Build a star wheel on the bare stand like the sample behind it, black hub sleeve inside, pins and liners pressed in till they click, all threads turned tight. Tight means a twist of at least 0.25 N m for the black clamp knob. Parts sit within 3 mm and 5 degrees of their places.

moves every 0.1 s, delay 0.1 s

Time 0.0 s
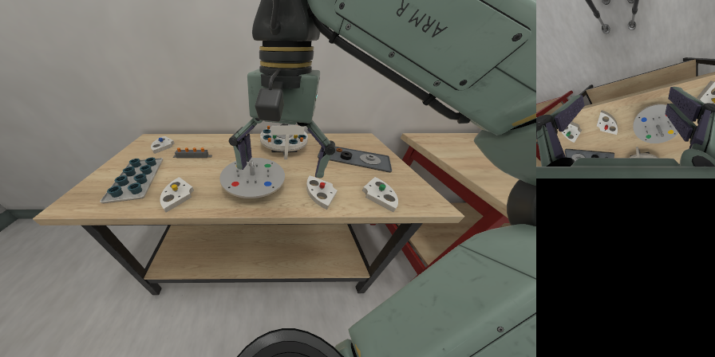C538 R508548315500600500404500528120e575531273 E516538

hold
B503499502
B511495507
B522491515
B534486523
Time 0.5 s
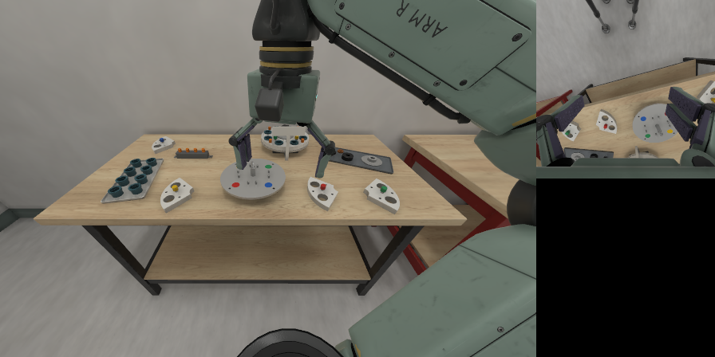C538 R508548315500600500404500528120e575532272 E516538

B543483529
B551480533
B556478537
B562475541
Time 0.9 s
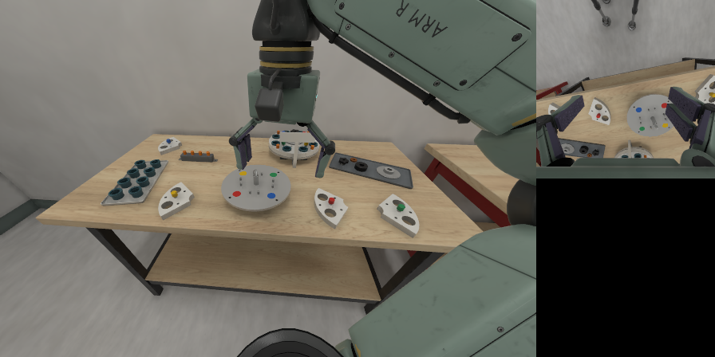C538 R508548315500600500404500528120e575532273 E516538

B562475541
B562476542
B560477540
B554479536
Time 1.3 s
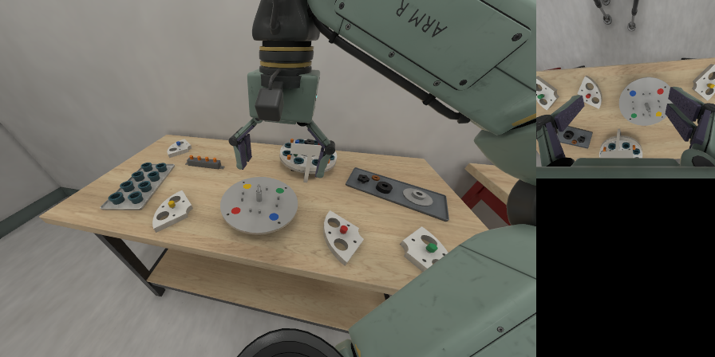C538 R508548315500600500404500528120e574531269 E516538

B547481531
B540484527
B529488520
B519493513
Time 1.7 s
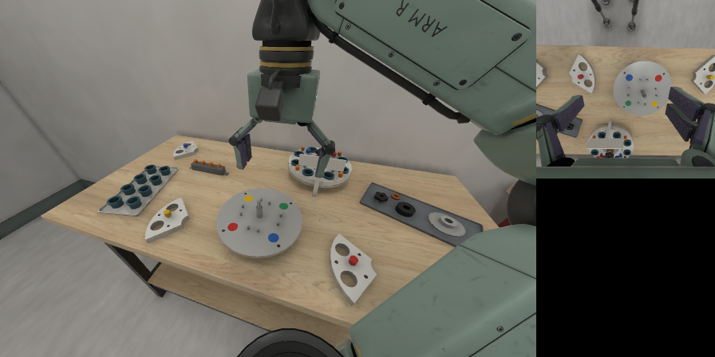C538 R508548315500600500404500528120e574531271 E516538

hold
hold
hold
hold
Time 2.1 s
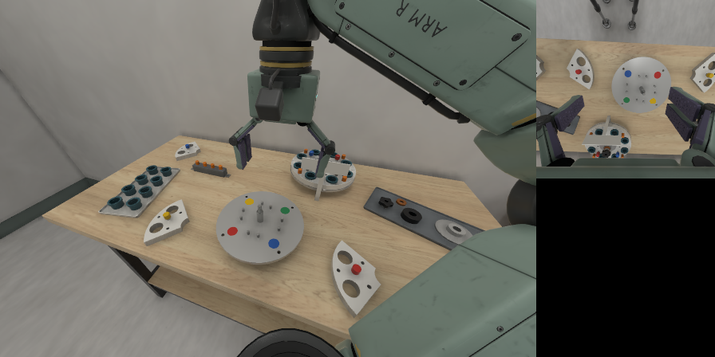C538 R508548315500600500404500528120e575532273 E516538

hold
hold
hold
E498501
E483512
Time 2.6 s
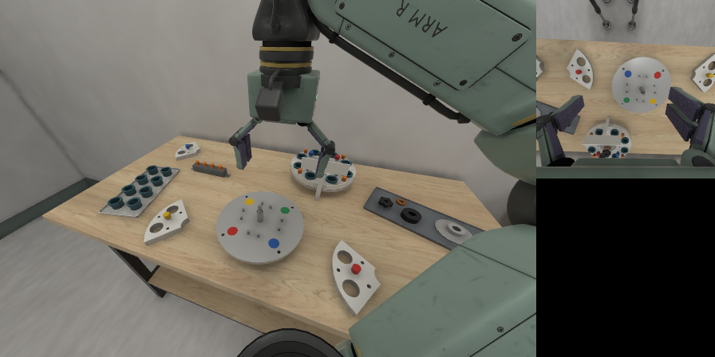C538 R508548315500600500404500528120e575531273 E516538

E459528
E439541
E437542
E456529
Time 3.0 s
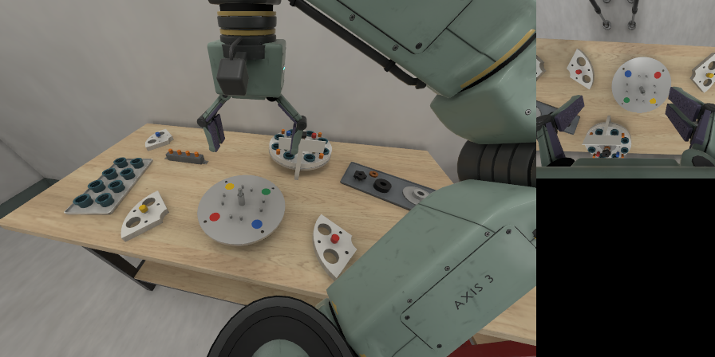C544 R494546315500600500401500512120e567529285 E507544

hold
hold
hold
hold
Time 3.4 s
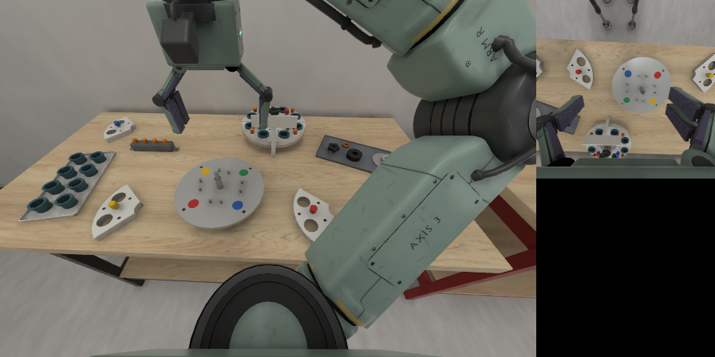C549 R484544314500600500400500500120e560528293 E500549

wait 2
R510505507500502500460
R521512514500505500460e515511494
R534519522500509500460e522517488
R542523528500513500460e525520485
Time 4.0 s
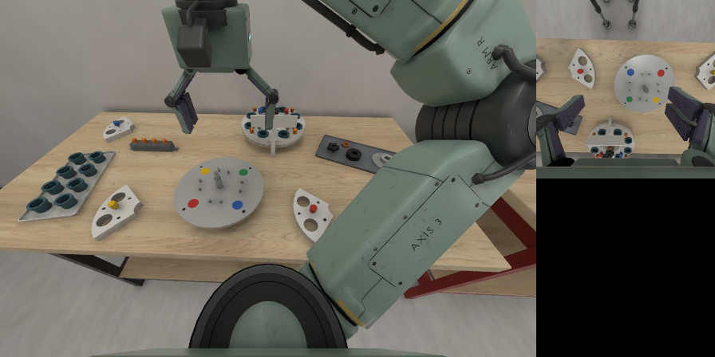C549 R488547317500600500400500504116e563530292 E500549

R546524531500515500461e525522485
R547525532500515500500e523522486
R548526532500516499500e519511477
R548527533500517499500e515505475
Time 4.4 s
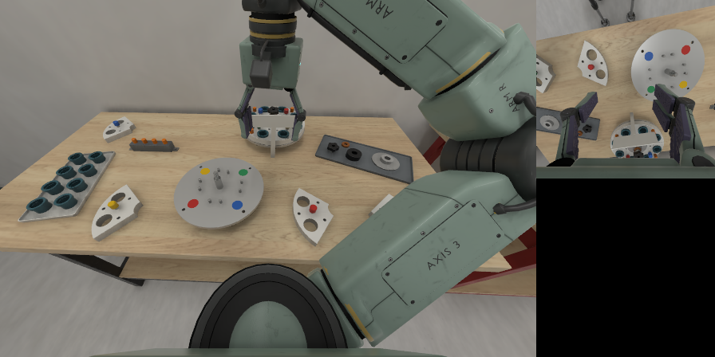C549 R507557329499600500403499523082e573539286 E500549

R547525532501518499500e512507482
R548526532501518499500e511513490
R548526532501518500500e509514494
R548526533501519500500
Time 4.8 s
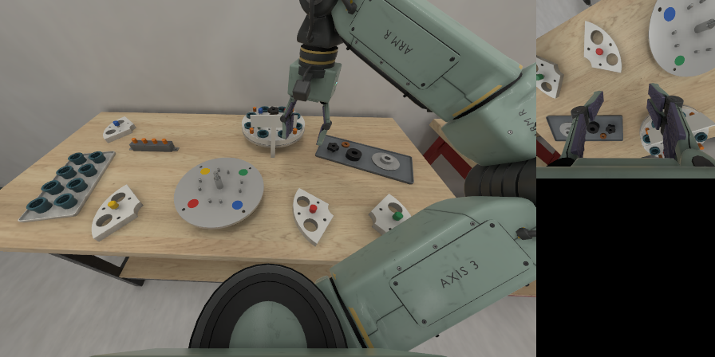C549 R530570344500600499414500550070e580545278 E500549

R548525533501519499500
R548526533501519499500
R547526533501518499500
R547526533501518499500
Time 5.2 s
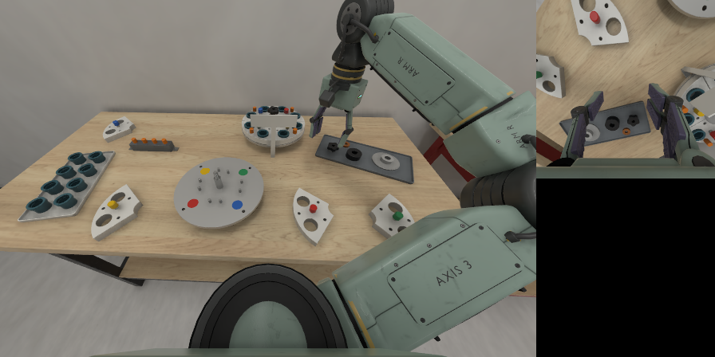C549 R548579356499600499428500570070e581549278 E500549

R548526533501518499500
R549526533501517499500
R549526534501516499500
R546526533501515499500
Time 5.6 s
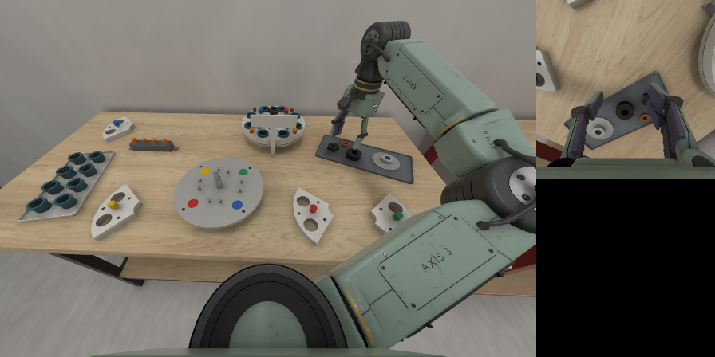C549 R571592371499600499451501587070e580556287 E500549

R538524528501512499500
R530521521501509499500
R518517513
R509513508501502499500
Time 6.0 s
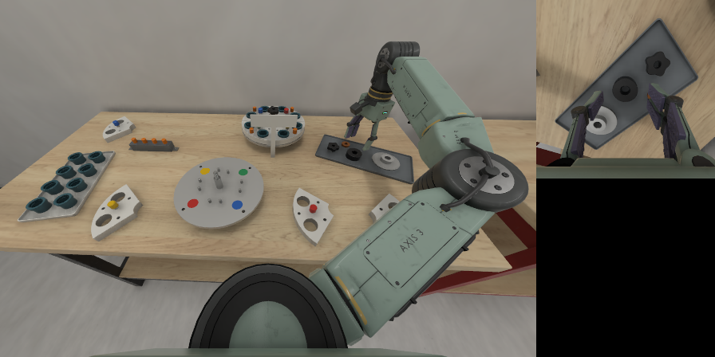C549 R584601381499600499464501593070e577559293 E500549

R502507504
hold
hold
hold
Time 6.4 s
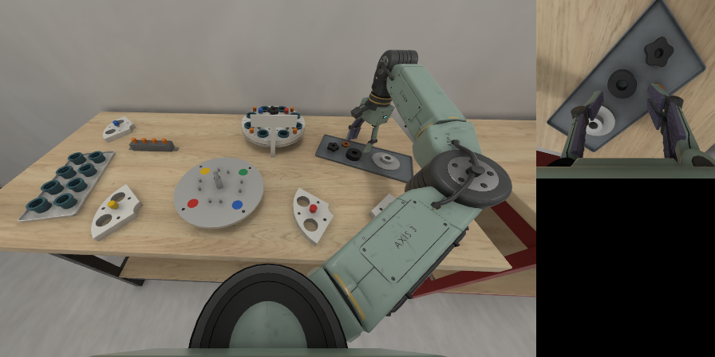C549 R587604383500600500466500594070e577561295 E500549

hold
R497504496
R495509492
R496514493
R498516497
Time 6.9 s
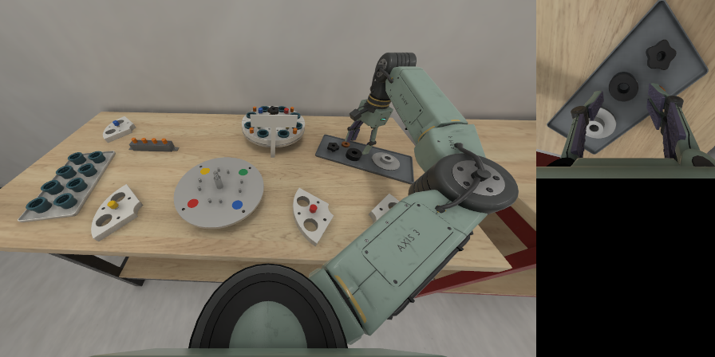C549 R586606381500600500466500594070e579562293 E500549

R499517500
R500515500
R500508499
R500503499
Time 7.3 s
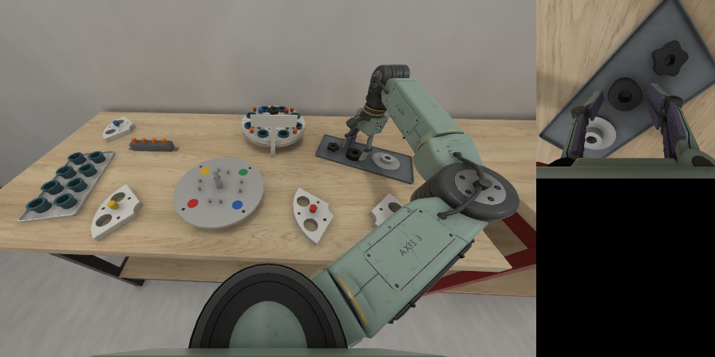C549 R585613380500600500466500594070e580565291 E500549

hold
hold
R500500500500500500473
hold
hold
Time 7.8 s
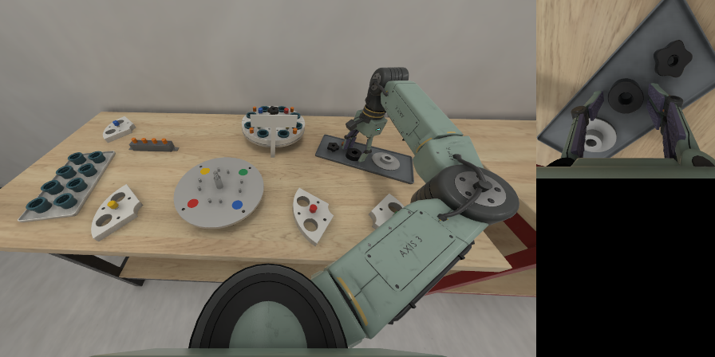C549 R585613380500600500466500594068e580566291 E500549

hold
hold
hold
hold
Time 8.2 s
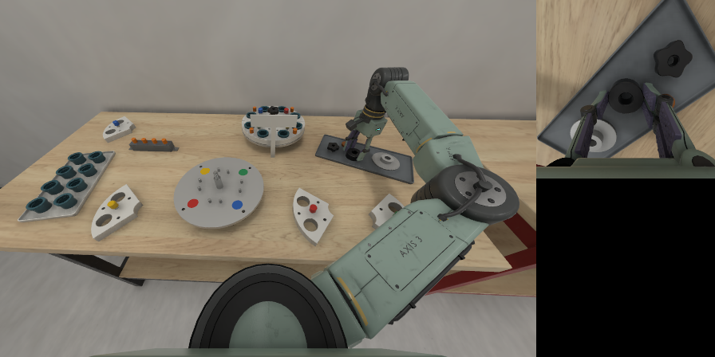C549 R585613380500600500466500594053e580566291 E500549

hold
hold
hold
R500493500
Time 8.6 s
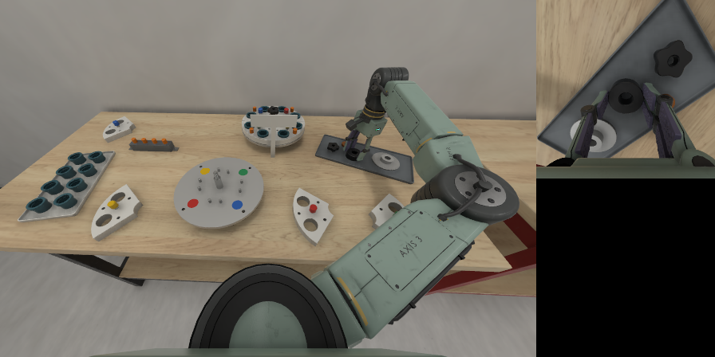C549 R585613380500600500466500594053e580566291 E500549

R500482500
R490473496
R473469490
R458472484
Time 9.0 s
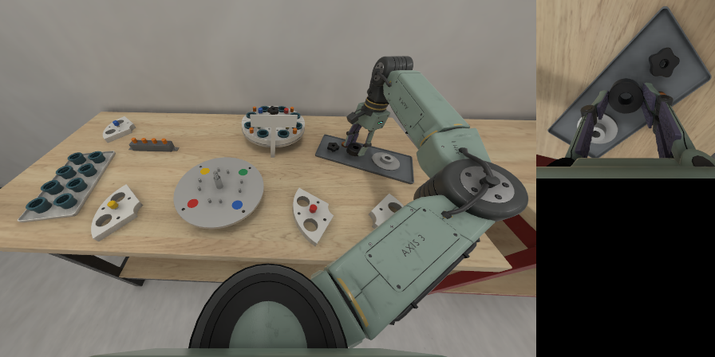C549 R582605379500600500466500594052e580562291 E500549

R448478480
R442483477
R442484477
R441485476
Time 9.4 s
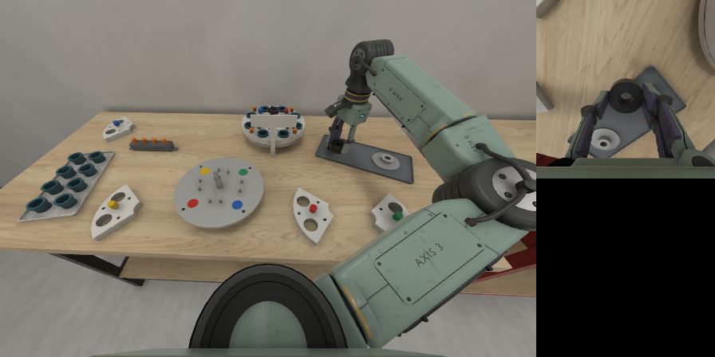C549 R560596371501600500466500594052e581556285 E500549

R439486476
R439488477
R440489477
R439489477
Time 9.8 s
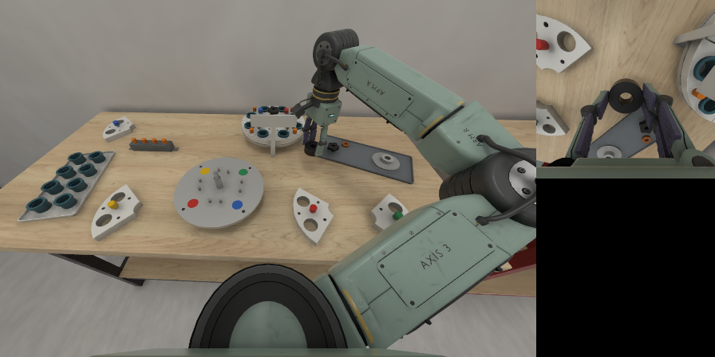C549 R535591361501600500466500594052e580551284 E500549

R439490476
R440490477e485482513
R440490477
R439490477e479485520
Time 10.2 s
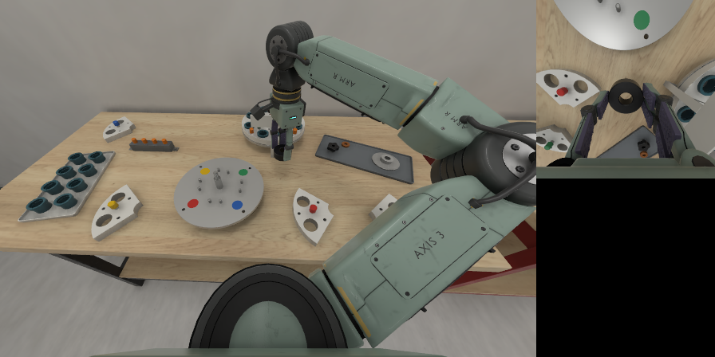C549 R511587351501600500466500594052e575545289 E500549

R438490476e477496529
R441490477e474495529
R440489477e469495532
R445491479e468498532
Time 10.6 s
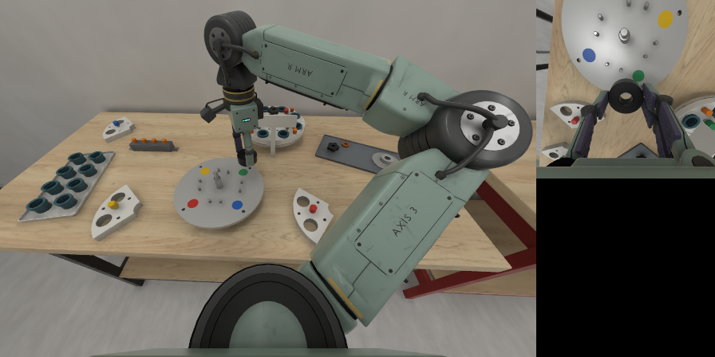C549 R485582341500600500466500594052e565540299 E500549

R453495482e471497525
R466501487e478498517
R481507493e489505512
R492508497e496510510
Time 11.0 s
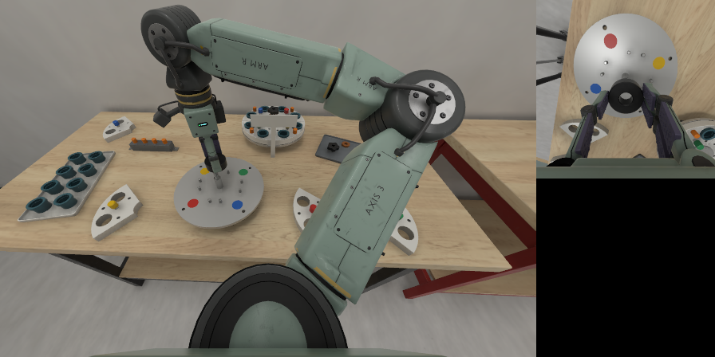C549 R467581334500600500466500594052e553538310 E500549

R498505499e499512509
R500501500e499509506
R500501500
hold
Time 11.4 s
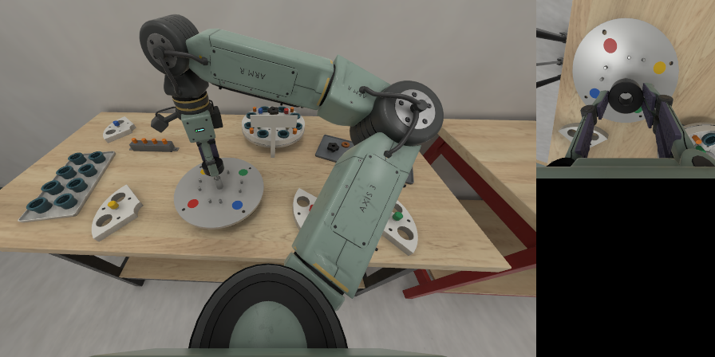C549 R466583334500600500466500594052e552543313 E500549

hold
hold
R501506500
R501514500
R500518500
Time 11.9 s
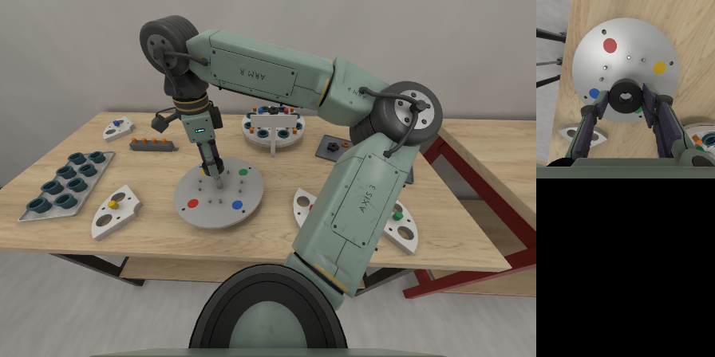C549 R466584334500600500466500594052e552544313 E500549

R500519500
R500519500
R500518500
R500519500
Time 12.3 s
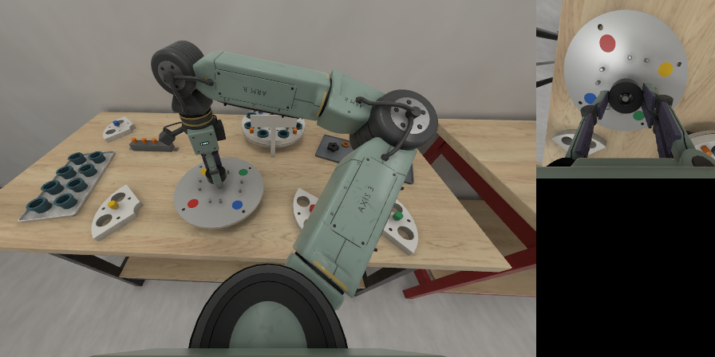C549 R466592334500600500466500594052e553547314 E500549

R500519500
R500516500
R500513500
R500507500
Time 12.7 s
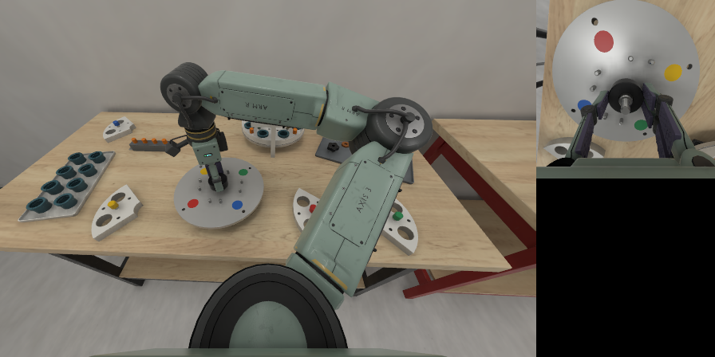C549 R466600334500600500466500594052e554550315 E500549

R500503500
hold
hold
R500500500500500500511
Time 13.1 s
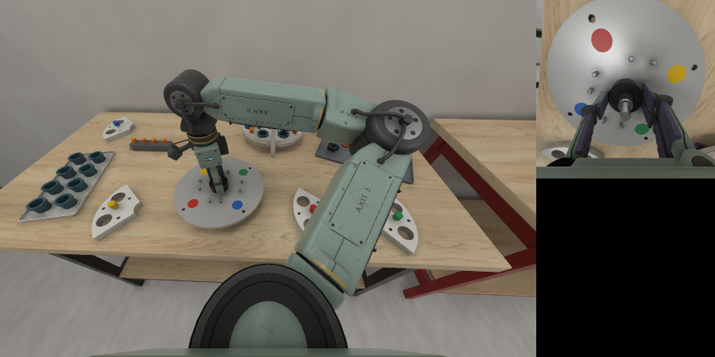C549 R466602334500600500466500594052e554551315 E500549

hold
hold
hold
R500498500
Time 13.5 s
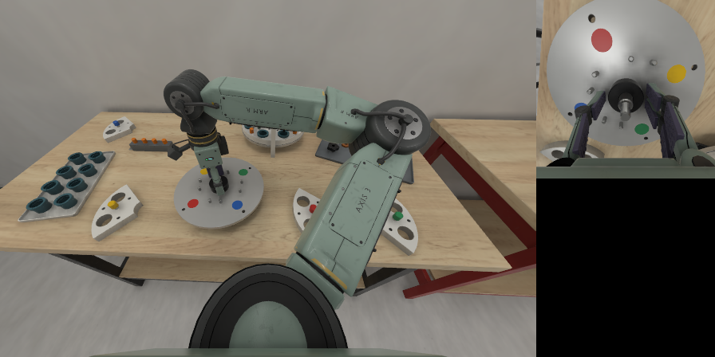C549 R466602334500600500466500594064e554551315 E500549

R500486500
R498473500
R488462498
R475461495
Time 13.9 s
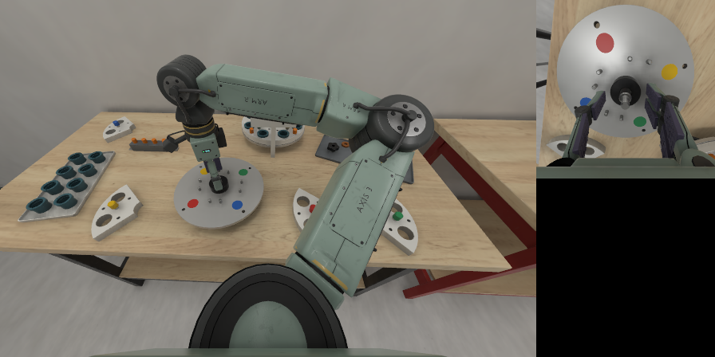C549 R466594334499600500466500594064e554549315 E500549

R456475491
R441494488e445496527
R434506487e438504530
R432511486e436501523
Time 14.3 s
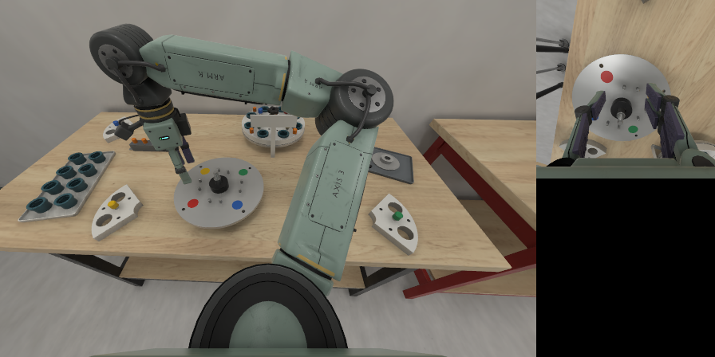C549 R446586330500600499466501594064e538542321 E500549

R434512486e437498515
R434512486e434511515
R432512487e432516512
R435512487e435511504
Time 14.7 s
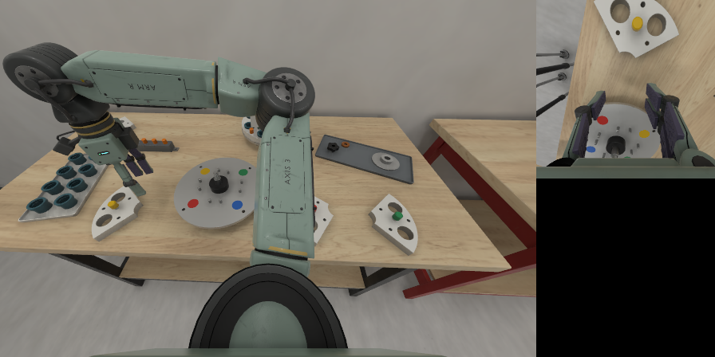C549 R417591324501600499466501594064e510544330 E500549

R443512488501500501500
R452513490
R470514495
R484513498
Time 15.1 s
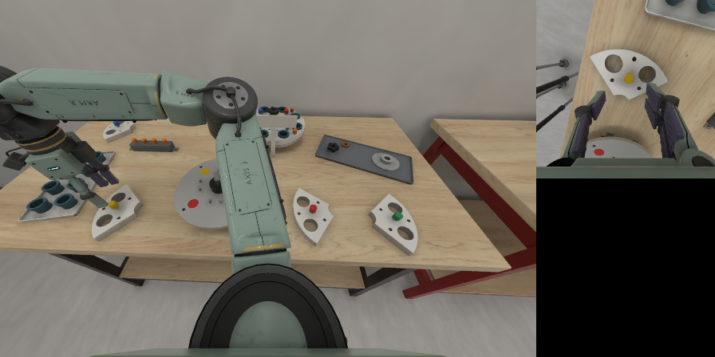C549 R394597319501600500466501594064e483548329 E500549

R495509500
hold
hold
hold
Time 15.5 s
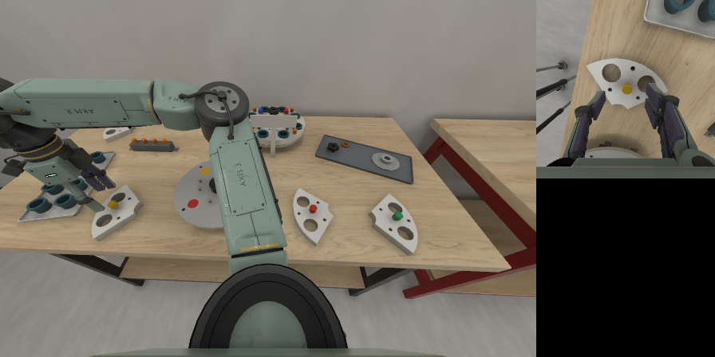C549 R392599319500600500466500594064e482549330 E500549

hold
R499507502500500500473
R499514503
R500519502
R500519500
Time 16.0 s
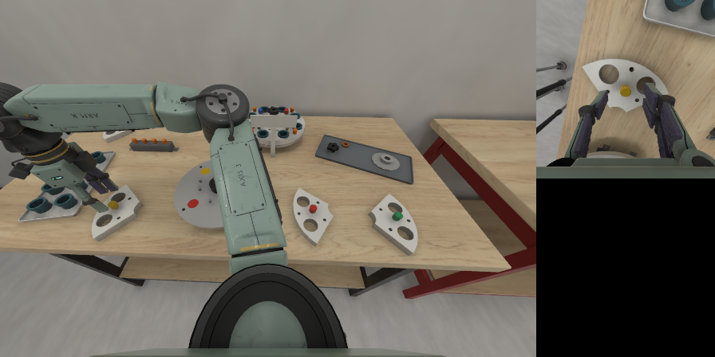C549 R392603320500600500466500594053e482551330 E500549

R500517500
R500513500
R500506500
hold
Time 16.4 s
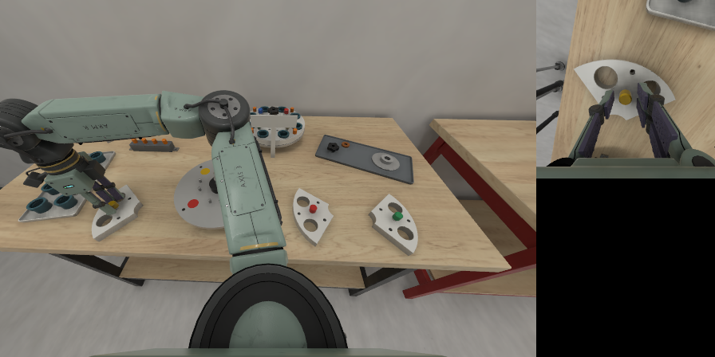C549 R392609320500600500466500594037e482554331 E500549

hold
R500500500500500500473
hold
hold
hold
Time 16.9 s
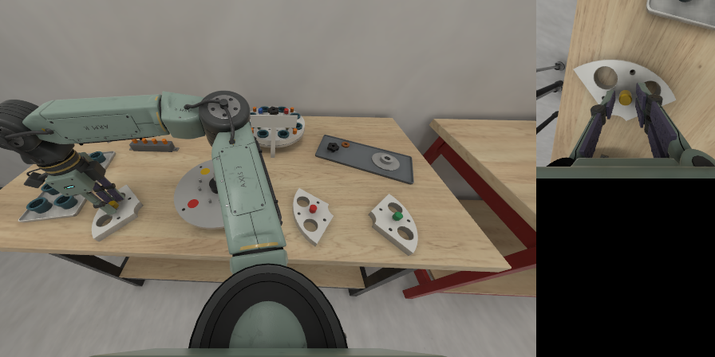C549 R392609320500600500466500594029e482554331 E500549

hold
hold
hold
hold
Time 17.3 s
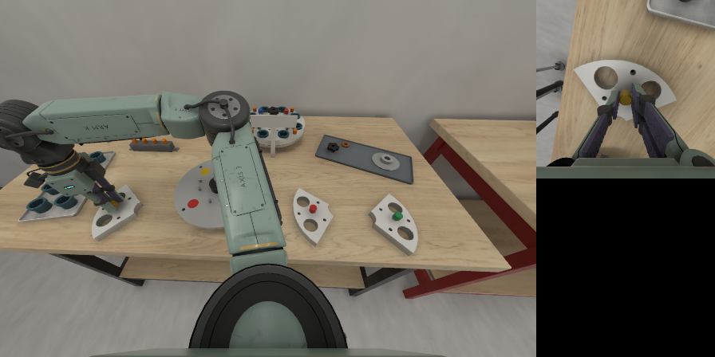C549 R392609320500600500466500594019e482554331 E500549

hold
hold
R502493501500501500500
R505482502500502500500
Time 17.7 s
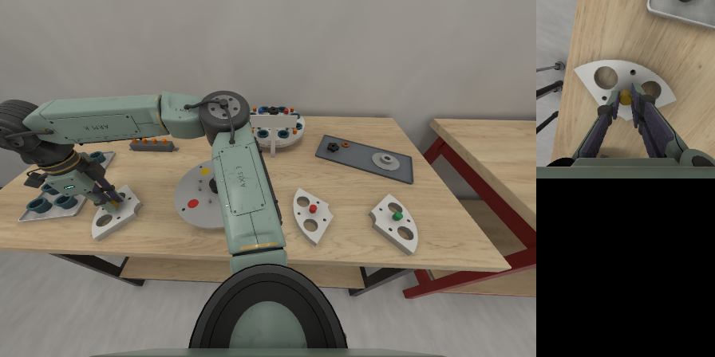C549 R392609320500600500466500594018e482554331 E500549

R515471507500505500500
R531466515500511500500
R545467522500516500500
R552469525500520500500
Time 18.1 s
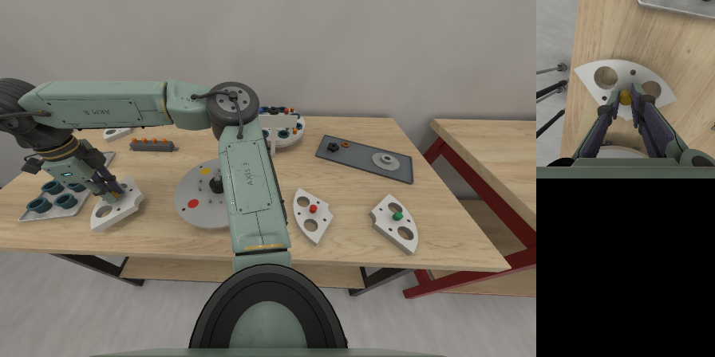C549 R399599323500600500474500597018e489549331 E500549

R553471525500521499500
R554472526500522499500
R555472527500523499500
R555473527500524500500
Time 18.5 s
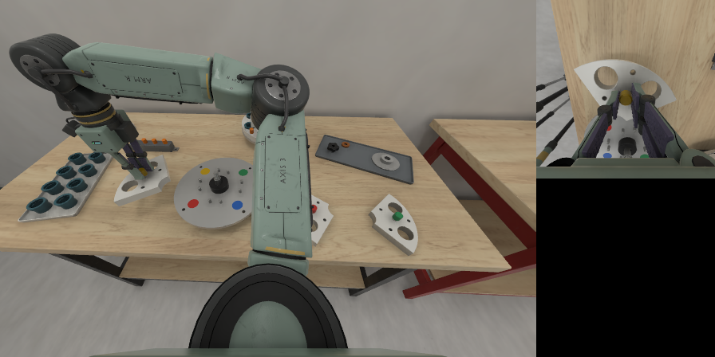C549 R421587334500600500504500600018e510542329 E500549

R555477527500523500500
R557484527500521499500
R548500522499518499500
R531519515500515499500
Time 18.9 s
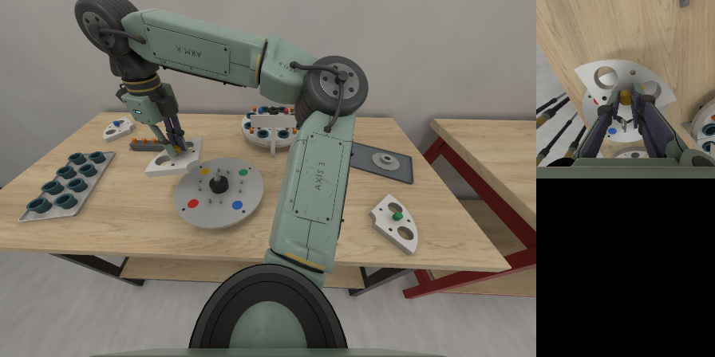C549 R444578345500600500536500593018e529538322 E500549

R513528507500510500500
R503523502
R501512500500501500500
R500504500
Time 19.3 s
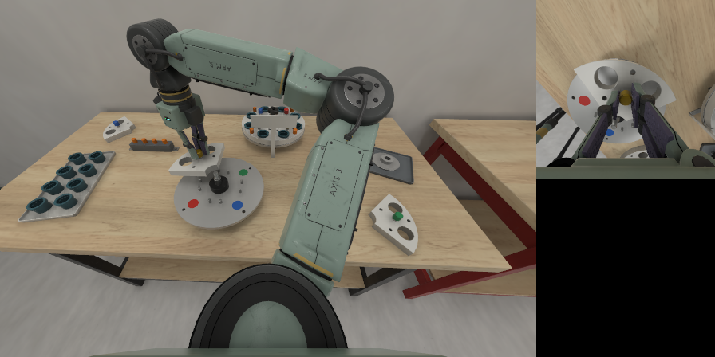C549 R453587349500600500550501587018e537541321 E500549

hold
hold
R500499500
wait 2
R501505499
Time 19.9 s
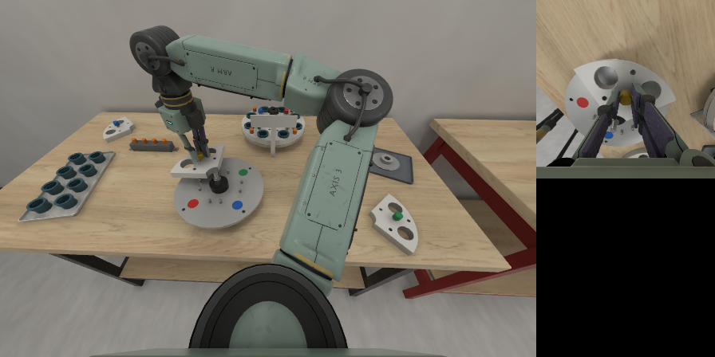C549 R453589349500600500550500587018e538542321 E500549

R502510498
R502514498
R501513498
R500512499
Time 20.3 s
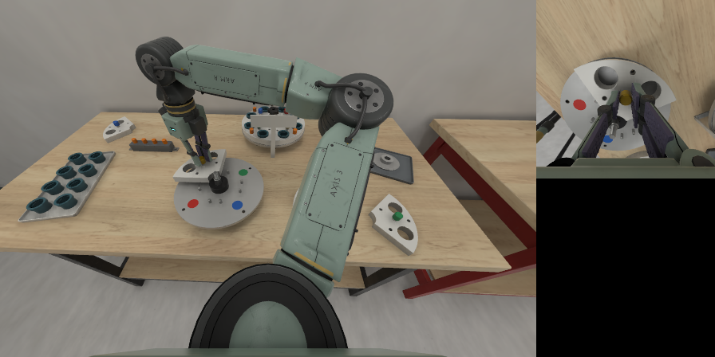C549 R453593348500600500550500587018e539543321 E500549

R500510500
R500506500
hold
hold
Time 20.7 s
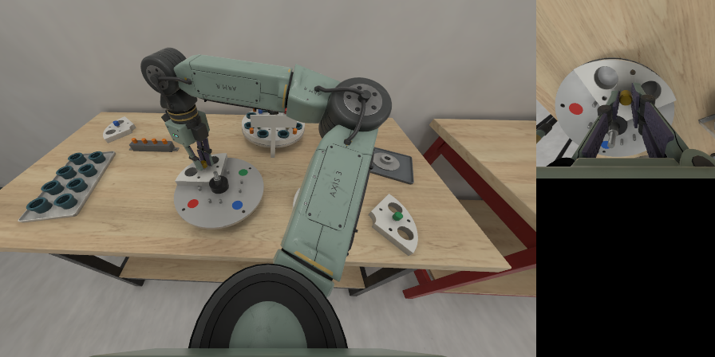C549 R453597348500600500550500587018e539545322 E500549

R500501500500500500518
hold
hold
hold
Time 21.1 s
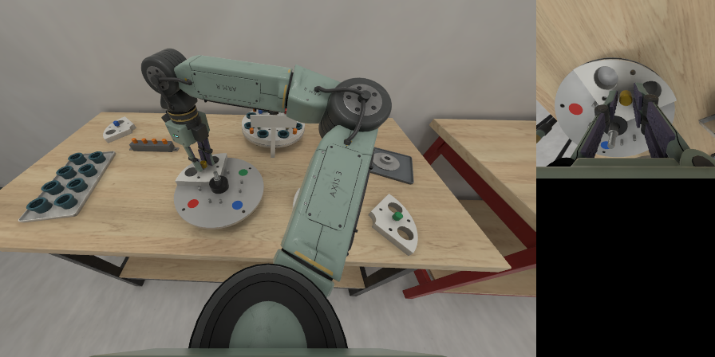C549 R453597348500600500550500587029e539545322 E500549

hold
hold
R501493500
R502482499
R512473495
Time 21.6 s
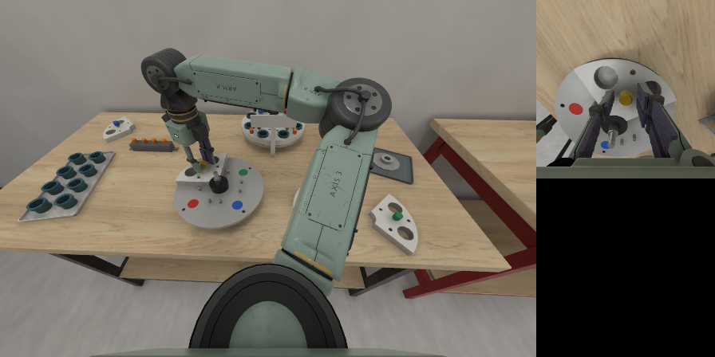C549 R453596348500600500550500587036e539545322 E500549

R529473489
R545479484
R555489480
R559499478e550513466
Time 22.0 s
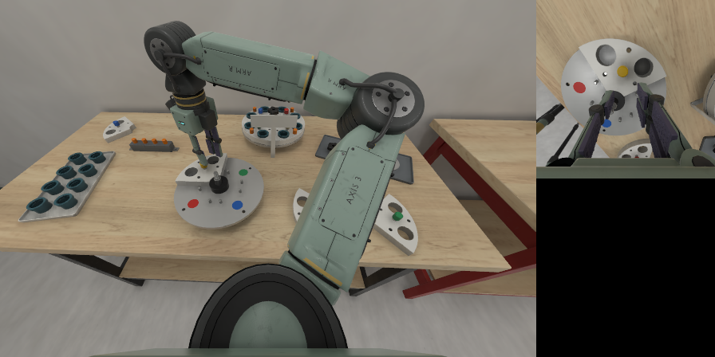C549 R464586344500600500550500587036e548541315 E500549

R561505477e550519463
R561509477
R561510477
R561511477e541511442
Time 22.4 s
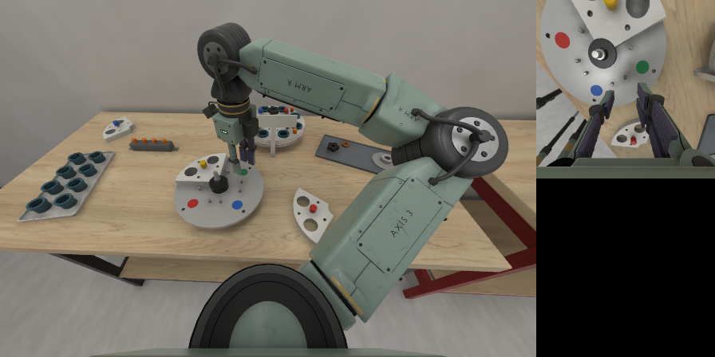C549 R489586335499600501550500587036e569548299 E500549

R559512478e534506437
R559511477e528504432
R560511477e522503428
R556512479e514502432
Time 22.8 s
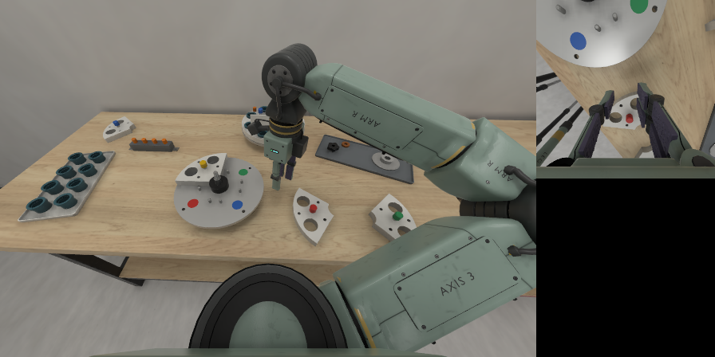C549 R514591325499600501550500587036e585553273 E500549

R546512483e508506447
R532512488e503502462
R518513493e500497476
R507510497e499496489
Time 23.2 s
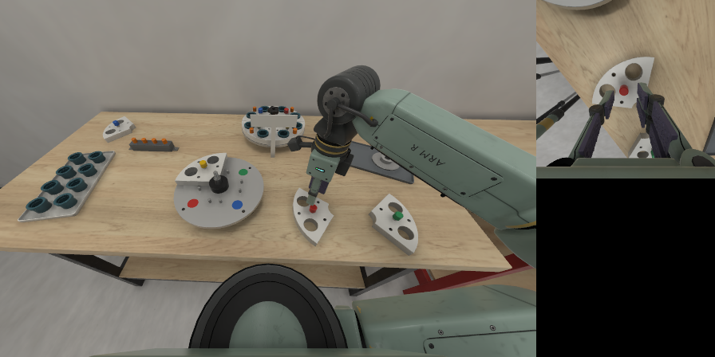C549 R534596318499600500550500587036e589554248 E500549

R503505500e499498496
R501501500
R500500500
hold
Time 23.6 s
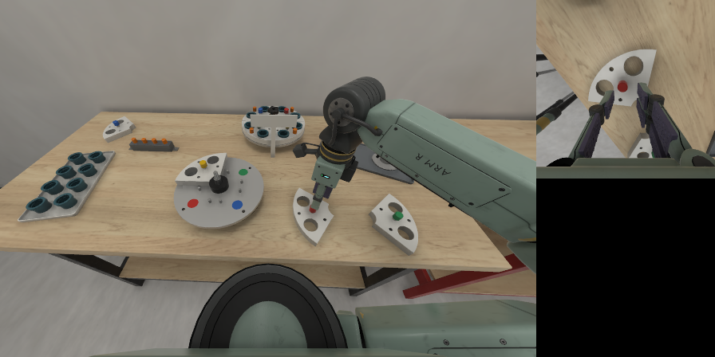C549 R536599317500600500550500587036e589553245 E500549

hold
R497506499
R495511498
R495516498
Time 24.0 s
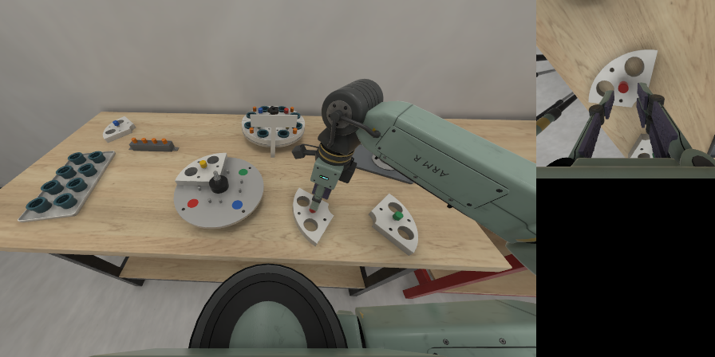C549 R535600317500600500550500587036e589554245 E500549

R498518499
R500518500
R500516500
R500509500
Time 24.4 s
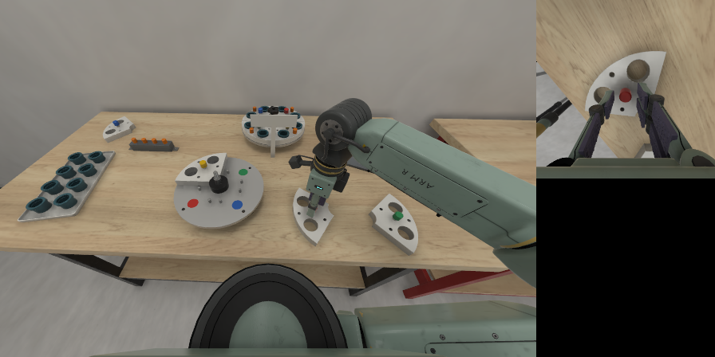C549 R534607316500600500550500587036e590557246 E500549

hold
hold
R500500500500500500473
hold
hold
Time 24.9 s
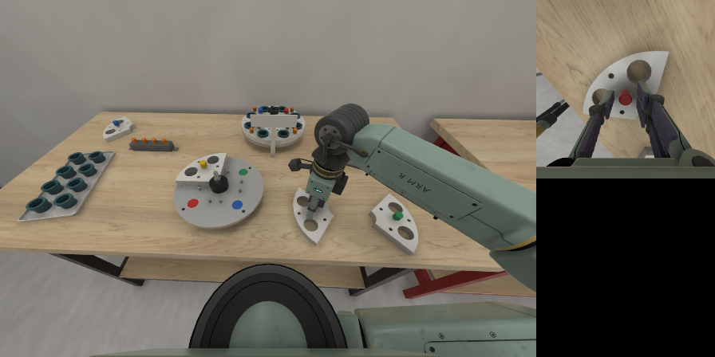C549 R534609316500600500550500587035e590558246 E500549

hold
hold
hold
hold
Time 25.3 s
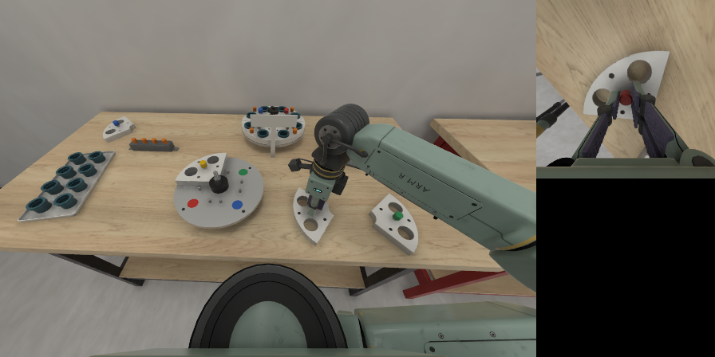C549 R534609316500600500550500587019e590558246 E500549

hold
hold
hold
R500497500
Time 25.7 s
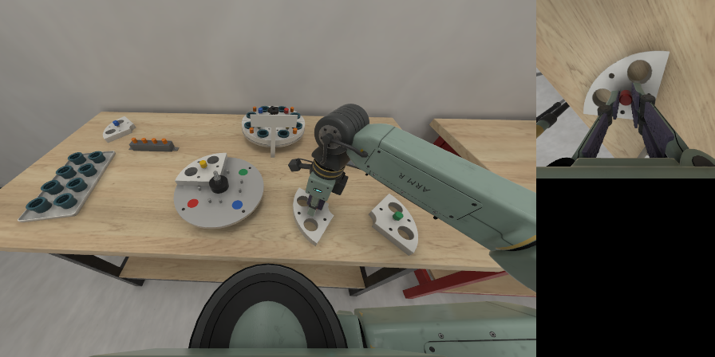C549 R534609316500600500550500587018e590558246 E500549

R498486501
R492472502500499500500
R477462506500496500500
R461458511500492500500
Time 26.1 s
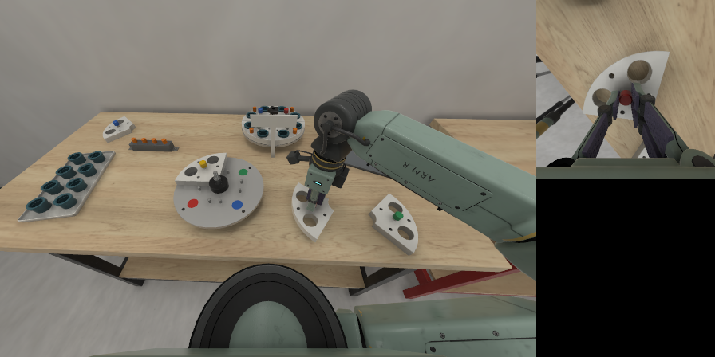C549 R532602317500600500549500587018e589555247 E500549

R448460513500489500500
R442464511500488500500
R440468507500487500500e476479556
R438469505500487501500e472484559
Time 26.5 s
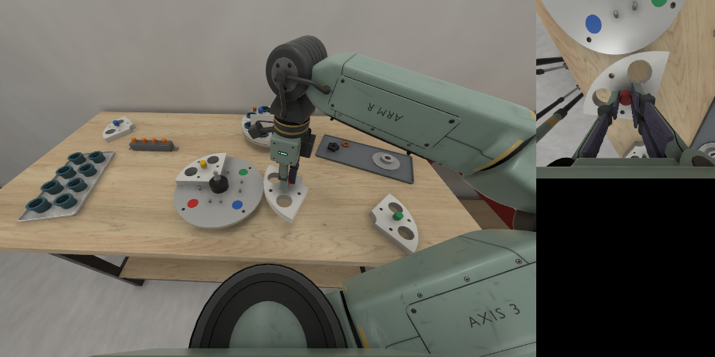C549 R510585322501600500535500594018e582542265 E500549

R437475502500487501500e468492562
R436481500500486500500e462495563
R434490498500486500500e456500563
R432496497500487501500e450498557
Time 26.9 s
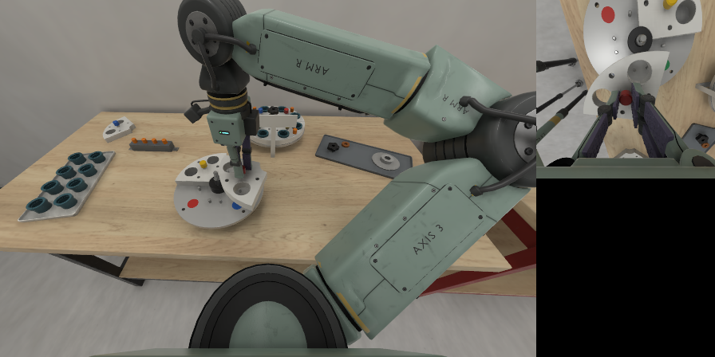C549 R483576322501600500515500599018e568537291 E500549

R432500495501488501500e446503552
R435503494501488501500e444501544
R453518496500490501500e462504528
R474531498500493501500
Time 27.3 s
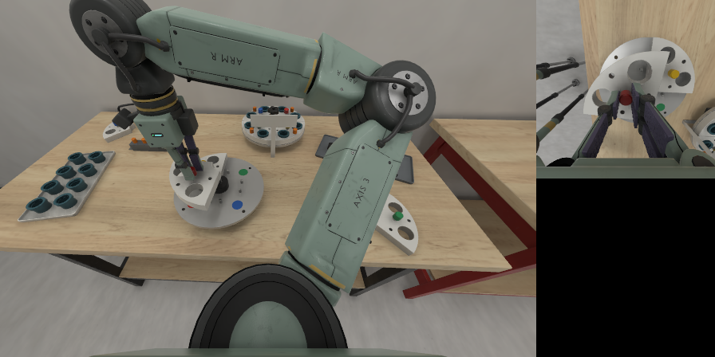C549 R456577320501600500497500600018e546537314 E500549

R491531500500496501500
R498521500500498501500
R501510500
hold
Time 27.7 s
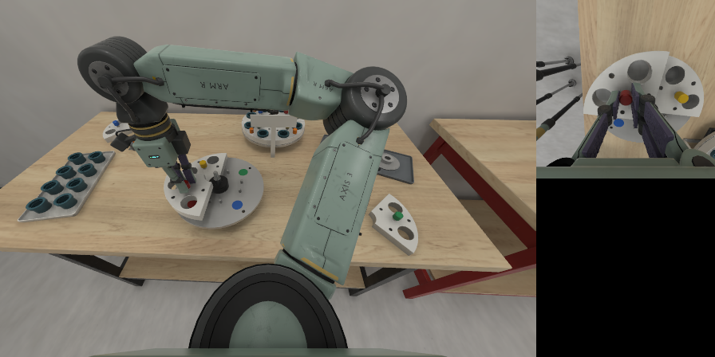C549 R451588320500600500492500600018e541540319 E500549

hold
hold
hold
R502505501
R502511501500499500500
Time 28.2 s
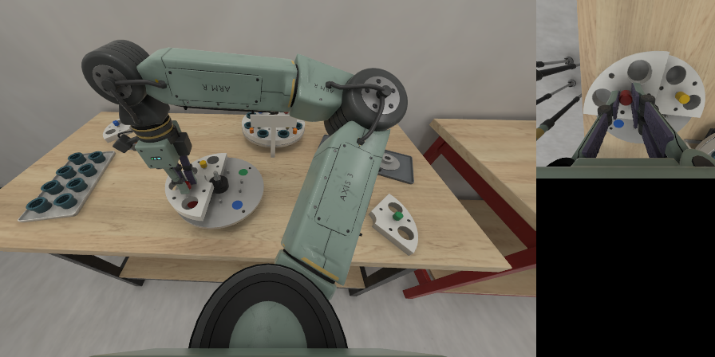C549 R452588320500600500492500600018e541541319 E500549

R502514501
R502513501
R501512500
R500510500
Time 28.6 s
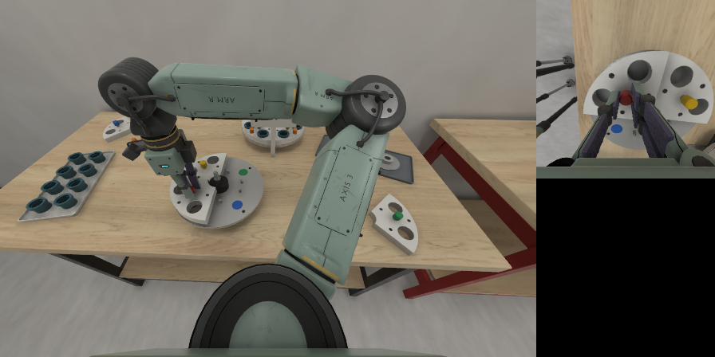C549 R452594321500600500491500600018e542543319 E500549

R501506500
hold
hold
R501500500500500499518
hold
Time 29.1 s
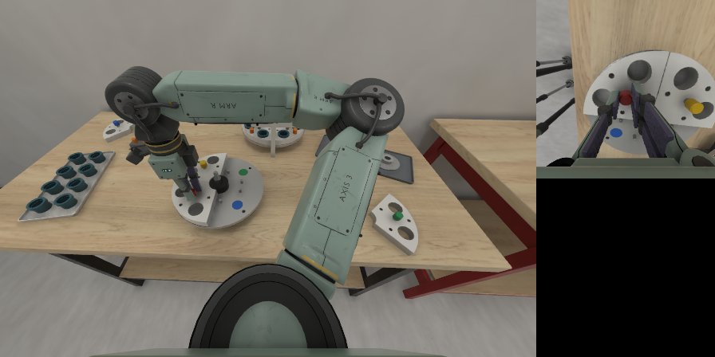C549 R452597321499600500491500600018e543545320 E500549

hold
hold
hold
hold
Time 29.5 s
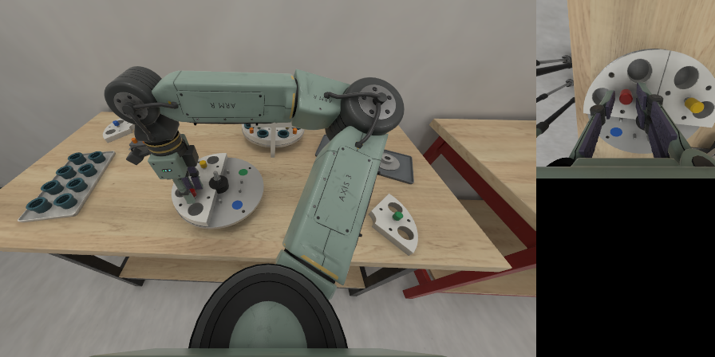C549 R452597321500600500491500600037e542544320 E500549

R500494500
R501483500
R512475501500504500500
R528473502500511500500
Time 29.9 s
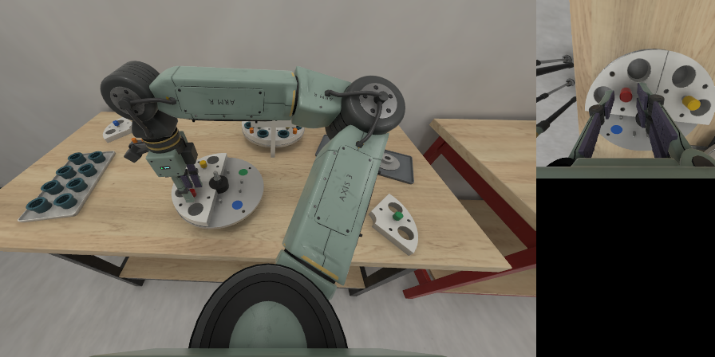C549 R453594321500600500491500600036e542543319 E500549

R545479504500519500500
R556490504500523500500
R561499504500526500500
R563503503500529500500
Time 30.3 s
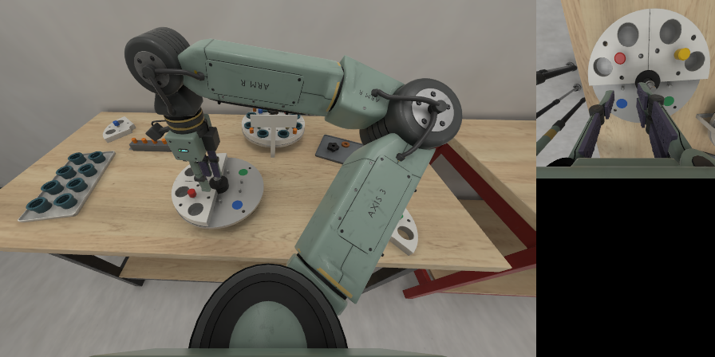C549 R470585322500600500515500599036e557542308 E500549

R563505502499530499500
R563506500499531499500
R563506499500532499500
R564506497500533499500
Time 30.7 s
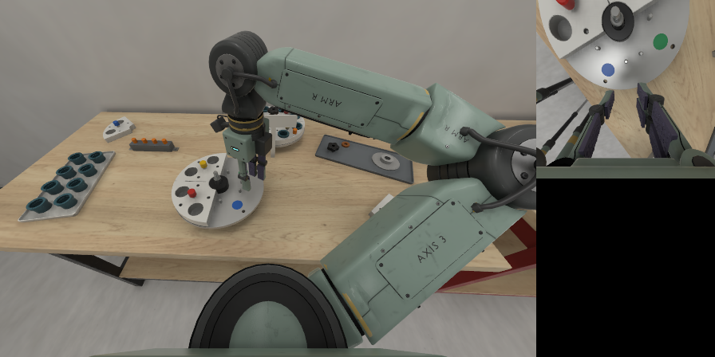C549 R496587323499600500555500584036e576546286 E500549

R563506495500533499500
R564506495500534499500
R563506494500534500500
R563506494500534500500
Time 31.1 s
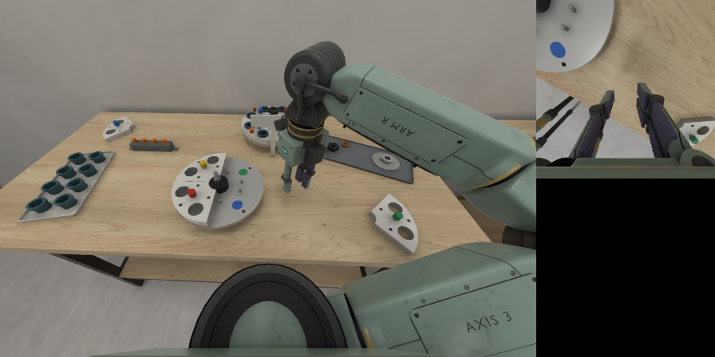C549 R523589321500600500588500548036e587551261 E500549

R563506493499533499500e499495447
R563506492499532499500e493487450
R564505491500532499500e492492456
R563505491500530499500
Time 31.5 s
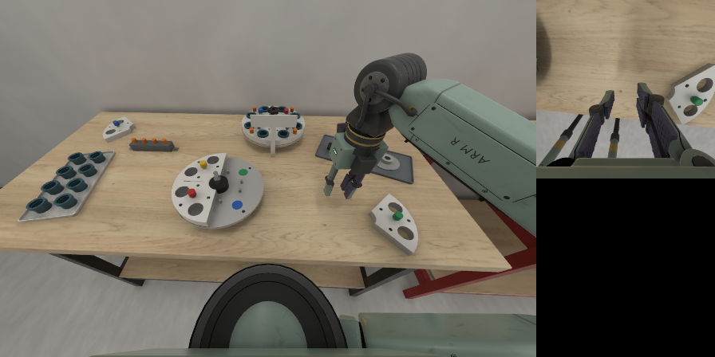C549 R549592318499600500600501501036e587551238 E500549

R562506492500528499500
R561505491500526499500
R555506491500522499500
R545508493500518499500
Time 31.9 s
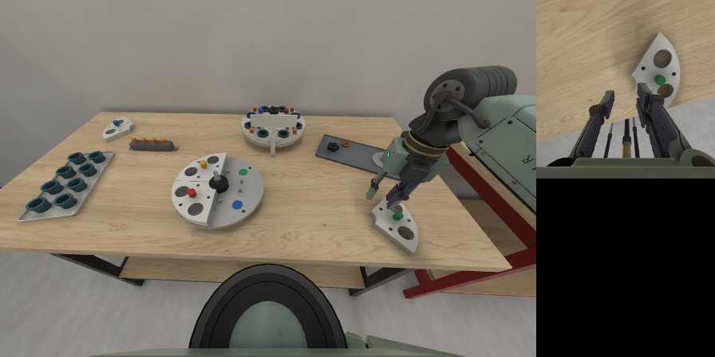C549 R576593314499600500592501460036e585552226 E500549

R532510496500512499500
R518511499500506499500
R508509500
R502505500
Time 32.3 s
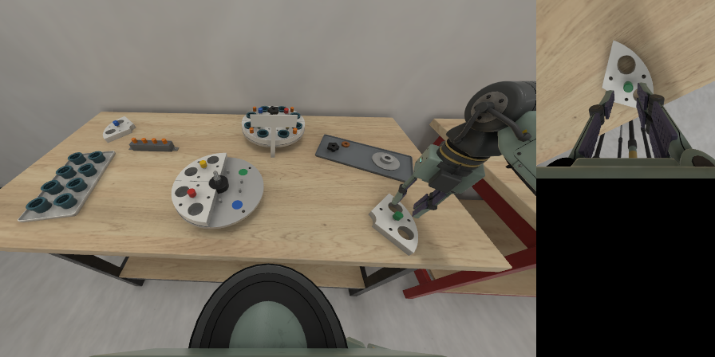C549 R590597311499600500582501443036e585553223 E500549

R500502500500500499500
hold
hold
hold
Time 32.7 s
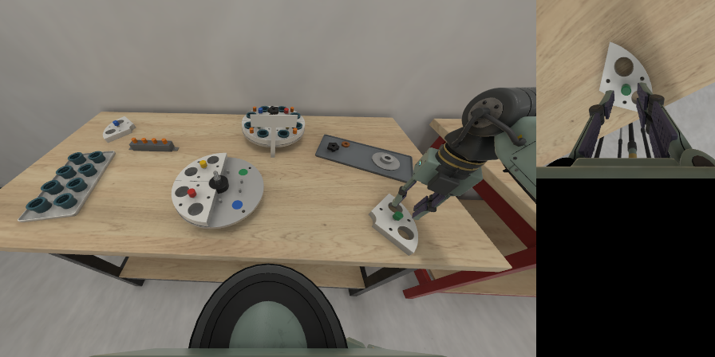C549 R591599311500600500582500443036e585554222 E500549

R499506499
R499513498
R500519498
R500520499
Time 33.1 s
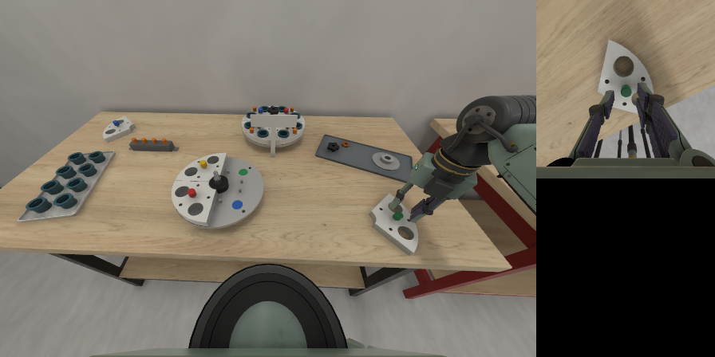C549 R591602311500600500582500443036e585555222 E500549

R500518500
R500512500
R500506500
hold
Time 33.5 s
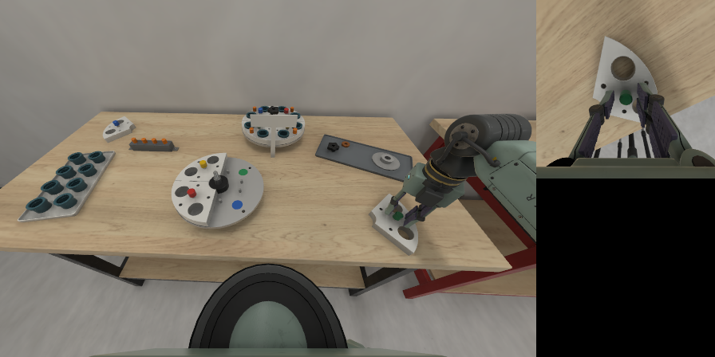C549 R591609310500600500582500443036e586558221 E500549

hold
R500500500500500500473
hold
hold
hold
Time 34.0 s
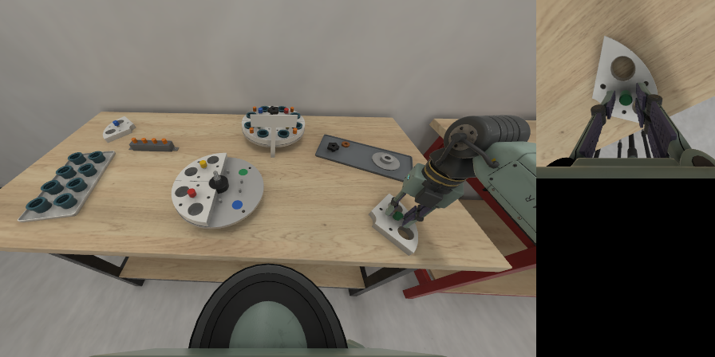C549 R591609310500600500582500443029e586559221 E500549

hold
hold
hold
hold
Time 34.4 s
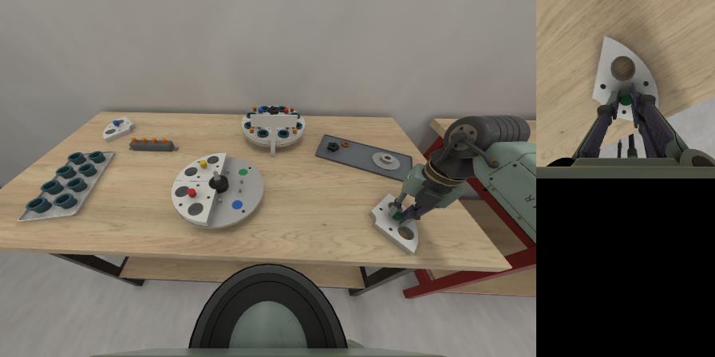C549 R591609310500600500582500443019e586559221 E500549

hold
hold
R499498500
R496488502
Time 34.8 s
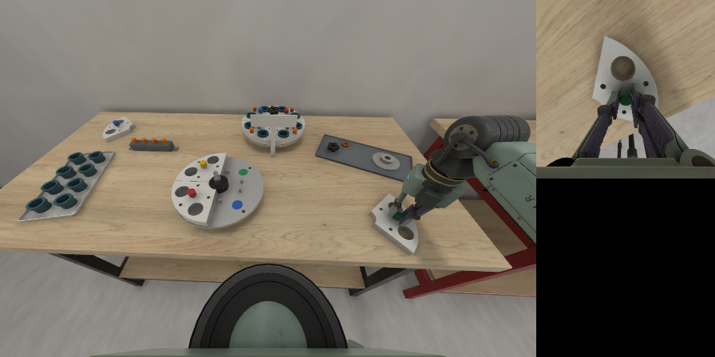C549 R591609310500600500582500443018e586559221 E500549

R489476504500498500500
R470473510500494500500
R451478516500491500500
R440481521500489500500
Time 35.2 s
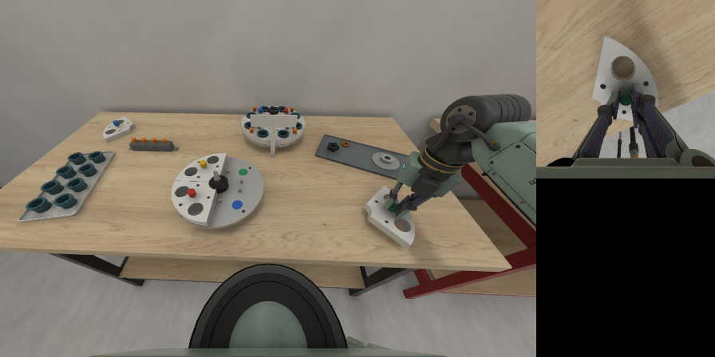C549 R582601313500600500585500448018e585555223 E500549

R440483521500488500500
R439484520500487501500
R438484520500486501500
R436483521500485501500e499490548
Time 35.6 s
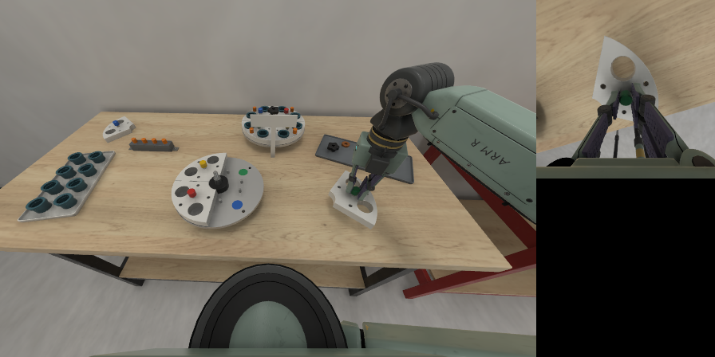C549 R553593323500600500594500466018e585546240 E500549

R437483521500485500500e500499556
R438483522500485501500e495497558
R438484521500485501500
R439484521500485500500
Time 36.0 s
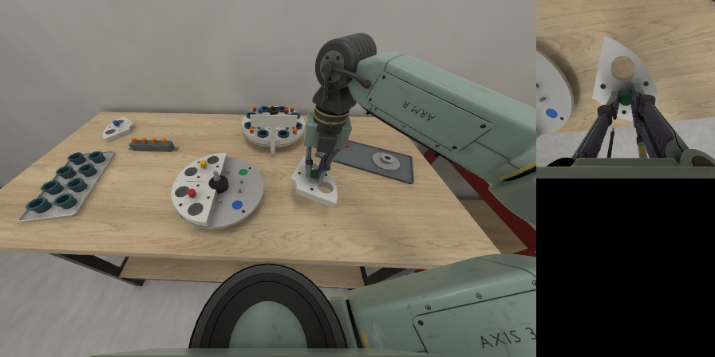C549 R530587331500600499599500485018e584544258 E500549

R439483520501485500500e478491558
R439483521501485501500e475499562
R439484521500486501500e469496557
R438487521500487501500e462495555
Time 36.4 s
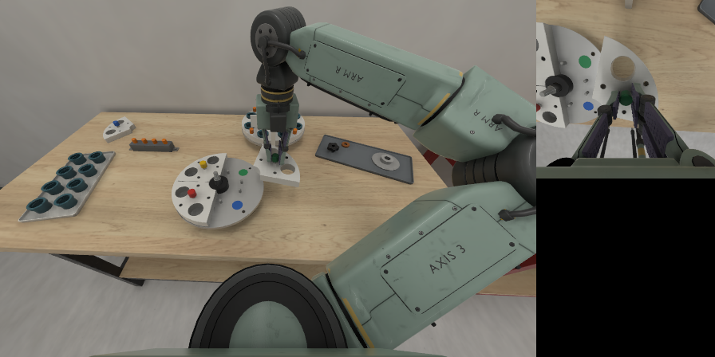C549 R504581340500600500600500507018e575540283 E500549

R440493520501488500500e461504554
R456510515501490500500e473512541
R474525509500493501500
R491526504500496501500
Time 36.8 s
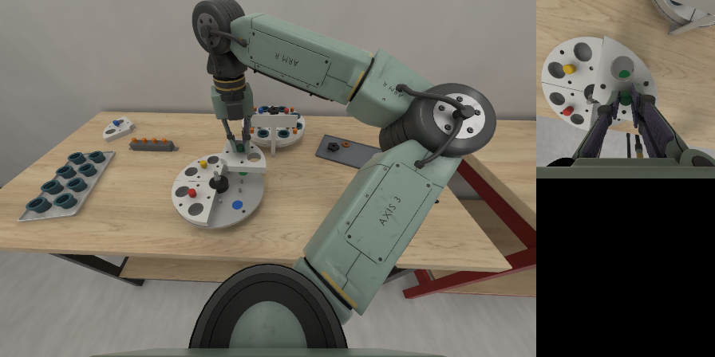C549 R483581347501600500597499523018e560541304 E500549

R498519501
R501509500501499500500
R501503500
R501500500500500500500
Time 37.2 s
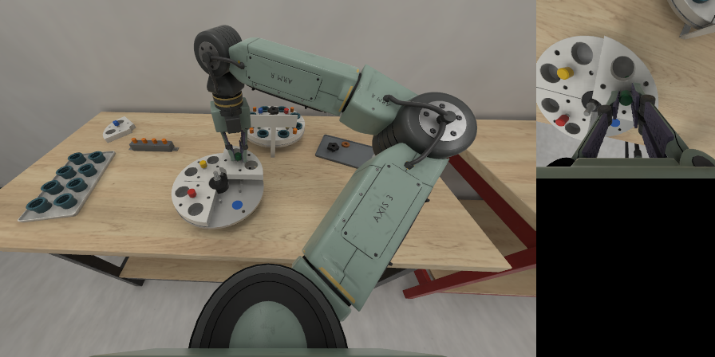C549 R481588348500600500597500526018e560545307 E500549

hold
hold
R500504500
R499510499500501500500
R499513499
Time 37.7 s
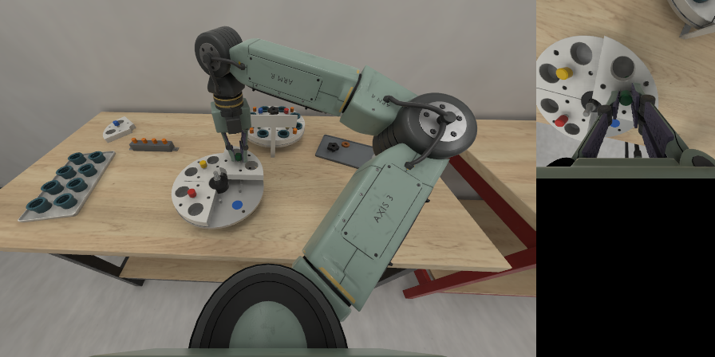C549 R481589348500600500597500526018e560545307 E500549

R499513499
R500512499
R500510499
R500505500
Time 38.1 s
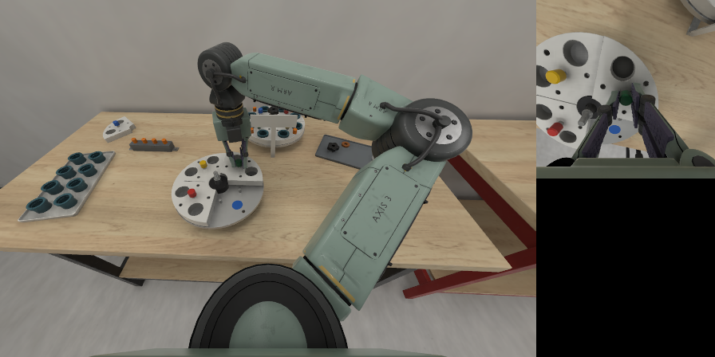C549 R481595347500600500597500525018e561547308 E500549

hold
hold
R500500500500500500518
hold
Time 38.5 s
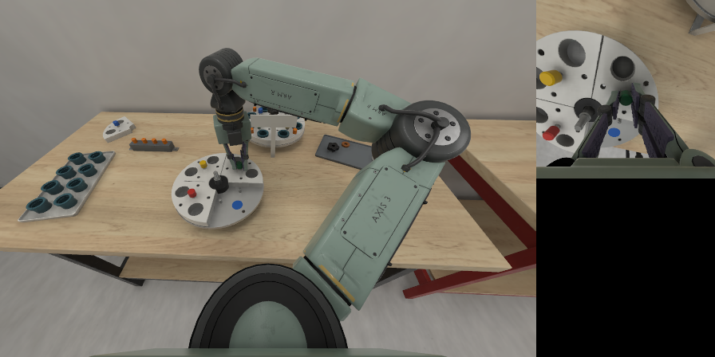C549 R481597347500600500597500525018e561548308 E500549

hold
hold
hold
hold
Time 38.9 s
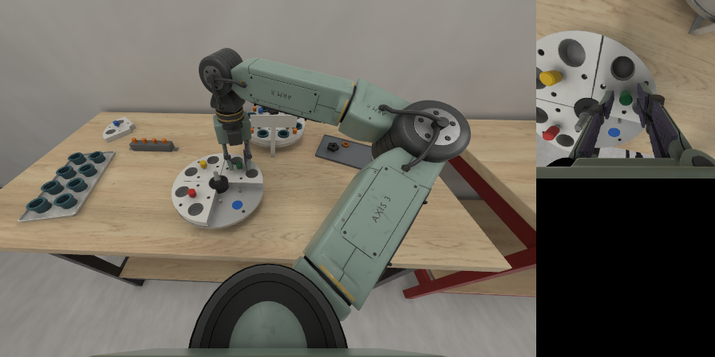C549 R481597347500600500597500525036e561548308 E500549

R500493500
R500481500
R500472500
R500470500
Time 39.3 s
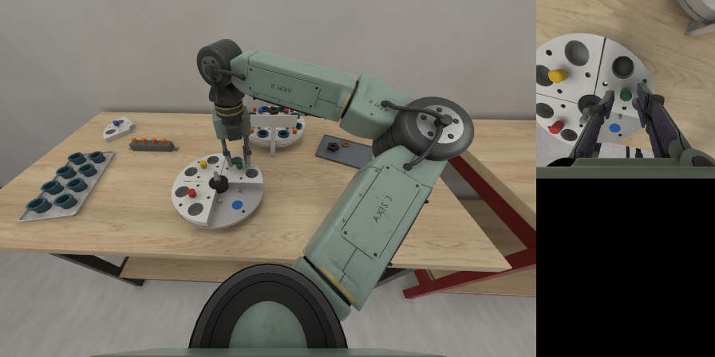C549 R481592347500600500597500525036e561546307 E500549

R500477500
R500488500
hold
hold
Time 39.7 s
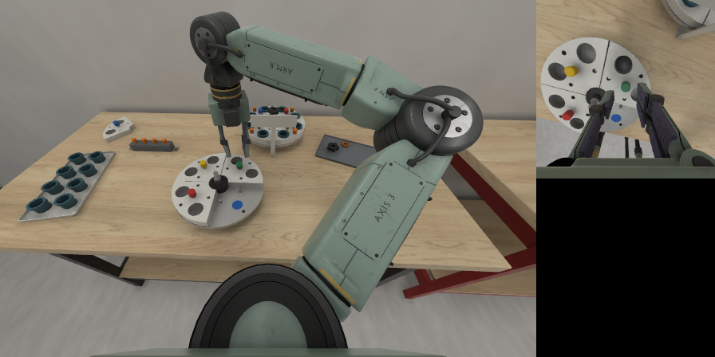C549 R481584347500600500597500525036e559542306 E500549

hold
B500502500
B500504500
B500507500
B501511500
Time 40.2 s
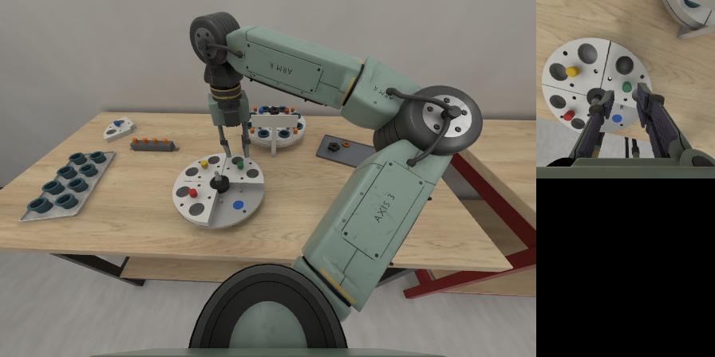C549 R481584347500600500597500525036e559542307 E500549

B501514500
B502516500
B502519500
B502522499
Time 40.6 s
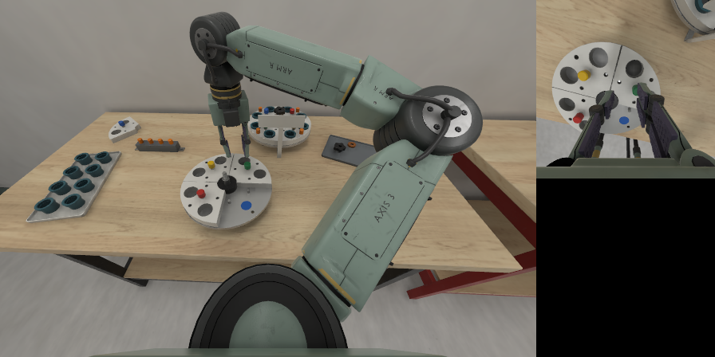C549 R481584347500600500597500525036e559542307 E500549

B502525499
B503528500
B503530500
B503532500
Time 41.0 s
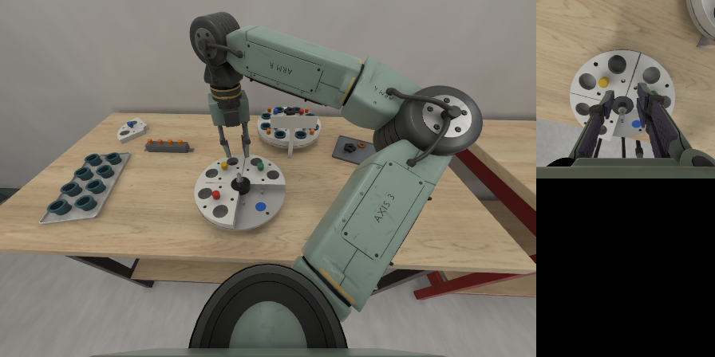C549 R481584347500600500597500525036e561542306 E500549

B503534500
B504537500
B504538500
B504541499
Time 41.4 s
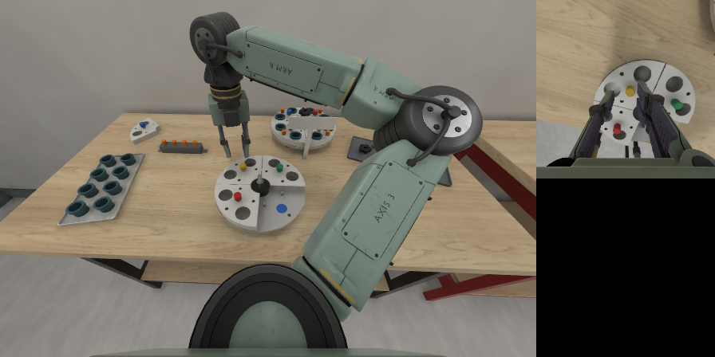C549 R481584347500600500597500525036e561542306 E500549

B504541499
B504543500
B504545500
B504545500
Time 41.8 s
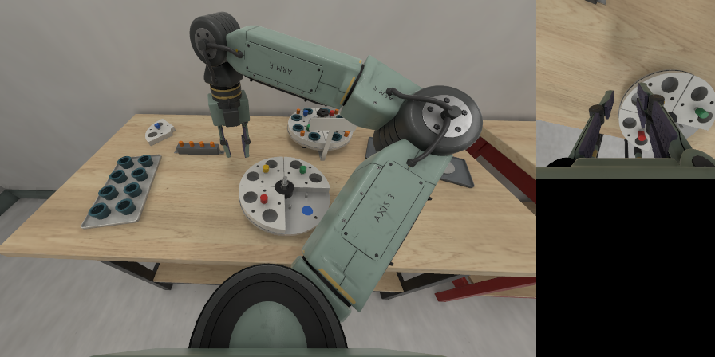C549 R481584347500600500597500525036e561542306 E500549

B504545499
B505546500
B505547500
B505547500
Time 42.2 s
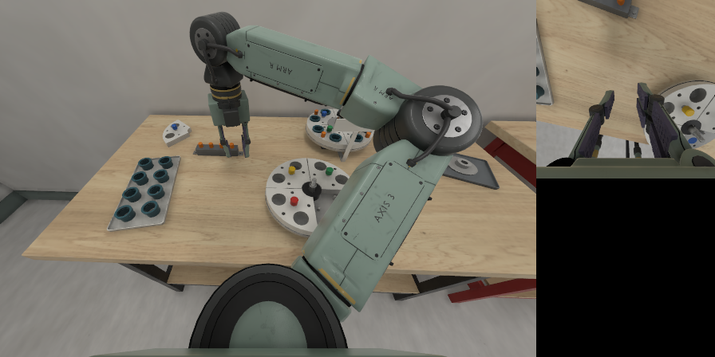C549 R481584347500600500597500525036e562542306 E500549

B504547499
B504545499
B504546500
B504545500
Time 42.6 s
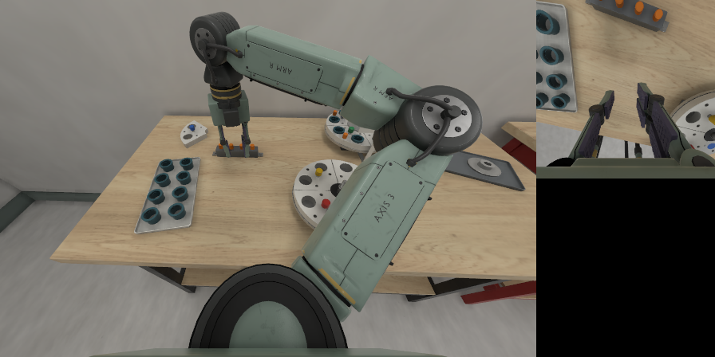C549 R481584347500600500597500525036e561542306 E500549

B504545500
B505543499
B505543499
B504541500
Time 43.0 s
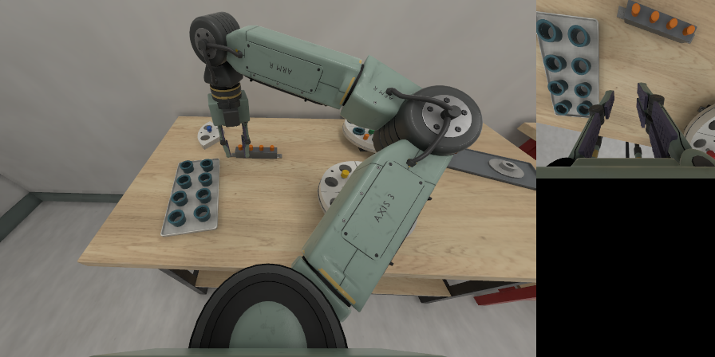C549 R481584347500600500597500525036e561542306 E500549

B503539500
B503537500
B504535500
B503533500
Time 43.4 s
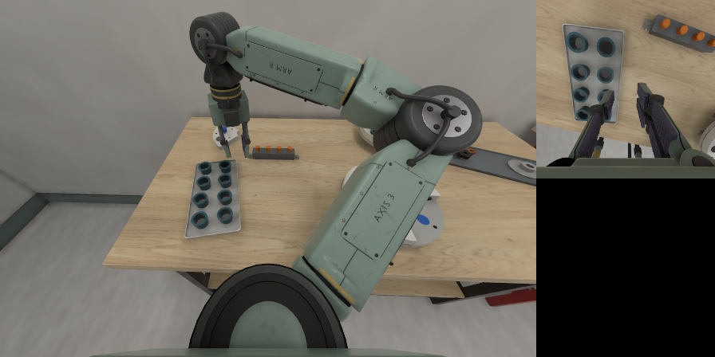C549 R481584347500600500597500525036e561542306 E500549

B503531499
B503529499
B503525500
B502522500
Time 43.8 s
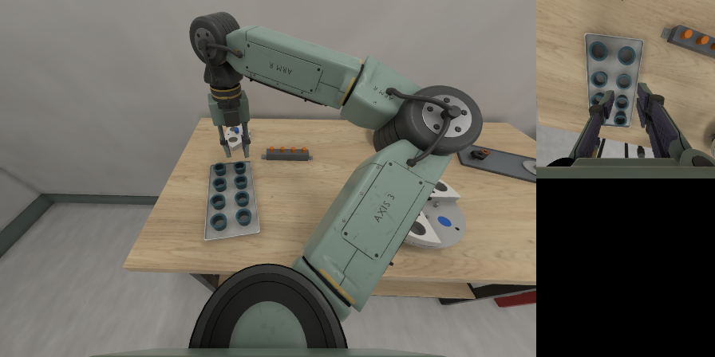C549 R481584347500600500597500525036e561542306 E500549

B502520500
B501517500
B501514500
B501511500
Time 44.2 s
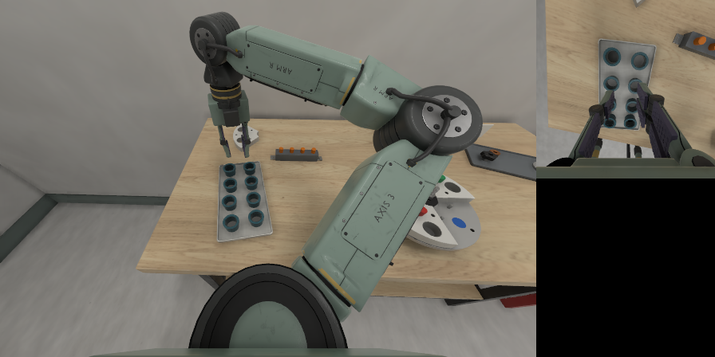C549 R481584347500600500597500525036e560542306 E500549

B501508500
B501506500
hold
hold
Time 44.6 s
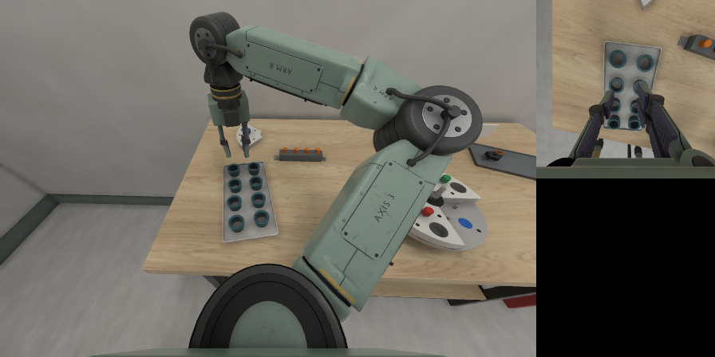C549 R481584347500600500597500525036e559542306 E500549

hold
R500502511500496500500
R499505524500491500500
R499507539500485500500
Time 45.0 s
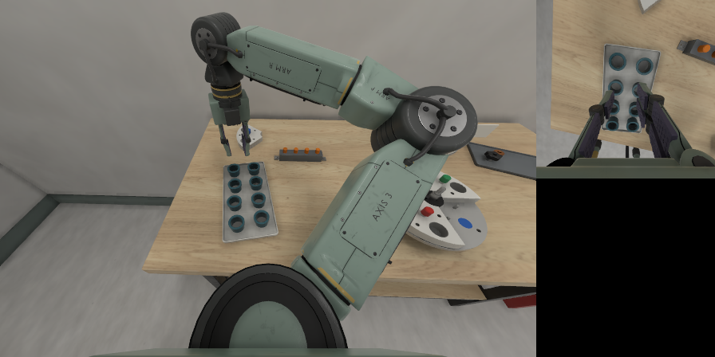C549 R481584351500600500596500529036e559543307 E500549

R499509549500480500500
R498510556500475500500
R498511558501472500500
R499511560501470501500
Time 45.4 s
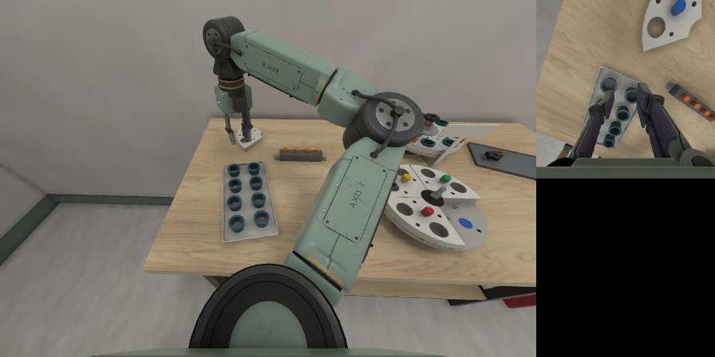C549 R480588371500600499582500557036e551549317 E500549

R499511560501470500500
R498511559501472500500
R498510556502475500500
R499511548502479500500
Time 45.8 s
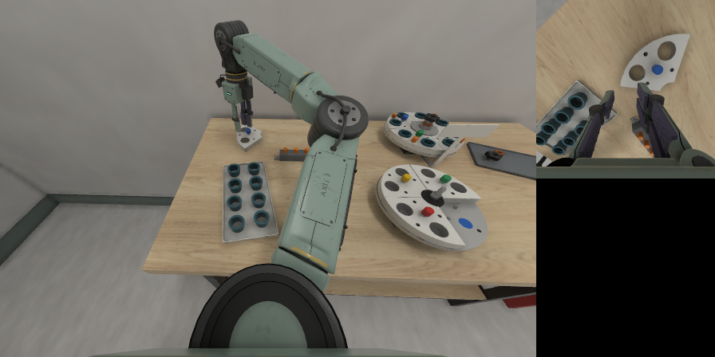C549 R480593396500600498552501585036e536555327 E500549

R499512534502485500500
R499511521502492500500
R500510511501497500500
R501506505501499500500
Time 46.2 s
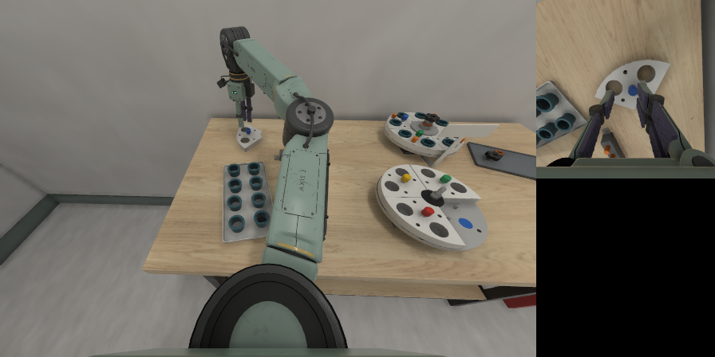C549 R479598409500600499536501593036e523558332 E500549

R500503502
hold
hold
hold
R505503503
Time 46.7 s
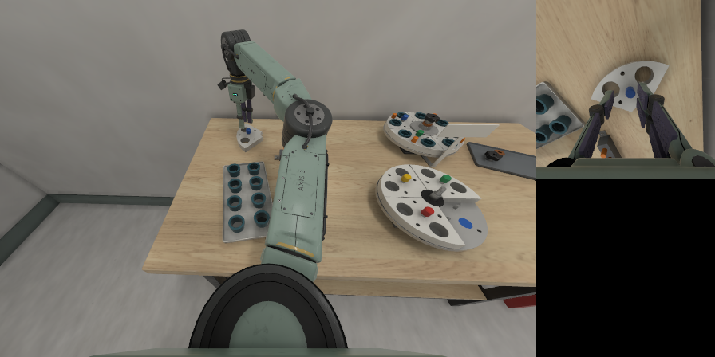C549 R480599409500600500535500594036e523559333 E500549

R509508505
R508515505
R503519502
R501520500
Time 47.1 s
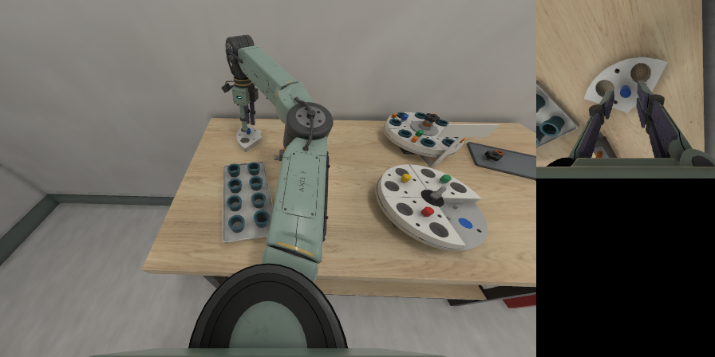C549 R482603411500600500535500594036e524560333 E500549

R500517500
R500510500
hold
hold
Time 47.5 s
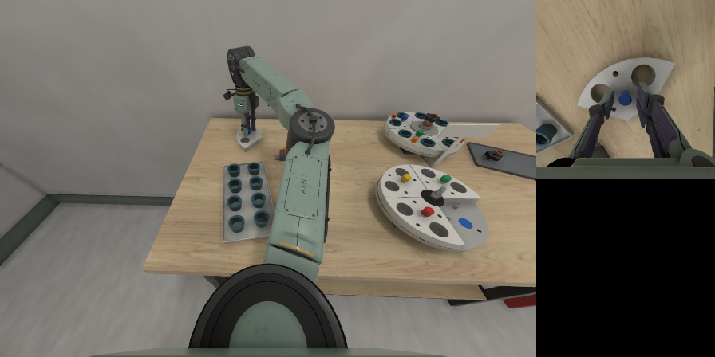C549 R482609411500600500535500594036e525564333 E500549

R500500500
R500500500500500500473
hold
hold
hold
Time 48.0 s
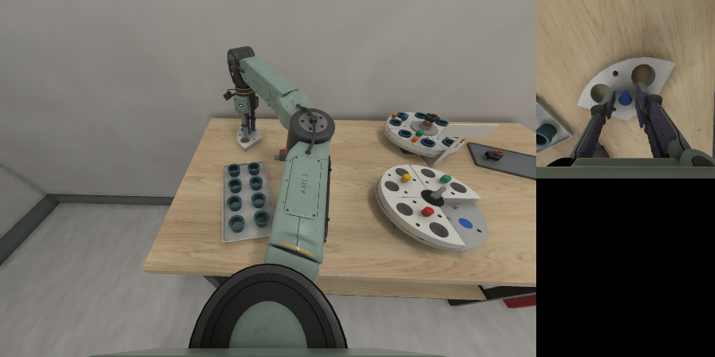C549 R482609411500600500535500594029e526564333 E500549

hold
hold
hold
hold
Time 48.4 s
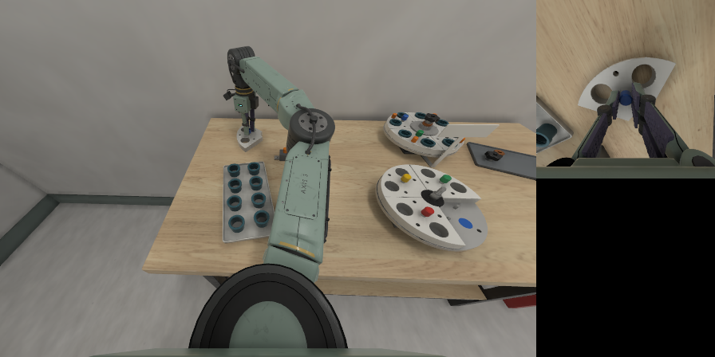C549 R482609411500600500535500594019e526564333 E500549

hold
hold
R500498500
R502487499500501500500
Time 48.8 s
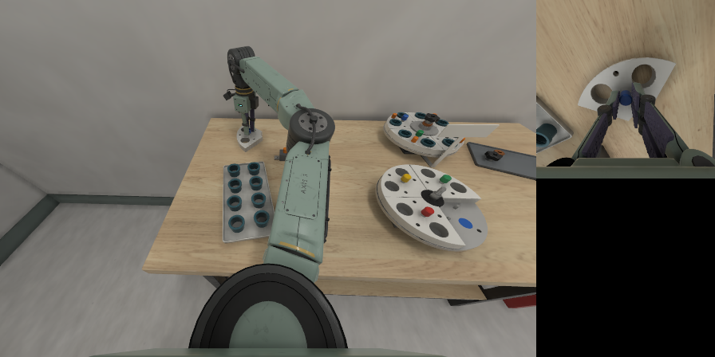C549 R482609411500600500535500594018e526564333 E500549

R507475495500504500500
R521468485500513500500
R536468475500522500500
R546471468500530500500
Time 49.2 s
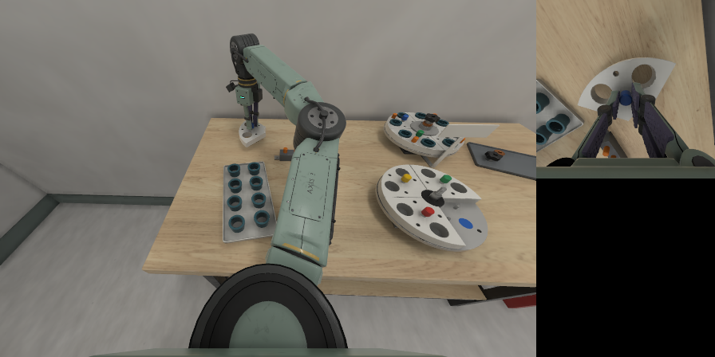C549 R488600407500600500547500588018e529560331 E500549

R550474463500534500500
R552481462499536500500
R554486462499538500500
R553489462499540500500
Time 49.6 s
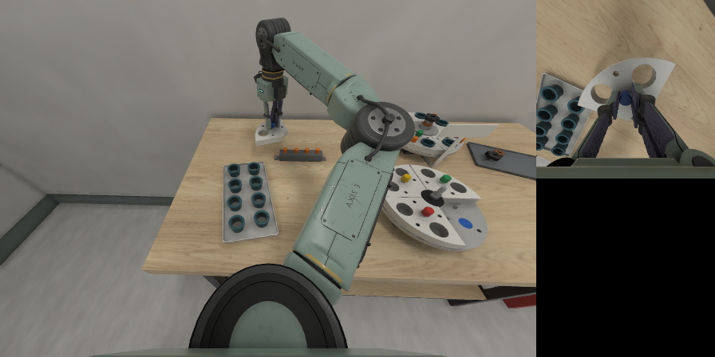C549 R509590392500600501583500555018e551553318 E500549

R554490461499542500500e542494457
R555490460499544500500
R554490461499543501500
R554489461499544500500
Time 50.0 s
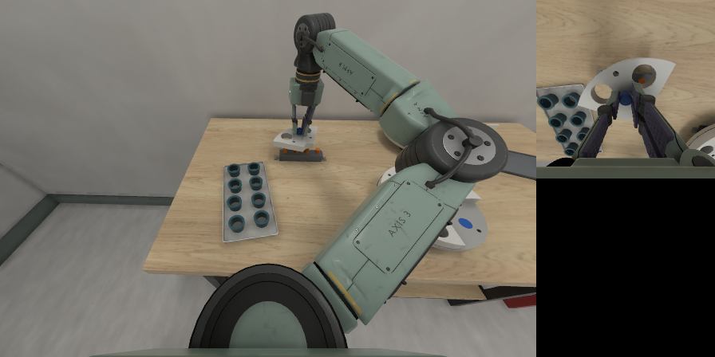C549 R532586376500600501600500497018e569550300 E500549

R555489460499546500500
R554489461499546500500
R555490461499547500500
R554490462500546500500
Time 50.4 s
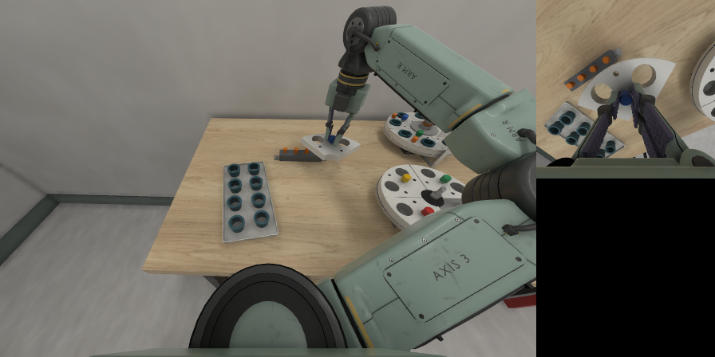C549 R554582359500600500577500436018e580546278 E500549

R553490462500546500500e510497455
R553489461499546500500e510505460
R554490461499545500500e506502462
R554491462499544499500e503500464
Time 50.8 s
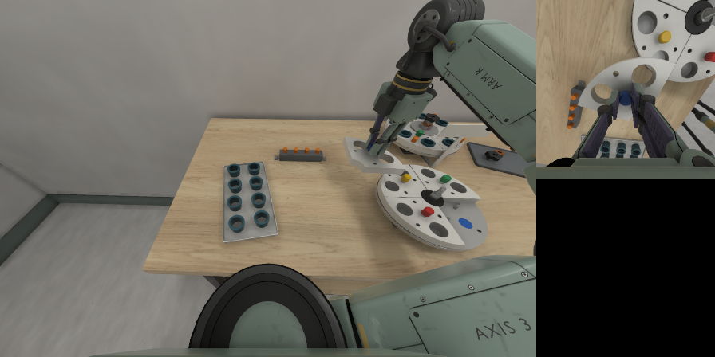C549 R577578343499600500520500402018e585545259 E500549

R554492461499544499500e501500465
R554494461500543500500e500500467
R554497462500541500500e500503471
R554499461500539499500e500504475
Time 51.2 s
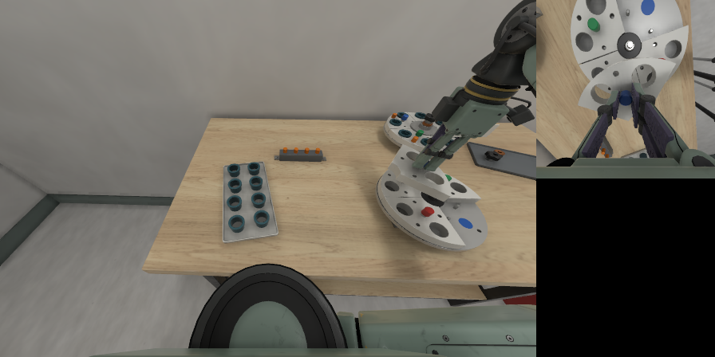C549 R600576326499600500458500409018e585545244 E500549

R553500462499537499500e497500478
R553501462499535500500
R549505465500532500500
R534518476500527499500
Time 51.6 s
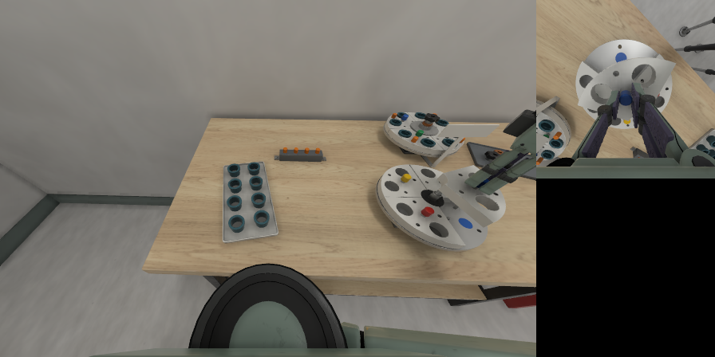C549 R622576310499600500417499444018e585545234 E500549

R515529490500520499500e500505488
R504528498499512499500
R500518500500505500500
R500508500
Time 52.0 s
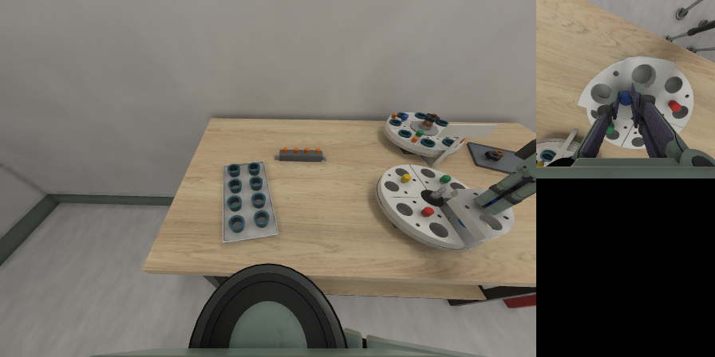C549 R629587305500600499406500467018e585548230 E500549

R500503500
hold
hold
hold
R498504500
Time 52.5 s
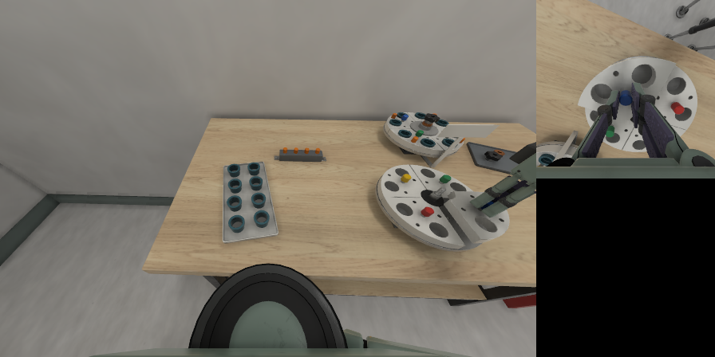C549 R629589305500600500405500468018e585549229 E500549

R497510500
R498513500
R499514500
R499512500
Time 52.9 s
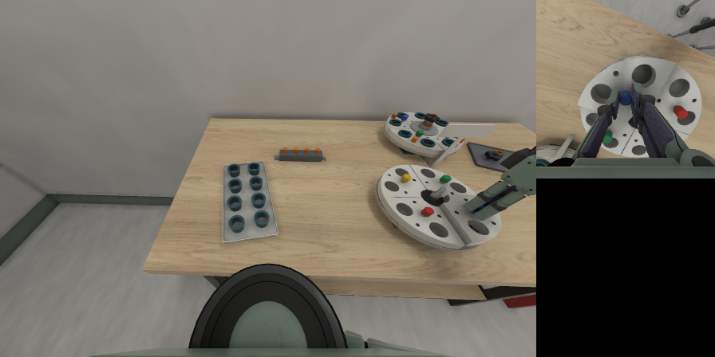C549 R628593305500600500405500467018e585551228 E500549

R499511500
R500508501
hold
hold
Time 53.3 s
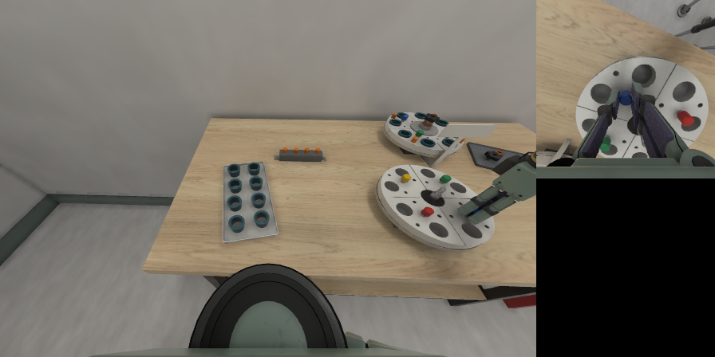C549 R628597305500600500405500467018e586552227 E500549

R500501500500500500510
hold
hold
hold
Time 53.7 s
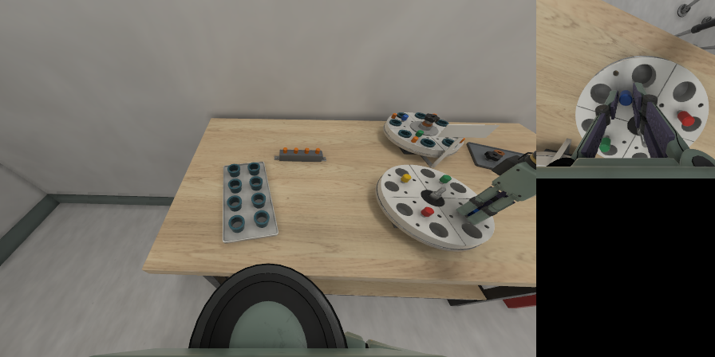C549 R628597305500600500405500467026e586553227 E500549

hold
hold
R500493501
R498481502
R489472510500497500500
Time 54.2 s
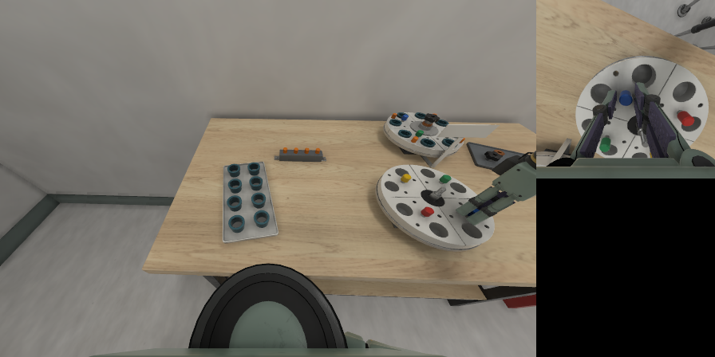C549 R628596305500600500405500467029e586552227 E500549

R475472523500490500500
R462479536500484500500
R454490543500481500500
R452499544500480500500
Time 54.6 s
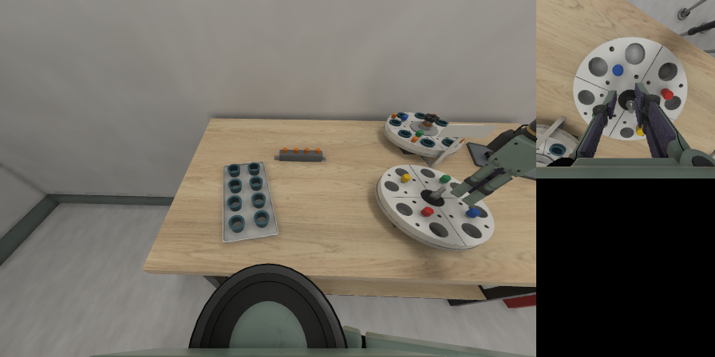C549 R618586314500600500410500455029e585547233 E500549

R449503546500477500500
R449506546500476500500
R449508546500476501500
R451509545500476501500
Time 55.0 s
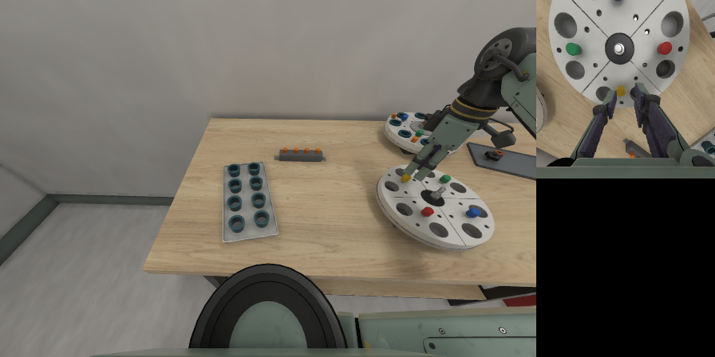C549 R598586333501600500429500429029e586546246 E500549

R452509545500476500500e498508544
R450509546501476500500
R450508546501477501500
R452508545501478500500
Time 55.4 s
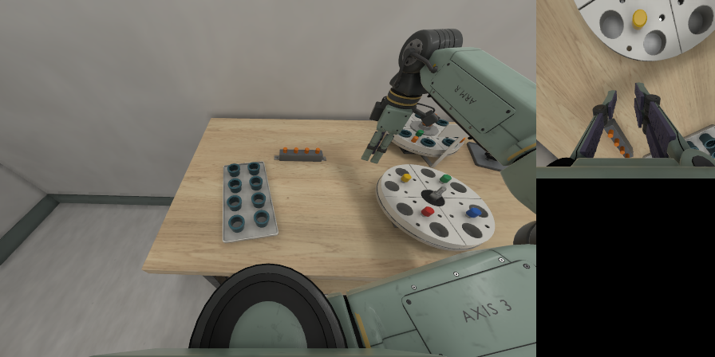C549 R576590353500600499458500409029e585548265 E500549

R451508546500478500500
R454509542500481500500
R460510536501485500500
R473511525501490500500
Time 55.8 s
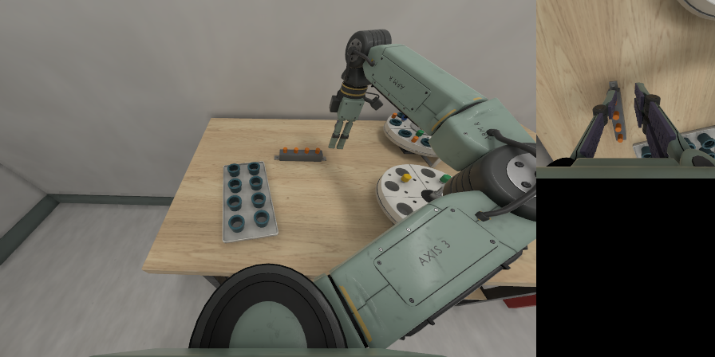C549 R556593372500600499488499401029e578550286 E500549

R485512515
R494510507501498501500
R498506502
hold
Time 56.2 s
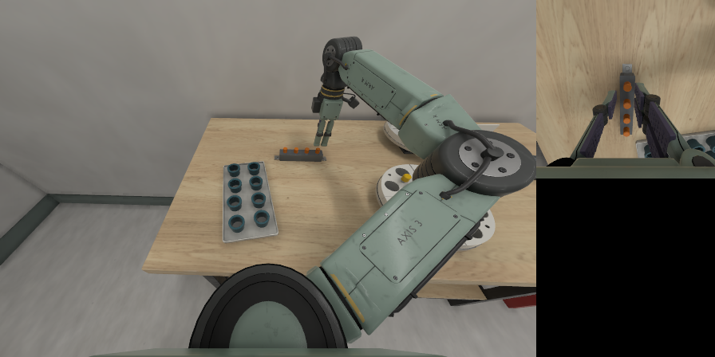C549 R548598379500600500498500400029e574552294 E500549

hold
hold
hold
R502505498
R504511496
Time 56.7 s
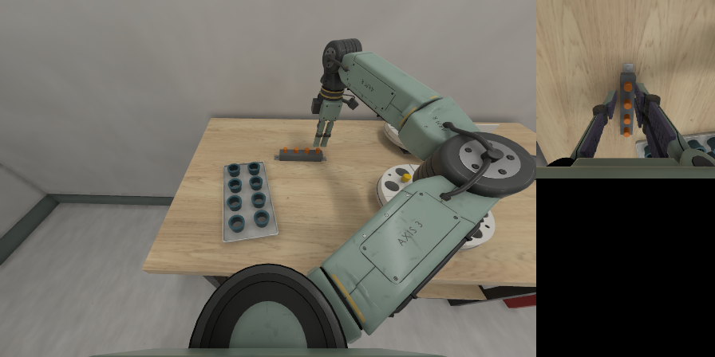C549 R548598379500600500498500400029e575552294 E500549

R503515496
R501516498
R500516500
R500515500
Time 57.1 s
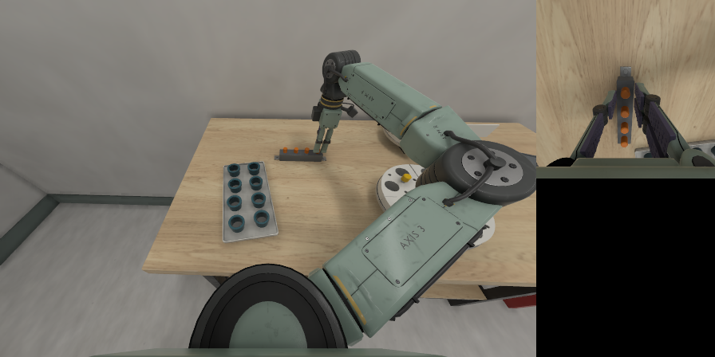C549 R549605378500600500498500400029e577555292 E500549

R500509500
hold
hold
R500499500500500500479
hold
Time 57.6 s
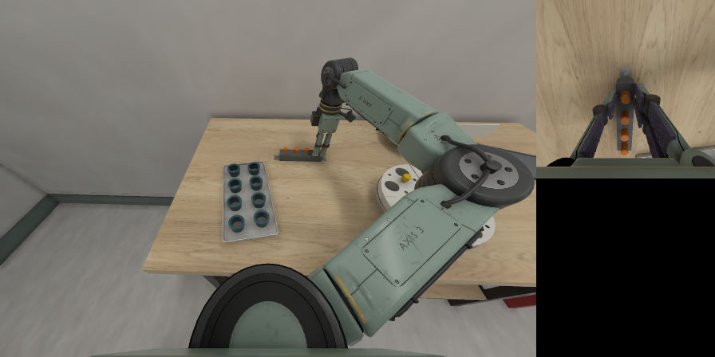C549 R549608378500600500498500400029e577557292 E500549

hold
hold
hold
hold
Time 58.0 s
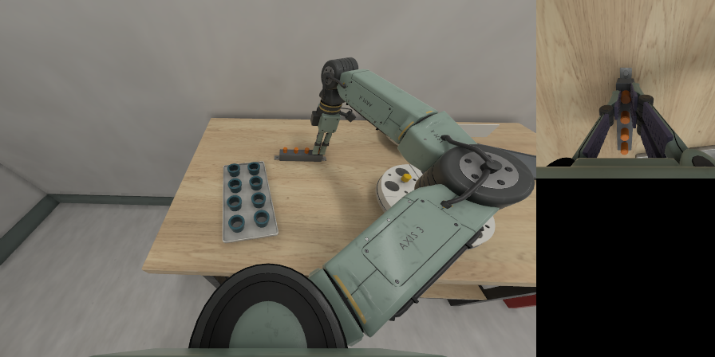C549 R549608378499600500498500400014e577557292 E500549

hold
hold
R500498500
R500488500
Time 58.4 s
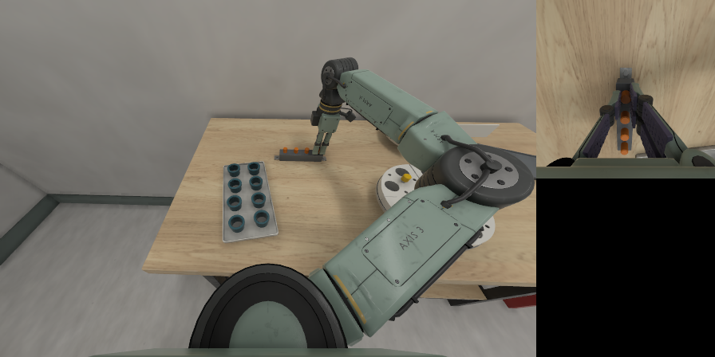C549 R549608378500600500498500400013e577557292 E500549

R501476500
R502467498
R506464494
R521469480
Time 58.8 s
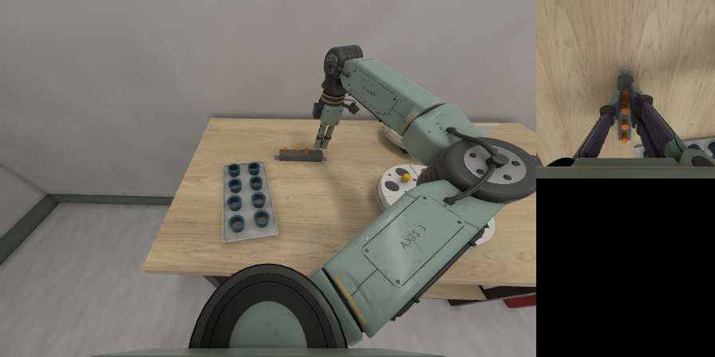C549 R549599378500600500498500400013e576553292 E500549

R537477466e516493465
R546483458e520498456
R546486457499500500500e517499456
R548487456
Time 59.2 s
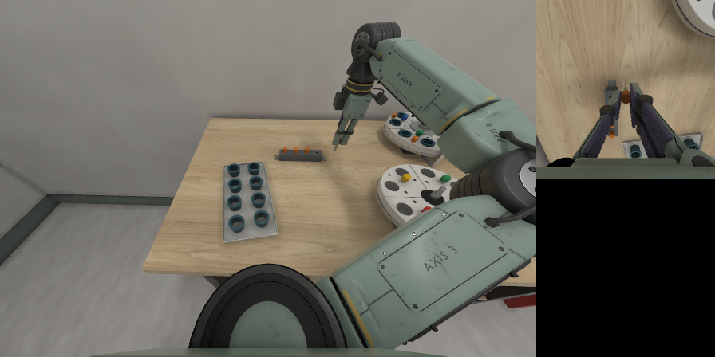C549 R562588366500600501498501400013e581549279 E500549

R547488457
R547488456
R546487457
R547487457
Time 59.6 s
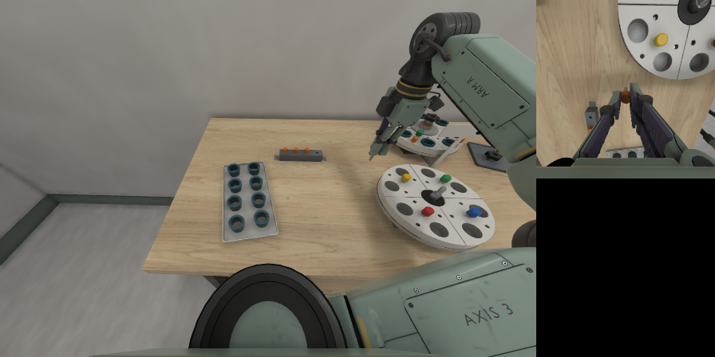C549 R582583347500600500498500400013e586548260 E500549

R547488457
R548490456
R548492456e497495468
R549496456e495493469
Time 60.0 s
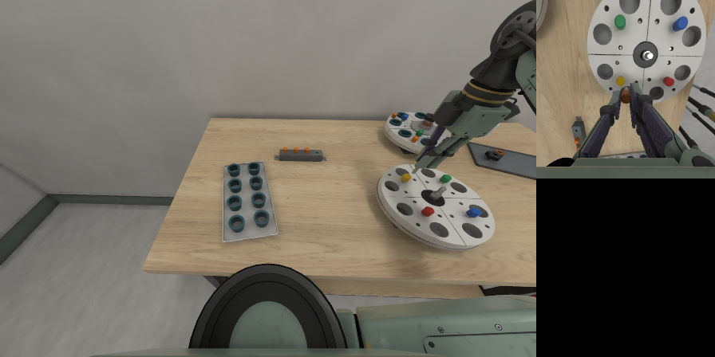C549 R605577326500600500498500400013e586548242 E500549

R547499457e496497473
R547505456
R547510457
R538518465
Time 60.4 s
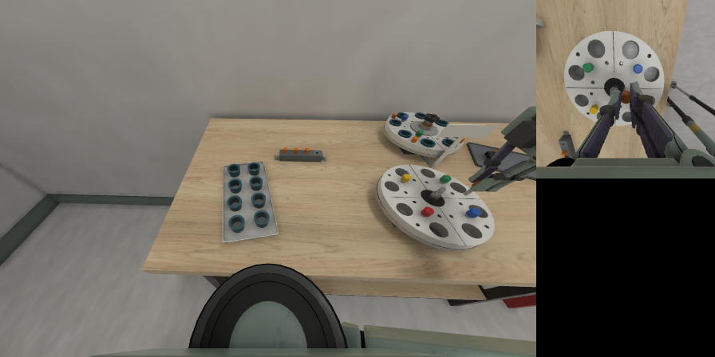C549 R623578310500600500498500400013e585548233 E500549

R526523477
R514522488
R505516496
R500508500
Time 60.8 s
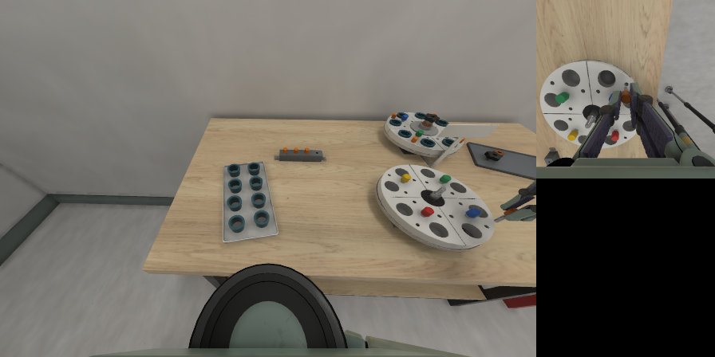C549 R635586299500600500498500400013e586553228 E500549

R500503500
R500501500
hold
hold
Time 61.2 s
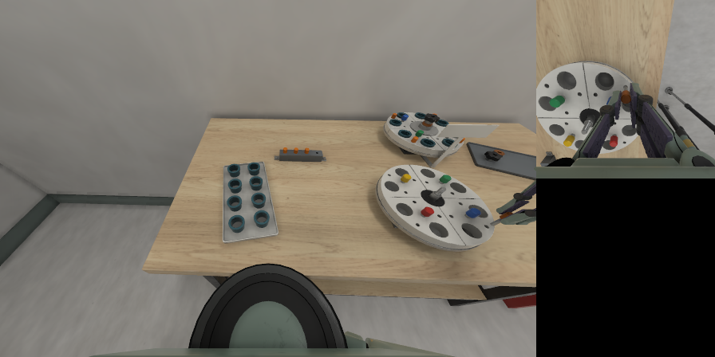C549 R635588298500600500498500400013e586554227 E500549

hold
R499504500
R498509500
R498512500
R499511500e499500497
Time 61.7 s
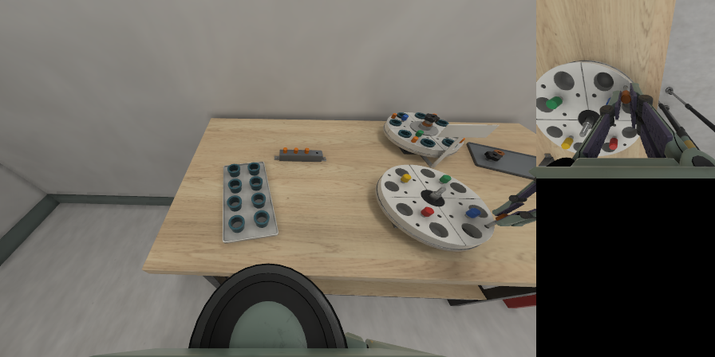C549 R634591298500600500498500400013e586555226 E500549

R500507500e499498498
Re499499499
hold
R500500501
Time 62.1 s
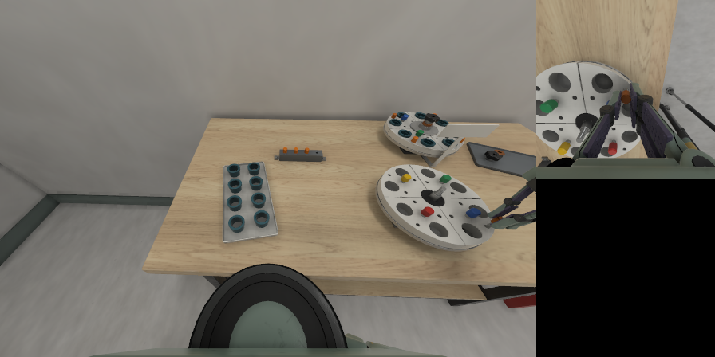C549 R634593298500600500498500400013e586554225 E500549

R500501501
R500506501
R500511500
R500515500
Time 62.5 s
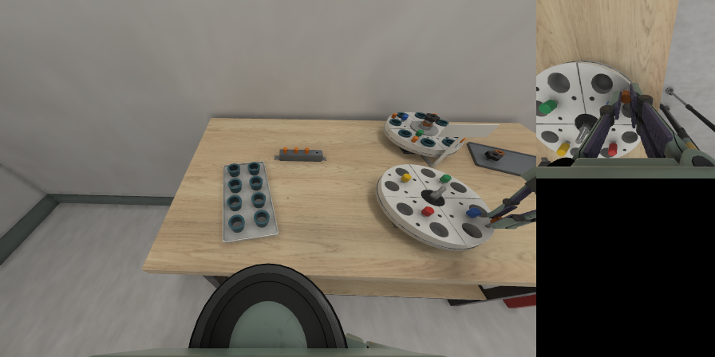C549 R634594299500600499498499400013e586554226 E500549

R500517500
R500519500
R500522500
R500516500
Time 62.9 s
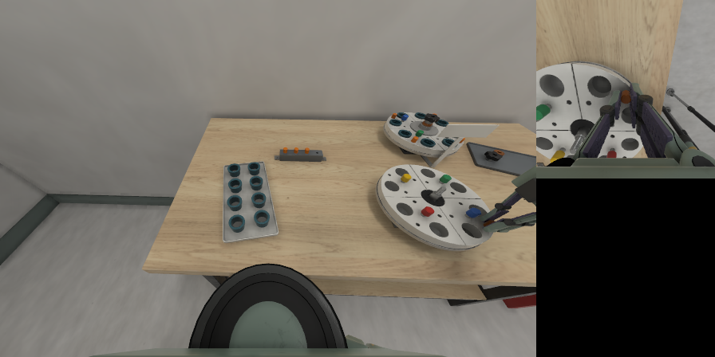C549 R634598299501600500498500400013e587557224 E500549

hold
hold
R500506501500500501500
R500499501
R500497501501500500500
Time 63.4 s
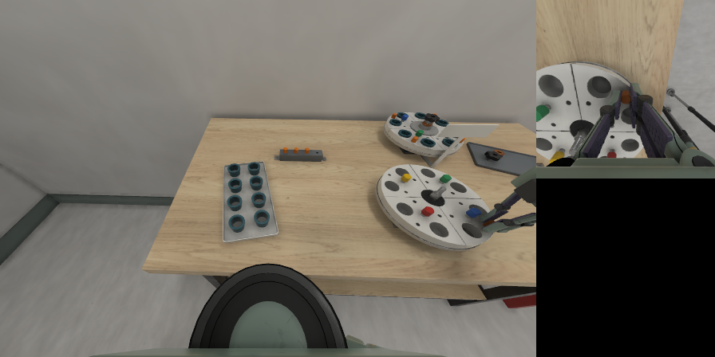C549 R634598299501600500498500400013e587557224 E500549

hold
hold
hold
hold
R500497501500500500516
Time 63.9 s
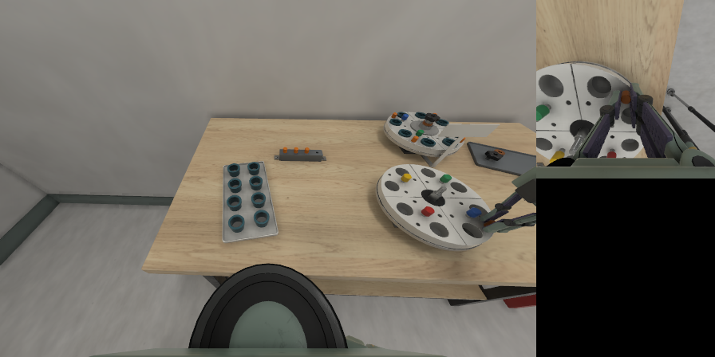C549 R634598298501600500498500400013e586557224 E500549

hold
hold
hold
hold
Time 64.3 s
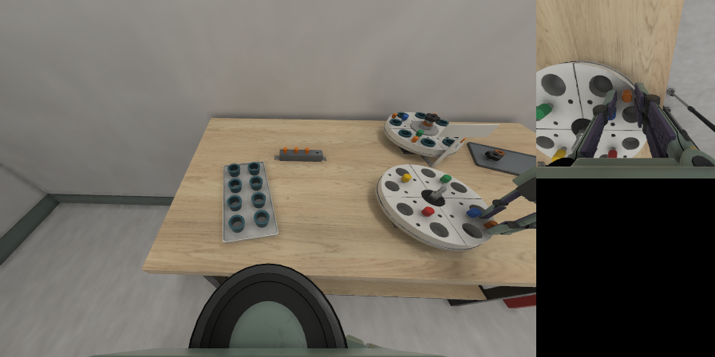C549 R634597299501600500498500400029e586556224 E500549

hold
R500495499
R500486499
R500479500500500501500
R499478500
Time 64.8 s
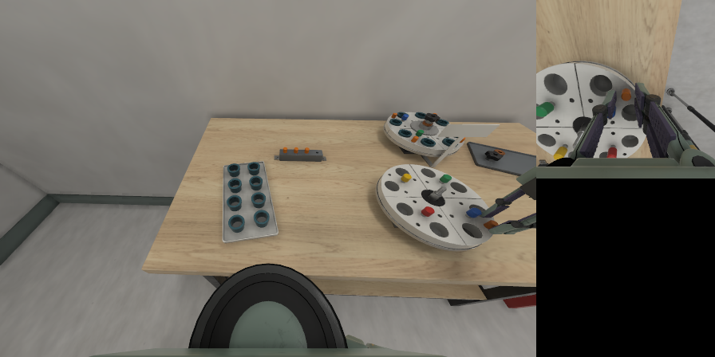C549 R634595298501600500498500400029e586555225 E500549

R500483501
R500491500
hold
hold
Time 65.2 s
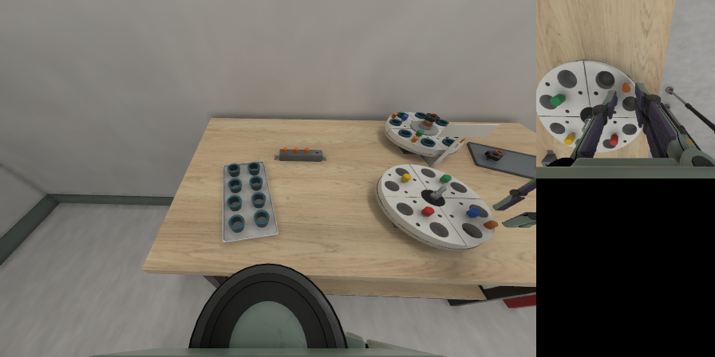C549 R634588298500600500498500400029e585552226 E500549

R500500500
B499498500
B496493500
B492485499
B488476499
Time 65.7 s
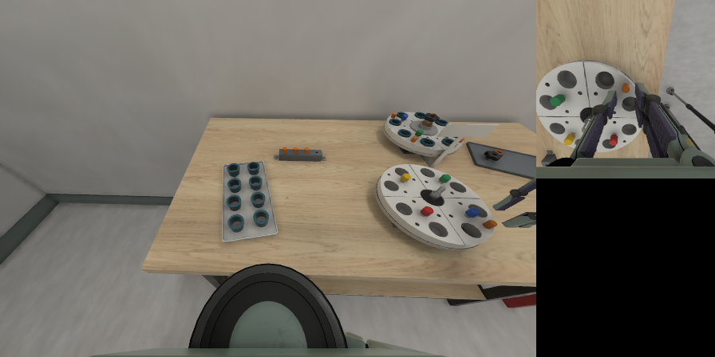C549 R634587298500600500498500400029e586552226 E500549

B485469499
B482464499
B481462499
B481461499
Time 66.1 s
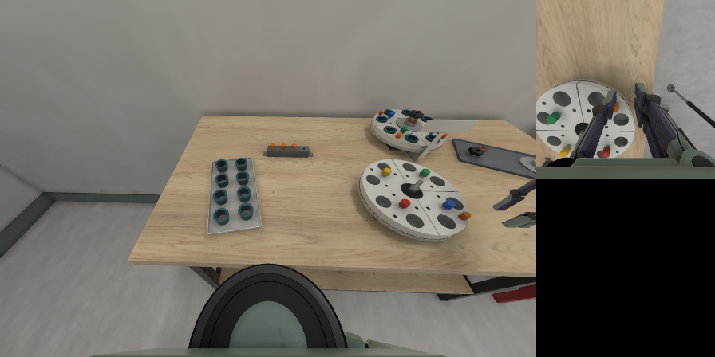C549 R634587298500600500498500400029e586552226 E500549

B481462499
B482465499
B485471499
B488476499
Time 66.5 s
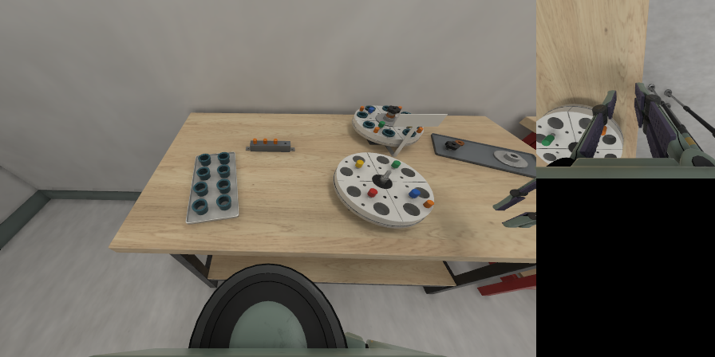C549 R634588298500600500498500400029e585552227 E500549

B493485499
B497493500
hold
hold
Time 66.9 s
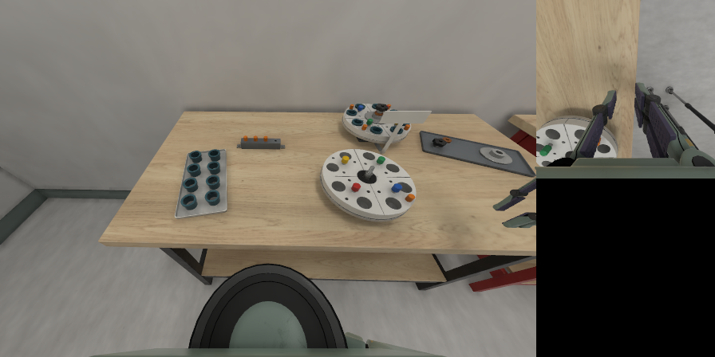C549 R634588298500600500498500400029e585552227 E500549

hold
hold
R489499508500499500500
R477499517500497500500
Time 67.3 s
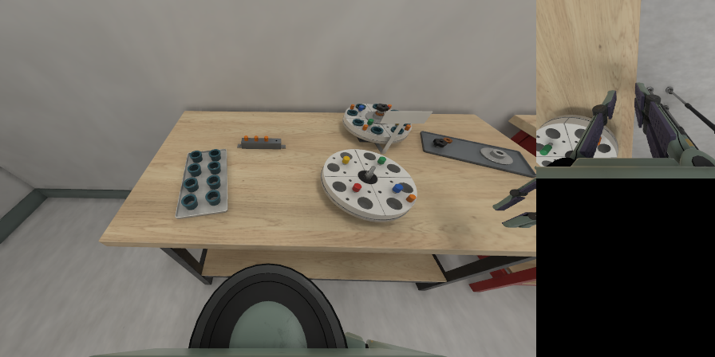C549 R634588299500600500498500400029e585551227 E500549

R463498527500494500500
R454497533500493500500
R449496537500492500500
R448496538500491500500
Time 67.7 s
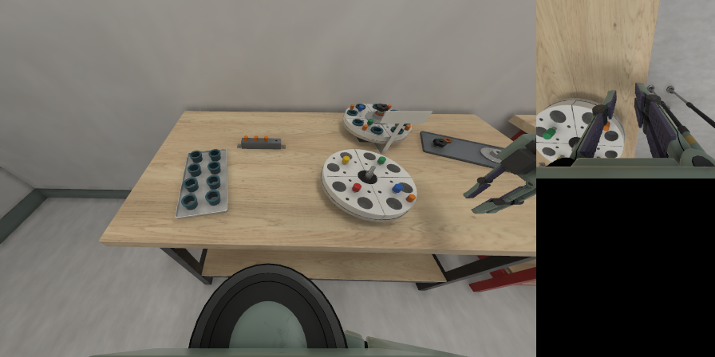C549 R620587309500600500505500400029e585550229 E500549

R448497539500490500500
R449497538500490501500
R448497538500490501500
R448497538500489501500
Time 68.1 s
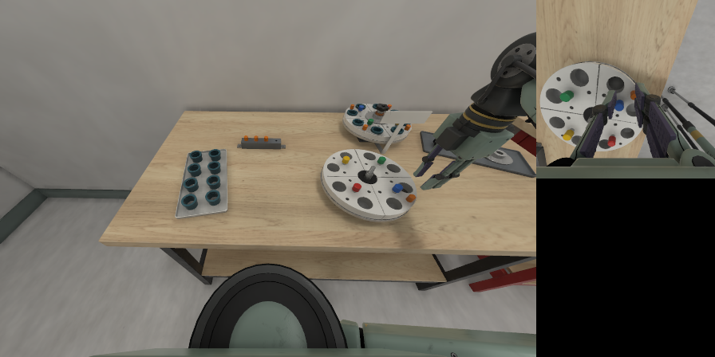C549 R598585325501600500519500402029e586547238 E500549

R448498538500489500500
R448500538500489500500
R449502538501489501500
R450503537501489501500
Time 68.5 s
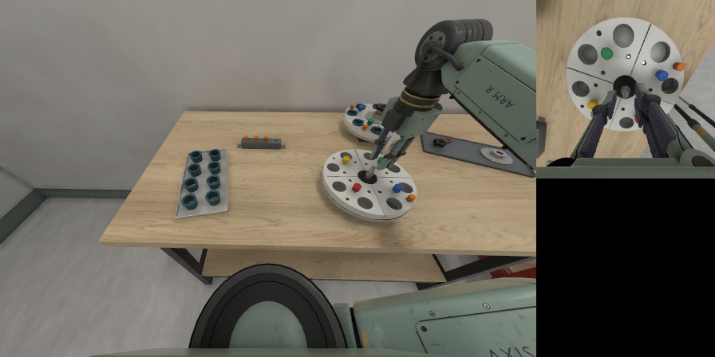C549 R576585341501600499534499406029e585544254 E500549

R450505537500489500500
R448507538500489500500
R448508538501489501500e486505547
R450507537501490501500e484506545
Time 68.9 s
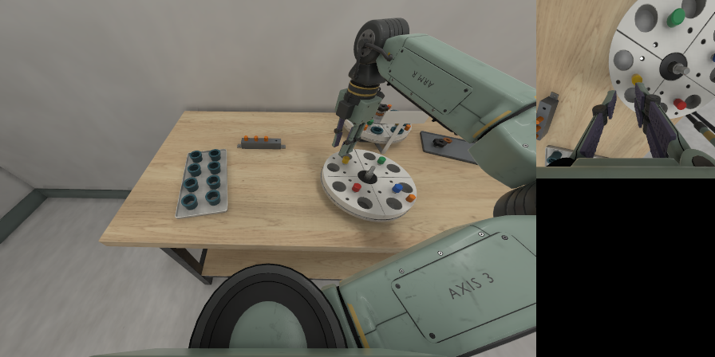C549 R554587357501600499549499413029e580543273 E500549

R449507538501490500500
R449508538501490500500
R448508538501490500500
R449507537500490500500
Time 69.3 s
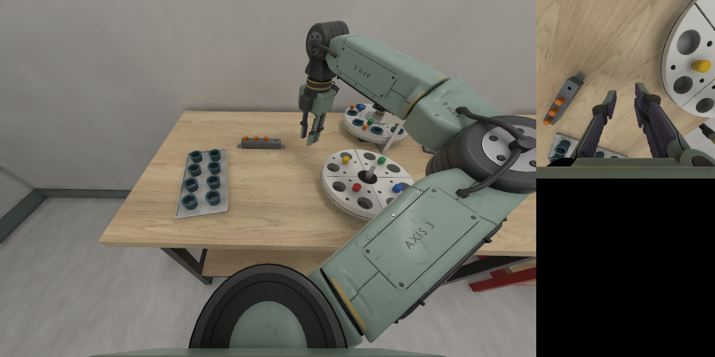C549 R533590373500600500562500421029e572545293 E500549

R450507537501491500500
R451508537501492500500
R457509532501493500500
R466510525501495500500
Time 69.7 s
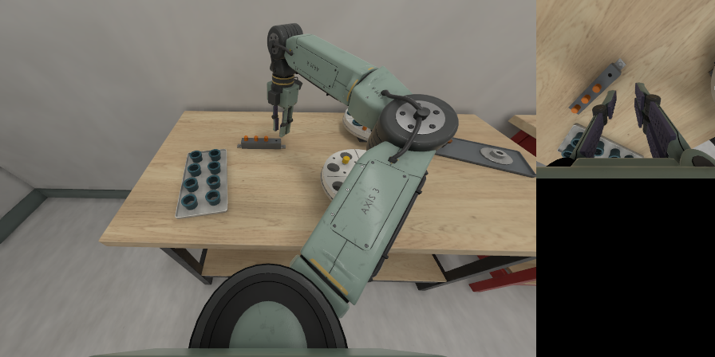C549 R511593389500600499572499430029e556547312 E500549

R480511516501497501500
R490511509
R498507503
R500503501
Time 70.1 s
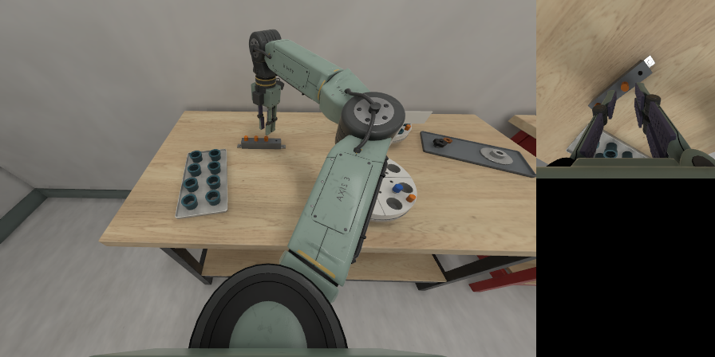C549 R501598397500600500575500434029e547550320 E500549

hold
hold
hold
R501511500
R502521500
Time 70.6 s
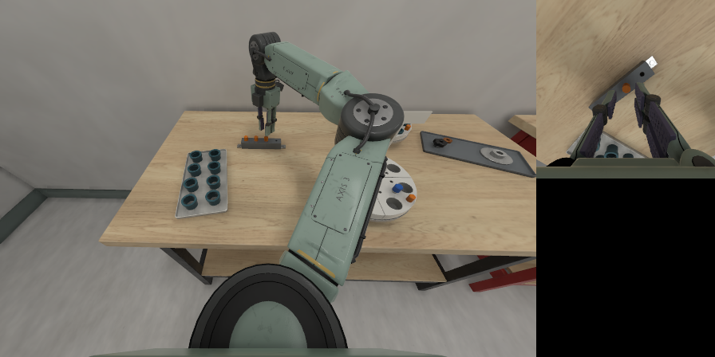C549 R501598397500600500575500434029e547551320 E500549

R502524501
R500518501
R500511500
R500504500
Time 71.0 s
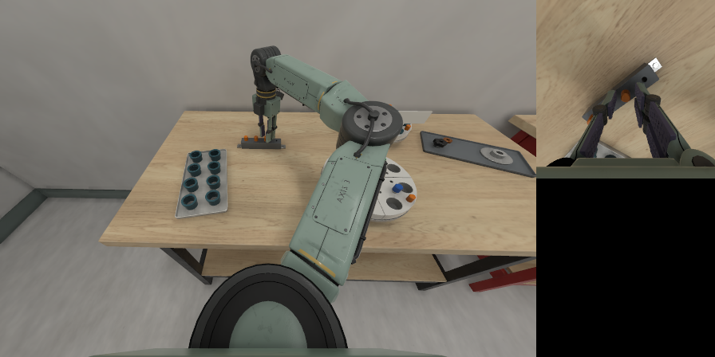C549 R501607397500600500575500434029e549554320 E500549

hold
hold
hold
R500499500500500500478
hold
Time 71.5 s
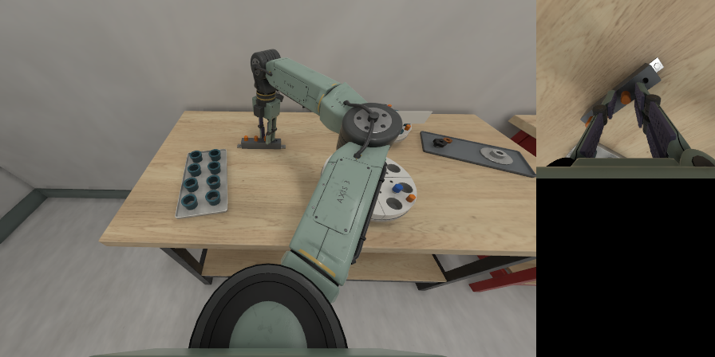C549 R501608397500600500575500434029e549555320 E500549

R500500500
hold
hold
hold
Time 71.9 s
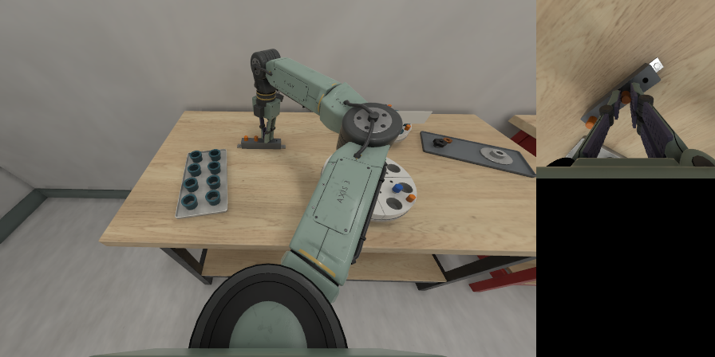C549 R501608397500600500575500434014e549555320 E500549

hold
hold
R500498500
R500488500
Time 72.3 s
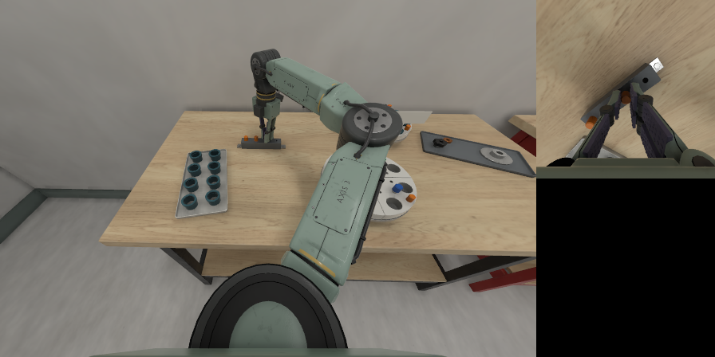C549 R501608397500600500575500434014e549555320 E500549

R500476500
R502467499
R509465496
R528472489
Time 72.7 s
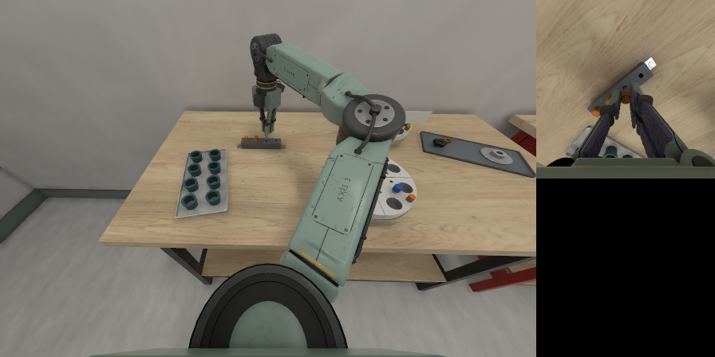C549 R502597397499600500575501434014e548551320 E500549

R548481481
R558488477
R562491476
R560492477
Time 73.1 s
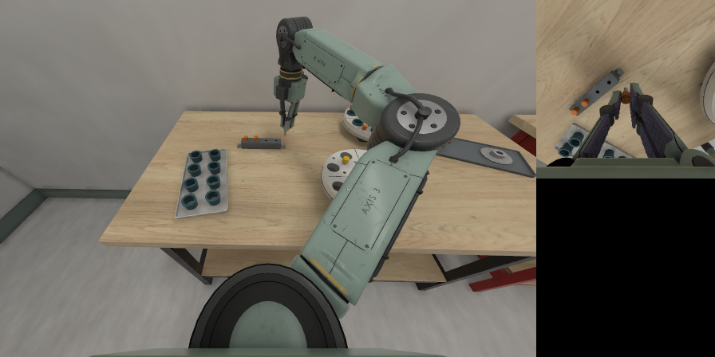C549 R522589389499600501575501434014e558546310 E500549

R561492477
R561491476e526502468
R559492476
R560492477
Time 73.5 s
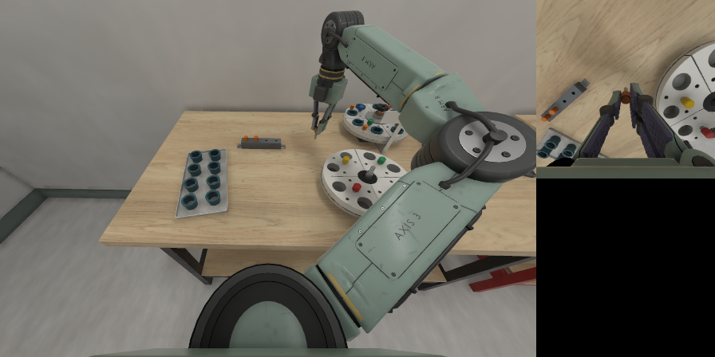C549 R548586379499600500575501434014e571546296 E500549

R561492477
R561492476
R561492476
R559494477
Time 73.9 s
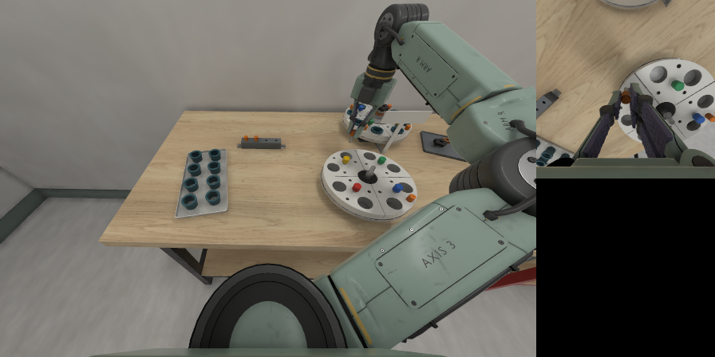C549 R574582368499600500575501434014e578546283 E500549

R558497478
R550506481
R537514485
R519517493
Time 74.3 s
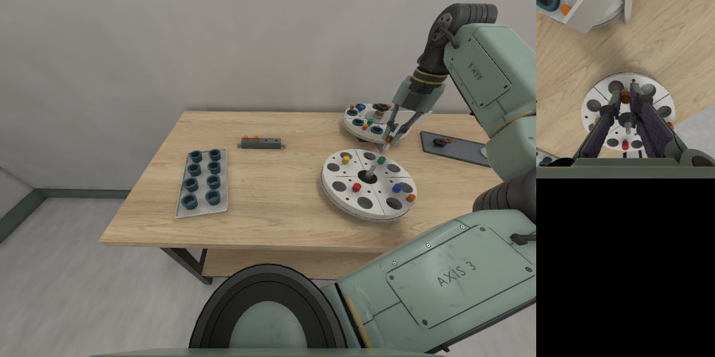C549 R596583360499600500575501434014e582547275 E500549

R507514498500500499500
R500509500
hold
R500500500
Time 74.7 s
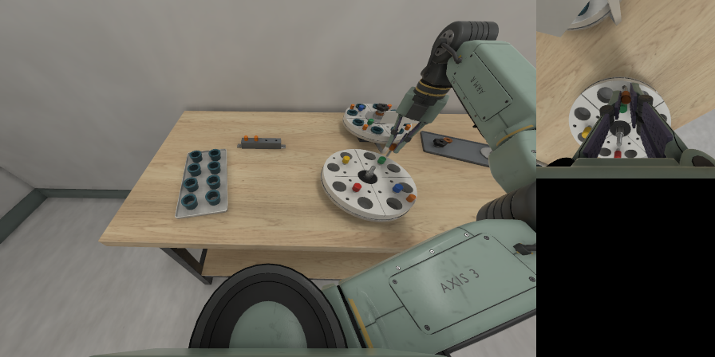C549 R599588358500600500575500434014e584550272 E500549

R500500500
hold
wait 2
R498505501
R497509501
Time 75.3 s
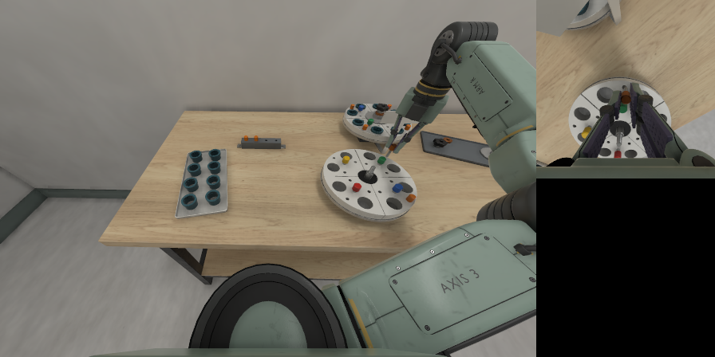C549 R599588358500600500575500434014e584550272 E500549

R498512501
R499511500
R500507500
hold
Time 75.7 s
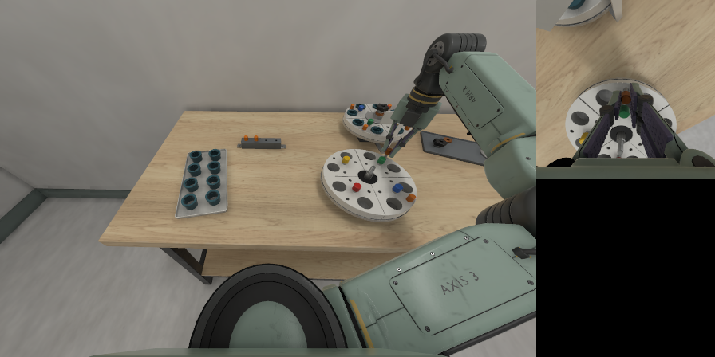C549 R598593359500600500575500434014e585552272 E500549

hold
R500506500
R500512500
R500515500
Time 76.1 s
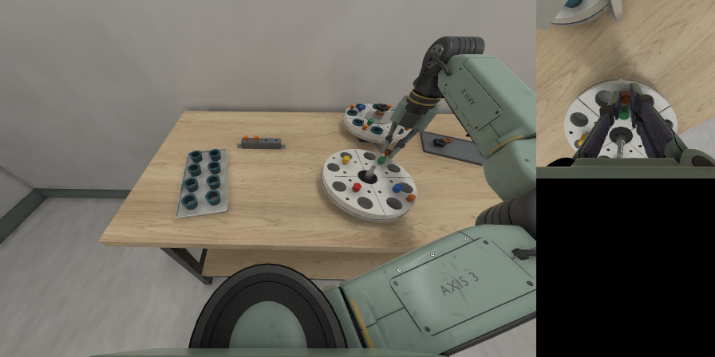C549 R598594359500600500575500434014e585553272 E500549

R500516500
R500519501
R500522501
R500516501
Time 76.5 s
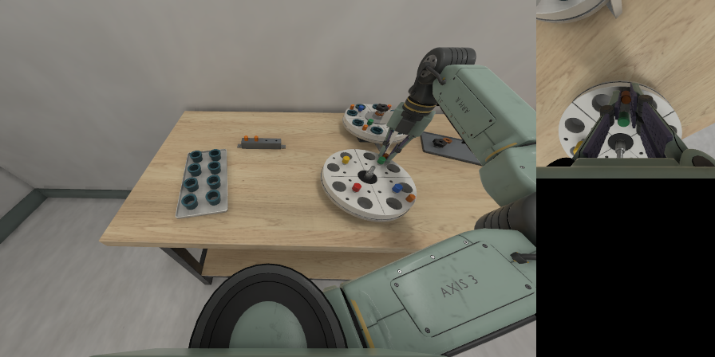C549 R598598359500600500575500434014e586555271 E500549

hold
hold
R500506500
R500499500500500500500
R500498500
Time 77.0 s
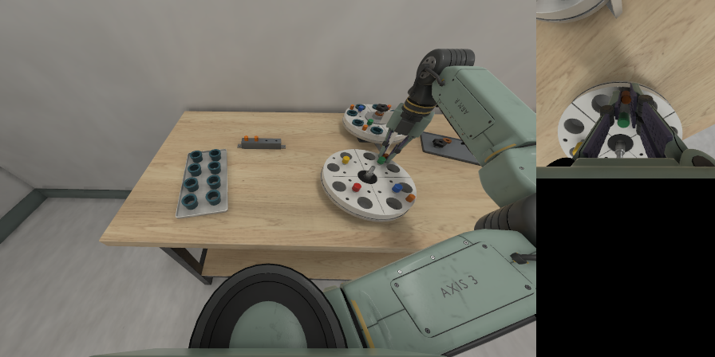C549 R598598359500600500575500434013e586555271 E500549

hold
hold
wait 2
R500497500500500500515
hold
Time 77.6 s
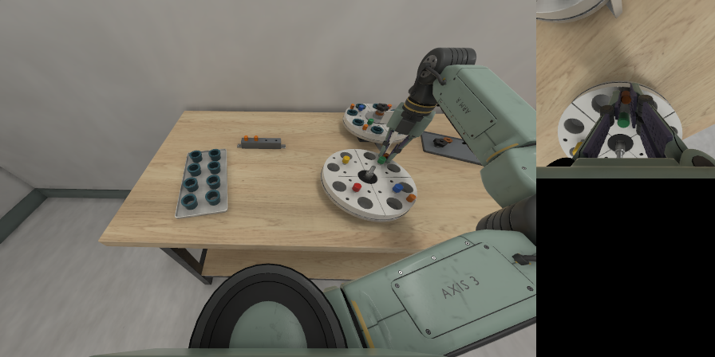C549 R598598358500600500575500434013e586555270 E500549

hold
hold
hold
R500501500
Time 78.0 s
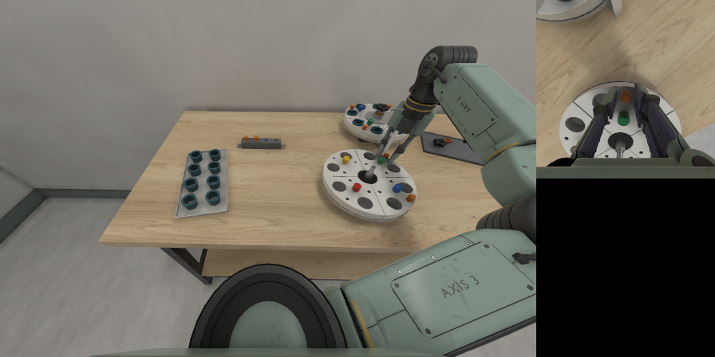C549 R598597359500600501575500434029e586554271 E500549

R500494500
R500482500
R490474504
R473475510
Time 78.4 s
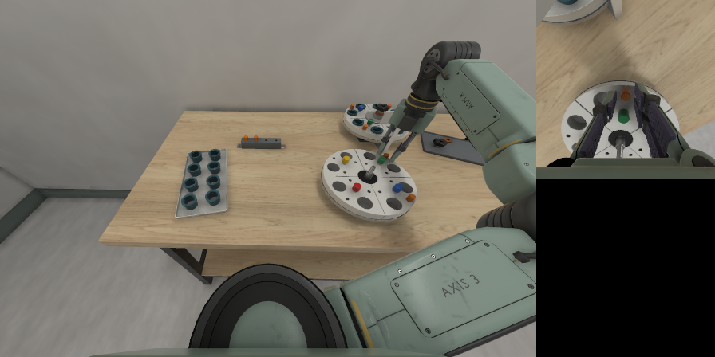C549 R598594358500600500575500434029e585553271 E500549

R457482516
R446493519
R441501521
R440504522
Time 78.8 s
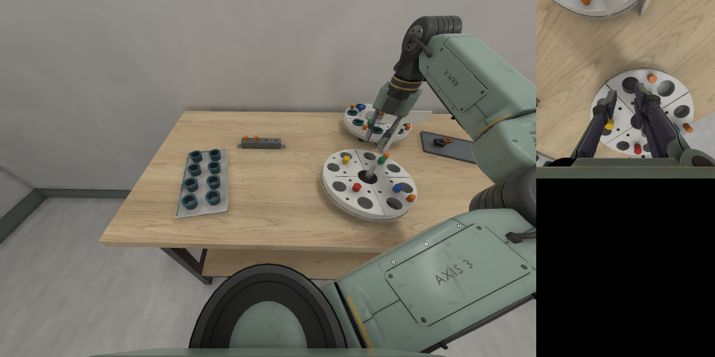C549 R582586364501600500575500434029e582548277 E500549

R439505522
R438505522
R440505521
R440505521500500501500e481502533
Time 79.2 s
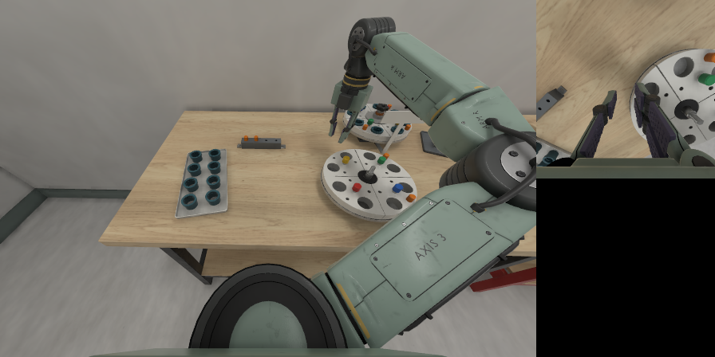C549 R553588375501600500575500434029e574546291 E500549

R440505522
R439505522
R439505522
R441505521
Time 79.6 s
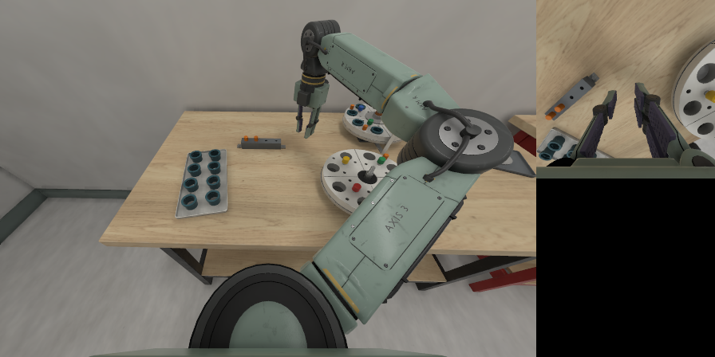C549 R531590383500600500576500434029e566547302 E500549

R439505522
R439505522
R446506520
R454509516
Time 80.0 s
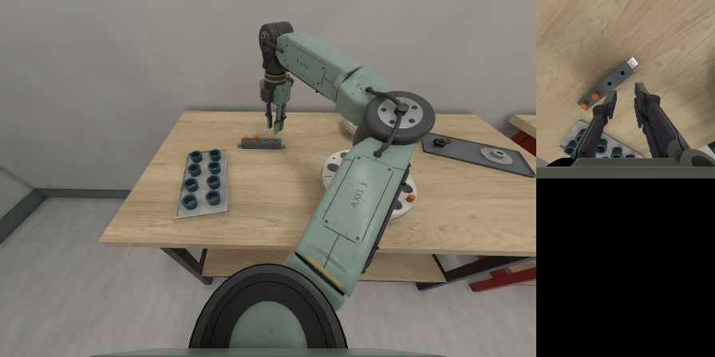C549 R505593392500600500575500434029e551547316 E500549

R469511511
R484512506
R494510503
R499506501
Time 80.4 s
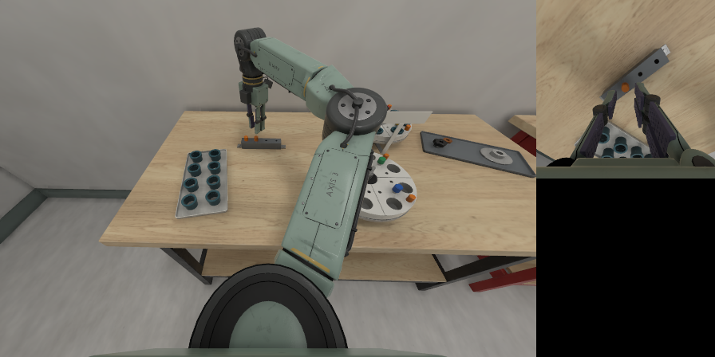C549 R491597397500600500575500434029e541550323 E500549

hold
hold
hold
hold
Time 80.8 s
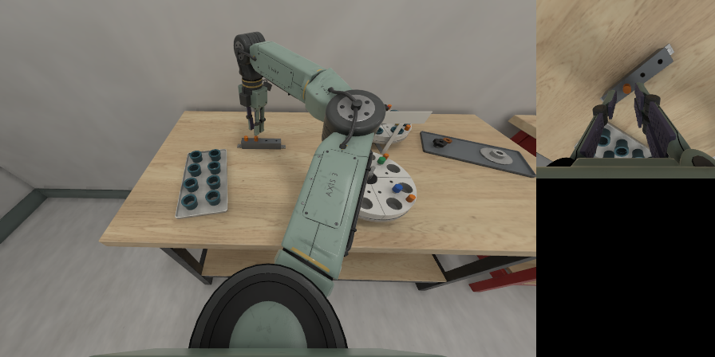C549 R491598398500600500575500434029e541550323 E500549

R501511499
R502521498
R502524499
R501519500
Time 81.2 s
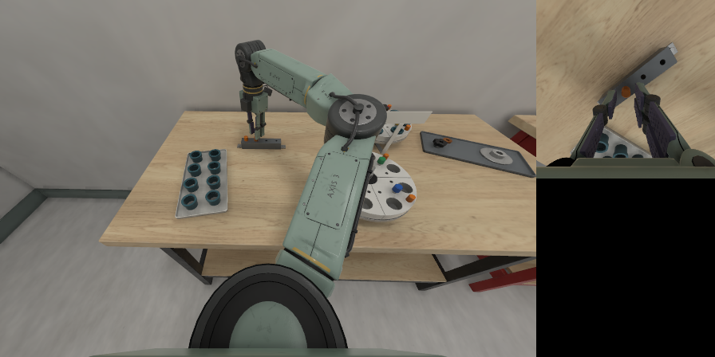C549 R491604397500600500576500434029e542552323 E500549

R500511500
hold
hold
hold
hold
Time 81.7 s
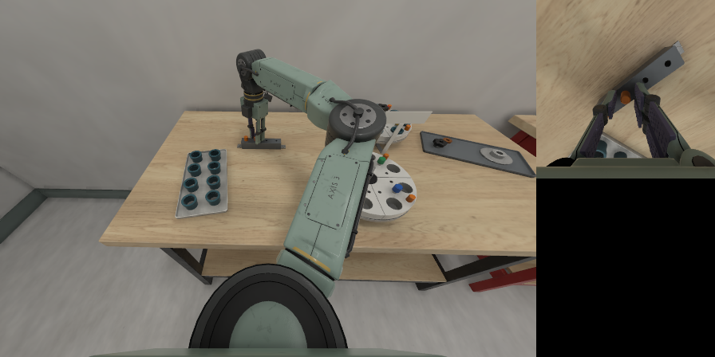C549 R491608397500600500575500434029e544554324 E500549

R500500500500500500479
hold
hold
hold
hold
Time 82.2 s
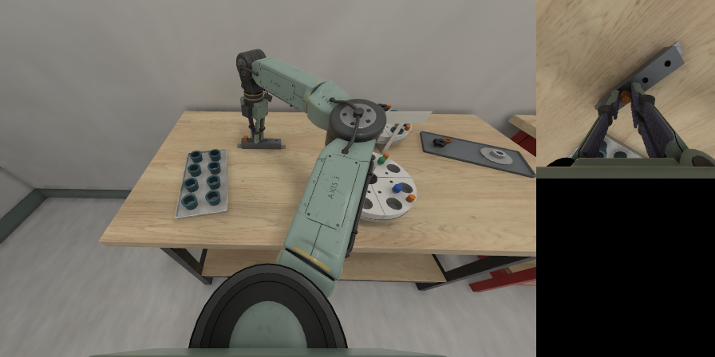C549 R491608397500600500575500434015e544554324 E500549

hold
hold
hold
hold
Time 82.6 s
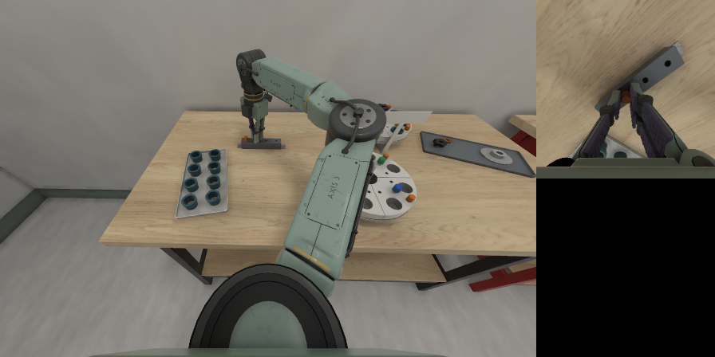C549 R491608397500600500575500434014e544554324 E500549

hold
R500498500
R500488500
R500477499
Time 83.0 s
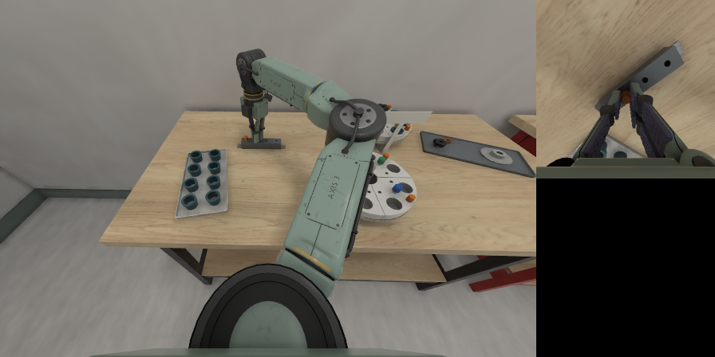C549 R491607397500600500575500434013e544554323 E500549

R502468498
R506465494
R518471479
R531481462
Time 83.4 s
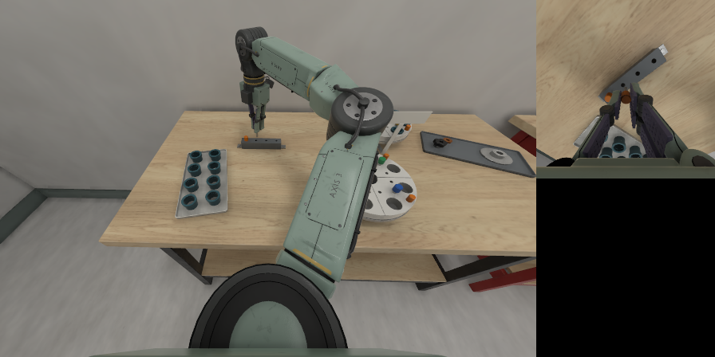C549 R493594395500600501576501434013e543549322 E500549

R540488453
R541491451e546495458
R541492450
R541492451
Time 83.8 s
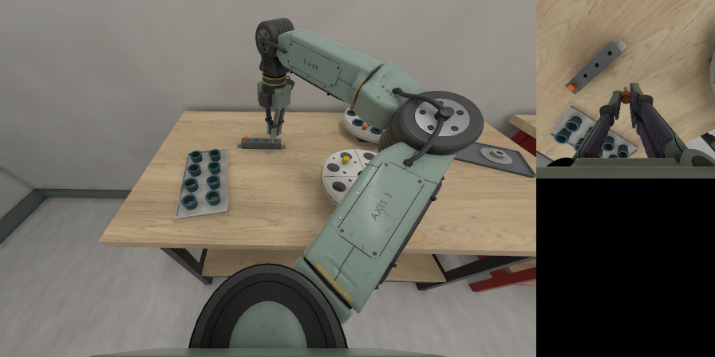C549 R509589376500600502575501434013e561544306 E500549

R541492450
R542493450
R541493451
R541493450
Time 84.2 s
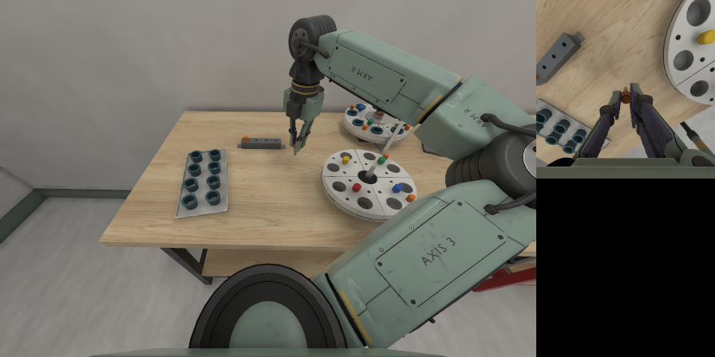C549 R526585355500600501575501434013e576543285 E500549

R541492450e521509446
R542492449
R542493450
R540496453e506506442
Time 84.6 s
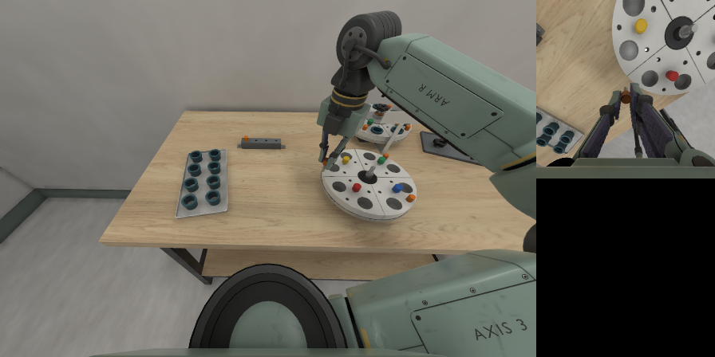C549 R545581332500600501575501434013e586547255 E500549

R534505460e501502446
R523513471e500505461
R513517484e501508479
R505515494
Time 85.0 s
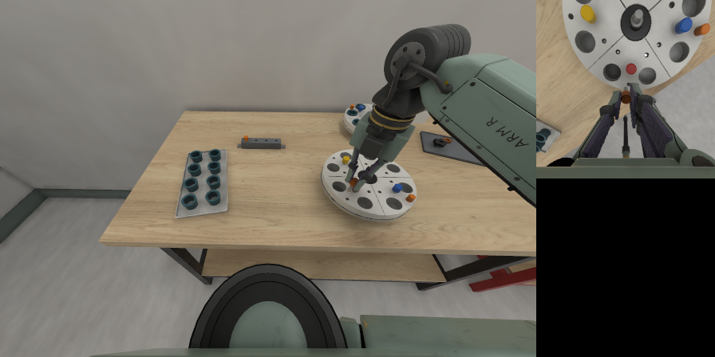C549 R556584319500600501575501434013e587549239 E500549

R501509499
hold
R500501500
hold
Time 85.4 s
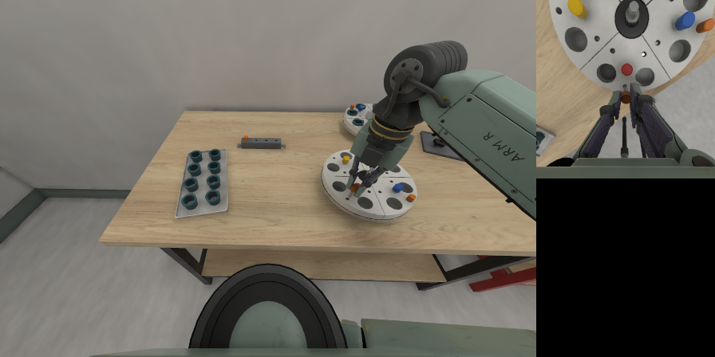C549 R556588318500600500575500434013e587551237 E500549

hold
hold
R499504501
R499509502
R499512502
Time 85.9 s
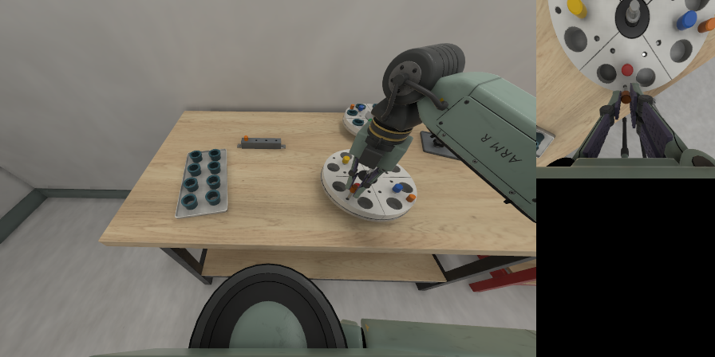C549 R556589319500600500575500434013e587551237 E500549

R500511500
R500507500
hold
hold
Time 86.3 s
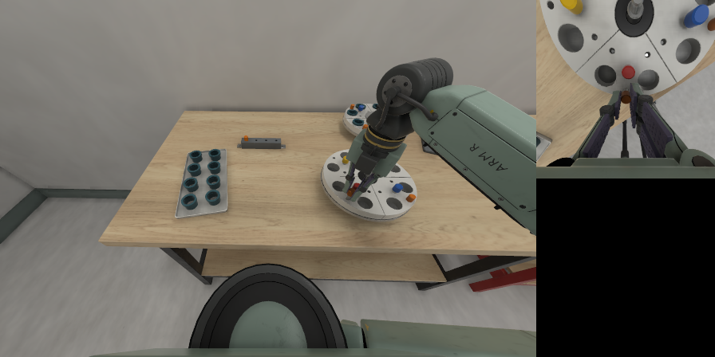C549 R556593319500600500575500434013e588553237 E500549

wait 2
R500506500
R500511500
R500515500
R500516500
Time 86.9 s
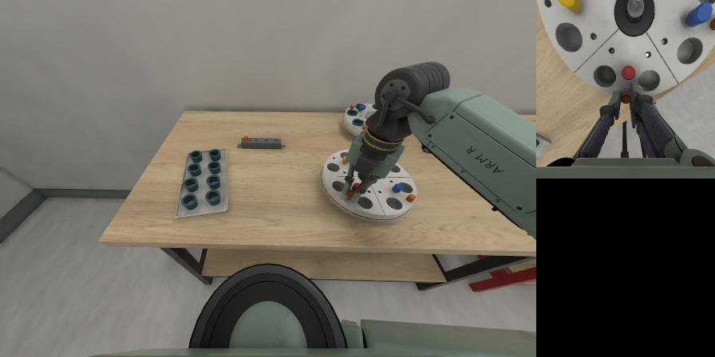C549 R556594319500600500575500434013e588554237 E500549

R500519500
R500521501
R500515501
R500514501
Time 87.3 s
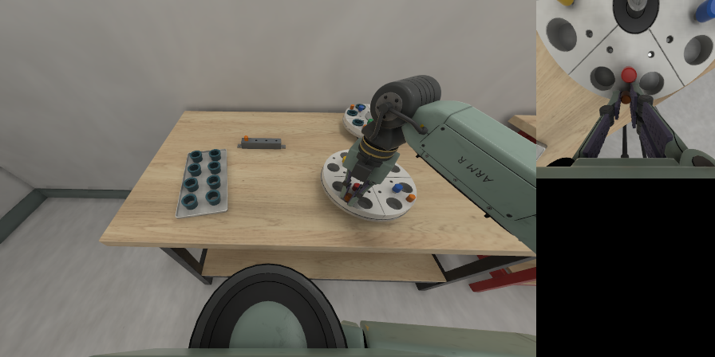C549 R556598319500600501576500434014e589556237 E500549

hold
hold
R500505500
R500499500500500500500
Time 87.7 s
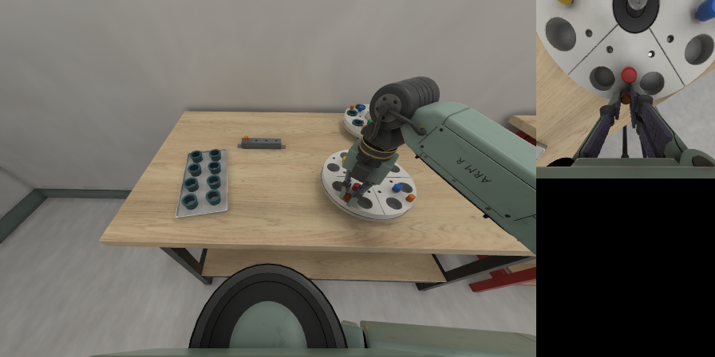C549 R556599319500600501575500434013e589556237 E500549

R500498500
hold
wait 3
R500498500500500500516
hold
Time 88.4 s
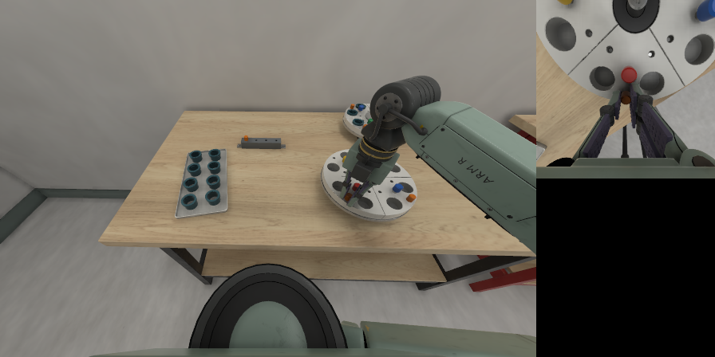C549 R556598319500600501575500434013e588555236 E500549

R500498500
hold
hold
hold
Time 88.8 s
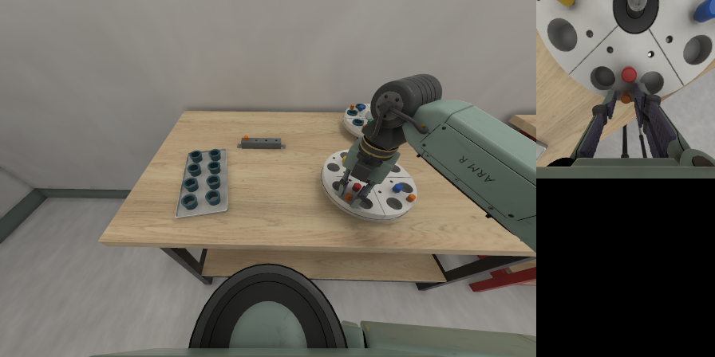C549 R556598319500600501575500434029e588555236 E500549

R500494500
R500482500
R495473505500498500500
R486469515500493500500
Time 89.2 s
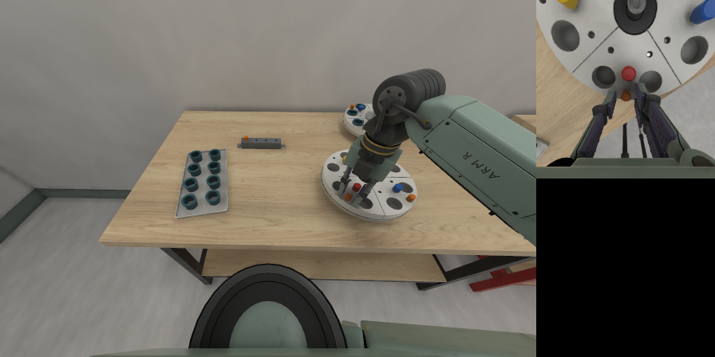C549 R556595319500600501575500434029e588554236 E500549

R474477528500488500500
R463490539499484500500
R458501544499481500500
R457505545500479500500
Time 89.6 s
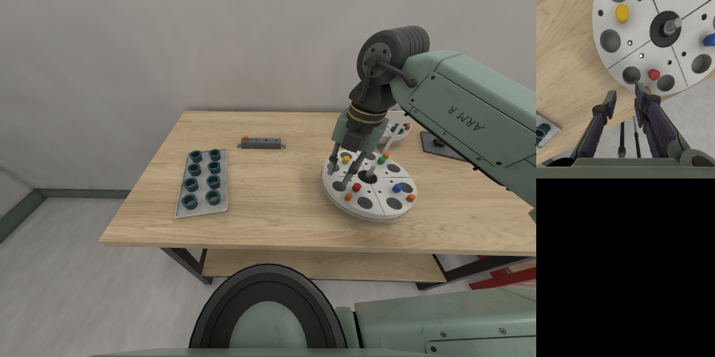C549 R546585329500600500585500447029e586547252 E500549

R457506546501477500500
R456506546501476500500
R457506545501476500500
R456506546501475500500
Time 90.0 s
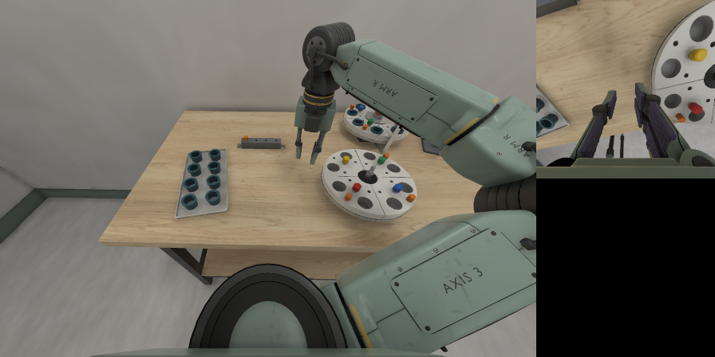C549 R528587348500600499597500477029e580546278 E500549

R457506546501476500500
R456506546501476501500
R456506546501476501500
R458506546501477500500
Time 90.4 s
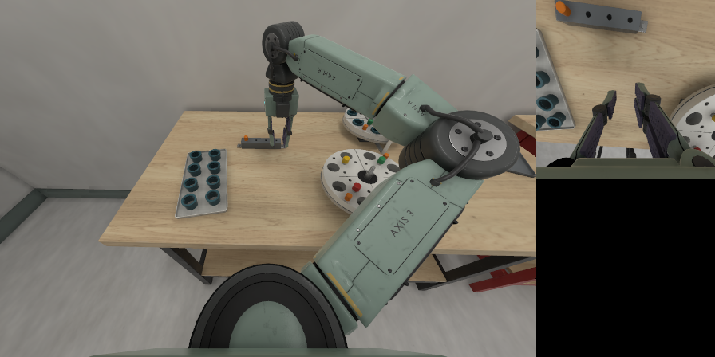C549 R509589368500600499599500513029e567548302 E500549

R458506546501479500500
R456507547501479500500
R461509542501482500500
R470511532501486500500
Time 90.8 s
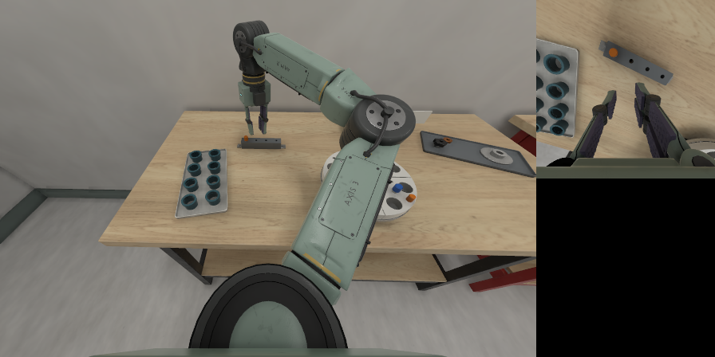C549 R491591387500600499590500543029e547551320 E500549

R480513522502491500500
R491515512
R498512505501499501500
hold
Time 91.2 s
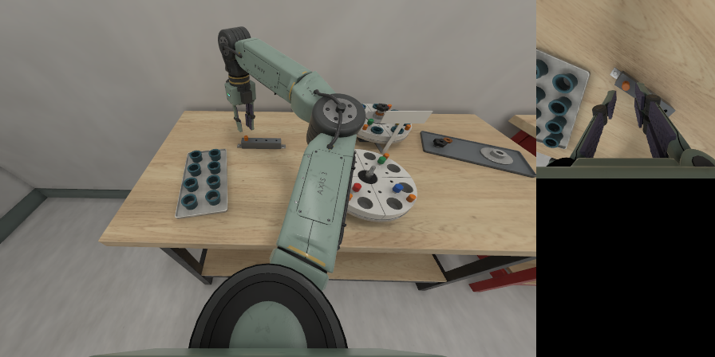C549 R481597397501600500583500556029e535554327 E500549

R501502500
hold
hold
hold
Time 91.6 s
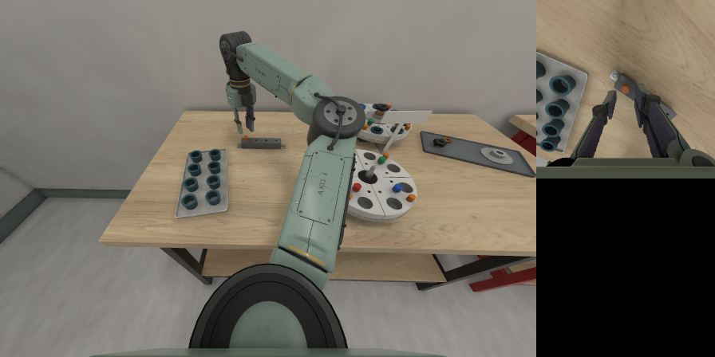C549 R481598398500600500583500556029e536555328 E500549

R500511500
R500521499
R500525500
R500519500
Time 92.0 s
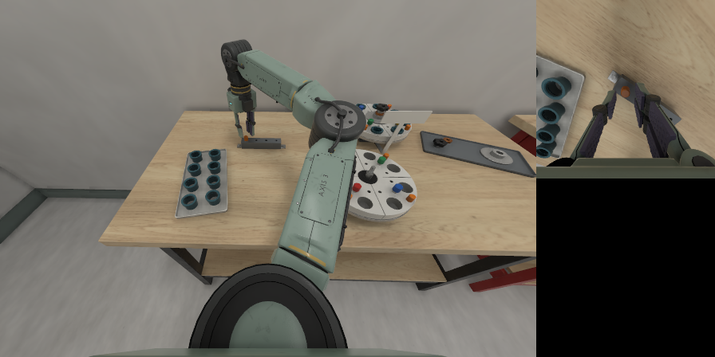C549 R481604397500600500583500556029e537557328 E500549

R500510500
R500504500
hold
hold
R500499500500500500478
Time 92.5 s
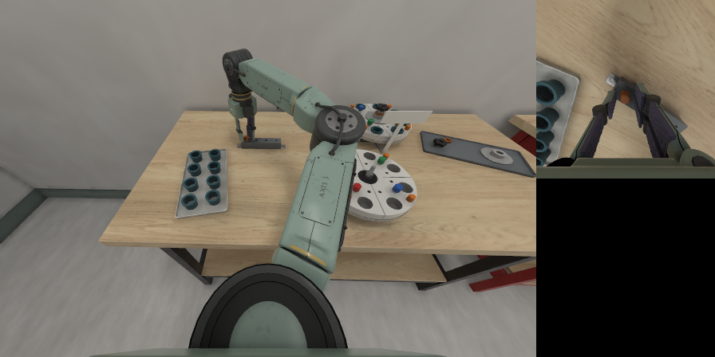C549 R481608397500600500583500556029e538560328 E500549

hold
hold
hold
hold
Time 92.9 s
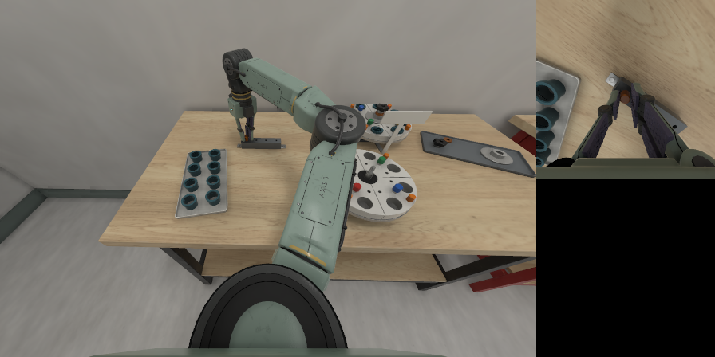C549 R481608397500600500583500556015e538560328 E500549

hold
hold
hold
R500499500
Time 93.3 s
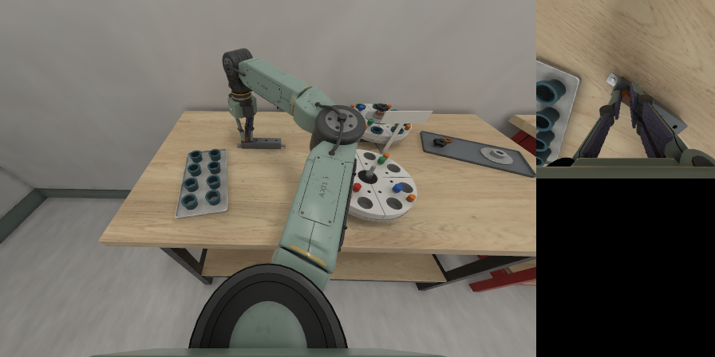C549 R481608397500600500583500556014e538559328 E500549

R500489500
R500477500
R501468499
R506466497
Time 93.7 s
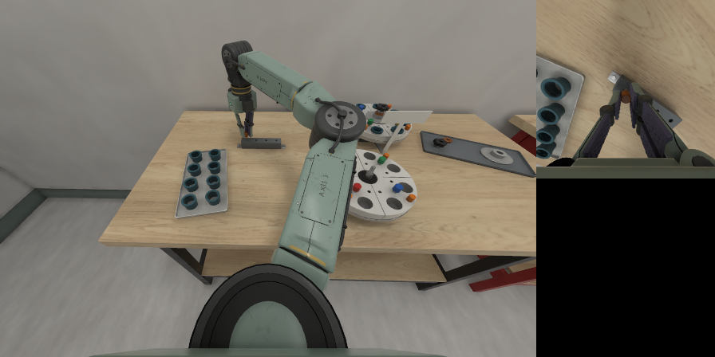C549 R481601397499600500583501556013e537557328 E500549

R523472489
R542478480
R552486474e545497474
R556490472
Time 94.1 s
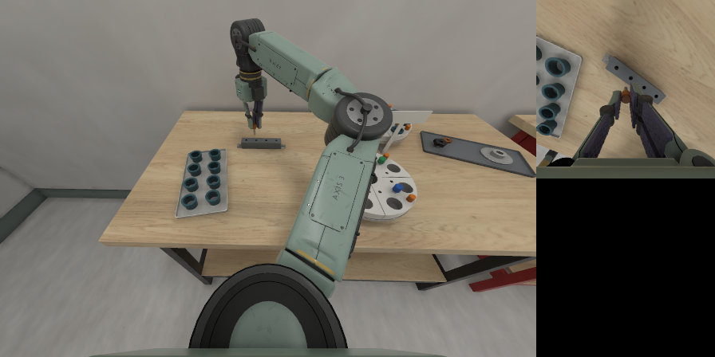C549 R496590390500600501583500556013e549551319 E500549

R555492473
R557491472
R556491472
R557492472
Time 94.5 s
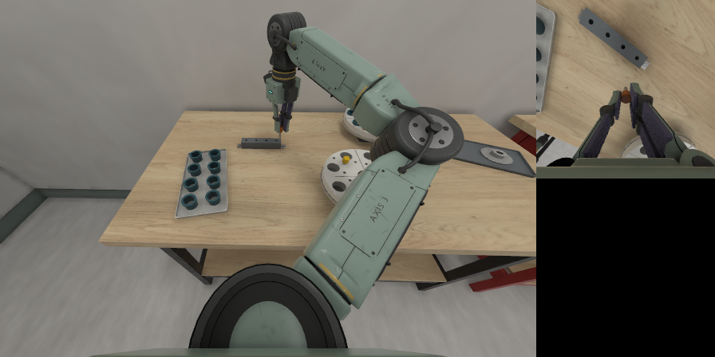C549 R516586380500600501583500556013e562551309 E500549

R556492472
R555492473
R555492473e521489458
R554494473e518489458
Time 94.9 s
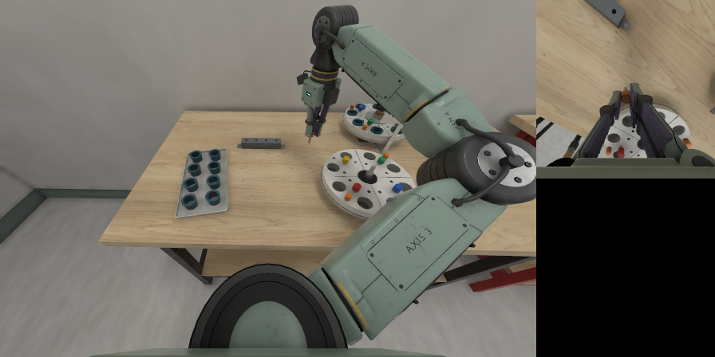C549 R540583368499600500583500556013e575551292 E500549

R543502478
R530512486
R516516493
R506514497
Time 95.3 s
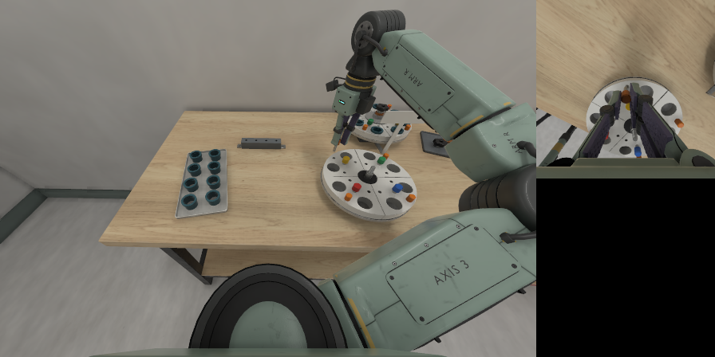C549 R557585360499600500583500556013e582550278 E500549

R501508499
R500503501
hold
hold
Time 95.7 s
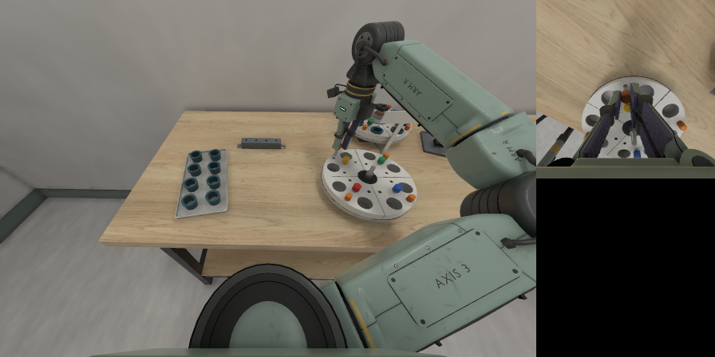C549 R557588360500600500583500556013e583552277 E500549

hold
R499505500
R499510500
R500513500
R500511499
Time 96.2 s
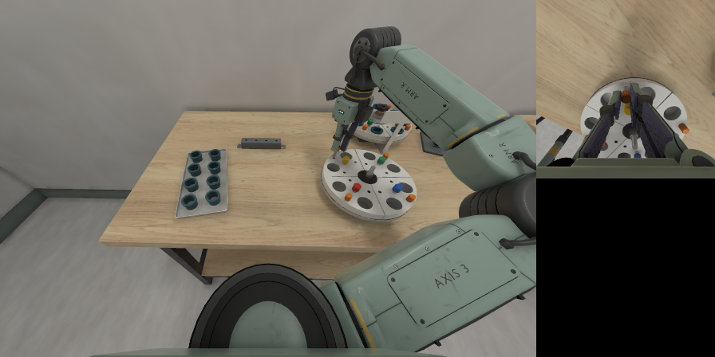C549 R557591360500600500583500556013e583553277 E500549

R500508500
R500505501500500500500
hold
hold
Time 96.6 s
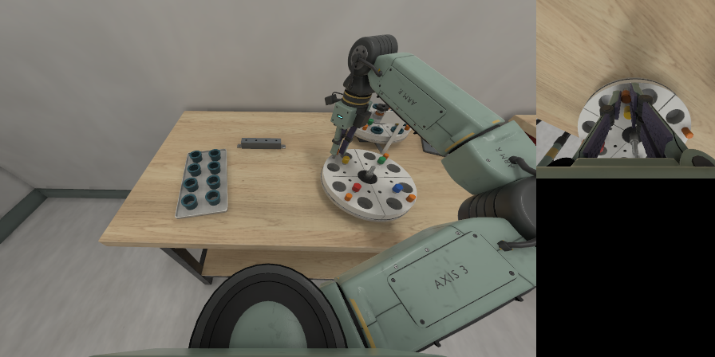C549 R557593360500600500583500556013e584555276 E500549

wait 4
R499505500
R499511500
R499515500
R499516500
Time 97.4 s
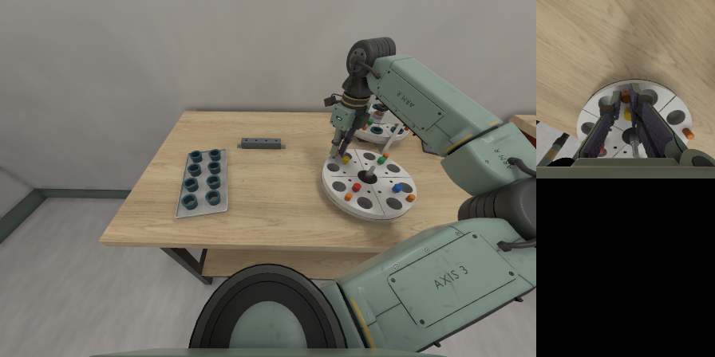C549 R557595360500600500583499556013e584555276 E500549

R500519500
R500520501
R499515501
hold
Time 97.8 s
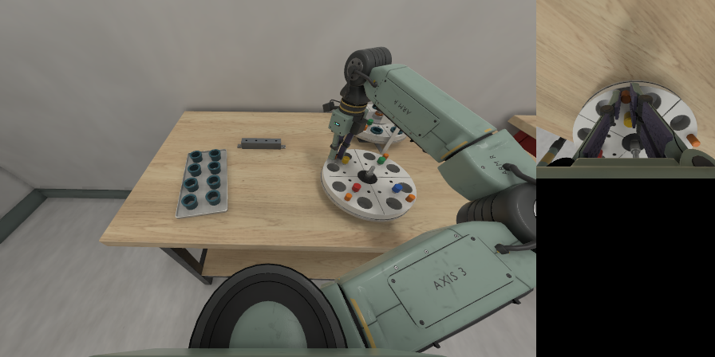C549 R557598360500600501583499556013e585557276 E500549

hold
R499506500
R499499500500500500500
R499497500
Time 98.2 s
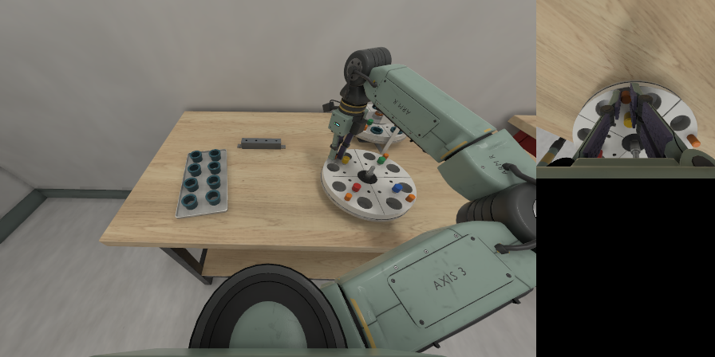C549 R557598360501600501583499556013e585557276 E500549

hold
hold
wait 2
R499497500501500500540
R499497500501500500540
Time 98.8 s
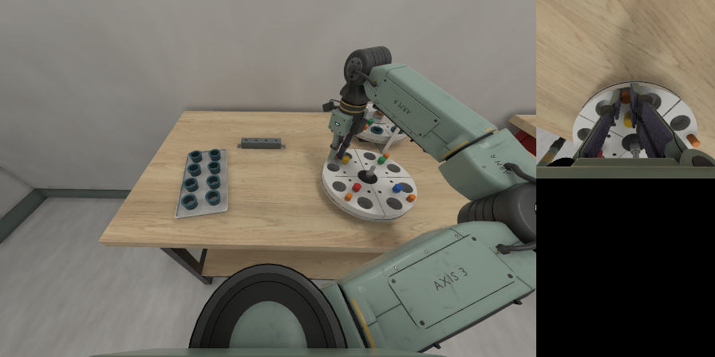C549 R557598359501600501583499556013e585557275 E500549

R499497500500500501540
R500500500500500501537
R501501500500500500500
hold
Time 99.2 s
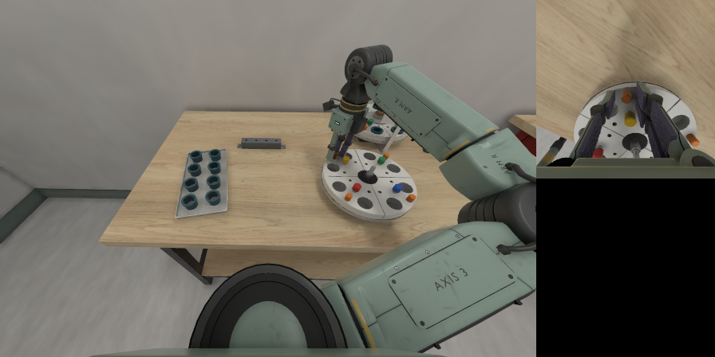C549 R557597359500600501583499556038e585556275 E500549

hold
hold
R499494500
R498483499
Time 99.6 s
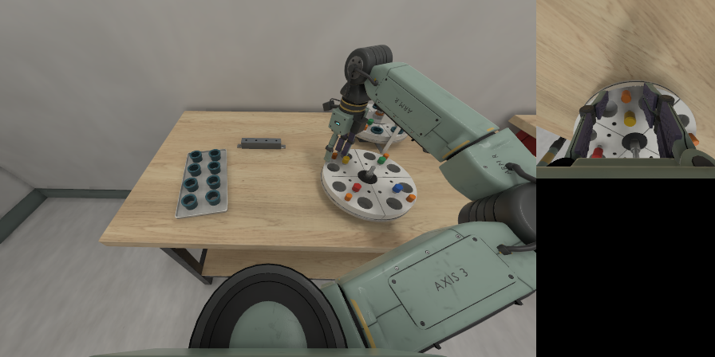C549 R557597359501600501583499556055e585556275 E500549

R487478496
R469483490
R452493485499500500500
R443500482
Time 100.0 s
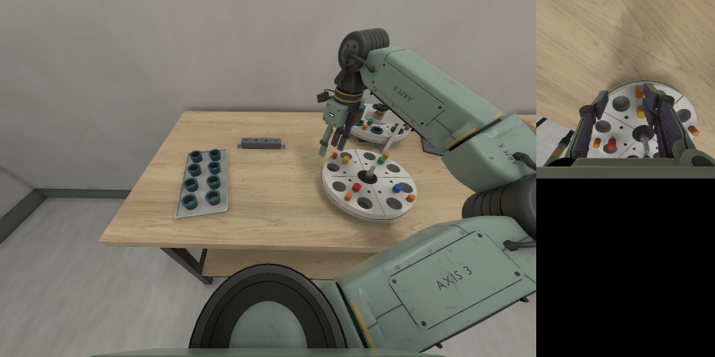C549 R548590357501600501583499556055e583552276 E500549

R441505481
R440507480499500501500
R440507480
R441507481
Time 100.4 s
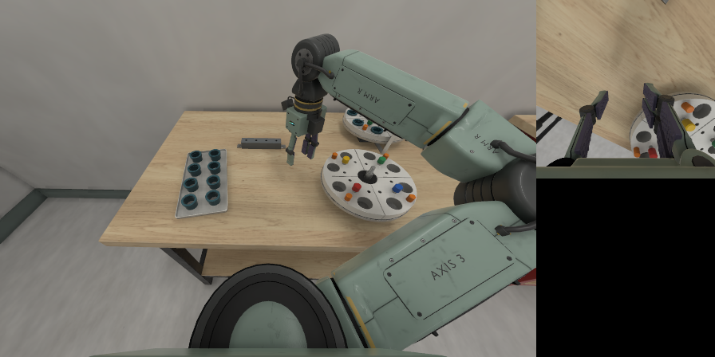C549 R523592349501600500583499556055e581549280 E500549

R440507481
R440507481
R440507481e480504536
R440507481e476506540
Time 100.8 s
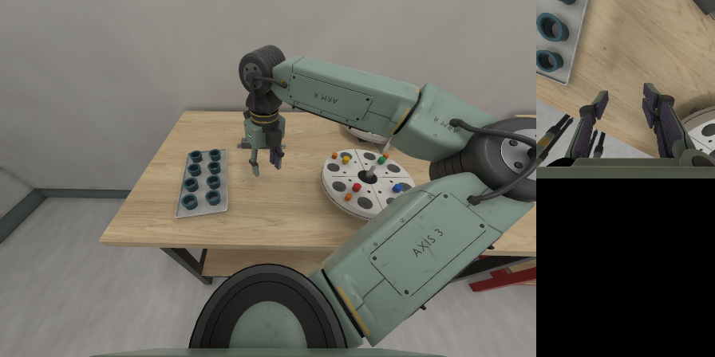C549 R498595341501600500583499556055e574544289 E500549

R441508481e471509542
R440507480e465506542
R446507483e465500534
R454508486e467498528
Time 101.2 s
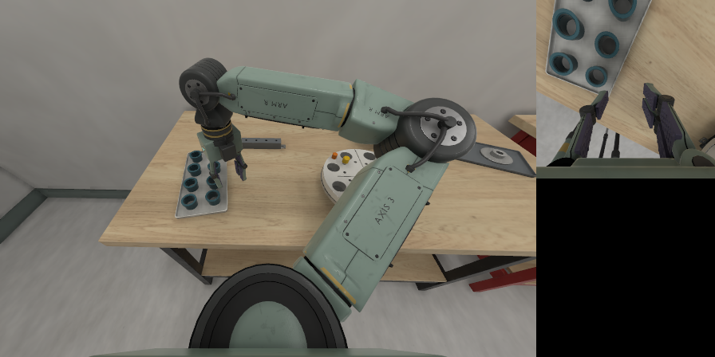C549 R470598332501600500583500556055e557546310 E500549

R469510490e477508522
R483511495e488516517
R493510498e495514510
Re499508504
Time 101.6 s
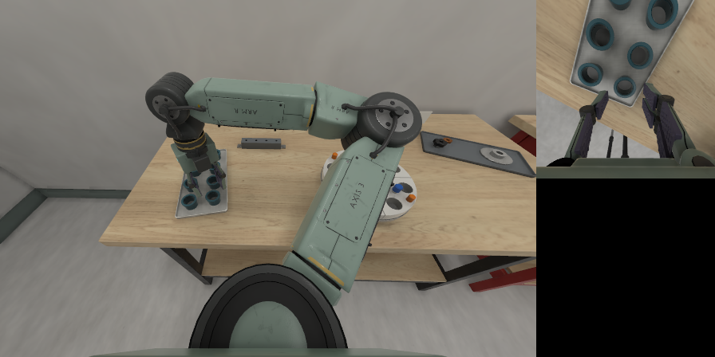C549 R461602329500600500583500556055e550549317 E500549

hold
R500500500
hold
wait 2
R500508501
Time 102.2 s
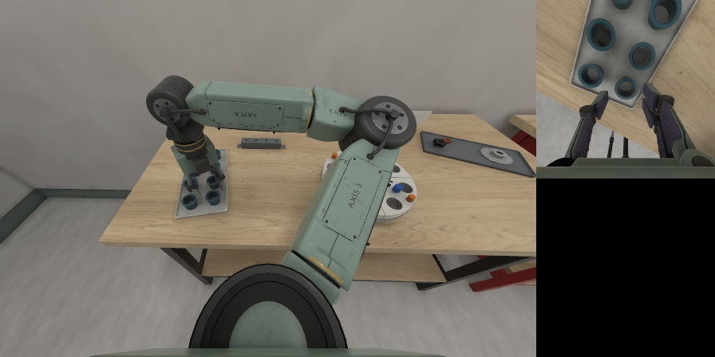C549 R461603329500600500583500556055e550551318 E500549

R500516501
R500518501
R500514500
R500508500
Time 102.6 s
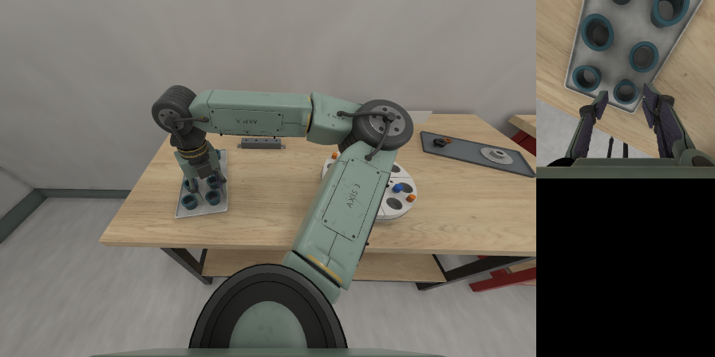C549 R461608329500600500583500556055e550553319 E500549

hold
hold
hold
R500500500500500500477
hold
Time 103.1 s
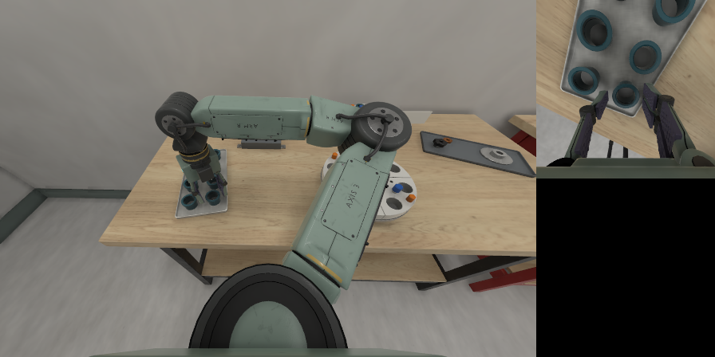C549 R461610329500600500583500556055e551554319 E500549

hold
hold
hold
hold
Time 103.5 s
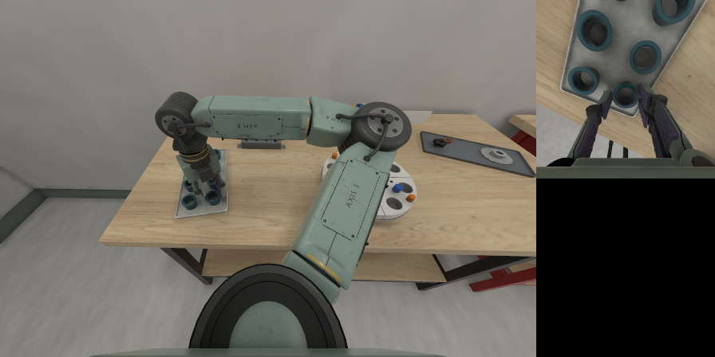C549 R461610329500600500583500556042e551554319 E500549

hold
hold
hold
hold
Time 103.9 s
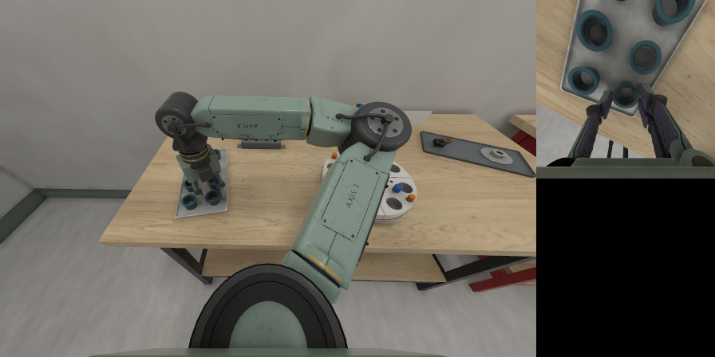C549 R461610329500600500583500556042e551554319 E500549

R500493500
R500481500
R510471500500502500500
R527468500500505500500
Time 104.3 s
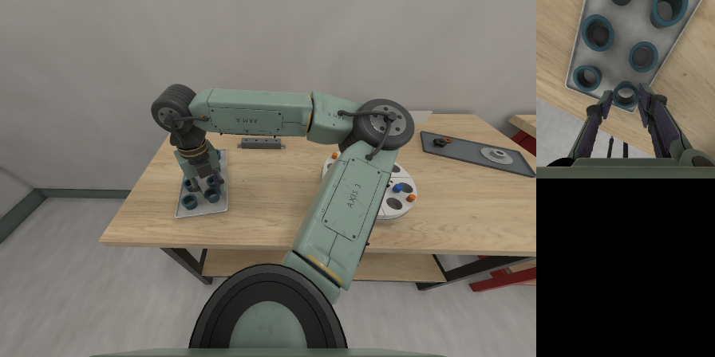C549 R461605329500600500583500556041e550552319 E500549

R545471500500507500500
R558479500500509500500
R564485500500510499500
R566488500499511499500
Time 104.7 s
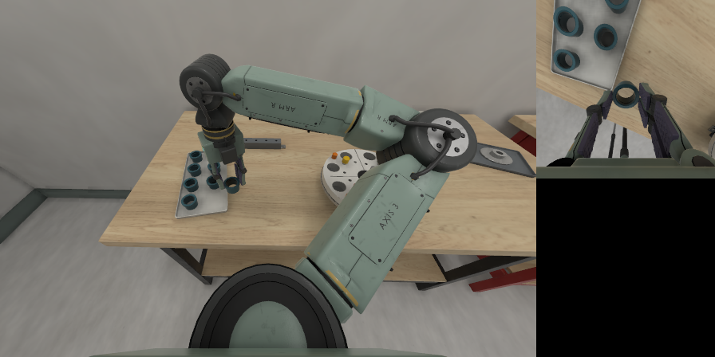C549 R481594329499600501589501546041e564550306 E500549

R566488500499512499500e538499443
R565488500500512499500e531498443
R567487500500512499500e526498442
R564488500500512499500e518492443
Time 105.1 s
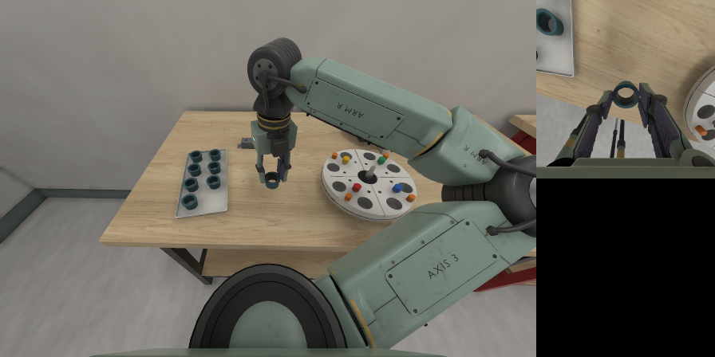C549 R509589329499600501595500530041e580551283 E500549

R566488501499513499500e513493447
R565488500500513499500e508494452
R565488501500513500500e503491455
R565487500500512499500e501493463
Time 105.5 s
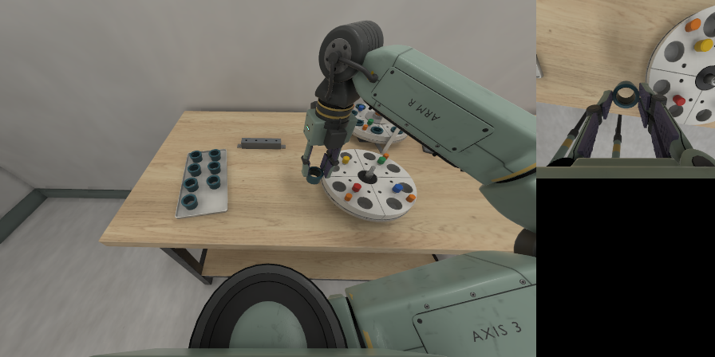C549 R540583329499600500600501510041e586548256 E500549

R565488500500512499500e502500472
R565489501500512499500e501500480
R567492501500512499500e496489479
R566496501500511499500e495489484
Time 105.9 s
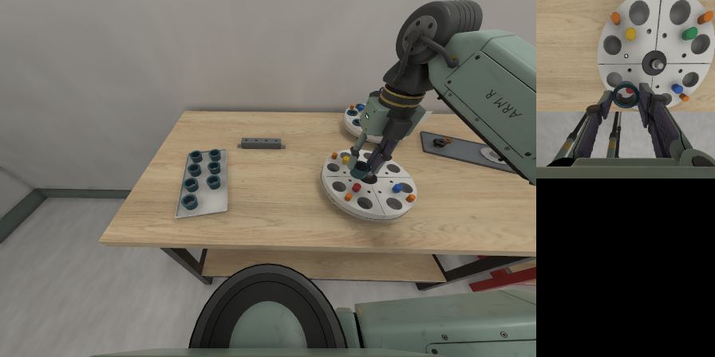C549 R564578328499600500600501495041e587549247 E500549

R567500501500511499500
R567506501500511499500
R558515501500510499500
R542526501500508499500
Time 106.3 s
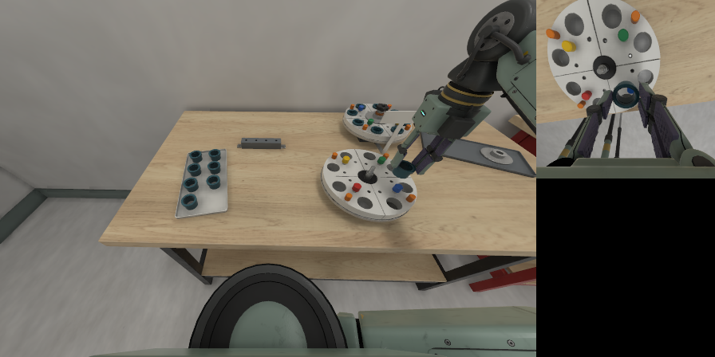C549 R591579328499600500598501479041e586547243 E500549

R524529501500505498500
R509523501
R502514501
R500507501
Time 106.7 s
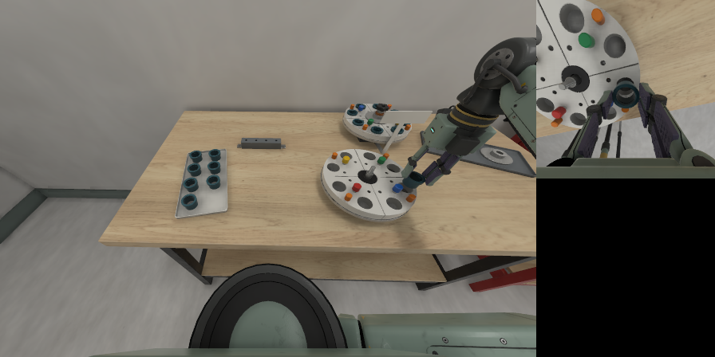C549 R600589328500600500596500473041e588552242 E500549

hold
hold
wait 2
R499505500
R498509500
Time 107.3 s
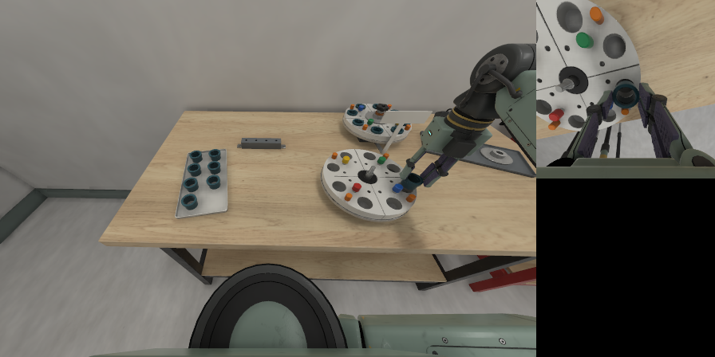C549 R600590328500600500596500473041e588553242 E500549

R499511500
R500510501
R500506501
hold
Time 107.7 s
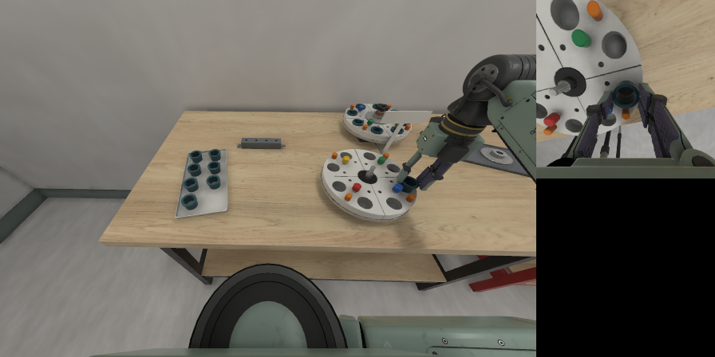C549 R600594328500600500596500473041e589555242 E500549

hold
hold
R500505500
R500510500
R500512500
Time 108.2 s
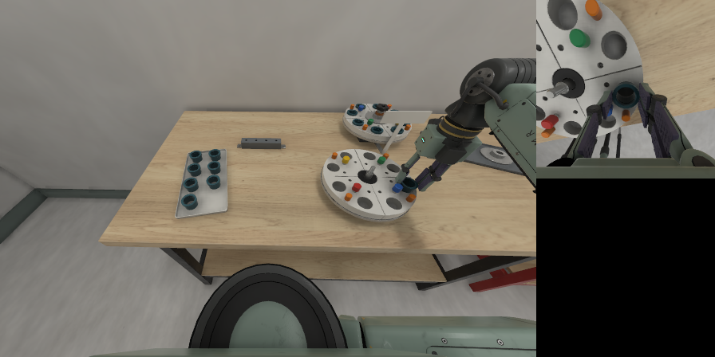C549 R600595329500600500596499473041e589555242 E500549

R500512500
R500513500
R500517500500500501500
R499517500
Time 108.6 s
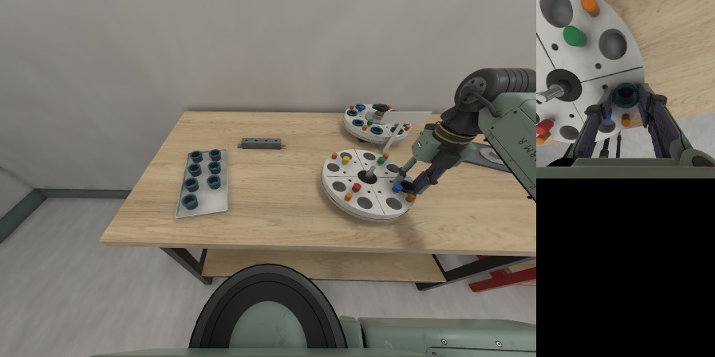C549 R600598329501600500596499473041e590557241 E500549

hold
hold
R500508500500500501500
R500499500
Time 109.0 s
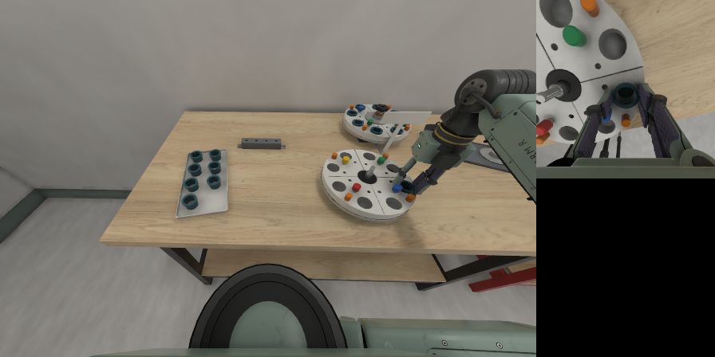C549 R600598329501600501596499473041e590557241 E500549

R499498500
R499497500501500500500
hold
hold
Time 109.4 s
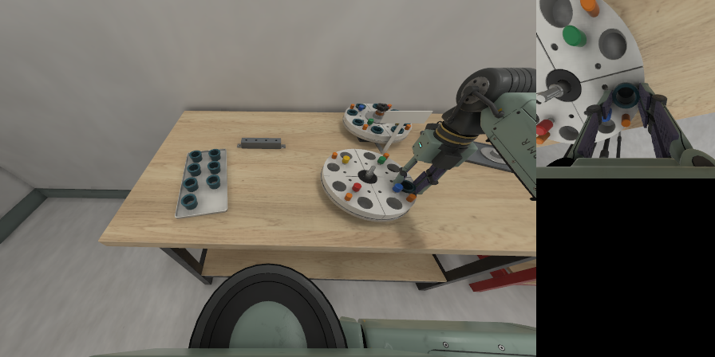C549 R600598328501600501596500473041e589557240 E500549

hold
R500497500500500500513
hold
hold
R500501500
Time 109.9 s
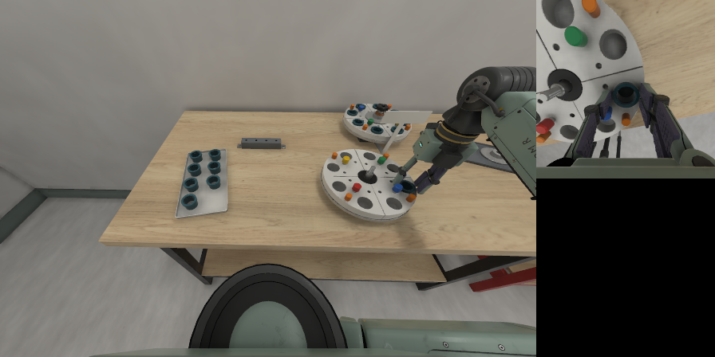C549 R600597328501600501596499473050e589557240 E500549

hold
hold
R499493500
R498481500
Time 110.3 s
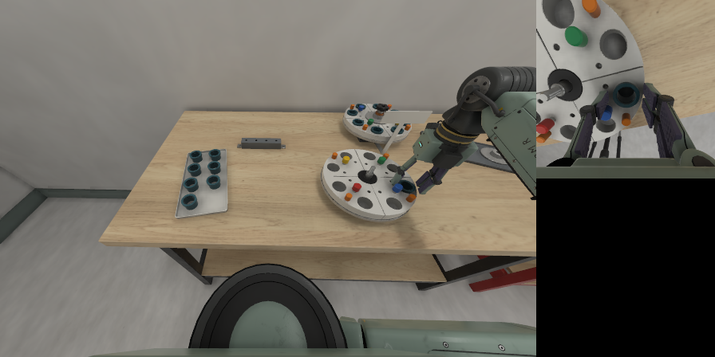C549 R600597328501600501596500473055e589557240 E500549

R486473501500498500500
R466472504500496500500
R448479506499495500500
R440489507499494500500
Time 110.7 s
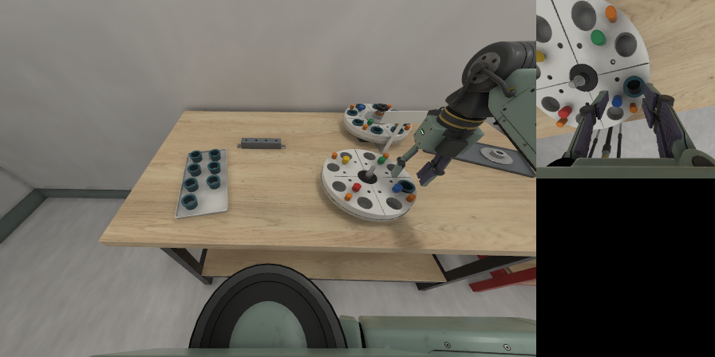C549 R593588329501600502597500475055e588552241 E500549

R438497507499494501500
R437501507500494501500
R436504507500493501500
R435507507499493501500
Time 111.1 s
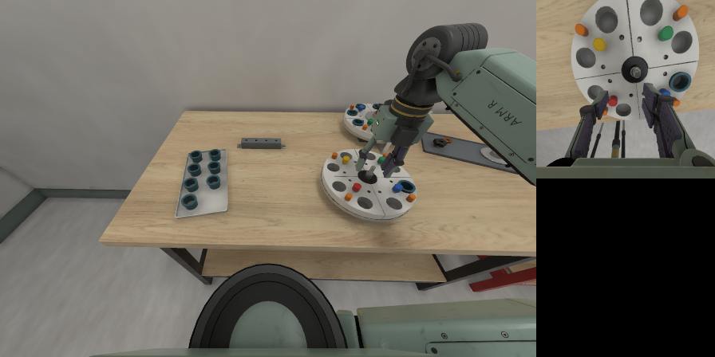C549 R568585332501600501599499484055e586547246 E500549

R435508507499493501500
R438508507500493501500
R437509507500492501500
R437509507500492501500e494506545
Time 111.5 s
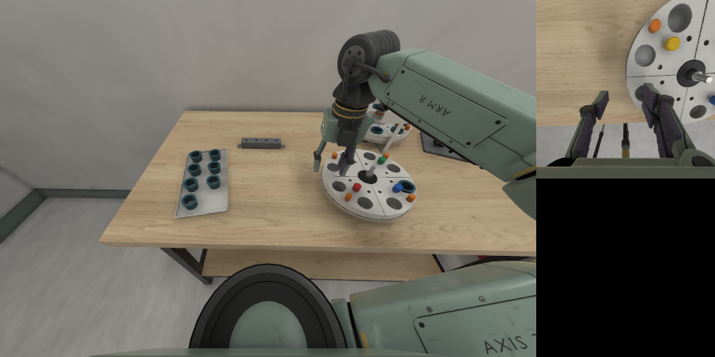C549 R540588335501600500600499494055e584543258 E500549

R437509507500493501500e491509550
R437509507500493501500e484501549
R437508507500493501500e480503552
R437508507500493501500e476507555
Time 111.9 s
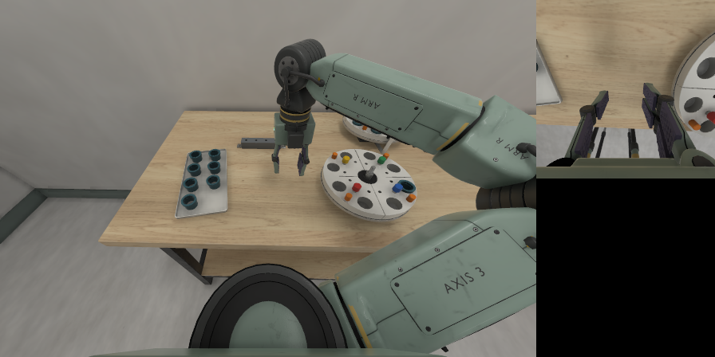C549 R514592338501600500600499505055e579543277 E500549

R437509508500493501500e470502552
R437509508501493501500e464504552
R437508507501493500500e461511553
R436508507500494501500e456508549
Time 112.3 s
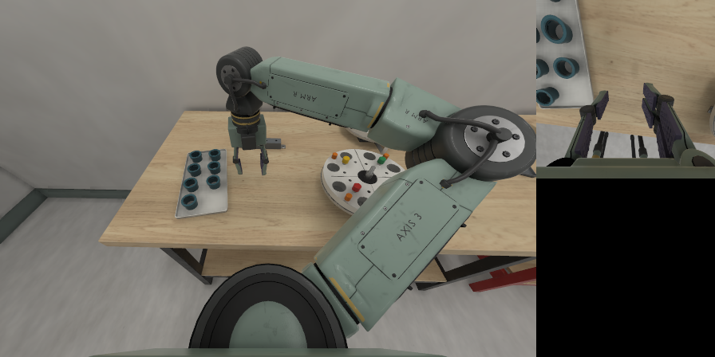C549 R484596341500600500599500516055e562546306 E500549

R443509507500495501500e458501537
R452510506501496501500e462500528
R467511504501497500500
R482511503
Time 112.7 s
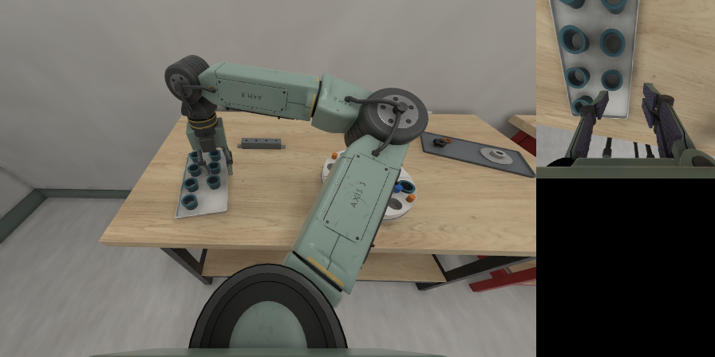C549 R461600344501600500597500524055e546547319 E500549

R493509502
R498505501
hold
R500500500500500501500
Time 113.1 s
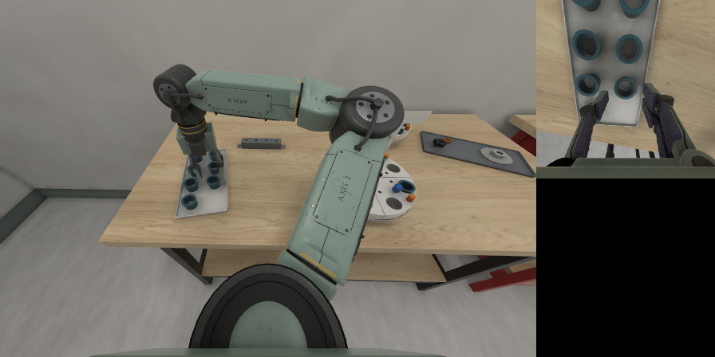C549 R458603344501600500597499524055e545548320 E500549

hold
hold
hold
R500508501
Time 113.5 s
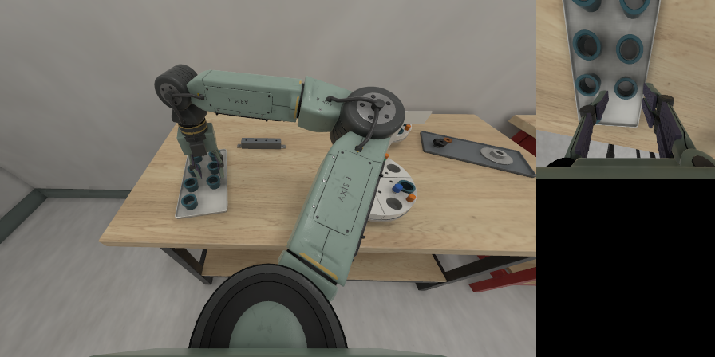C549 R458603344500600500597500524055e545548320 E500549

R500516501
R500518501
R500514500
R500508500
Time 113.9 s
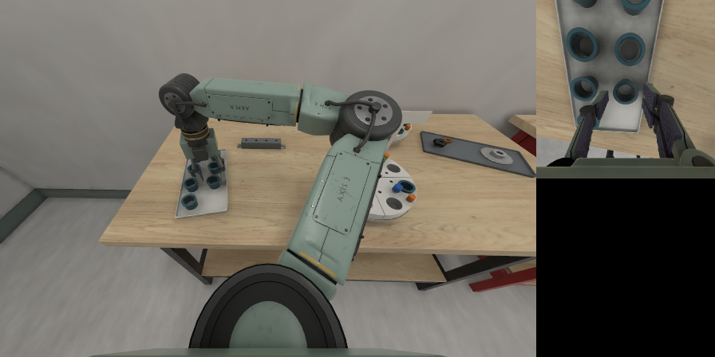C549 R458608345500600500597500524055e545550321 E500549

hold
hold
hold
R500500500500500500478
hold
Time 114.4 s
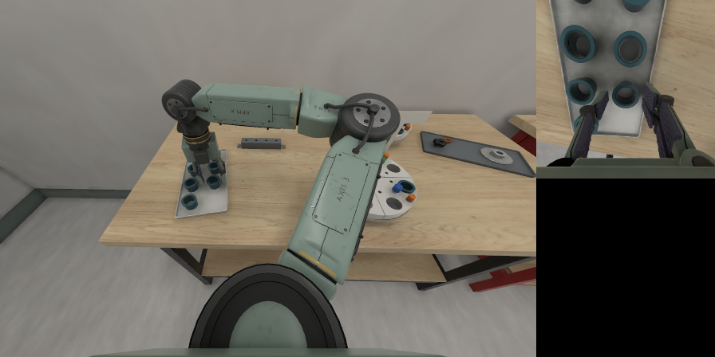C549 R458610345500600500597500524055e546551321 E500549

hold
hold
hold
hold
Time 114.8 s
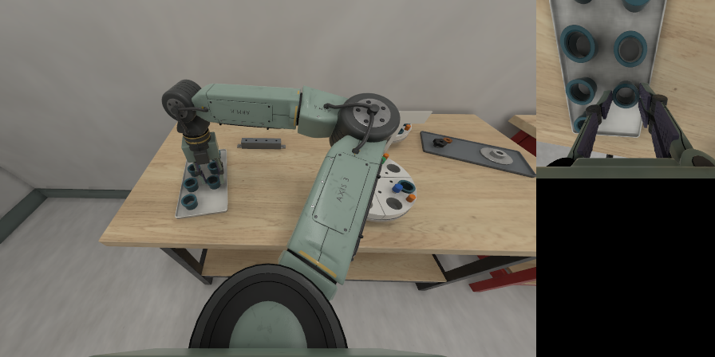C549 R458610345500600500597500524042e546551321 E500549

hold
hold
hold
hold
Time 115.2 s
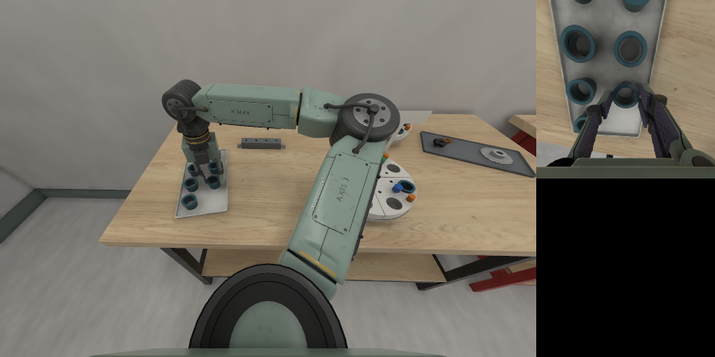C549 R458610345500600500597500524042e546551321 E500549

R500493500
R500480500
R509469500
R526464500
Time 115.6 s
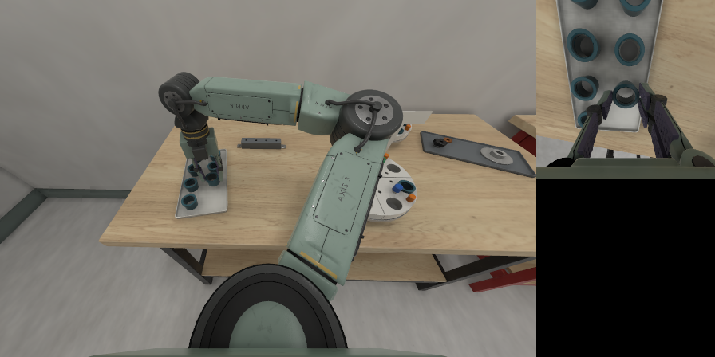C549 R458604345500600500597500524041e545549320 E500549

R544469501
R558478502
R564485502e544509466
R567487501
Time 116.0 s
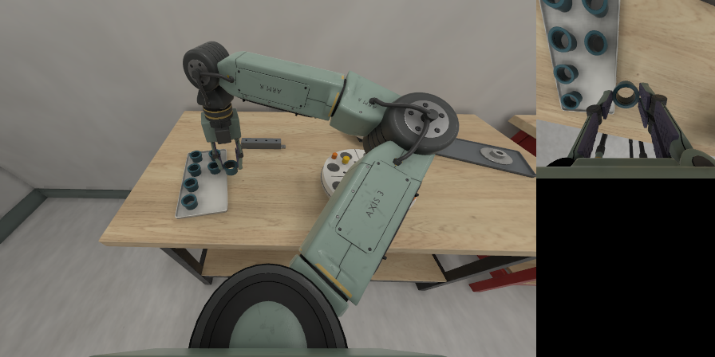C549 R478593345499600500597501524041e558546310 E500549

R567488501
R567488502
R568487502e528499456
R568487502e523494455
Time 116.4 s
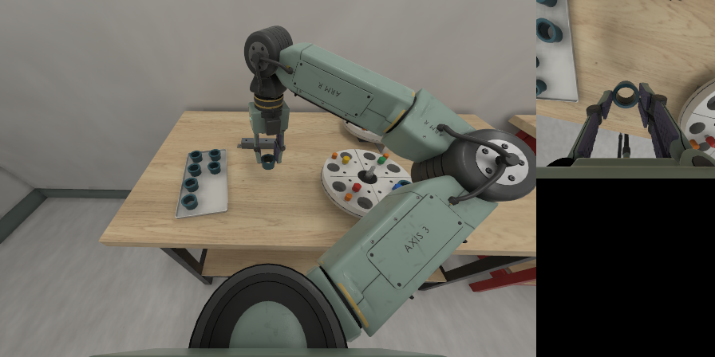C549 R506587346499600500597501524041e574551294 E500549

R568487501e519499460
R567487502e513492460
R568488502e509490463
R567487502
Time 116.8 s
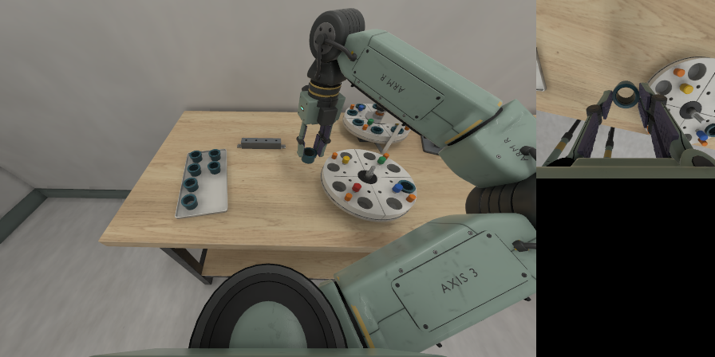C549 R535582346499600500597501524041e582549276 E500549

R567488502e506500478
R567490502e502491478
R568493502e501493483
R569496502e502500490
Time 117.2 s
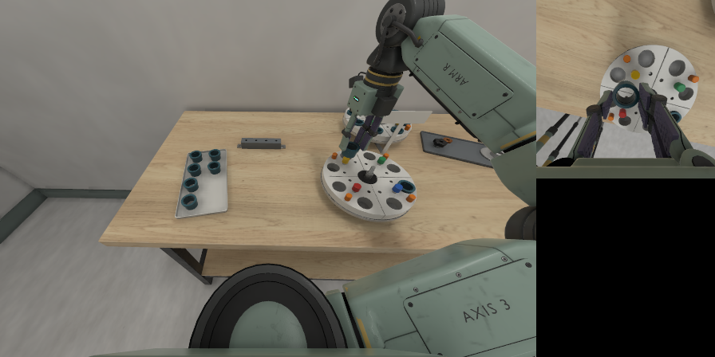C549 R564577347499600500597501524041e584547265 E500549

R569502503
R567507503
R556516502
R541529502
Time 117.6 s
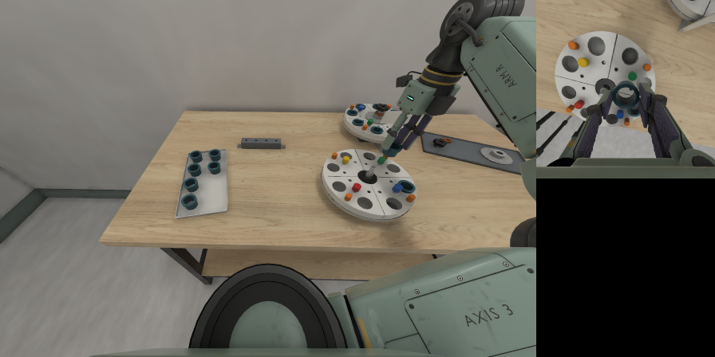C549 R592578347499600500597501524041e585548263 E500549

R522532502
R508526502e502503494
R501515501e499495494
R500507500e499495496
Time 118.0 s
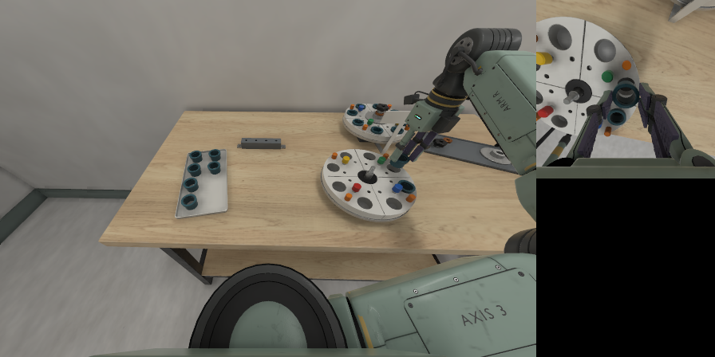C549 R600589347500600500597500524041e587553262 E500549

hold
hold
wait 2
R500504501
R500509501
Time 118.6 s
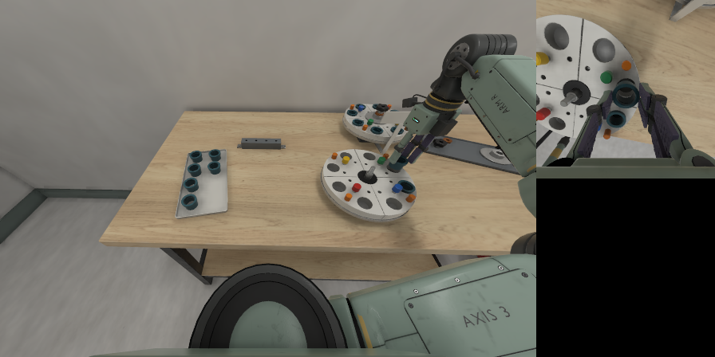C549 R601590347500600500597500524041e587552261 E500549

R500511501
R500510500
hold
hold
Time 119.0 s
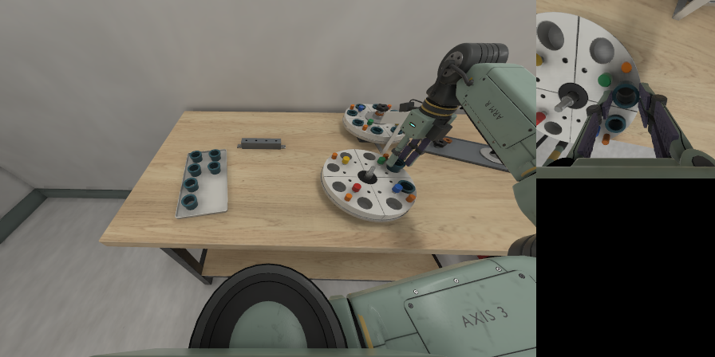C549 R601594348500600500597500524041e588554261 E500549

hold
hold
R500496501
R500489501
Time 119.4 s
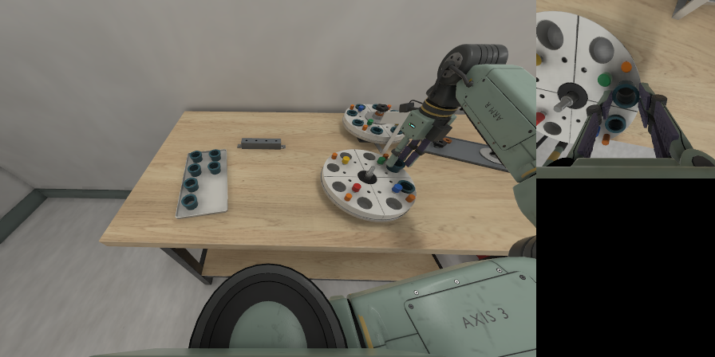C549 R601594348500600500597500524041e588554261 E500549

R499488500
hold
R500499500
hold
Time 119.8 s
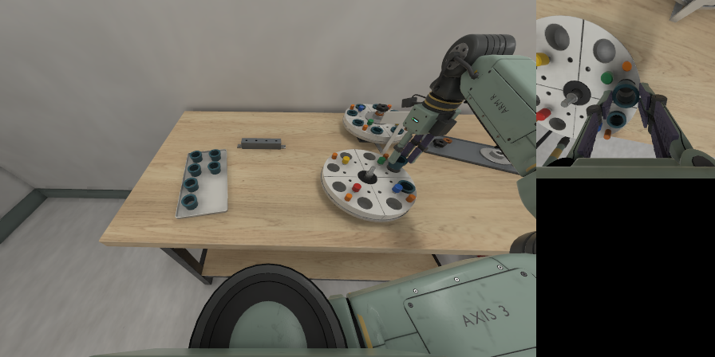C549 R600590348500600500597500524041e587552261 E500549

hold
hold
R501500500497500499500
R501500500494500499500
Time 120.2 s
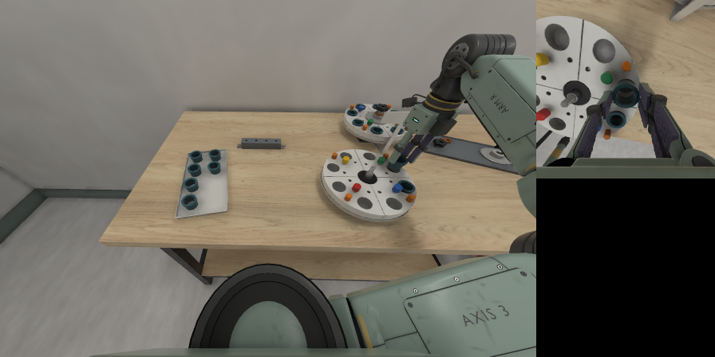C549 R601590348500600500597500524041e587552261 E500549

R500500501495500499500
hold
hold
hold
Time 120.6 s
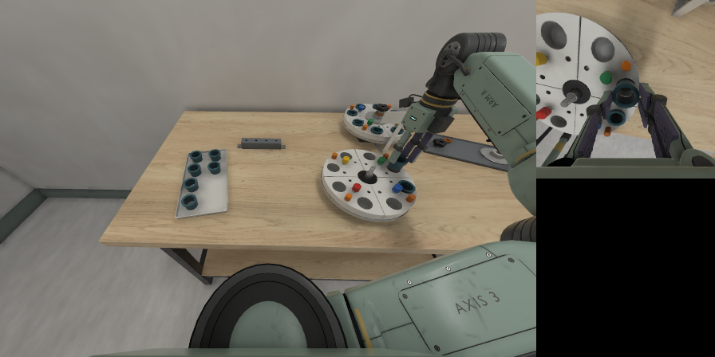C549 R601591348501600494597500524041e586551265 E500549

hold
R500505499
R500509498
R500511499
R500510500
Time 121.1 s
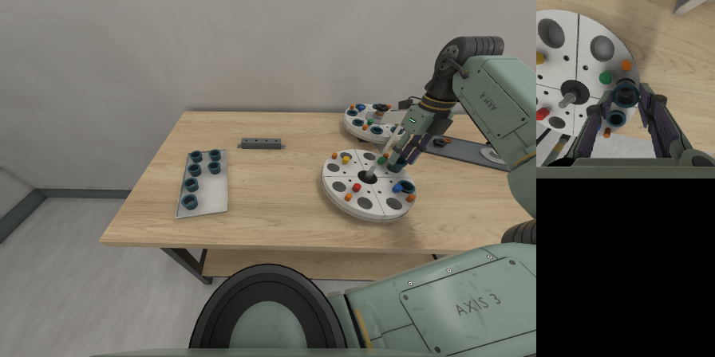C549 R601592347501600494597500524041e586552264 E500549

R500507500
hold
hold
hold
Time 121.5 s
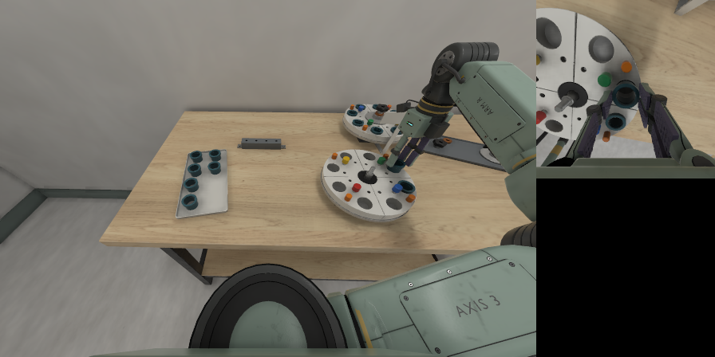C549 R601594348502600495597500524041e587552264 E500549

R501497499
R501490499
R500489500
R499494500
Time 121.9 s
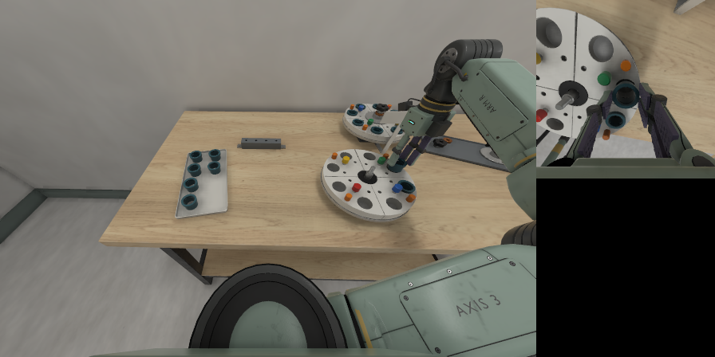C549 R601592347501600494597500524041e586551264 E500549

hold
hold
hold
R500500499503500501500
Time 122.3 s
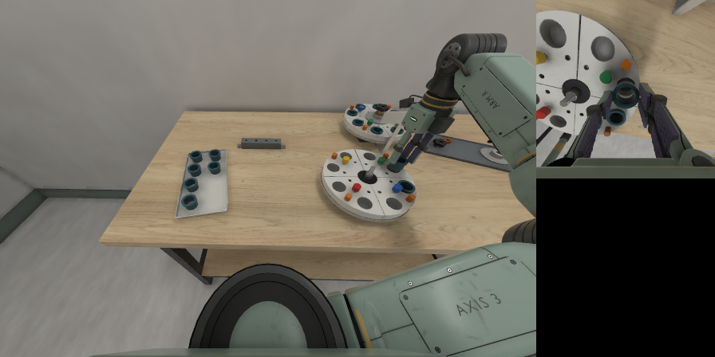C549 R601591348501600494597500524041e586551264 E500549

R500500499506500501500
R500500499505500501500
R500500500502500501500
hold
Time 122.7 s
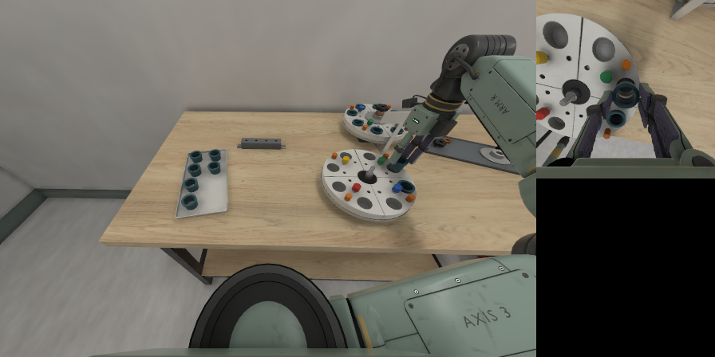C549 R601591347500600500597500524041e587552261 E500549

hold
hold
R500504500
R500509500
R500511500
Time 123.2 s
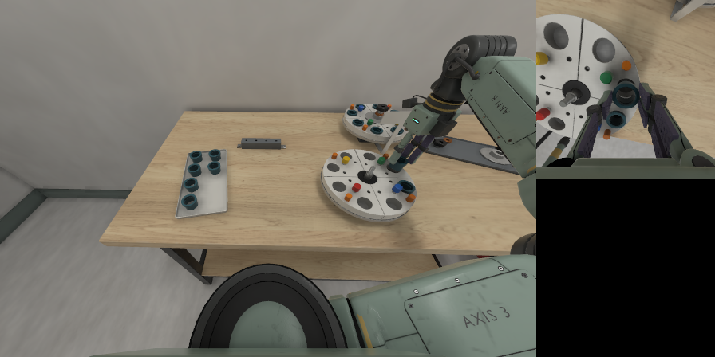C549 R601591347500600500597500524041e587552261 E500549

R500509500
R500505500
R500505500
hold
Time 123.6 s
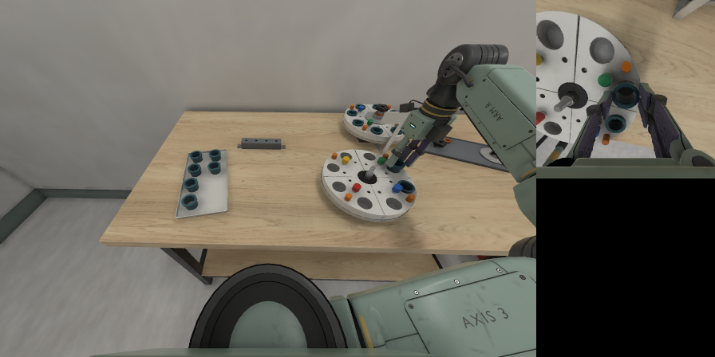C549 R601594348500600500597500524041e588554261 E500549

hold
R500496498
R500486498
R500486499
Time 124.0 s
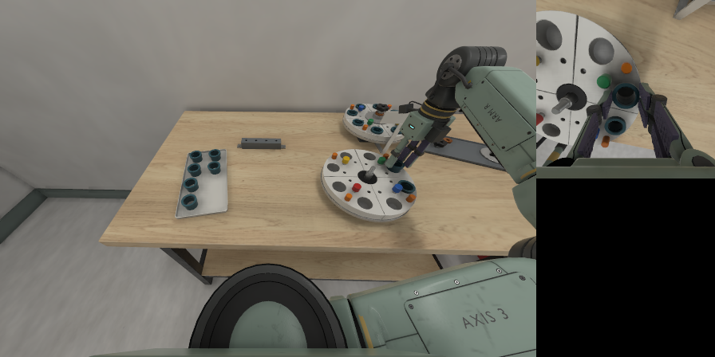C549 R601594347500600500597500524041e588554260 E500549

hold
hold
R500500500
hold
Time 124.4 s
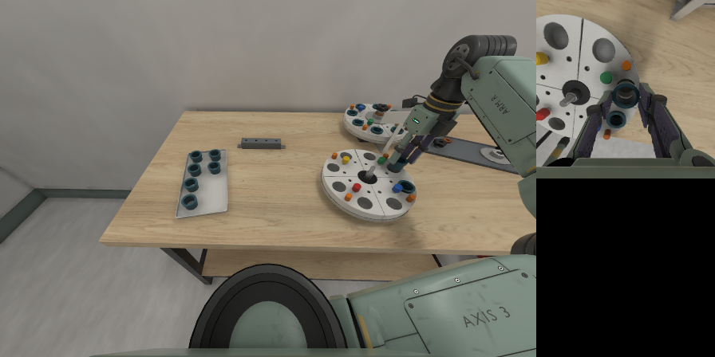C549 R601591347500600500597500524041e587552261 E500549

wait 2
R500504500
R500509501
R500512501
R500510500
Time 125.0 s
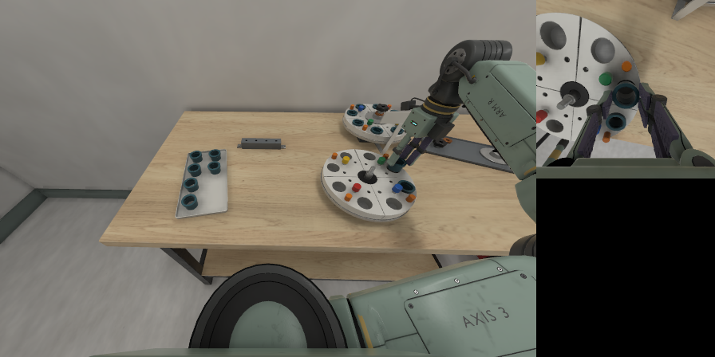C549 R601593348500600500597500524041e587553261 E500549

R500506499
hold
hold
hold
R500505500
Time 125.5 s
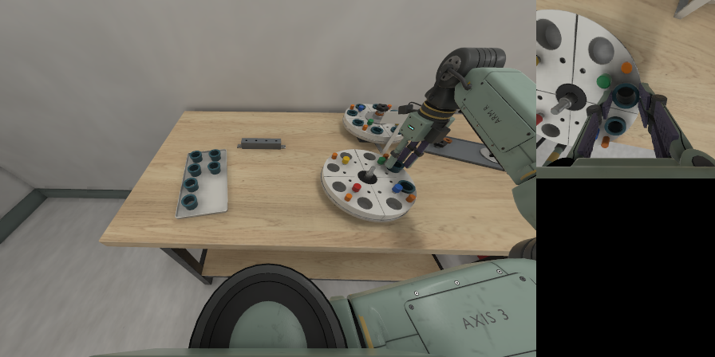C549 R601595348500600500597500524041e588554260 E500549

R500510500
R500513500
R500512499
R500515500
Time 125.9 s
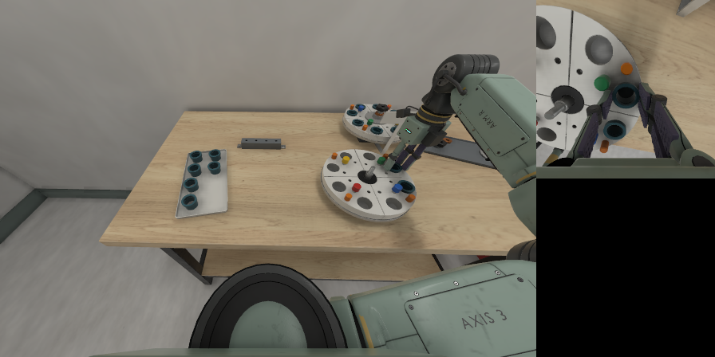C549 R601598348500600501597500524041e589556260 E500549

R500519500
R500519500
hold
hold
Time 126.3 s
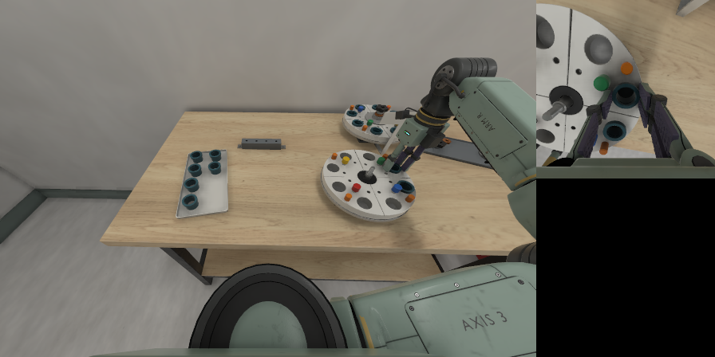C549 R601599348501600501597499524042e589556260 E500549

hold
R500508500499500501500
R500499500500500500500
R500497499
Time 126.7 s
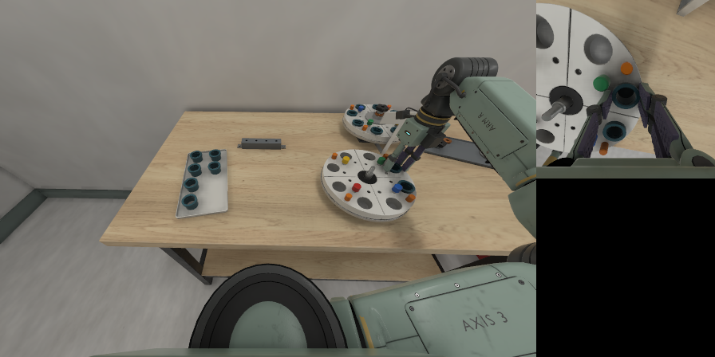C549 R601599347501600501597499524041e589556259 E500549

hold
hold
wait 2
R500497500500500500513
hold
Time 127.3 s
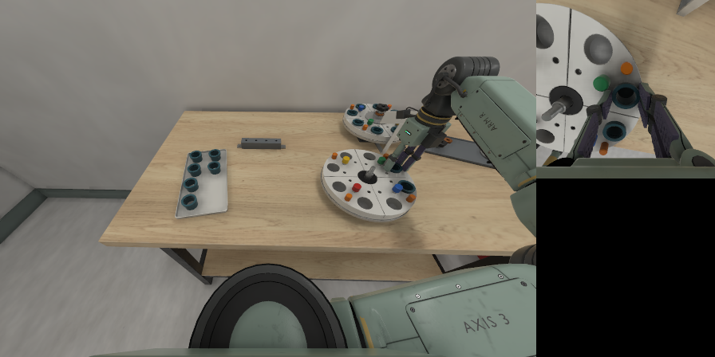C549 R601599347500600501597499524042e589556259 E500549

hold
hold
hold
hold
R500493500
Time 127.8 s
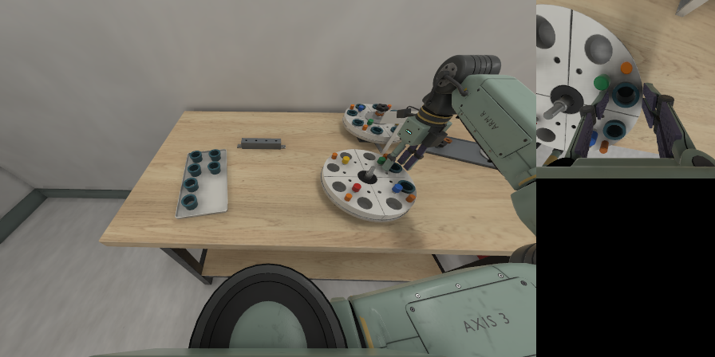C549 R601598347501600501597499524055e589555259 E500549

R500480500
R489468501500502500500
R471464502500504500500
R453472504499505500500
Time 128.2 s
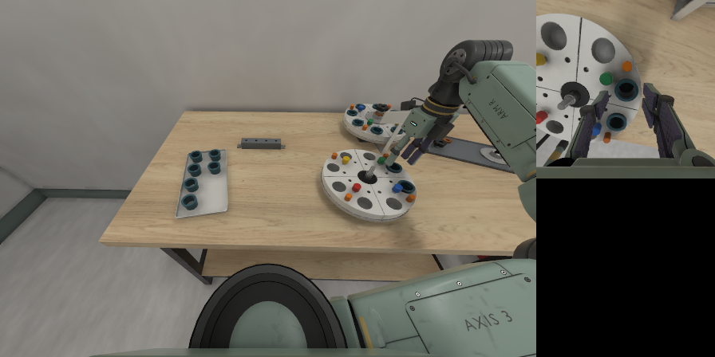C549 R599590347500600501597499523055e587552260 E500549

R442485506499506500500
R436496507499507500500
R434501507500508501500
R433504506500508501500
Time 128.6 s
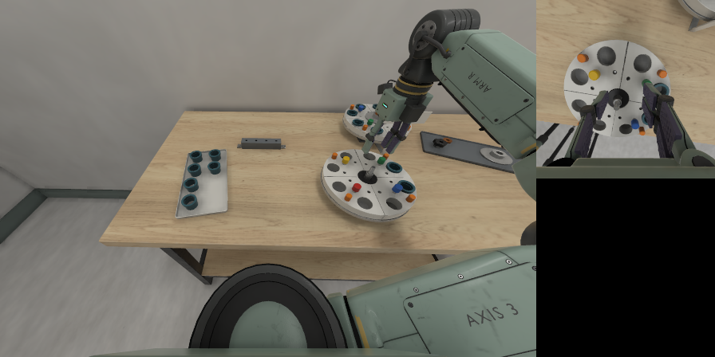C549 R577583350501600500599499515055e584545262 E500549

R433507506500508501500e496504522
R435509507500509501500e496508527
R435510507500509501500
R433509507500509501500
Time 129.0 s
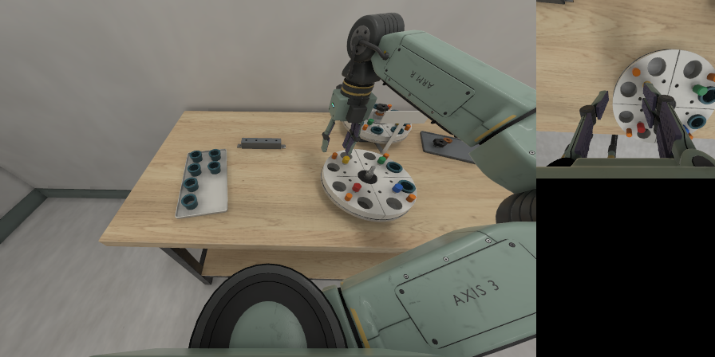C549 R549585352501600500600499502055e582544271 E500549

R434509506500509501500e485498534
R436510506500509501500e485506539
R435510507500509501500e481505541
R434510507500508501500e477509545
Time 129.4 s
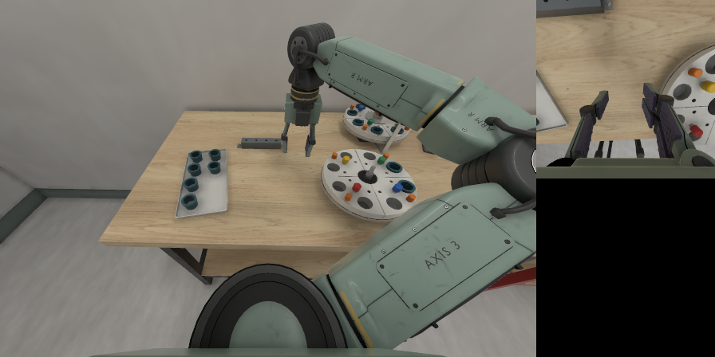C549 R521589355501600500599499489055e575543285 E500549

R434509506500508500500e472506544
R435510507500508500500e466499540
R434509507501508501500e463501540
R436509506501508501500e462510540
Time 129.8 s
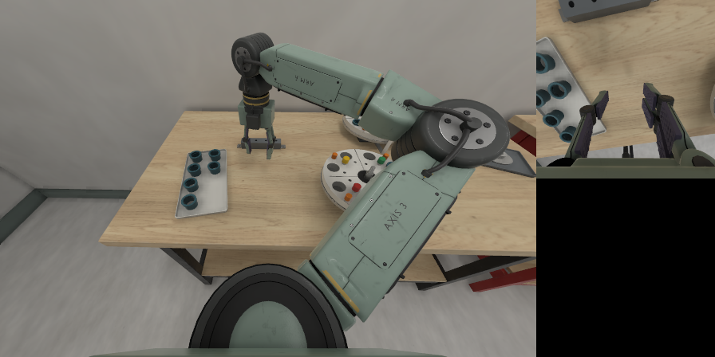C549 R490593358501600499597499476055e559544308 E500549

R434509506500507501500e456508539
R439511506500506500500e456503531
R451511505501505500500
R465513504501504501500
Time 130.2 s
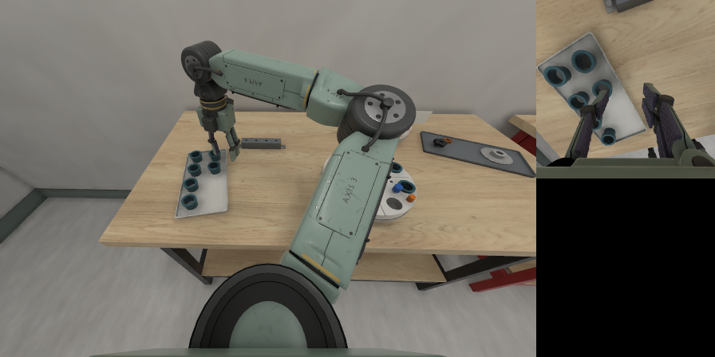C549 R466597361501600499595499467055e545546319 E500549

R482514503
R494512501
hold
R500501500
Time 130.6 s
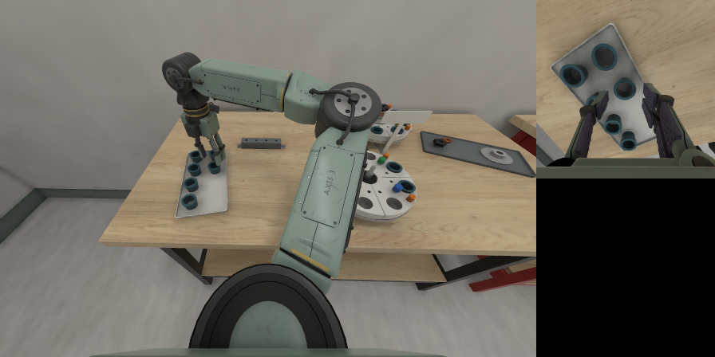C549 R456602362500600500593500464055e538548324 E500549

hold
hold
hold
R499508500
R499516500
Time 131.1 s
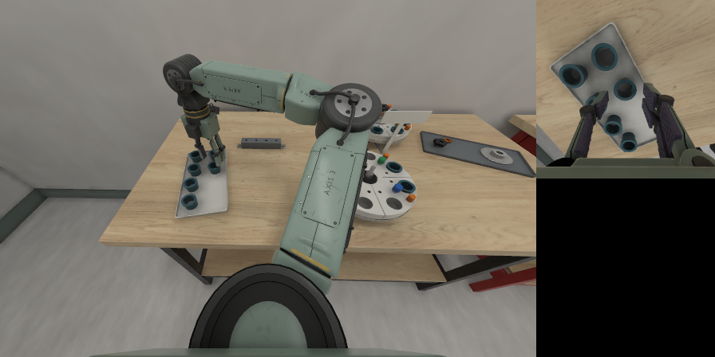C549 R456603362500600500593500464055e538548324 E500549

R499518500
R500514500
R500509499
hold
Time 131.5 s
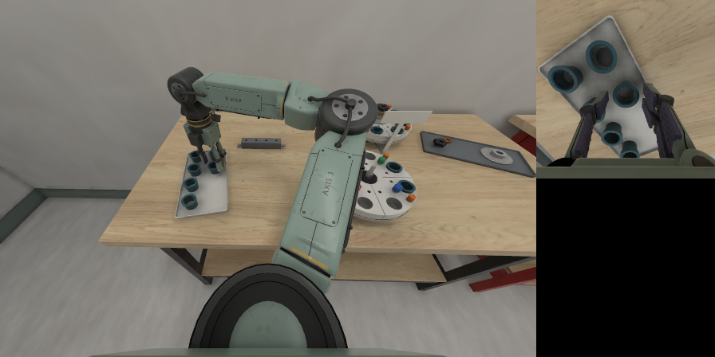C549 R455610362500600500593500464055e538551325 E500549

R500500500
hold
R500500500500500500478
R500500500
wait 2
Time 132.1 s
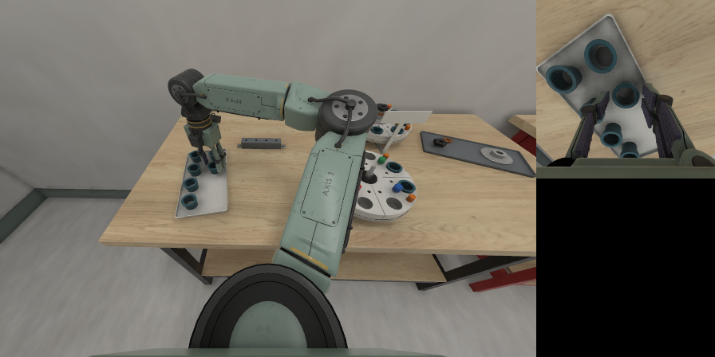C549 R455610361500600500593500464049e538551325 E500549

hold
hold
hold
hold
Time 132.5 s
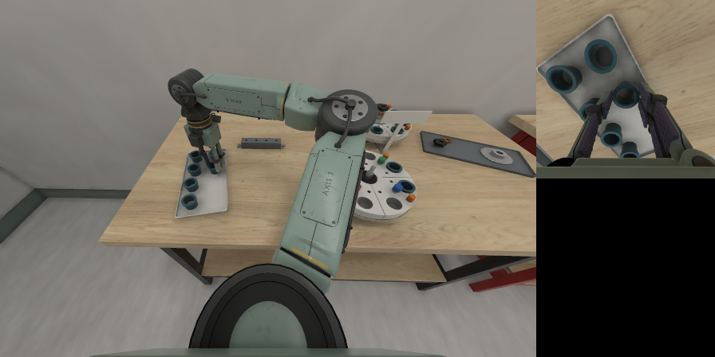C549 R455610362500600500593500464042e538551325 E500549

R500498500
R500488500
R504476499500501500500
R519472493500502500500
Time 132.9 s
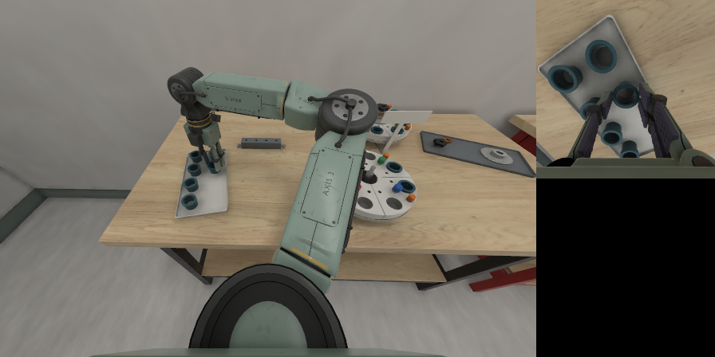C549 R455608362500600500593500464041e538550325 E500549

R536474487500503500500
R549480483500504500500
R557485480499505500500e545497467
R561489479499505499500e548501462
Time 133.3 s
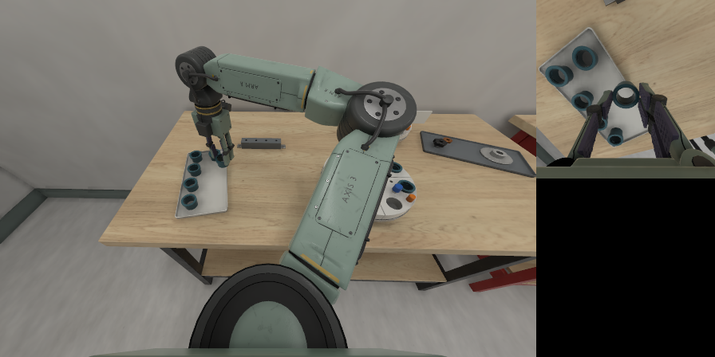C549 R468597357499600501592501460041e549545316 E500549

R561490478499506499500e545502458
R560490478499506499500
R562490478499506500500
R561490479499506500500
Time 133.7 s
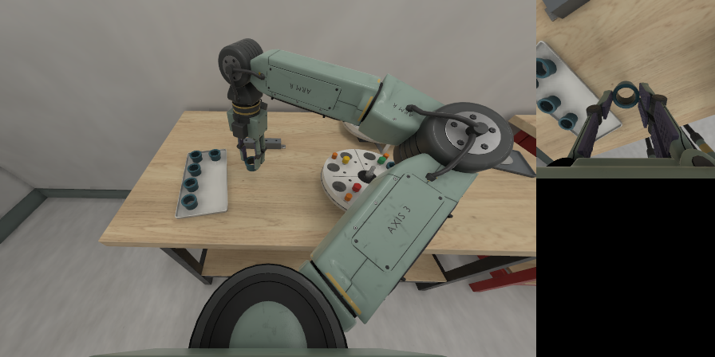C549 R494592348500600501588500453041e568545298 E500549

R561490479499506499500
R560490479499506499500
R560490479499507500500e522512452
R561489478499507500500e517507449
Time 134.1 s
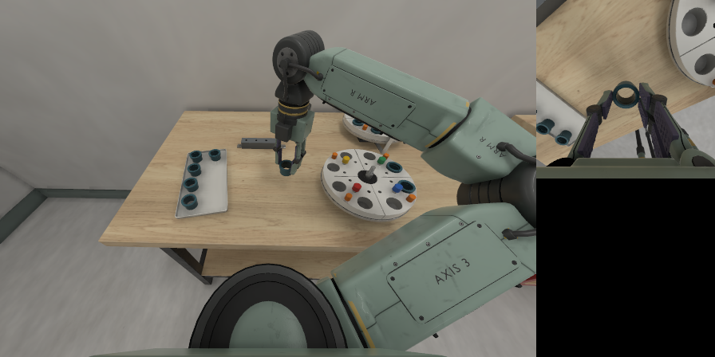C549 R519588339500600501584500445041e582548276 E500549

R561490478499506499500e510495444
R560491479500506499500e506496448
R560493479500506500500e503498450
R560497479500506500500e499497453
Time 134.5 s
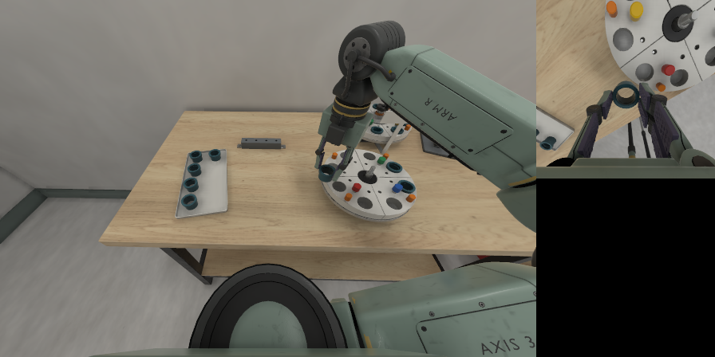C549 R545584330500600500578500438041e587549254 E500549

R562499478499506499500e499502458
R561500479499505499500e495496462
R558502480500505499500e493494467
R548508483500504499500e496501475
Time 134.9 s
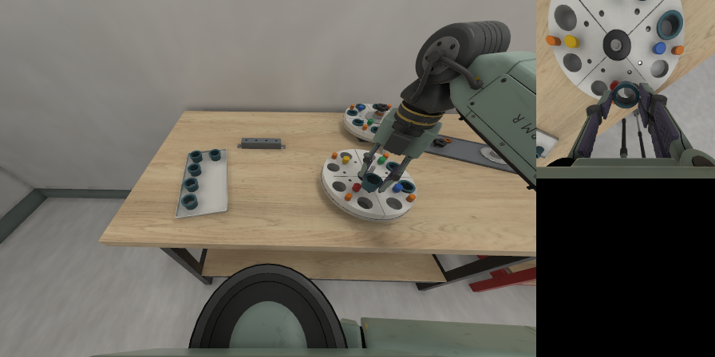C549 R571583320499600500573500431041e586549236 E500549

R535515488500503499500e501511485
R519518494e502511492
R507515498500501500500
R501508500
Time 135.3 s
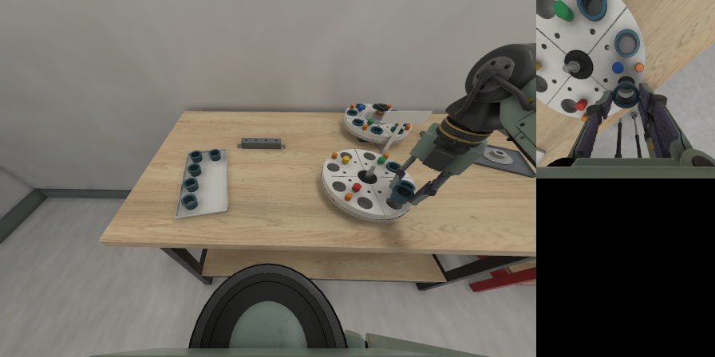C549 R586588315500600500570500428041e586551228 E500549

R500503501
R499501501
hold
R500500500
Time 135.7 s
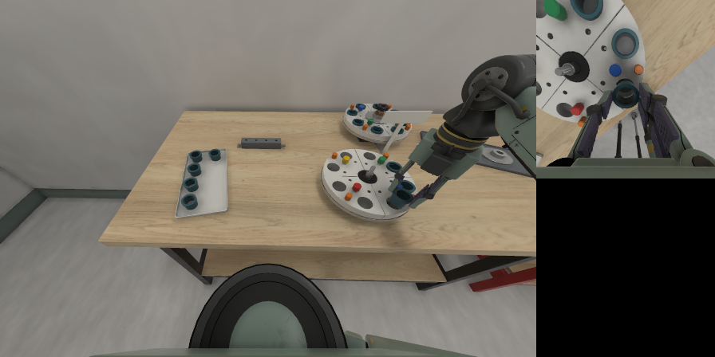C549 R586590315500600500569500428041e586552227 E500549

hold
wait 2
R500504501
R500509501
R500511501
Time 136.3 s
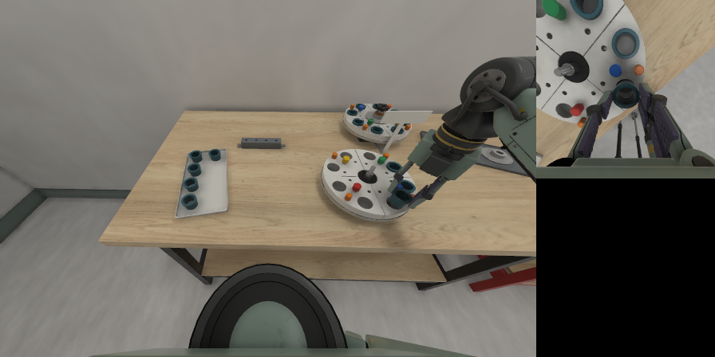C549 R586591315500600500569500428041e586553228 E500549

R500510500
R500506500
hold
hold
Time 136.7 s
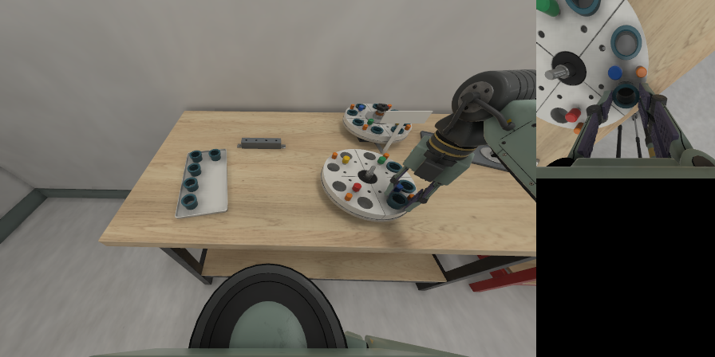C549 R586595315500600500569500428041e587555227 E500549

hold
R500505500
R500510500
R500512500
R500512500
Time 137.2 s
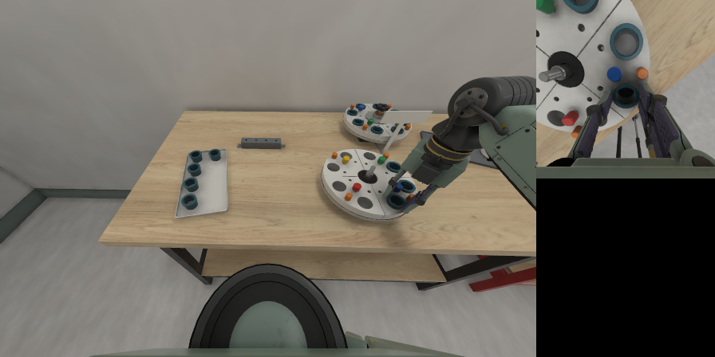C549 R586598315500600500569500428041e587556227 E500549

R500513500
R500517500
hold
R501517500
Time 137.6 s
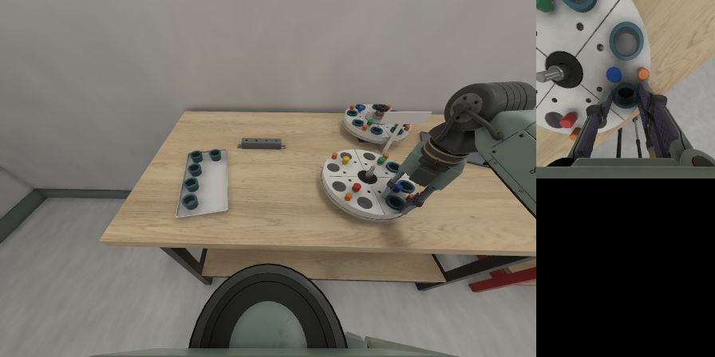C549 R586598316500600501569500428042e587557227 E500549

hold
hold
R500507500500500500500
R500499500
R500498500
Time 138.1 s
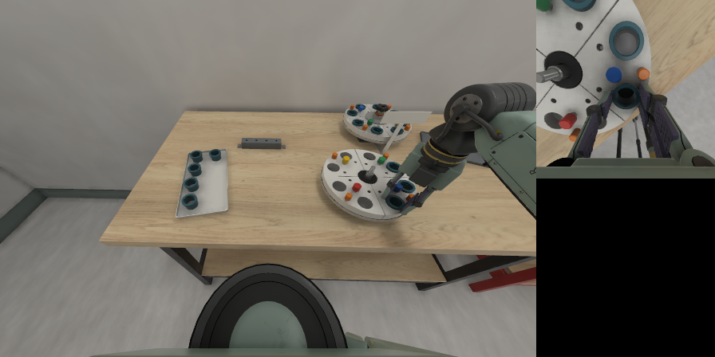C549 R586598315500600501569500428041e587556227 E500549

R500497500
hold
hold
R500497500500500499500
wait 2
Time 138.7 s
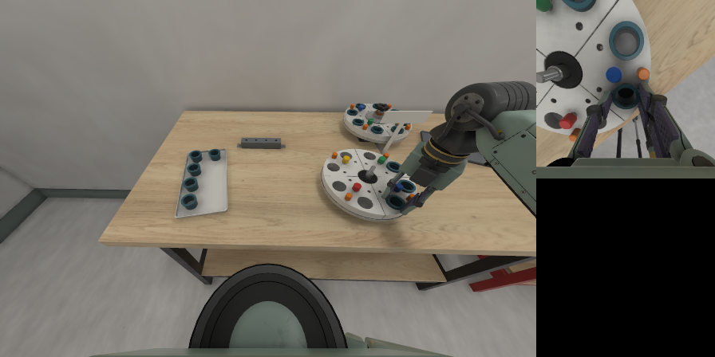C549 R586598315500600501569500428041e587556226 E500549

R500497500500500499513
hold
hold
hold
hold
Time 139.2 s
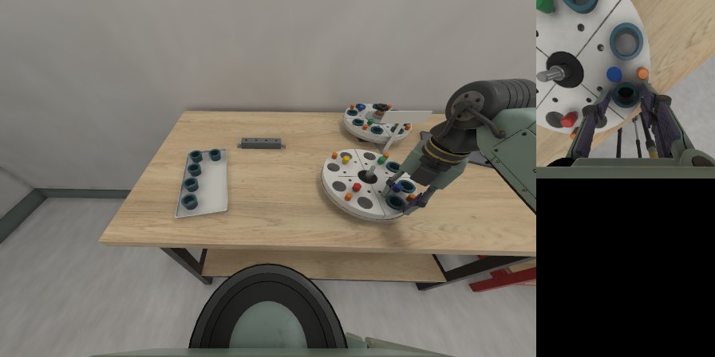C549 R586597315501600501569500428054e587556226 E500549

hold
R499494500500499500500
R498481501500498501500
R486476507500495501500
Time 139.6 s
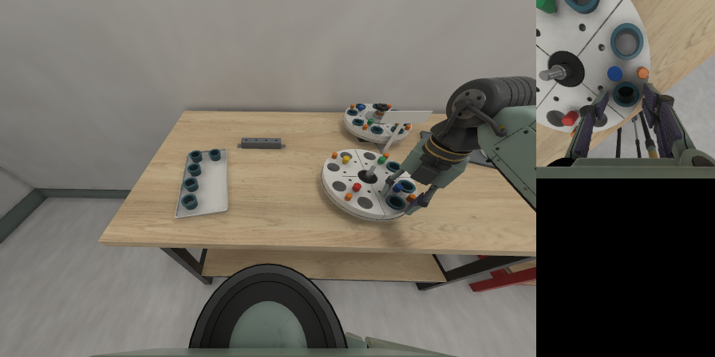C549 R586596315501600501570500429055e587555226 E500549

R466482516500490500500
R450491524499486500500
R443496527499484500500
R441499528500483500500
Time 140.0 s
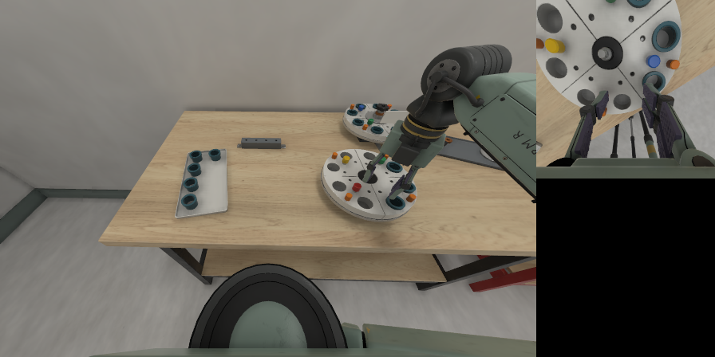C549 R570589323501600500580500440055e587550234 E500549

R442501527500482500500
R441502528500481501500
R442504527500480501500
R440506528500479501500
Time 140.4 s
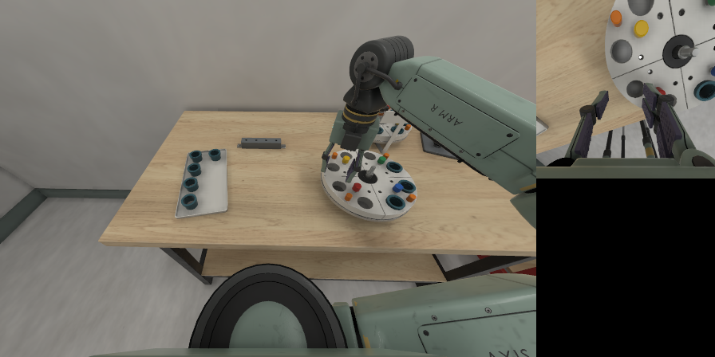C549 R546589334501600500593499464055e586546253 E500549

R441506528500479501500
R442506528500479501500
R441506529501479501500
R441507529501479501500
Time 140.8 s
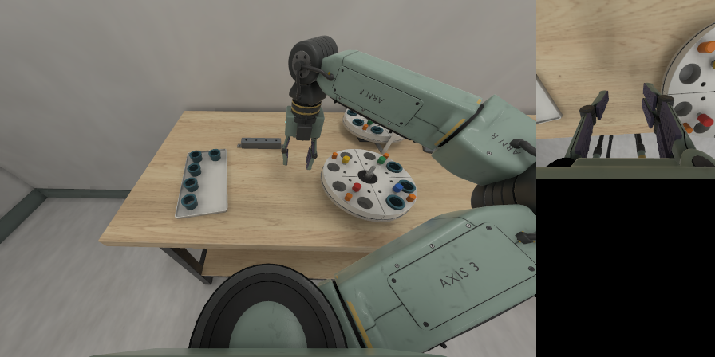C549 R521592346500600499600500494055e580545276 E500549

R441507528501479500500
R441506528501479500500e466505553
R441506528501480501500
R442506528500481501500
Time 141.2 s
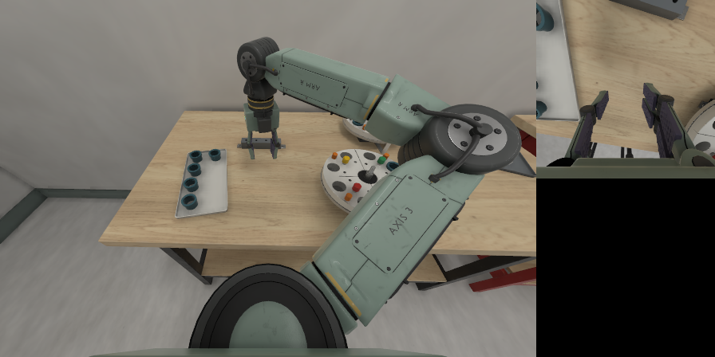C549 R496594358501600500597499525055e567545299 E500549

R442507529500481501500
R442507529501482500500
R443507528501483500500
R446507526501485501500
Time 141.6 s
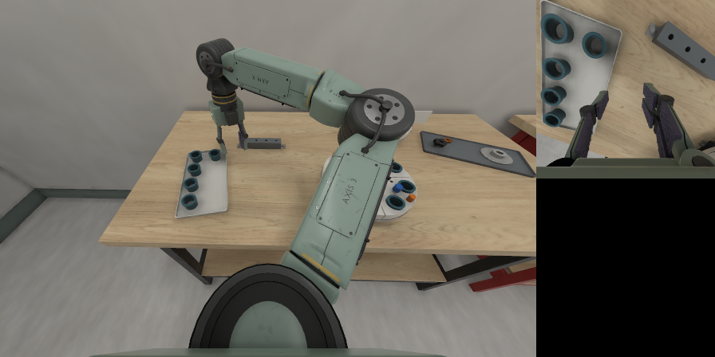C549 R471597370501600499587500550055e548548318 E500549

R455508522501489501500
R470510517501493500500
R484511510501496500500
R494510505
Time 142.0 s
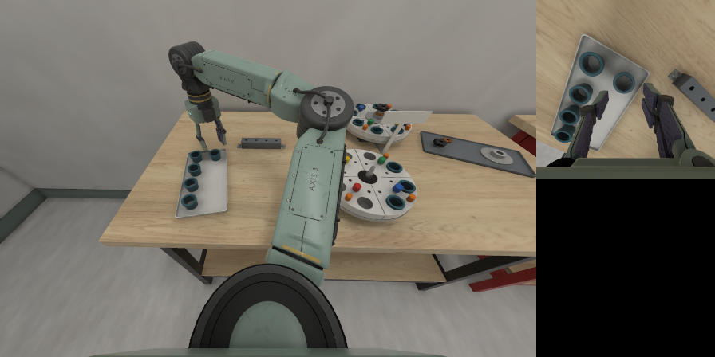C549 R454601378501600499578500562055e529551328 E500549

R499505502
hold
hold
hold
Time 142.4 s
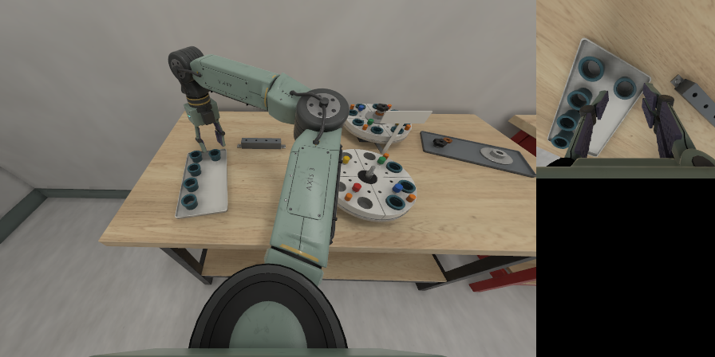C549 R453603378500600500578500563055e528552329 E500549

hold
R499509500
R499516500
R500518500
R500514500
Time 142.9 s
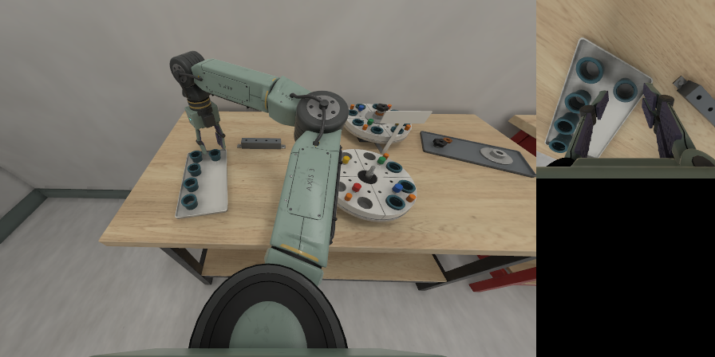C549 R453607378500600500578500563055e529555330 E500549

R500508500
R500503500
hold
hold
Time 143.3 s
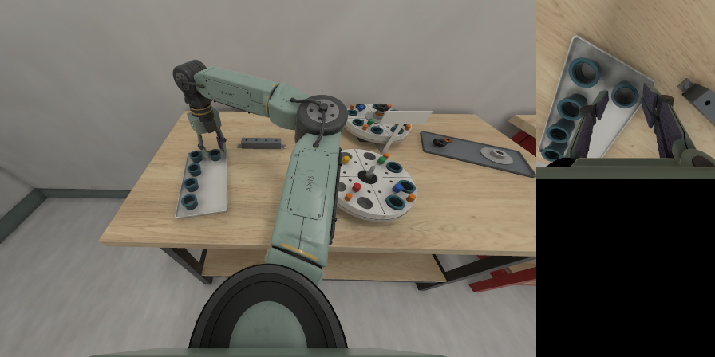C549 R453610378500600500578500563055e529556330 E500549

R500500500500500500478
hold
hold
hold
hold
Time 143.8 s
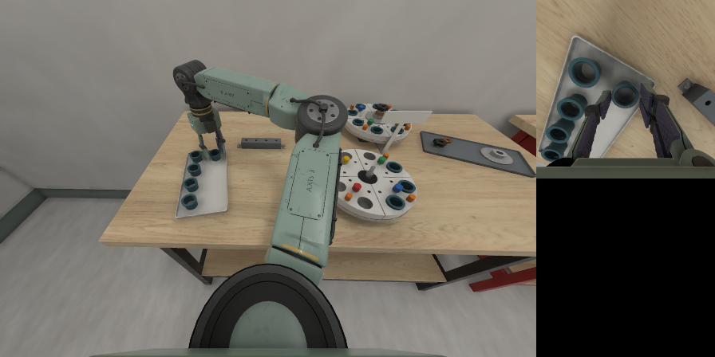C549 R453610378500600500578500563043e529556330 E500549

hold
hold
hold
R500498500
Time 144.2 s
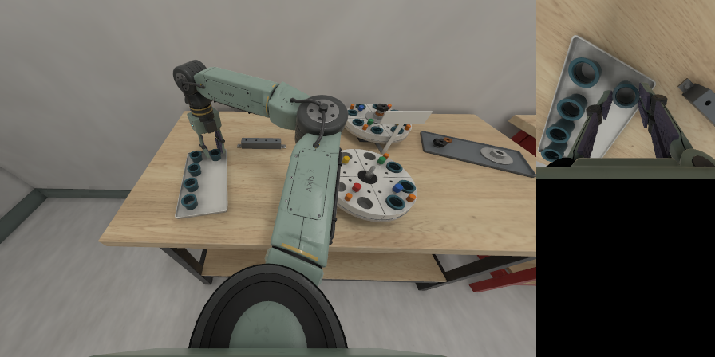C549 R453610378500600500578500563042e529556330 E500549

R500486500
R504474499
R522470497
R544473495
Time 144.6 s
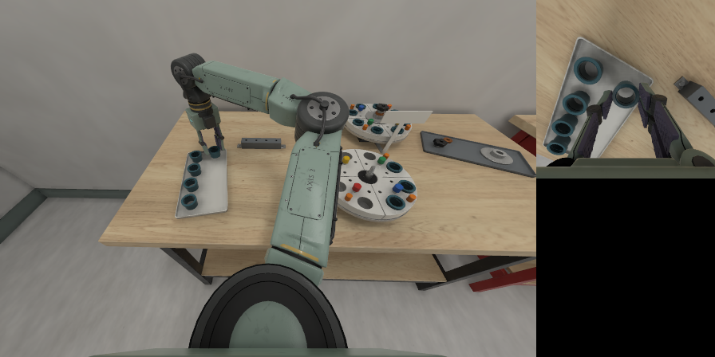C549 R453605378500600500578500563041e529553329 E500549

R559480493
R565486492
R567490492
R568490492
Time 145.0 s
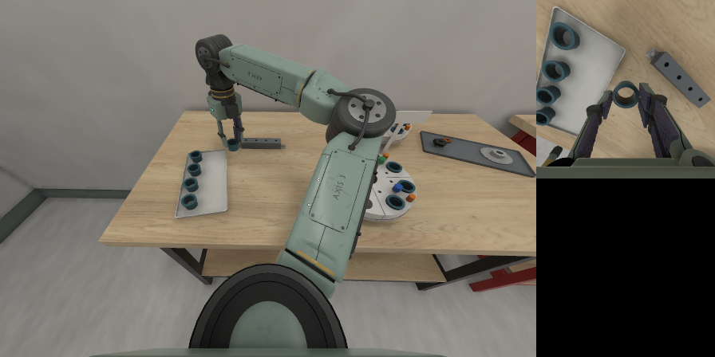C549 R475596376500600501578500563041e546549320 E500549

R569489492
R567489492e537504468
R566490492
R567490492
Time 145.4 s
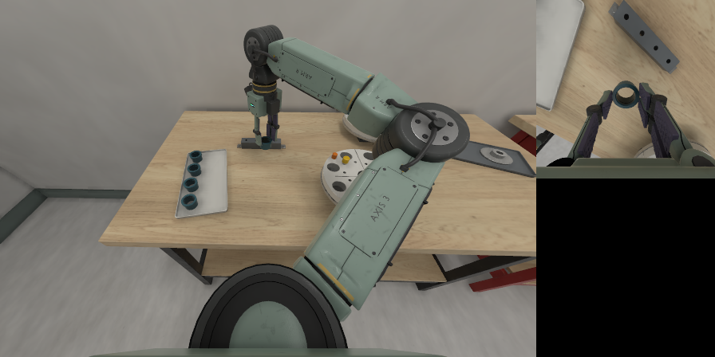C549 R504591372500600501578500563041e564549306 E500549

R568489492
R567489492
R567490492
R568490492
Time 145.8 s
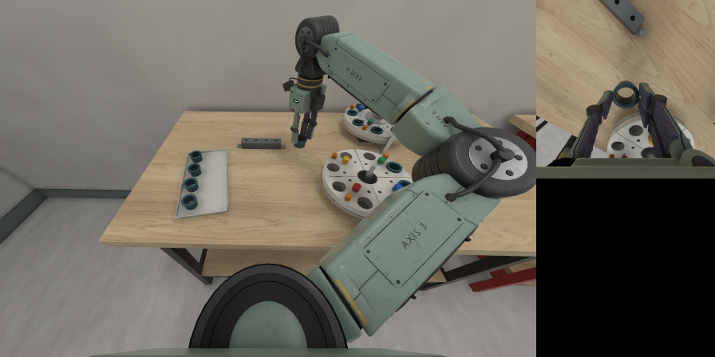C549 R532586369500600500578500563041e575551293 E500549

R567492492500500500500e512497475
R569495492e509491473
R566498492e507494478
R566500492
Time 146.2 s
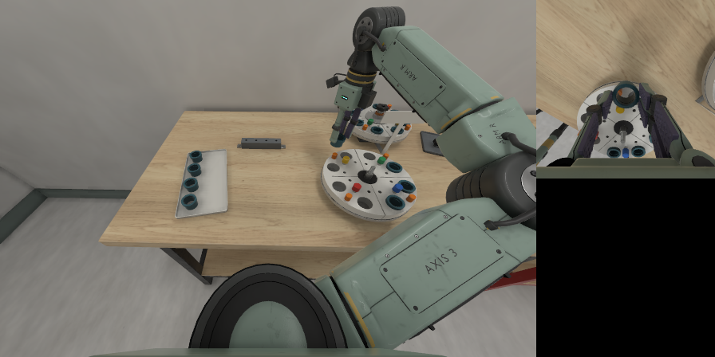C549 R565583364499600500578501563041e581549279 E500549

R556507494
R543514495
R524517498
R508516500
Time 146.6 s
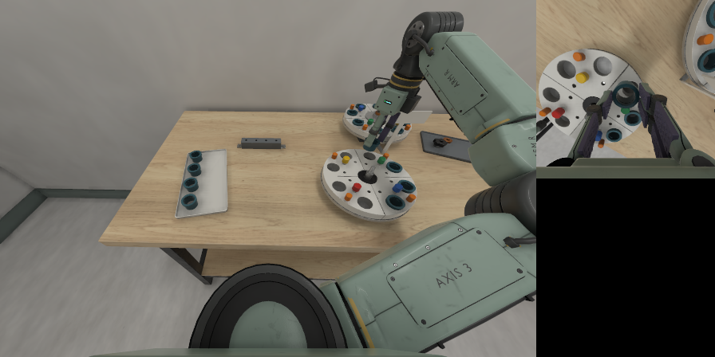C549 R585586362499600500578501562041e583551275 E500549

R501510500
hold
hold
R499500501
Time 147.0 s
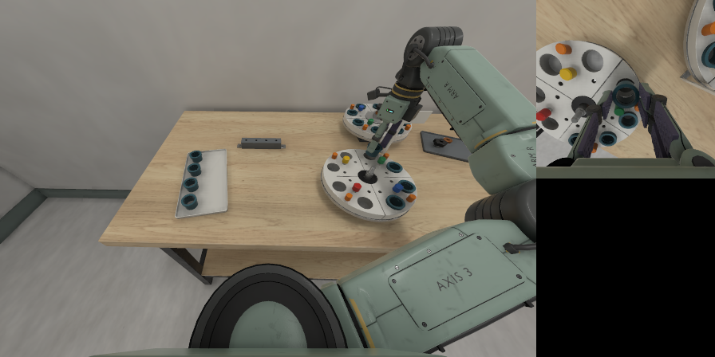C549 R587590361500600500578500563041e584554274 E500549

hold
hold
hold
R499505500
R499509500
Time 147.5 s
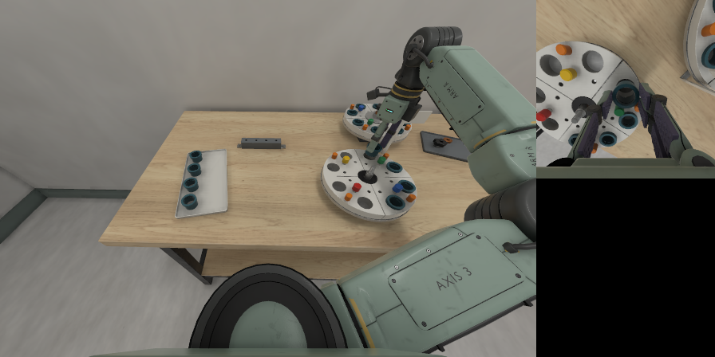C549 R587590362500600500578500563041e584554275 E500549

R500512500
R500510500
R500506500
hold
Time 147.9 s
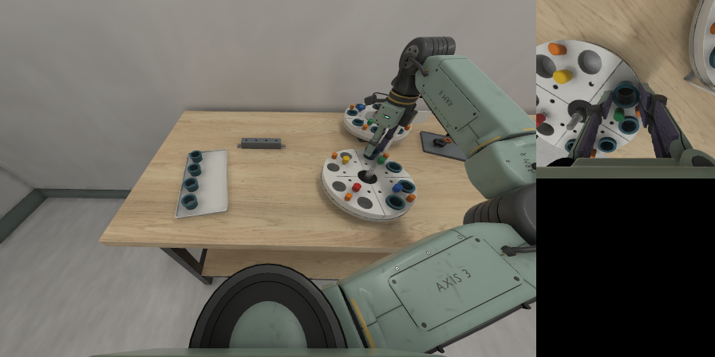C549 R587594362500600500578500562041e585556274 E500549

hold
hold
R500505500
R500510500
R500513500
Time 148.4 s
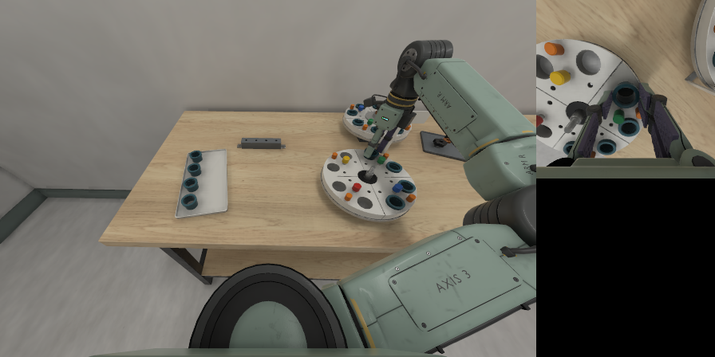C549 R587596362500600500578500563041e585556274 E500549

R500512500
R500514500
R500518500
hold
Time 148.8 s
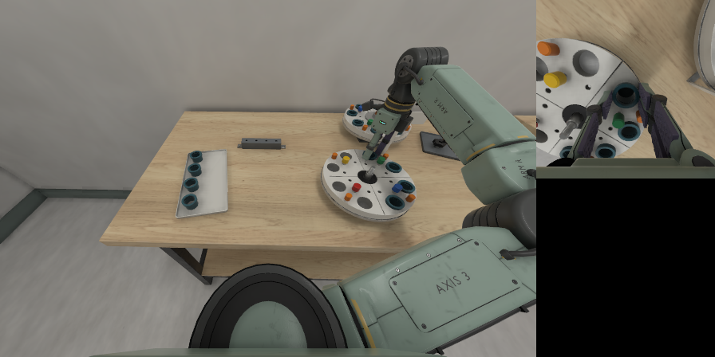C549 R587598362501600501578499563041e586558274 E500549

R500518501
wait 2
R500508500
R500499500500499500500
R499498500
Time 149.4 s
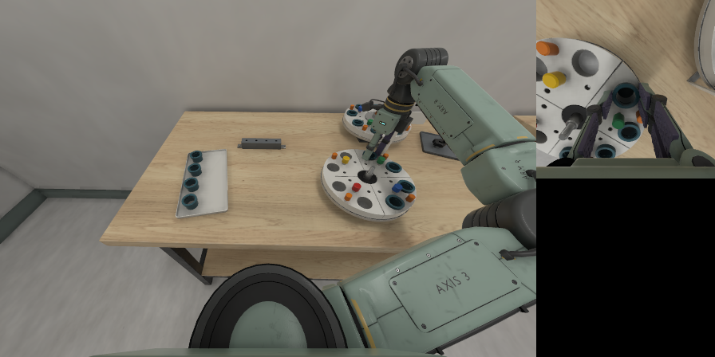C549 R587598362501600501578499563041e586557273 E500549

R499497500
hold
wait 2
R500497500501500500513
hold
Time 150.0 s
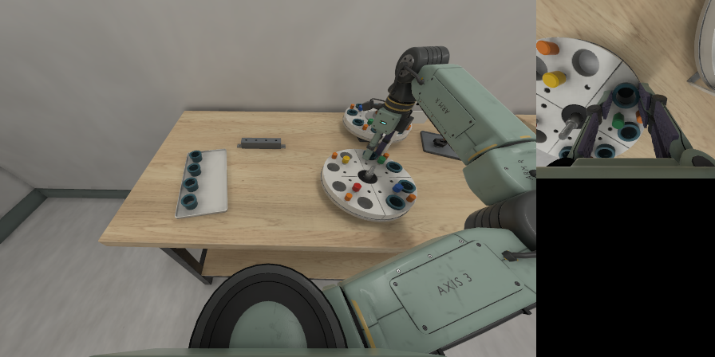C549 R587598361501600501578499563041e586557273 E500549

hold
R500500500
hold
hold
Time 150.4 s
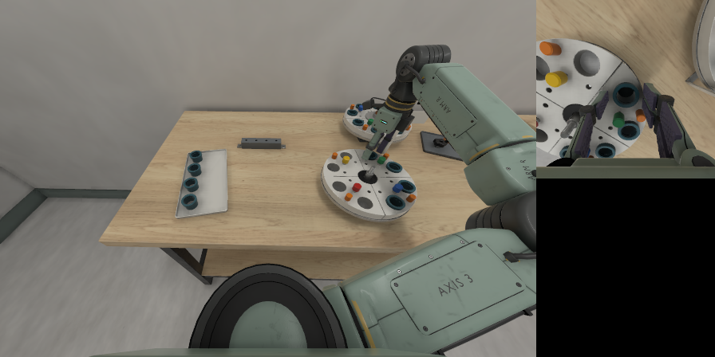C549 R587597362501600502578498563055e586557273 E500549

R499494500
R497481499
R484476496499500500500
R462481490
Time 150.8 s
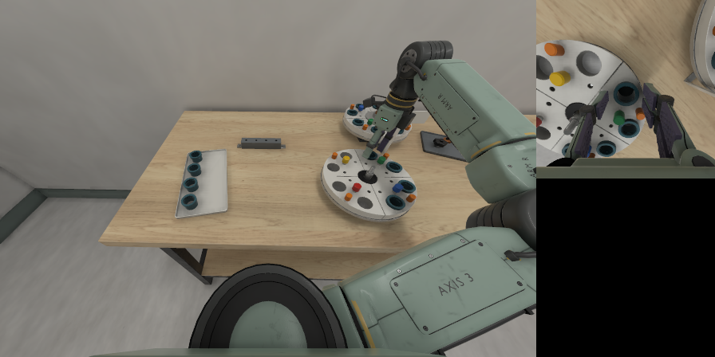C549 R586594361501600502578498563055e585555273 E500549

R445491486
R439497484
R436500483499500501500
R437501484
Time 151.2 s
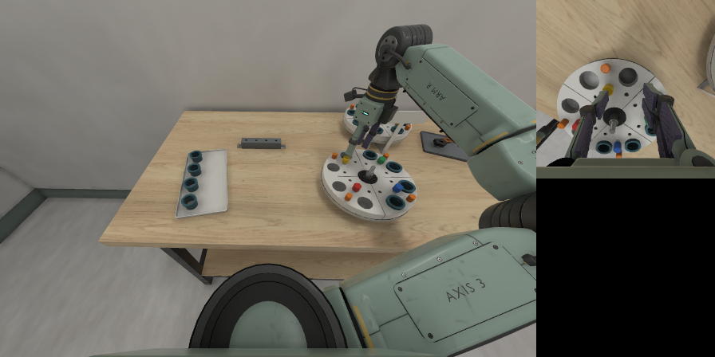C549 R567589356501600501578498563055e585551271 E500549

R438503484
R436504483
R435505483
R436506484
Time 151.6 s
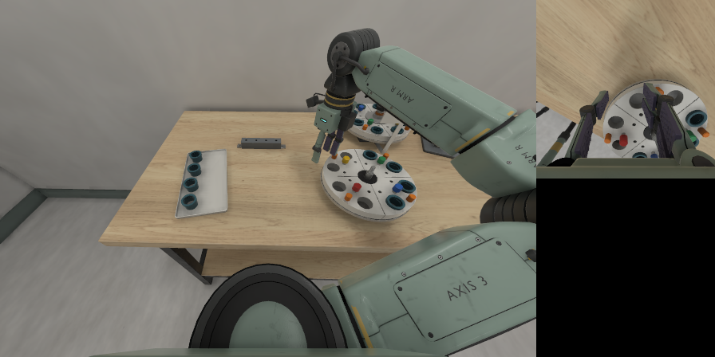C549 R540590350501600501578499563055e583548272 E500549

R436507484
R438507484
R438506484e485503535
R437506484e482505540
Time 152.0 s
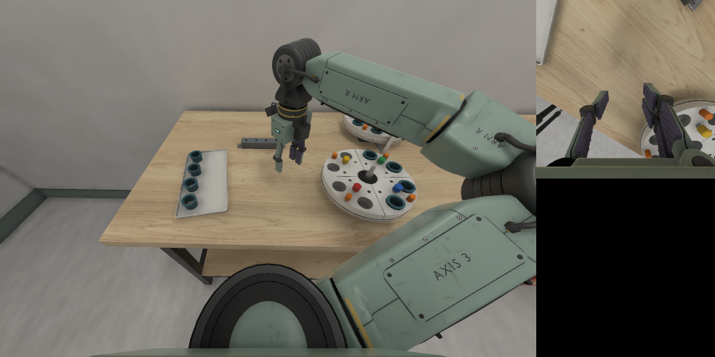C549 R514592343501600501578499563055e578543281 E500549

R437507485e477506543
R437506484e471504544
R436506484e465503545
R438506484e461506545
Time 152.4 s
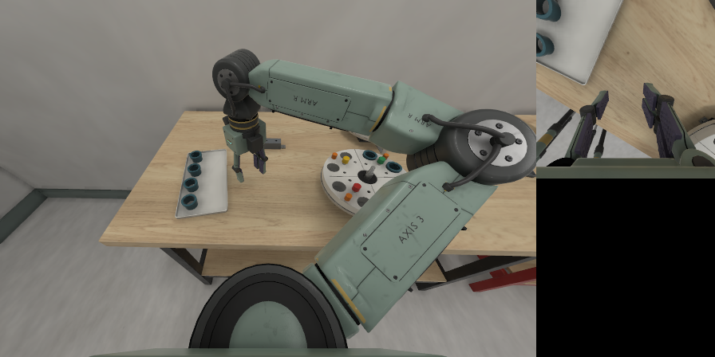C549 R487595336501600500578499563055e568545299 E500549

R438506484e455501541
R438506484e451501538
R442506485e451507536
R451508488e457507528
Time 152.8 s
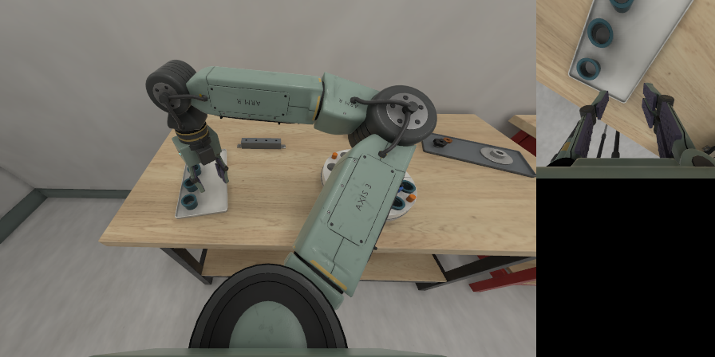C549 R460597329501600500578499563055e549545316 E500549

R466510492
R480511495
R492509499
R498505500
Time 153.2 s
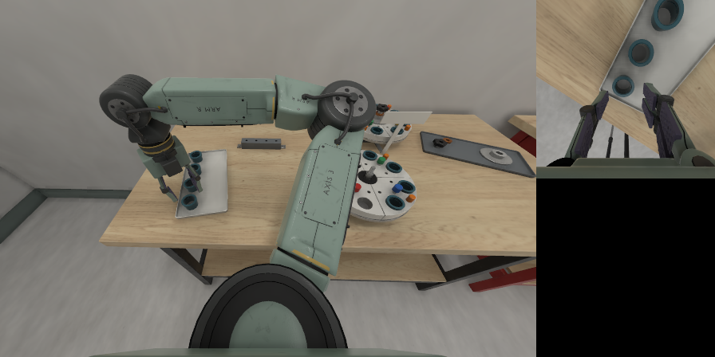C549 R445602325501600500578499563055e535547325 E500549

hold
R500500500
hold
hold
R500509500
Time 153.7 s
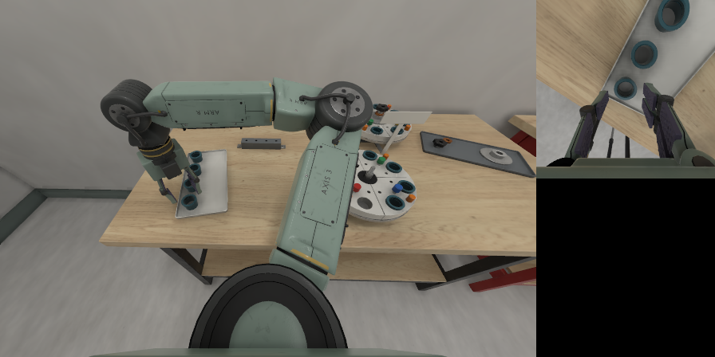C549 R444603325500600500578500563055e534548325 E500549

R500516500
R500518500
R500514499
R500508500
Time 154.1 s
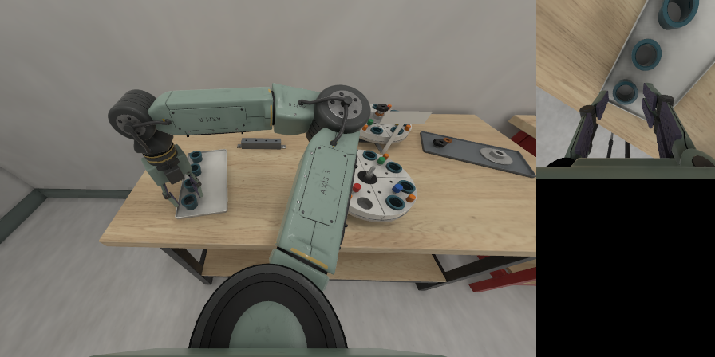C549 R444608325500600500578500563055e534550326 E500549

R500503500
hold
hold
R500500500500500500478
hold
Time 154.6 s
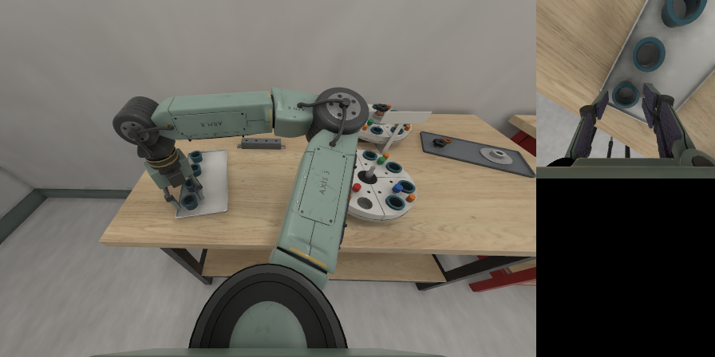C549 R444610325500600500578500563055e534551326 E500549

hold
hold
hold
hold
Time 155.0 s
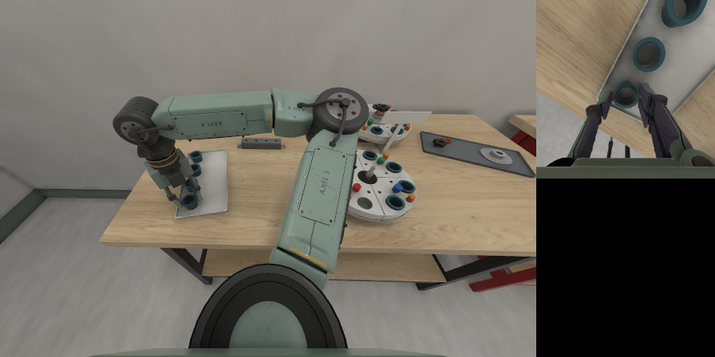C549 R444610325500600500578500563042e534551326 E500549

hold
hold
R500493500
R500482500
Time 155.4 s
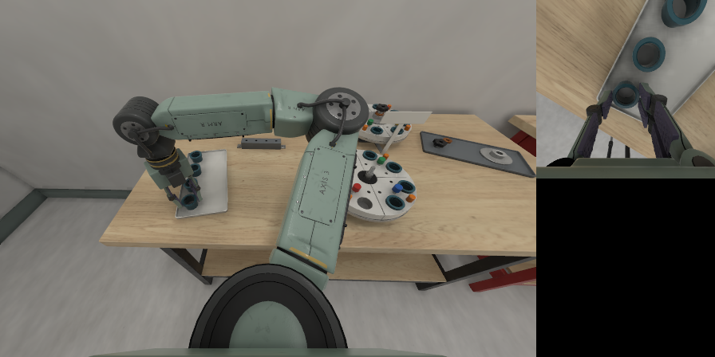C549 R444610325500600500578500563042e534551326 E500549

R510474500
R528472500
R546476499
R557483499e552509473
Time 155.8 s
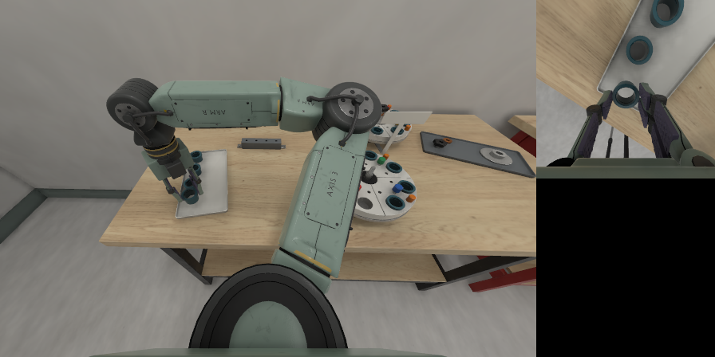C549 R449601325500600501578500563041e540547323 E500549

R562489498
R563491498
R563491497e549511457
R564491497e546502447
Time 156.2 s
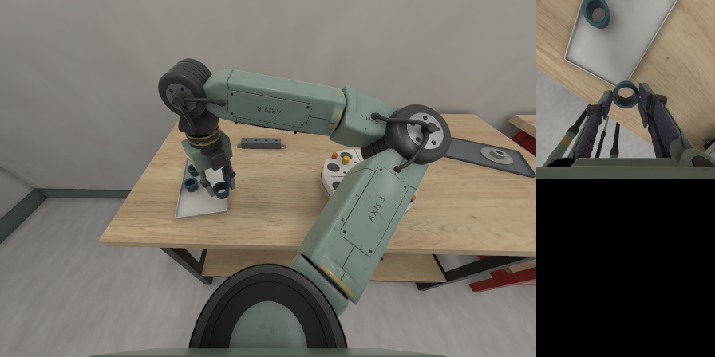C549 R477594324499600501578500563041e567553304 E500549

R564491497e542493437
R564490496e536494434
R563490496e528494434
R563490496e522495434
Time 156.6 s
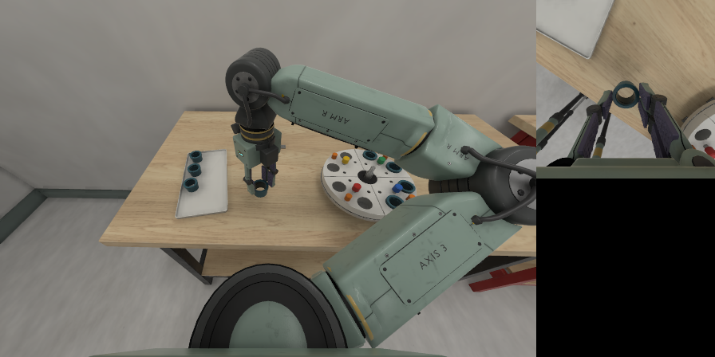C549 R501590323500600501578500563041e580552284 E500549

R564490495e516496437
R564491493e509494438
R563491493e505498445
R563491493e500496449
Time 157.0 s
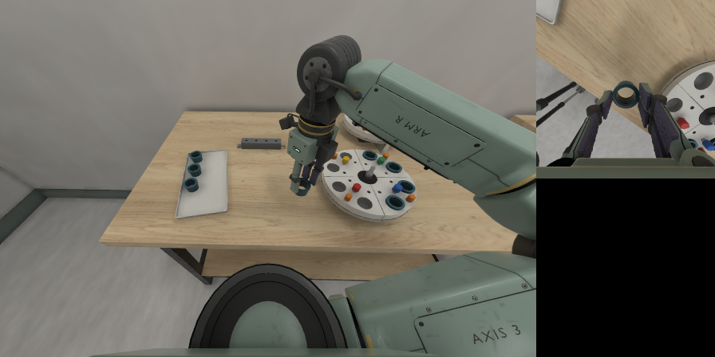C549 R527587320499600500578500563041e587550257 E500549

R563492493e497495455
R563495492e494492459
R556502493e496500469
R543512495e499506480
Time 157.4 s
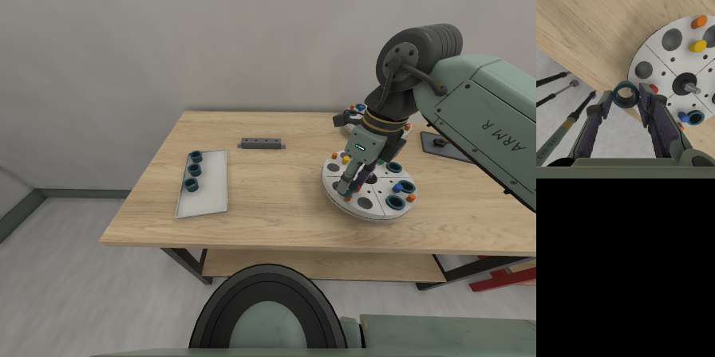C549 R554583317499600500578500563041e586549237 E500549

R527517497e498503486
R513517499e497497490
R503512500e497495495
R500506500500500500500
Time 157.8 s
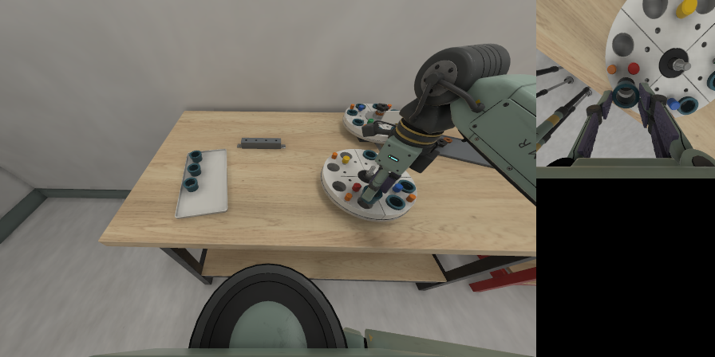C549 R567588315500600500578500563041e585550230 E500549

hold
R500500500
hold
hold
R500505501
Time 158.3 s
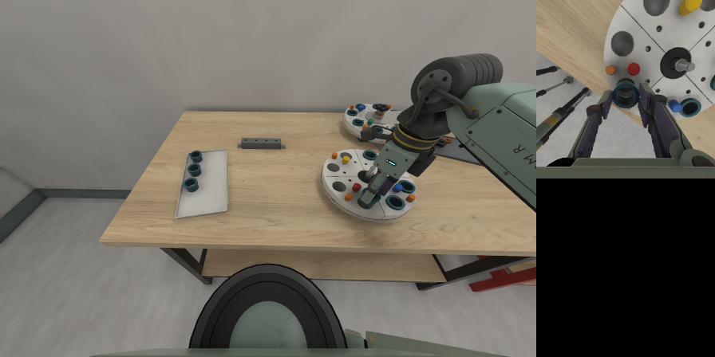C549 R567590315500600500578500563041e585549229 E500549

R499509501
R499512500
R499511500
R500506500
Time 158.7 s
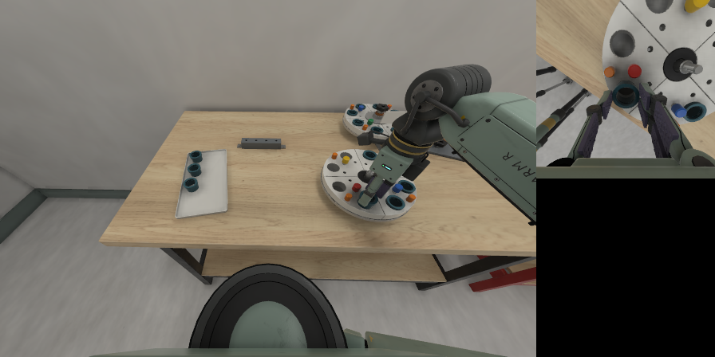C549 R567595315500600500578500563041e586551229 E500549

hold
hold
hold
R500505500
R500510500
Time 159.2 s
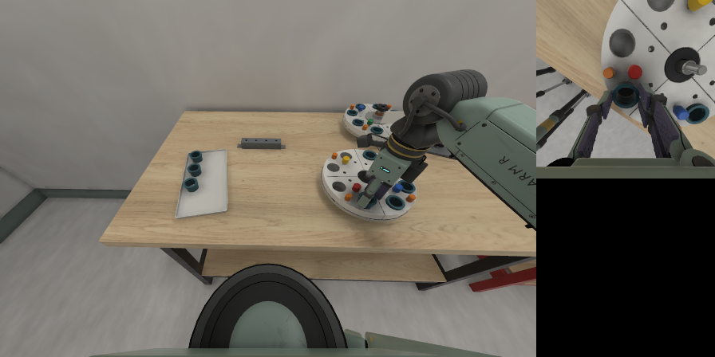C549 R567595315500600500578500563041e586552229 E500549

R500512500
R500512500
R500514500
R500518500
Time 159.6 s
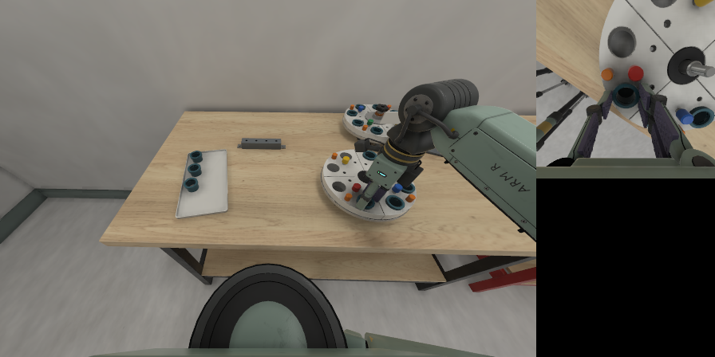C549 R567598316500600501578499563041e587553229 E500549

R500519500
hold
hold
R500507500
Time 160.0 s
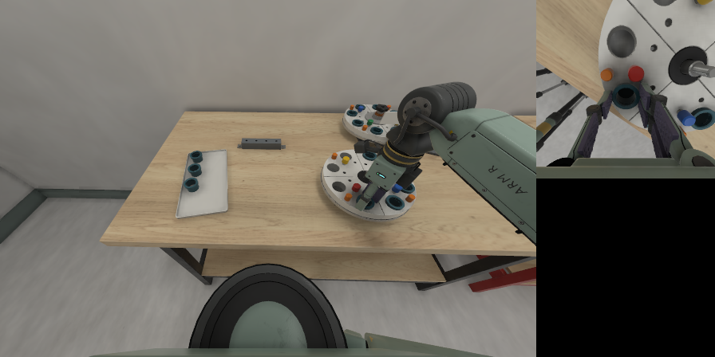C549 R567599316500600501578499563041e587554229 E500549

R500499500
R500498500
R500497500
hold
hold
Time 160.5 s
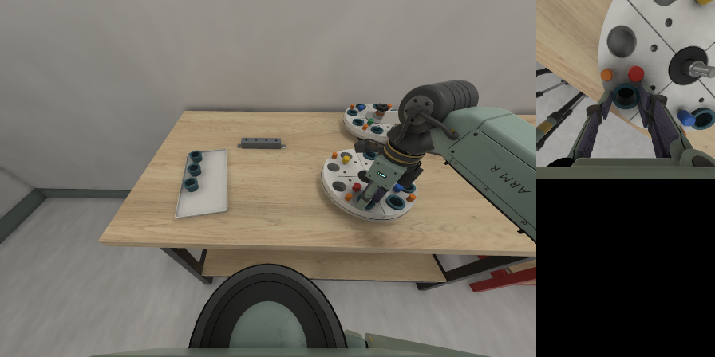C549 R567599315500600500578500563041e586553228 E500549

hold
R500497500500500500513
hold
hold
hold
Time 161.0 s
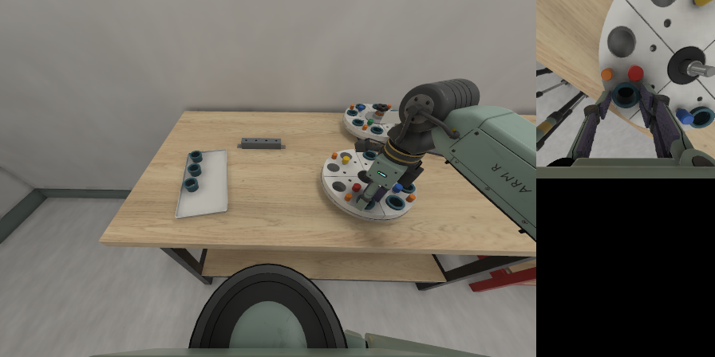C549 R567598315500600501578499563050e586553228 E500549

hold
R500501500
R500494500
R500481500
R489472502
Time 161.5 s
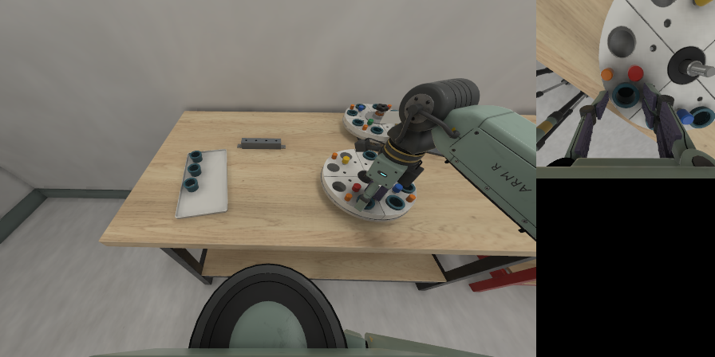C549 R567597315500600500578500563055e586553228 E500549

R470473506
R452483510
R443494512e502493535
R437501513e502496542
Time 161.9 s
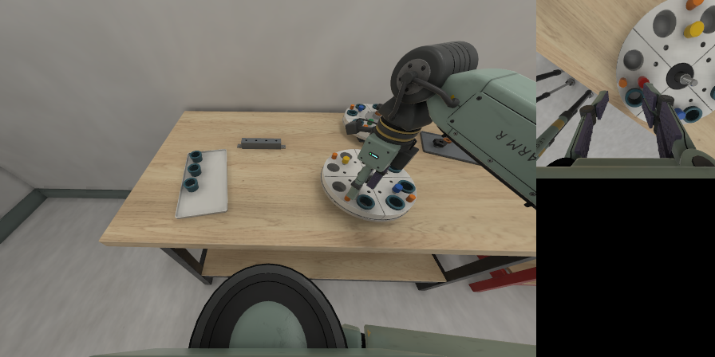C549 R556587318500600500578499563055e585545234 E500549

R437506513e502501549
R437507513e497498553
R437508513e495503559
R437508513e488498560
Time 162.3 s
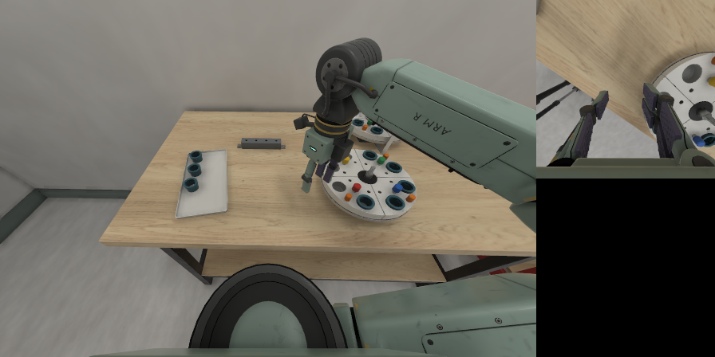C549 R529588323501600500578499563055e585544254 E500549

R437507513e482497561
R437507513e476499563
R437507514e472508567
R438507514e466505562
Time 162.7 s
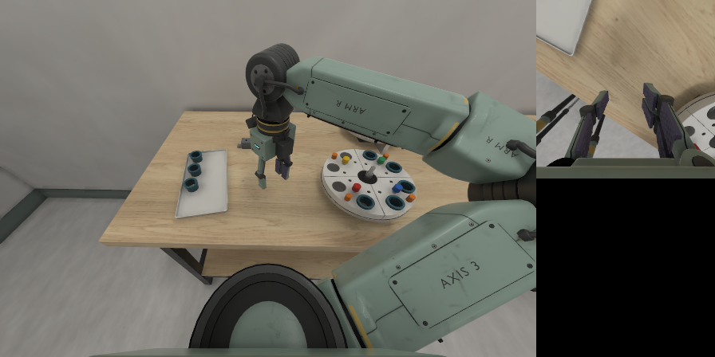C549 R502591329501600500578499563055e577543281 E500549

R438507513e460509561
R436507513e454507557
R435508514
R436508514e447505544
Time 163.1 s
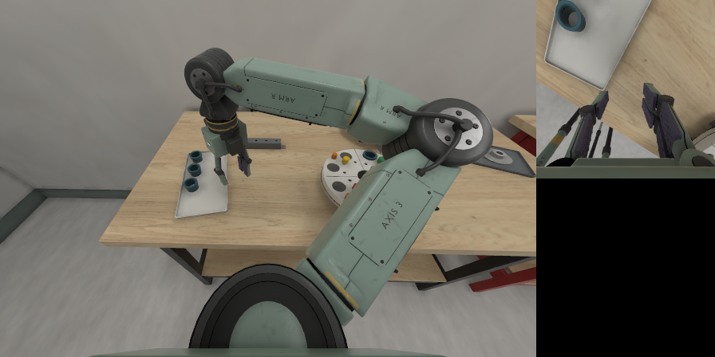C549 R476594334501600500578500563055e561545307 E500549

R437507514e445512542
R443509513e448508532
R451511511e455504522
R467512507
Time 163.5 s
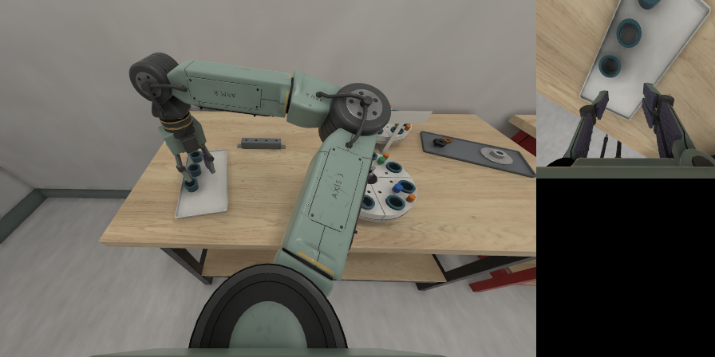C549 R450597340501600499578500563055e538547324 E500549

R483513505
R495511503
R499506501
hold
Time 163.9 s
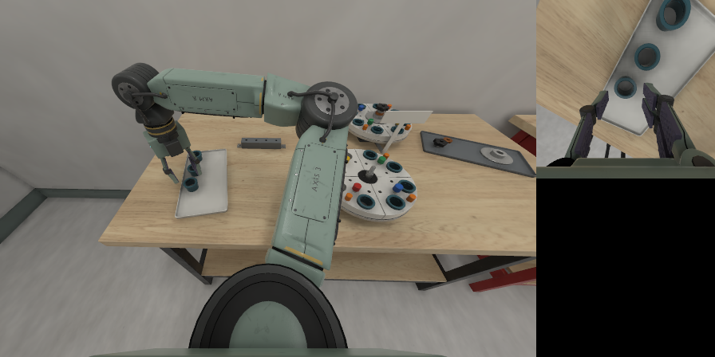C549 R440602342500600500578500563055e529549328 E500549

hold
hold
hold
R500509500
R500517500
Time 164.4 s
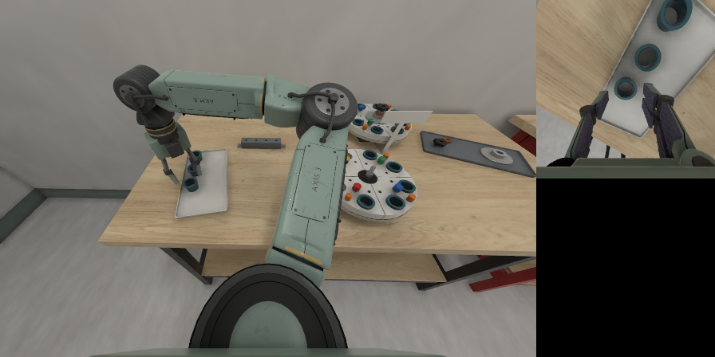C549 R440602342500600500578500563055e529549328 E500549

R500519500
R500514501
R500508500
hold
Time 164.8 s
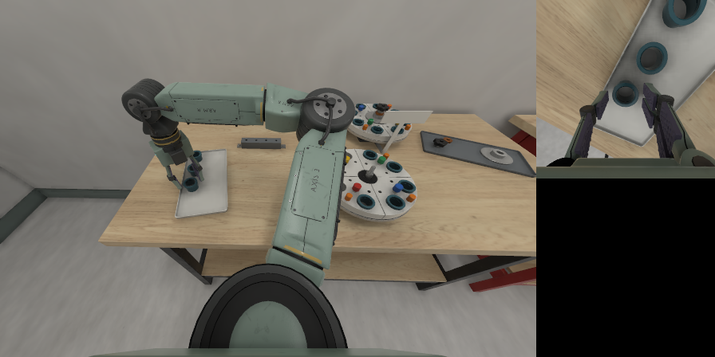C549 R440609342500600500578500563055e530552329 E500549

hold
hold
R500500500500500500478
hold
hold
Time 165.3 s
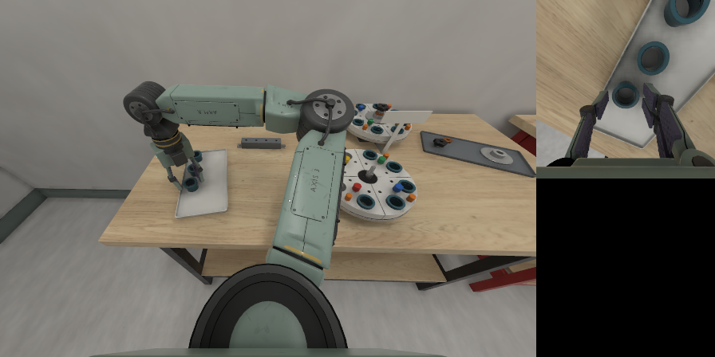C549 R440610342500600500578500563053e530552329 E500549

hold
hold
hold
hold
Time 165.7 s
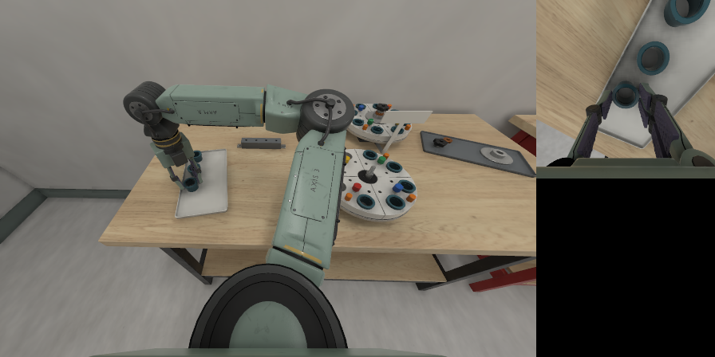C549 R440610342500600500578500563042e530552329 E500549

hold
R501493500
R501481500500501500500
R511472502500503500500
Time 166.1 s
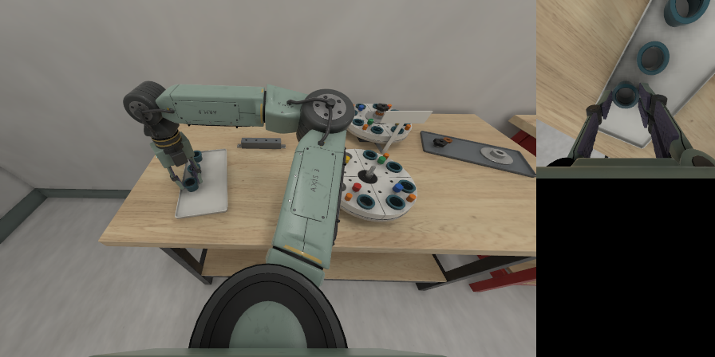C549 R440609342500600500578500563042e530552329 E500549

R530473505500507500500
R548477508500510500500
R559484510499512500500
R562489510499514499500
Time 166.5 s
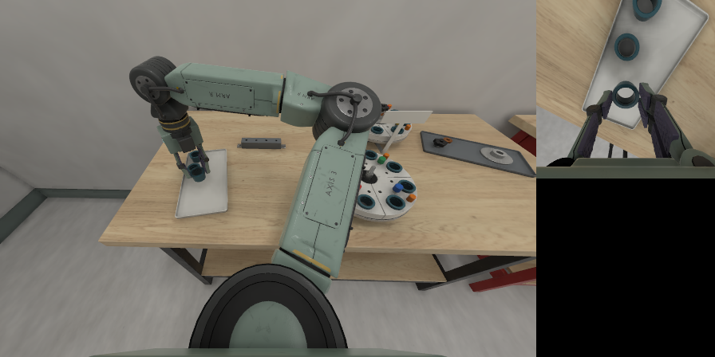C549 R452598344500600501583500556042e540547323 E500549

R564491511500515499500
R565491510500515499500e543504468
R566491510500516500500
R565491511499516499500
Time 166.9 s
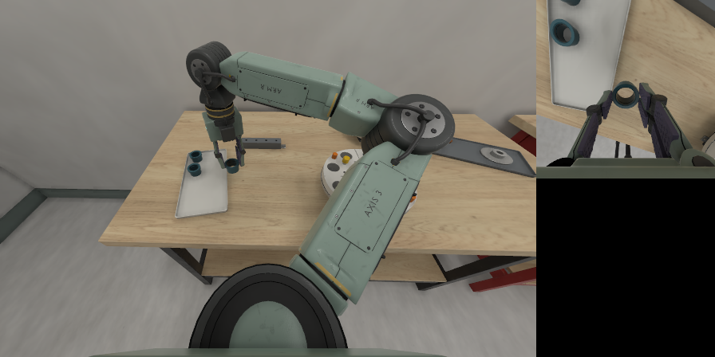C549 R479594348499600500593500537042e560548309 E500549

R565490511499517499500
R564490511500517499500
R565490511500517499500
R565491511500516499500
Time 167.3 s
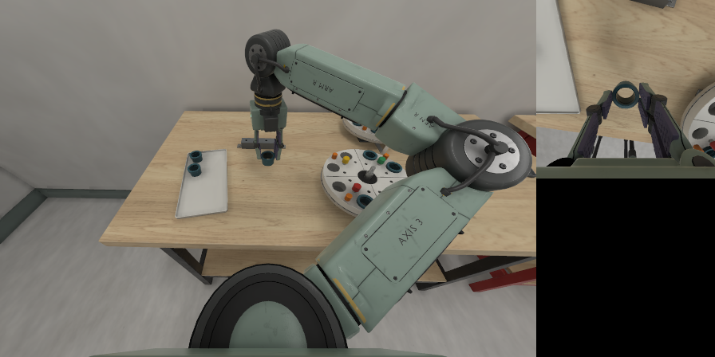C549 R506590352499600500599501513042e573549294 E500549

R565491511500516500500
R564491510500515499500
R564490511500515499500
R565492511500515499500
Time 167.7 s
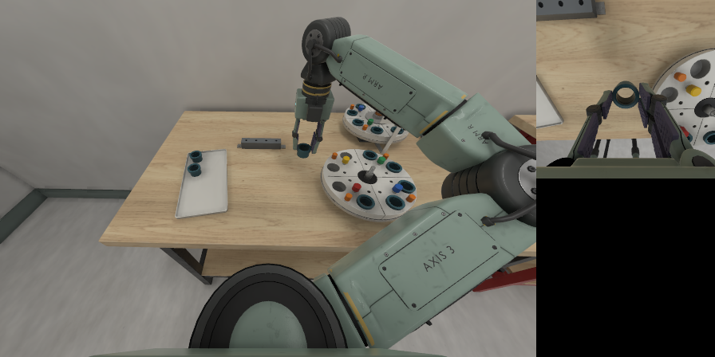C549 R533586357499600500600501490042e579549283 E500549

R564495511501514499500
R558501510501512499500
R545511508500509499500
R528516505500506499500
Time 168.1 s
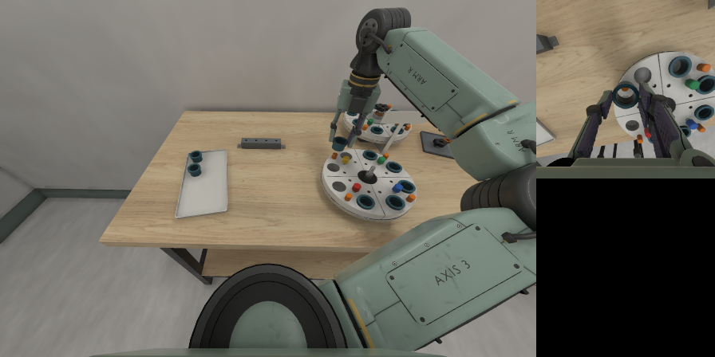C549 R560584361499600500595501470042e582550277 E500549

R514517503500504499500
R503512501
R499507501
hold
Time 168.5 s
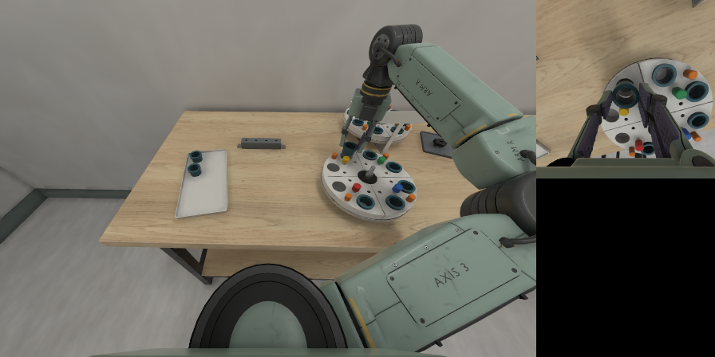C549 R568590362500600500593500464042e583553276 E500549

hold
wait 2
R500504500
R499509500
R500512500e503510500
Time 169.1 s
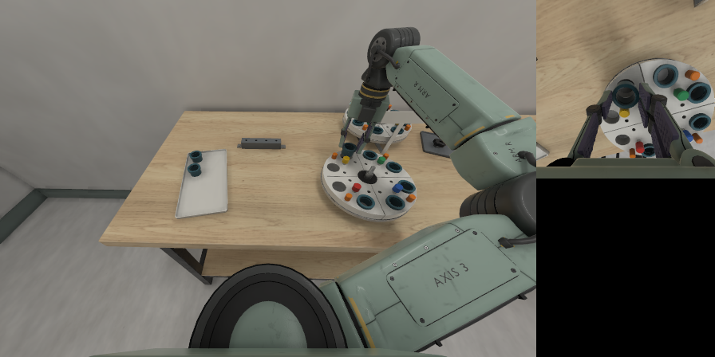C549 R568591362500600500593500464042e584553277 E500549

R500510500
R500506500
hold
hold
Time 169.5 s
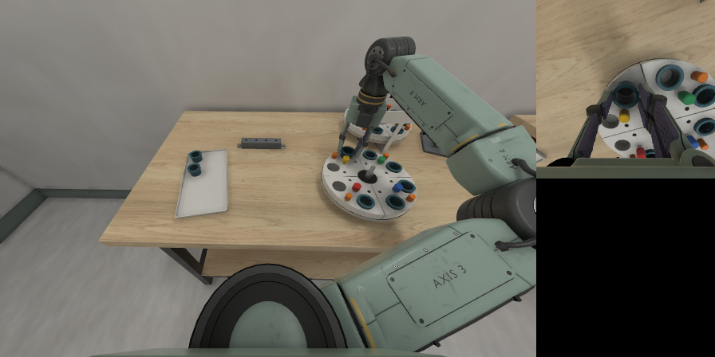C549 R568595362500600500593500464042e584556276 E500549

hold
R500505500
R500510500
R500513500
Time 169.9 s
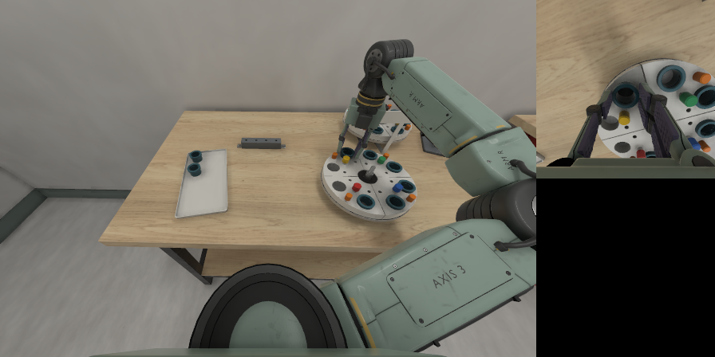C549 R568596362500600500593500464042e585556276 E500549

R500512500
R500513500
R500517500
R500518500
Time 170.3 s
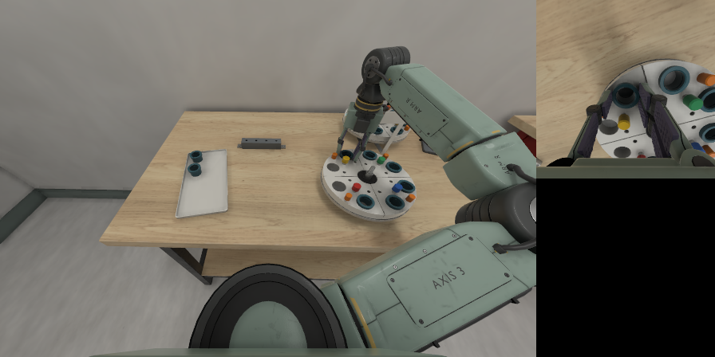C549 R568598363501600501593500464042e585558276 E500549

hold
R500517501
hold
hold
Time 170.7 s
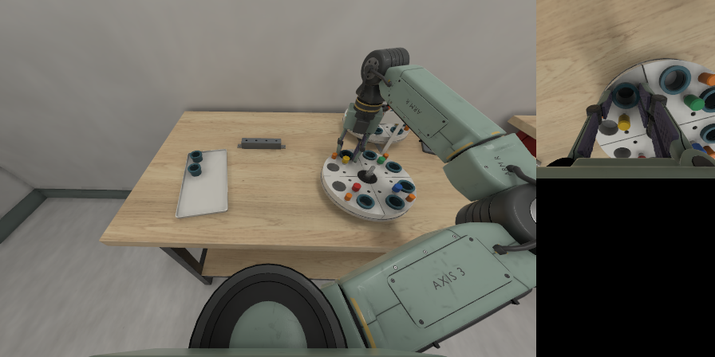C549 R568599363501600501593500464041e586558276 E500549

R500507501500500501500
R500500501501500500500
R499498500
hold
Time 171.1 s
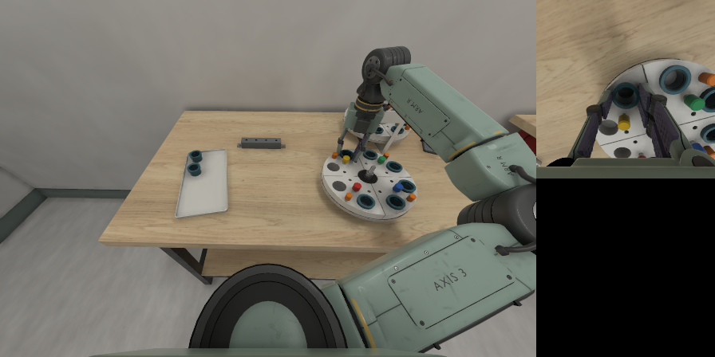C549 R568598362501600501593500464041e585558275 E500549

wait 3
R500498501500500500513
hold
hold
R500500499
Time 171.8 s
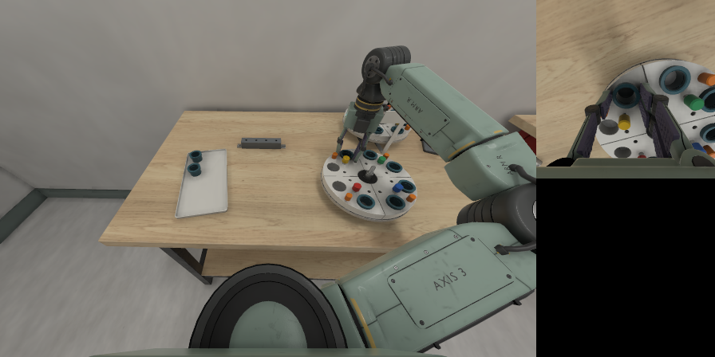C549 R568598362501600501593500464048e585557275 E500549

hold
R500500500
R499493500500499500500
R498481500
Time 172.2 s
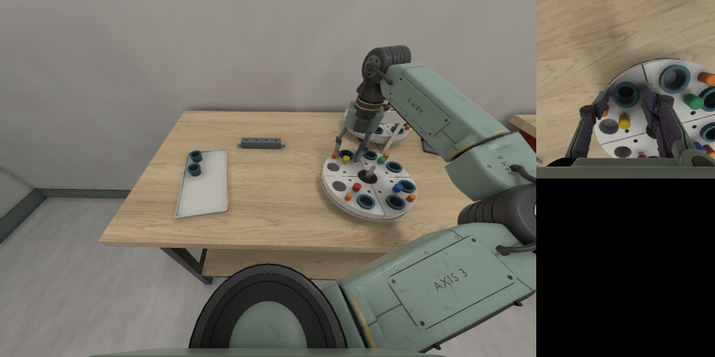C549 R568598362501600501593500464055e585557275 E500549

R486476499500496500500
R465481499500492500500
R447490499500489500500
R438498499499487500500
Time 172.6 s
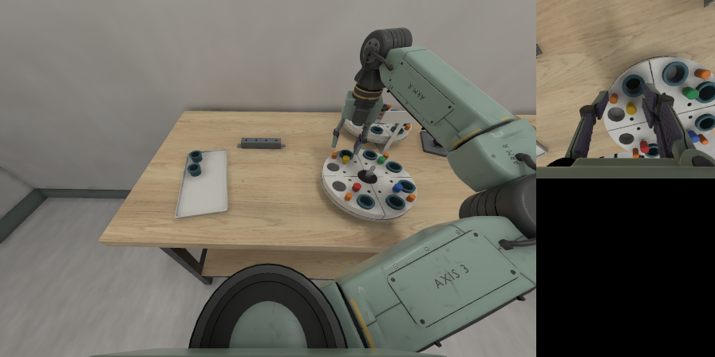C549 R561590362500600501595500470055e583553277 E500549

R436503498499486500500
R436505498499485500500
R436506498499485501500
R436506498499484501500
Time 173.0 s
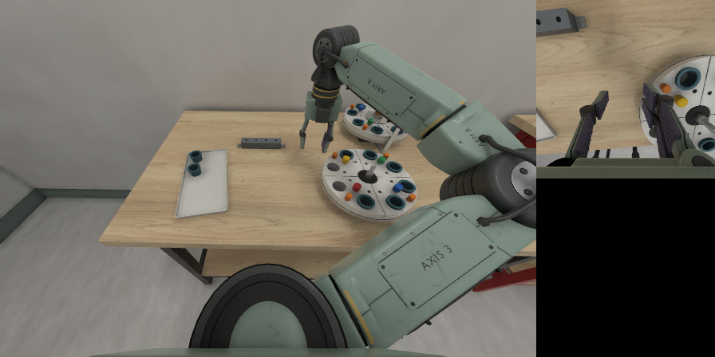C549 R535590361501600500599499489055e579551285 E500549

R438506498500484501500
R437506498500484501500e478502533
R438506499500484501500e475504535
R437506499500483501500
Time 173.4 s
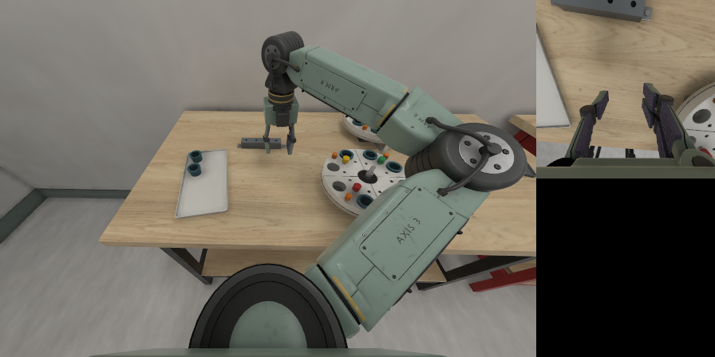C549 R508593360501600500599499512055e571551299 E500549

R438506498500484501500
R437505498500484500500
R438505499500485500500
R437506499500485501500
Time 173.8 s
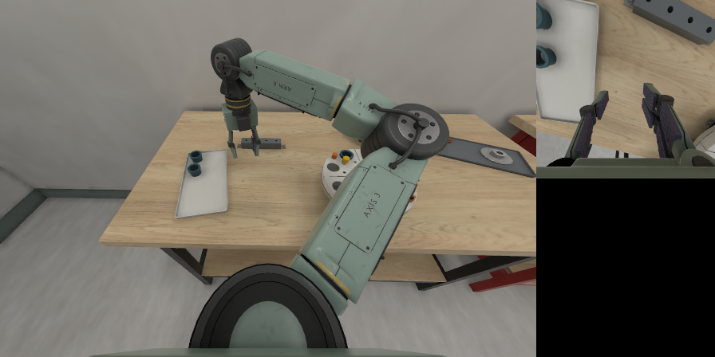C549 R481595360501600500593499536055e557551313 E500549

R437506498500486501500
R438505498501487501500
R442506498501489501500
R453508499501491501500
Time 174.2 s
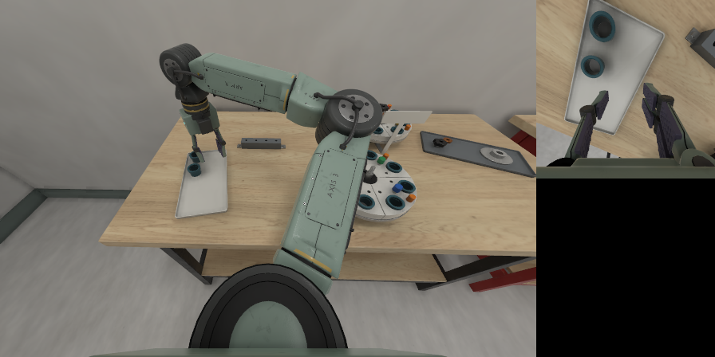C549 R454598359500600500584500555055e536551326 E500549

R467510500500494500500
R483511500500497500500
R493509500
hold
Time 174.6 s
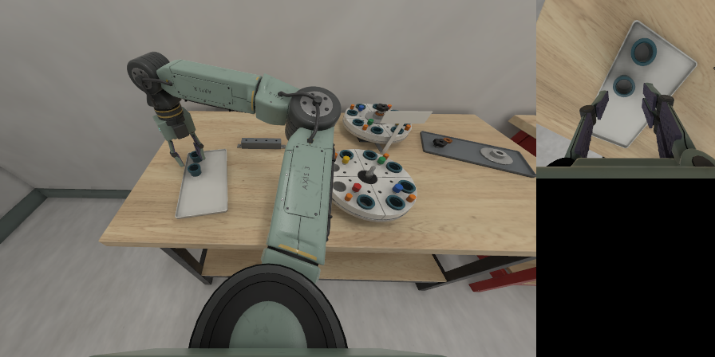C549 R439602359501600500578499562055e524552330 E500549

R500501500
hold
hold
hold
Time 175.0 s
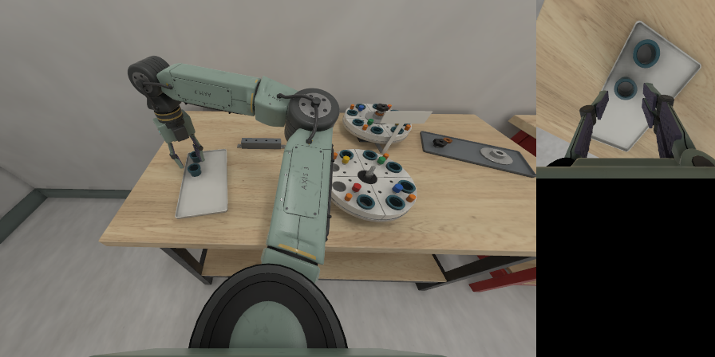C549 R439603359500600500578500563055e524553331 E500549

R500508500
R500516500
R501519500
R500514500
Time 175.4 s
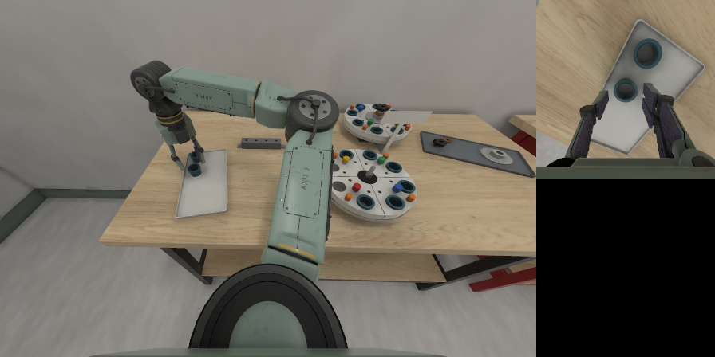C549 R439606359500600500578500563055e524554331 E500549

R500508500
hold
hold
hold
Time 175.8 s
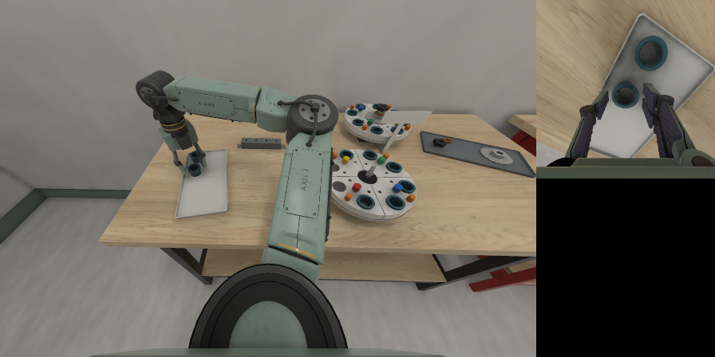C549 R439610359500600500578500563055e525556332 E500549

R500500500500500500478
hold
hold
hold
hold
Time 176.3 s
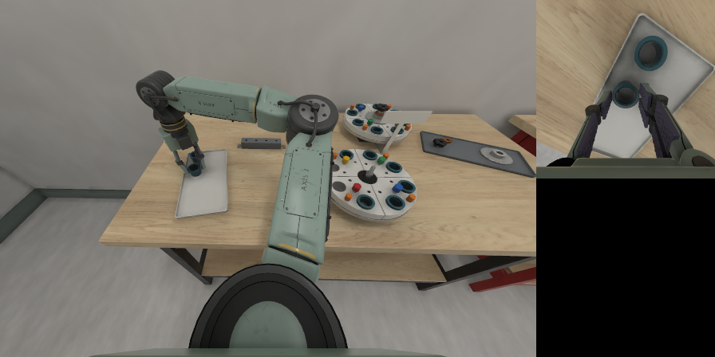C549 R439610359500600500578500563042e525556332 E500549

hold
hold
hold
R500493500
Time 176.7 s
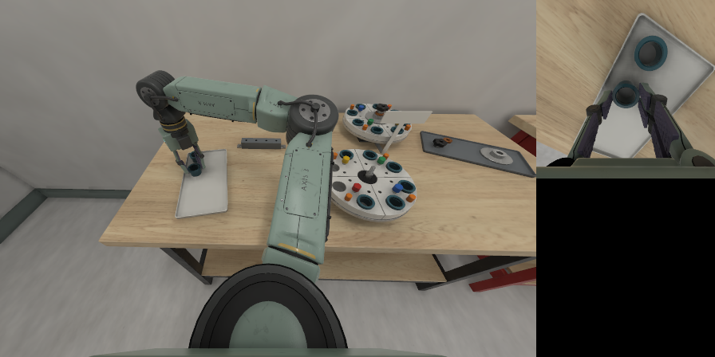C549 R439610359500600500578500563042e525556332 E500549

R501480500
R512472497
R531472493e529491488
R549478488
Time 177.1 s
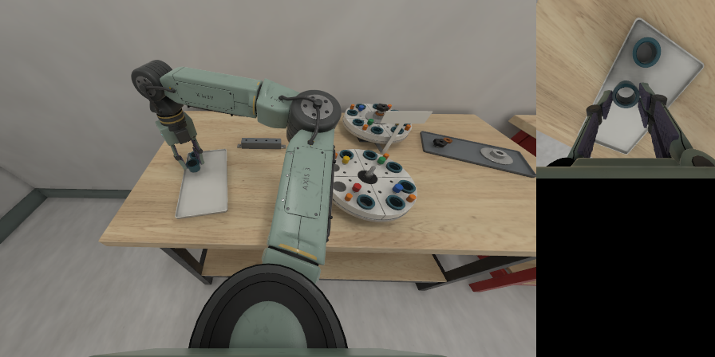C549 R441603358500600500578500563041e526553330 E500549

R559485486
R564489484
R565491484
R565491483
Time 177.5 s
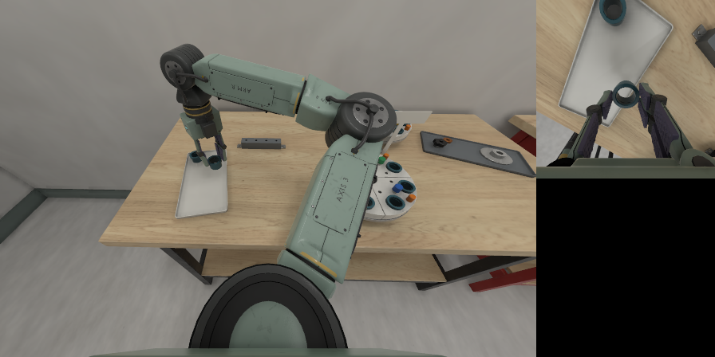C549 R464596353500600501578500562041e547551320 E500549

R565491483
R565490483e545499453
R566490484e542496447
R565490484e537500447
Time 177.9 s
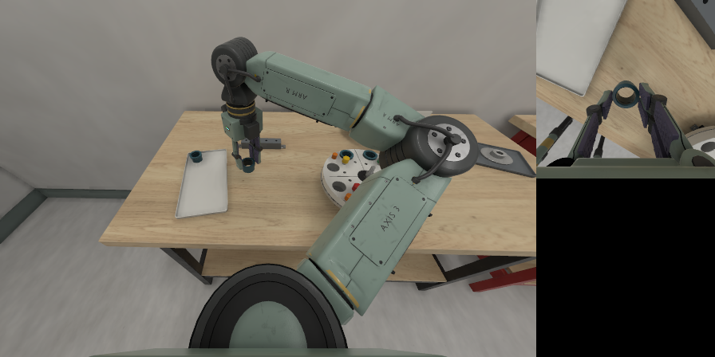C549 R495591344500600501578500563041e573551296 E500549

R565491484e531496443
R566491483e527496441
R566490483e521496441
R564490484e515496444
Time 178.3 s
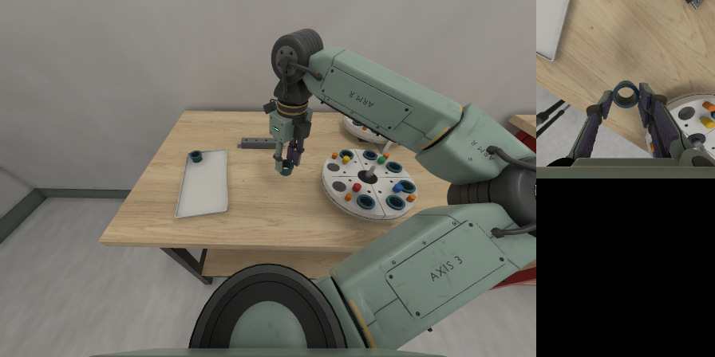C549 R519588338500600500578500563041e582551278 E500549

R564491484e509492445
R559496485e505493451
R548506488e505503464
R533514493e505509478
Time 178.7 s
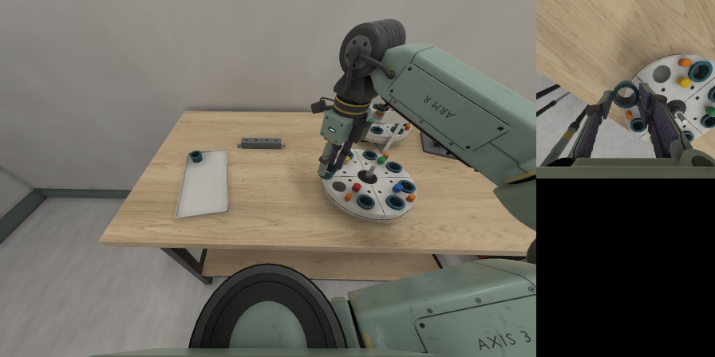C549 R545584332500600500578500563041e587549256 E500549

R514516497
R503513499
R500507500
hold
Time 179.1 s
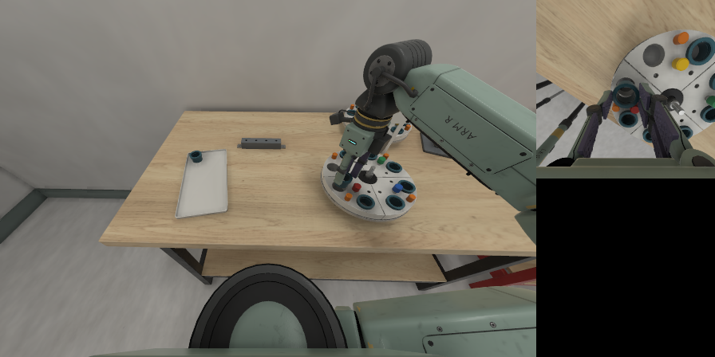C549 R554590329501600500578500563041e588553249 E500549

hold
hold
hold
R499505500
R499509500
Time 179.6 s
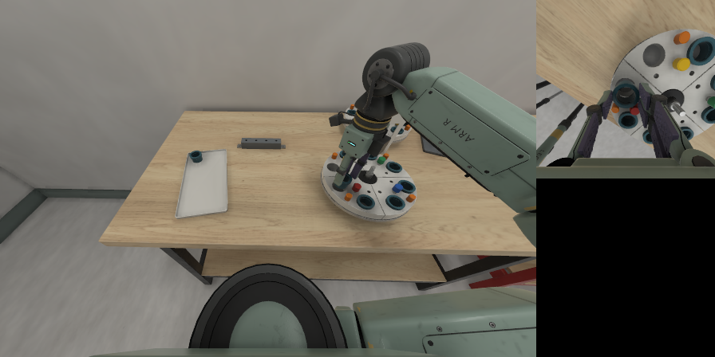C549 R554591329500600500578500563041e589553249 E500549

R499511500
R500510500
R500507500
hold
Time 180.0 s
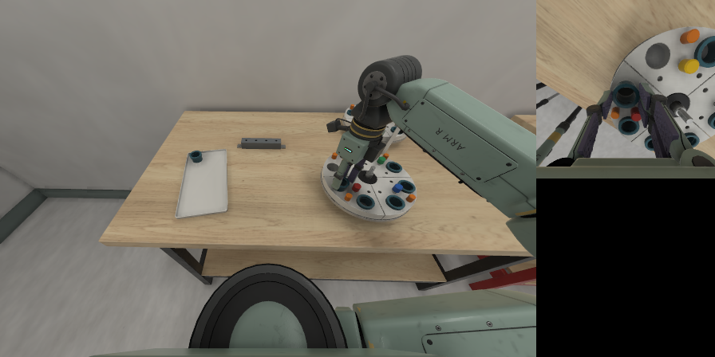C549 R553595329500600500578500563041e589555249 E500549

R500500500
hold
R500500500
R500505500
R500510500
R500512500
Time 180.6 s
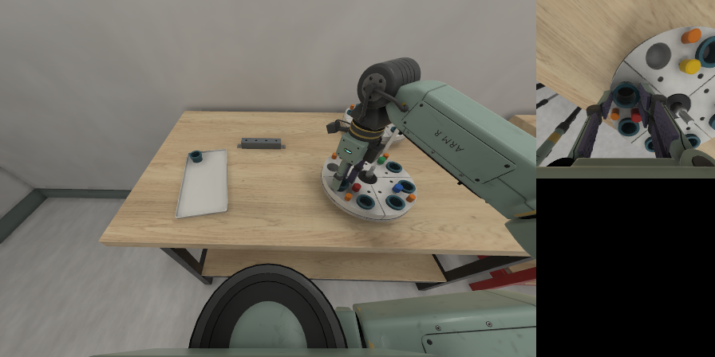C549 R553596329500600500578500563041e589555249 E500549

R500512500
R500515500
R500519500
hold
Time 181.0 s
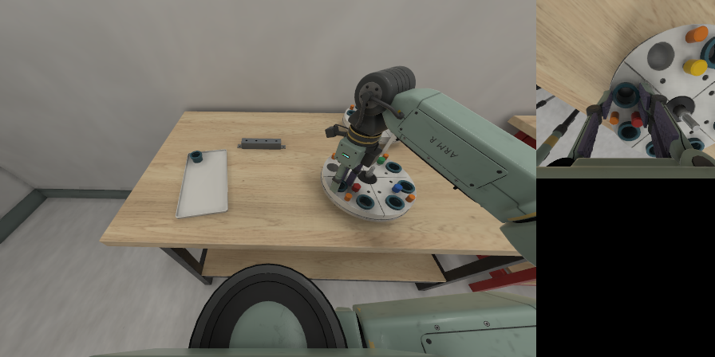C549 R554598330501600501578499562041e590557249 E500549

R500517500
hold
hold
R500507500
R500500500500500500500
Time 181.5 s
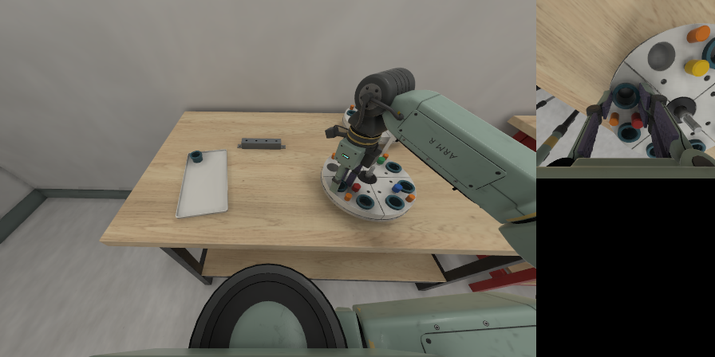C549 R554599330500600501578499562041e590557250 E500549

R500498500
hold
hold
hold
hold
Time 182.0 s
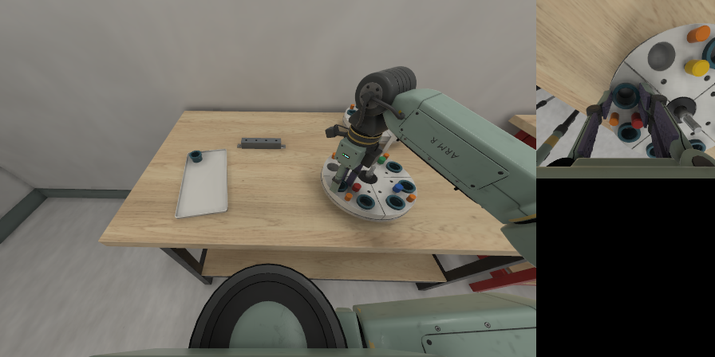C549 R553599329500600501578499562041e590557249 E500549

R500498500500500500513
hold
hold
hold
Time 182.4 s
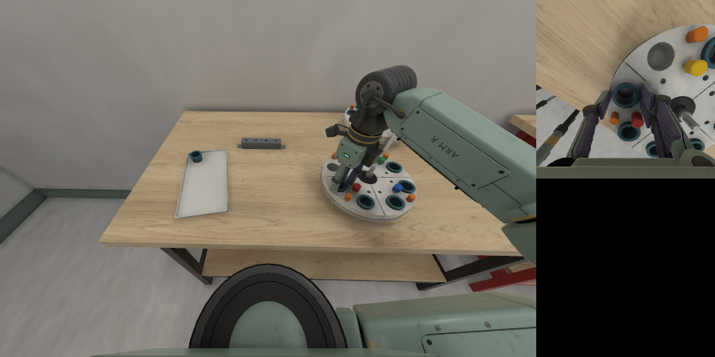C549 R553598329500600501578499562055e590557249 E500549

hold
hold
R499493500
R498479501
R484475506
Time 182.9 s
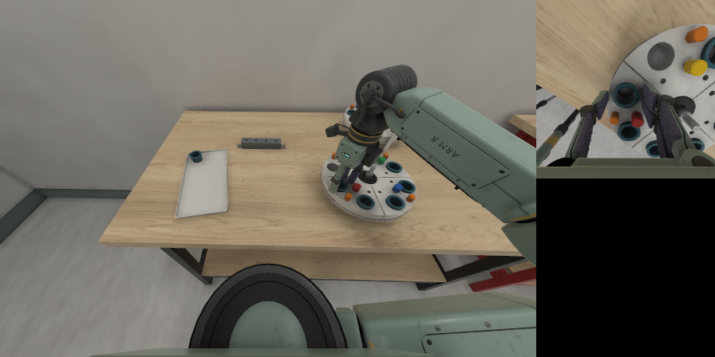C549 R553597329500600501578500562055e589556249 E500549

R462483515
R444495523
R437502525
R436505525
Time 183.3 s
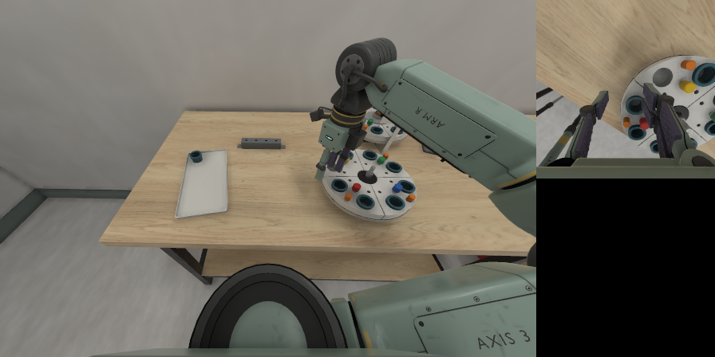C549 R540590335500600501578499563055e586549260 E500549

R438506524
R438506525500500501500e476500558
R437506525e472506560
R436507525e466502556
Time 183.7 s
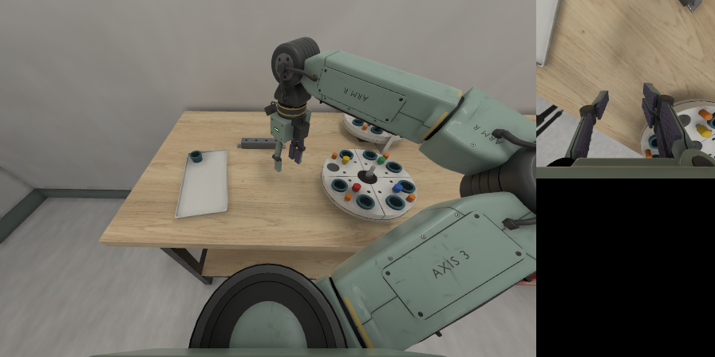C549 R513592346501600500578500563055e577544284 E500549

R437506525e461498551
R437505525e459510553
R437506526e454512551
R438507525e450507543
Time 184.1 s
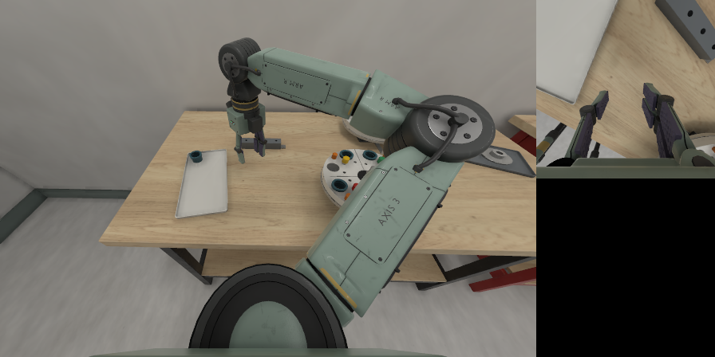C549 R486594356500600499578500563055e560546307 E500549

R436506525
R436506525
R436506527
R441507525
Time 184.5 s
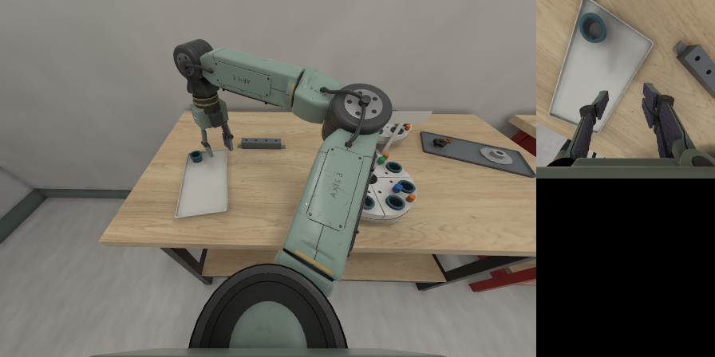C549 R459597366500600499578500563055e538548324 E500549

R449508521
R463510516
R479512510
R492510505
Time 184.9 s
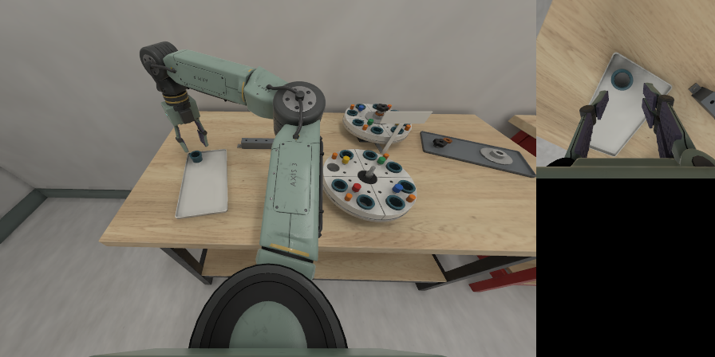C549 R438600375501600499578500563055e516550331 E500549

R499505502
hold
hold
hold
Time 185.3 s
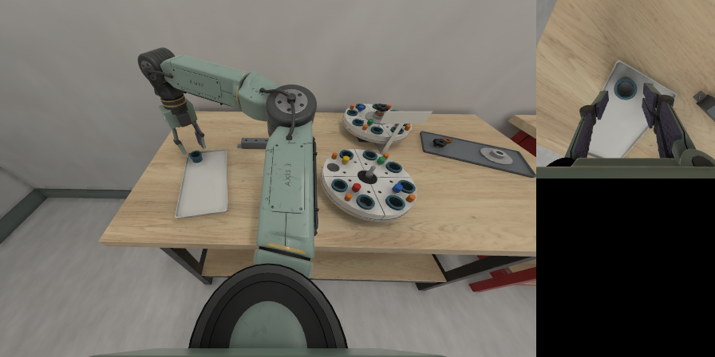C549 R436603376500600500578500563055e514552332 E500549

hold
R500509500
R500517500
R500519500
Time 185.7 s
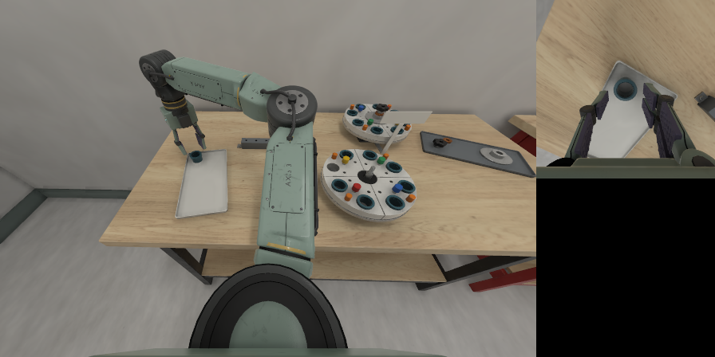C549 R436605376500600500578500563055e514552332 E500549

R500514500
R500508500
hold
hold
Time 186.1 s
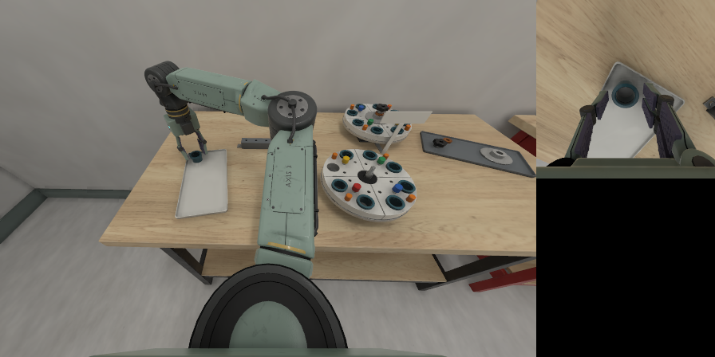C549 R436610376500600500578500563055e515555333 E500549

hold
R500500500500500500478
hold
hold
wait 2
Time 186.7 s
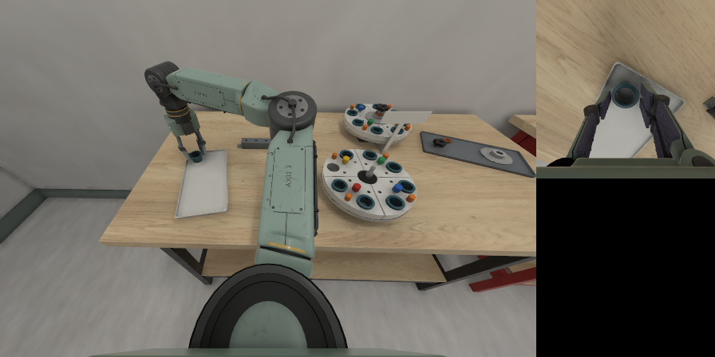C549 R436610376500600500578500563043e515555333 E500549

hold
hold
hold
hold
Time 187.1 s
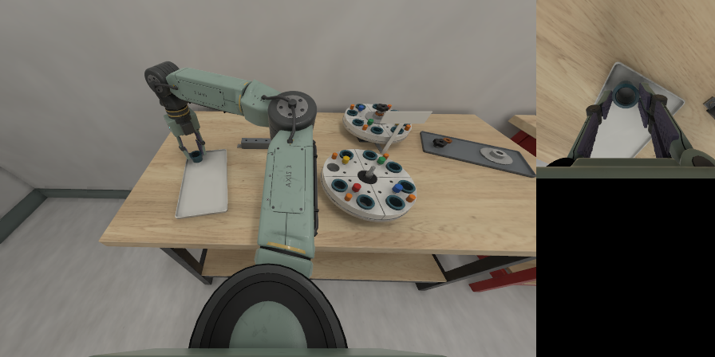C549 R436610376500600500578500563042e515555333 E500549

hold
R502493500
R505481499
R519475496500504500500
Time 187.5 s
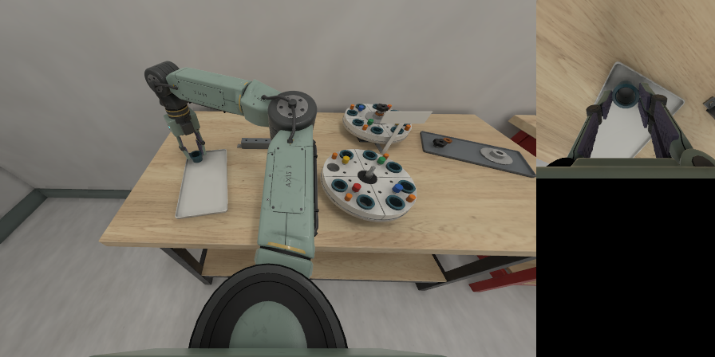C549 R436609376500600500578500563042e515554333 E500549

R539479491500510500500
R556484488500516500500
R562488486499519500500
R564489485499521500500
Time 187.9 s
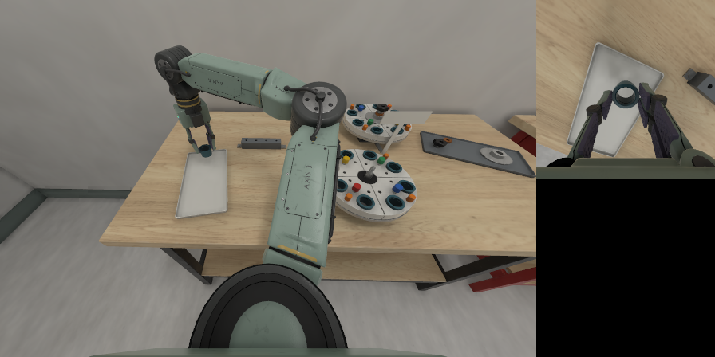C549 R450600373500600501586500552042e529548328 E500549

R567489484499522500500e554492468
R567488484499523499500e551504470
R565489485499524499500e547507469
R565489486499525500500
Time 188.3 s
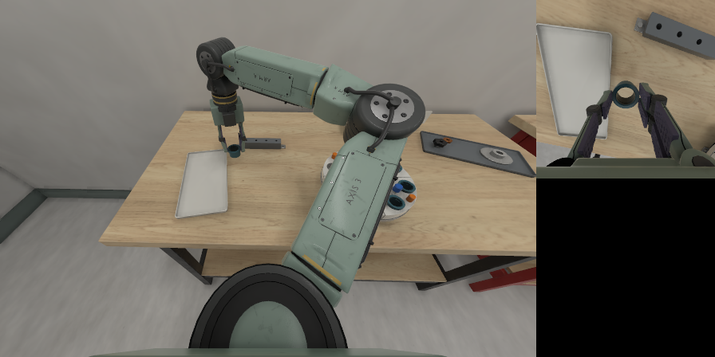C549 R478595367500600501597500522042e552546315 E500549

R566489485499525500500
R566488484499525499500
R566489485499525499500
R567489485499524500500
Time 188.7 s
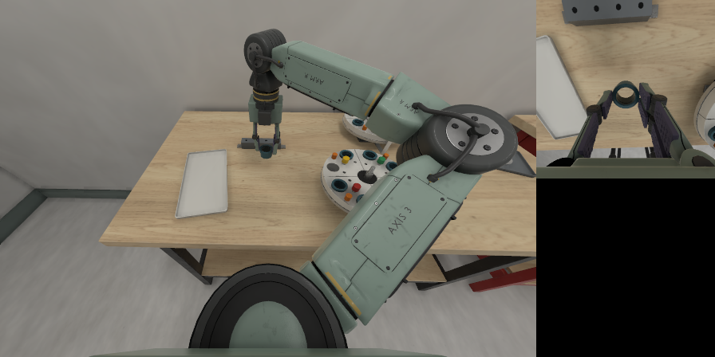C549 R505591360500600501599500487042e569545298 E500549

R567488485499523500500
R565488486499522499500
R565489485500522499500
R559495486500519500500
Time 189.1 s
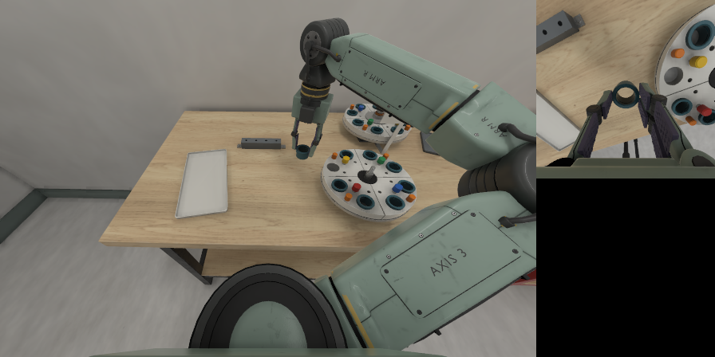C549 R536585353500600500587500451042e580543274 E500549

R547506489500514500500e511508475
R530514494499510499500e508510485
R514516498
R503512500500502499500
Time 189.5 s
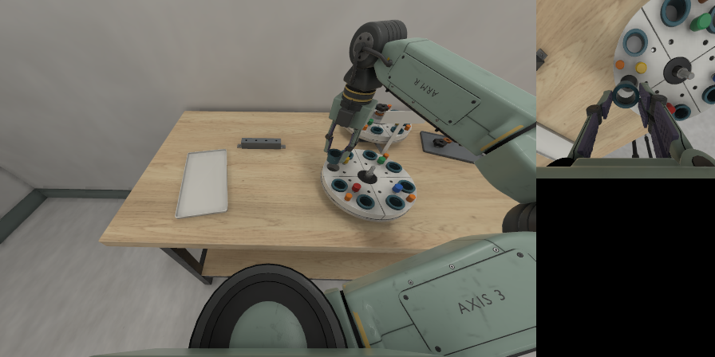C549 R553587349499600500576500435042e584546266 E500549

R500507500
hold
hold
hold
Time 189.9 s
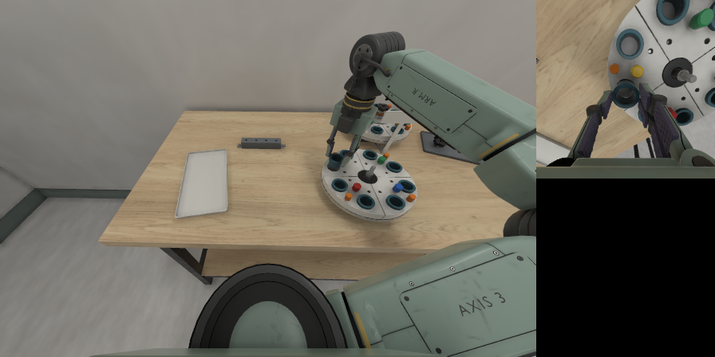C549 R554590349500600500575500434042e584547266 E500549

hold
R500504500
R500509500
R500511500
R500510500
R500506500
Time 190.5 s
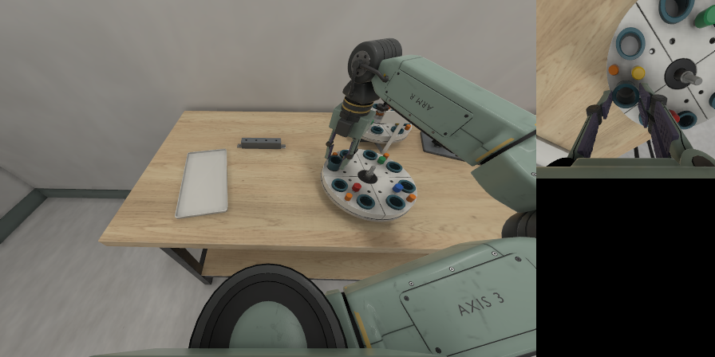C549 R554593349500600500575500434042e585548266 E500549

hold
hold
hold
R500505500
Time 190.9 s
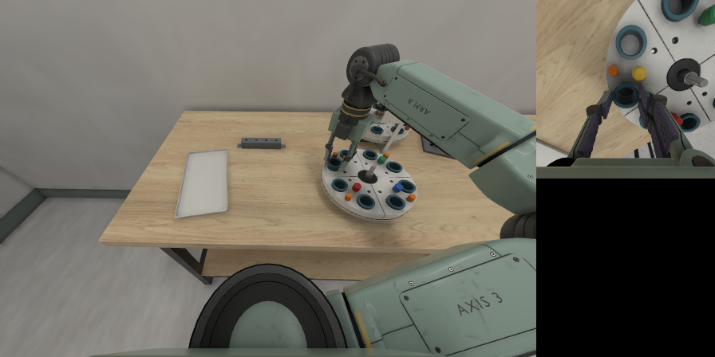C549 R554595349500600500575500434042e585549266 E500549

R500510500
R500513500
R500511500
R500514500
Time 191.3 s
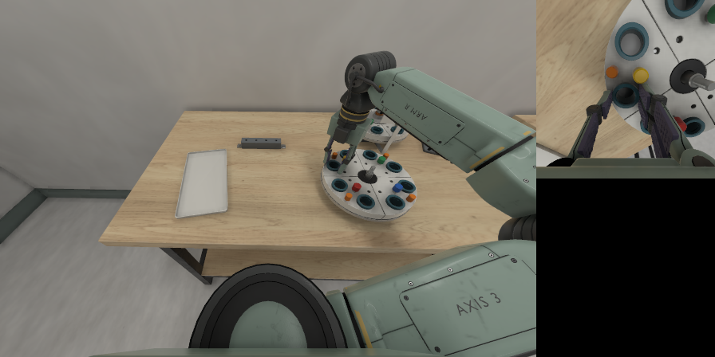C549 R554598349500600500575500434042e586550266 E500549

R500518500
R500518500
hold
hold
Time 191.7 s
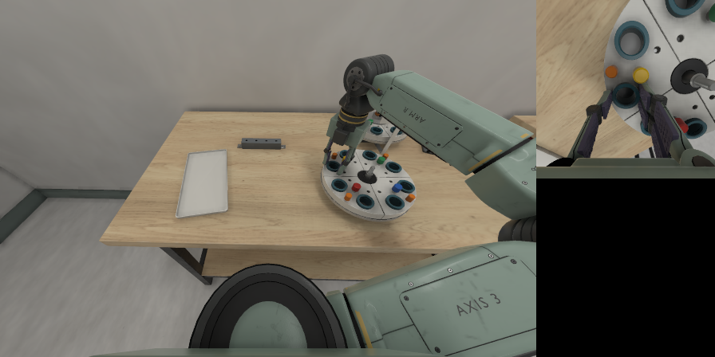C549 R554599349501600501575500434042e586551266 E500549

R501516501499500501500
hold
hold
R500507500500500500500
R500500500
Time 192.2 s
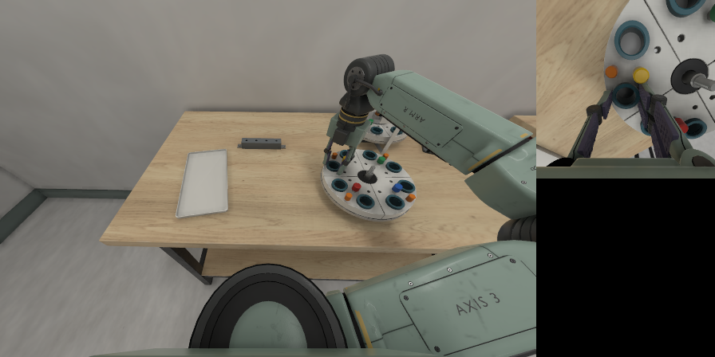C549 R554599349500600501575500434041e586551266 E500549

R500498500
hold
hold
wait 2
R500498500501500500514
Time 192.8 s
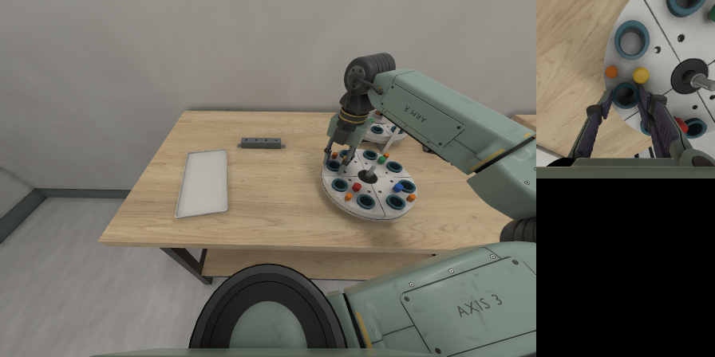C549 R554598349500600501575500434041e586550265 E500549

hold
hold
hold
hold
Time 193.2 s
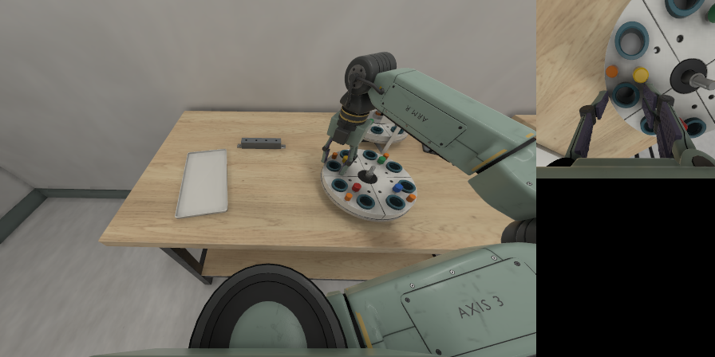C549 R554598349500600501575501434056e586550264 E500549

hold
R500493500499500500500
R500479500
R500469500499500500500
R500466500
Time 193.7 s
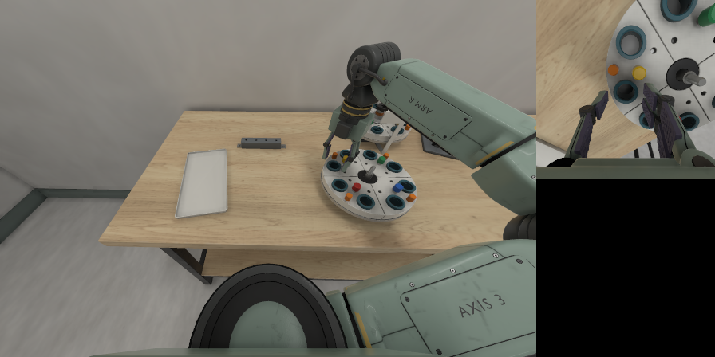C549 R554592349500600501575500434056e585548265 E500549

R500474500
R499488500
R500497500
hold
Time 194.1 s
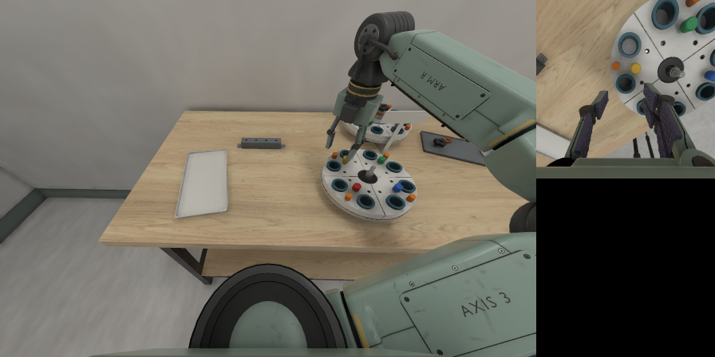C549 R554583349500600500575500434056e583543266 E500549

hold
hold
hold
R500501500
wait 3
Re503507502
Re505514505
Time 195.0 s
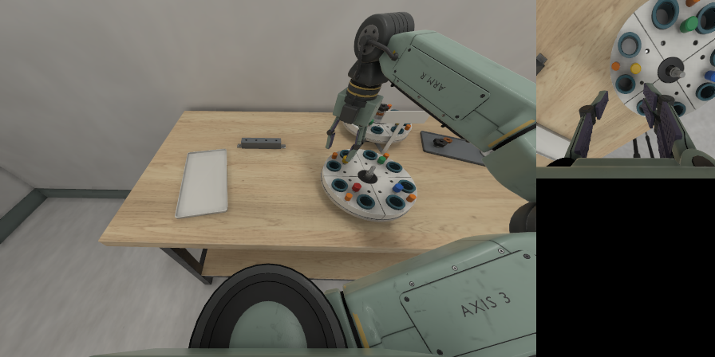C549 R554584349500600500575500434056e583544266 E500549

hold
hold
hold
hold
B500498500
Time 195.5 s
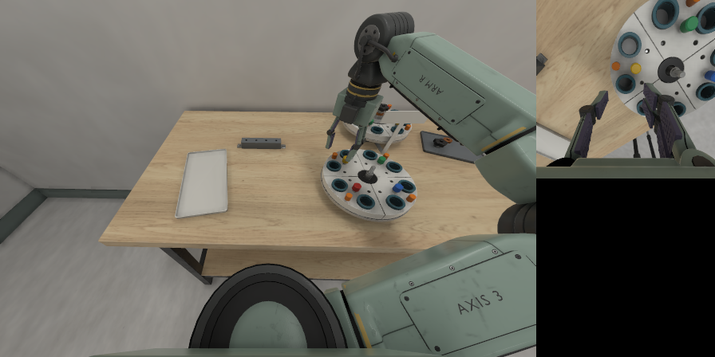C549 R554584349500600500575500434056e584547267 E500549

B501495500
B502491500
B502488500
B502485501
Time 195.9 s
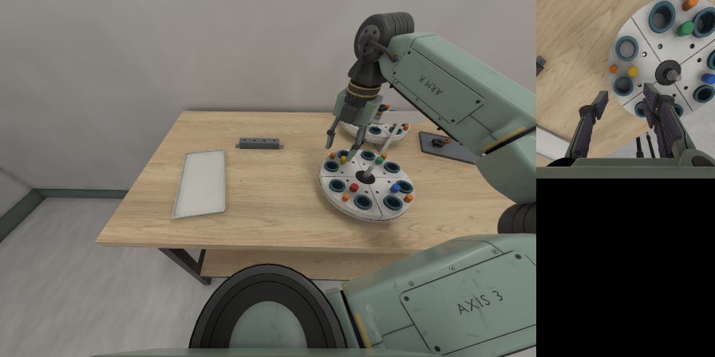C549 R554584349500600500575500434056e583547267 E500549

B502482501
B503478501
B503475500
B504473500
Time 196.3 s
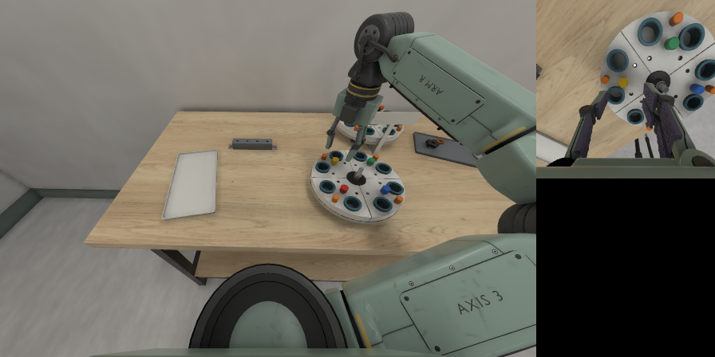C549 R554584349500600500575500434056e583547267 E500549

B504471501
R500500500 B505468501
B505465501
B505463501
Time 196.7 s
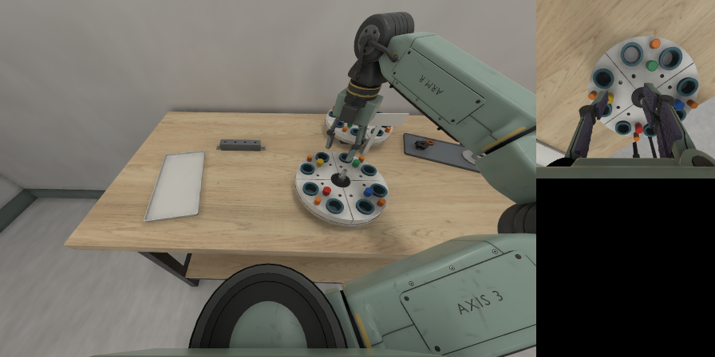C549 R554584349500600500575500434056e582547267 E500549

B505460501
B505459501
B506458501
B506457501
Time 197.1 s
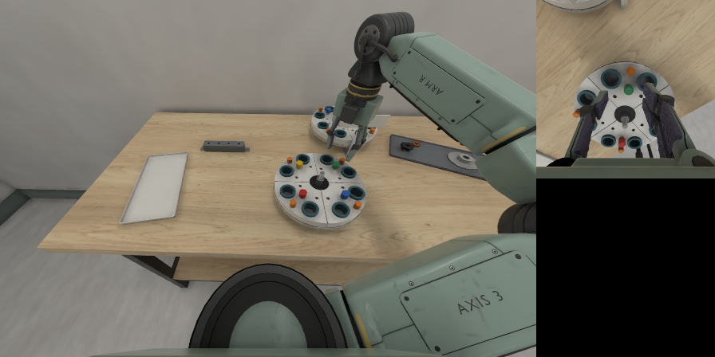C549 R554584349500600500575500434056e582547267 E500549

B506455501
B506455501
B506453501
B506454501
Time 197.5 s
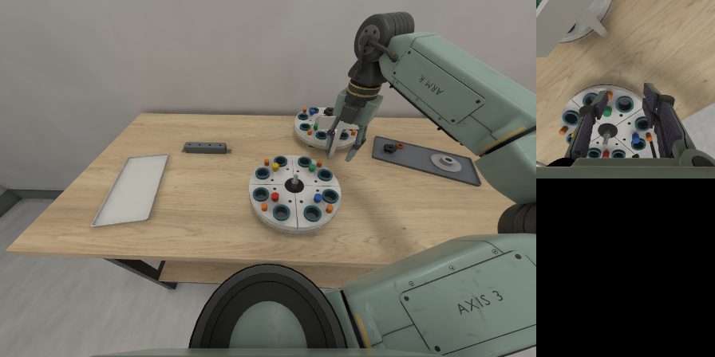C549 R554584349500600500575500434056e584547267 E500549

B507453501
B507453501
B506453501
B506454501
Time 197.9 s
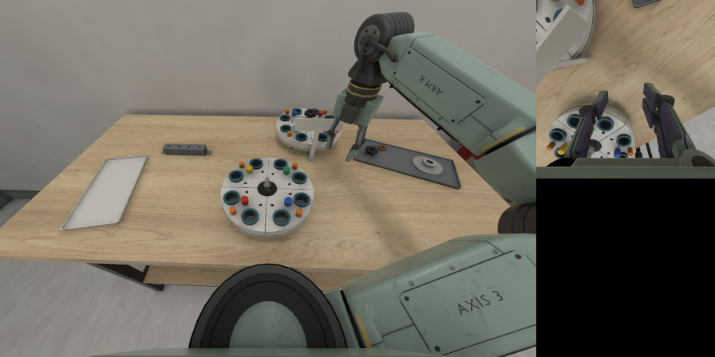C549 R554584349500600500575500434056e581547267 E500549

B506456501
B506457501
B506458501
B506459501
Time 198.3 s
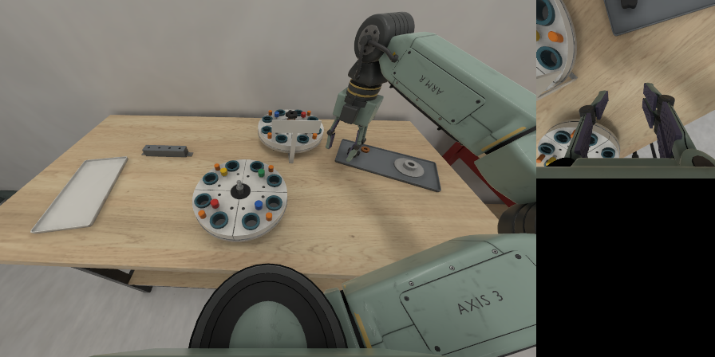C549 R554584349500600500575500434056e584547267 E500549

B505461501
B505463501
B505465501
B504468501
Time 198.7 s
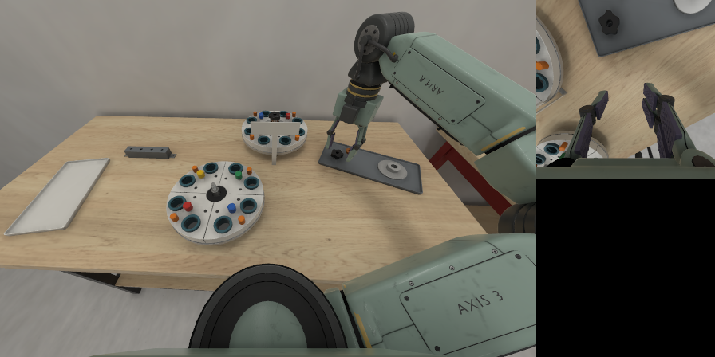C549 R554584349500600500575500434056e582547267 E500549

B504470501
B504472500
B504475500
B503478500
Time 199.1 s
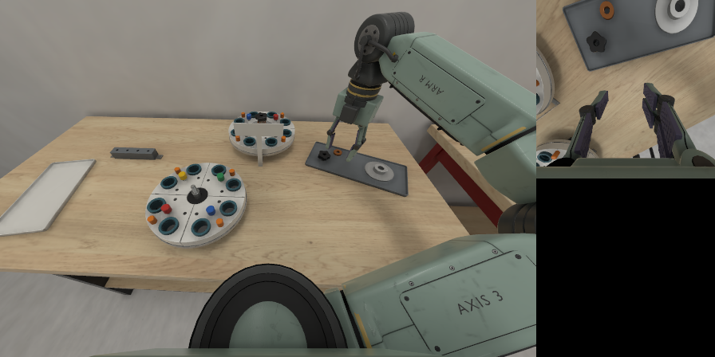C549 R554584349500600500575500434056e583547267 E500549

B502481501
B502485501
B502488500
B501491500
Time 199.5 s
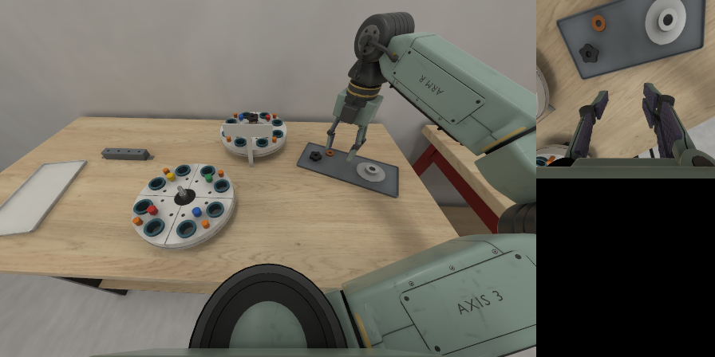C549 R554584349500600500575500434056e583547267 E500549

B500495500
hold
hold
hold
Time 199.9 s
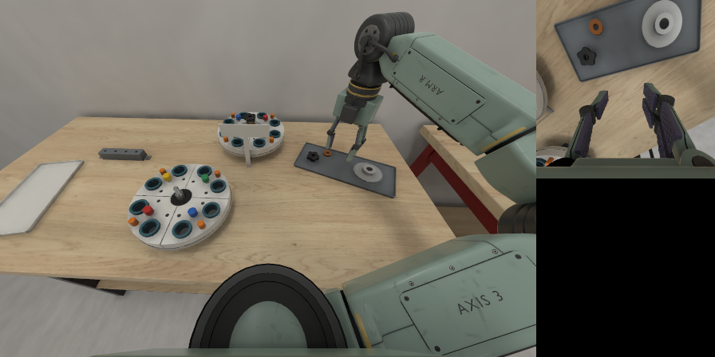C549 R554584349500600500575500434056e584547267 E500549

hold
R511505502500496500500
R524511506500490500500
R539518509500483501500
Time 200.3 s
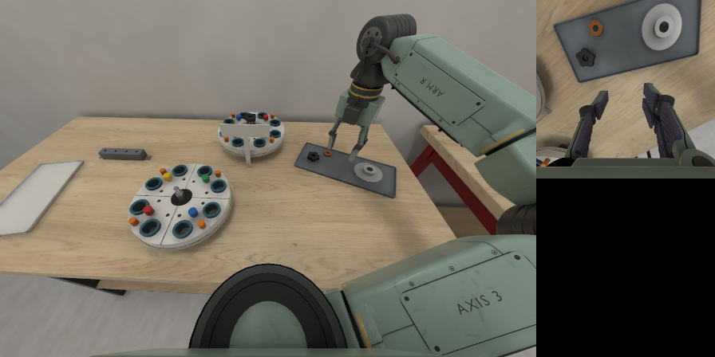C549 R557585349501600500578500437056e585548267 E500549

R549523511500477501500e506515498
R555526512500473500500e504510498
R555525513500472499500e503512502
R547524511501476499500
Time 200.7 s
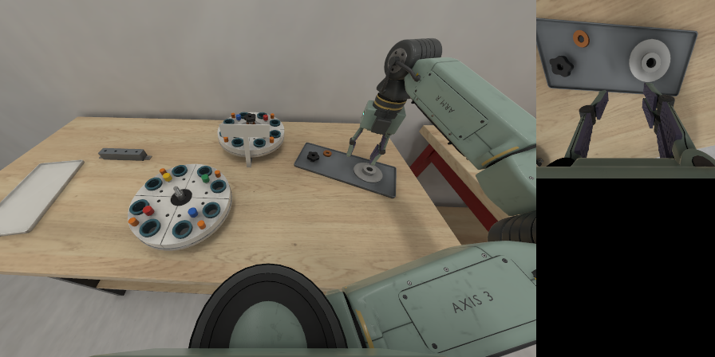C549 R577595354499600500594501467056e587554267 E500549

R536523508501482500500
R522518505501490499500
R510513503500496499500
R503507502
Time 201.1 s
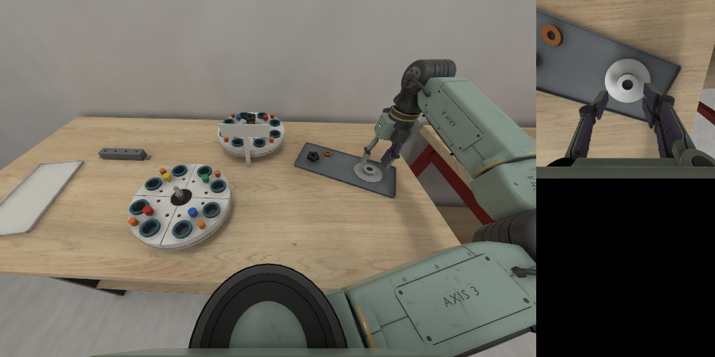C549 R591603357499600500599501488056e588560268 E500549

R501503501
hold
hold
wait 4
R500499499
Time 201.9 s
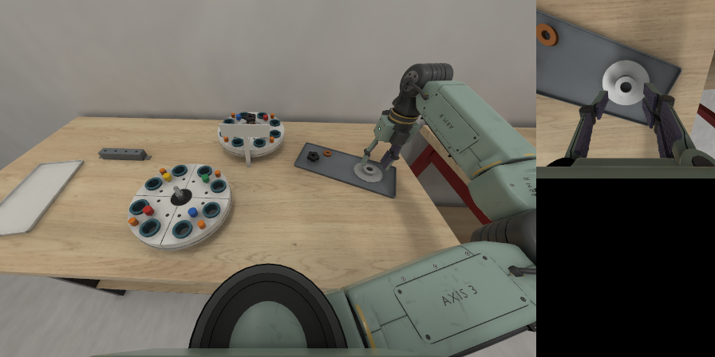C549 R591605357500600500599500489056e588561269 E500549

hold
hold
hold
R501506502
R501511504
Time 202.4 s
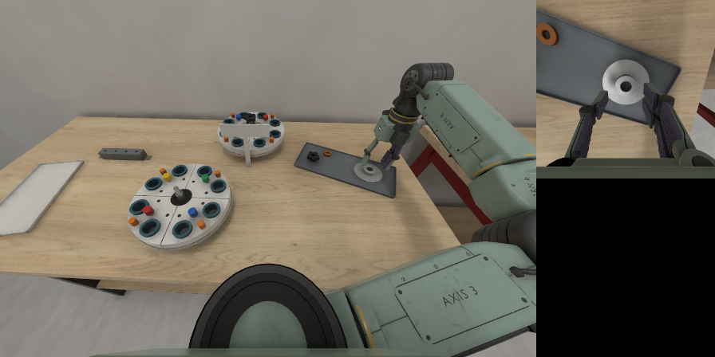C549 R591604357500600500599500489056e588561268 E500549

R501515503500499500500
R500516501
R500515500
R500513500
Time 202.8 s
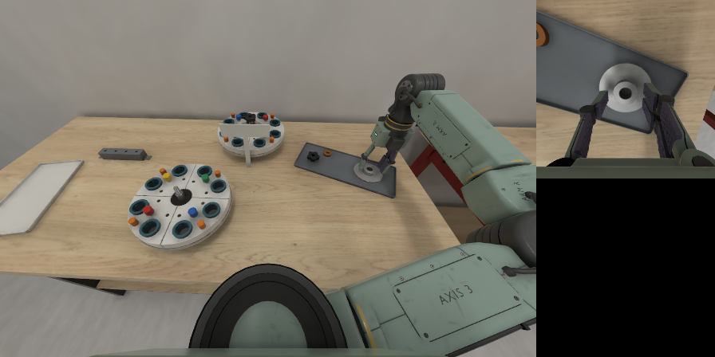C549 R591611358500600500599500490056e589564269 E500549

R500508500
hold
hold
R500500500500500500475
hold
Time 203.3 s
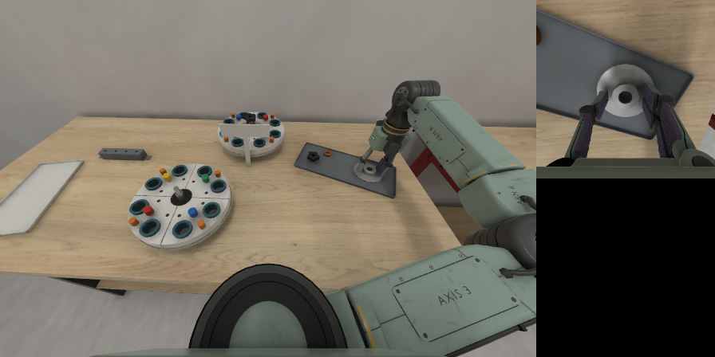C549 R591613358500600500599500490055e589565269 E500549

hold
hold
hold
hold
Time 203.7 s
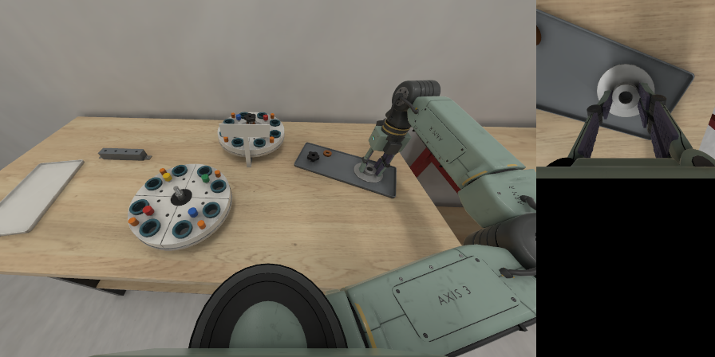C549 R591613358500600500599500490040e589565269 E500549

hold
hold
hold
hold
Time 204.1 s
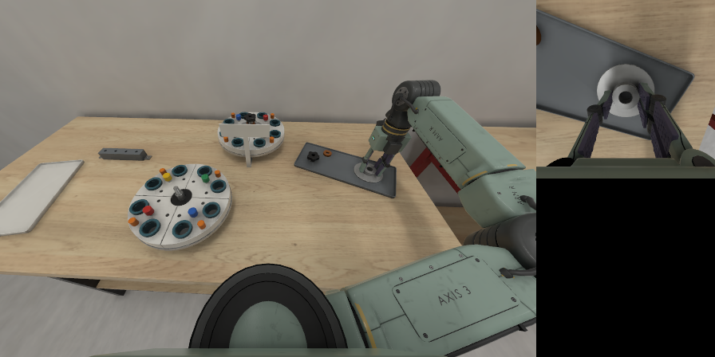C549 R591613358500600500599500490040e589565269 E500549

R499498500
R497487499
R490477498
R472476493
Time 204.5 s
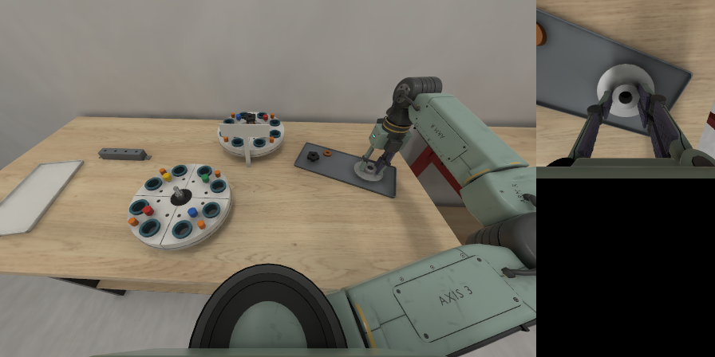C549 R590610358500600500599500490040e589564268 E500549

R453481488
R442485484
R437486483
R435487483
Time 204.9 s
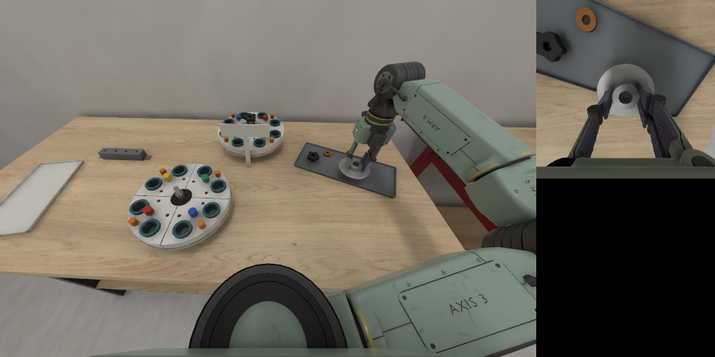C549 R571602353501600500599499490040e588559266 E500549

R435488483
R435488483
R436488484
R435488484
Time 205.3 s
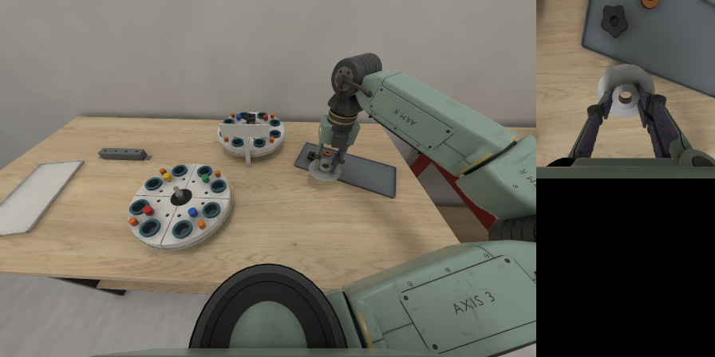C549 R543597345501600500599499490040e586553267 E500549

R436487484
R435487483e485483524
R434488483e483485529
R435488483e481494538
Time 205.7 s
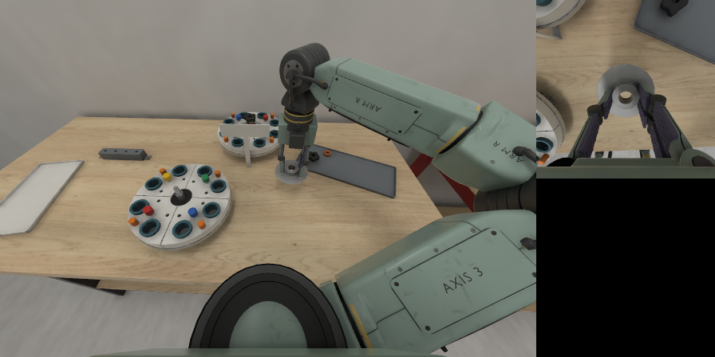C549 R516592338501600500599499490040e581545275 E500549

R436488484e477496542
R436488484e472498546
R435487483e466494545
R435487483e460496547
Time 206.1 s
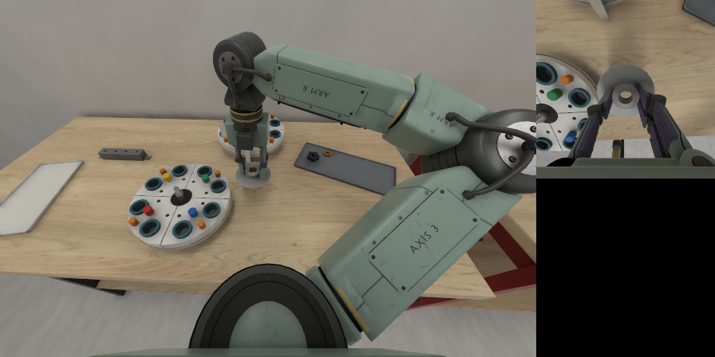C549 R489587331500600500599500490040e571542292 E500549

R435488484e454493544
R435488484e449495543
R437488484e445499541
R443491485e447502535
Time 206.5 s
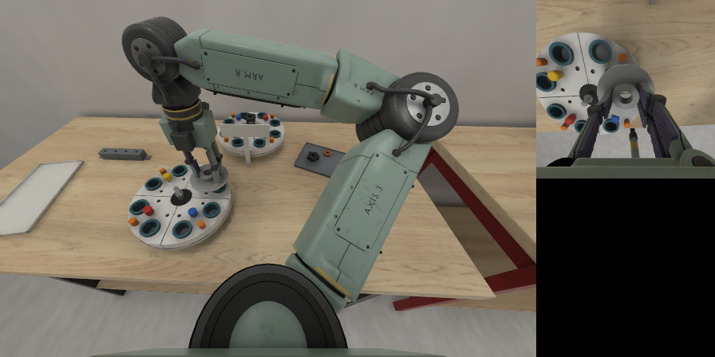C549 R462582325500600500599500490040e552539311 E500549

R453496488e456498522
R470502493e472497511
R485507497e488500505
R495507499
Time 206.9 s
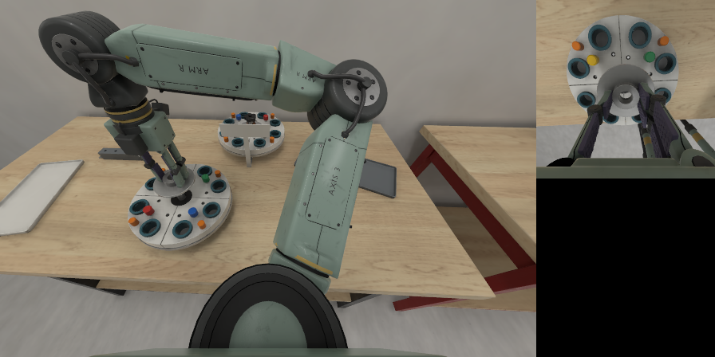C549 R445581320500600500599500490040e534539321 E500549

hold
hold
hold
hold
R500507500
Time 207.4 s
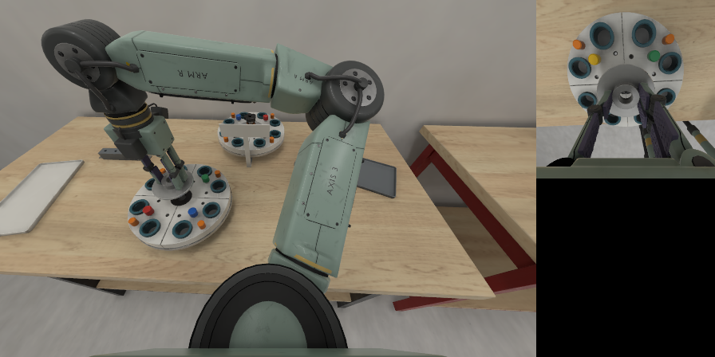C549 R444583320500600500599500490040e533539322 E500549

R499513500
R499517500
R500517500
R501517499
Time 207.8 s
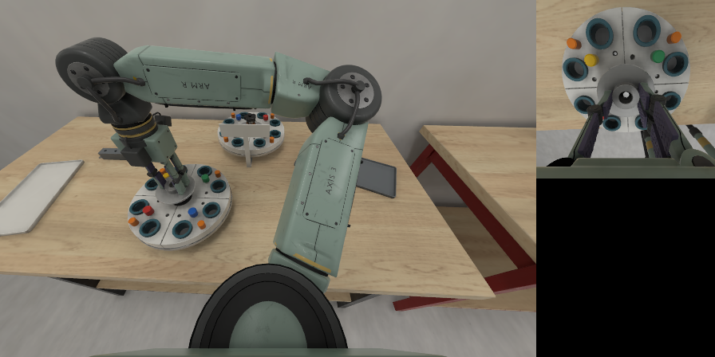C549 R444589320500600499599500490040e533541322 E500549

R500517500
R500515500
R500512500
R500507500
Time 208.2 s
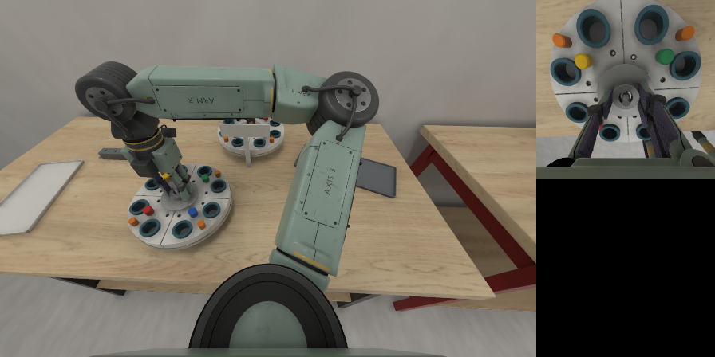C549 R444596320500600499599500490040e534543323 E500549

hold
hold
R500501500500500500511
hold
hold
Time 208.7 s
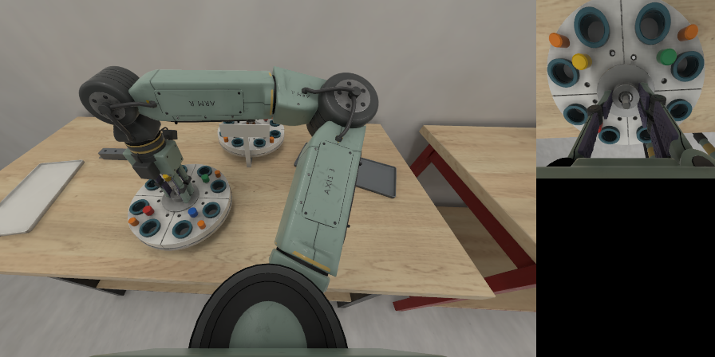C549 R444596320500600500599500490040e534544324 E500549

hold
hold
hold
R500493500
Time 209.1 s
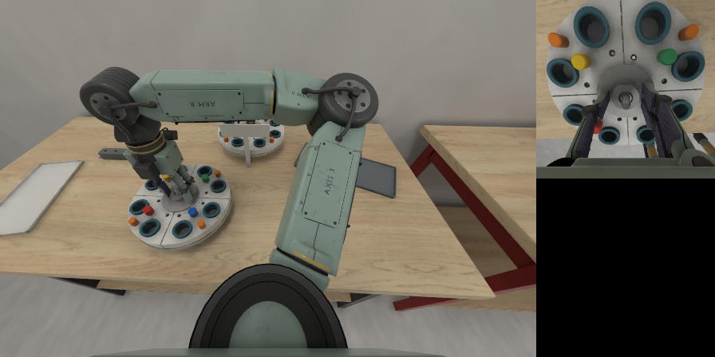C549 R444597320500600500599500490051e534544324 E500549

R500480500
R509470505500501500500e505493494
R524466513500503500500
R539468521500504500500
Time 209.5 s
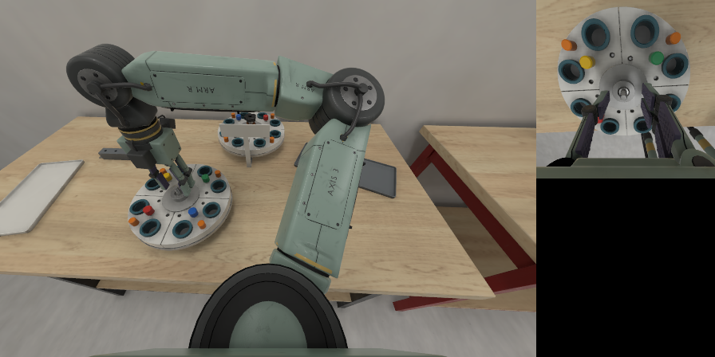C549 R446588321500600500599500489051e535542322 E500549

R550474527500504499500
R555480529500504499500
R557482530500504499500e537512481
R558482531500504500500
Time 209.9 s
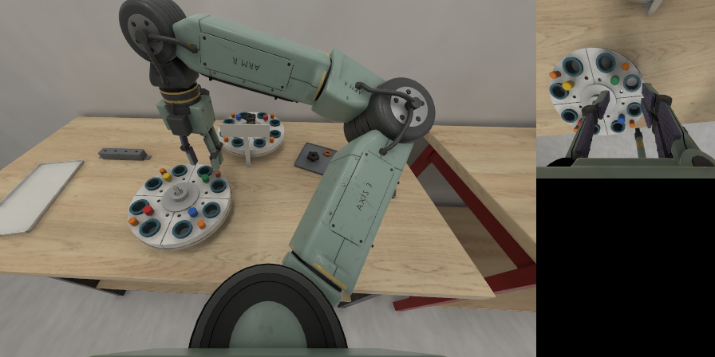C549 R467577332499600500598501483051e550542314 E500549

R556483531500505500500e528501476
R557484531500505499500e525491471
R557486531500505499500e520494475
R558491531500505499500e517498479
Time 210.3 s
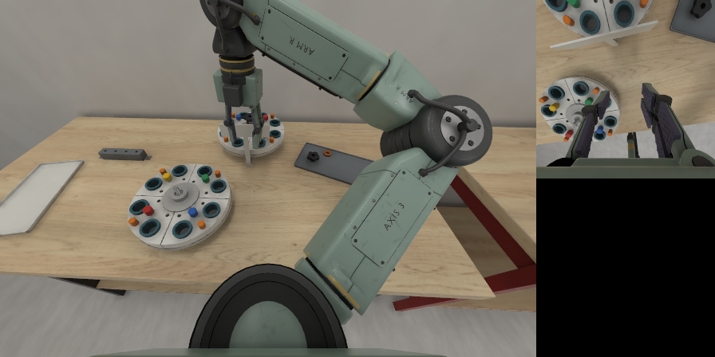C549 R491570345499600499597501476051e562544304 E500549

R558498532501505499500e515495478
R557506531501505499500e514499481
R555518530501505499500
R552530529500505499500e514515491
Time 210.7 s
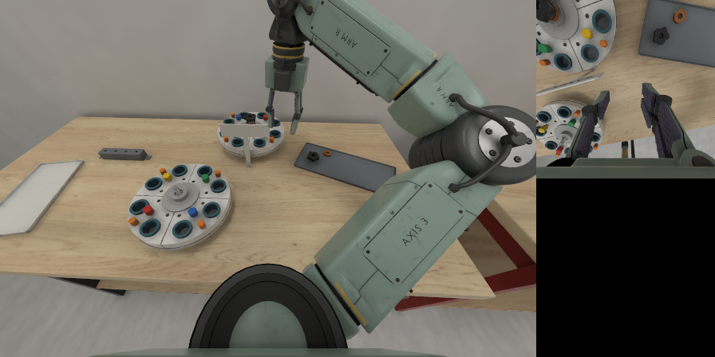C549 R516570358499600500595501469051e569543296 E500549

R549536527500505499500e512508489
R548538526501505499500e510510492
R548538526501504499500
R548539527501504500500
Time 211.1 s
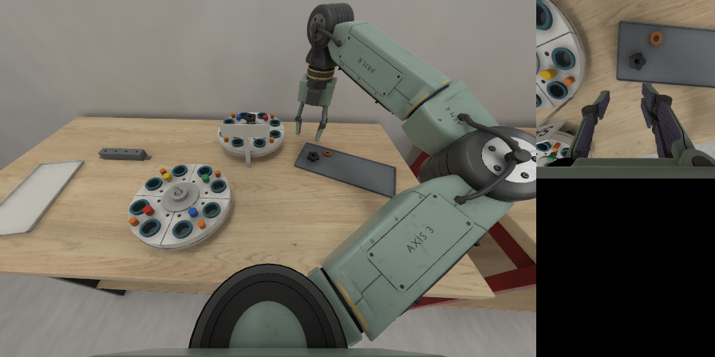C549 R537584369499600499593500462051e574548292 E500549

R549539528501504500500
R545538525501504499500
R536534521501503499500
R525528515501502499500
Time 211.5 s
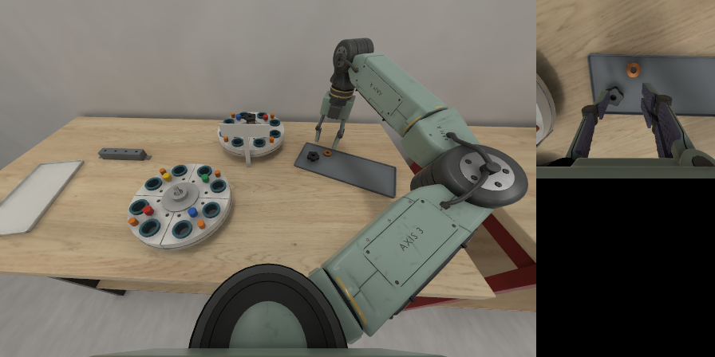C549 R556600379499600499590501457051e577557293 E500549

R514521509
R505514504
R501507501
hold
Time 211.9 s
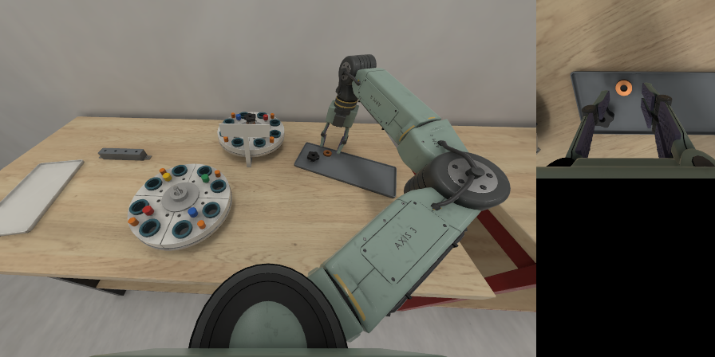C549 R562607383499600500590501456051e577562295 E500549

hold
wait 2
R499507502500500500494
R498514504
R498518503
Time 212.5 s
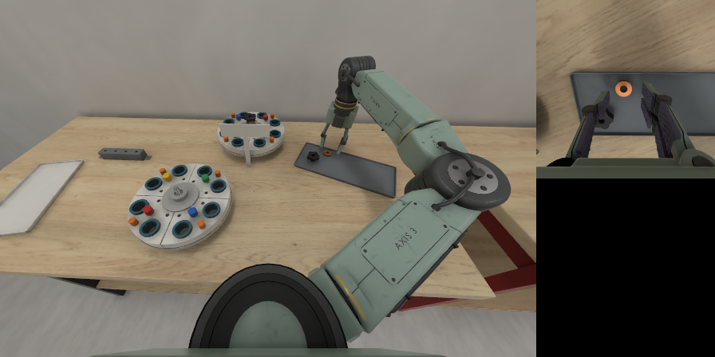C549 R562608383500600500590500456050e577563295 E500549

R499517501
R500510500
hold
hold
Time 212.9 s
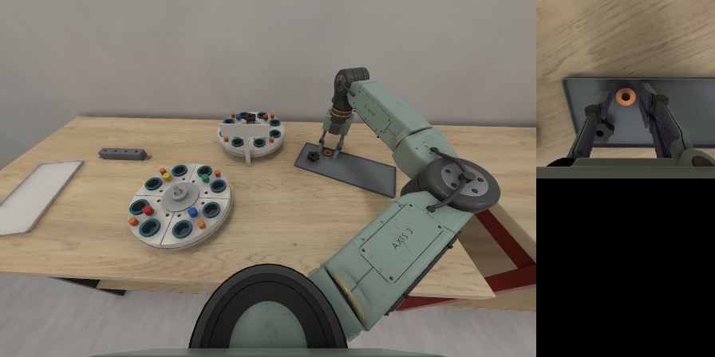C549 R561615384500600500590500456045e578566295 E500549

R500500499500500500476
hold
R500500500
hold
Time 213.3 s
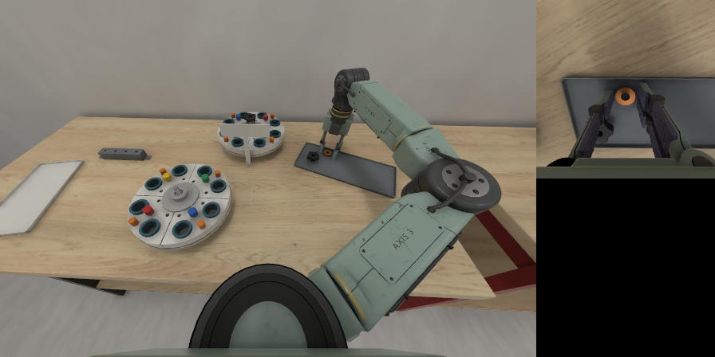C549 R561615383500600500590500456034e578566295 E500549

hold
hold
hold
hold
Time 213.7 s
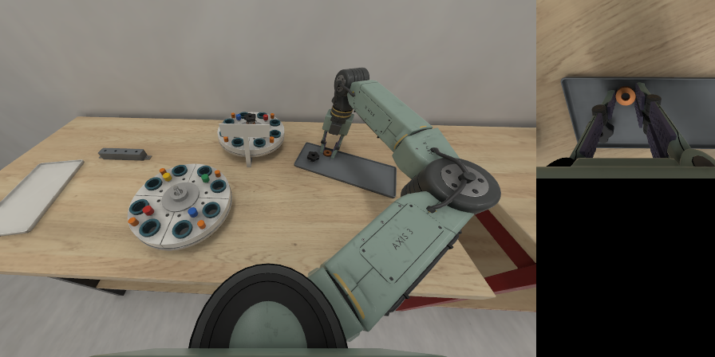C549 R561615383500600500590500456030e578566295 E500549

R500498500
R500488500
R497475498
R485463492
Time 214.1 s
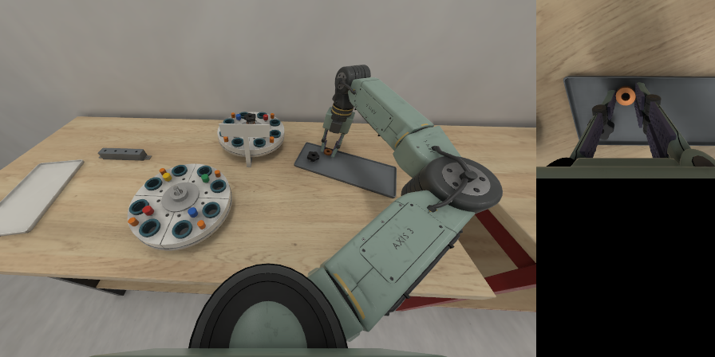C549 R561610383500600500590500456030e577563295 E500549

R472457485500499500500
R462458479499498500500
R456460476499498500500
R453462475499498500500
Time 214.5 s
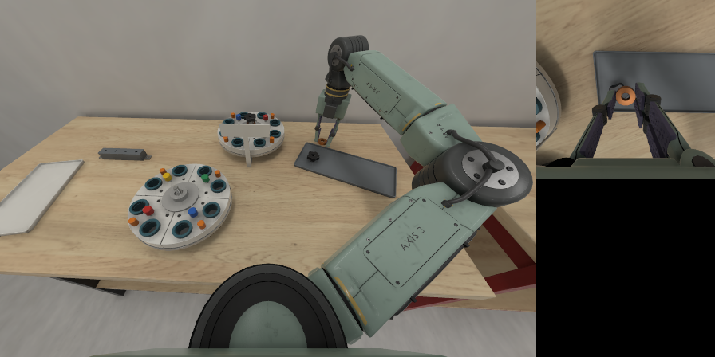C549 R546592375500600501591500458030e576553293 E500549

R453461474499497500500
R452461474
R452462474499498501500
R451464474500497501500
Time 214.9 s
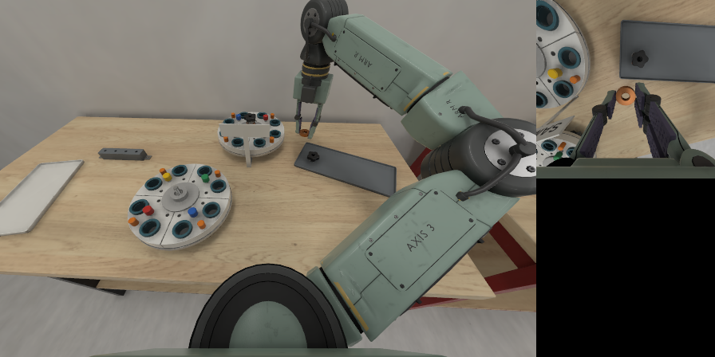C549 R529578366501600500592499460030e573546292 E500549

R449467473500497501500e486481505
R446479471499497501500
R444493470
R442502469499498500500
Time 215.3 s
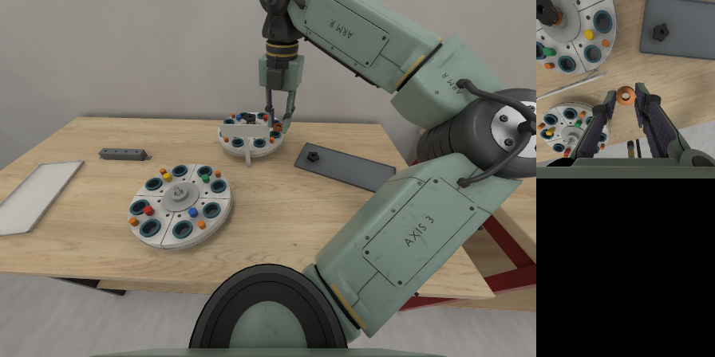C549 R507568354500600500593500464030e567538293 E500549

R442507469500497500500e484498518
R442511469500497501500e483506525
R442514469e479506527
R442515469499498501500e473507531
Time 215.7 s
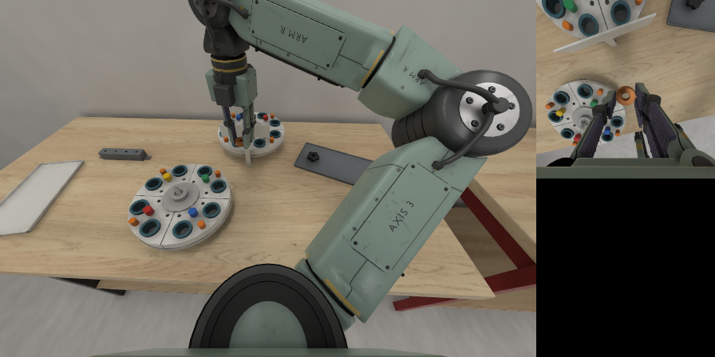C549 R483571341501600500595500467030e560535300 E500549

R442515469499497501500e468507532
R442515469e463510535
R445515470500498501500e460505530
R451516473e461504525
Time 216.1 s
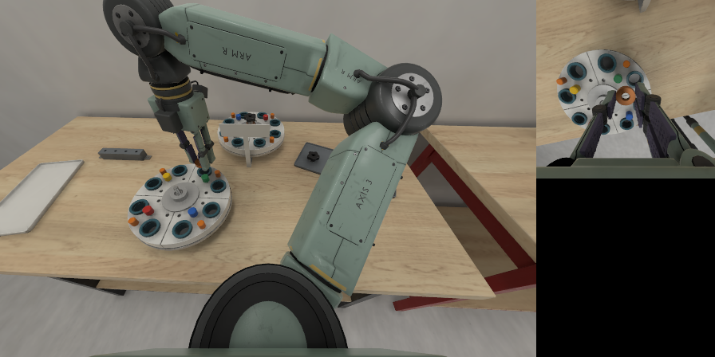C549 R458577328500600500595500470030e547538313 E500549

R461516479e466510522
R476514488500499501500e478513517
R489513495
R497508498
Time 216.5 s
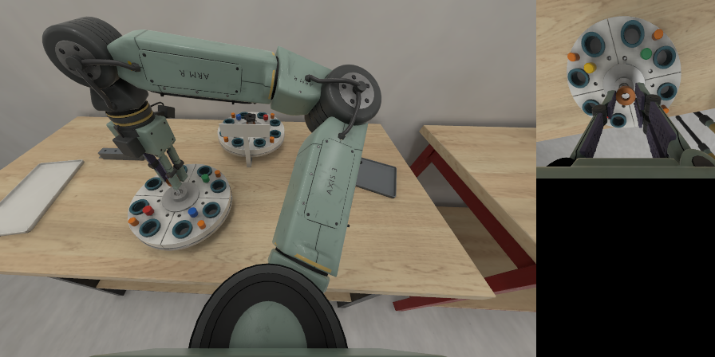C549 R444583321500600500596500472030e533541322 E500549

R499503499
hold
hold
hold
R500505500
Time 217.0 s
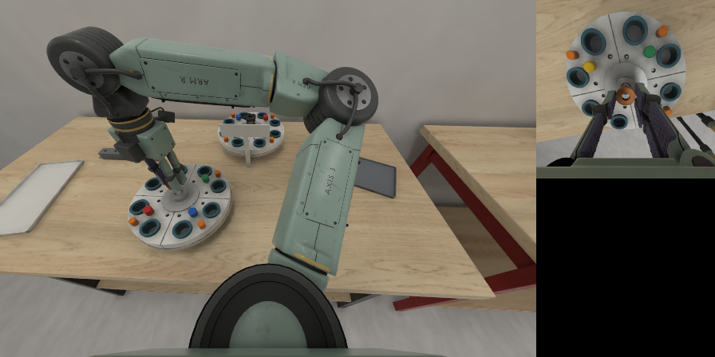C549 R444585320500600500596500472030e533542323 E500549

R499511500
R499515500
R500516500
R500514500
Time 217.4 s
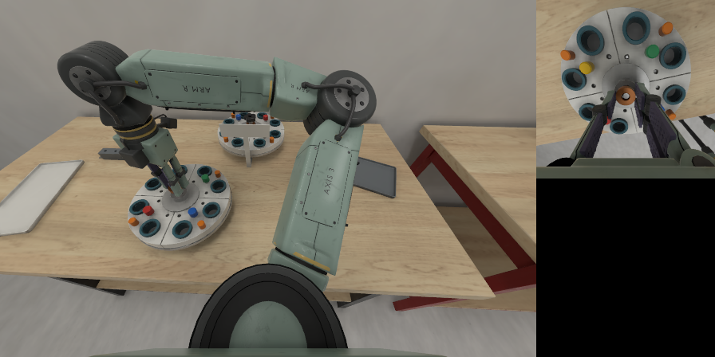C549 R444590320500600500596500472030e533544324 E500549

R500510500
R500505500
hold
hold
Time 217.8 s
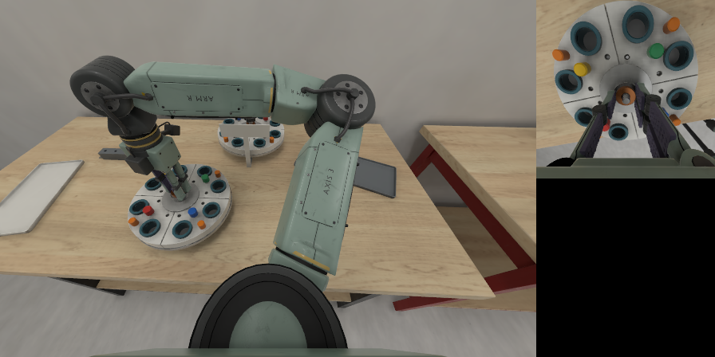C549 R444593320500600500596500472030e533545324 E500549

R500501500500500500527
hold
hold
hold
hold
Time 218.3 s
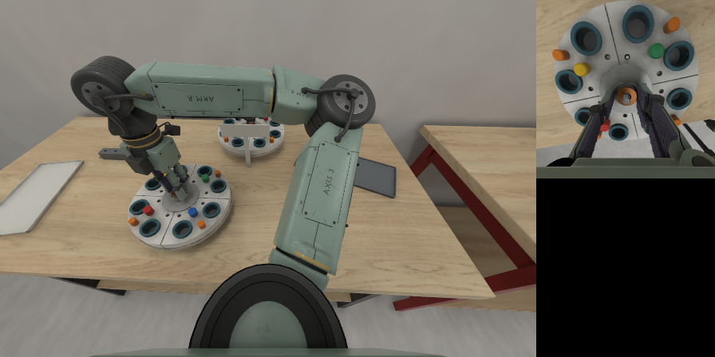C549 R444593320500600500596500472041e533545324 E500549

hold
hold
hold
R500493501500499500500
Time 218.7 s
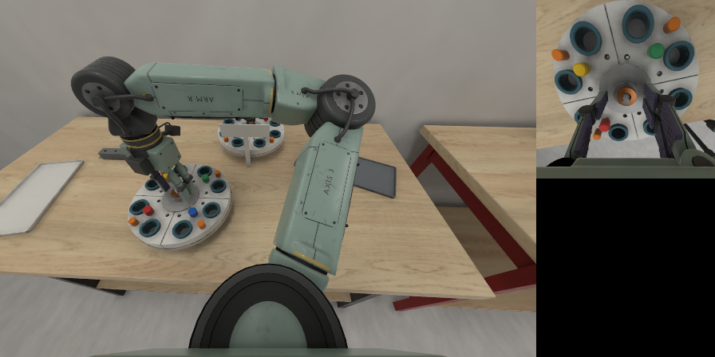C549 R444593320500600500596500472057e533545324 E500549

R502481501500497500500
R512473506500491500500
R529473516500483500500e521509495
R544476524499476500500e531519494
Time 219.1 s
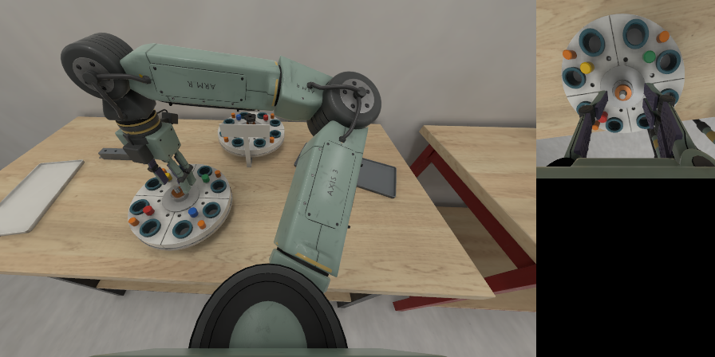C549 R447585322500600500598501481057e535543323 E500549

R552480528500471499500e538511485
R554482529500469499500e539499476
R556481530500466499500e538494471
R555482529500465500500e533489468
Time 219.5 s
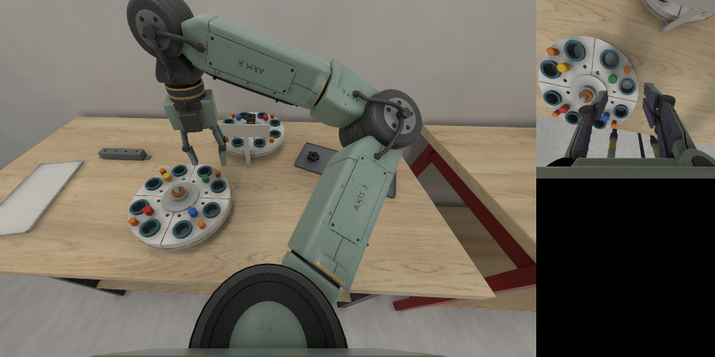C549 R469576334499600500597501524057e550548317 E500549

R555482530500463500500e529488468
R554485529501463499500e523492473
R555489530501462499500e520495476
R556494531500461499500e518496478
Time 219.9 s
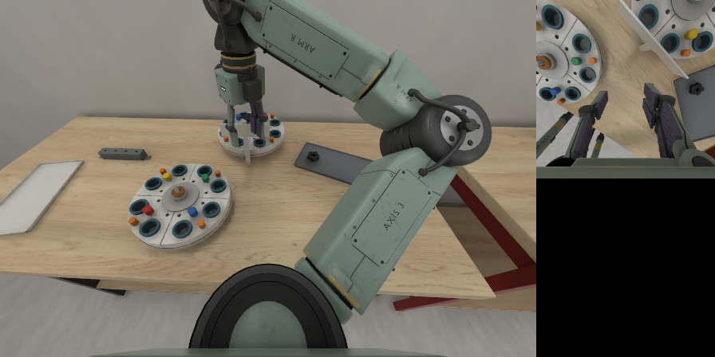C549 R495569348499600500566501575057e564544302 E500549

R556498530500462500500e515496480
R556507530501462500500e514503484
R551520528501463499500e513509488
R548533527501463499500e513511489
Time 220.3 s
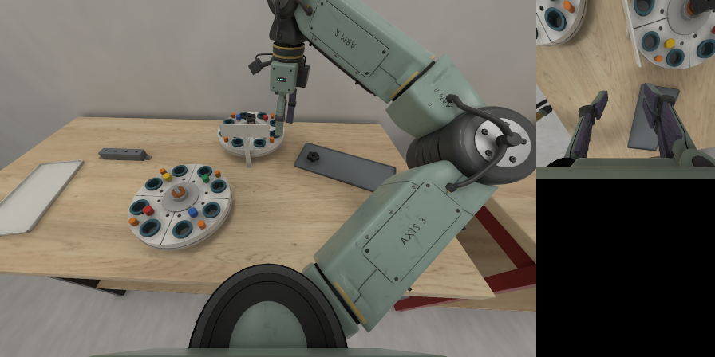C549 R516570359499600500524501597057e569544296 E500549

R543541524501464500500e514516492
R541544522501466500500e513521495
R540546522501469499500e510517496
R535543520501473499500e508517498
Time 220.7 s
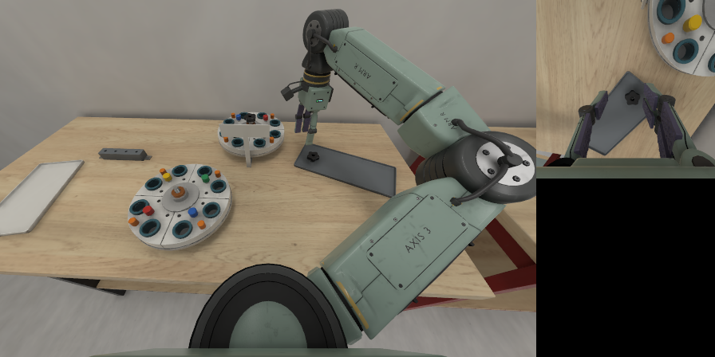C549 R534587368499600500474500597057e575551293 E500549

R529537516501478499500
R519529511501486500500
R510520506500492500500
R503511502
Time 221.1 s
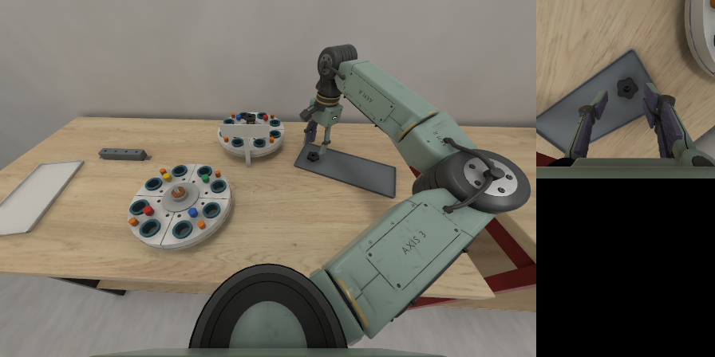C549 R545601374499600500449500586057e578559292 E500549

R500505501
hold
hold
hold
hold
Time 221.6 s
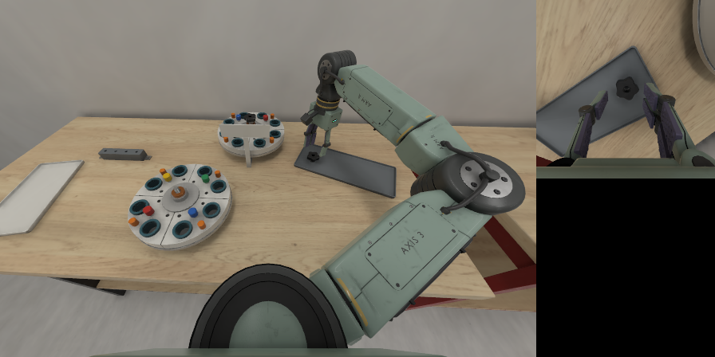C549 R545603375500600500448500585057e578560292 E500549

R499511500
R498520501
R499523501
R500517501
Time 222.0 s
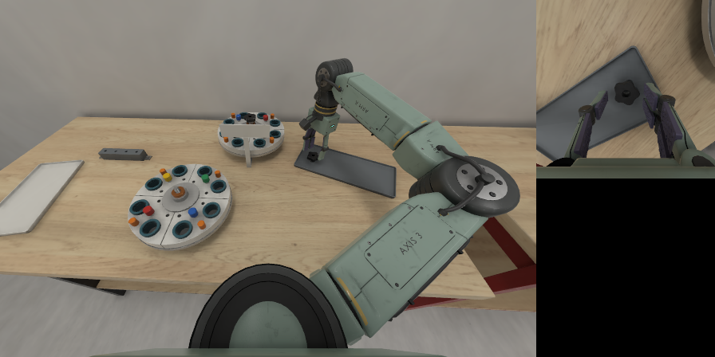C549 R545609375500600499448500585057e579562293 E500549

R500511500
hold
hold
hold
R500500500500500500474
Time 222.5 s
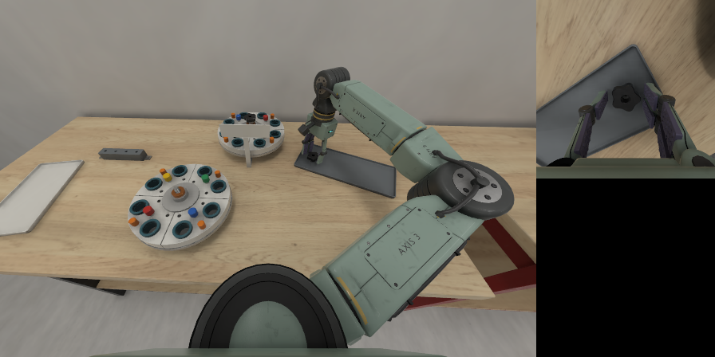C549 R545612375500600500448500585057e579565293 E500549

hold
hold
hold
hold
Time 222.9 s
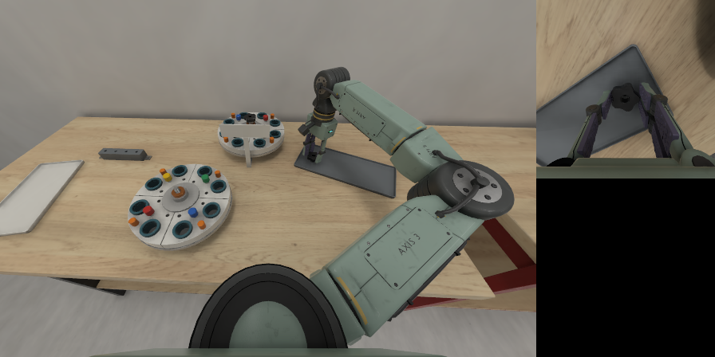C549 R545612375500600500448500585042e579565293 E500549

hold
hold
hold
hold
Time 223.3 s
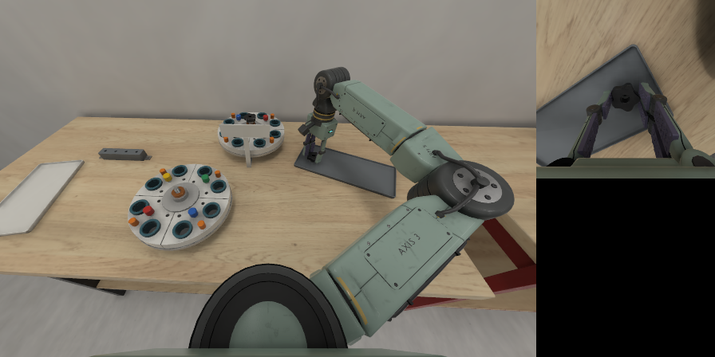C549 R545612375500600500448500585041e579565293 E500549

hold
R499493499
R498481499
R492467495500494500500
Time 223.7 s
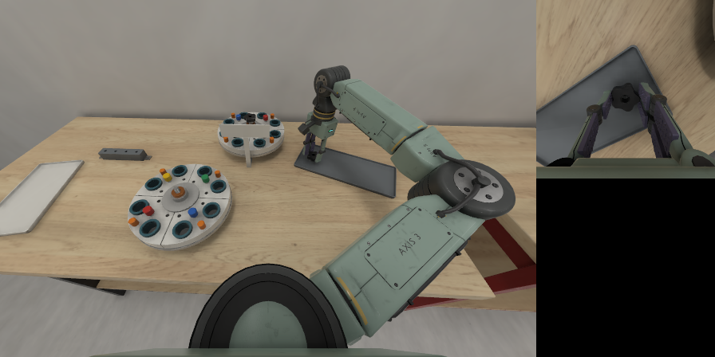C549 R544610375500600500448500585041e579564292 E500549

R481458489500485500500
R472452485500478500500
R466449482500473500500
R464448480500470500500
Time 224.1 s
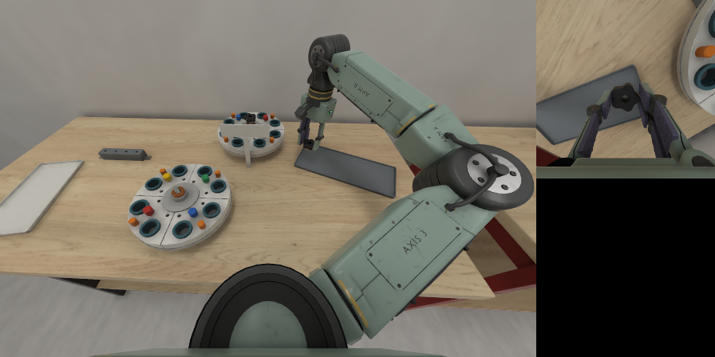C549 R534590369500600500426500567041e576554293 E500549

R463447480500468500500
R462451479499467500500e483471504
R458455478499465500500e481469503
R453468474499464500500e483479507
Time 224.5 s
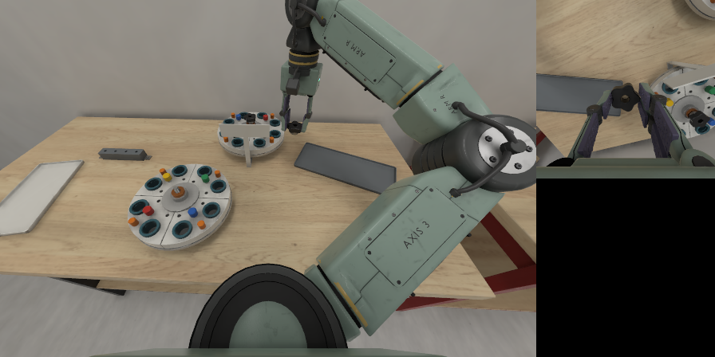C549 R520571361500600500405500530041e571546294 E500549

R447485471500464500500
R443498470500464500500
R441504468499463501500
R442508469499463501500
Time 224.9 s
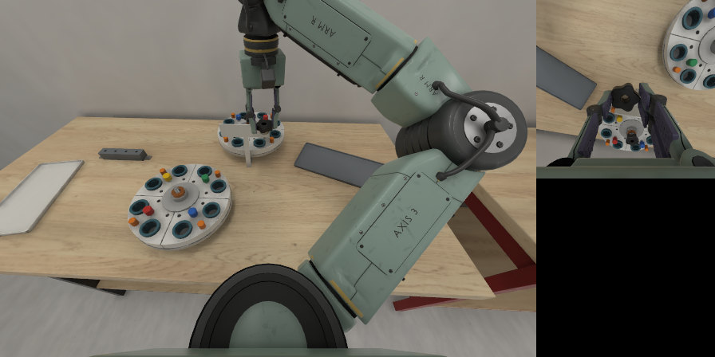C549 R497565349501600501402501478041e565541299 E500549

R442513469499464501500e476506527
R443516469499466501500e472505527
R444516469499467501500e468505528
R442516469500468501500
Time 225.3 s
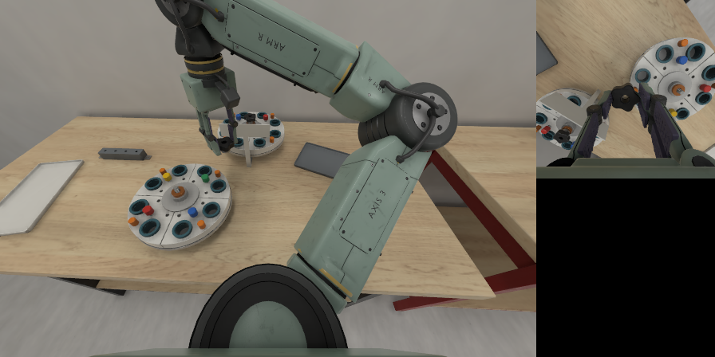C549 R470571334500600500431500428041e551543314 E500549

R442516469500470500500
R448516472500474501500
R458516478499480501500
R470516484499486501500
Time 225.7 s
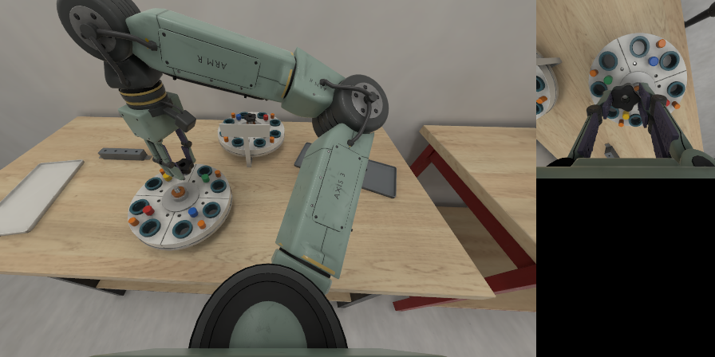C549 R450576323501600500460501408041e538544322 E500549

R483514491500493501500
R493511497500497501500
hold
hold
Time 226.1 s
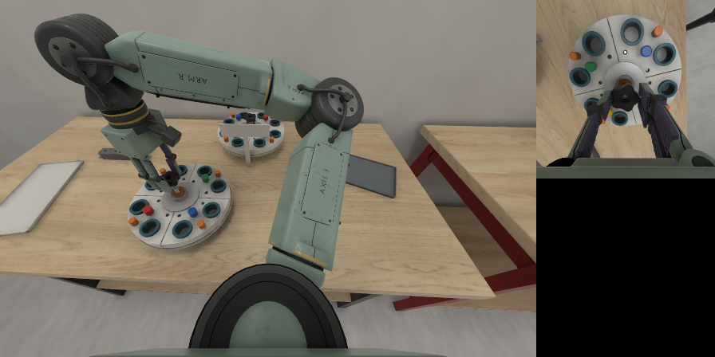C549 R444582320500600500470500405041e530547326 E500549

R500500500
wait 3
R501505500e502499499
R501510500
R501512500
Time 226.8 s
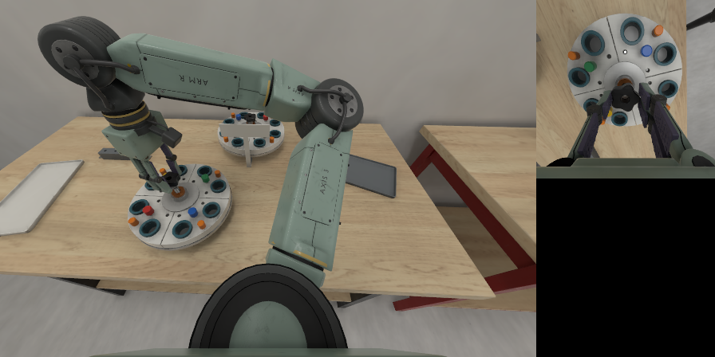C549 R444583320500600500470500405041e530547327 E500549

R500510500
R499506500
hold
hold
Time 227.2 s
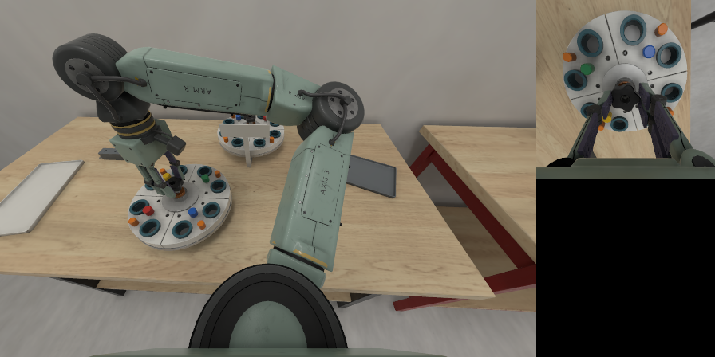C549 R444587320500600500470500405041e531549327 E500549

R500502500500514500500
R500502500500530500500
R500502500500544500500
R499502500500553500500e503487492
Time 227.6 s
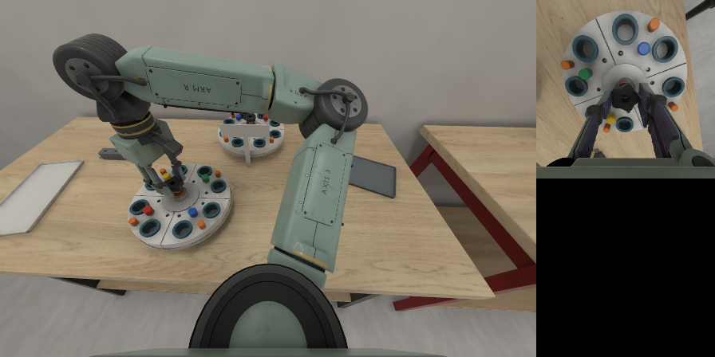C549 R444587320500600500452500413041e532546326 E500549

R499502501500558500500e500497498
R500502501500558500500e500501500
R500502501500558500500e500499500
R500502501500558500500e500499500
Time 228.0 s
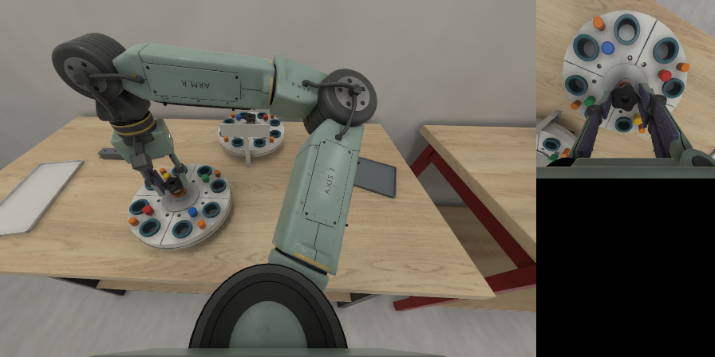C549 R444586320500600500401500483041e533542324 E500549

R500502501500559500500e500497498
R500502501500559500500e500499499
R501502501500559500500e500503501
R501502501500558499500e500501501
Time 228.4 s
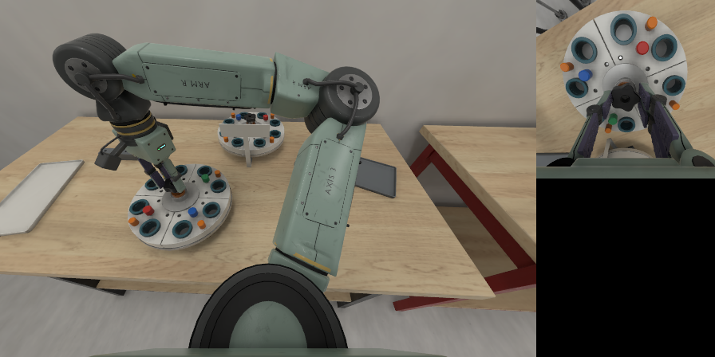C549 R444587320499600500416500555041e533542323 E500549

R501502501500560499500e500499499
R501502500500559500500e500502501
R501502500500558500500e500504502
R501502500500559499500e500499500
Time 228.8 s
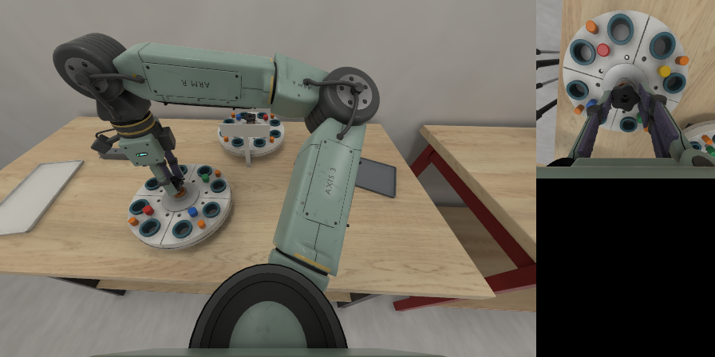C549 R444587320499600500494500600041e533543324 E500549

R501502500500559500500e500501500
R501501500500558500500e501503501
R501501500499558500500e500500500
R501501499499559500500e501500500
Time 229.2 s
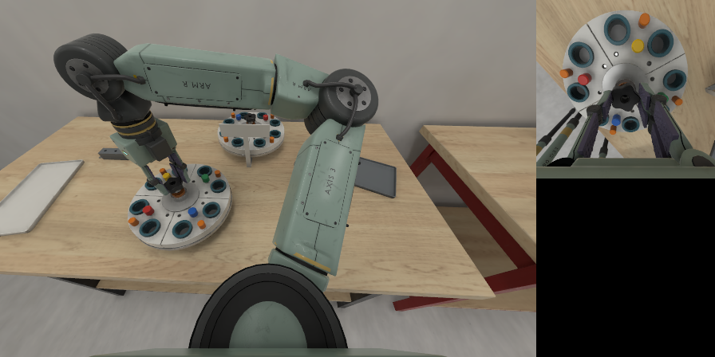C549 R444587321500600500563500578041e533543323 E500549

R501501499499558500500e501499499
R501501499499558500500e501497498
R501501499500558500500e501500500
R500501499500558500500e500503502
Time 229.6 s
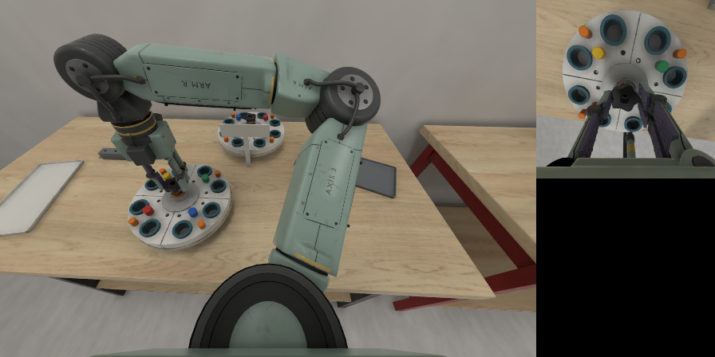C549 R444587320500600500600500504041e533541323 E500549

R500501499499558500500e501498498
R500501499500556500500e501499499
R500501499500547500500e501498498
R500501499500533500500
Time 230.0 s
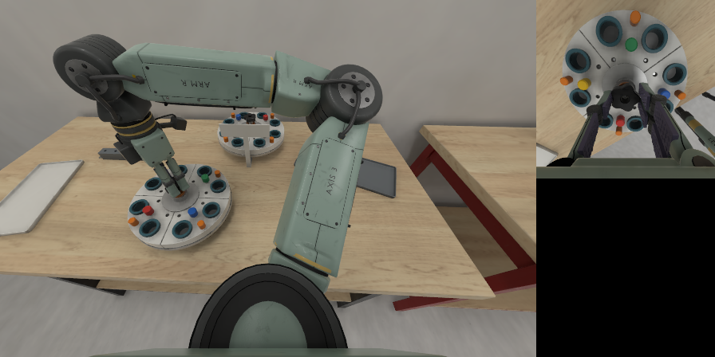C549 R444587320500600500569500428041e533541323 E500549

R500501500500519500500
hold
R500501500
hold
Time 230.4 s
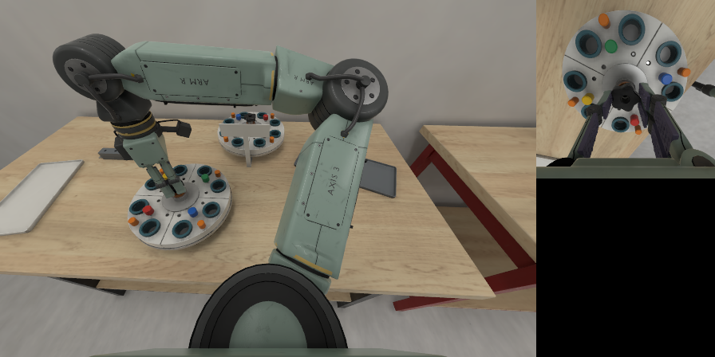C549 R444587320500600500544500410041e534538321 E500549

R500501500500500500515
hold
hold
hold
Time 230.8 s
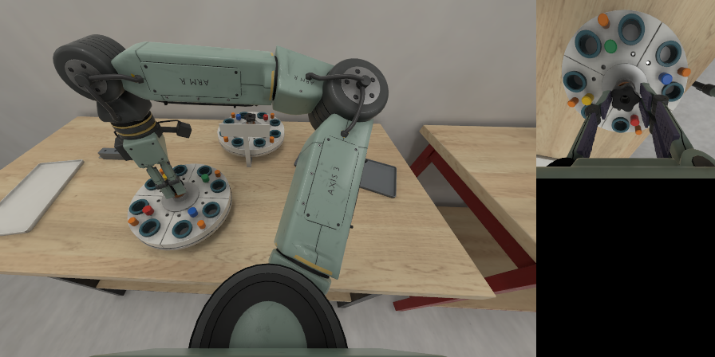C549 R444587320500600500543500410048e534538321 E500549

R500500500500497500500
R500500500500486500500
R500500500500472500500e496517511
R500500500500457500500
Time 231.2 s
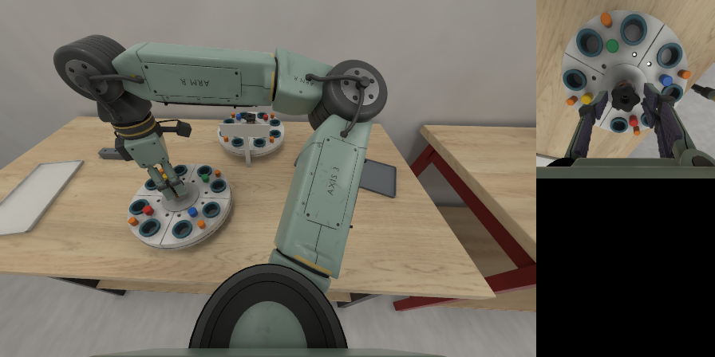C549 R444587320500600500551500414056e534539322 E500549

R500500500500448500500
R500500500500444500500
R500500501500443500500e496514507
R500500501500444500500e499502501
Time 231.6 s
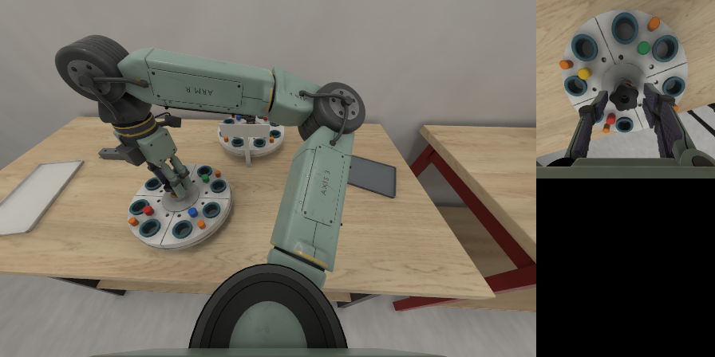C549 R444587320500600500594500467056e531550327 E500549

R500500500500443500500e500498499
R500500500500443500500e500498499
R499500501500444500500e500498499
R499500501500444500500e499502501
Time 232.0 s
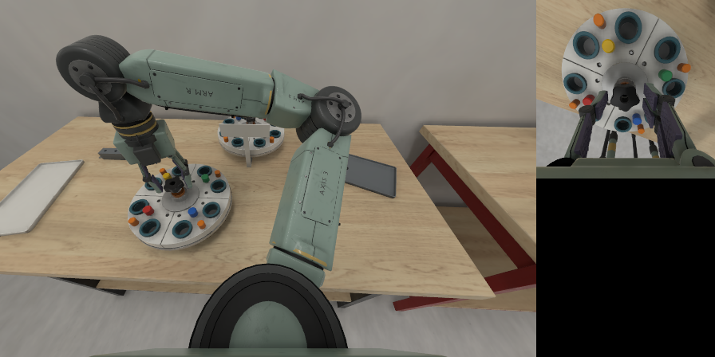C549 R444587320500600500582500557056e531550328 E500549

R500500500500444500500e499501501
R500500500500442500500e501497499
R500500500500442500500e500499500
R500500499500442500500e500499499
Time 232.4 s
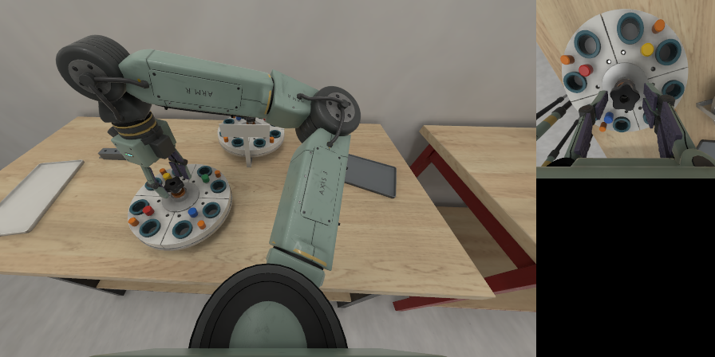C549 R444587321500600500525500597056e531550328 E500549

R499500500500442500500e499502501
R500499500500443500500e499501501
R499499500500443500500e499501501
R500500499500444500500e500499499
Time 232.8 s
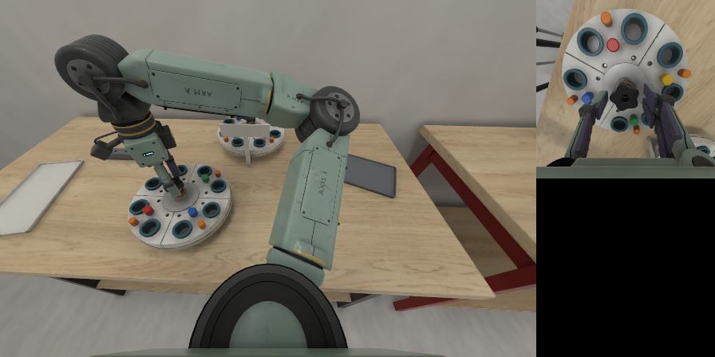C549 R444587320500600500444500583056e531551328 E500549

R500500499500443500500e500498499
R500500500500443500500e501498499
R500500500500443500500e499502501
R500500500500443500500e500501500
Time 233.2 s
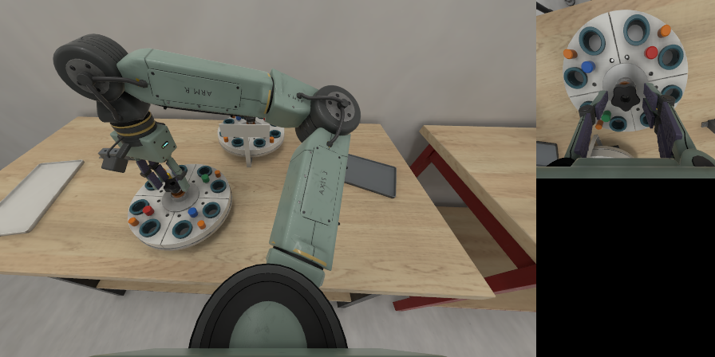C549 R444587320500600500401500516056e531550328 E500549

R500500500500445500500e498503502
R501500499500455500500e501498499
R500500499500467500500e501498499
R500500500500481500500
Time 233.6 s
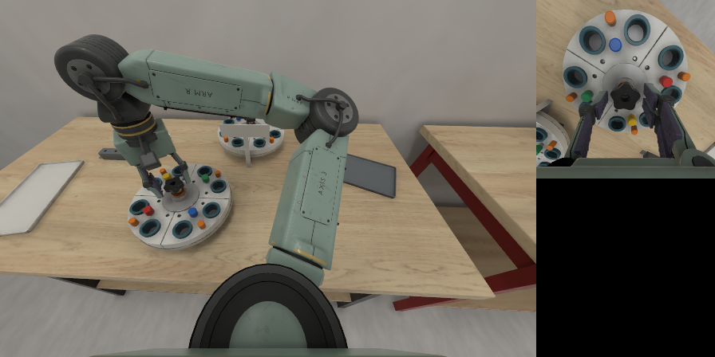C549 R444587320499600500418500443056e531551328 E500549

hold
hold
hold
R500500500500500499475
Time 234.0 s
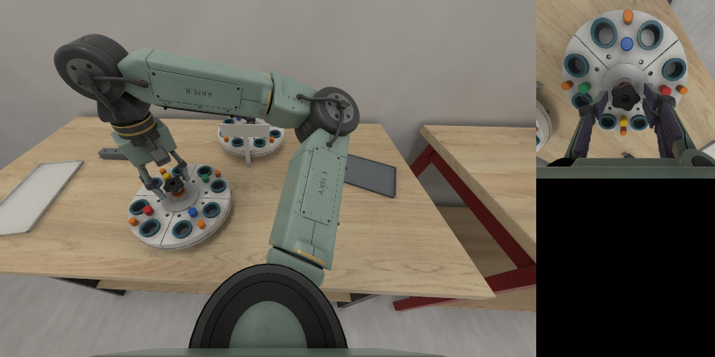C549 R444587320499600500428500430056e531551328 E500549

hold
R500500500500500500500
hold
hold
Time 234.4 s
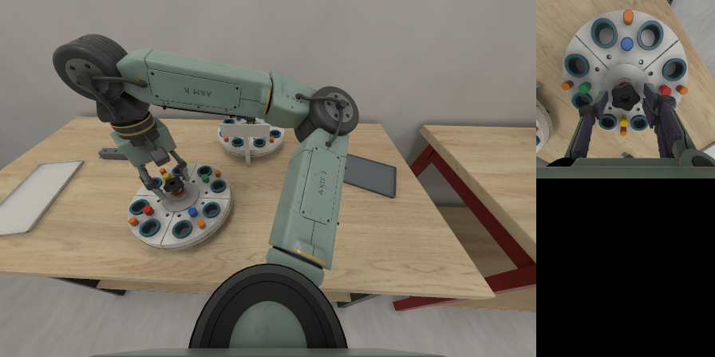C549 R444587320500600500428500430056e530551328 E500549

hold
hold
hold
hold
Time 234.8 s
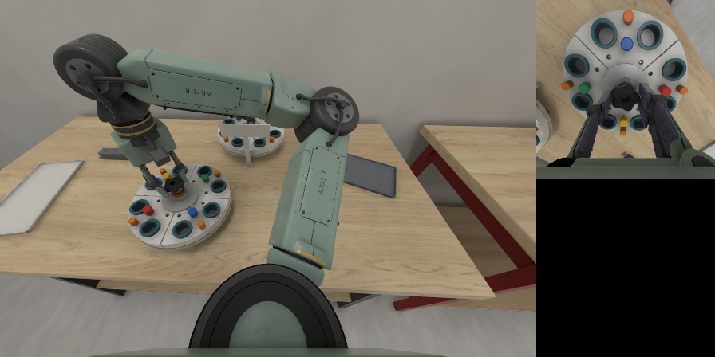C549 R444587320500600500428500430042e530551328 E500549

hold
hold
hold
R500500500500503500500
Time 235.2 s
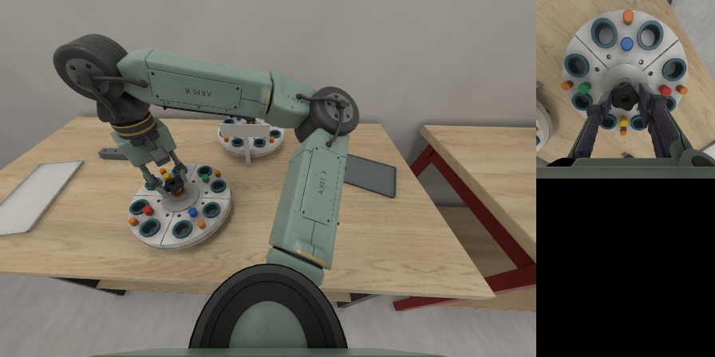C549 R444587320500600500429500430041e530551328 E500549

R500500500500514500500
R500500500500528500500
R500500500500542500500
R500500500500552500500
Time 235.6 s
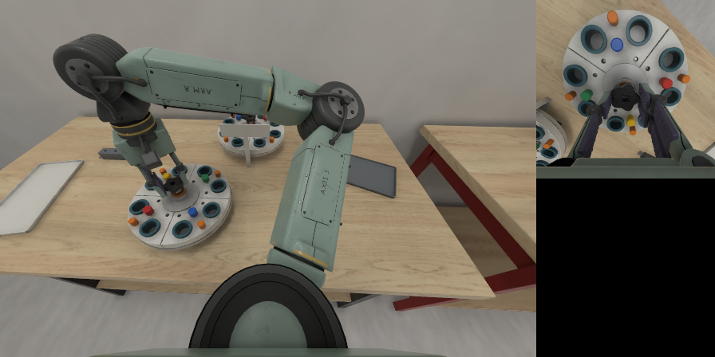C549 R444587320500600500412500453041e531548327 E500549

R500500500500555500500e504485491
R500500500500556500500e501495497
R500500500500556500500e500499500
R500500500500557500500e500501501
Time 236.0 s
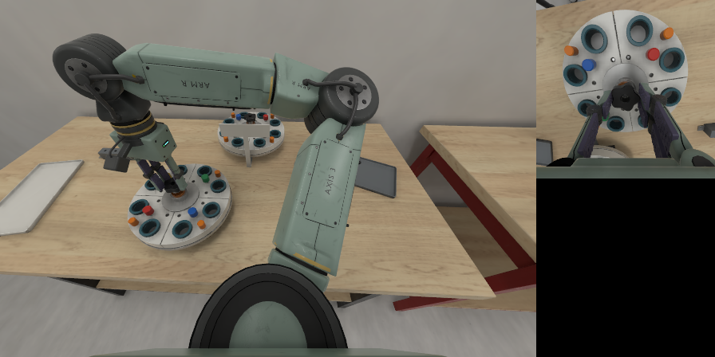C549 R444587320500600500405500530041e533542323 E500549

R501500500500558500500e499504502
R501500500500557500500e500501500
R501500500500558500500e500498499
R501500500500556500500e499502501
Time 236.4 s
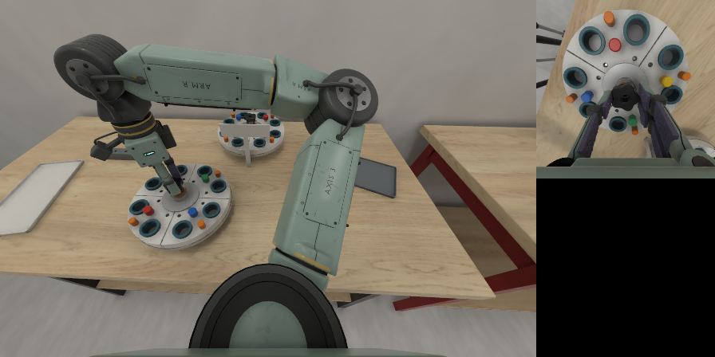C549 R444587320499600500459500591041e533542323 E500549

R501501500500556500500e500499499
R501501500500556500500e500498498
R501501500500558500500e500502501
R501501500500557500500e500500500
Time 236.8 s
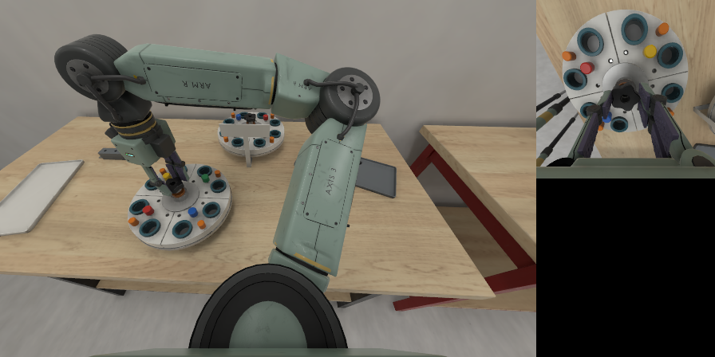C549 R444587321500600500539500592041e533542323 E500549

R501501500500556500500e500498499
R501501500500556500500e500502501
R501501500500557500500e500499499
R501501500500557500500e500498499
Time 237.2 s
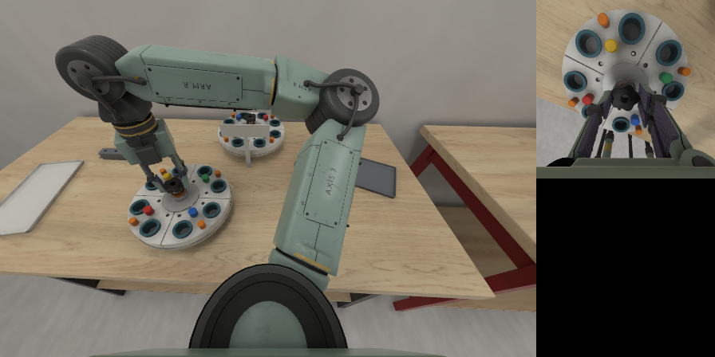C549 R444587320500600500594500535041e533542323 E500549

R500501500500558500500e500502501
R500501500500557500500e499505503
R500501500500558500500e500499499
R500501499500556500500e503488493
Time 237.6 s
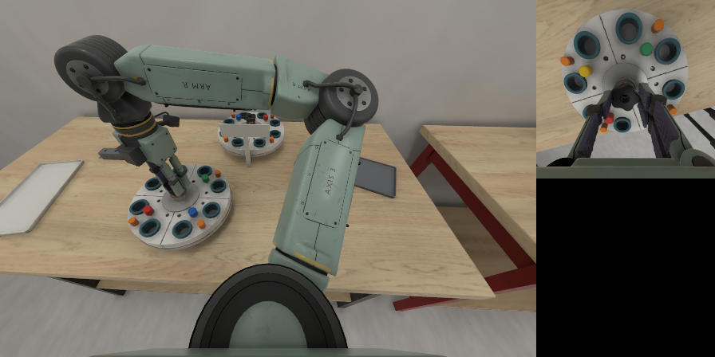C549 R444587320500600500588500453041e533542323 E500549

R500501500500545500500e502494496
R500501500500532500500e502499499
R500501500500518500500
hold
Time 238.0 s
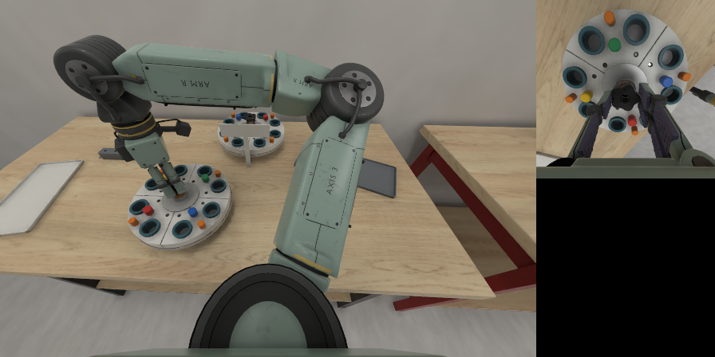C549 R444587320500600500546500411041e533540322 E500549

hold
R500500500500500500515
hold
hold
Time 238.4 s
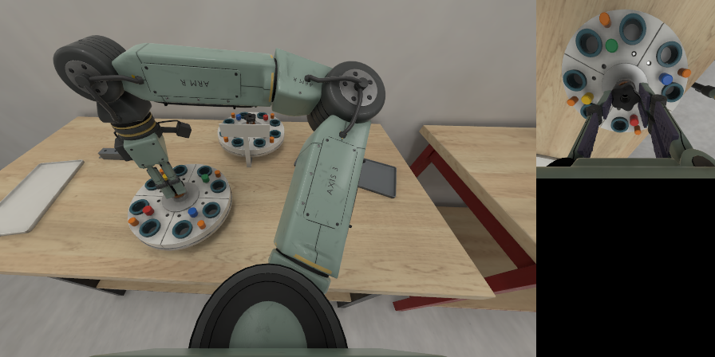C549 R444587320500600500545500411043e533539322 E500549

hold
R500500500
hold
R500500500500498500500
R500500500500486500500
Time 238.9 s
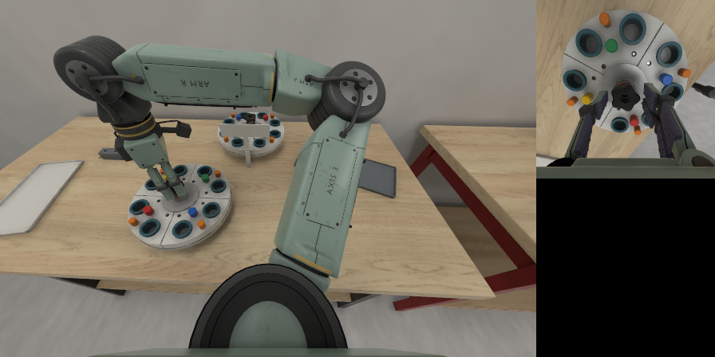C549 R444587320500600500545500411056e534539322 E500549

R500500500500472500500e498517510
R500500500500458500500
R500501501500448500500
R500500501500444500500e495519510
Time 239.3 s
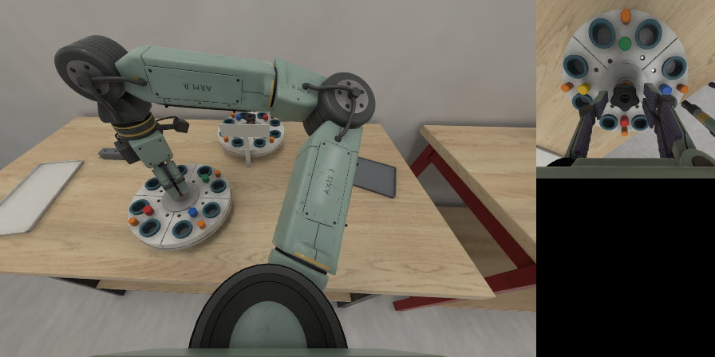C549 R444587320500600500574500433056e532545325 E500549

R500500500500444500500e496514507
R500500500500444500500e499502501
R500500500500444500500e501496498
R500500501500442500500e500500500
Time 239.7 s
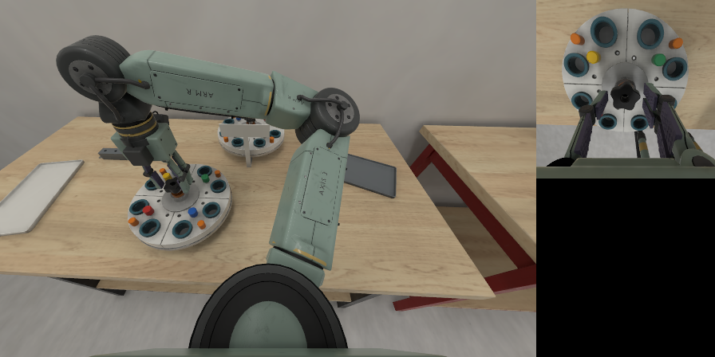C549 R444587320500600500600500509056e531551328 E500549

R500500500500443500500e500500500
R500500500500443500500e499502501
R500500500500443500500e499500500
R499500500500443500500e499499500
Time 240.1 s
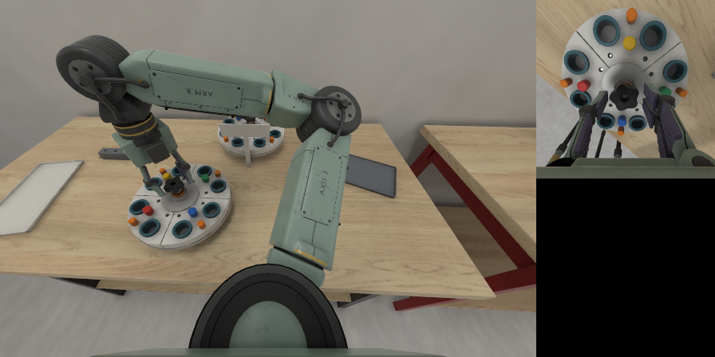C549 R444587320500600500560500580056e531551328 E500549

R499500500500443500500e500499500
R499500500500443500500e500497499
R500500500500444500500e501498499
R500500500500442500500e499502501
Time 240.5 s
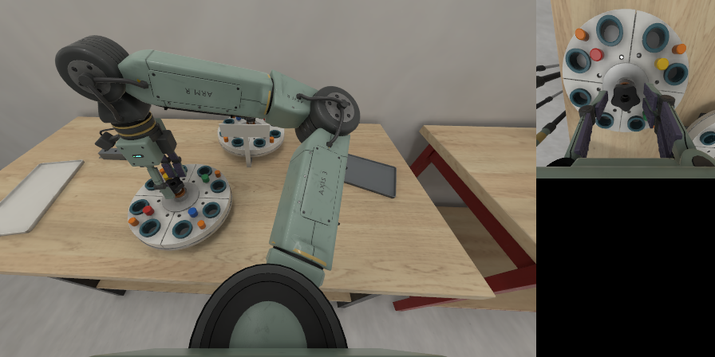C549 R444587320500600500482500598056e531550328 E500549

R500500500500442500500e499502501
R500500500500444500500e499502501
R500500499500444500500e500500500
R500500499500444500500e501496498
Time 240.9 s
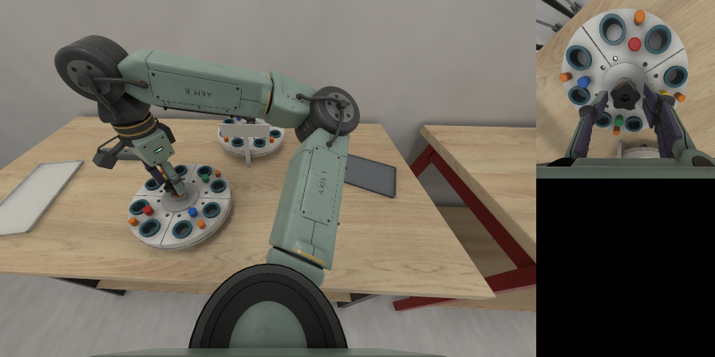C549 R444587320500600500415500552056e530551328 E500549

R500500500500443500500e500498499
R500500500500443500500e500500500
R500500500500445500500e500500500
R500500500500456500500e500500500
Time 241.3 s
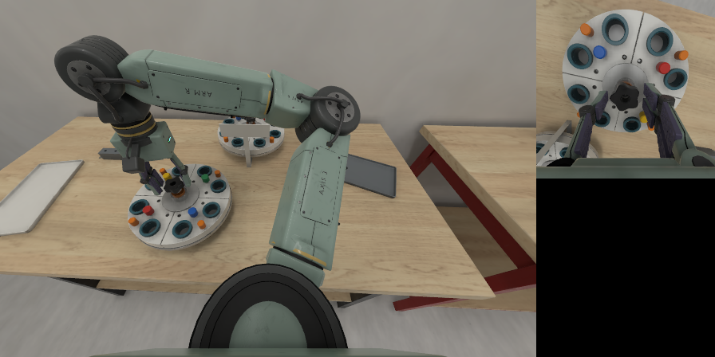C549 R444587320500600500404500472056e531551328 E500549

R500500500500467500500
R500500500500481500500
Re500500500
hold
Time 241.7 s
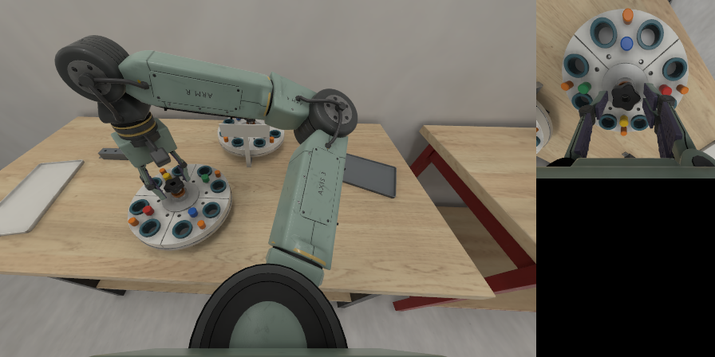C549 R444587320500600500429500430056e530552329 E500549

hold
R500500500500500500475
hold
hold
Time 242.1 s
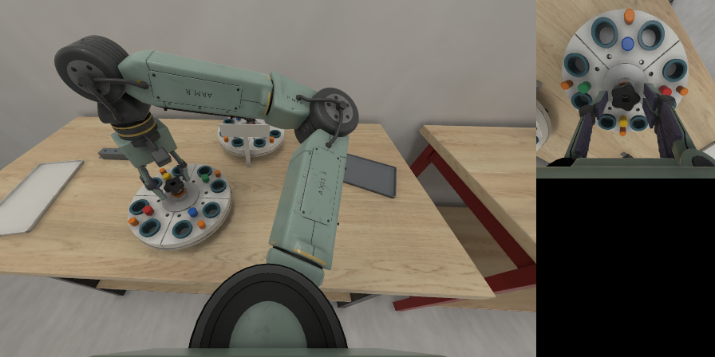C549 R444587320500600500429500429055e530551328 E500549

hold
hold
hold
hold
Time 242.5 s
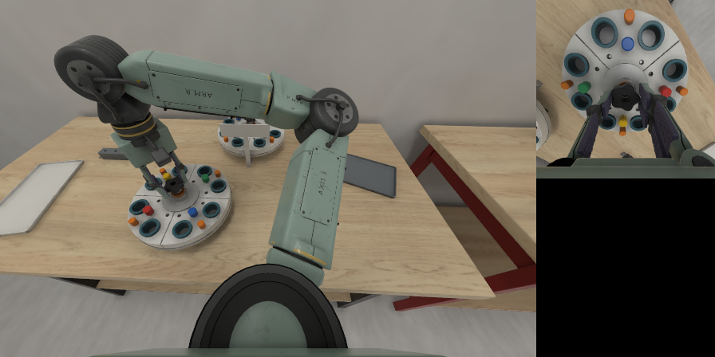C549 R444587320500600500430500429042e530552328 E500549

hold
R500500500500503500500
R500500500500514500500
R500501500500528500500
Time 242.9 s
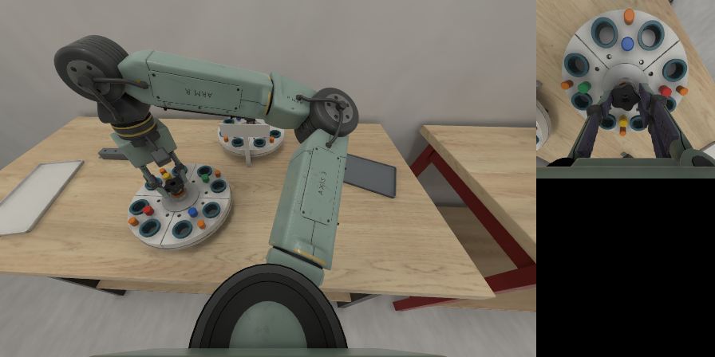C549 R444587320500600500429500430041e530551328 E500549

R500501500500542500500
R500501500500551500500
R500501500500555500500e504484491
R500501500500557500500e501496498
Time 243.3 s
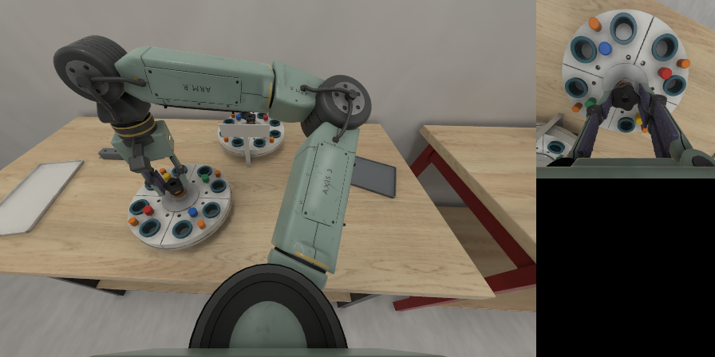C549 R444587320500600500402500479041e532544324 E500549

R500501500500556500500e501498499
R500501500500558500500e500500500
R501501500500557500500e500503501
R501501500500556500500e501499499
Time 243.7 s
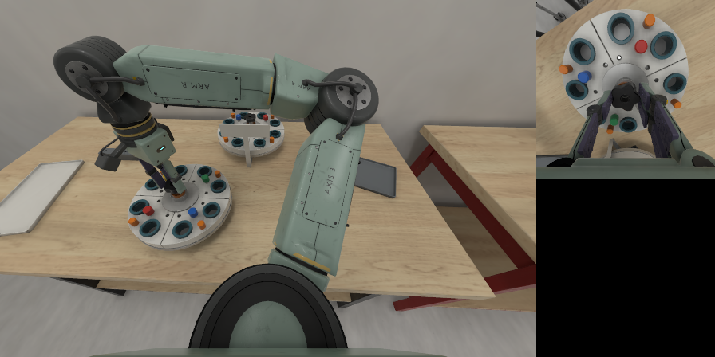C549 R444587320500600500419500558041e533542323 E500549

R501501500500557500500e501500500
R501501500500556500500e500504502
R501501500500557500500e501499499
R501501500500556500500e501499499
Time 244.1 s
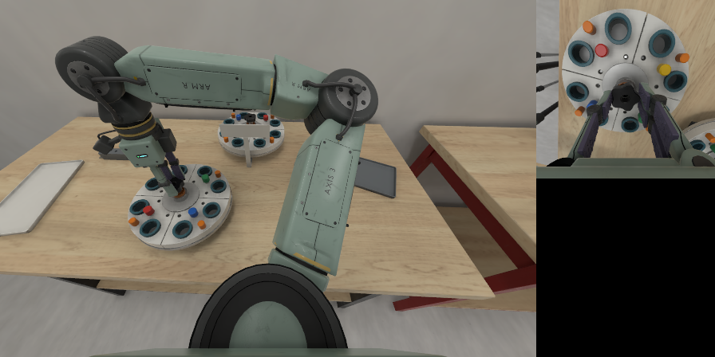C549 R444587320500600500488500599041e533543324 E500549

R501501500500558500500e500502501
R501501500500557500500e501500499
R501501500500556500500e501500499
R501501500500556500500e500503501
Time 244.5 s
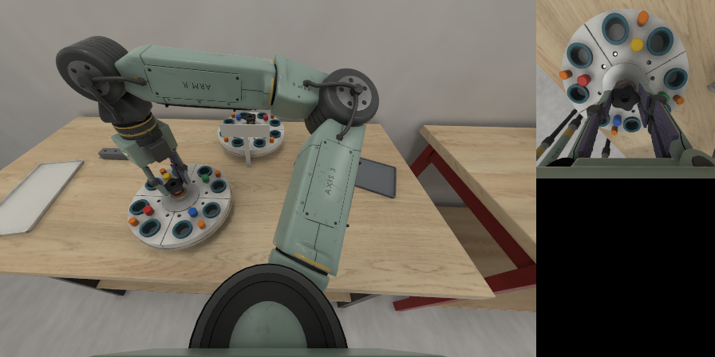C549 R444587320500600500565500576041e533542323 E500549

R501501500500556500500e501502501
R501501499500558500500e500501501
R501501499500558500500e500502501
R500501499500558500500e500500500
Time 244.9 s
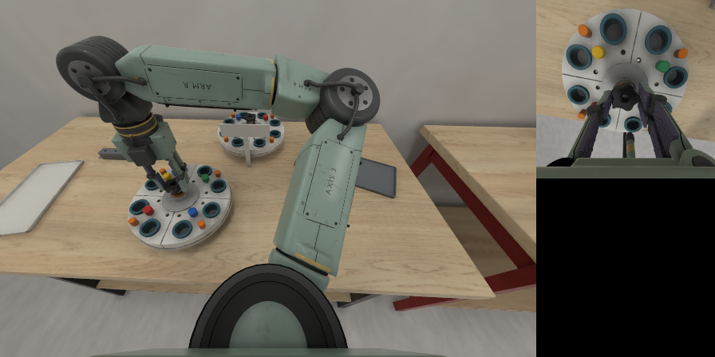C549 R444587320500600500600500493041e533543323 E500549

R500501499500557500500e500500500
R500501499500554500500
R500501500500546500500e502490494
R500501500500533500500e499502501
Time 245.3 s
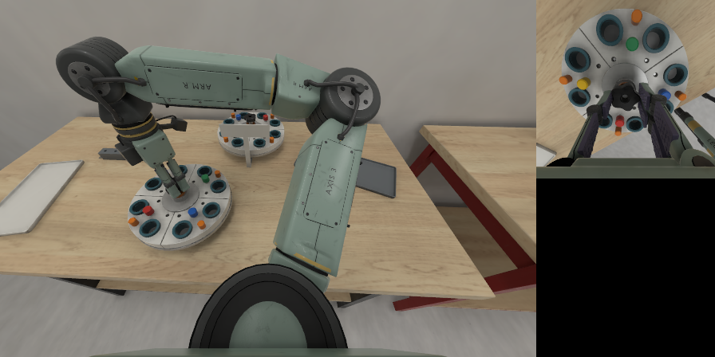C549 R444587320500600500571500429041e534540322 E500549

R500501500500518500500
R500501500500506500500
hold
hold
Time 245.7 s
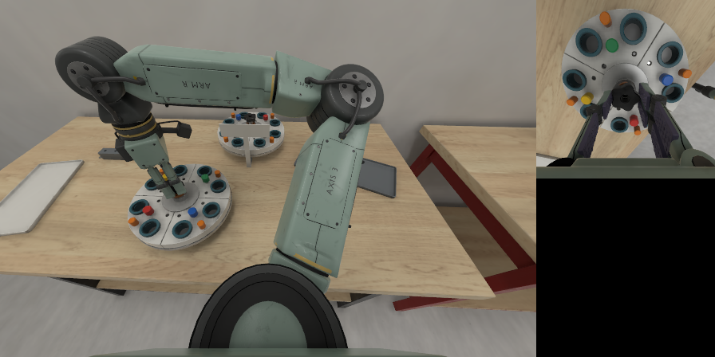C549 R444587320500600500546500411041e534540322 E500549

R500501500500500500515
hold
hold
hold
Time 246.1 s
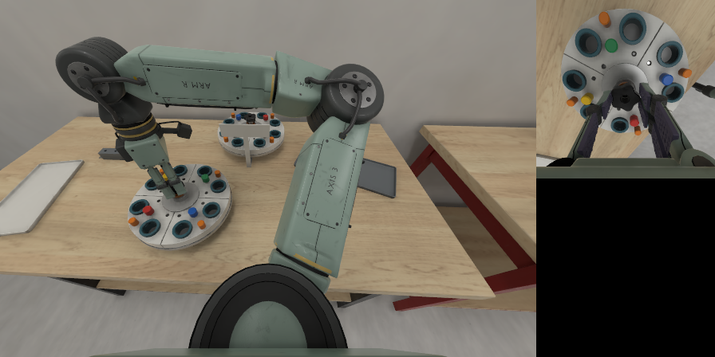C549 R444588320500600500545500411045e534540322 E500549

R500499500
hold
R500500500500492500500
R500500500500479500500e497513508
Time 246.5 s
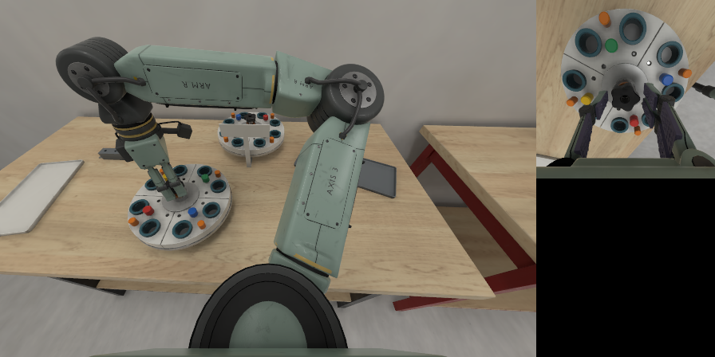C549 R444588320500600500545500411056e534540322 E500549

R500500500500464500500
R500500501500453500500
R500500500500447500500
R500500500500444500500e496514507
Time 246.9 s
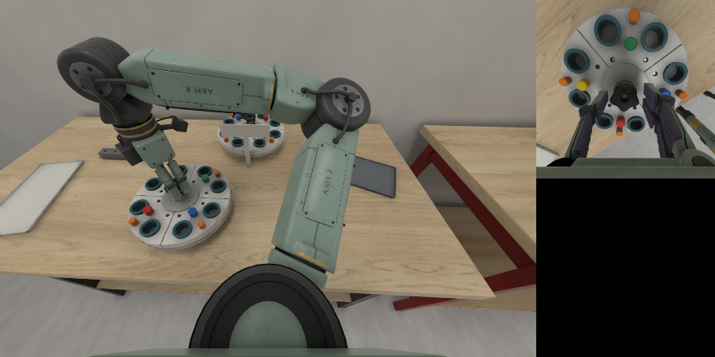C549 R444587320499600500586500449056e532550327 E500549

R500501500500442500500e498502501
R500500501500442500500e499500500
R500500501500443500500e500499500
R500500501500443500500e501496498
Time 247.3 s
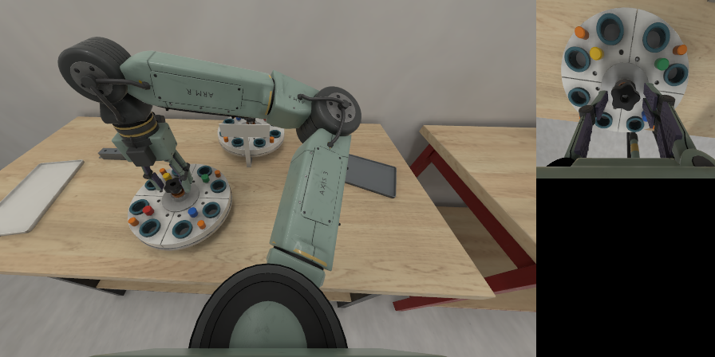C549 R444587320500600500598500520056e531551328 E500549

R500500500501444500500e500500500
R500500500500443500500e500500500
R499500500500444500500e500499500
R500500500500442500500e499502501
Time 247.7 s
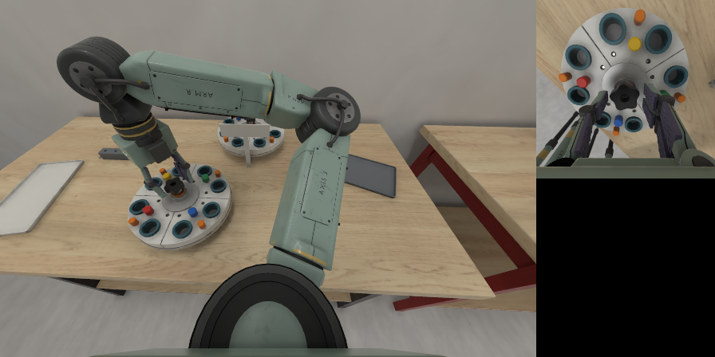C549 R444588320500600500552500585056e531551328 E500549

R500500499500443500500e500500500
R499500500500442500500e501498499
R499500500500443500500e500499500
R500500500500443500500e500500500
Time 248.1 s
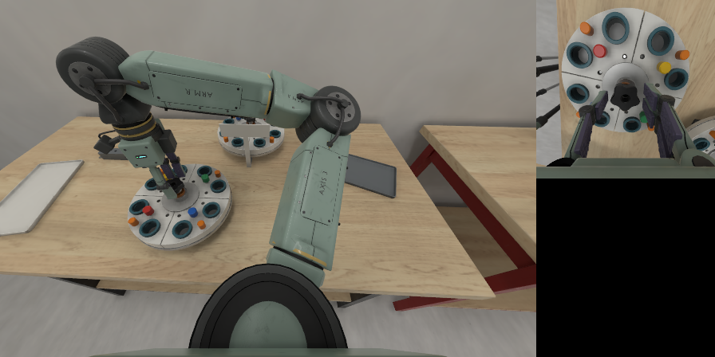C549 R444587320500600500461500592056e531551328 E500549

R500500500500444500500e499502501
R500500500500443500500e500500500
R500500499499442500500e499500500
R500500499500443500500e499502501
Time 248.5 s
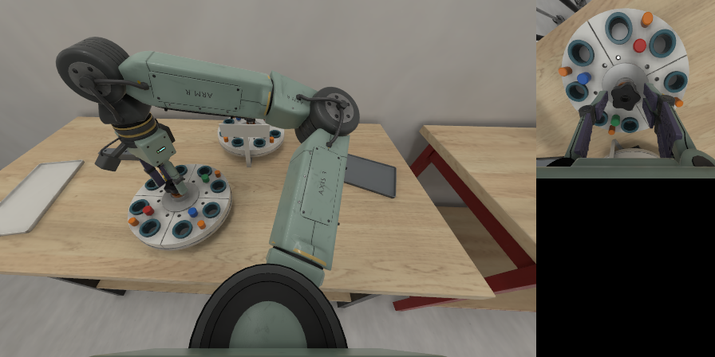C549 R444588320500600500410500543056e531551328 E500549

R500500500500442500500e500500500
R500500500500443500500e501498499
R500500500500449500500e501496498
R500500500500460500500
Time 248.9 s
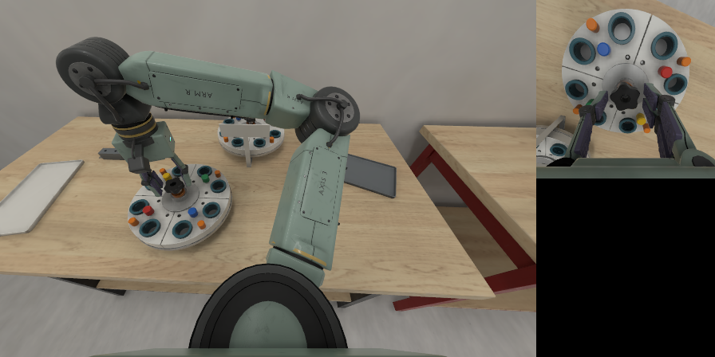C549 R444588320500600500407500463056e531551328 E500549

R500500500500474500500
hold
hold
R500500499500500500500
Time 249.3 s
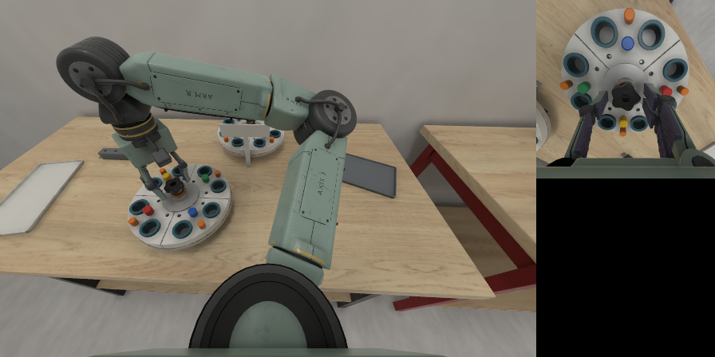C549 R444587320500600500429500429056e530553329 E500549

hold
R500500500500500500475
hold
hold
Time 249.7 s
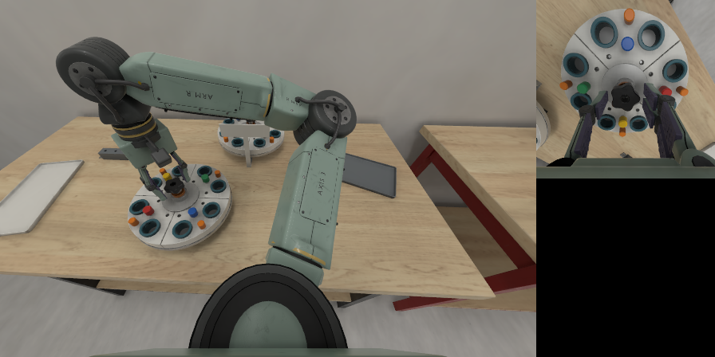C549 R444588320500600500430500429056e530553329 E500549

hold
hold
hold
hold
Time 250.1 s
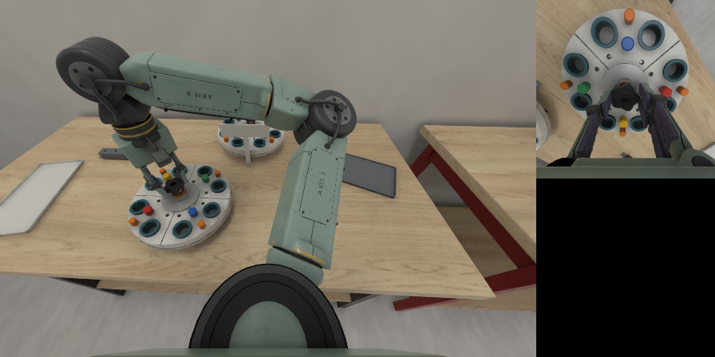C549 R444587320500600500429500429042e530553329 E500549

hold
hold
hold
R500500500500507500500
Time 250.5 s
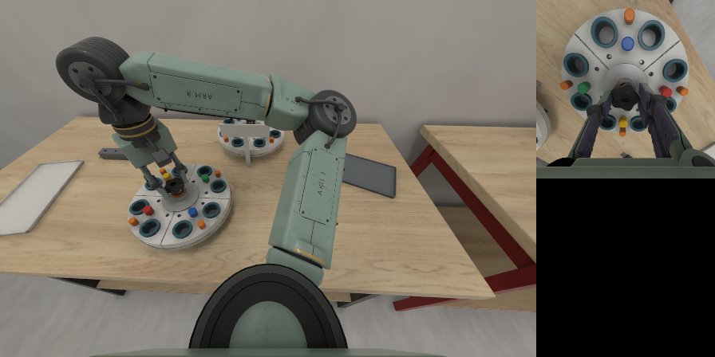C549 R444587320500600500429500429041e530553329 E500549

R500500500500520500500
R500500500500536500500
R500500500500548500500e507474486
R500500500500553500500e506478488
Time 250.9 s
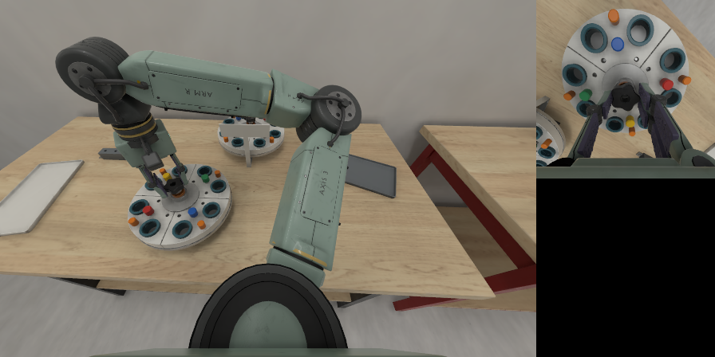C549 R444587320500600500412500452041e531549327 E500549

R500500500500557500500e503486492
R500500500500557500500e501496498
R500500500500556500500e500501501
R500500500500557500500e500500500
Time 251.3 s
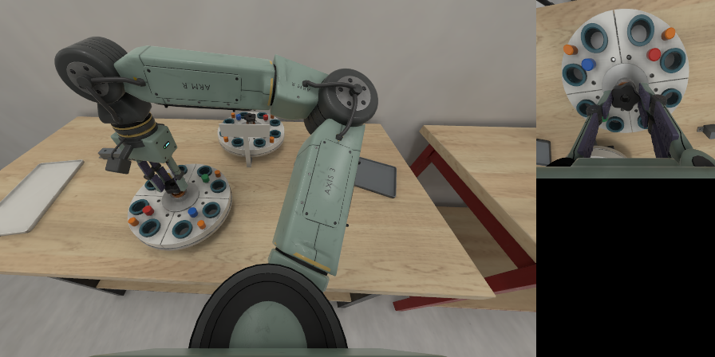C549 R444587320500600500404500529041e533542323 E500549

R500500500500556500500e500500500
R501500500500557500500e500501500
R501500500500557500500e501499499
R501500500500558500500e500500500
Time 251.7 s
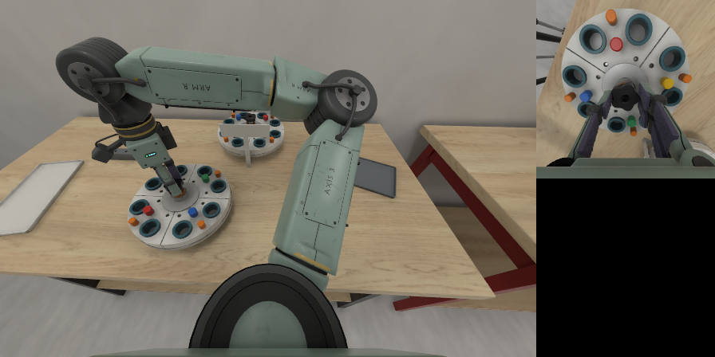C549 R444588320500600500456500590041e533543324 E500549

R501500500500557500500e500501501
R501500500500556500500e501499499
R501500500500557500500e500500499
R501500500500557500500e500501500
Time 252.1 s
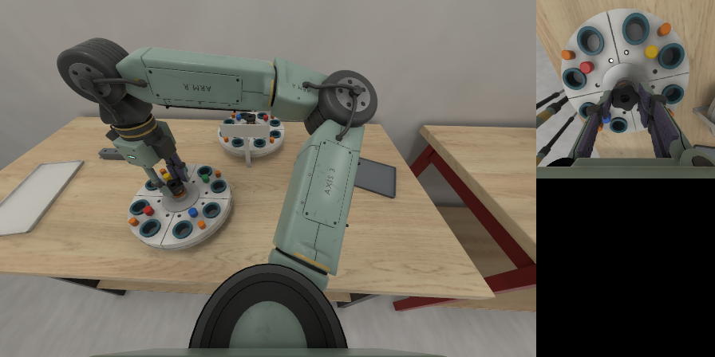C549 R444588320500600500537500593041e533543323 E500549

R501500500500557500500e501499499
R501500500500558500500e500499500
R501500500500558500500e500501501
R501500500500557500500e500499499
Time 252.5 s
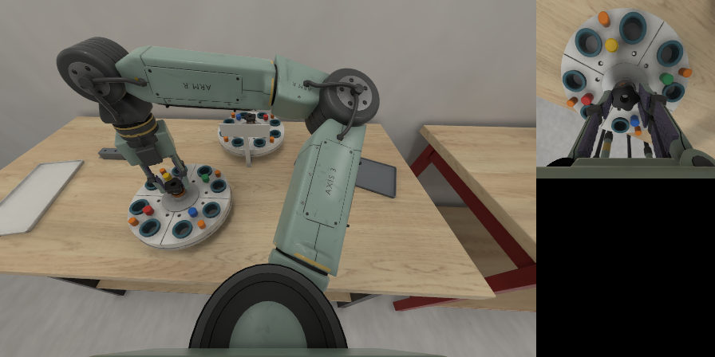C549 R444588320500600500594500535041e533542323 E500549

R500500499500557500500e500499499
R500500499500556500500e500501500
R500500499500557500500e500499500
R500500500500551500500
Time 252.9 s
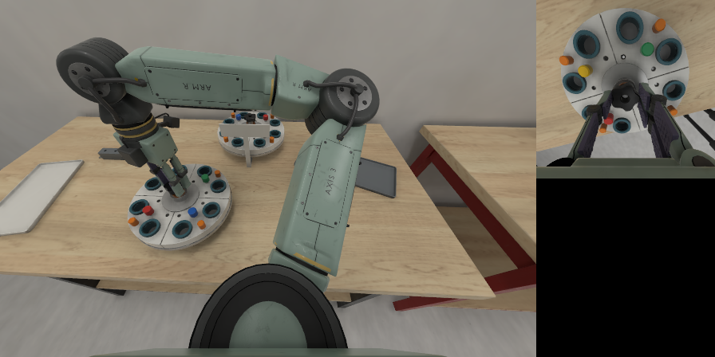C549 R444588320500600500589500455041e533542323 E500549

R500500500500539500500e503485491
R500500500500525500500
R500500500500511500500
R500500500500503500500
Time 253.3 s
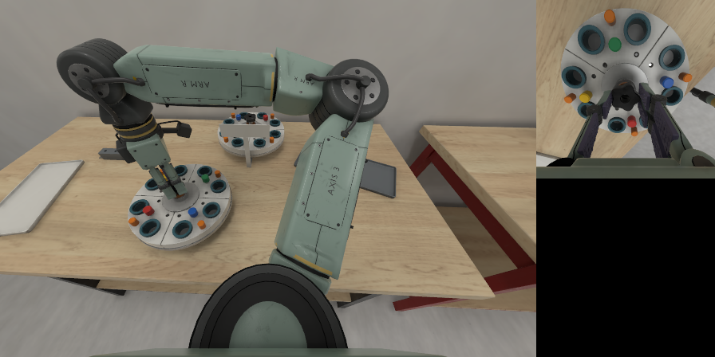C549 R444588320500600500549500413041e534538321 E500549

hold
hold
R500500500500500500515
hold
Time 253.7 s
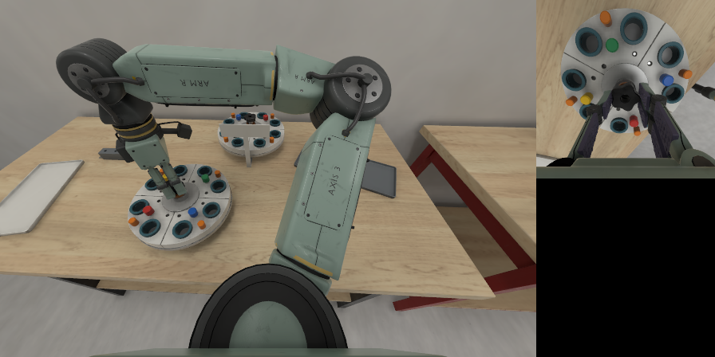C549 R444588320500600500546500411041e534537320 E500549

hold
hold
hold
hold
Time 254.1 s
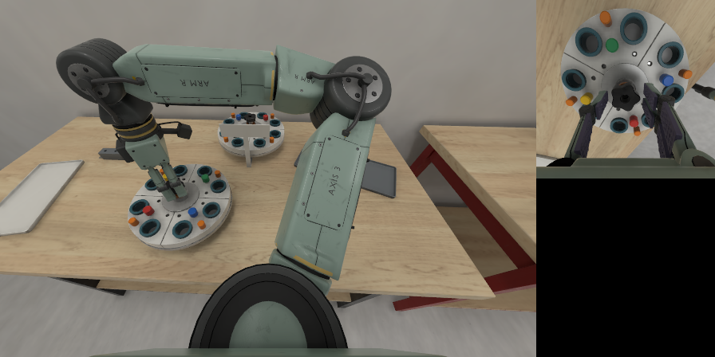C549 R444588320500600500546500411056e534537320 E500549

R500500500500492500500
R500500500500479500500
R500500500500465500500
R501501500500453500500e495526515
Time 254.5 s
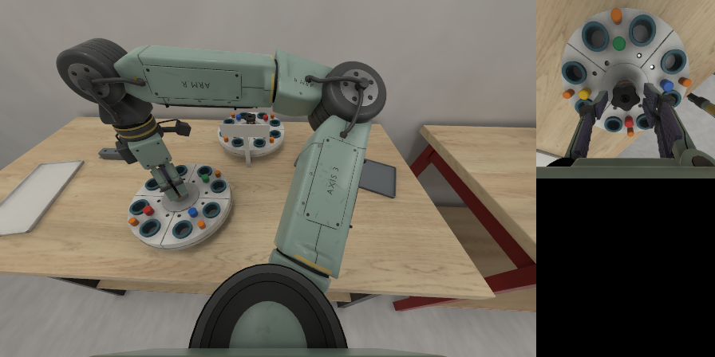C549 R444588320500600500564500423056e534539321 E500549

R501500500500446500500
R500500501500443500500
R500500501500443500500e495514507
R500501500500443500500e499500500
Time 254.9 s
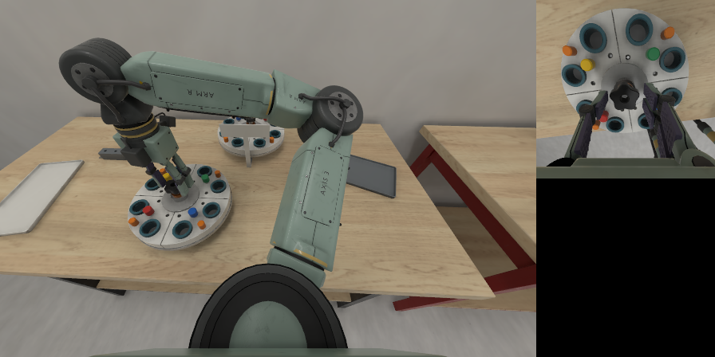C549 R444588320500600500599500490056e532550327 E500549

R500500500500443500500e499499500
R500500500500443500500e499499500
R499500501500443500500e499500500
R499500500500443500500e499502501
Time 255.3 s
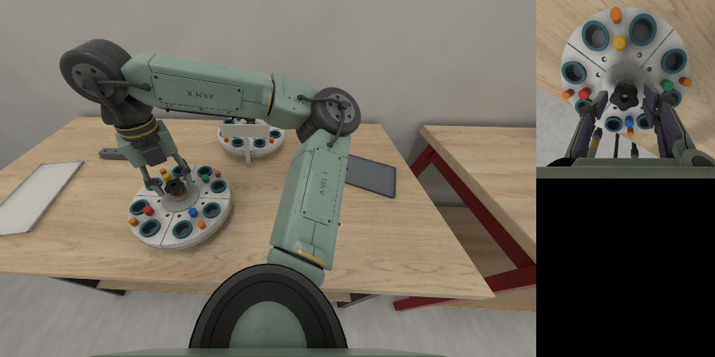C549 R444588320500600500574500567056e531551328 E500549

R500500500500444500500e500500500
R500500500500442500500e501497499
R500500500500443500500e500499500
R499500500500444500500e501498499
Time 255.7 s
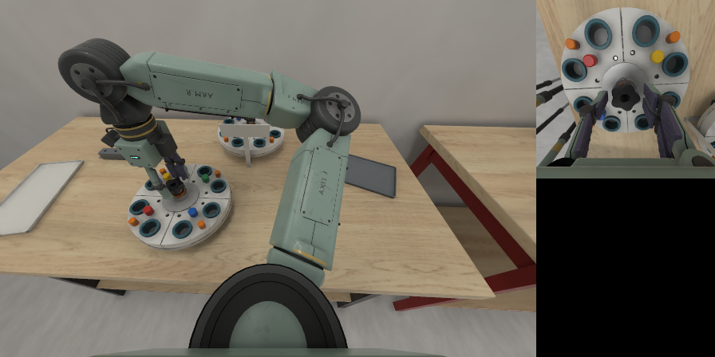C549 R444588320500600500501500600056e531551328 E500549

R499500500500443500500e499502501
R500500500500443500500e500501500
R500500499500443500500e500502501
R500500499500444500500e499502501
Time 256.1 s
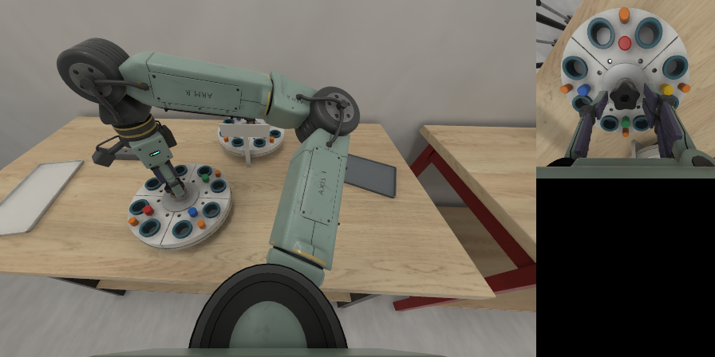C549 R444588320500600500427500568056e531551328 E500549

R500499500500443500500e500499500
R500500500499443500500e501496498
R500500500500443500500e500498499
R500500500500442500500e500498499
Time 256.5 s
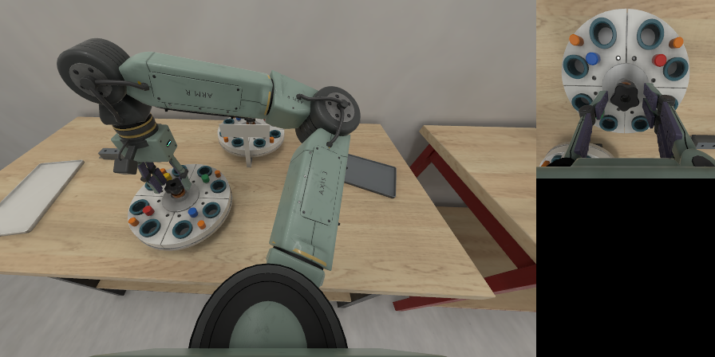C549 R444588320500600500400500492056e531551328 E500549

R500500499500450500500e499502501
R500500499500460500500e499504502
R500500500500475500500e500502501
R500500500500488500500
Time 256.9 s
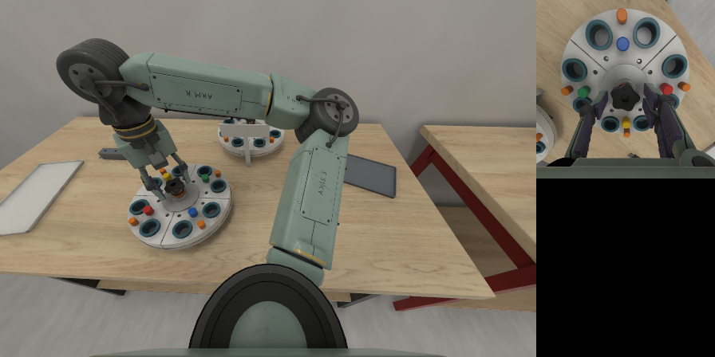C549 R444588320500600500428500430056e531552328 E500549

hold
R500500500
hold
R500500500500501500475
hold
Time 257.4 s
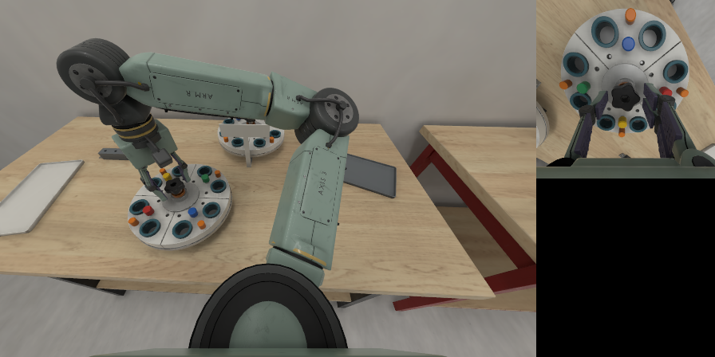C549 R444588320500600500430500428056e531552328 E500549

hold
hold
hold
hold
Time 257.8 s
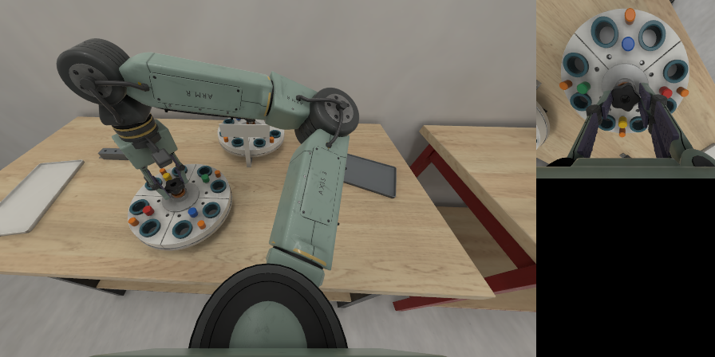C549 R444588320500600500430500429042e531552328 E500549

hold
hold
hold
R500500500
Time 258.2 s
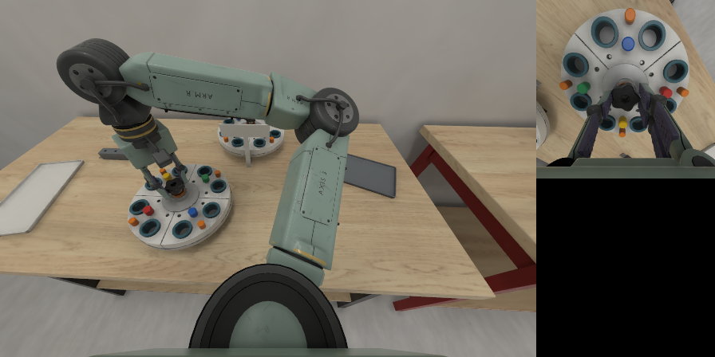C549 R444588320500600500430500429041e531552328 E500549

R500500500500507500500
R500500500500521500500
R500500500500536500500
R500500500500548500500e507474486
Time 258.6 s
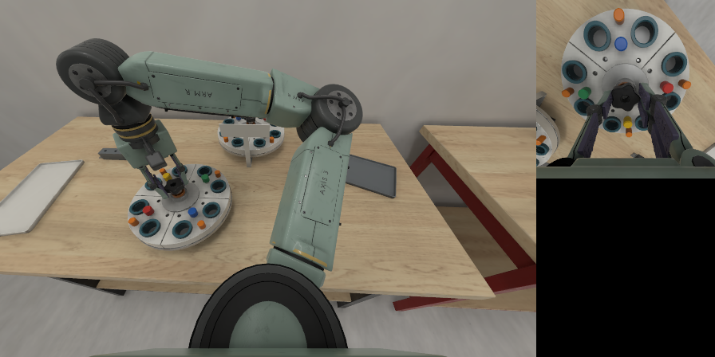C549 R444588320500600500417500444041e531550327 E500549

R500500500500555500500e504482490
R500500500500558500500e502493496
R500500501500558500500e500498499
R500500501500557500500e500502501
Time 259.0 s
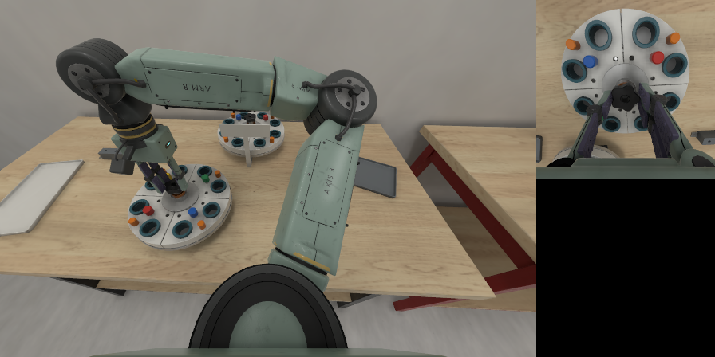C549 R444588320500600500405500530041e533543323 E500549

R501500501500559500500e500503501
R501500500500558500500e501498498
R501500500500559500500e501498499
R501500500500558500500e500499499
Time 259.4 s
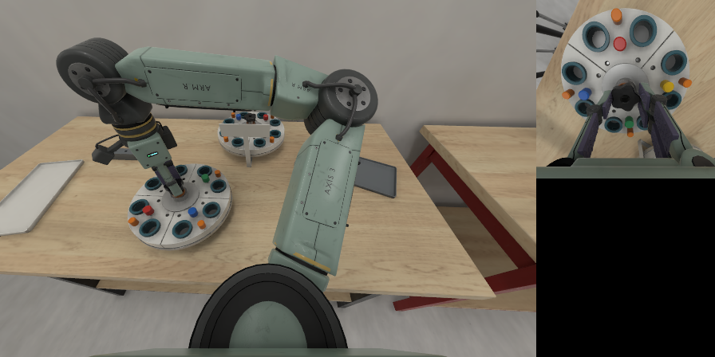C549 R444588320500600500460500592041e533543323 E500549

R501500500500558500500e501498499
R501500500500559500500e500501500
R501500500500559500500e500502501
R501500500500558500500e500500500
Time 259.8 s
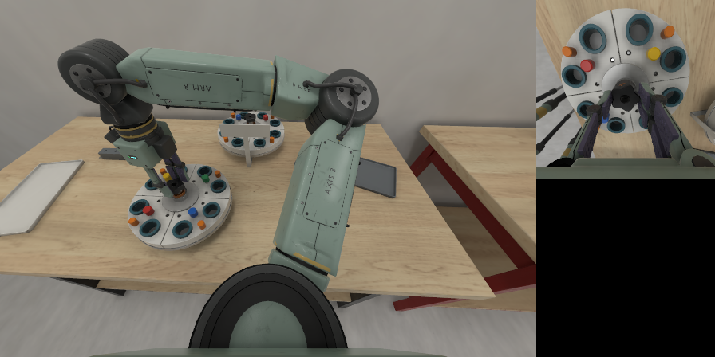C549 R444588321500600500532500595041e533542323 E500549

R501500499500559500500e500500500
R501500499500558500500e500503501
R501500499500557500500e500500500
R501500499500557500500e500500500
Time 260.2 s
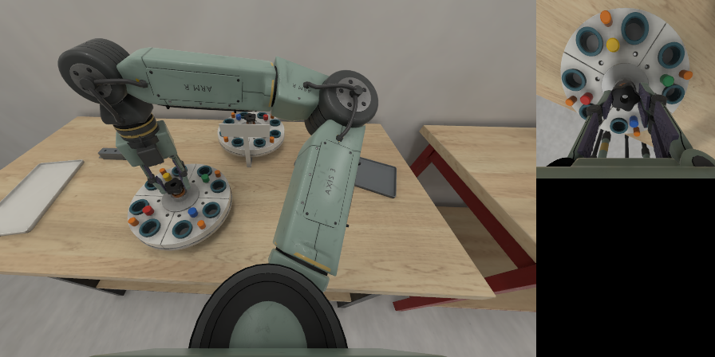C549 R444588320500600500592500539041e533543323 E500549

R501500499500553500500e501495497
R500500499500540500500e500501500
R500500499500527500500
Re499503502
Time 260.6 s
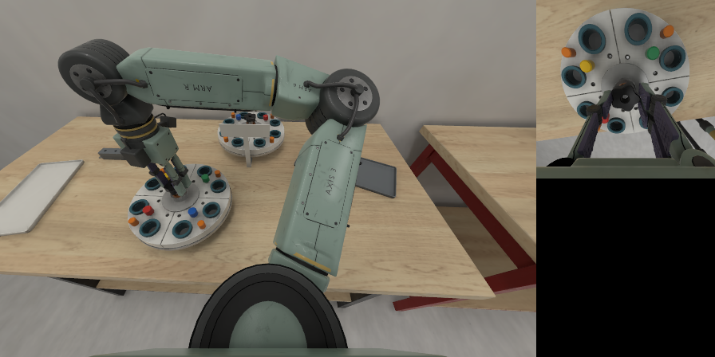C549 R444588320500600500596500472041e533542323 E500549

R500500500500503500500
hold
hold
R500500500500518500500e501497498
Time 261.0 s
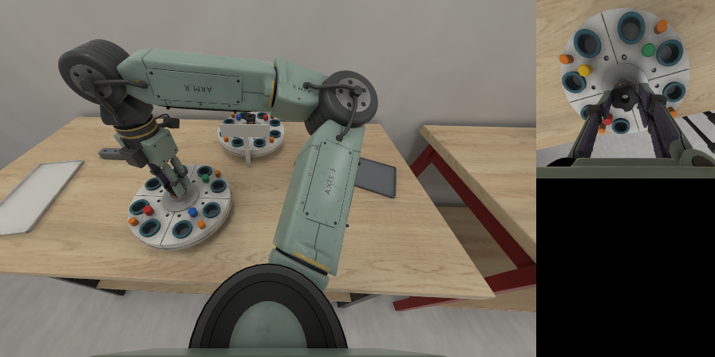C549 R444588320500600500594500466041e533543324 E500549

R500500499500534500500e500499499
R500500499500527500500
hold
hold
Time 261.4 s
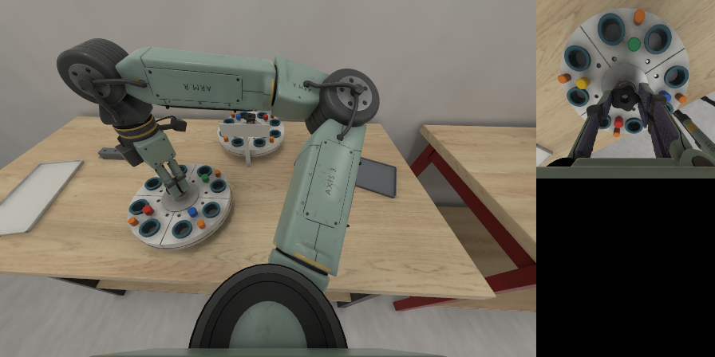C549 R444588320500600500579500438041e533542323 E500549

hold
R500500500500511500500
R500500500500519500500
R500500500500516500500
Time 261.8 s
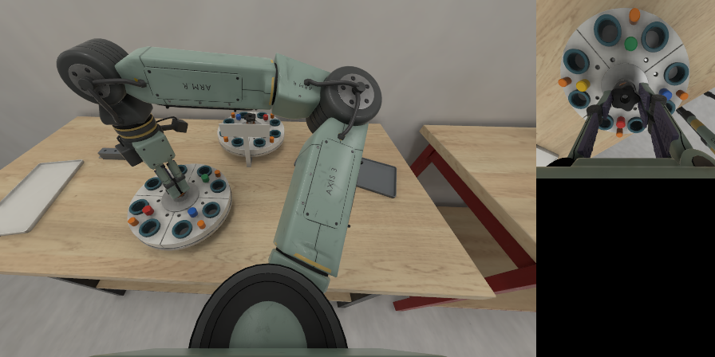C549 R444588320500600500573500431041e534541323 E500549

hold
hold
R500500500500503500529
hold
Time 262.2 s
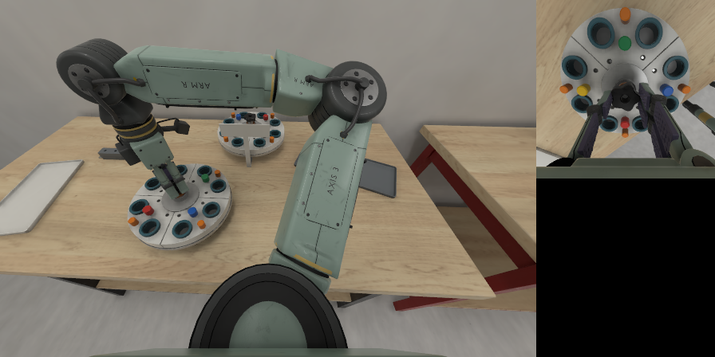C549 R444588320500600500567500426041e534539321 E500549

hold
hold
hold
hold
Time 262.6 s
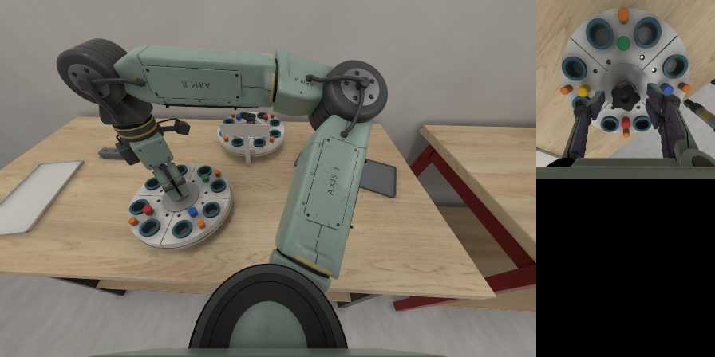C549 R444588320500600500565500424070e534539321 E500549

R500498500
R501489499
R502477498e499495498
R506464493
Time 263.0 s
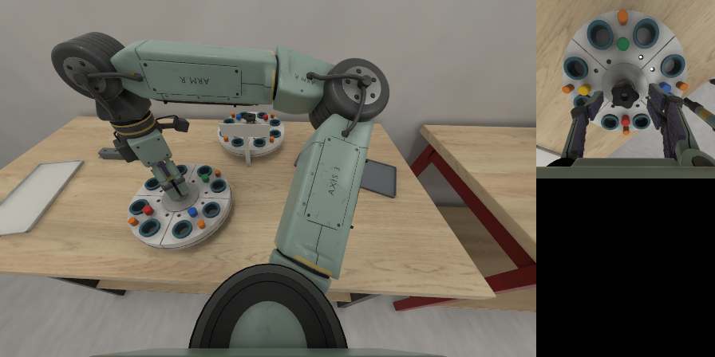C549 R445583320500600500565500424070e534538320 E500549

R510457487
R513460483
R513468484
R509479489
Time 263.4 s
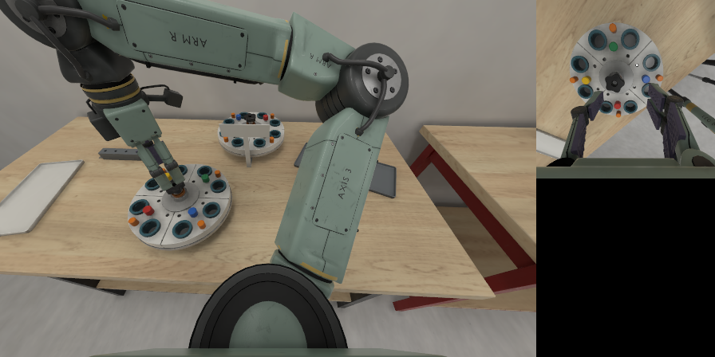C549 R449569314499600501565501424070e536533317 E500549

R506487493
R503494496
hold
R500500500
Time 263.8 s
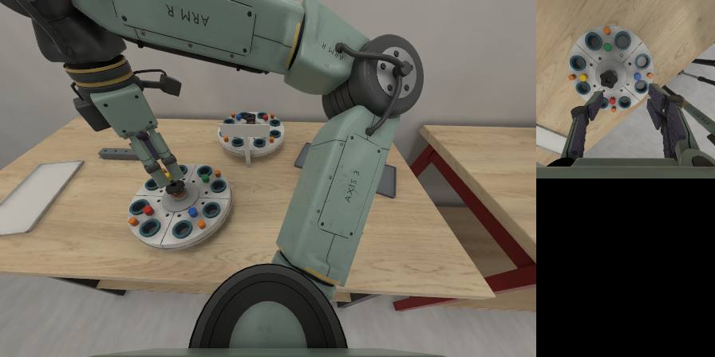C549 R451564312500600500565501424070e537530314 E500549

hold
hold
hold
hold
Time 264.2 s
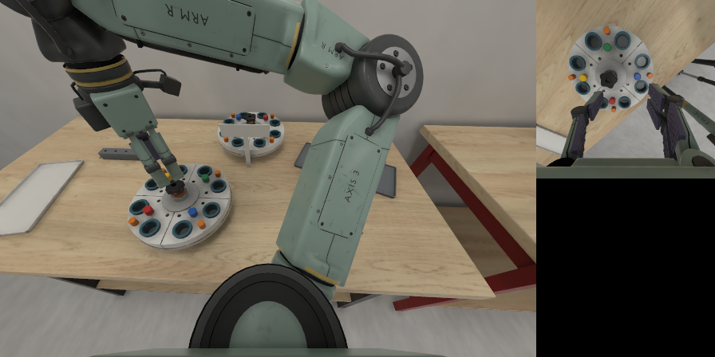C549 R451564312500600500565500424070e537530314 E500549

hold
hold
hold
hold
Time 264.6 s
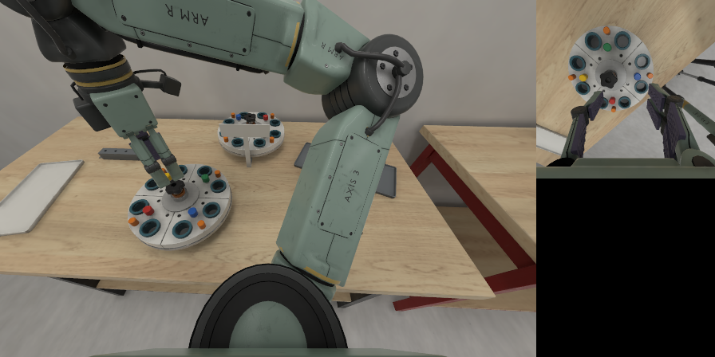C549 R451564312500600500565500424070e537530314 E500549

done
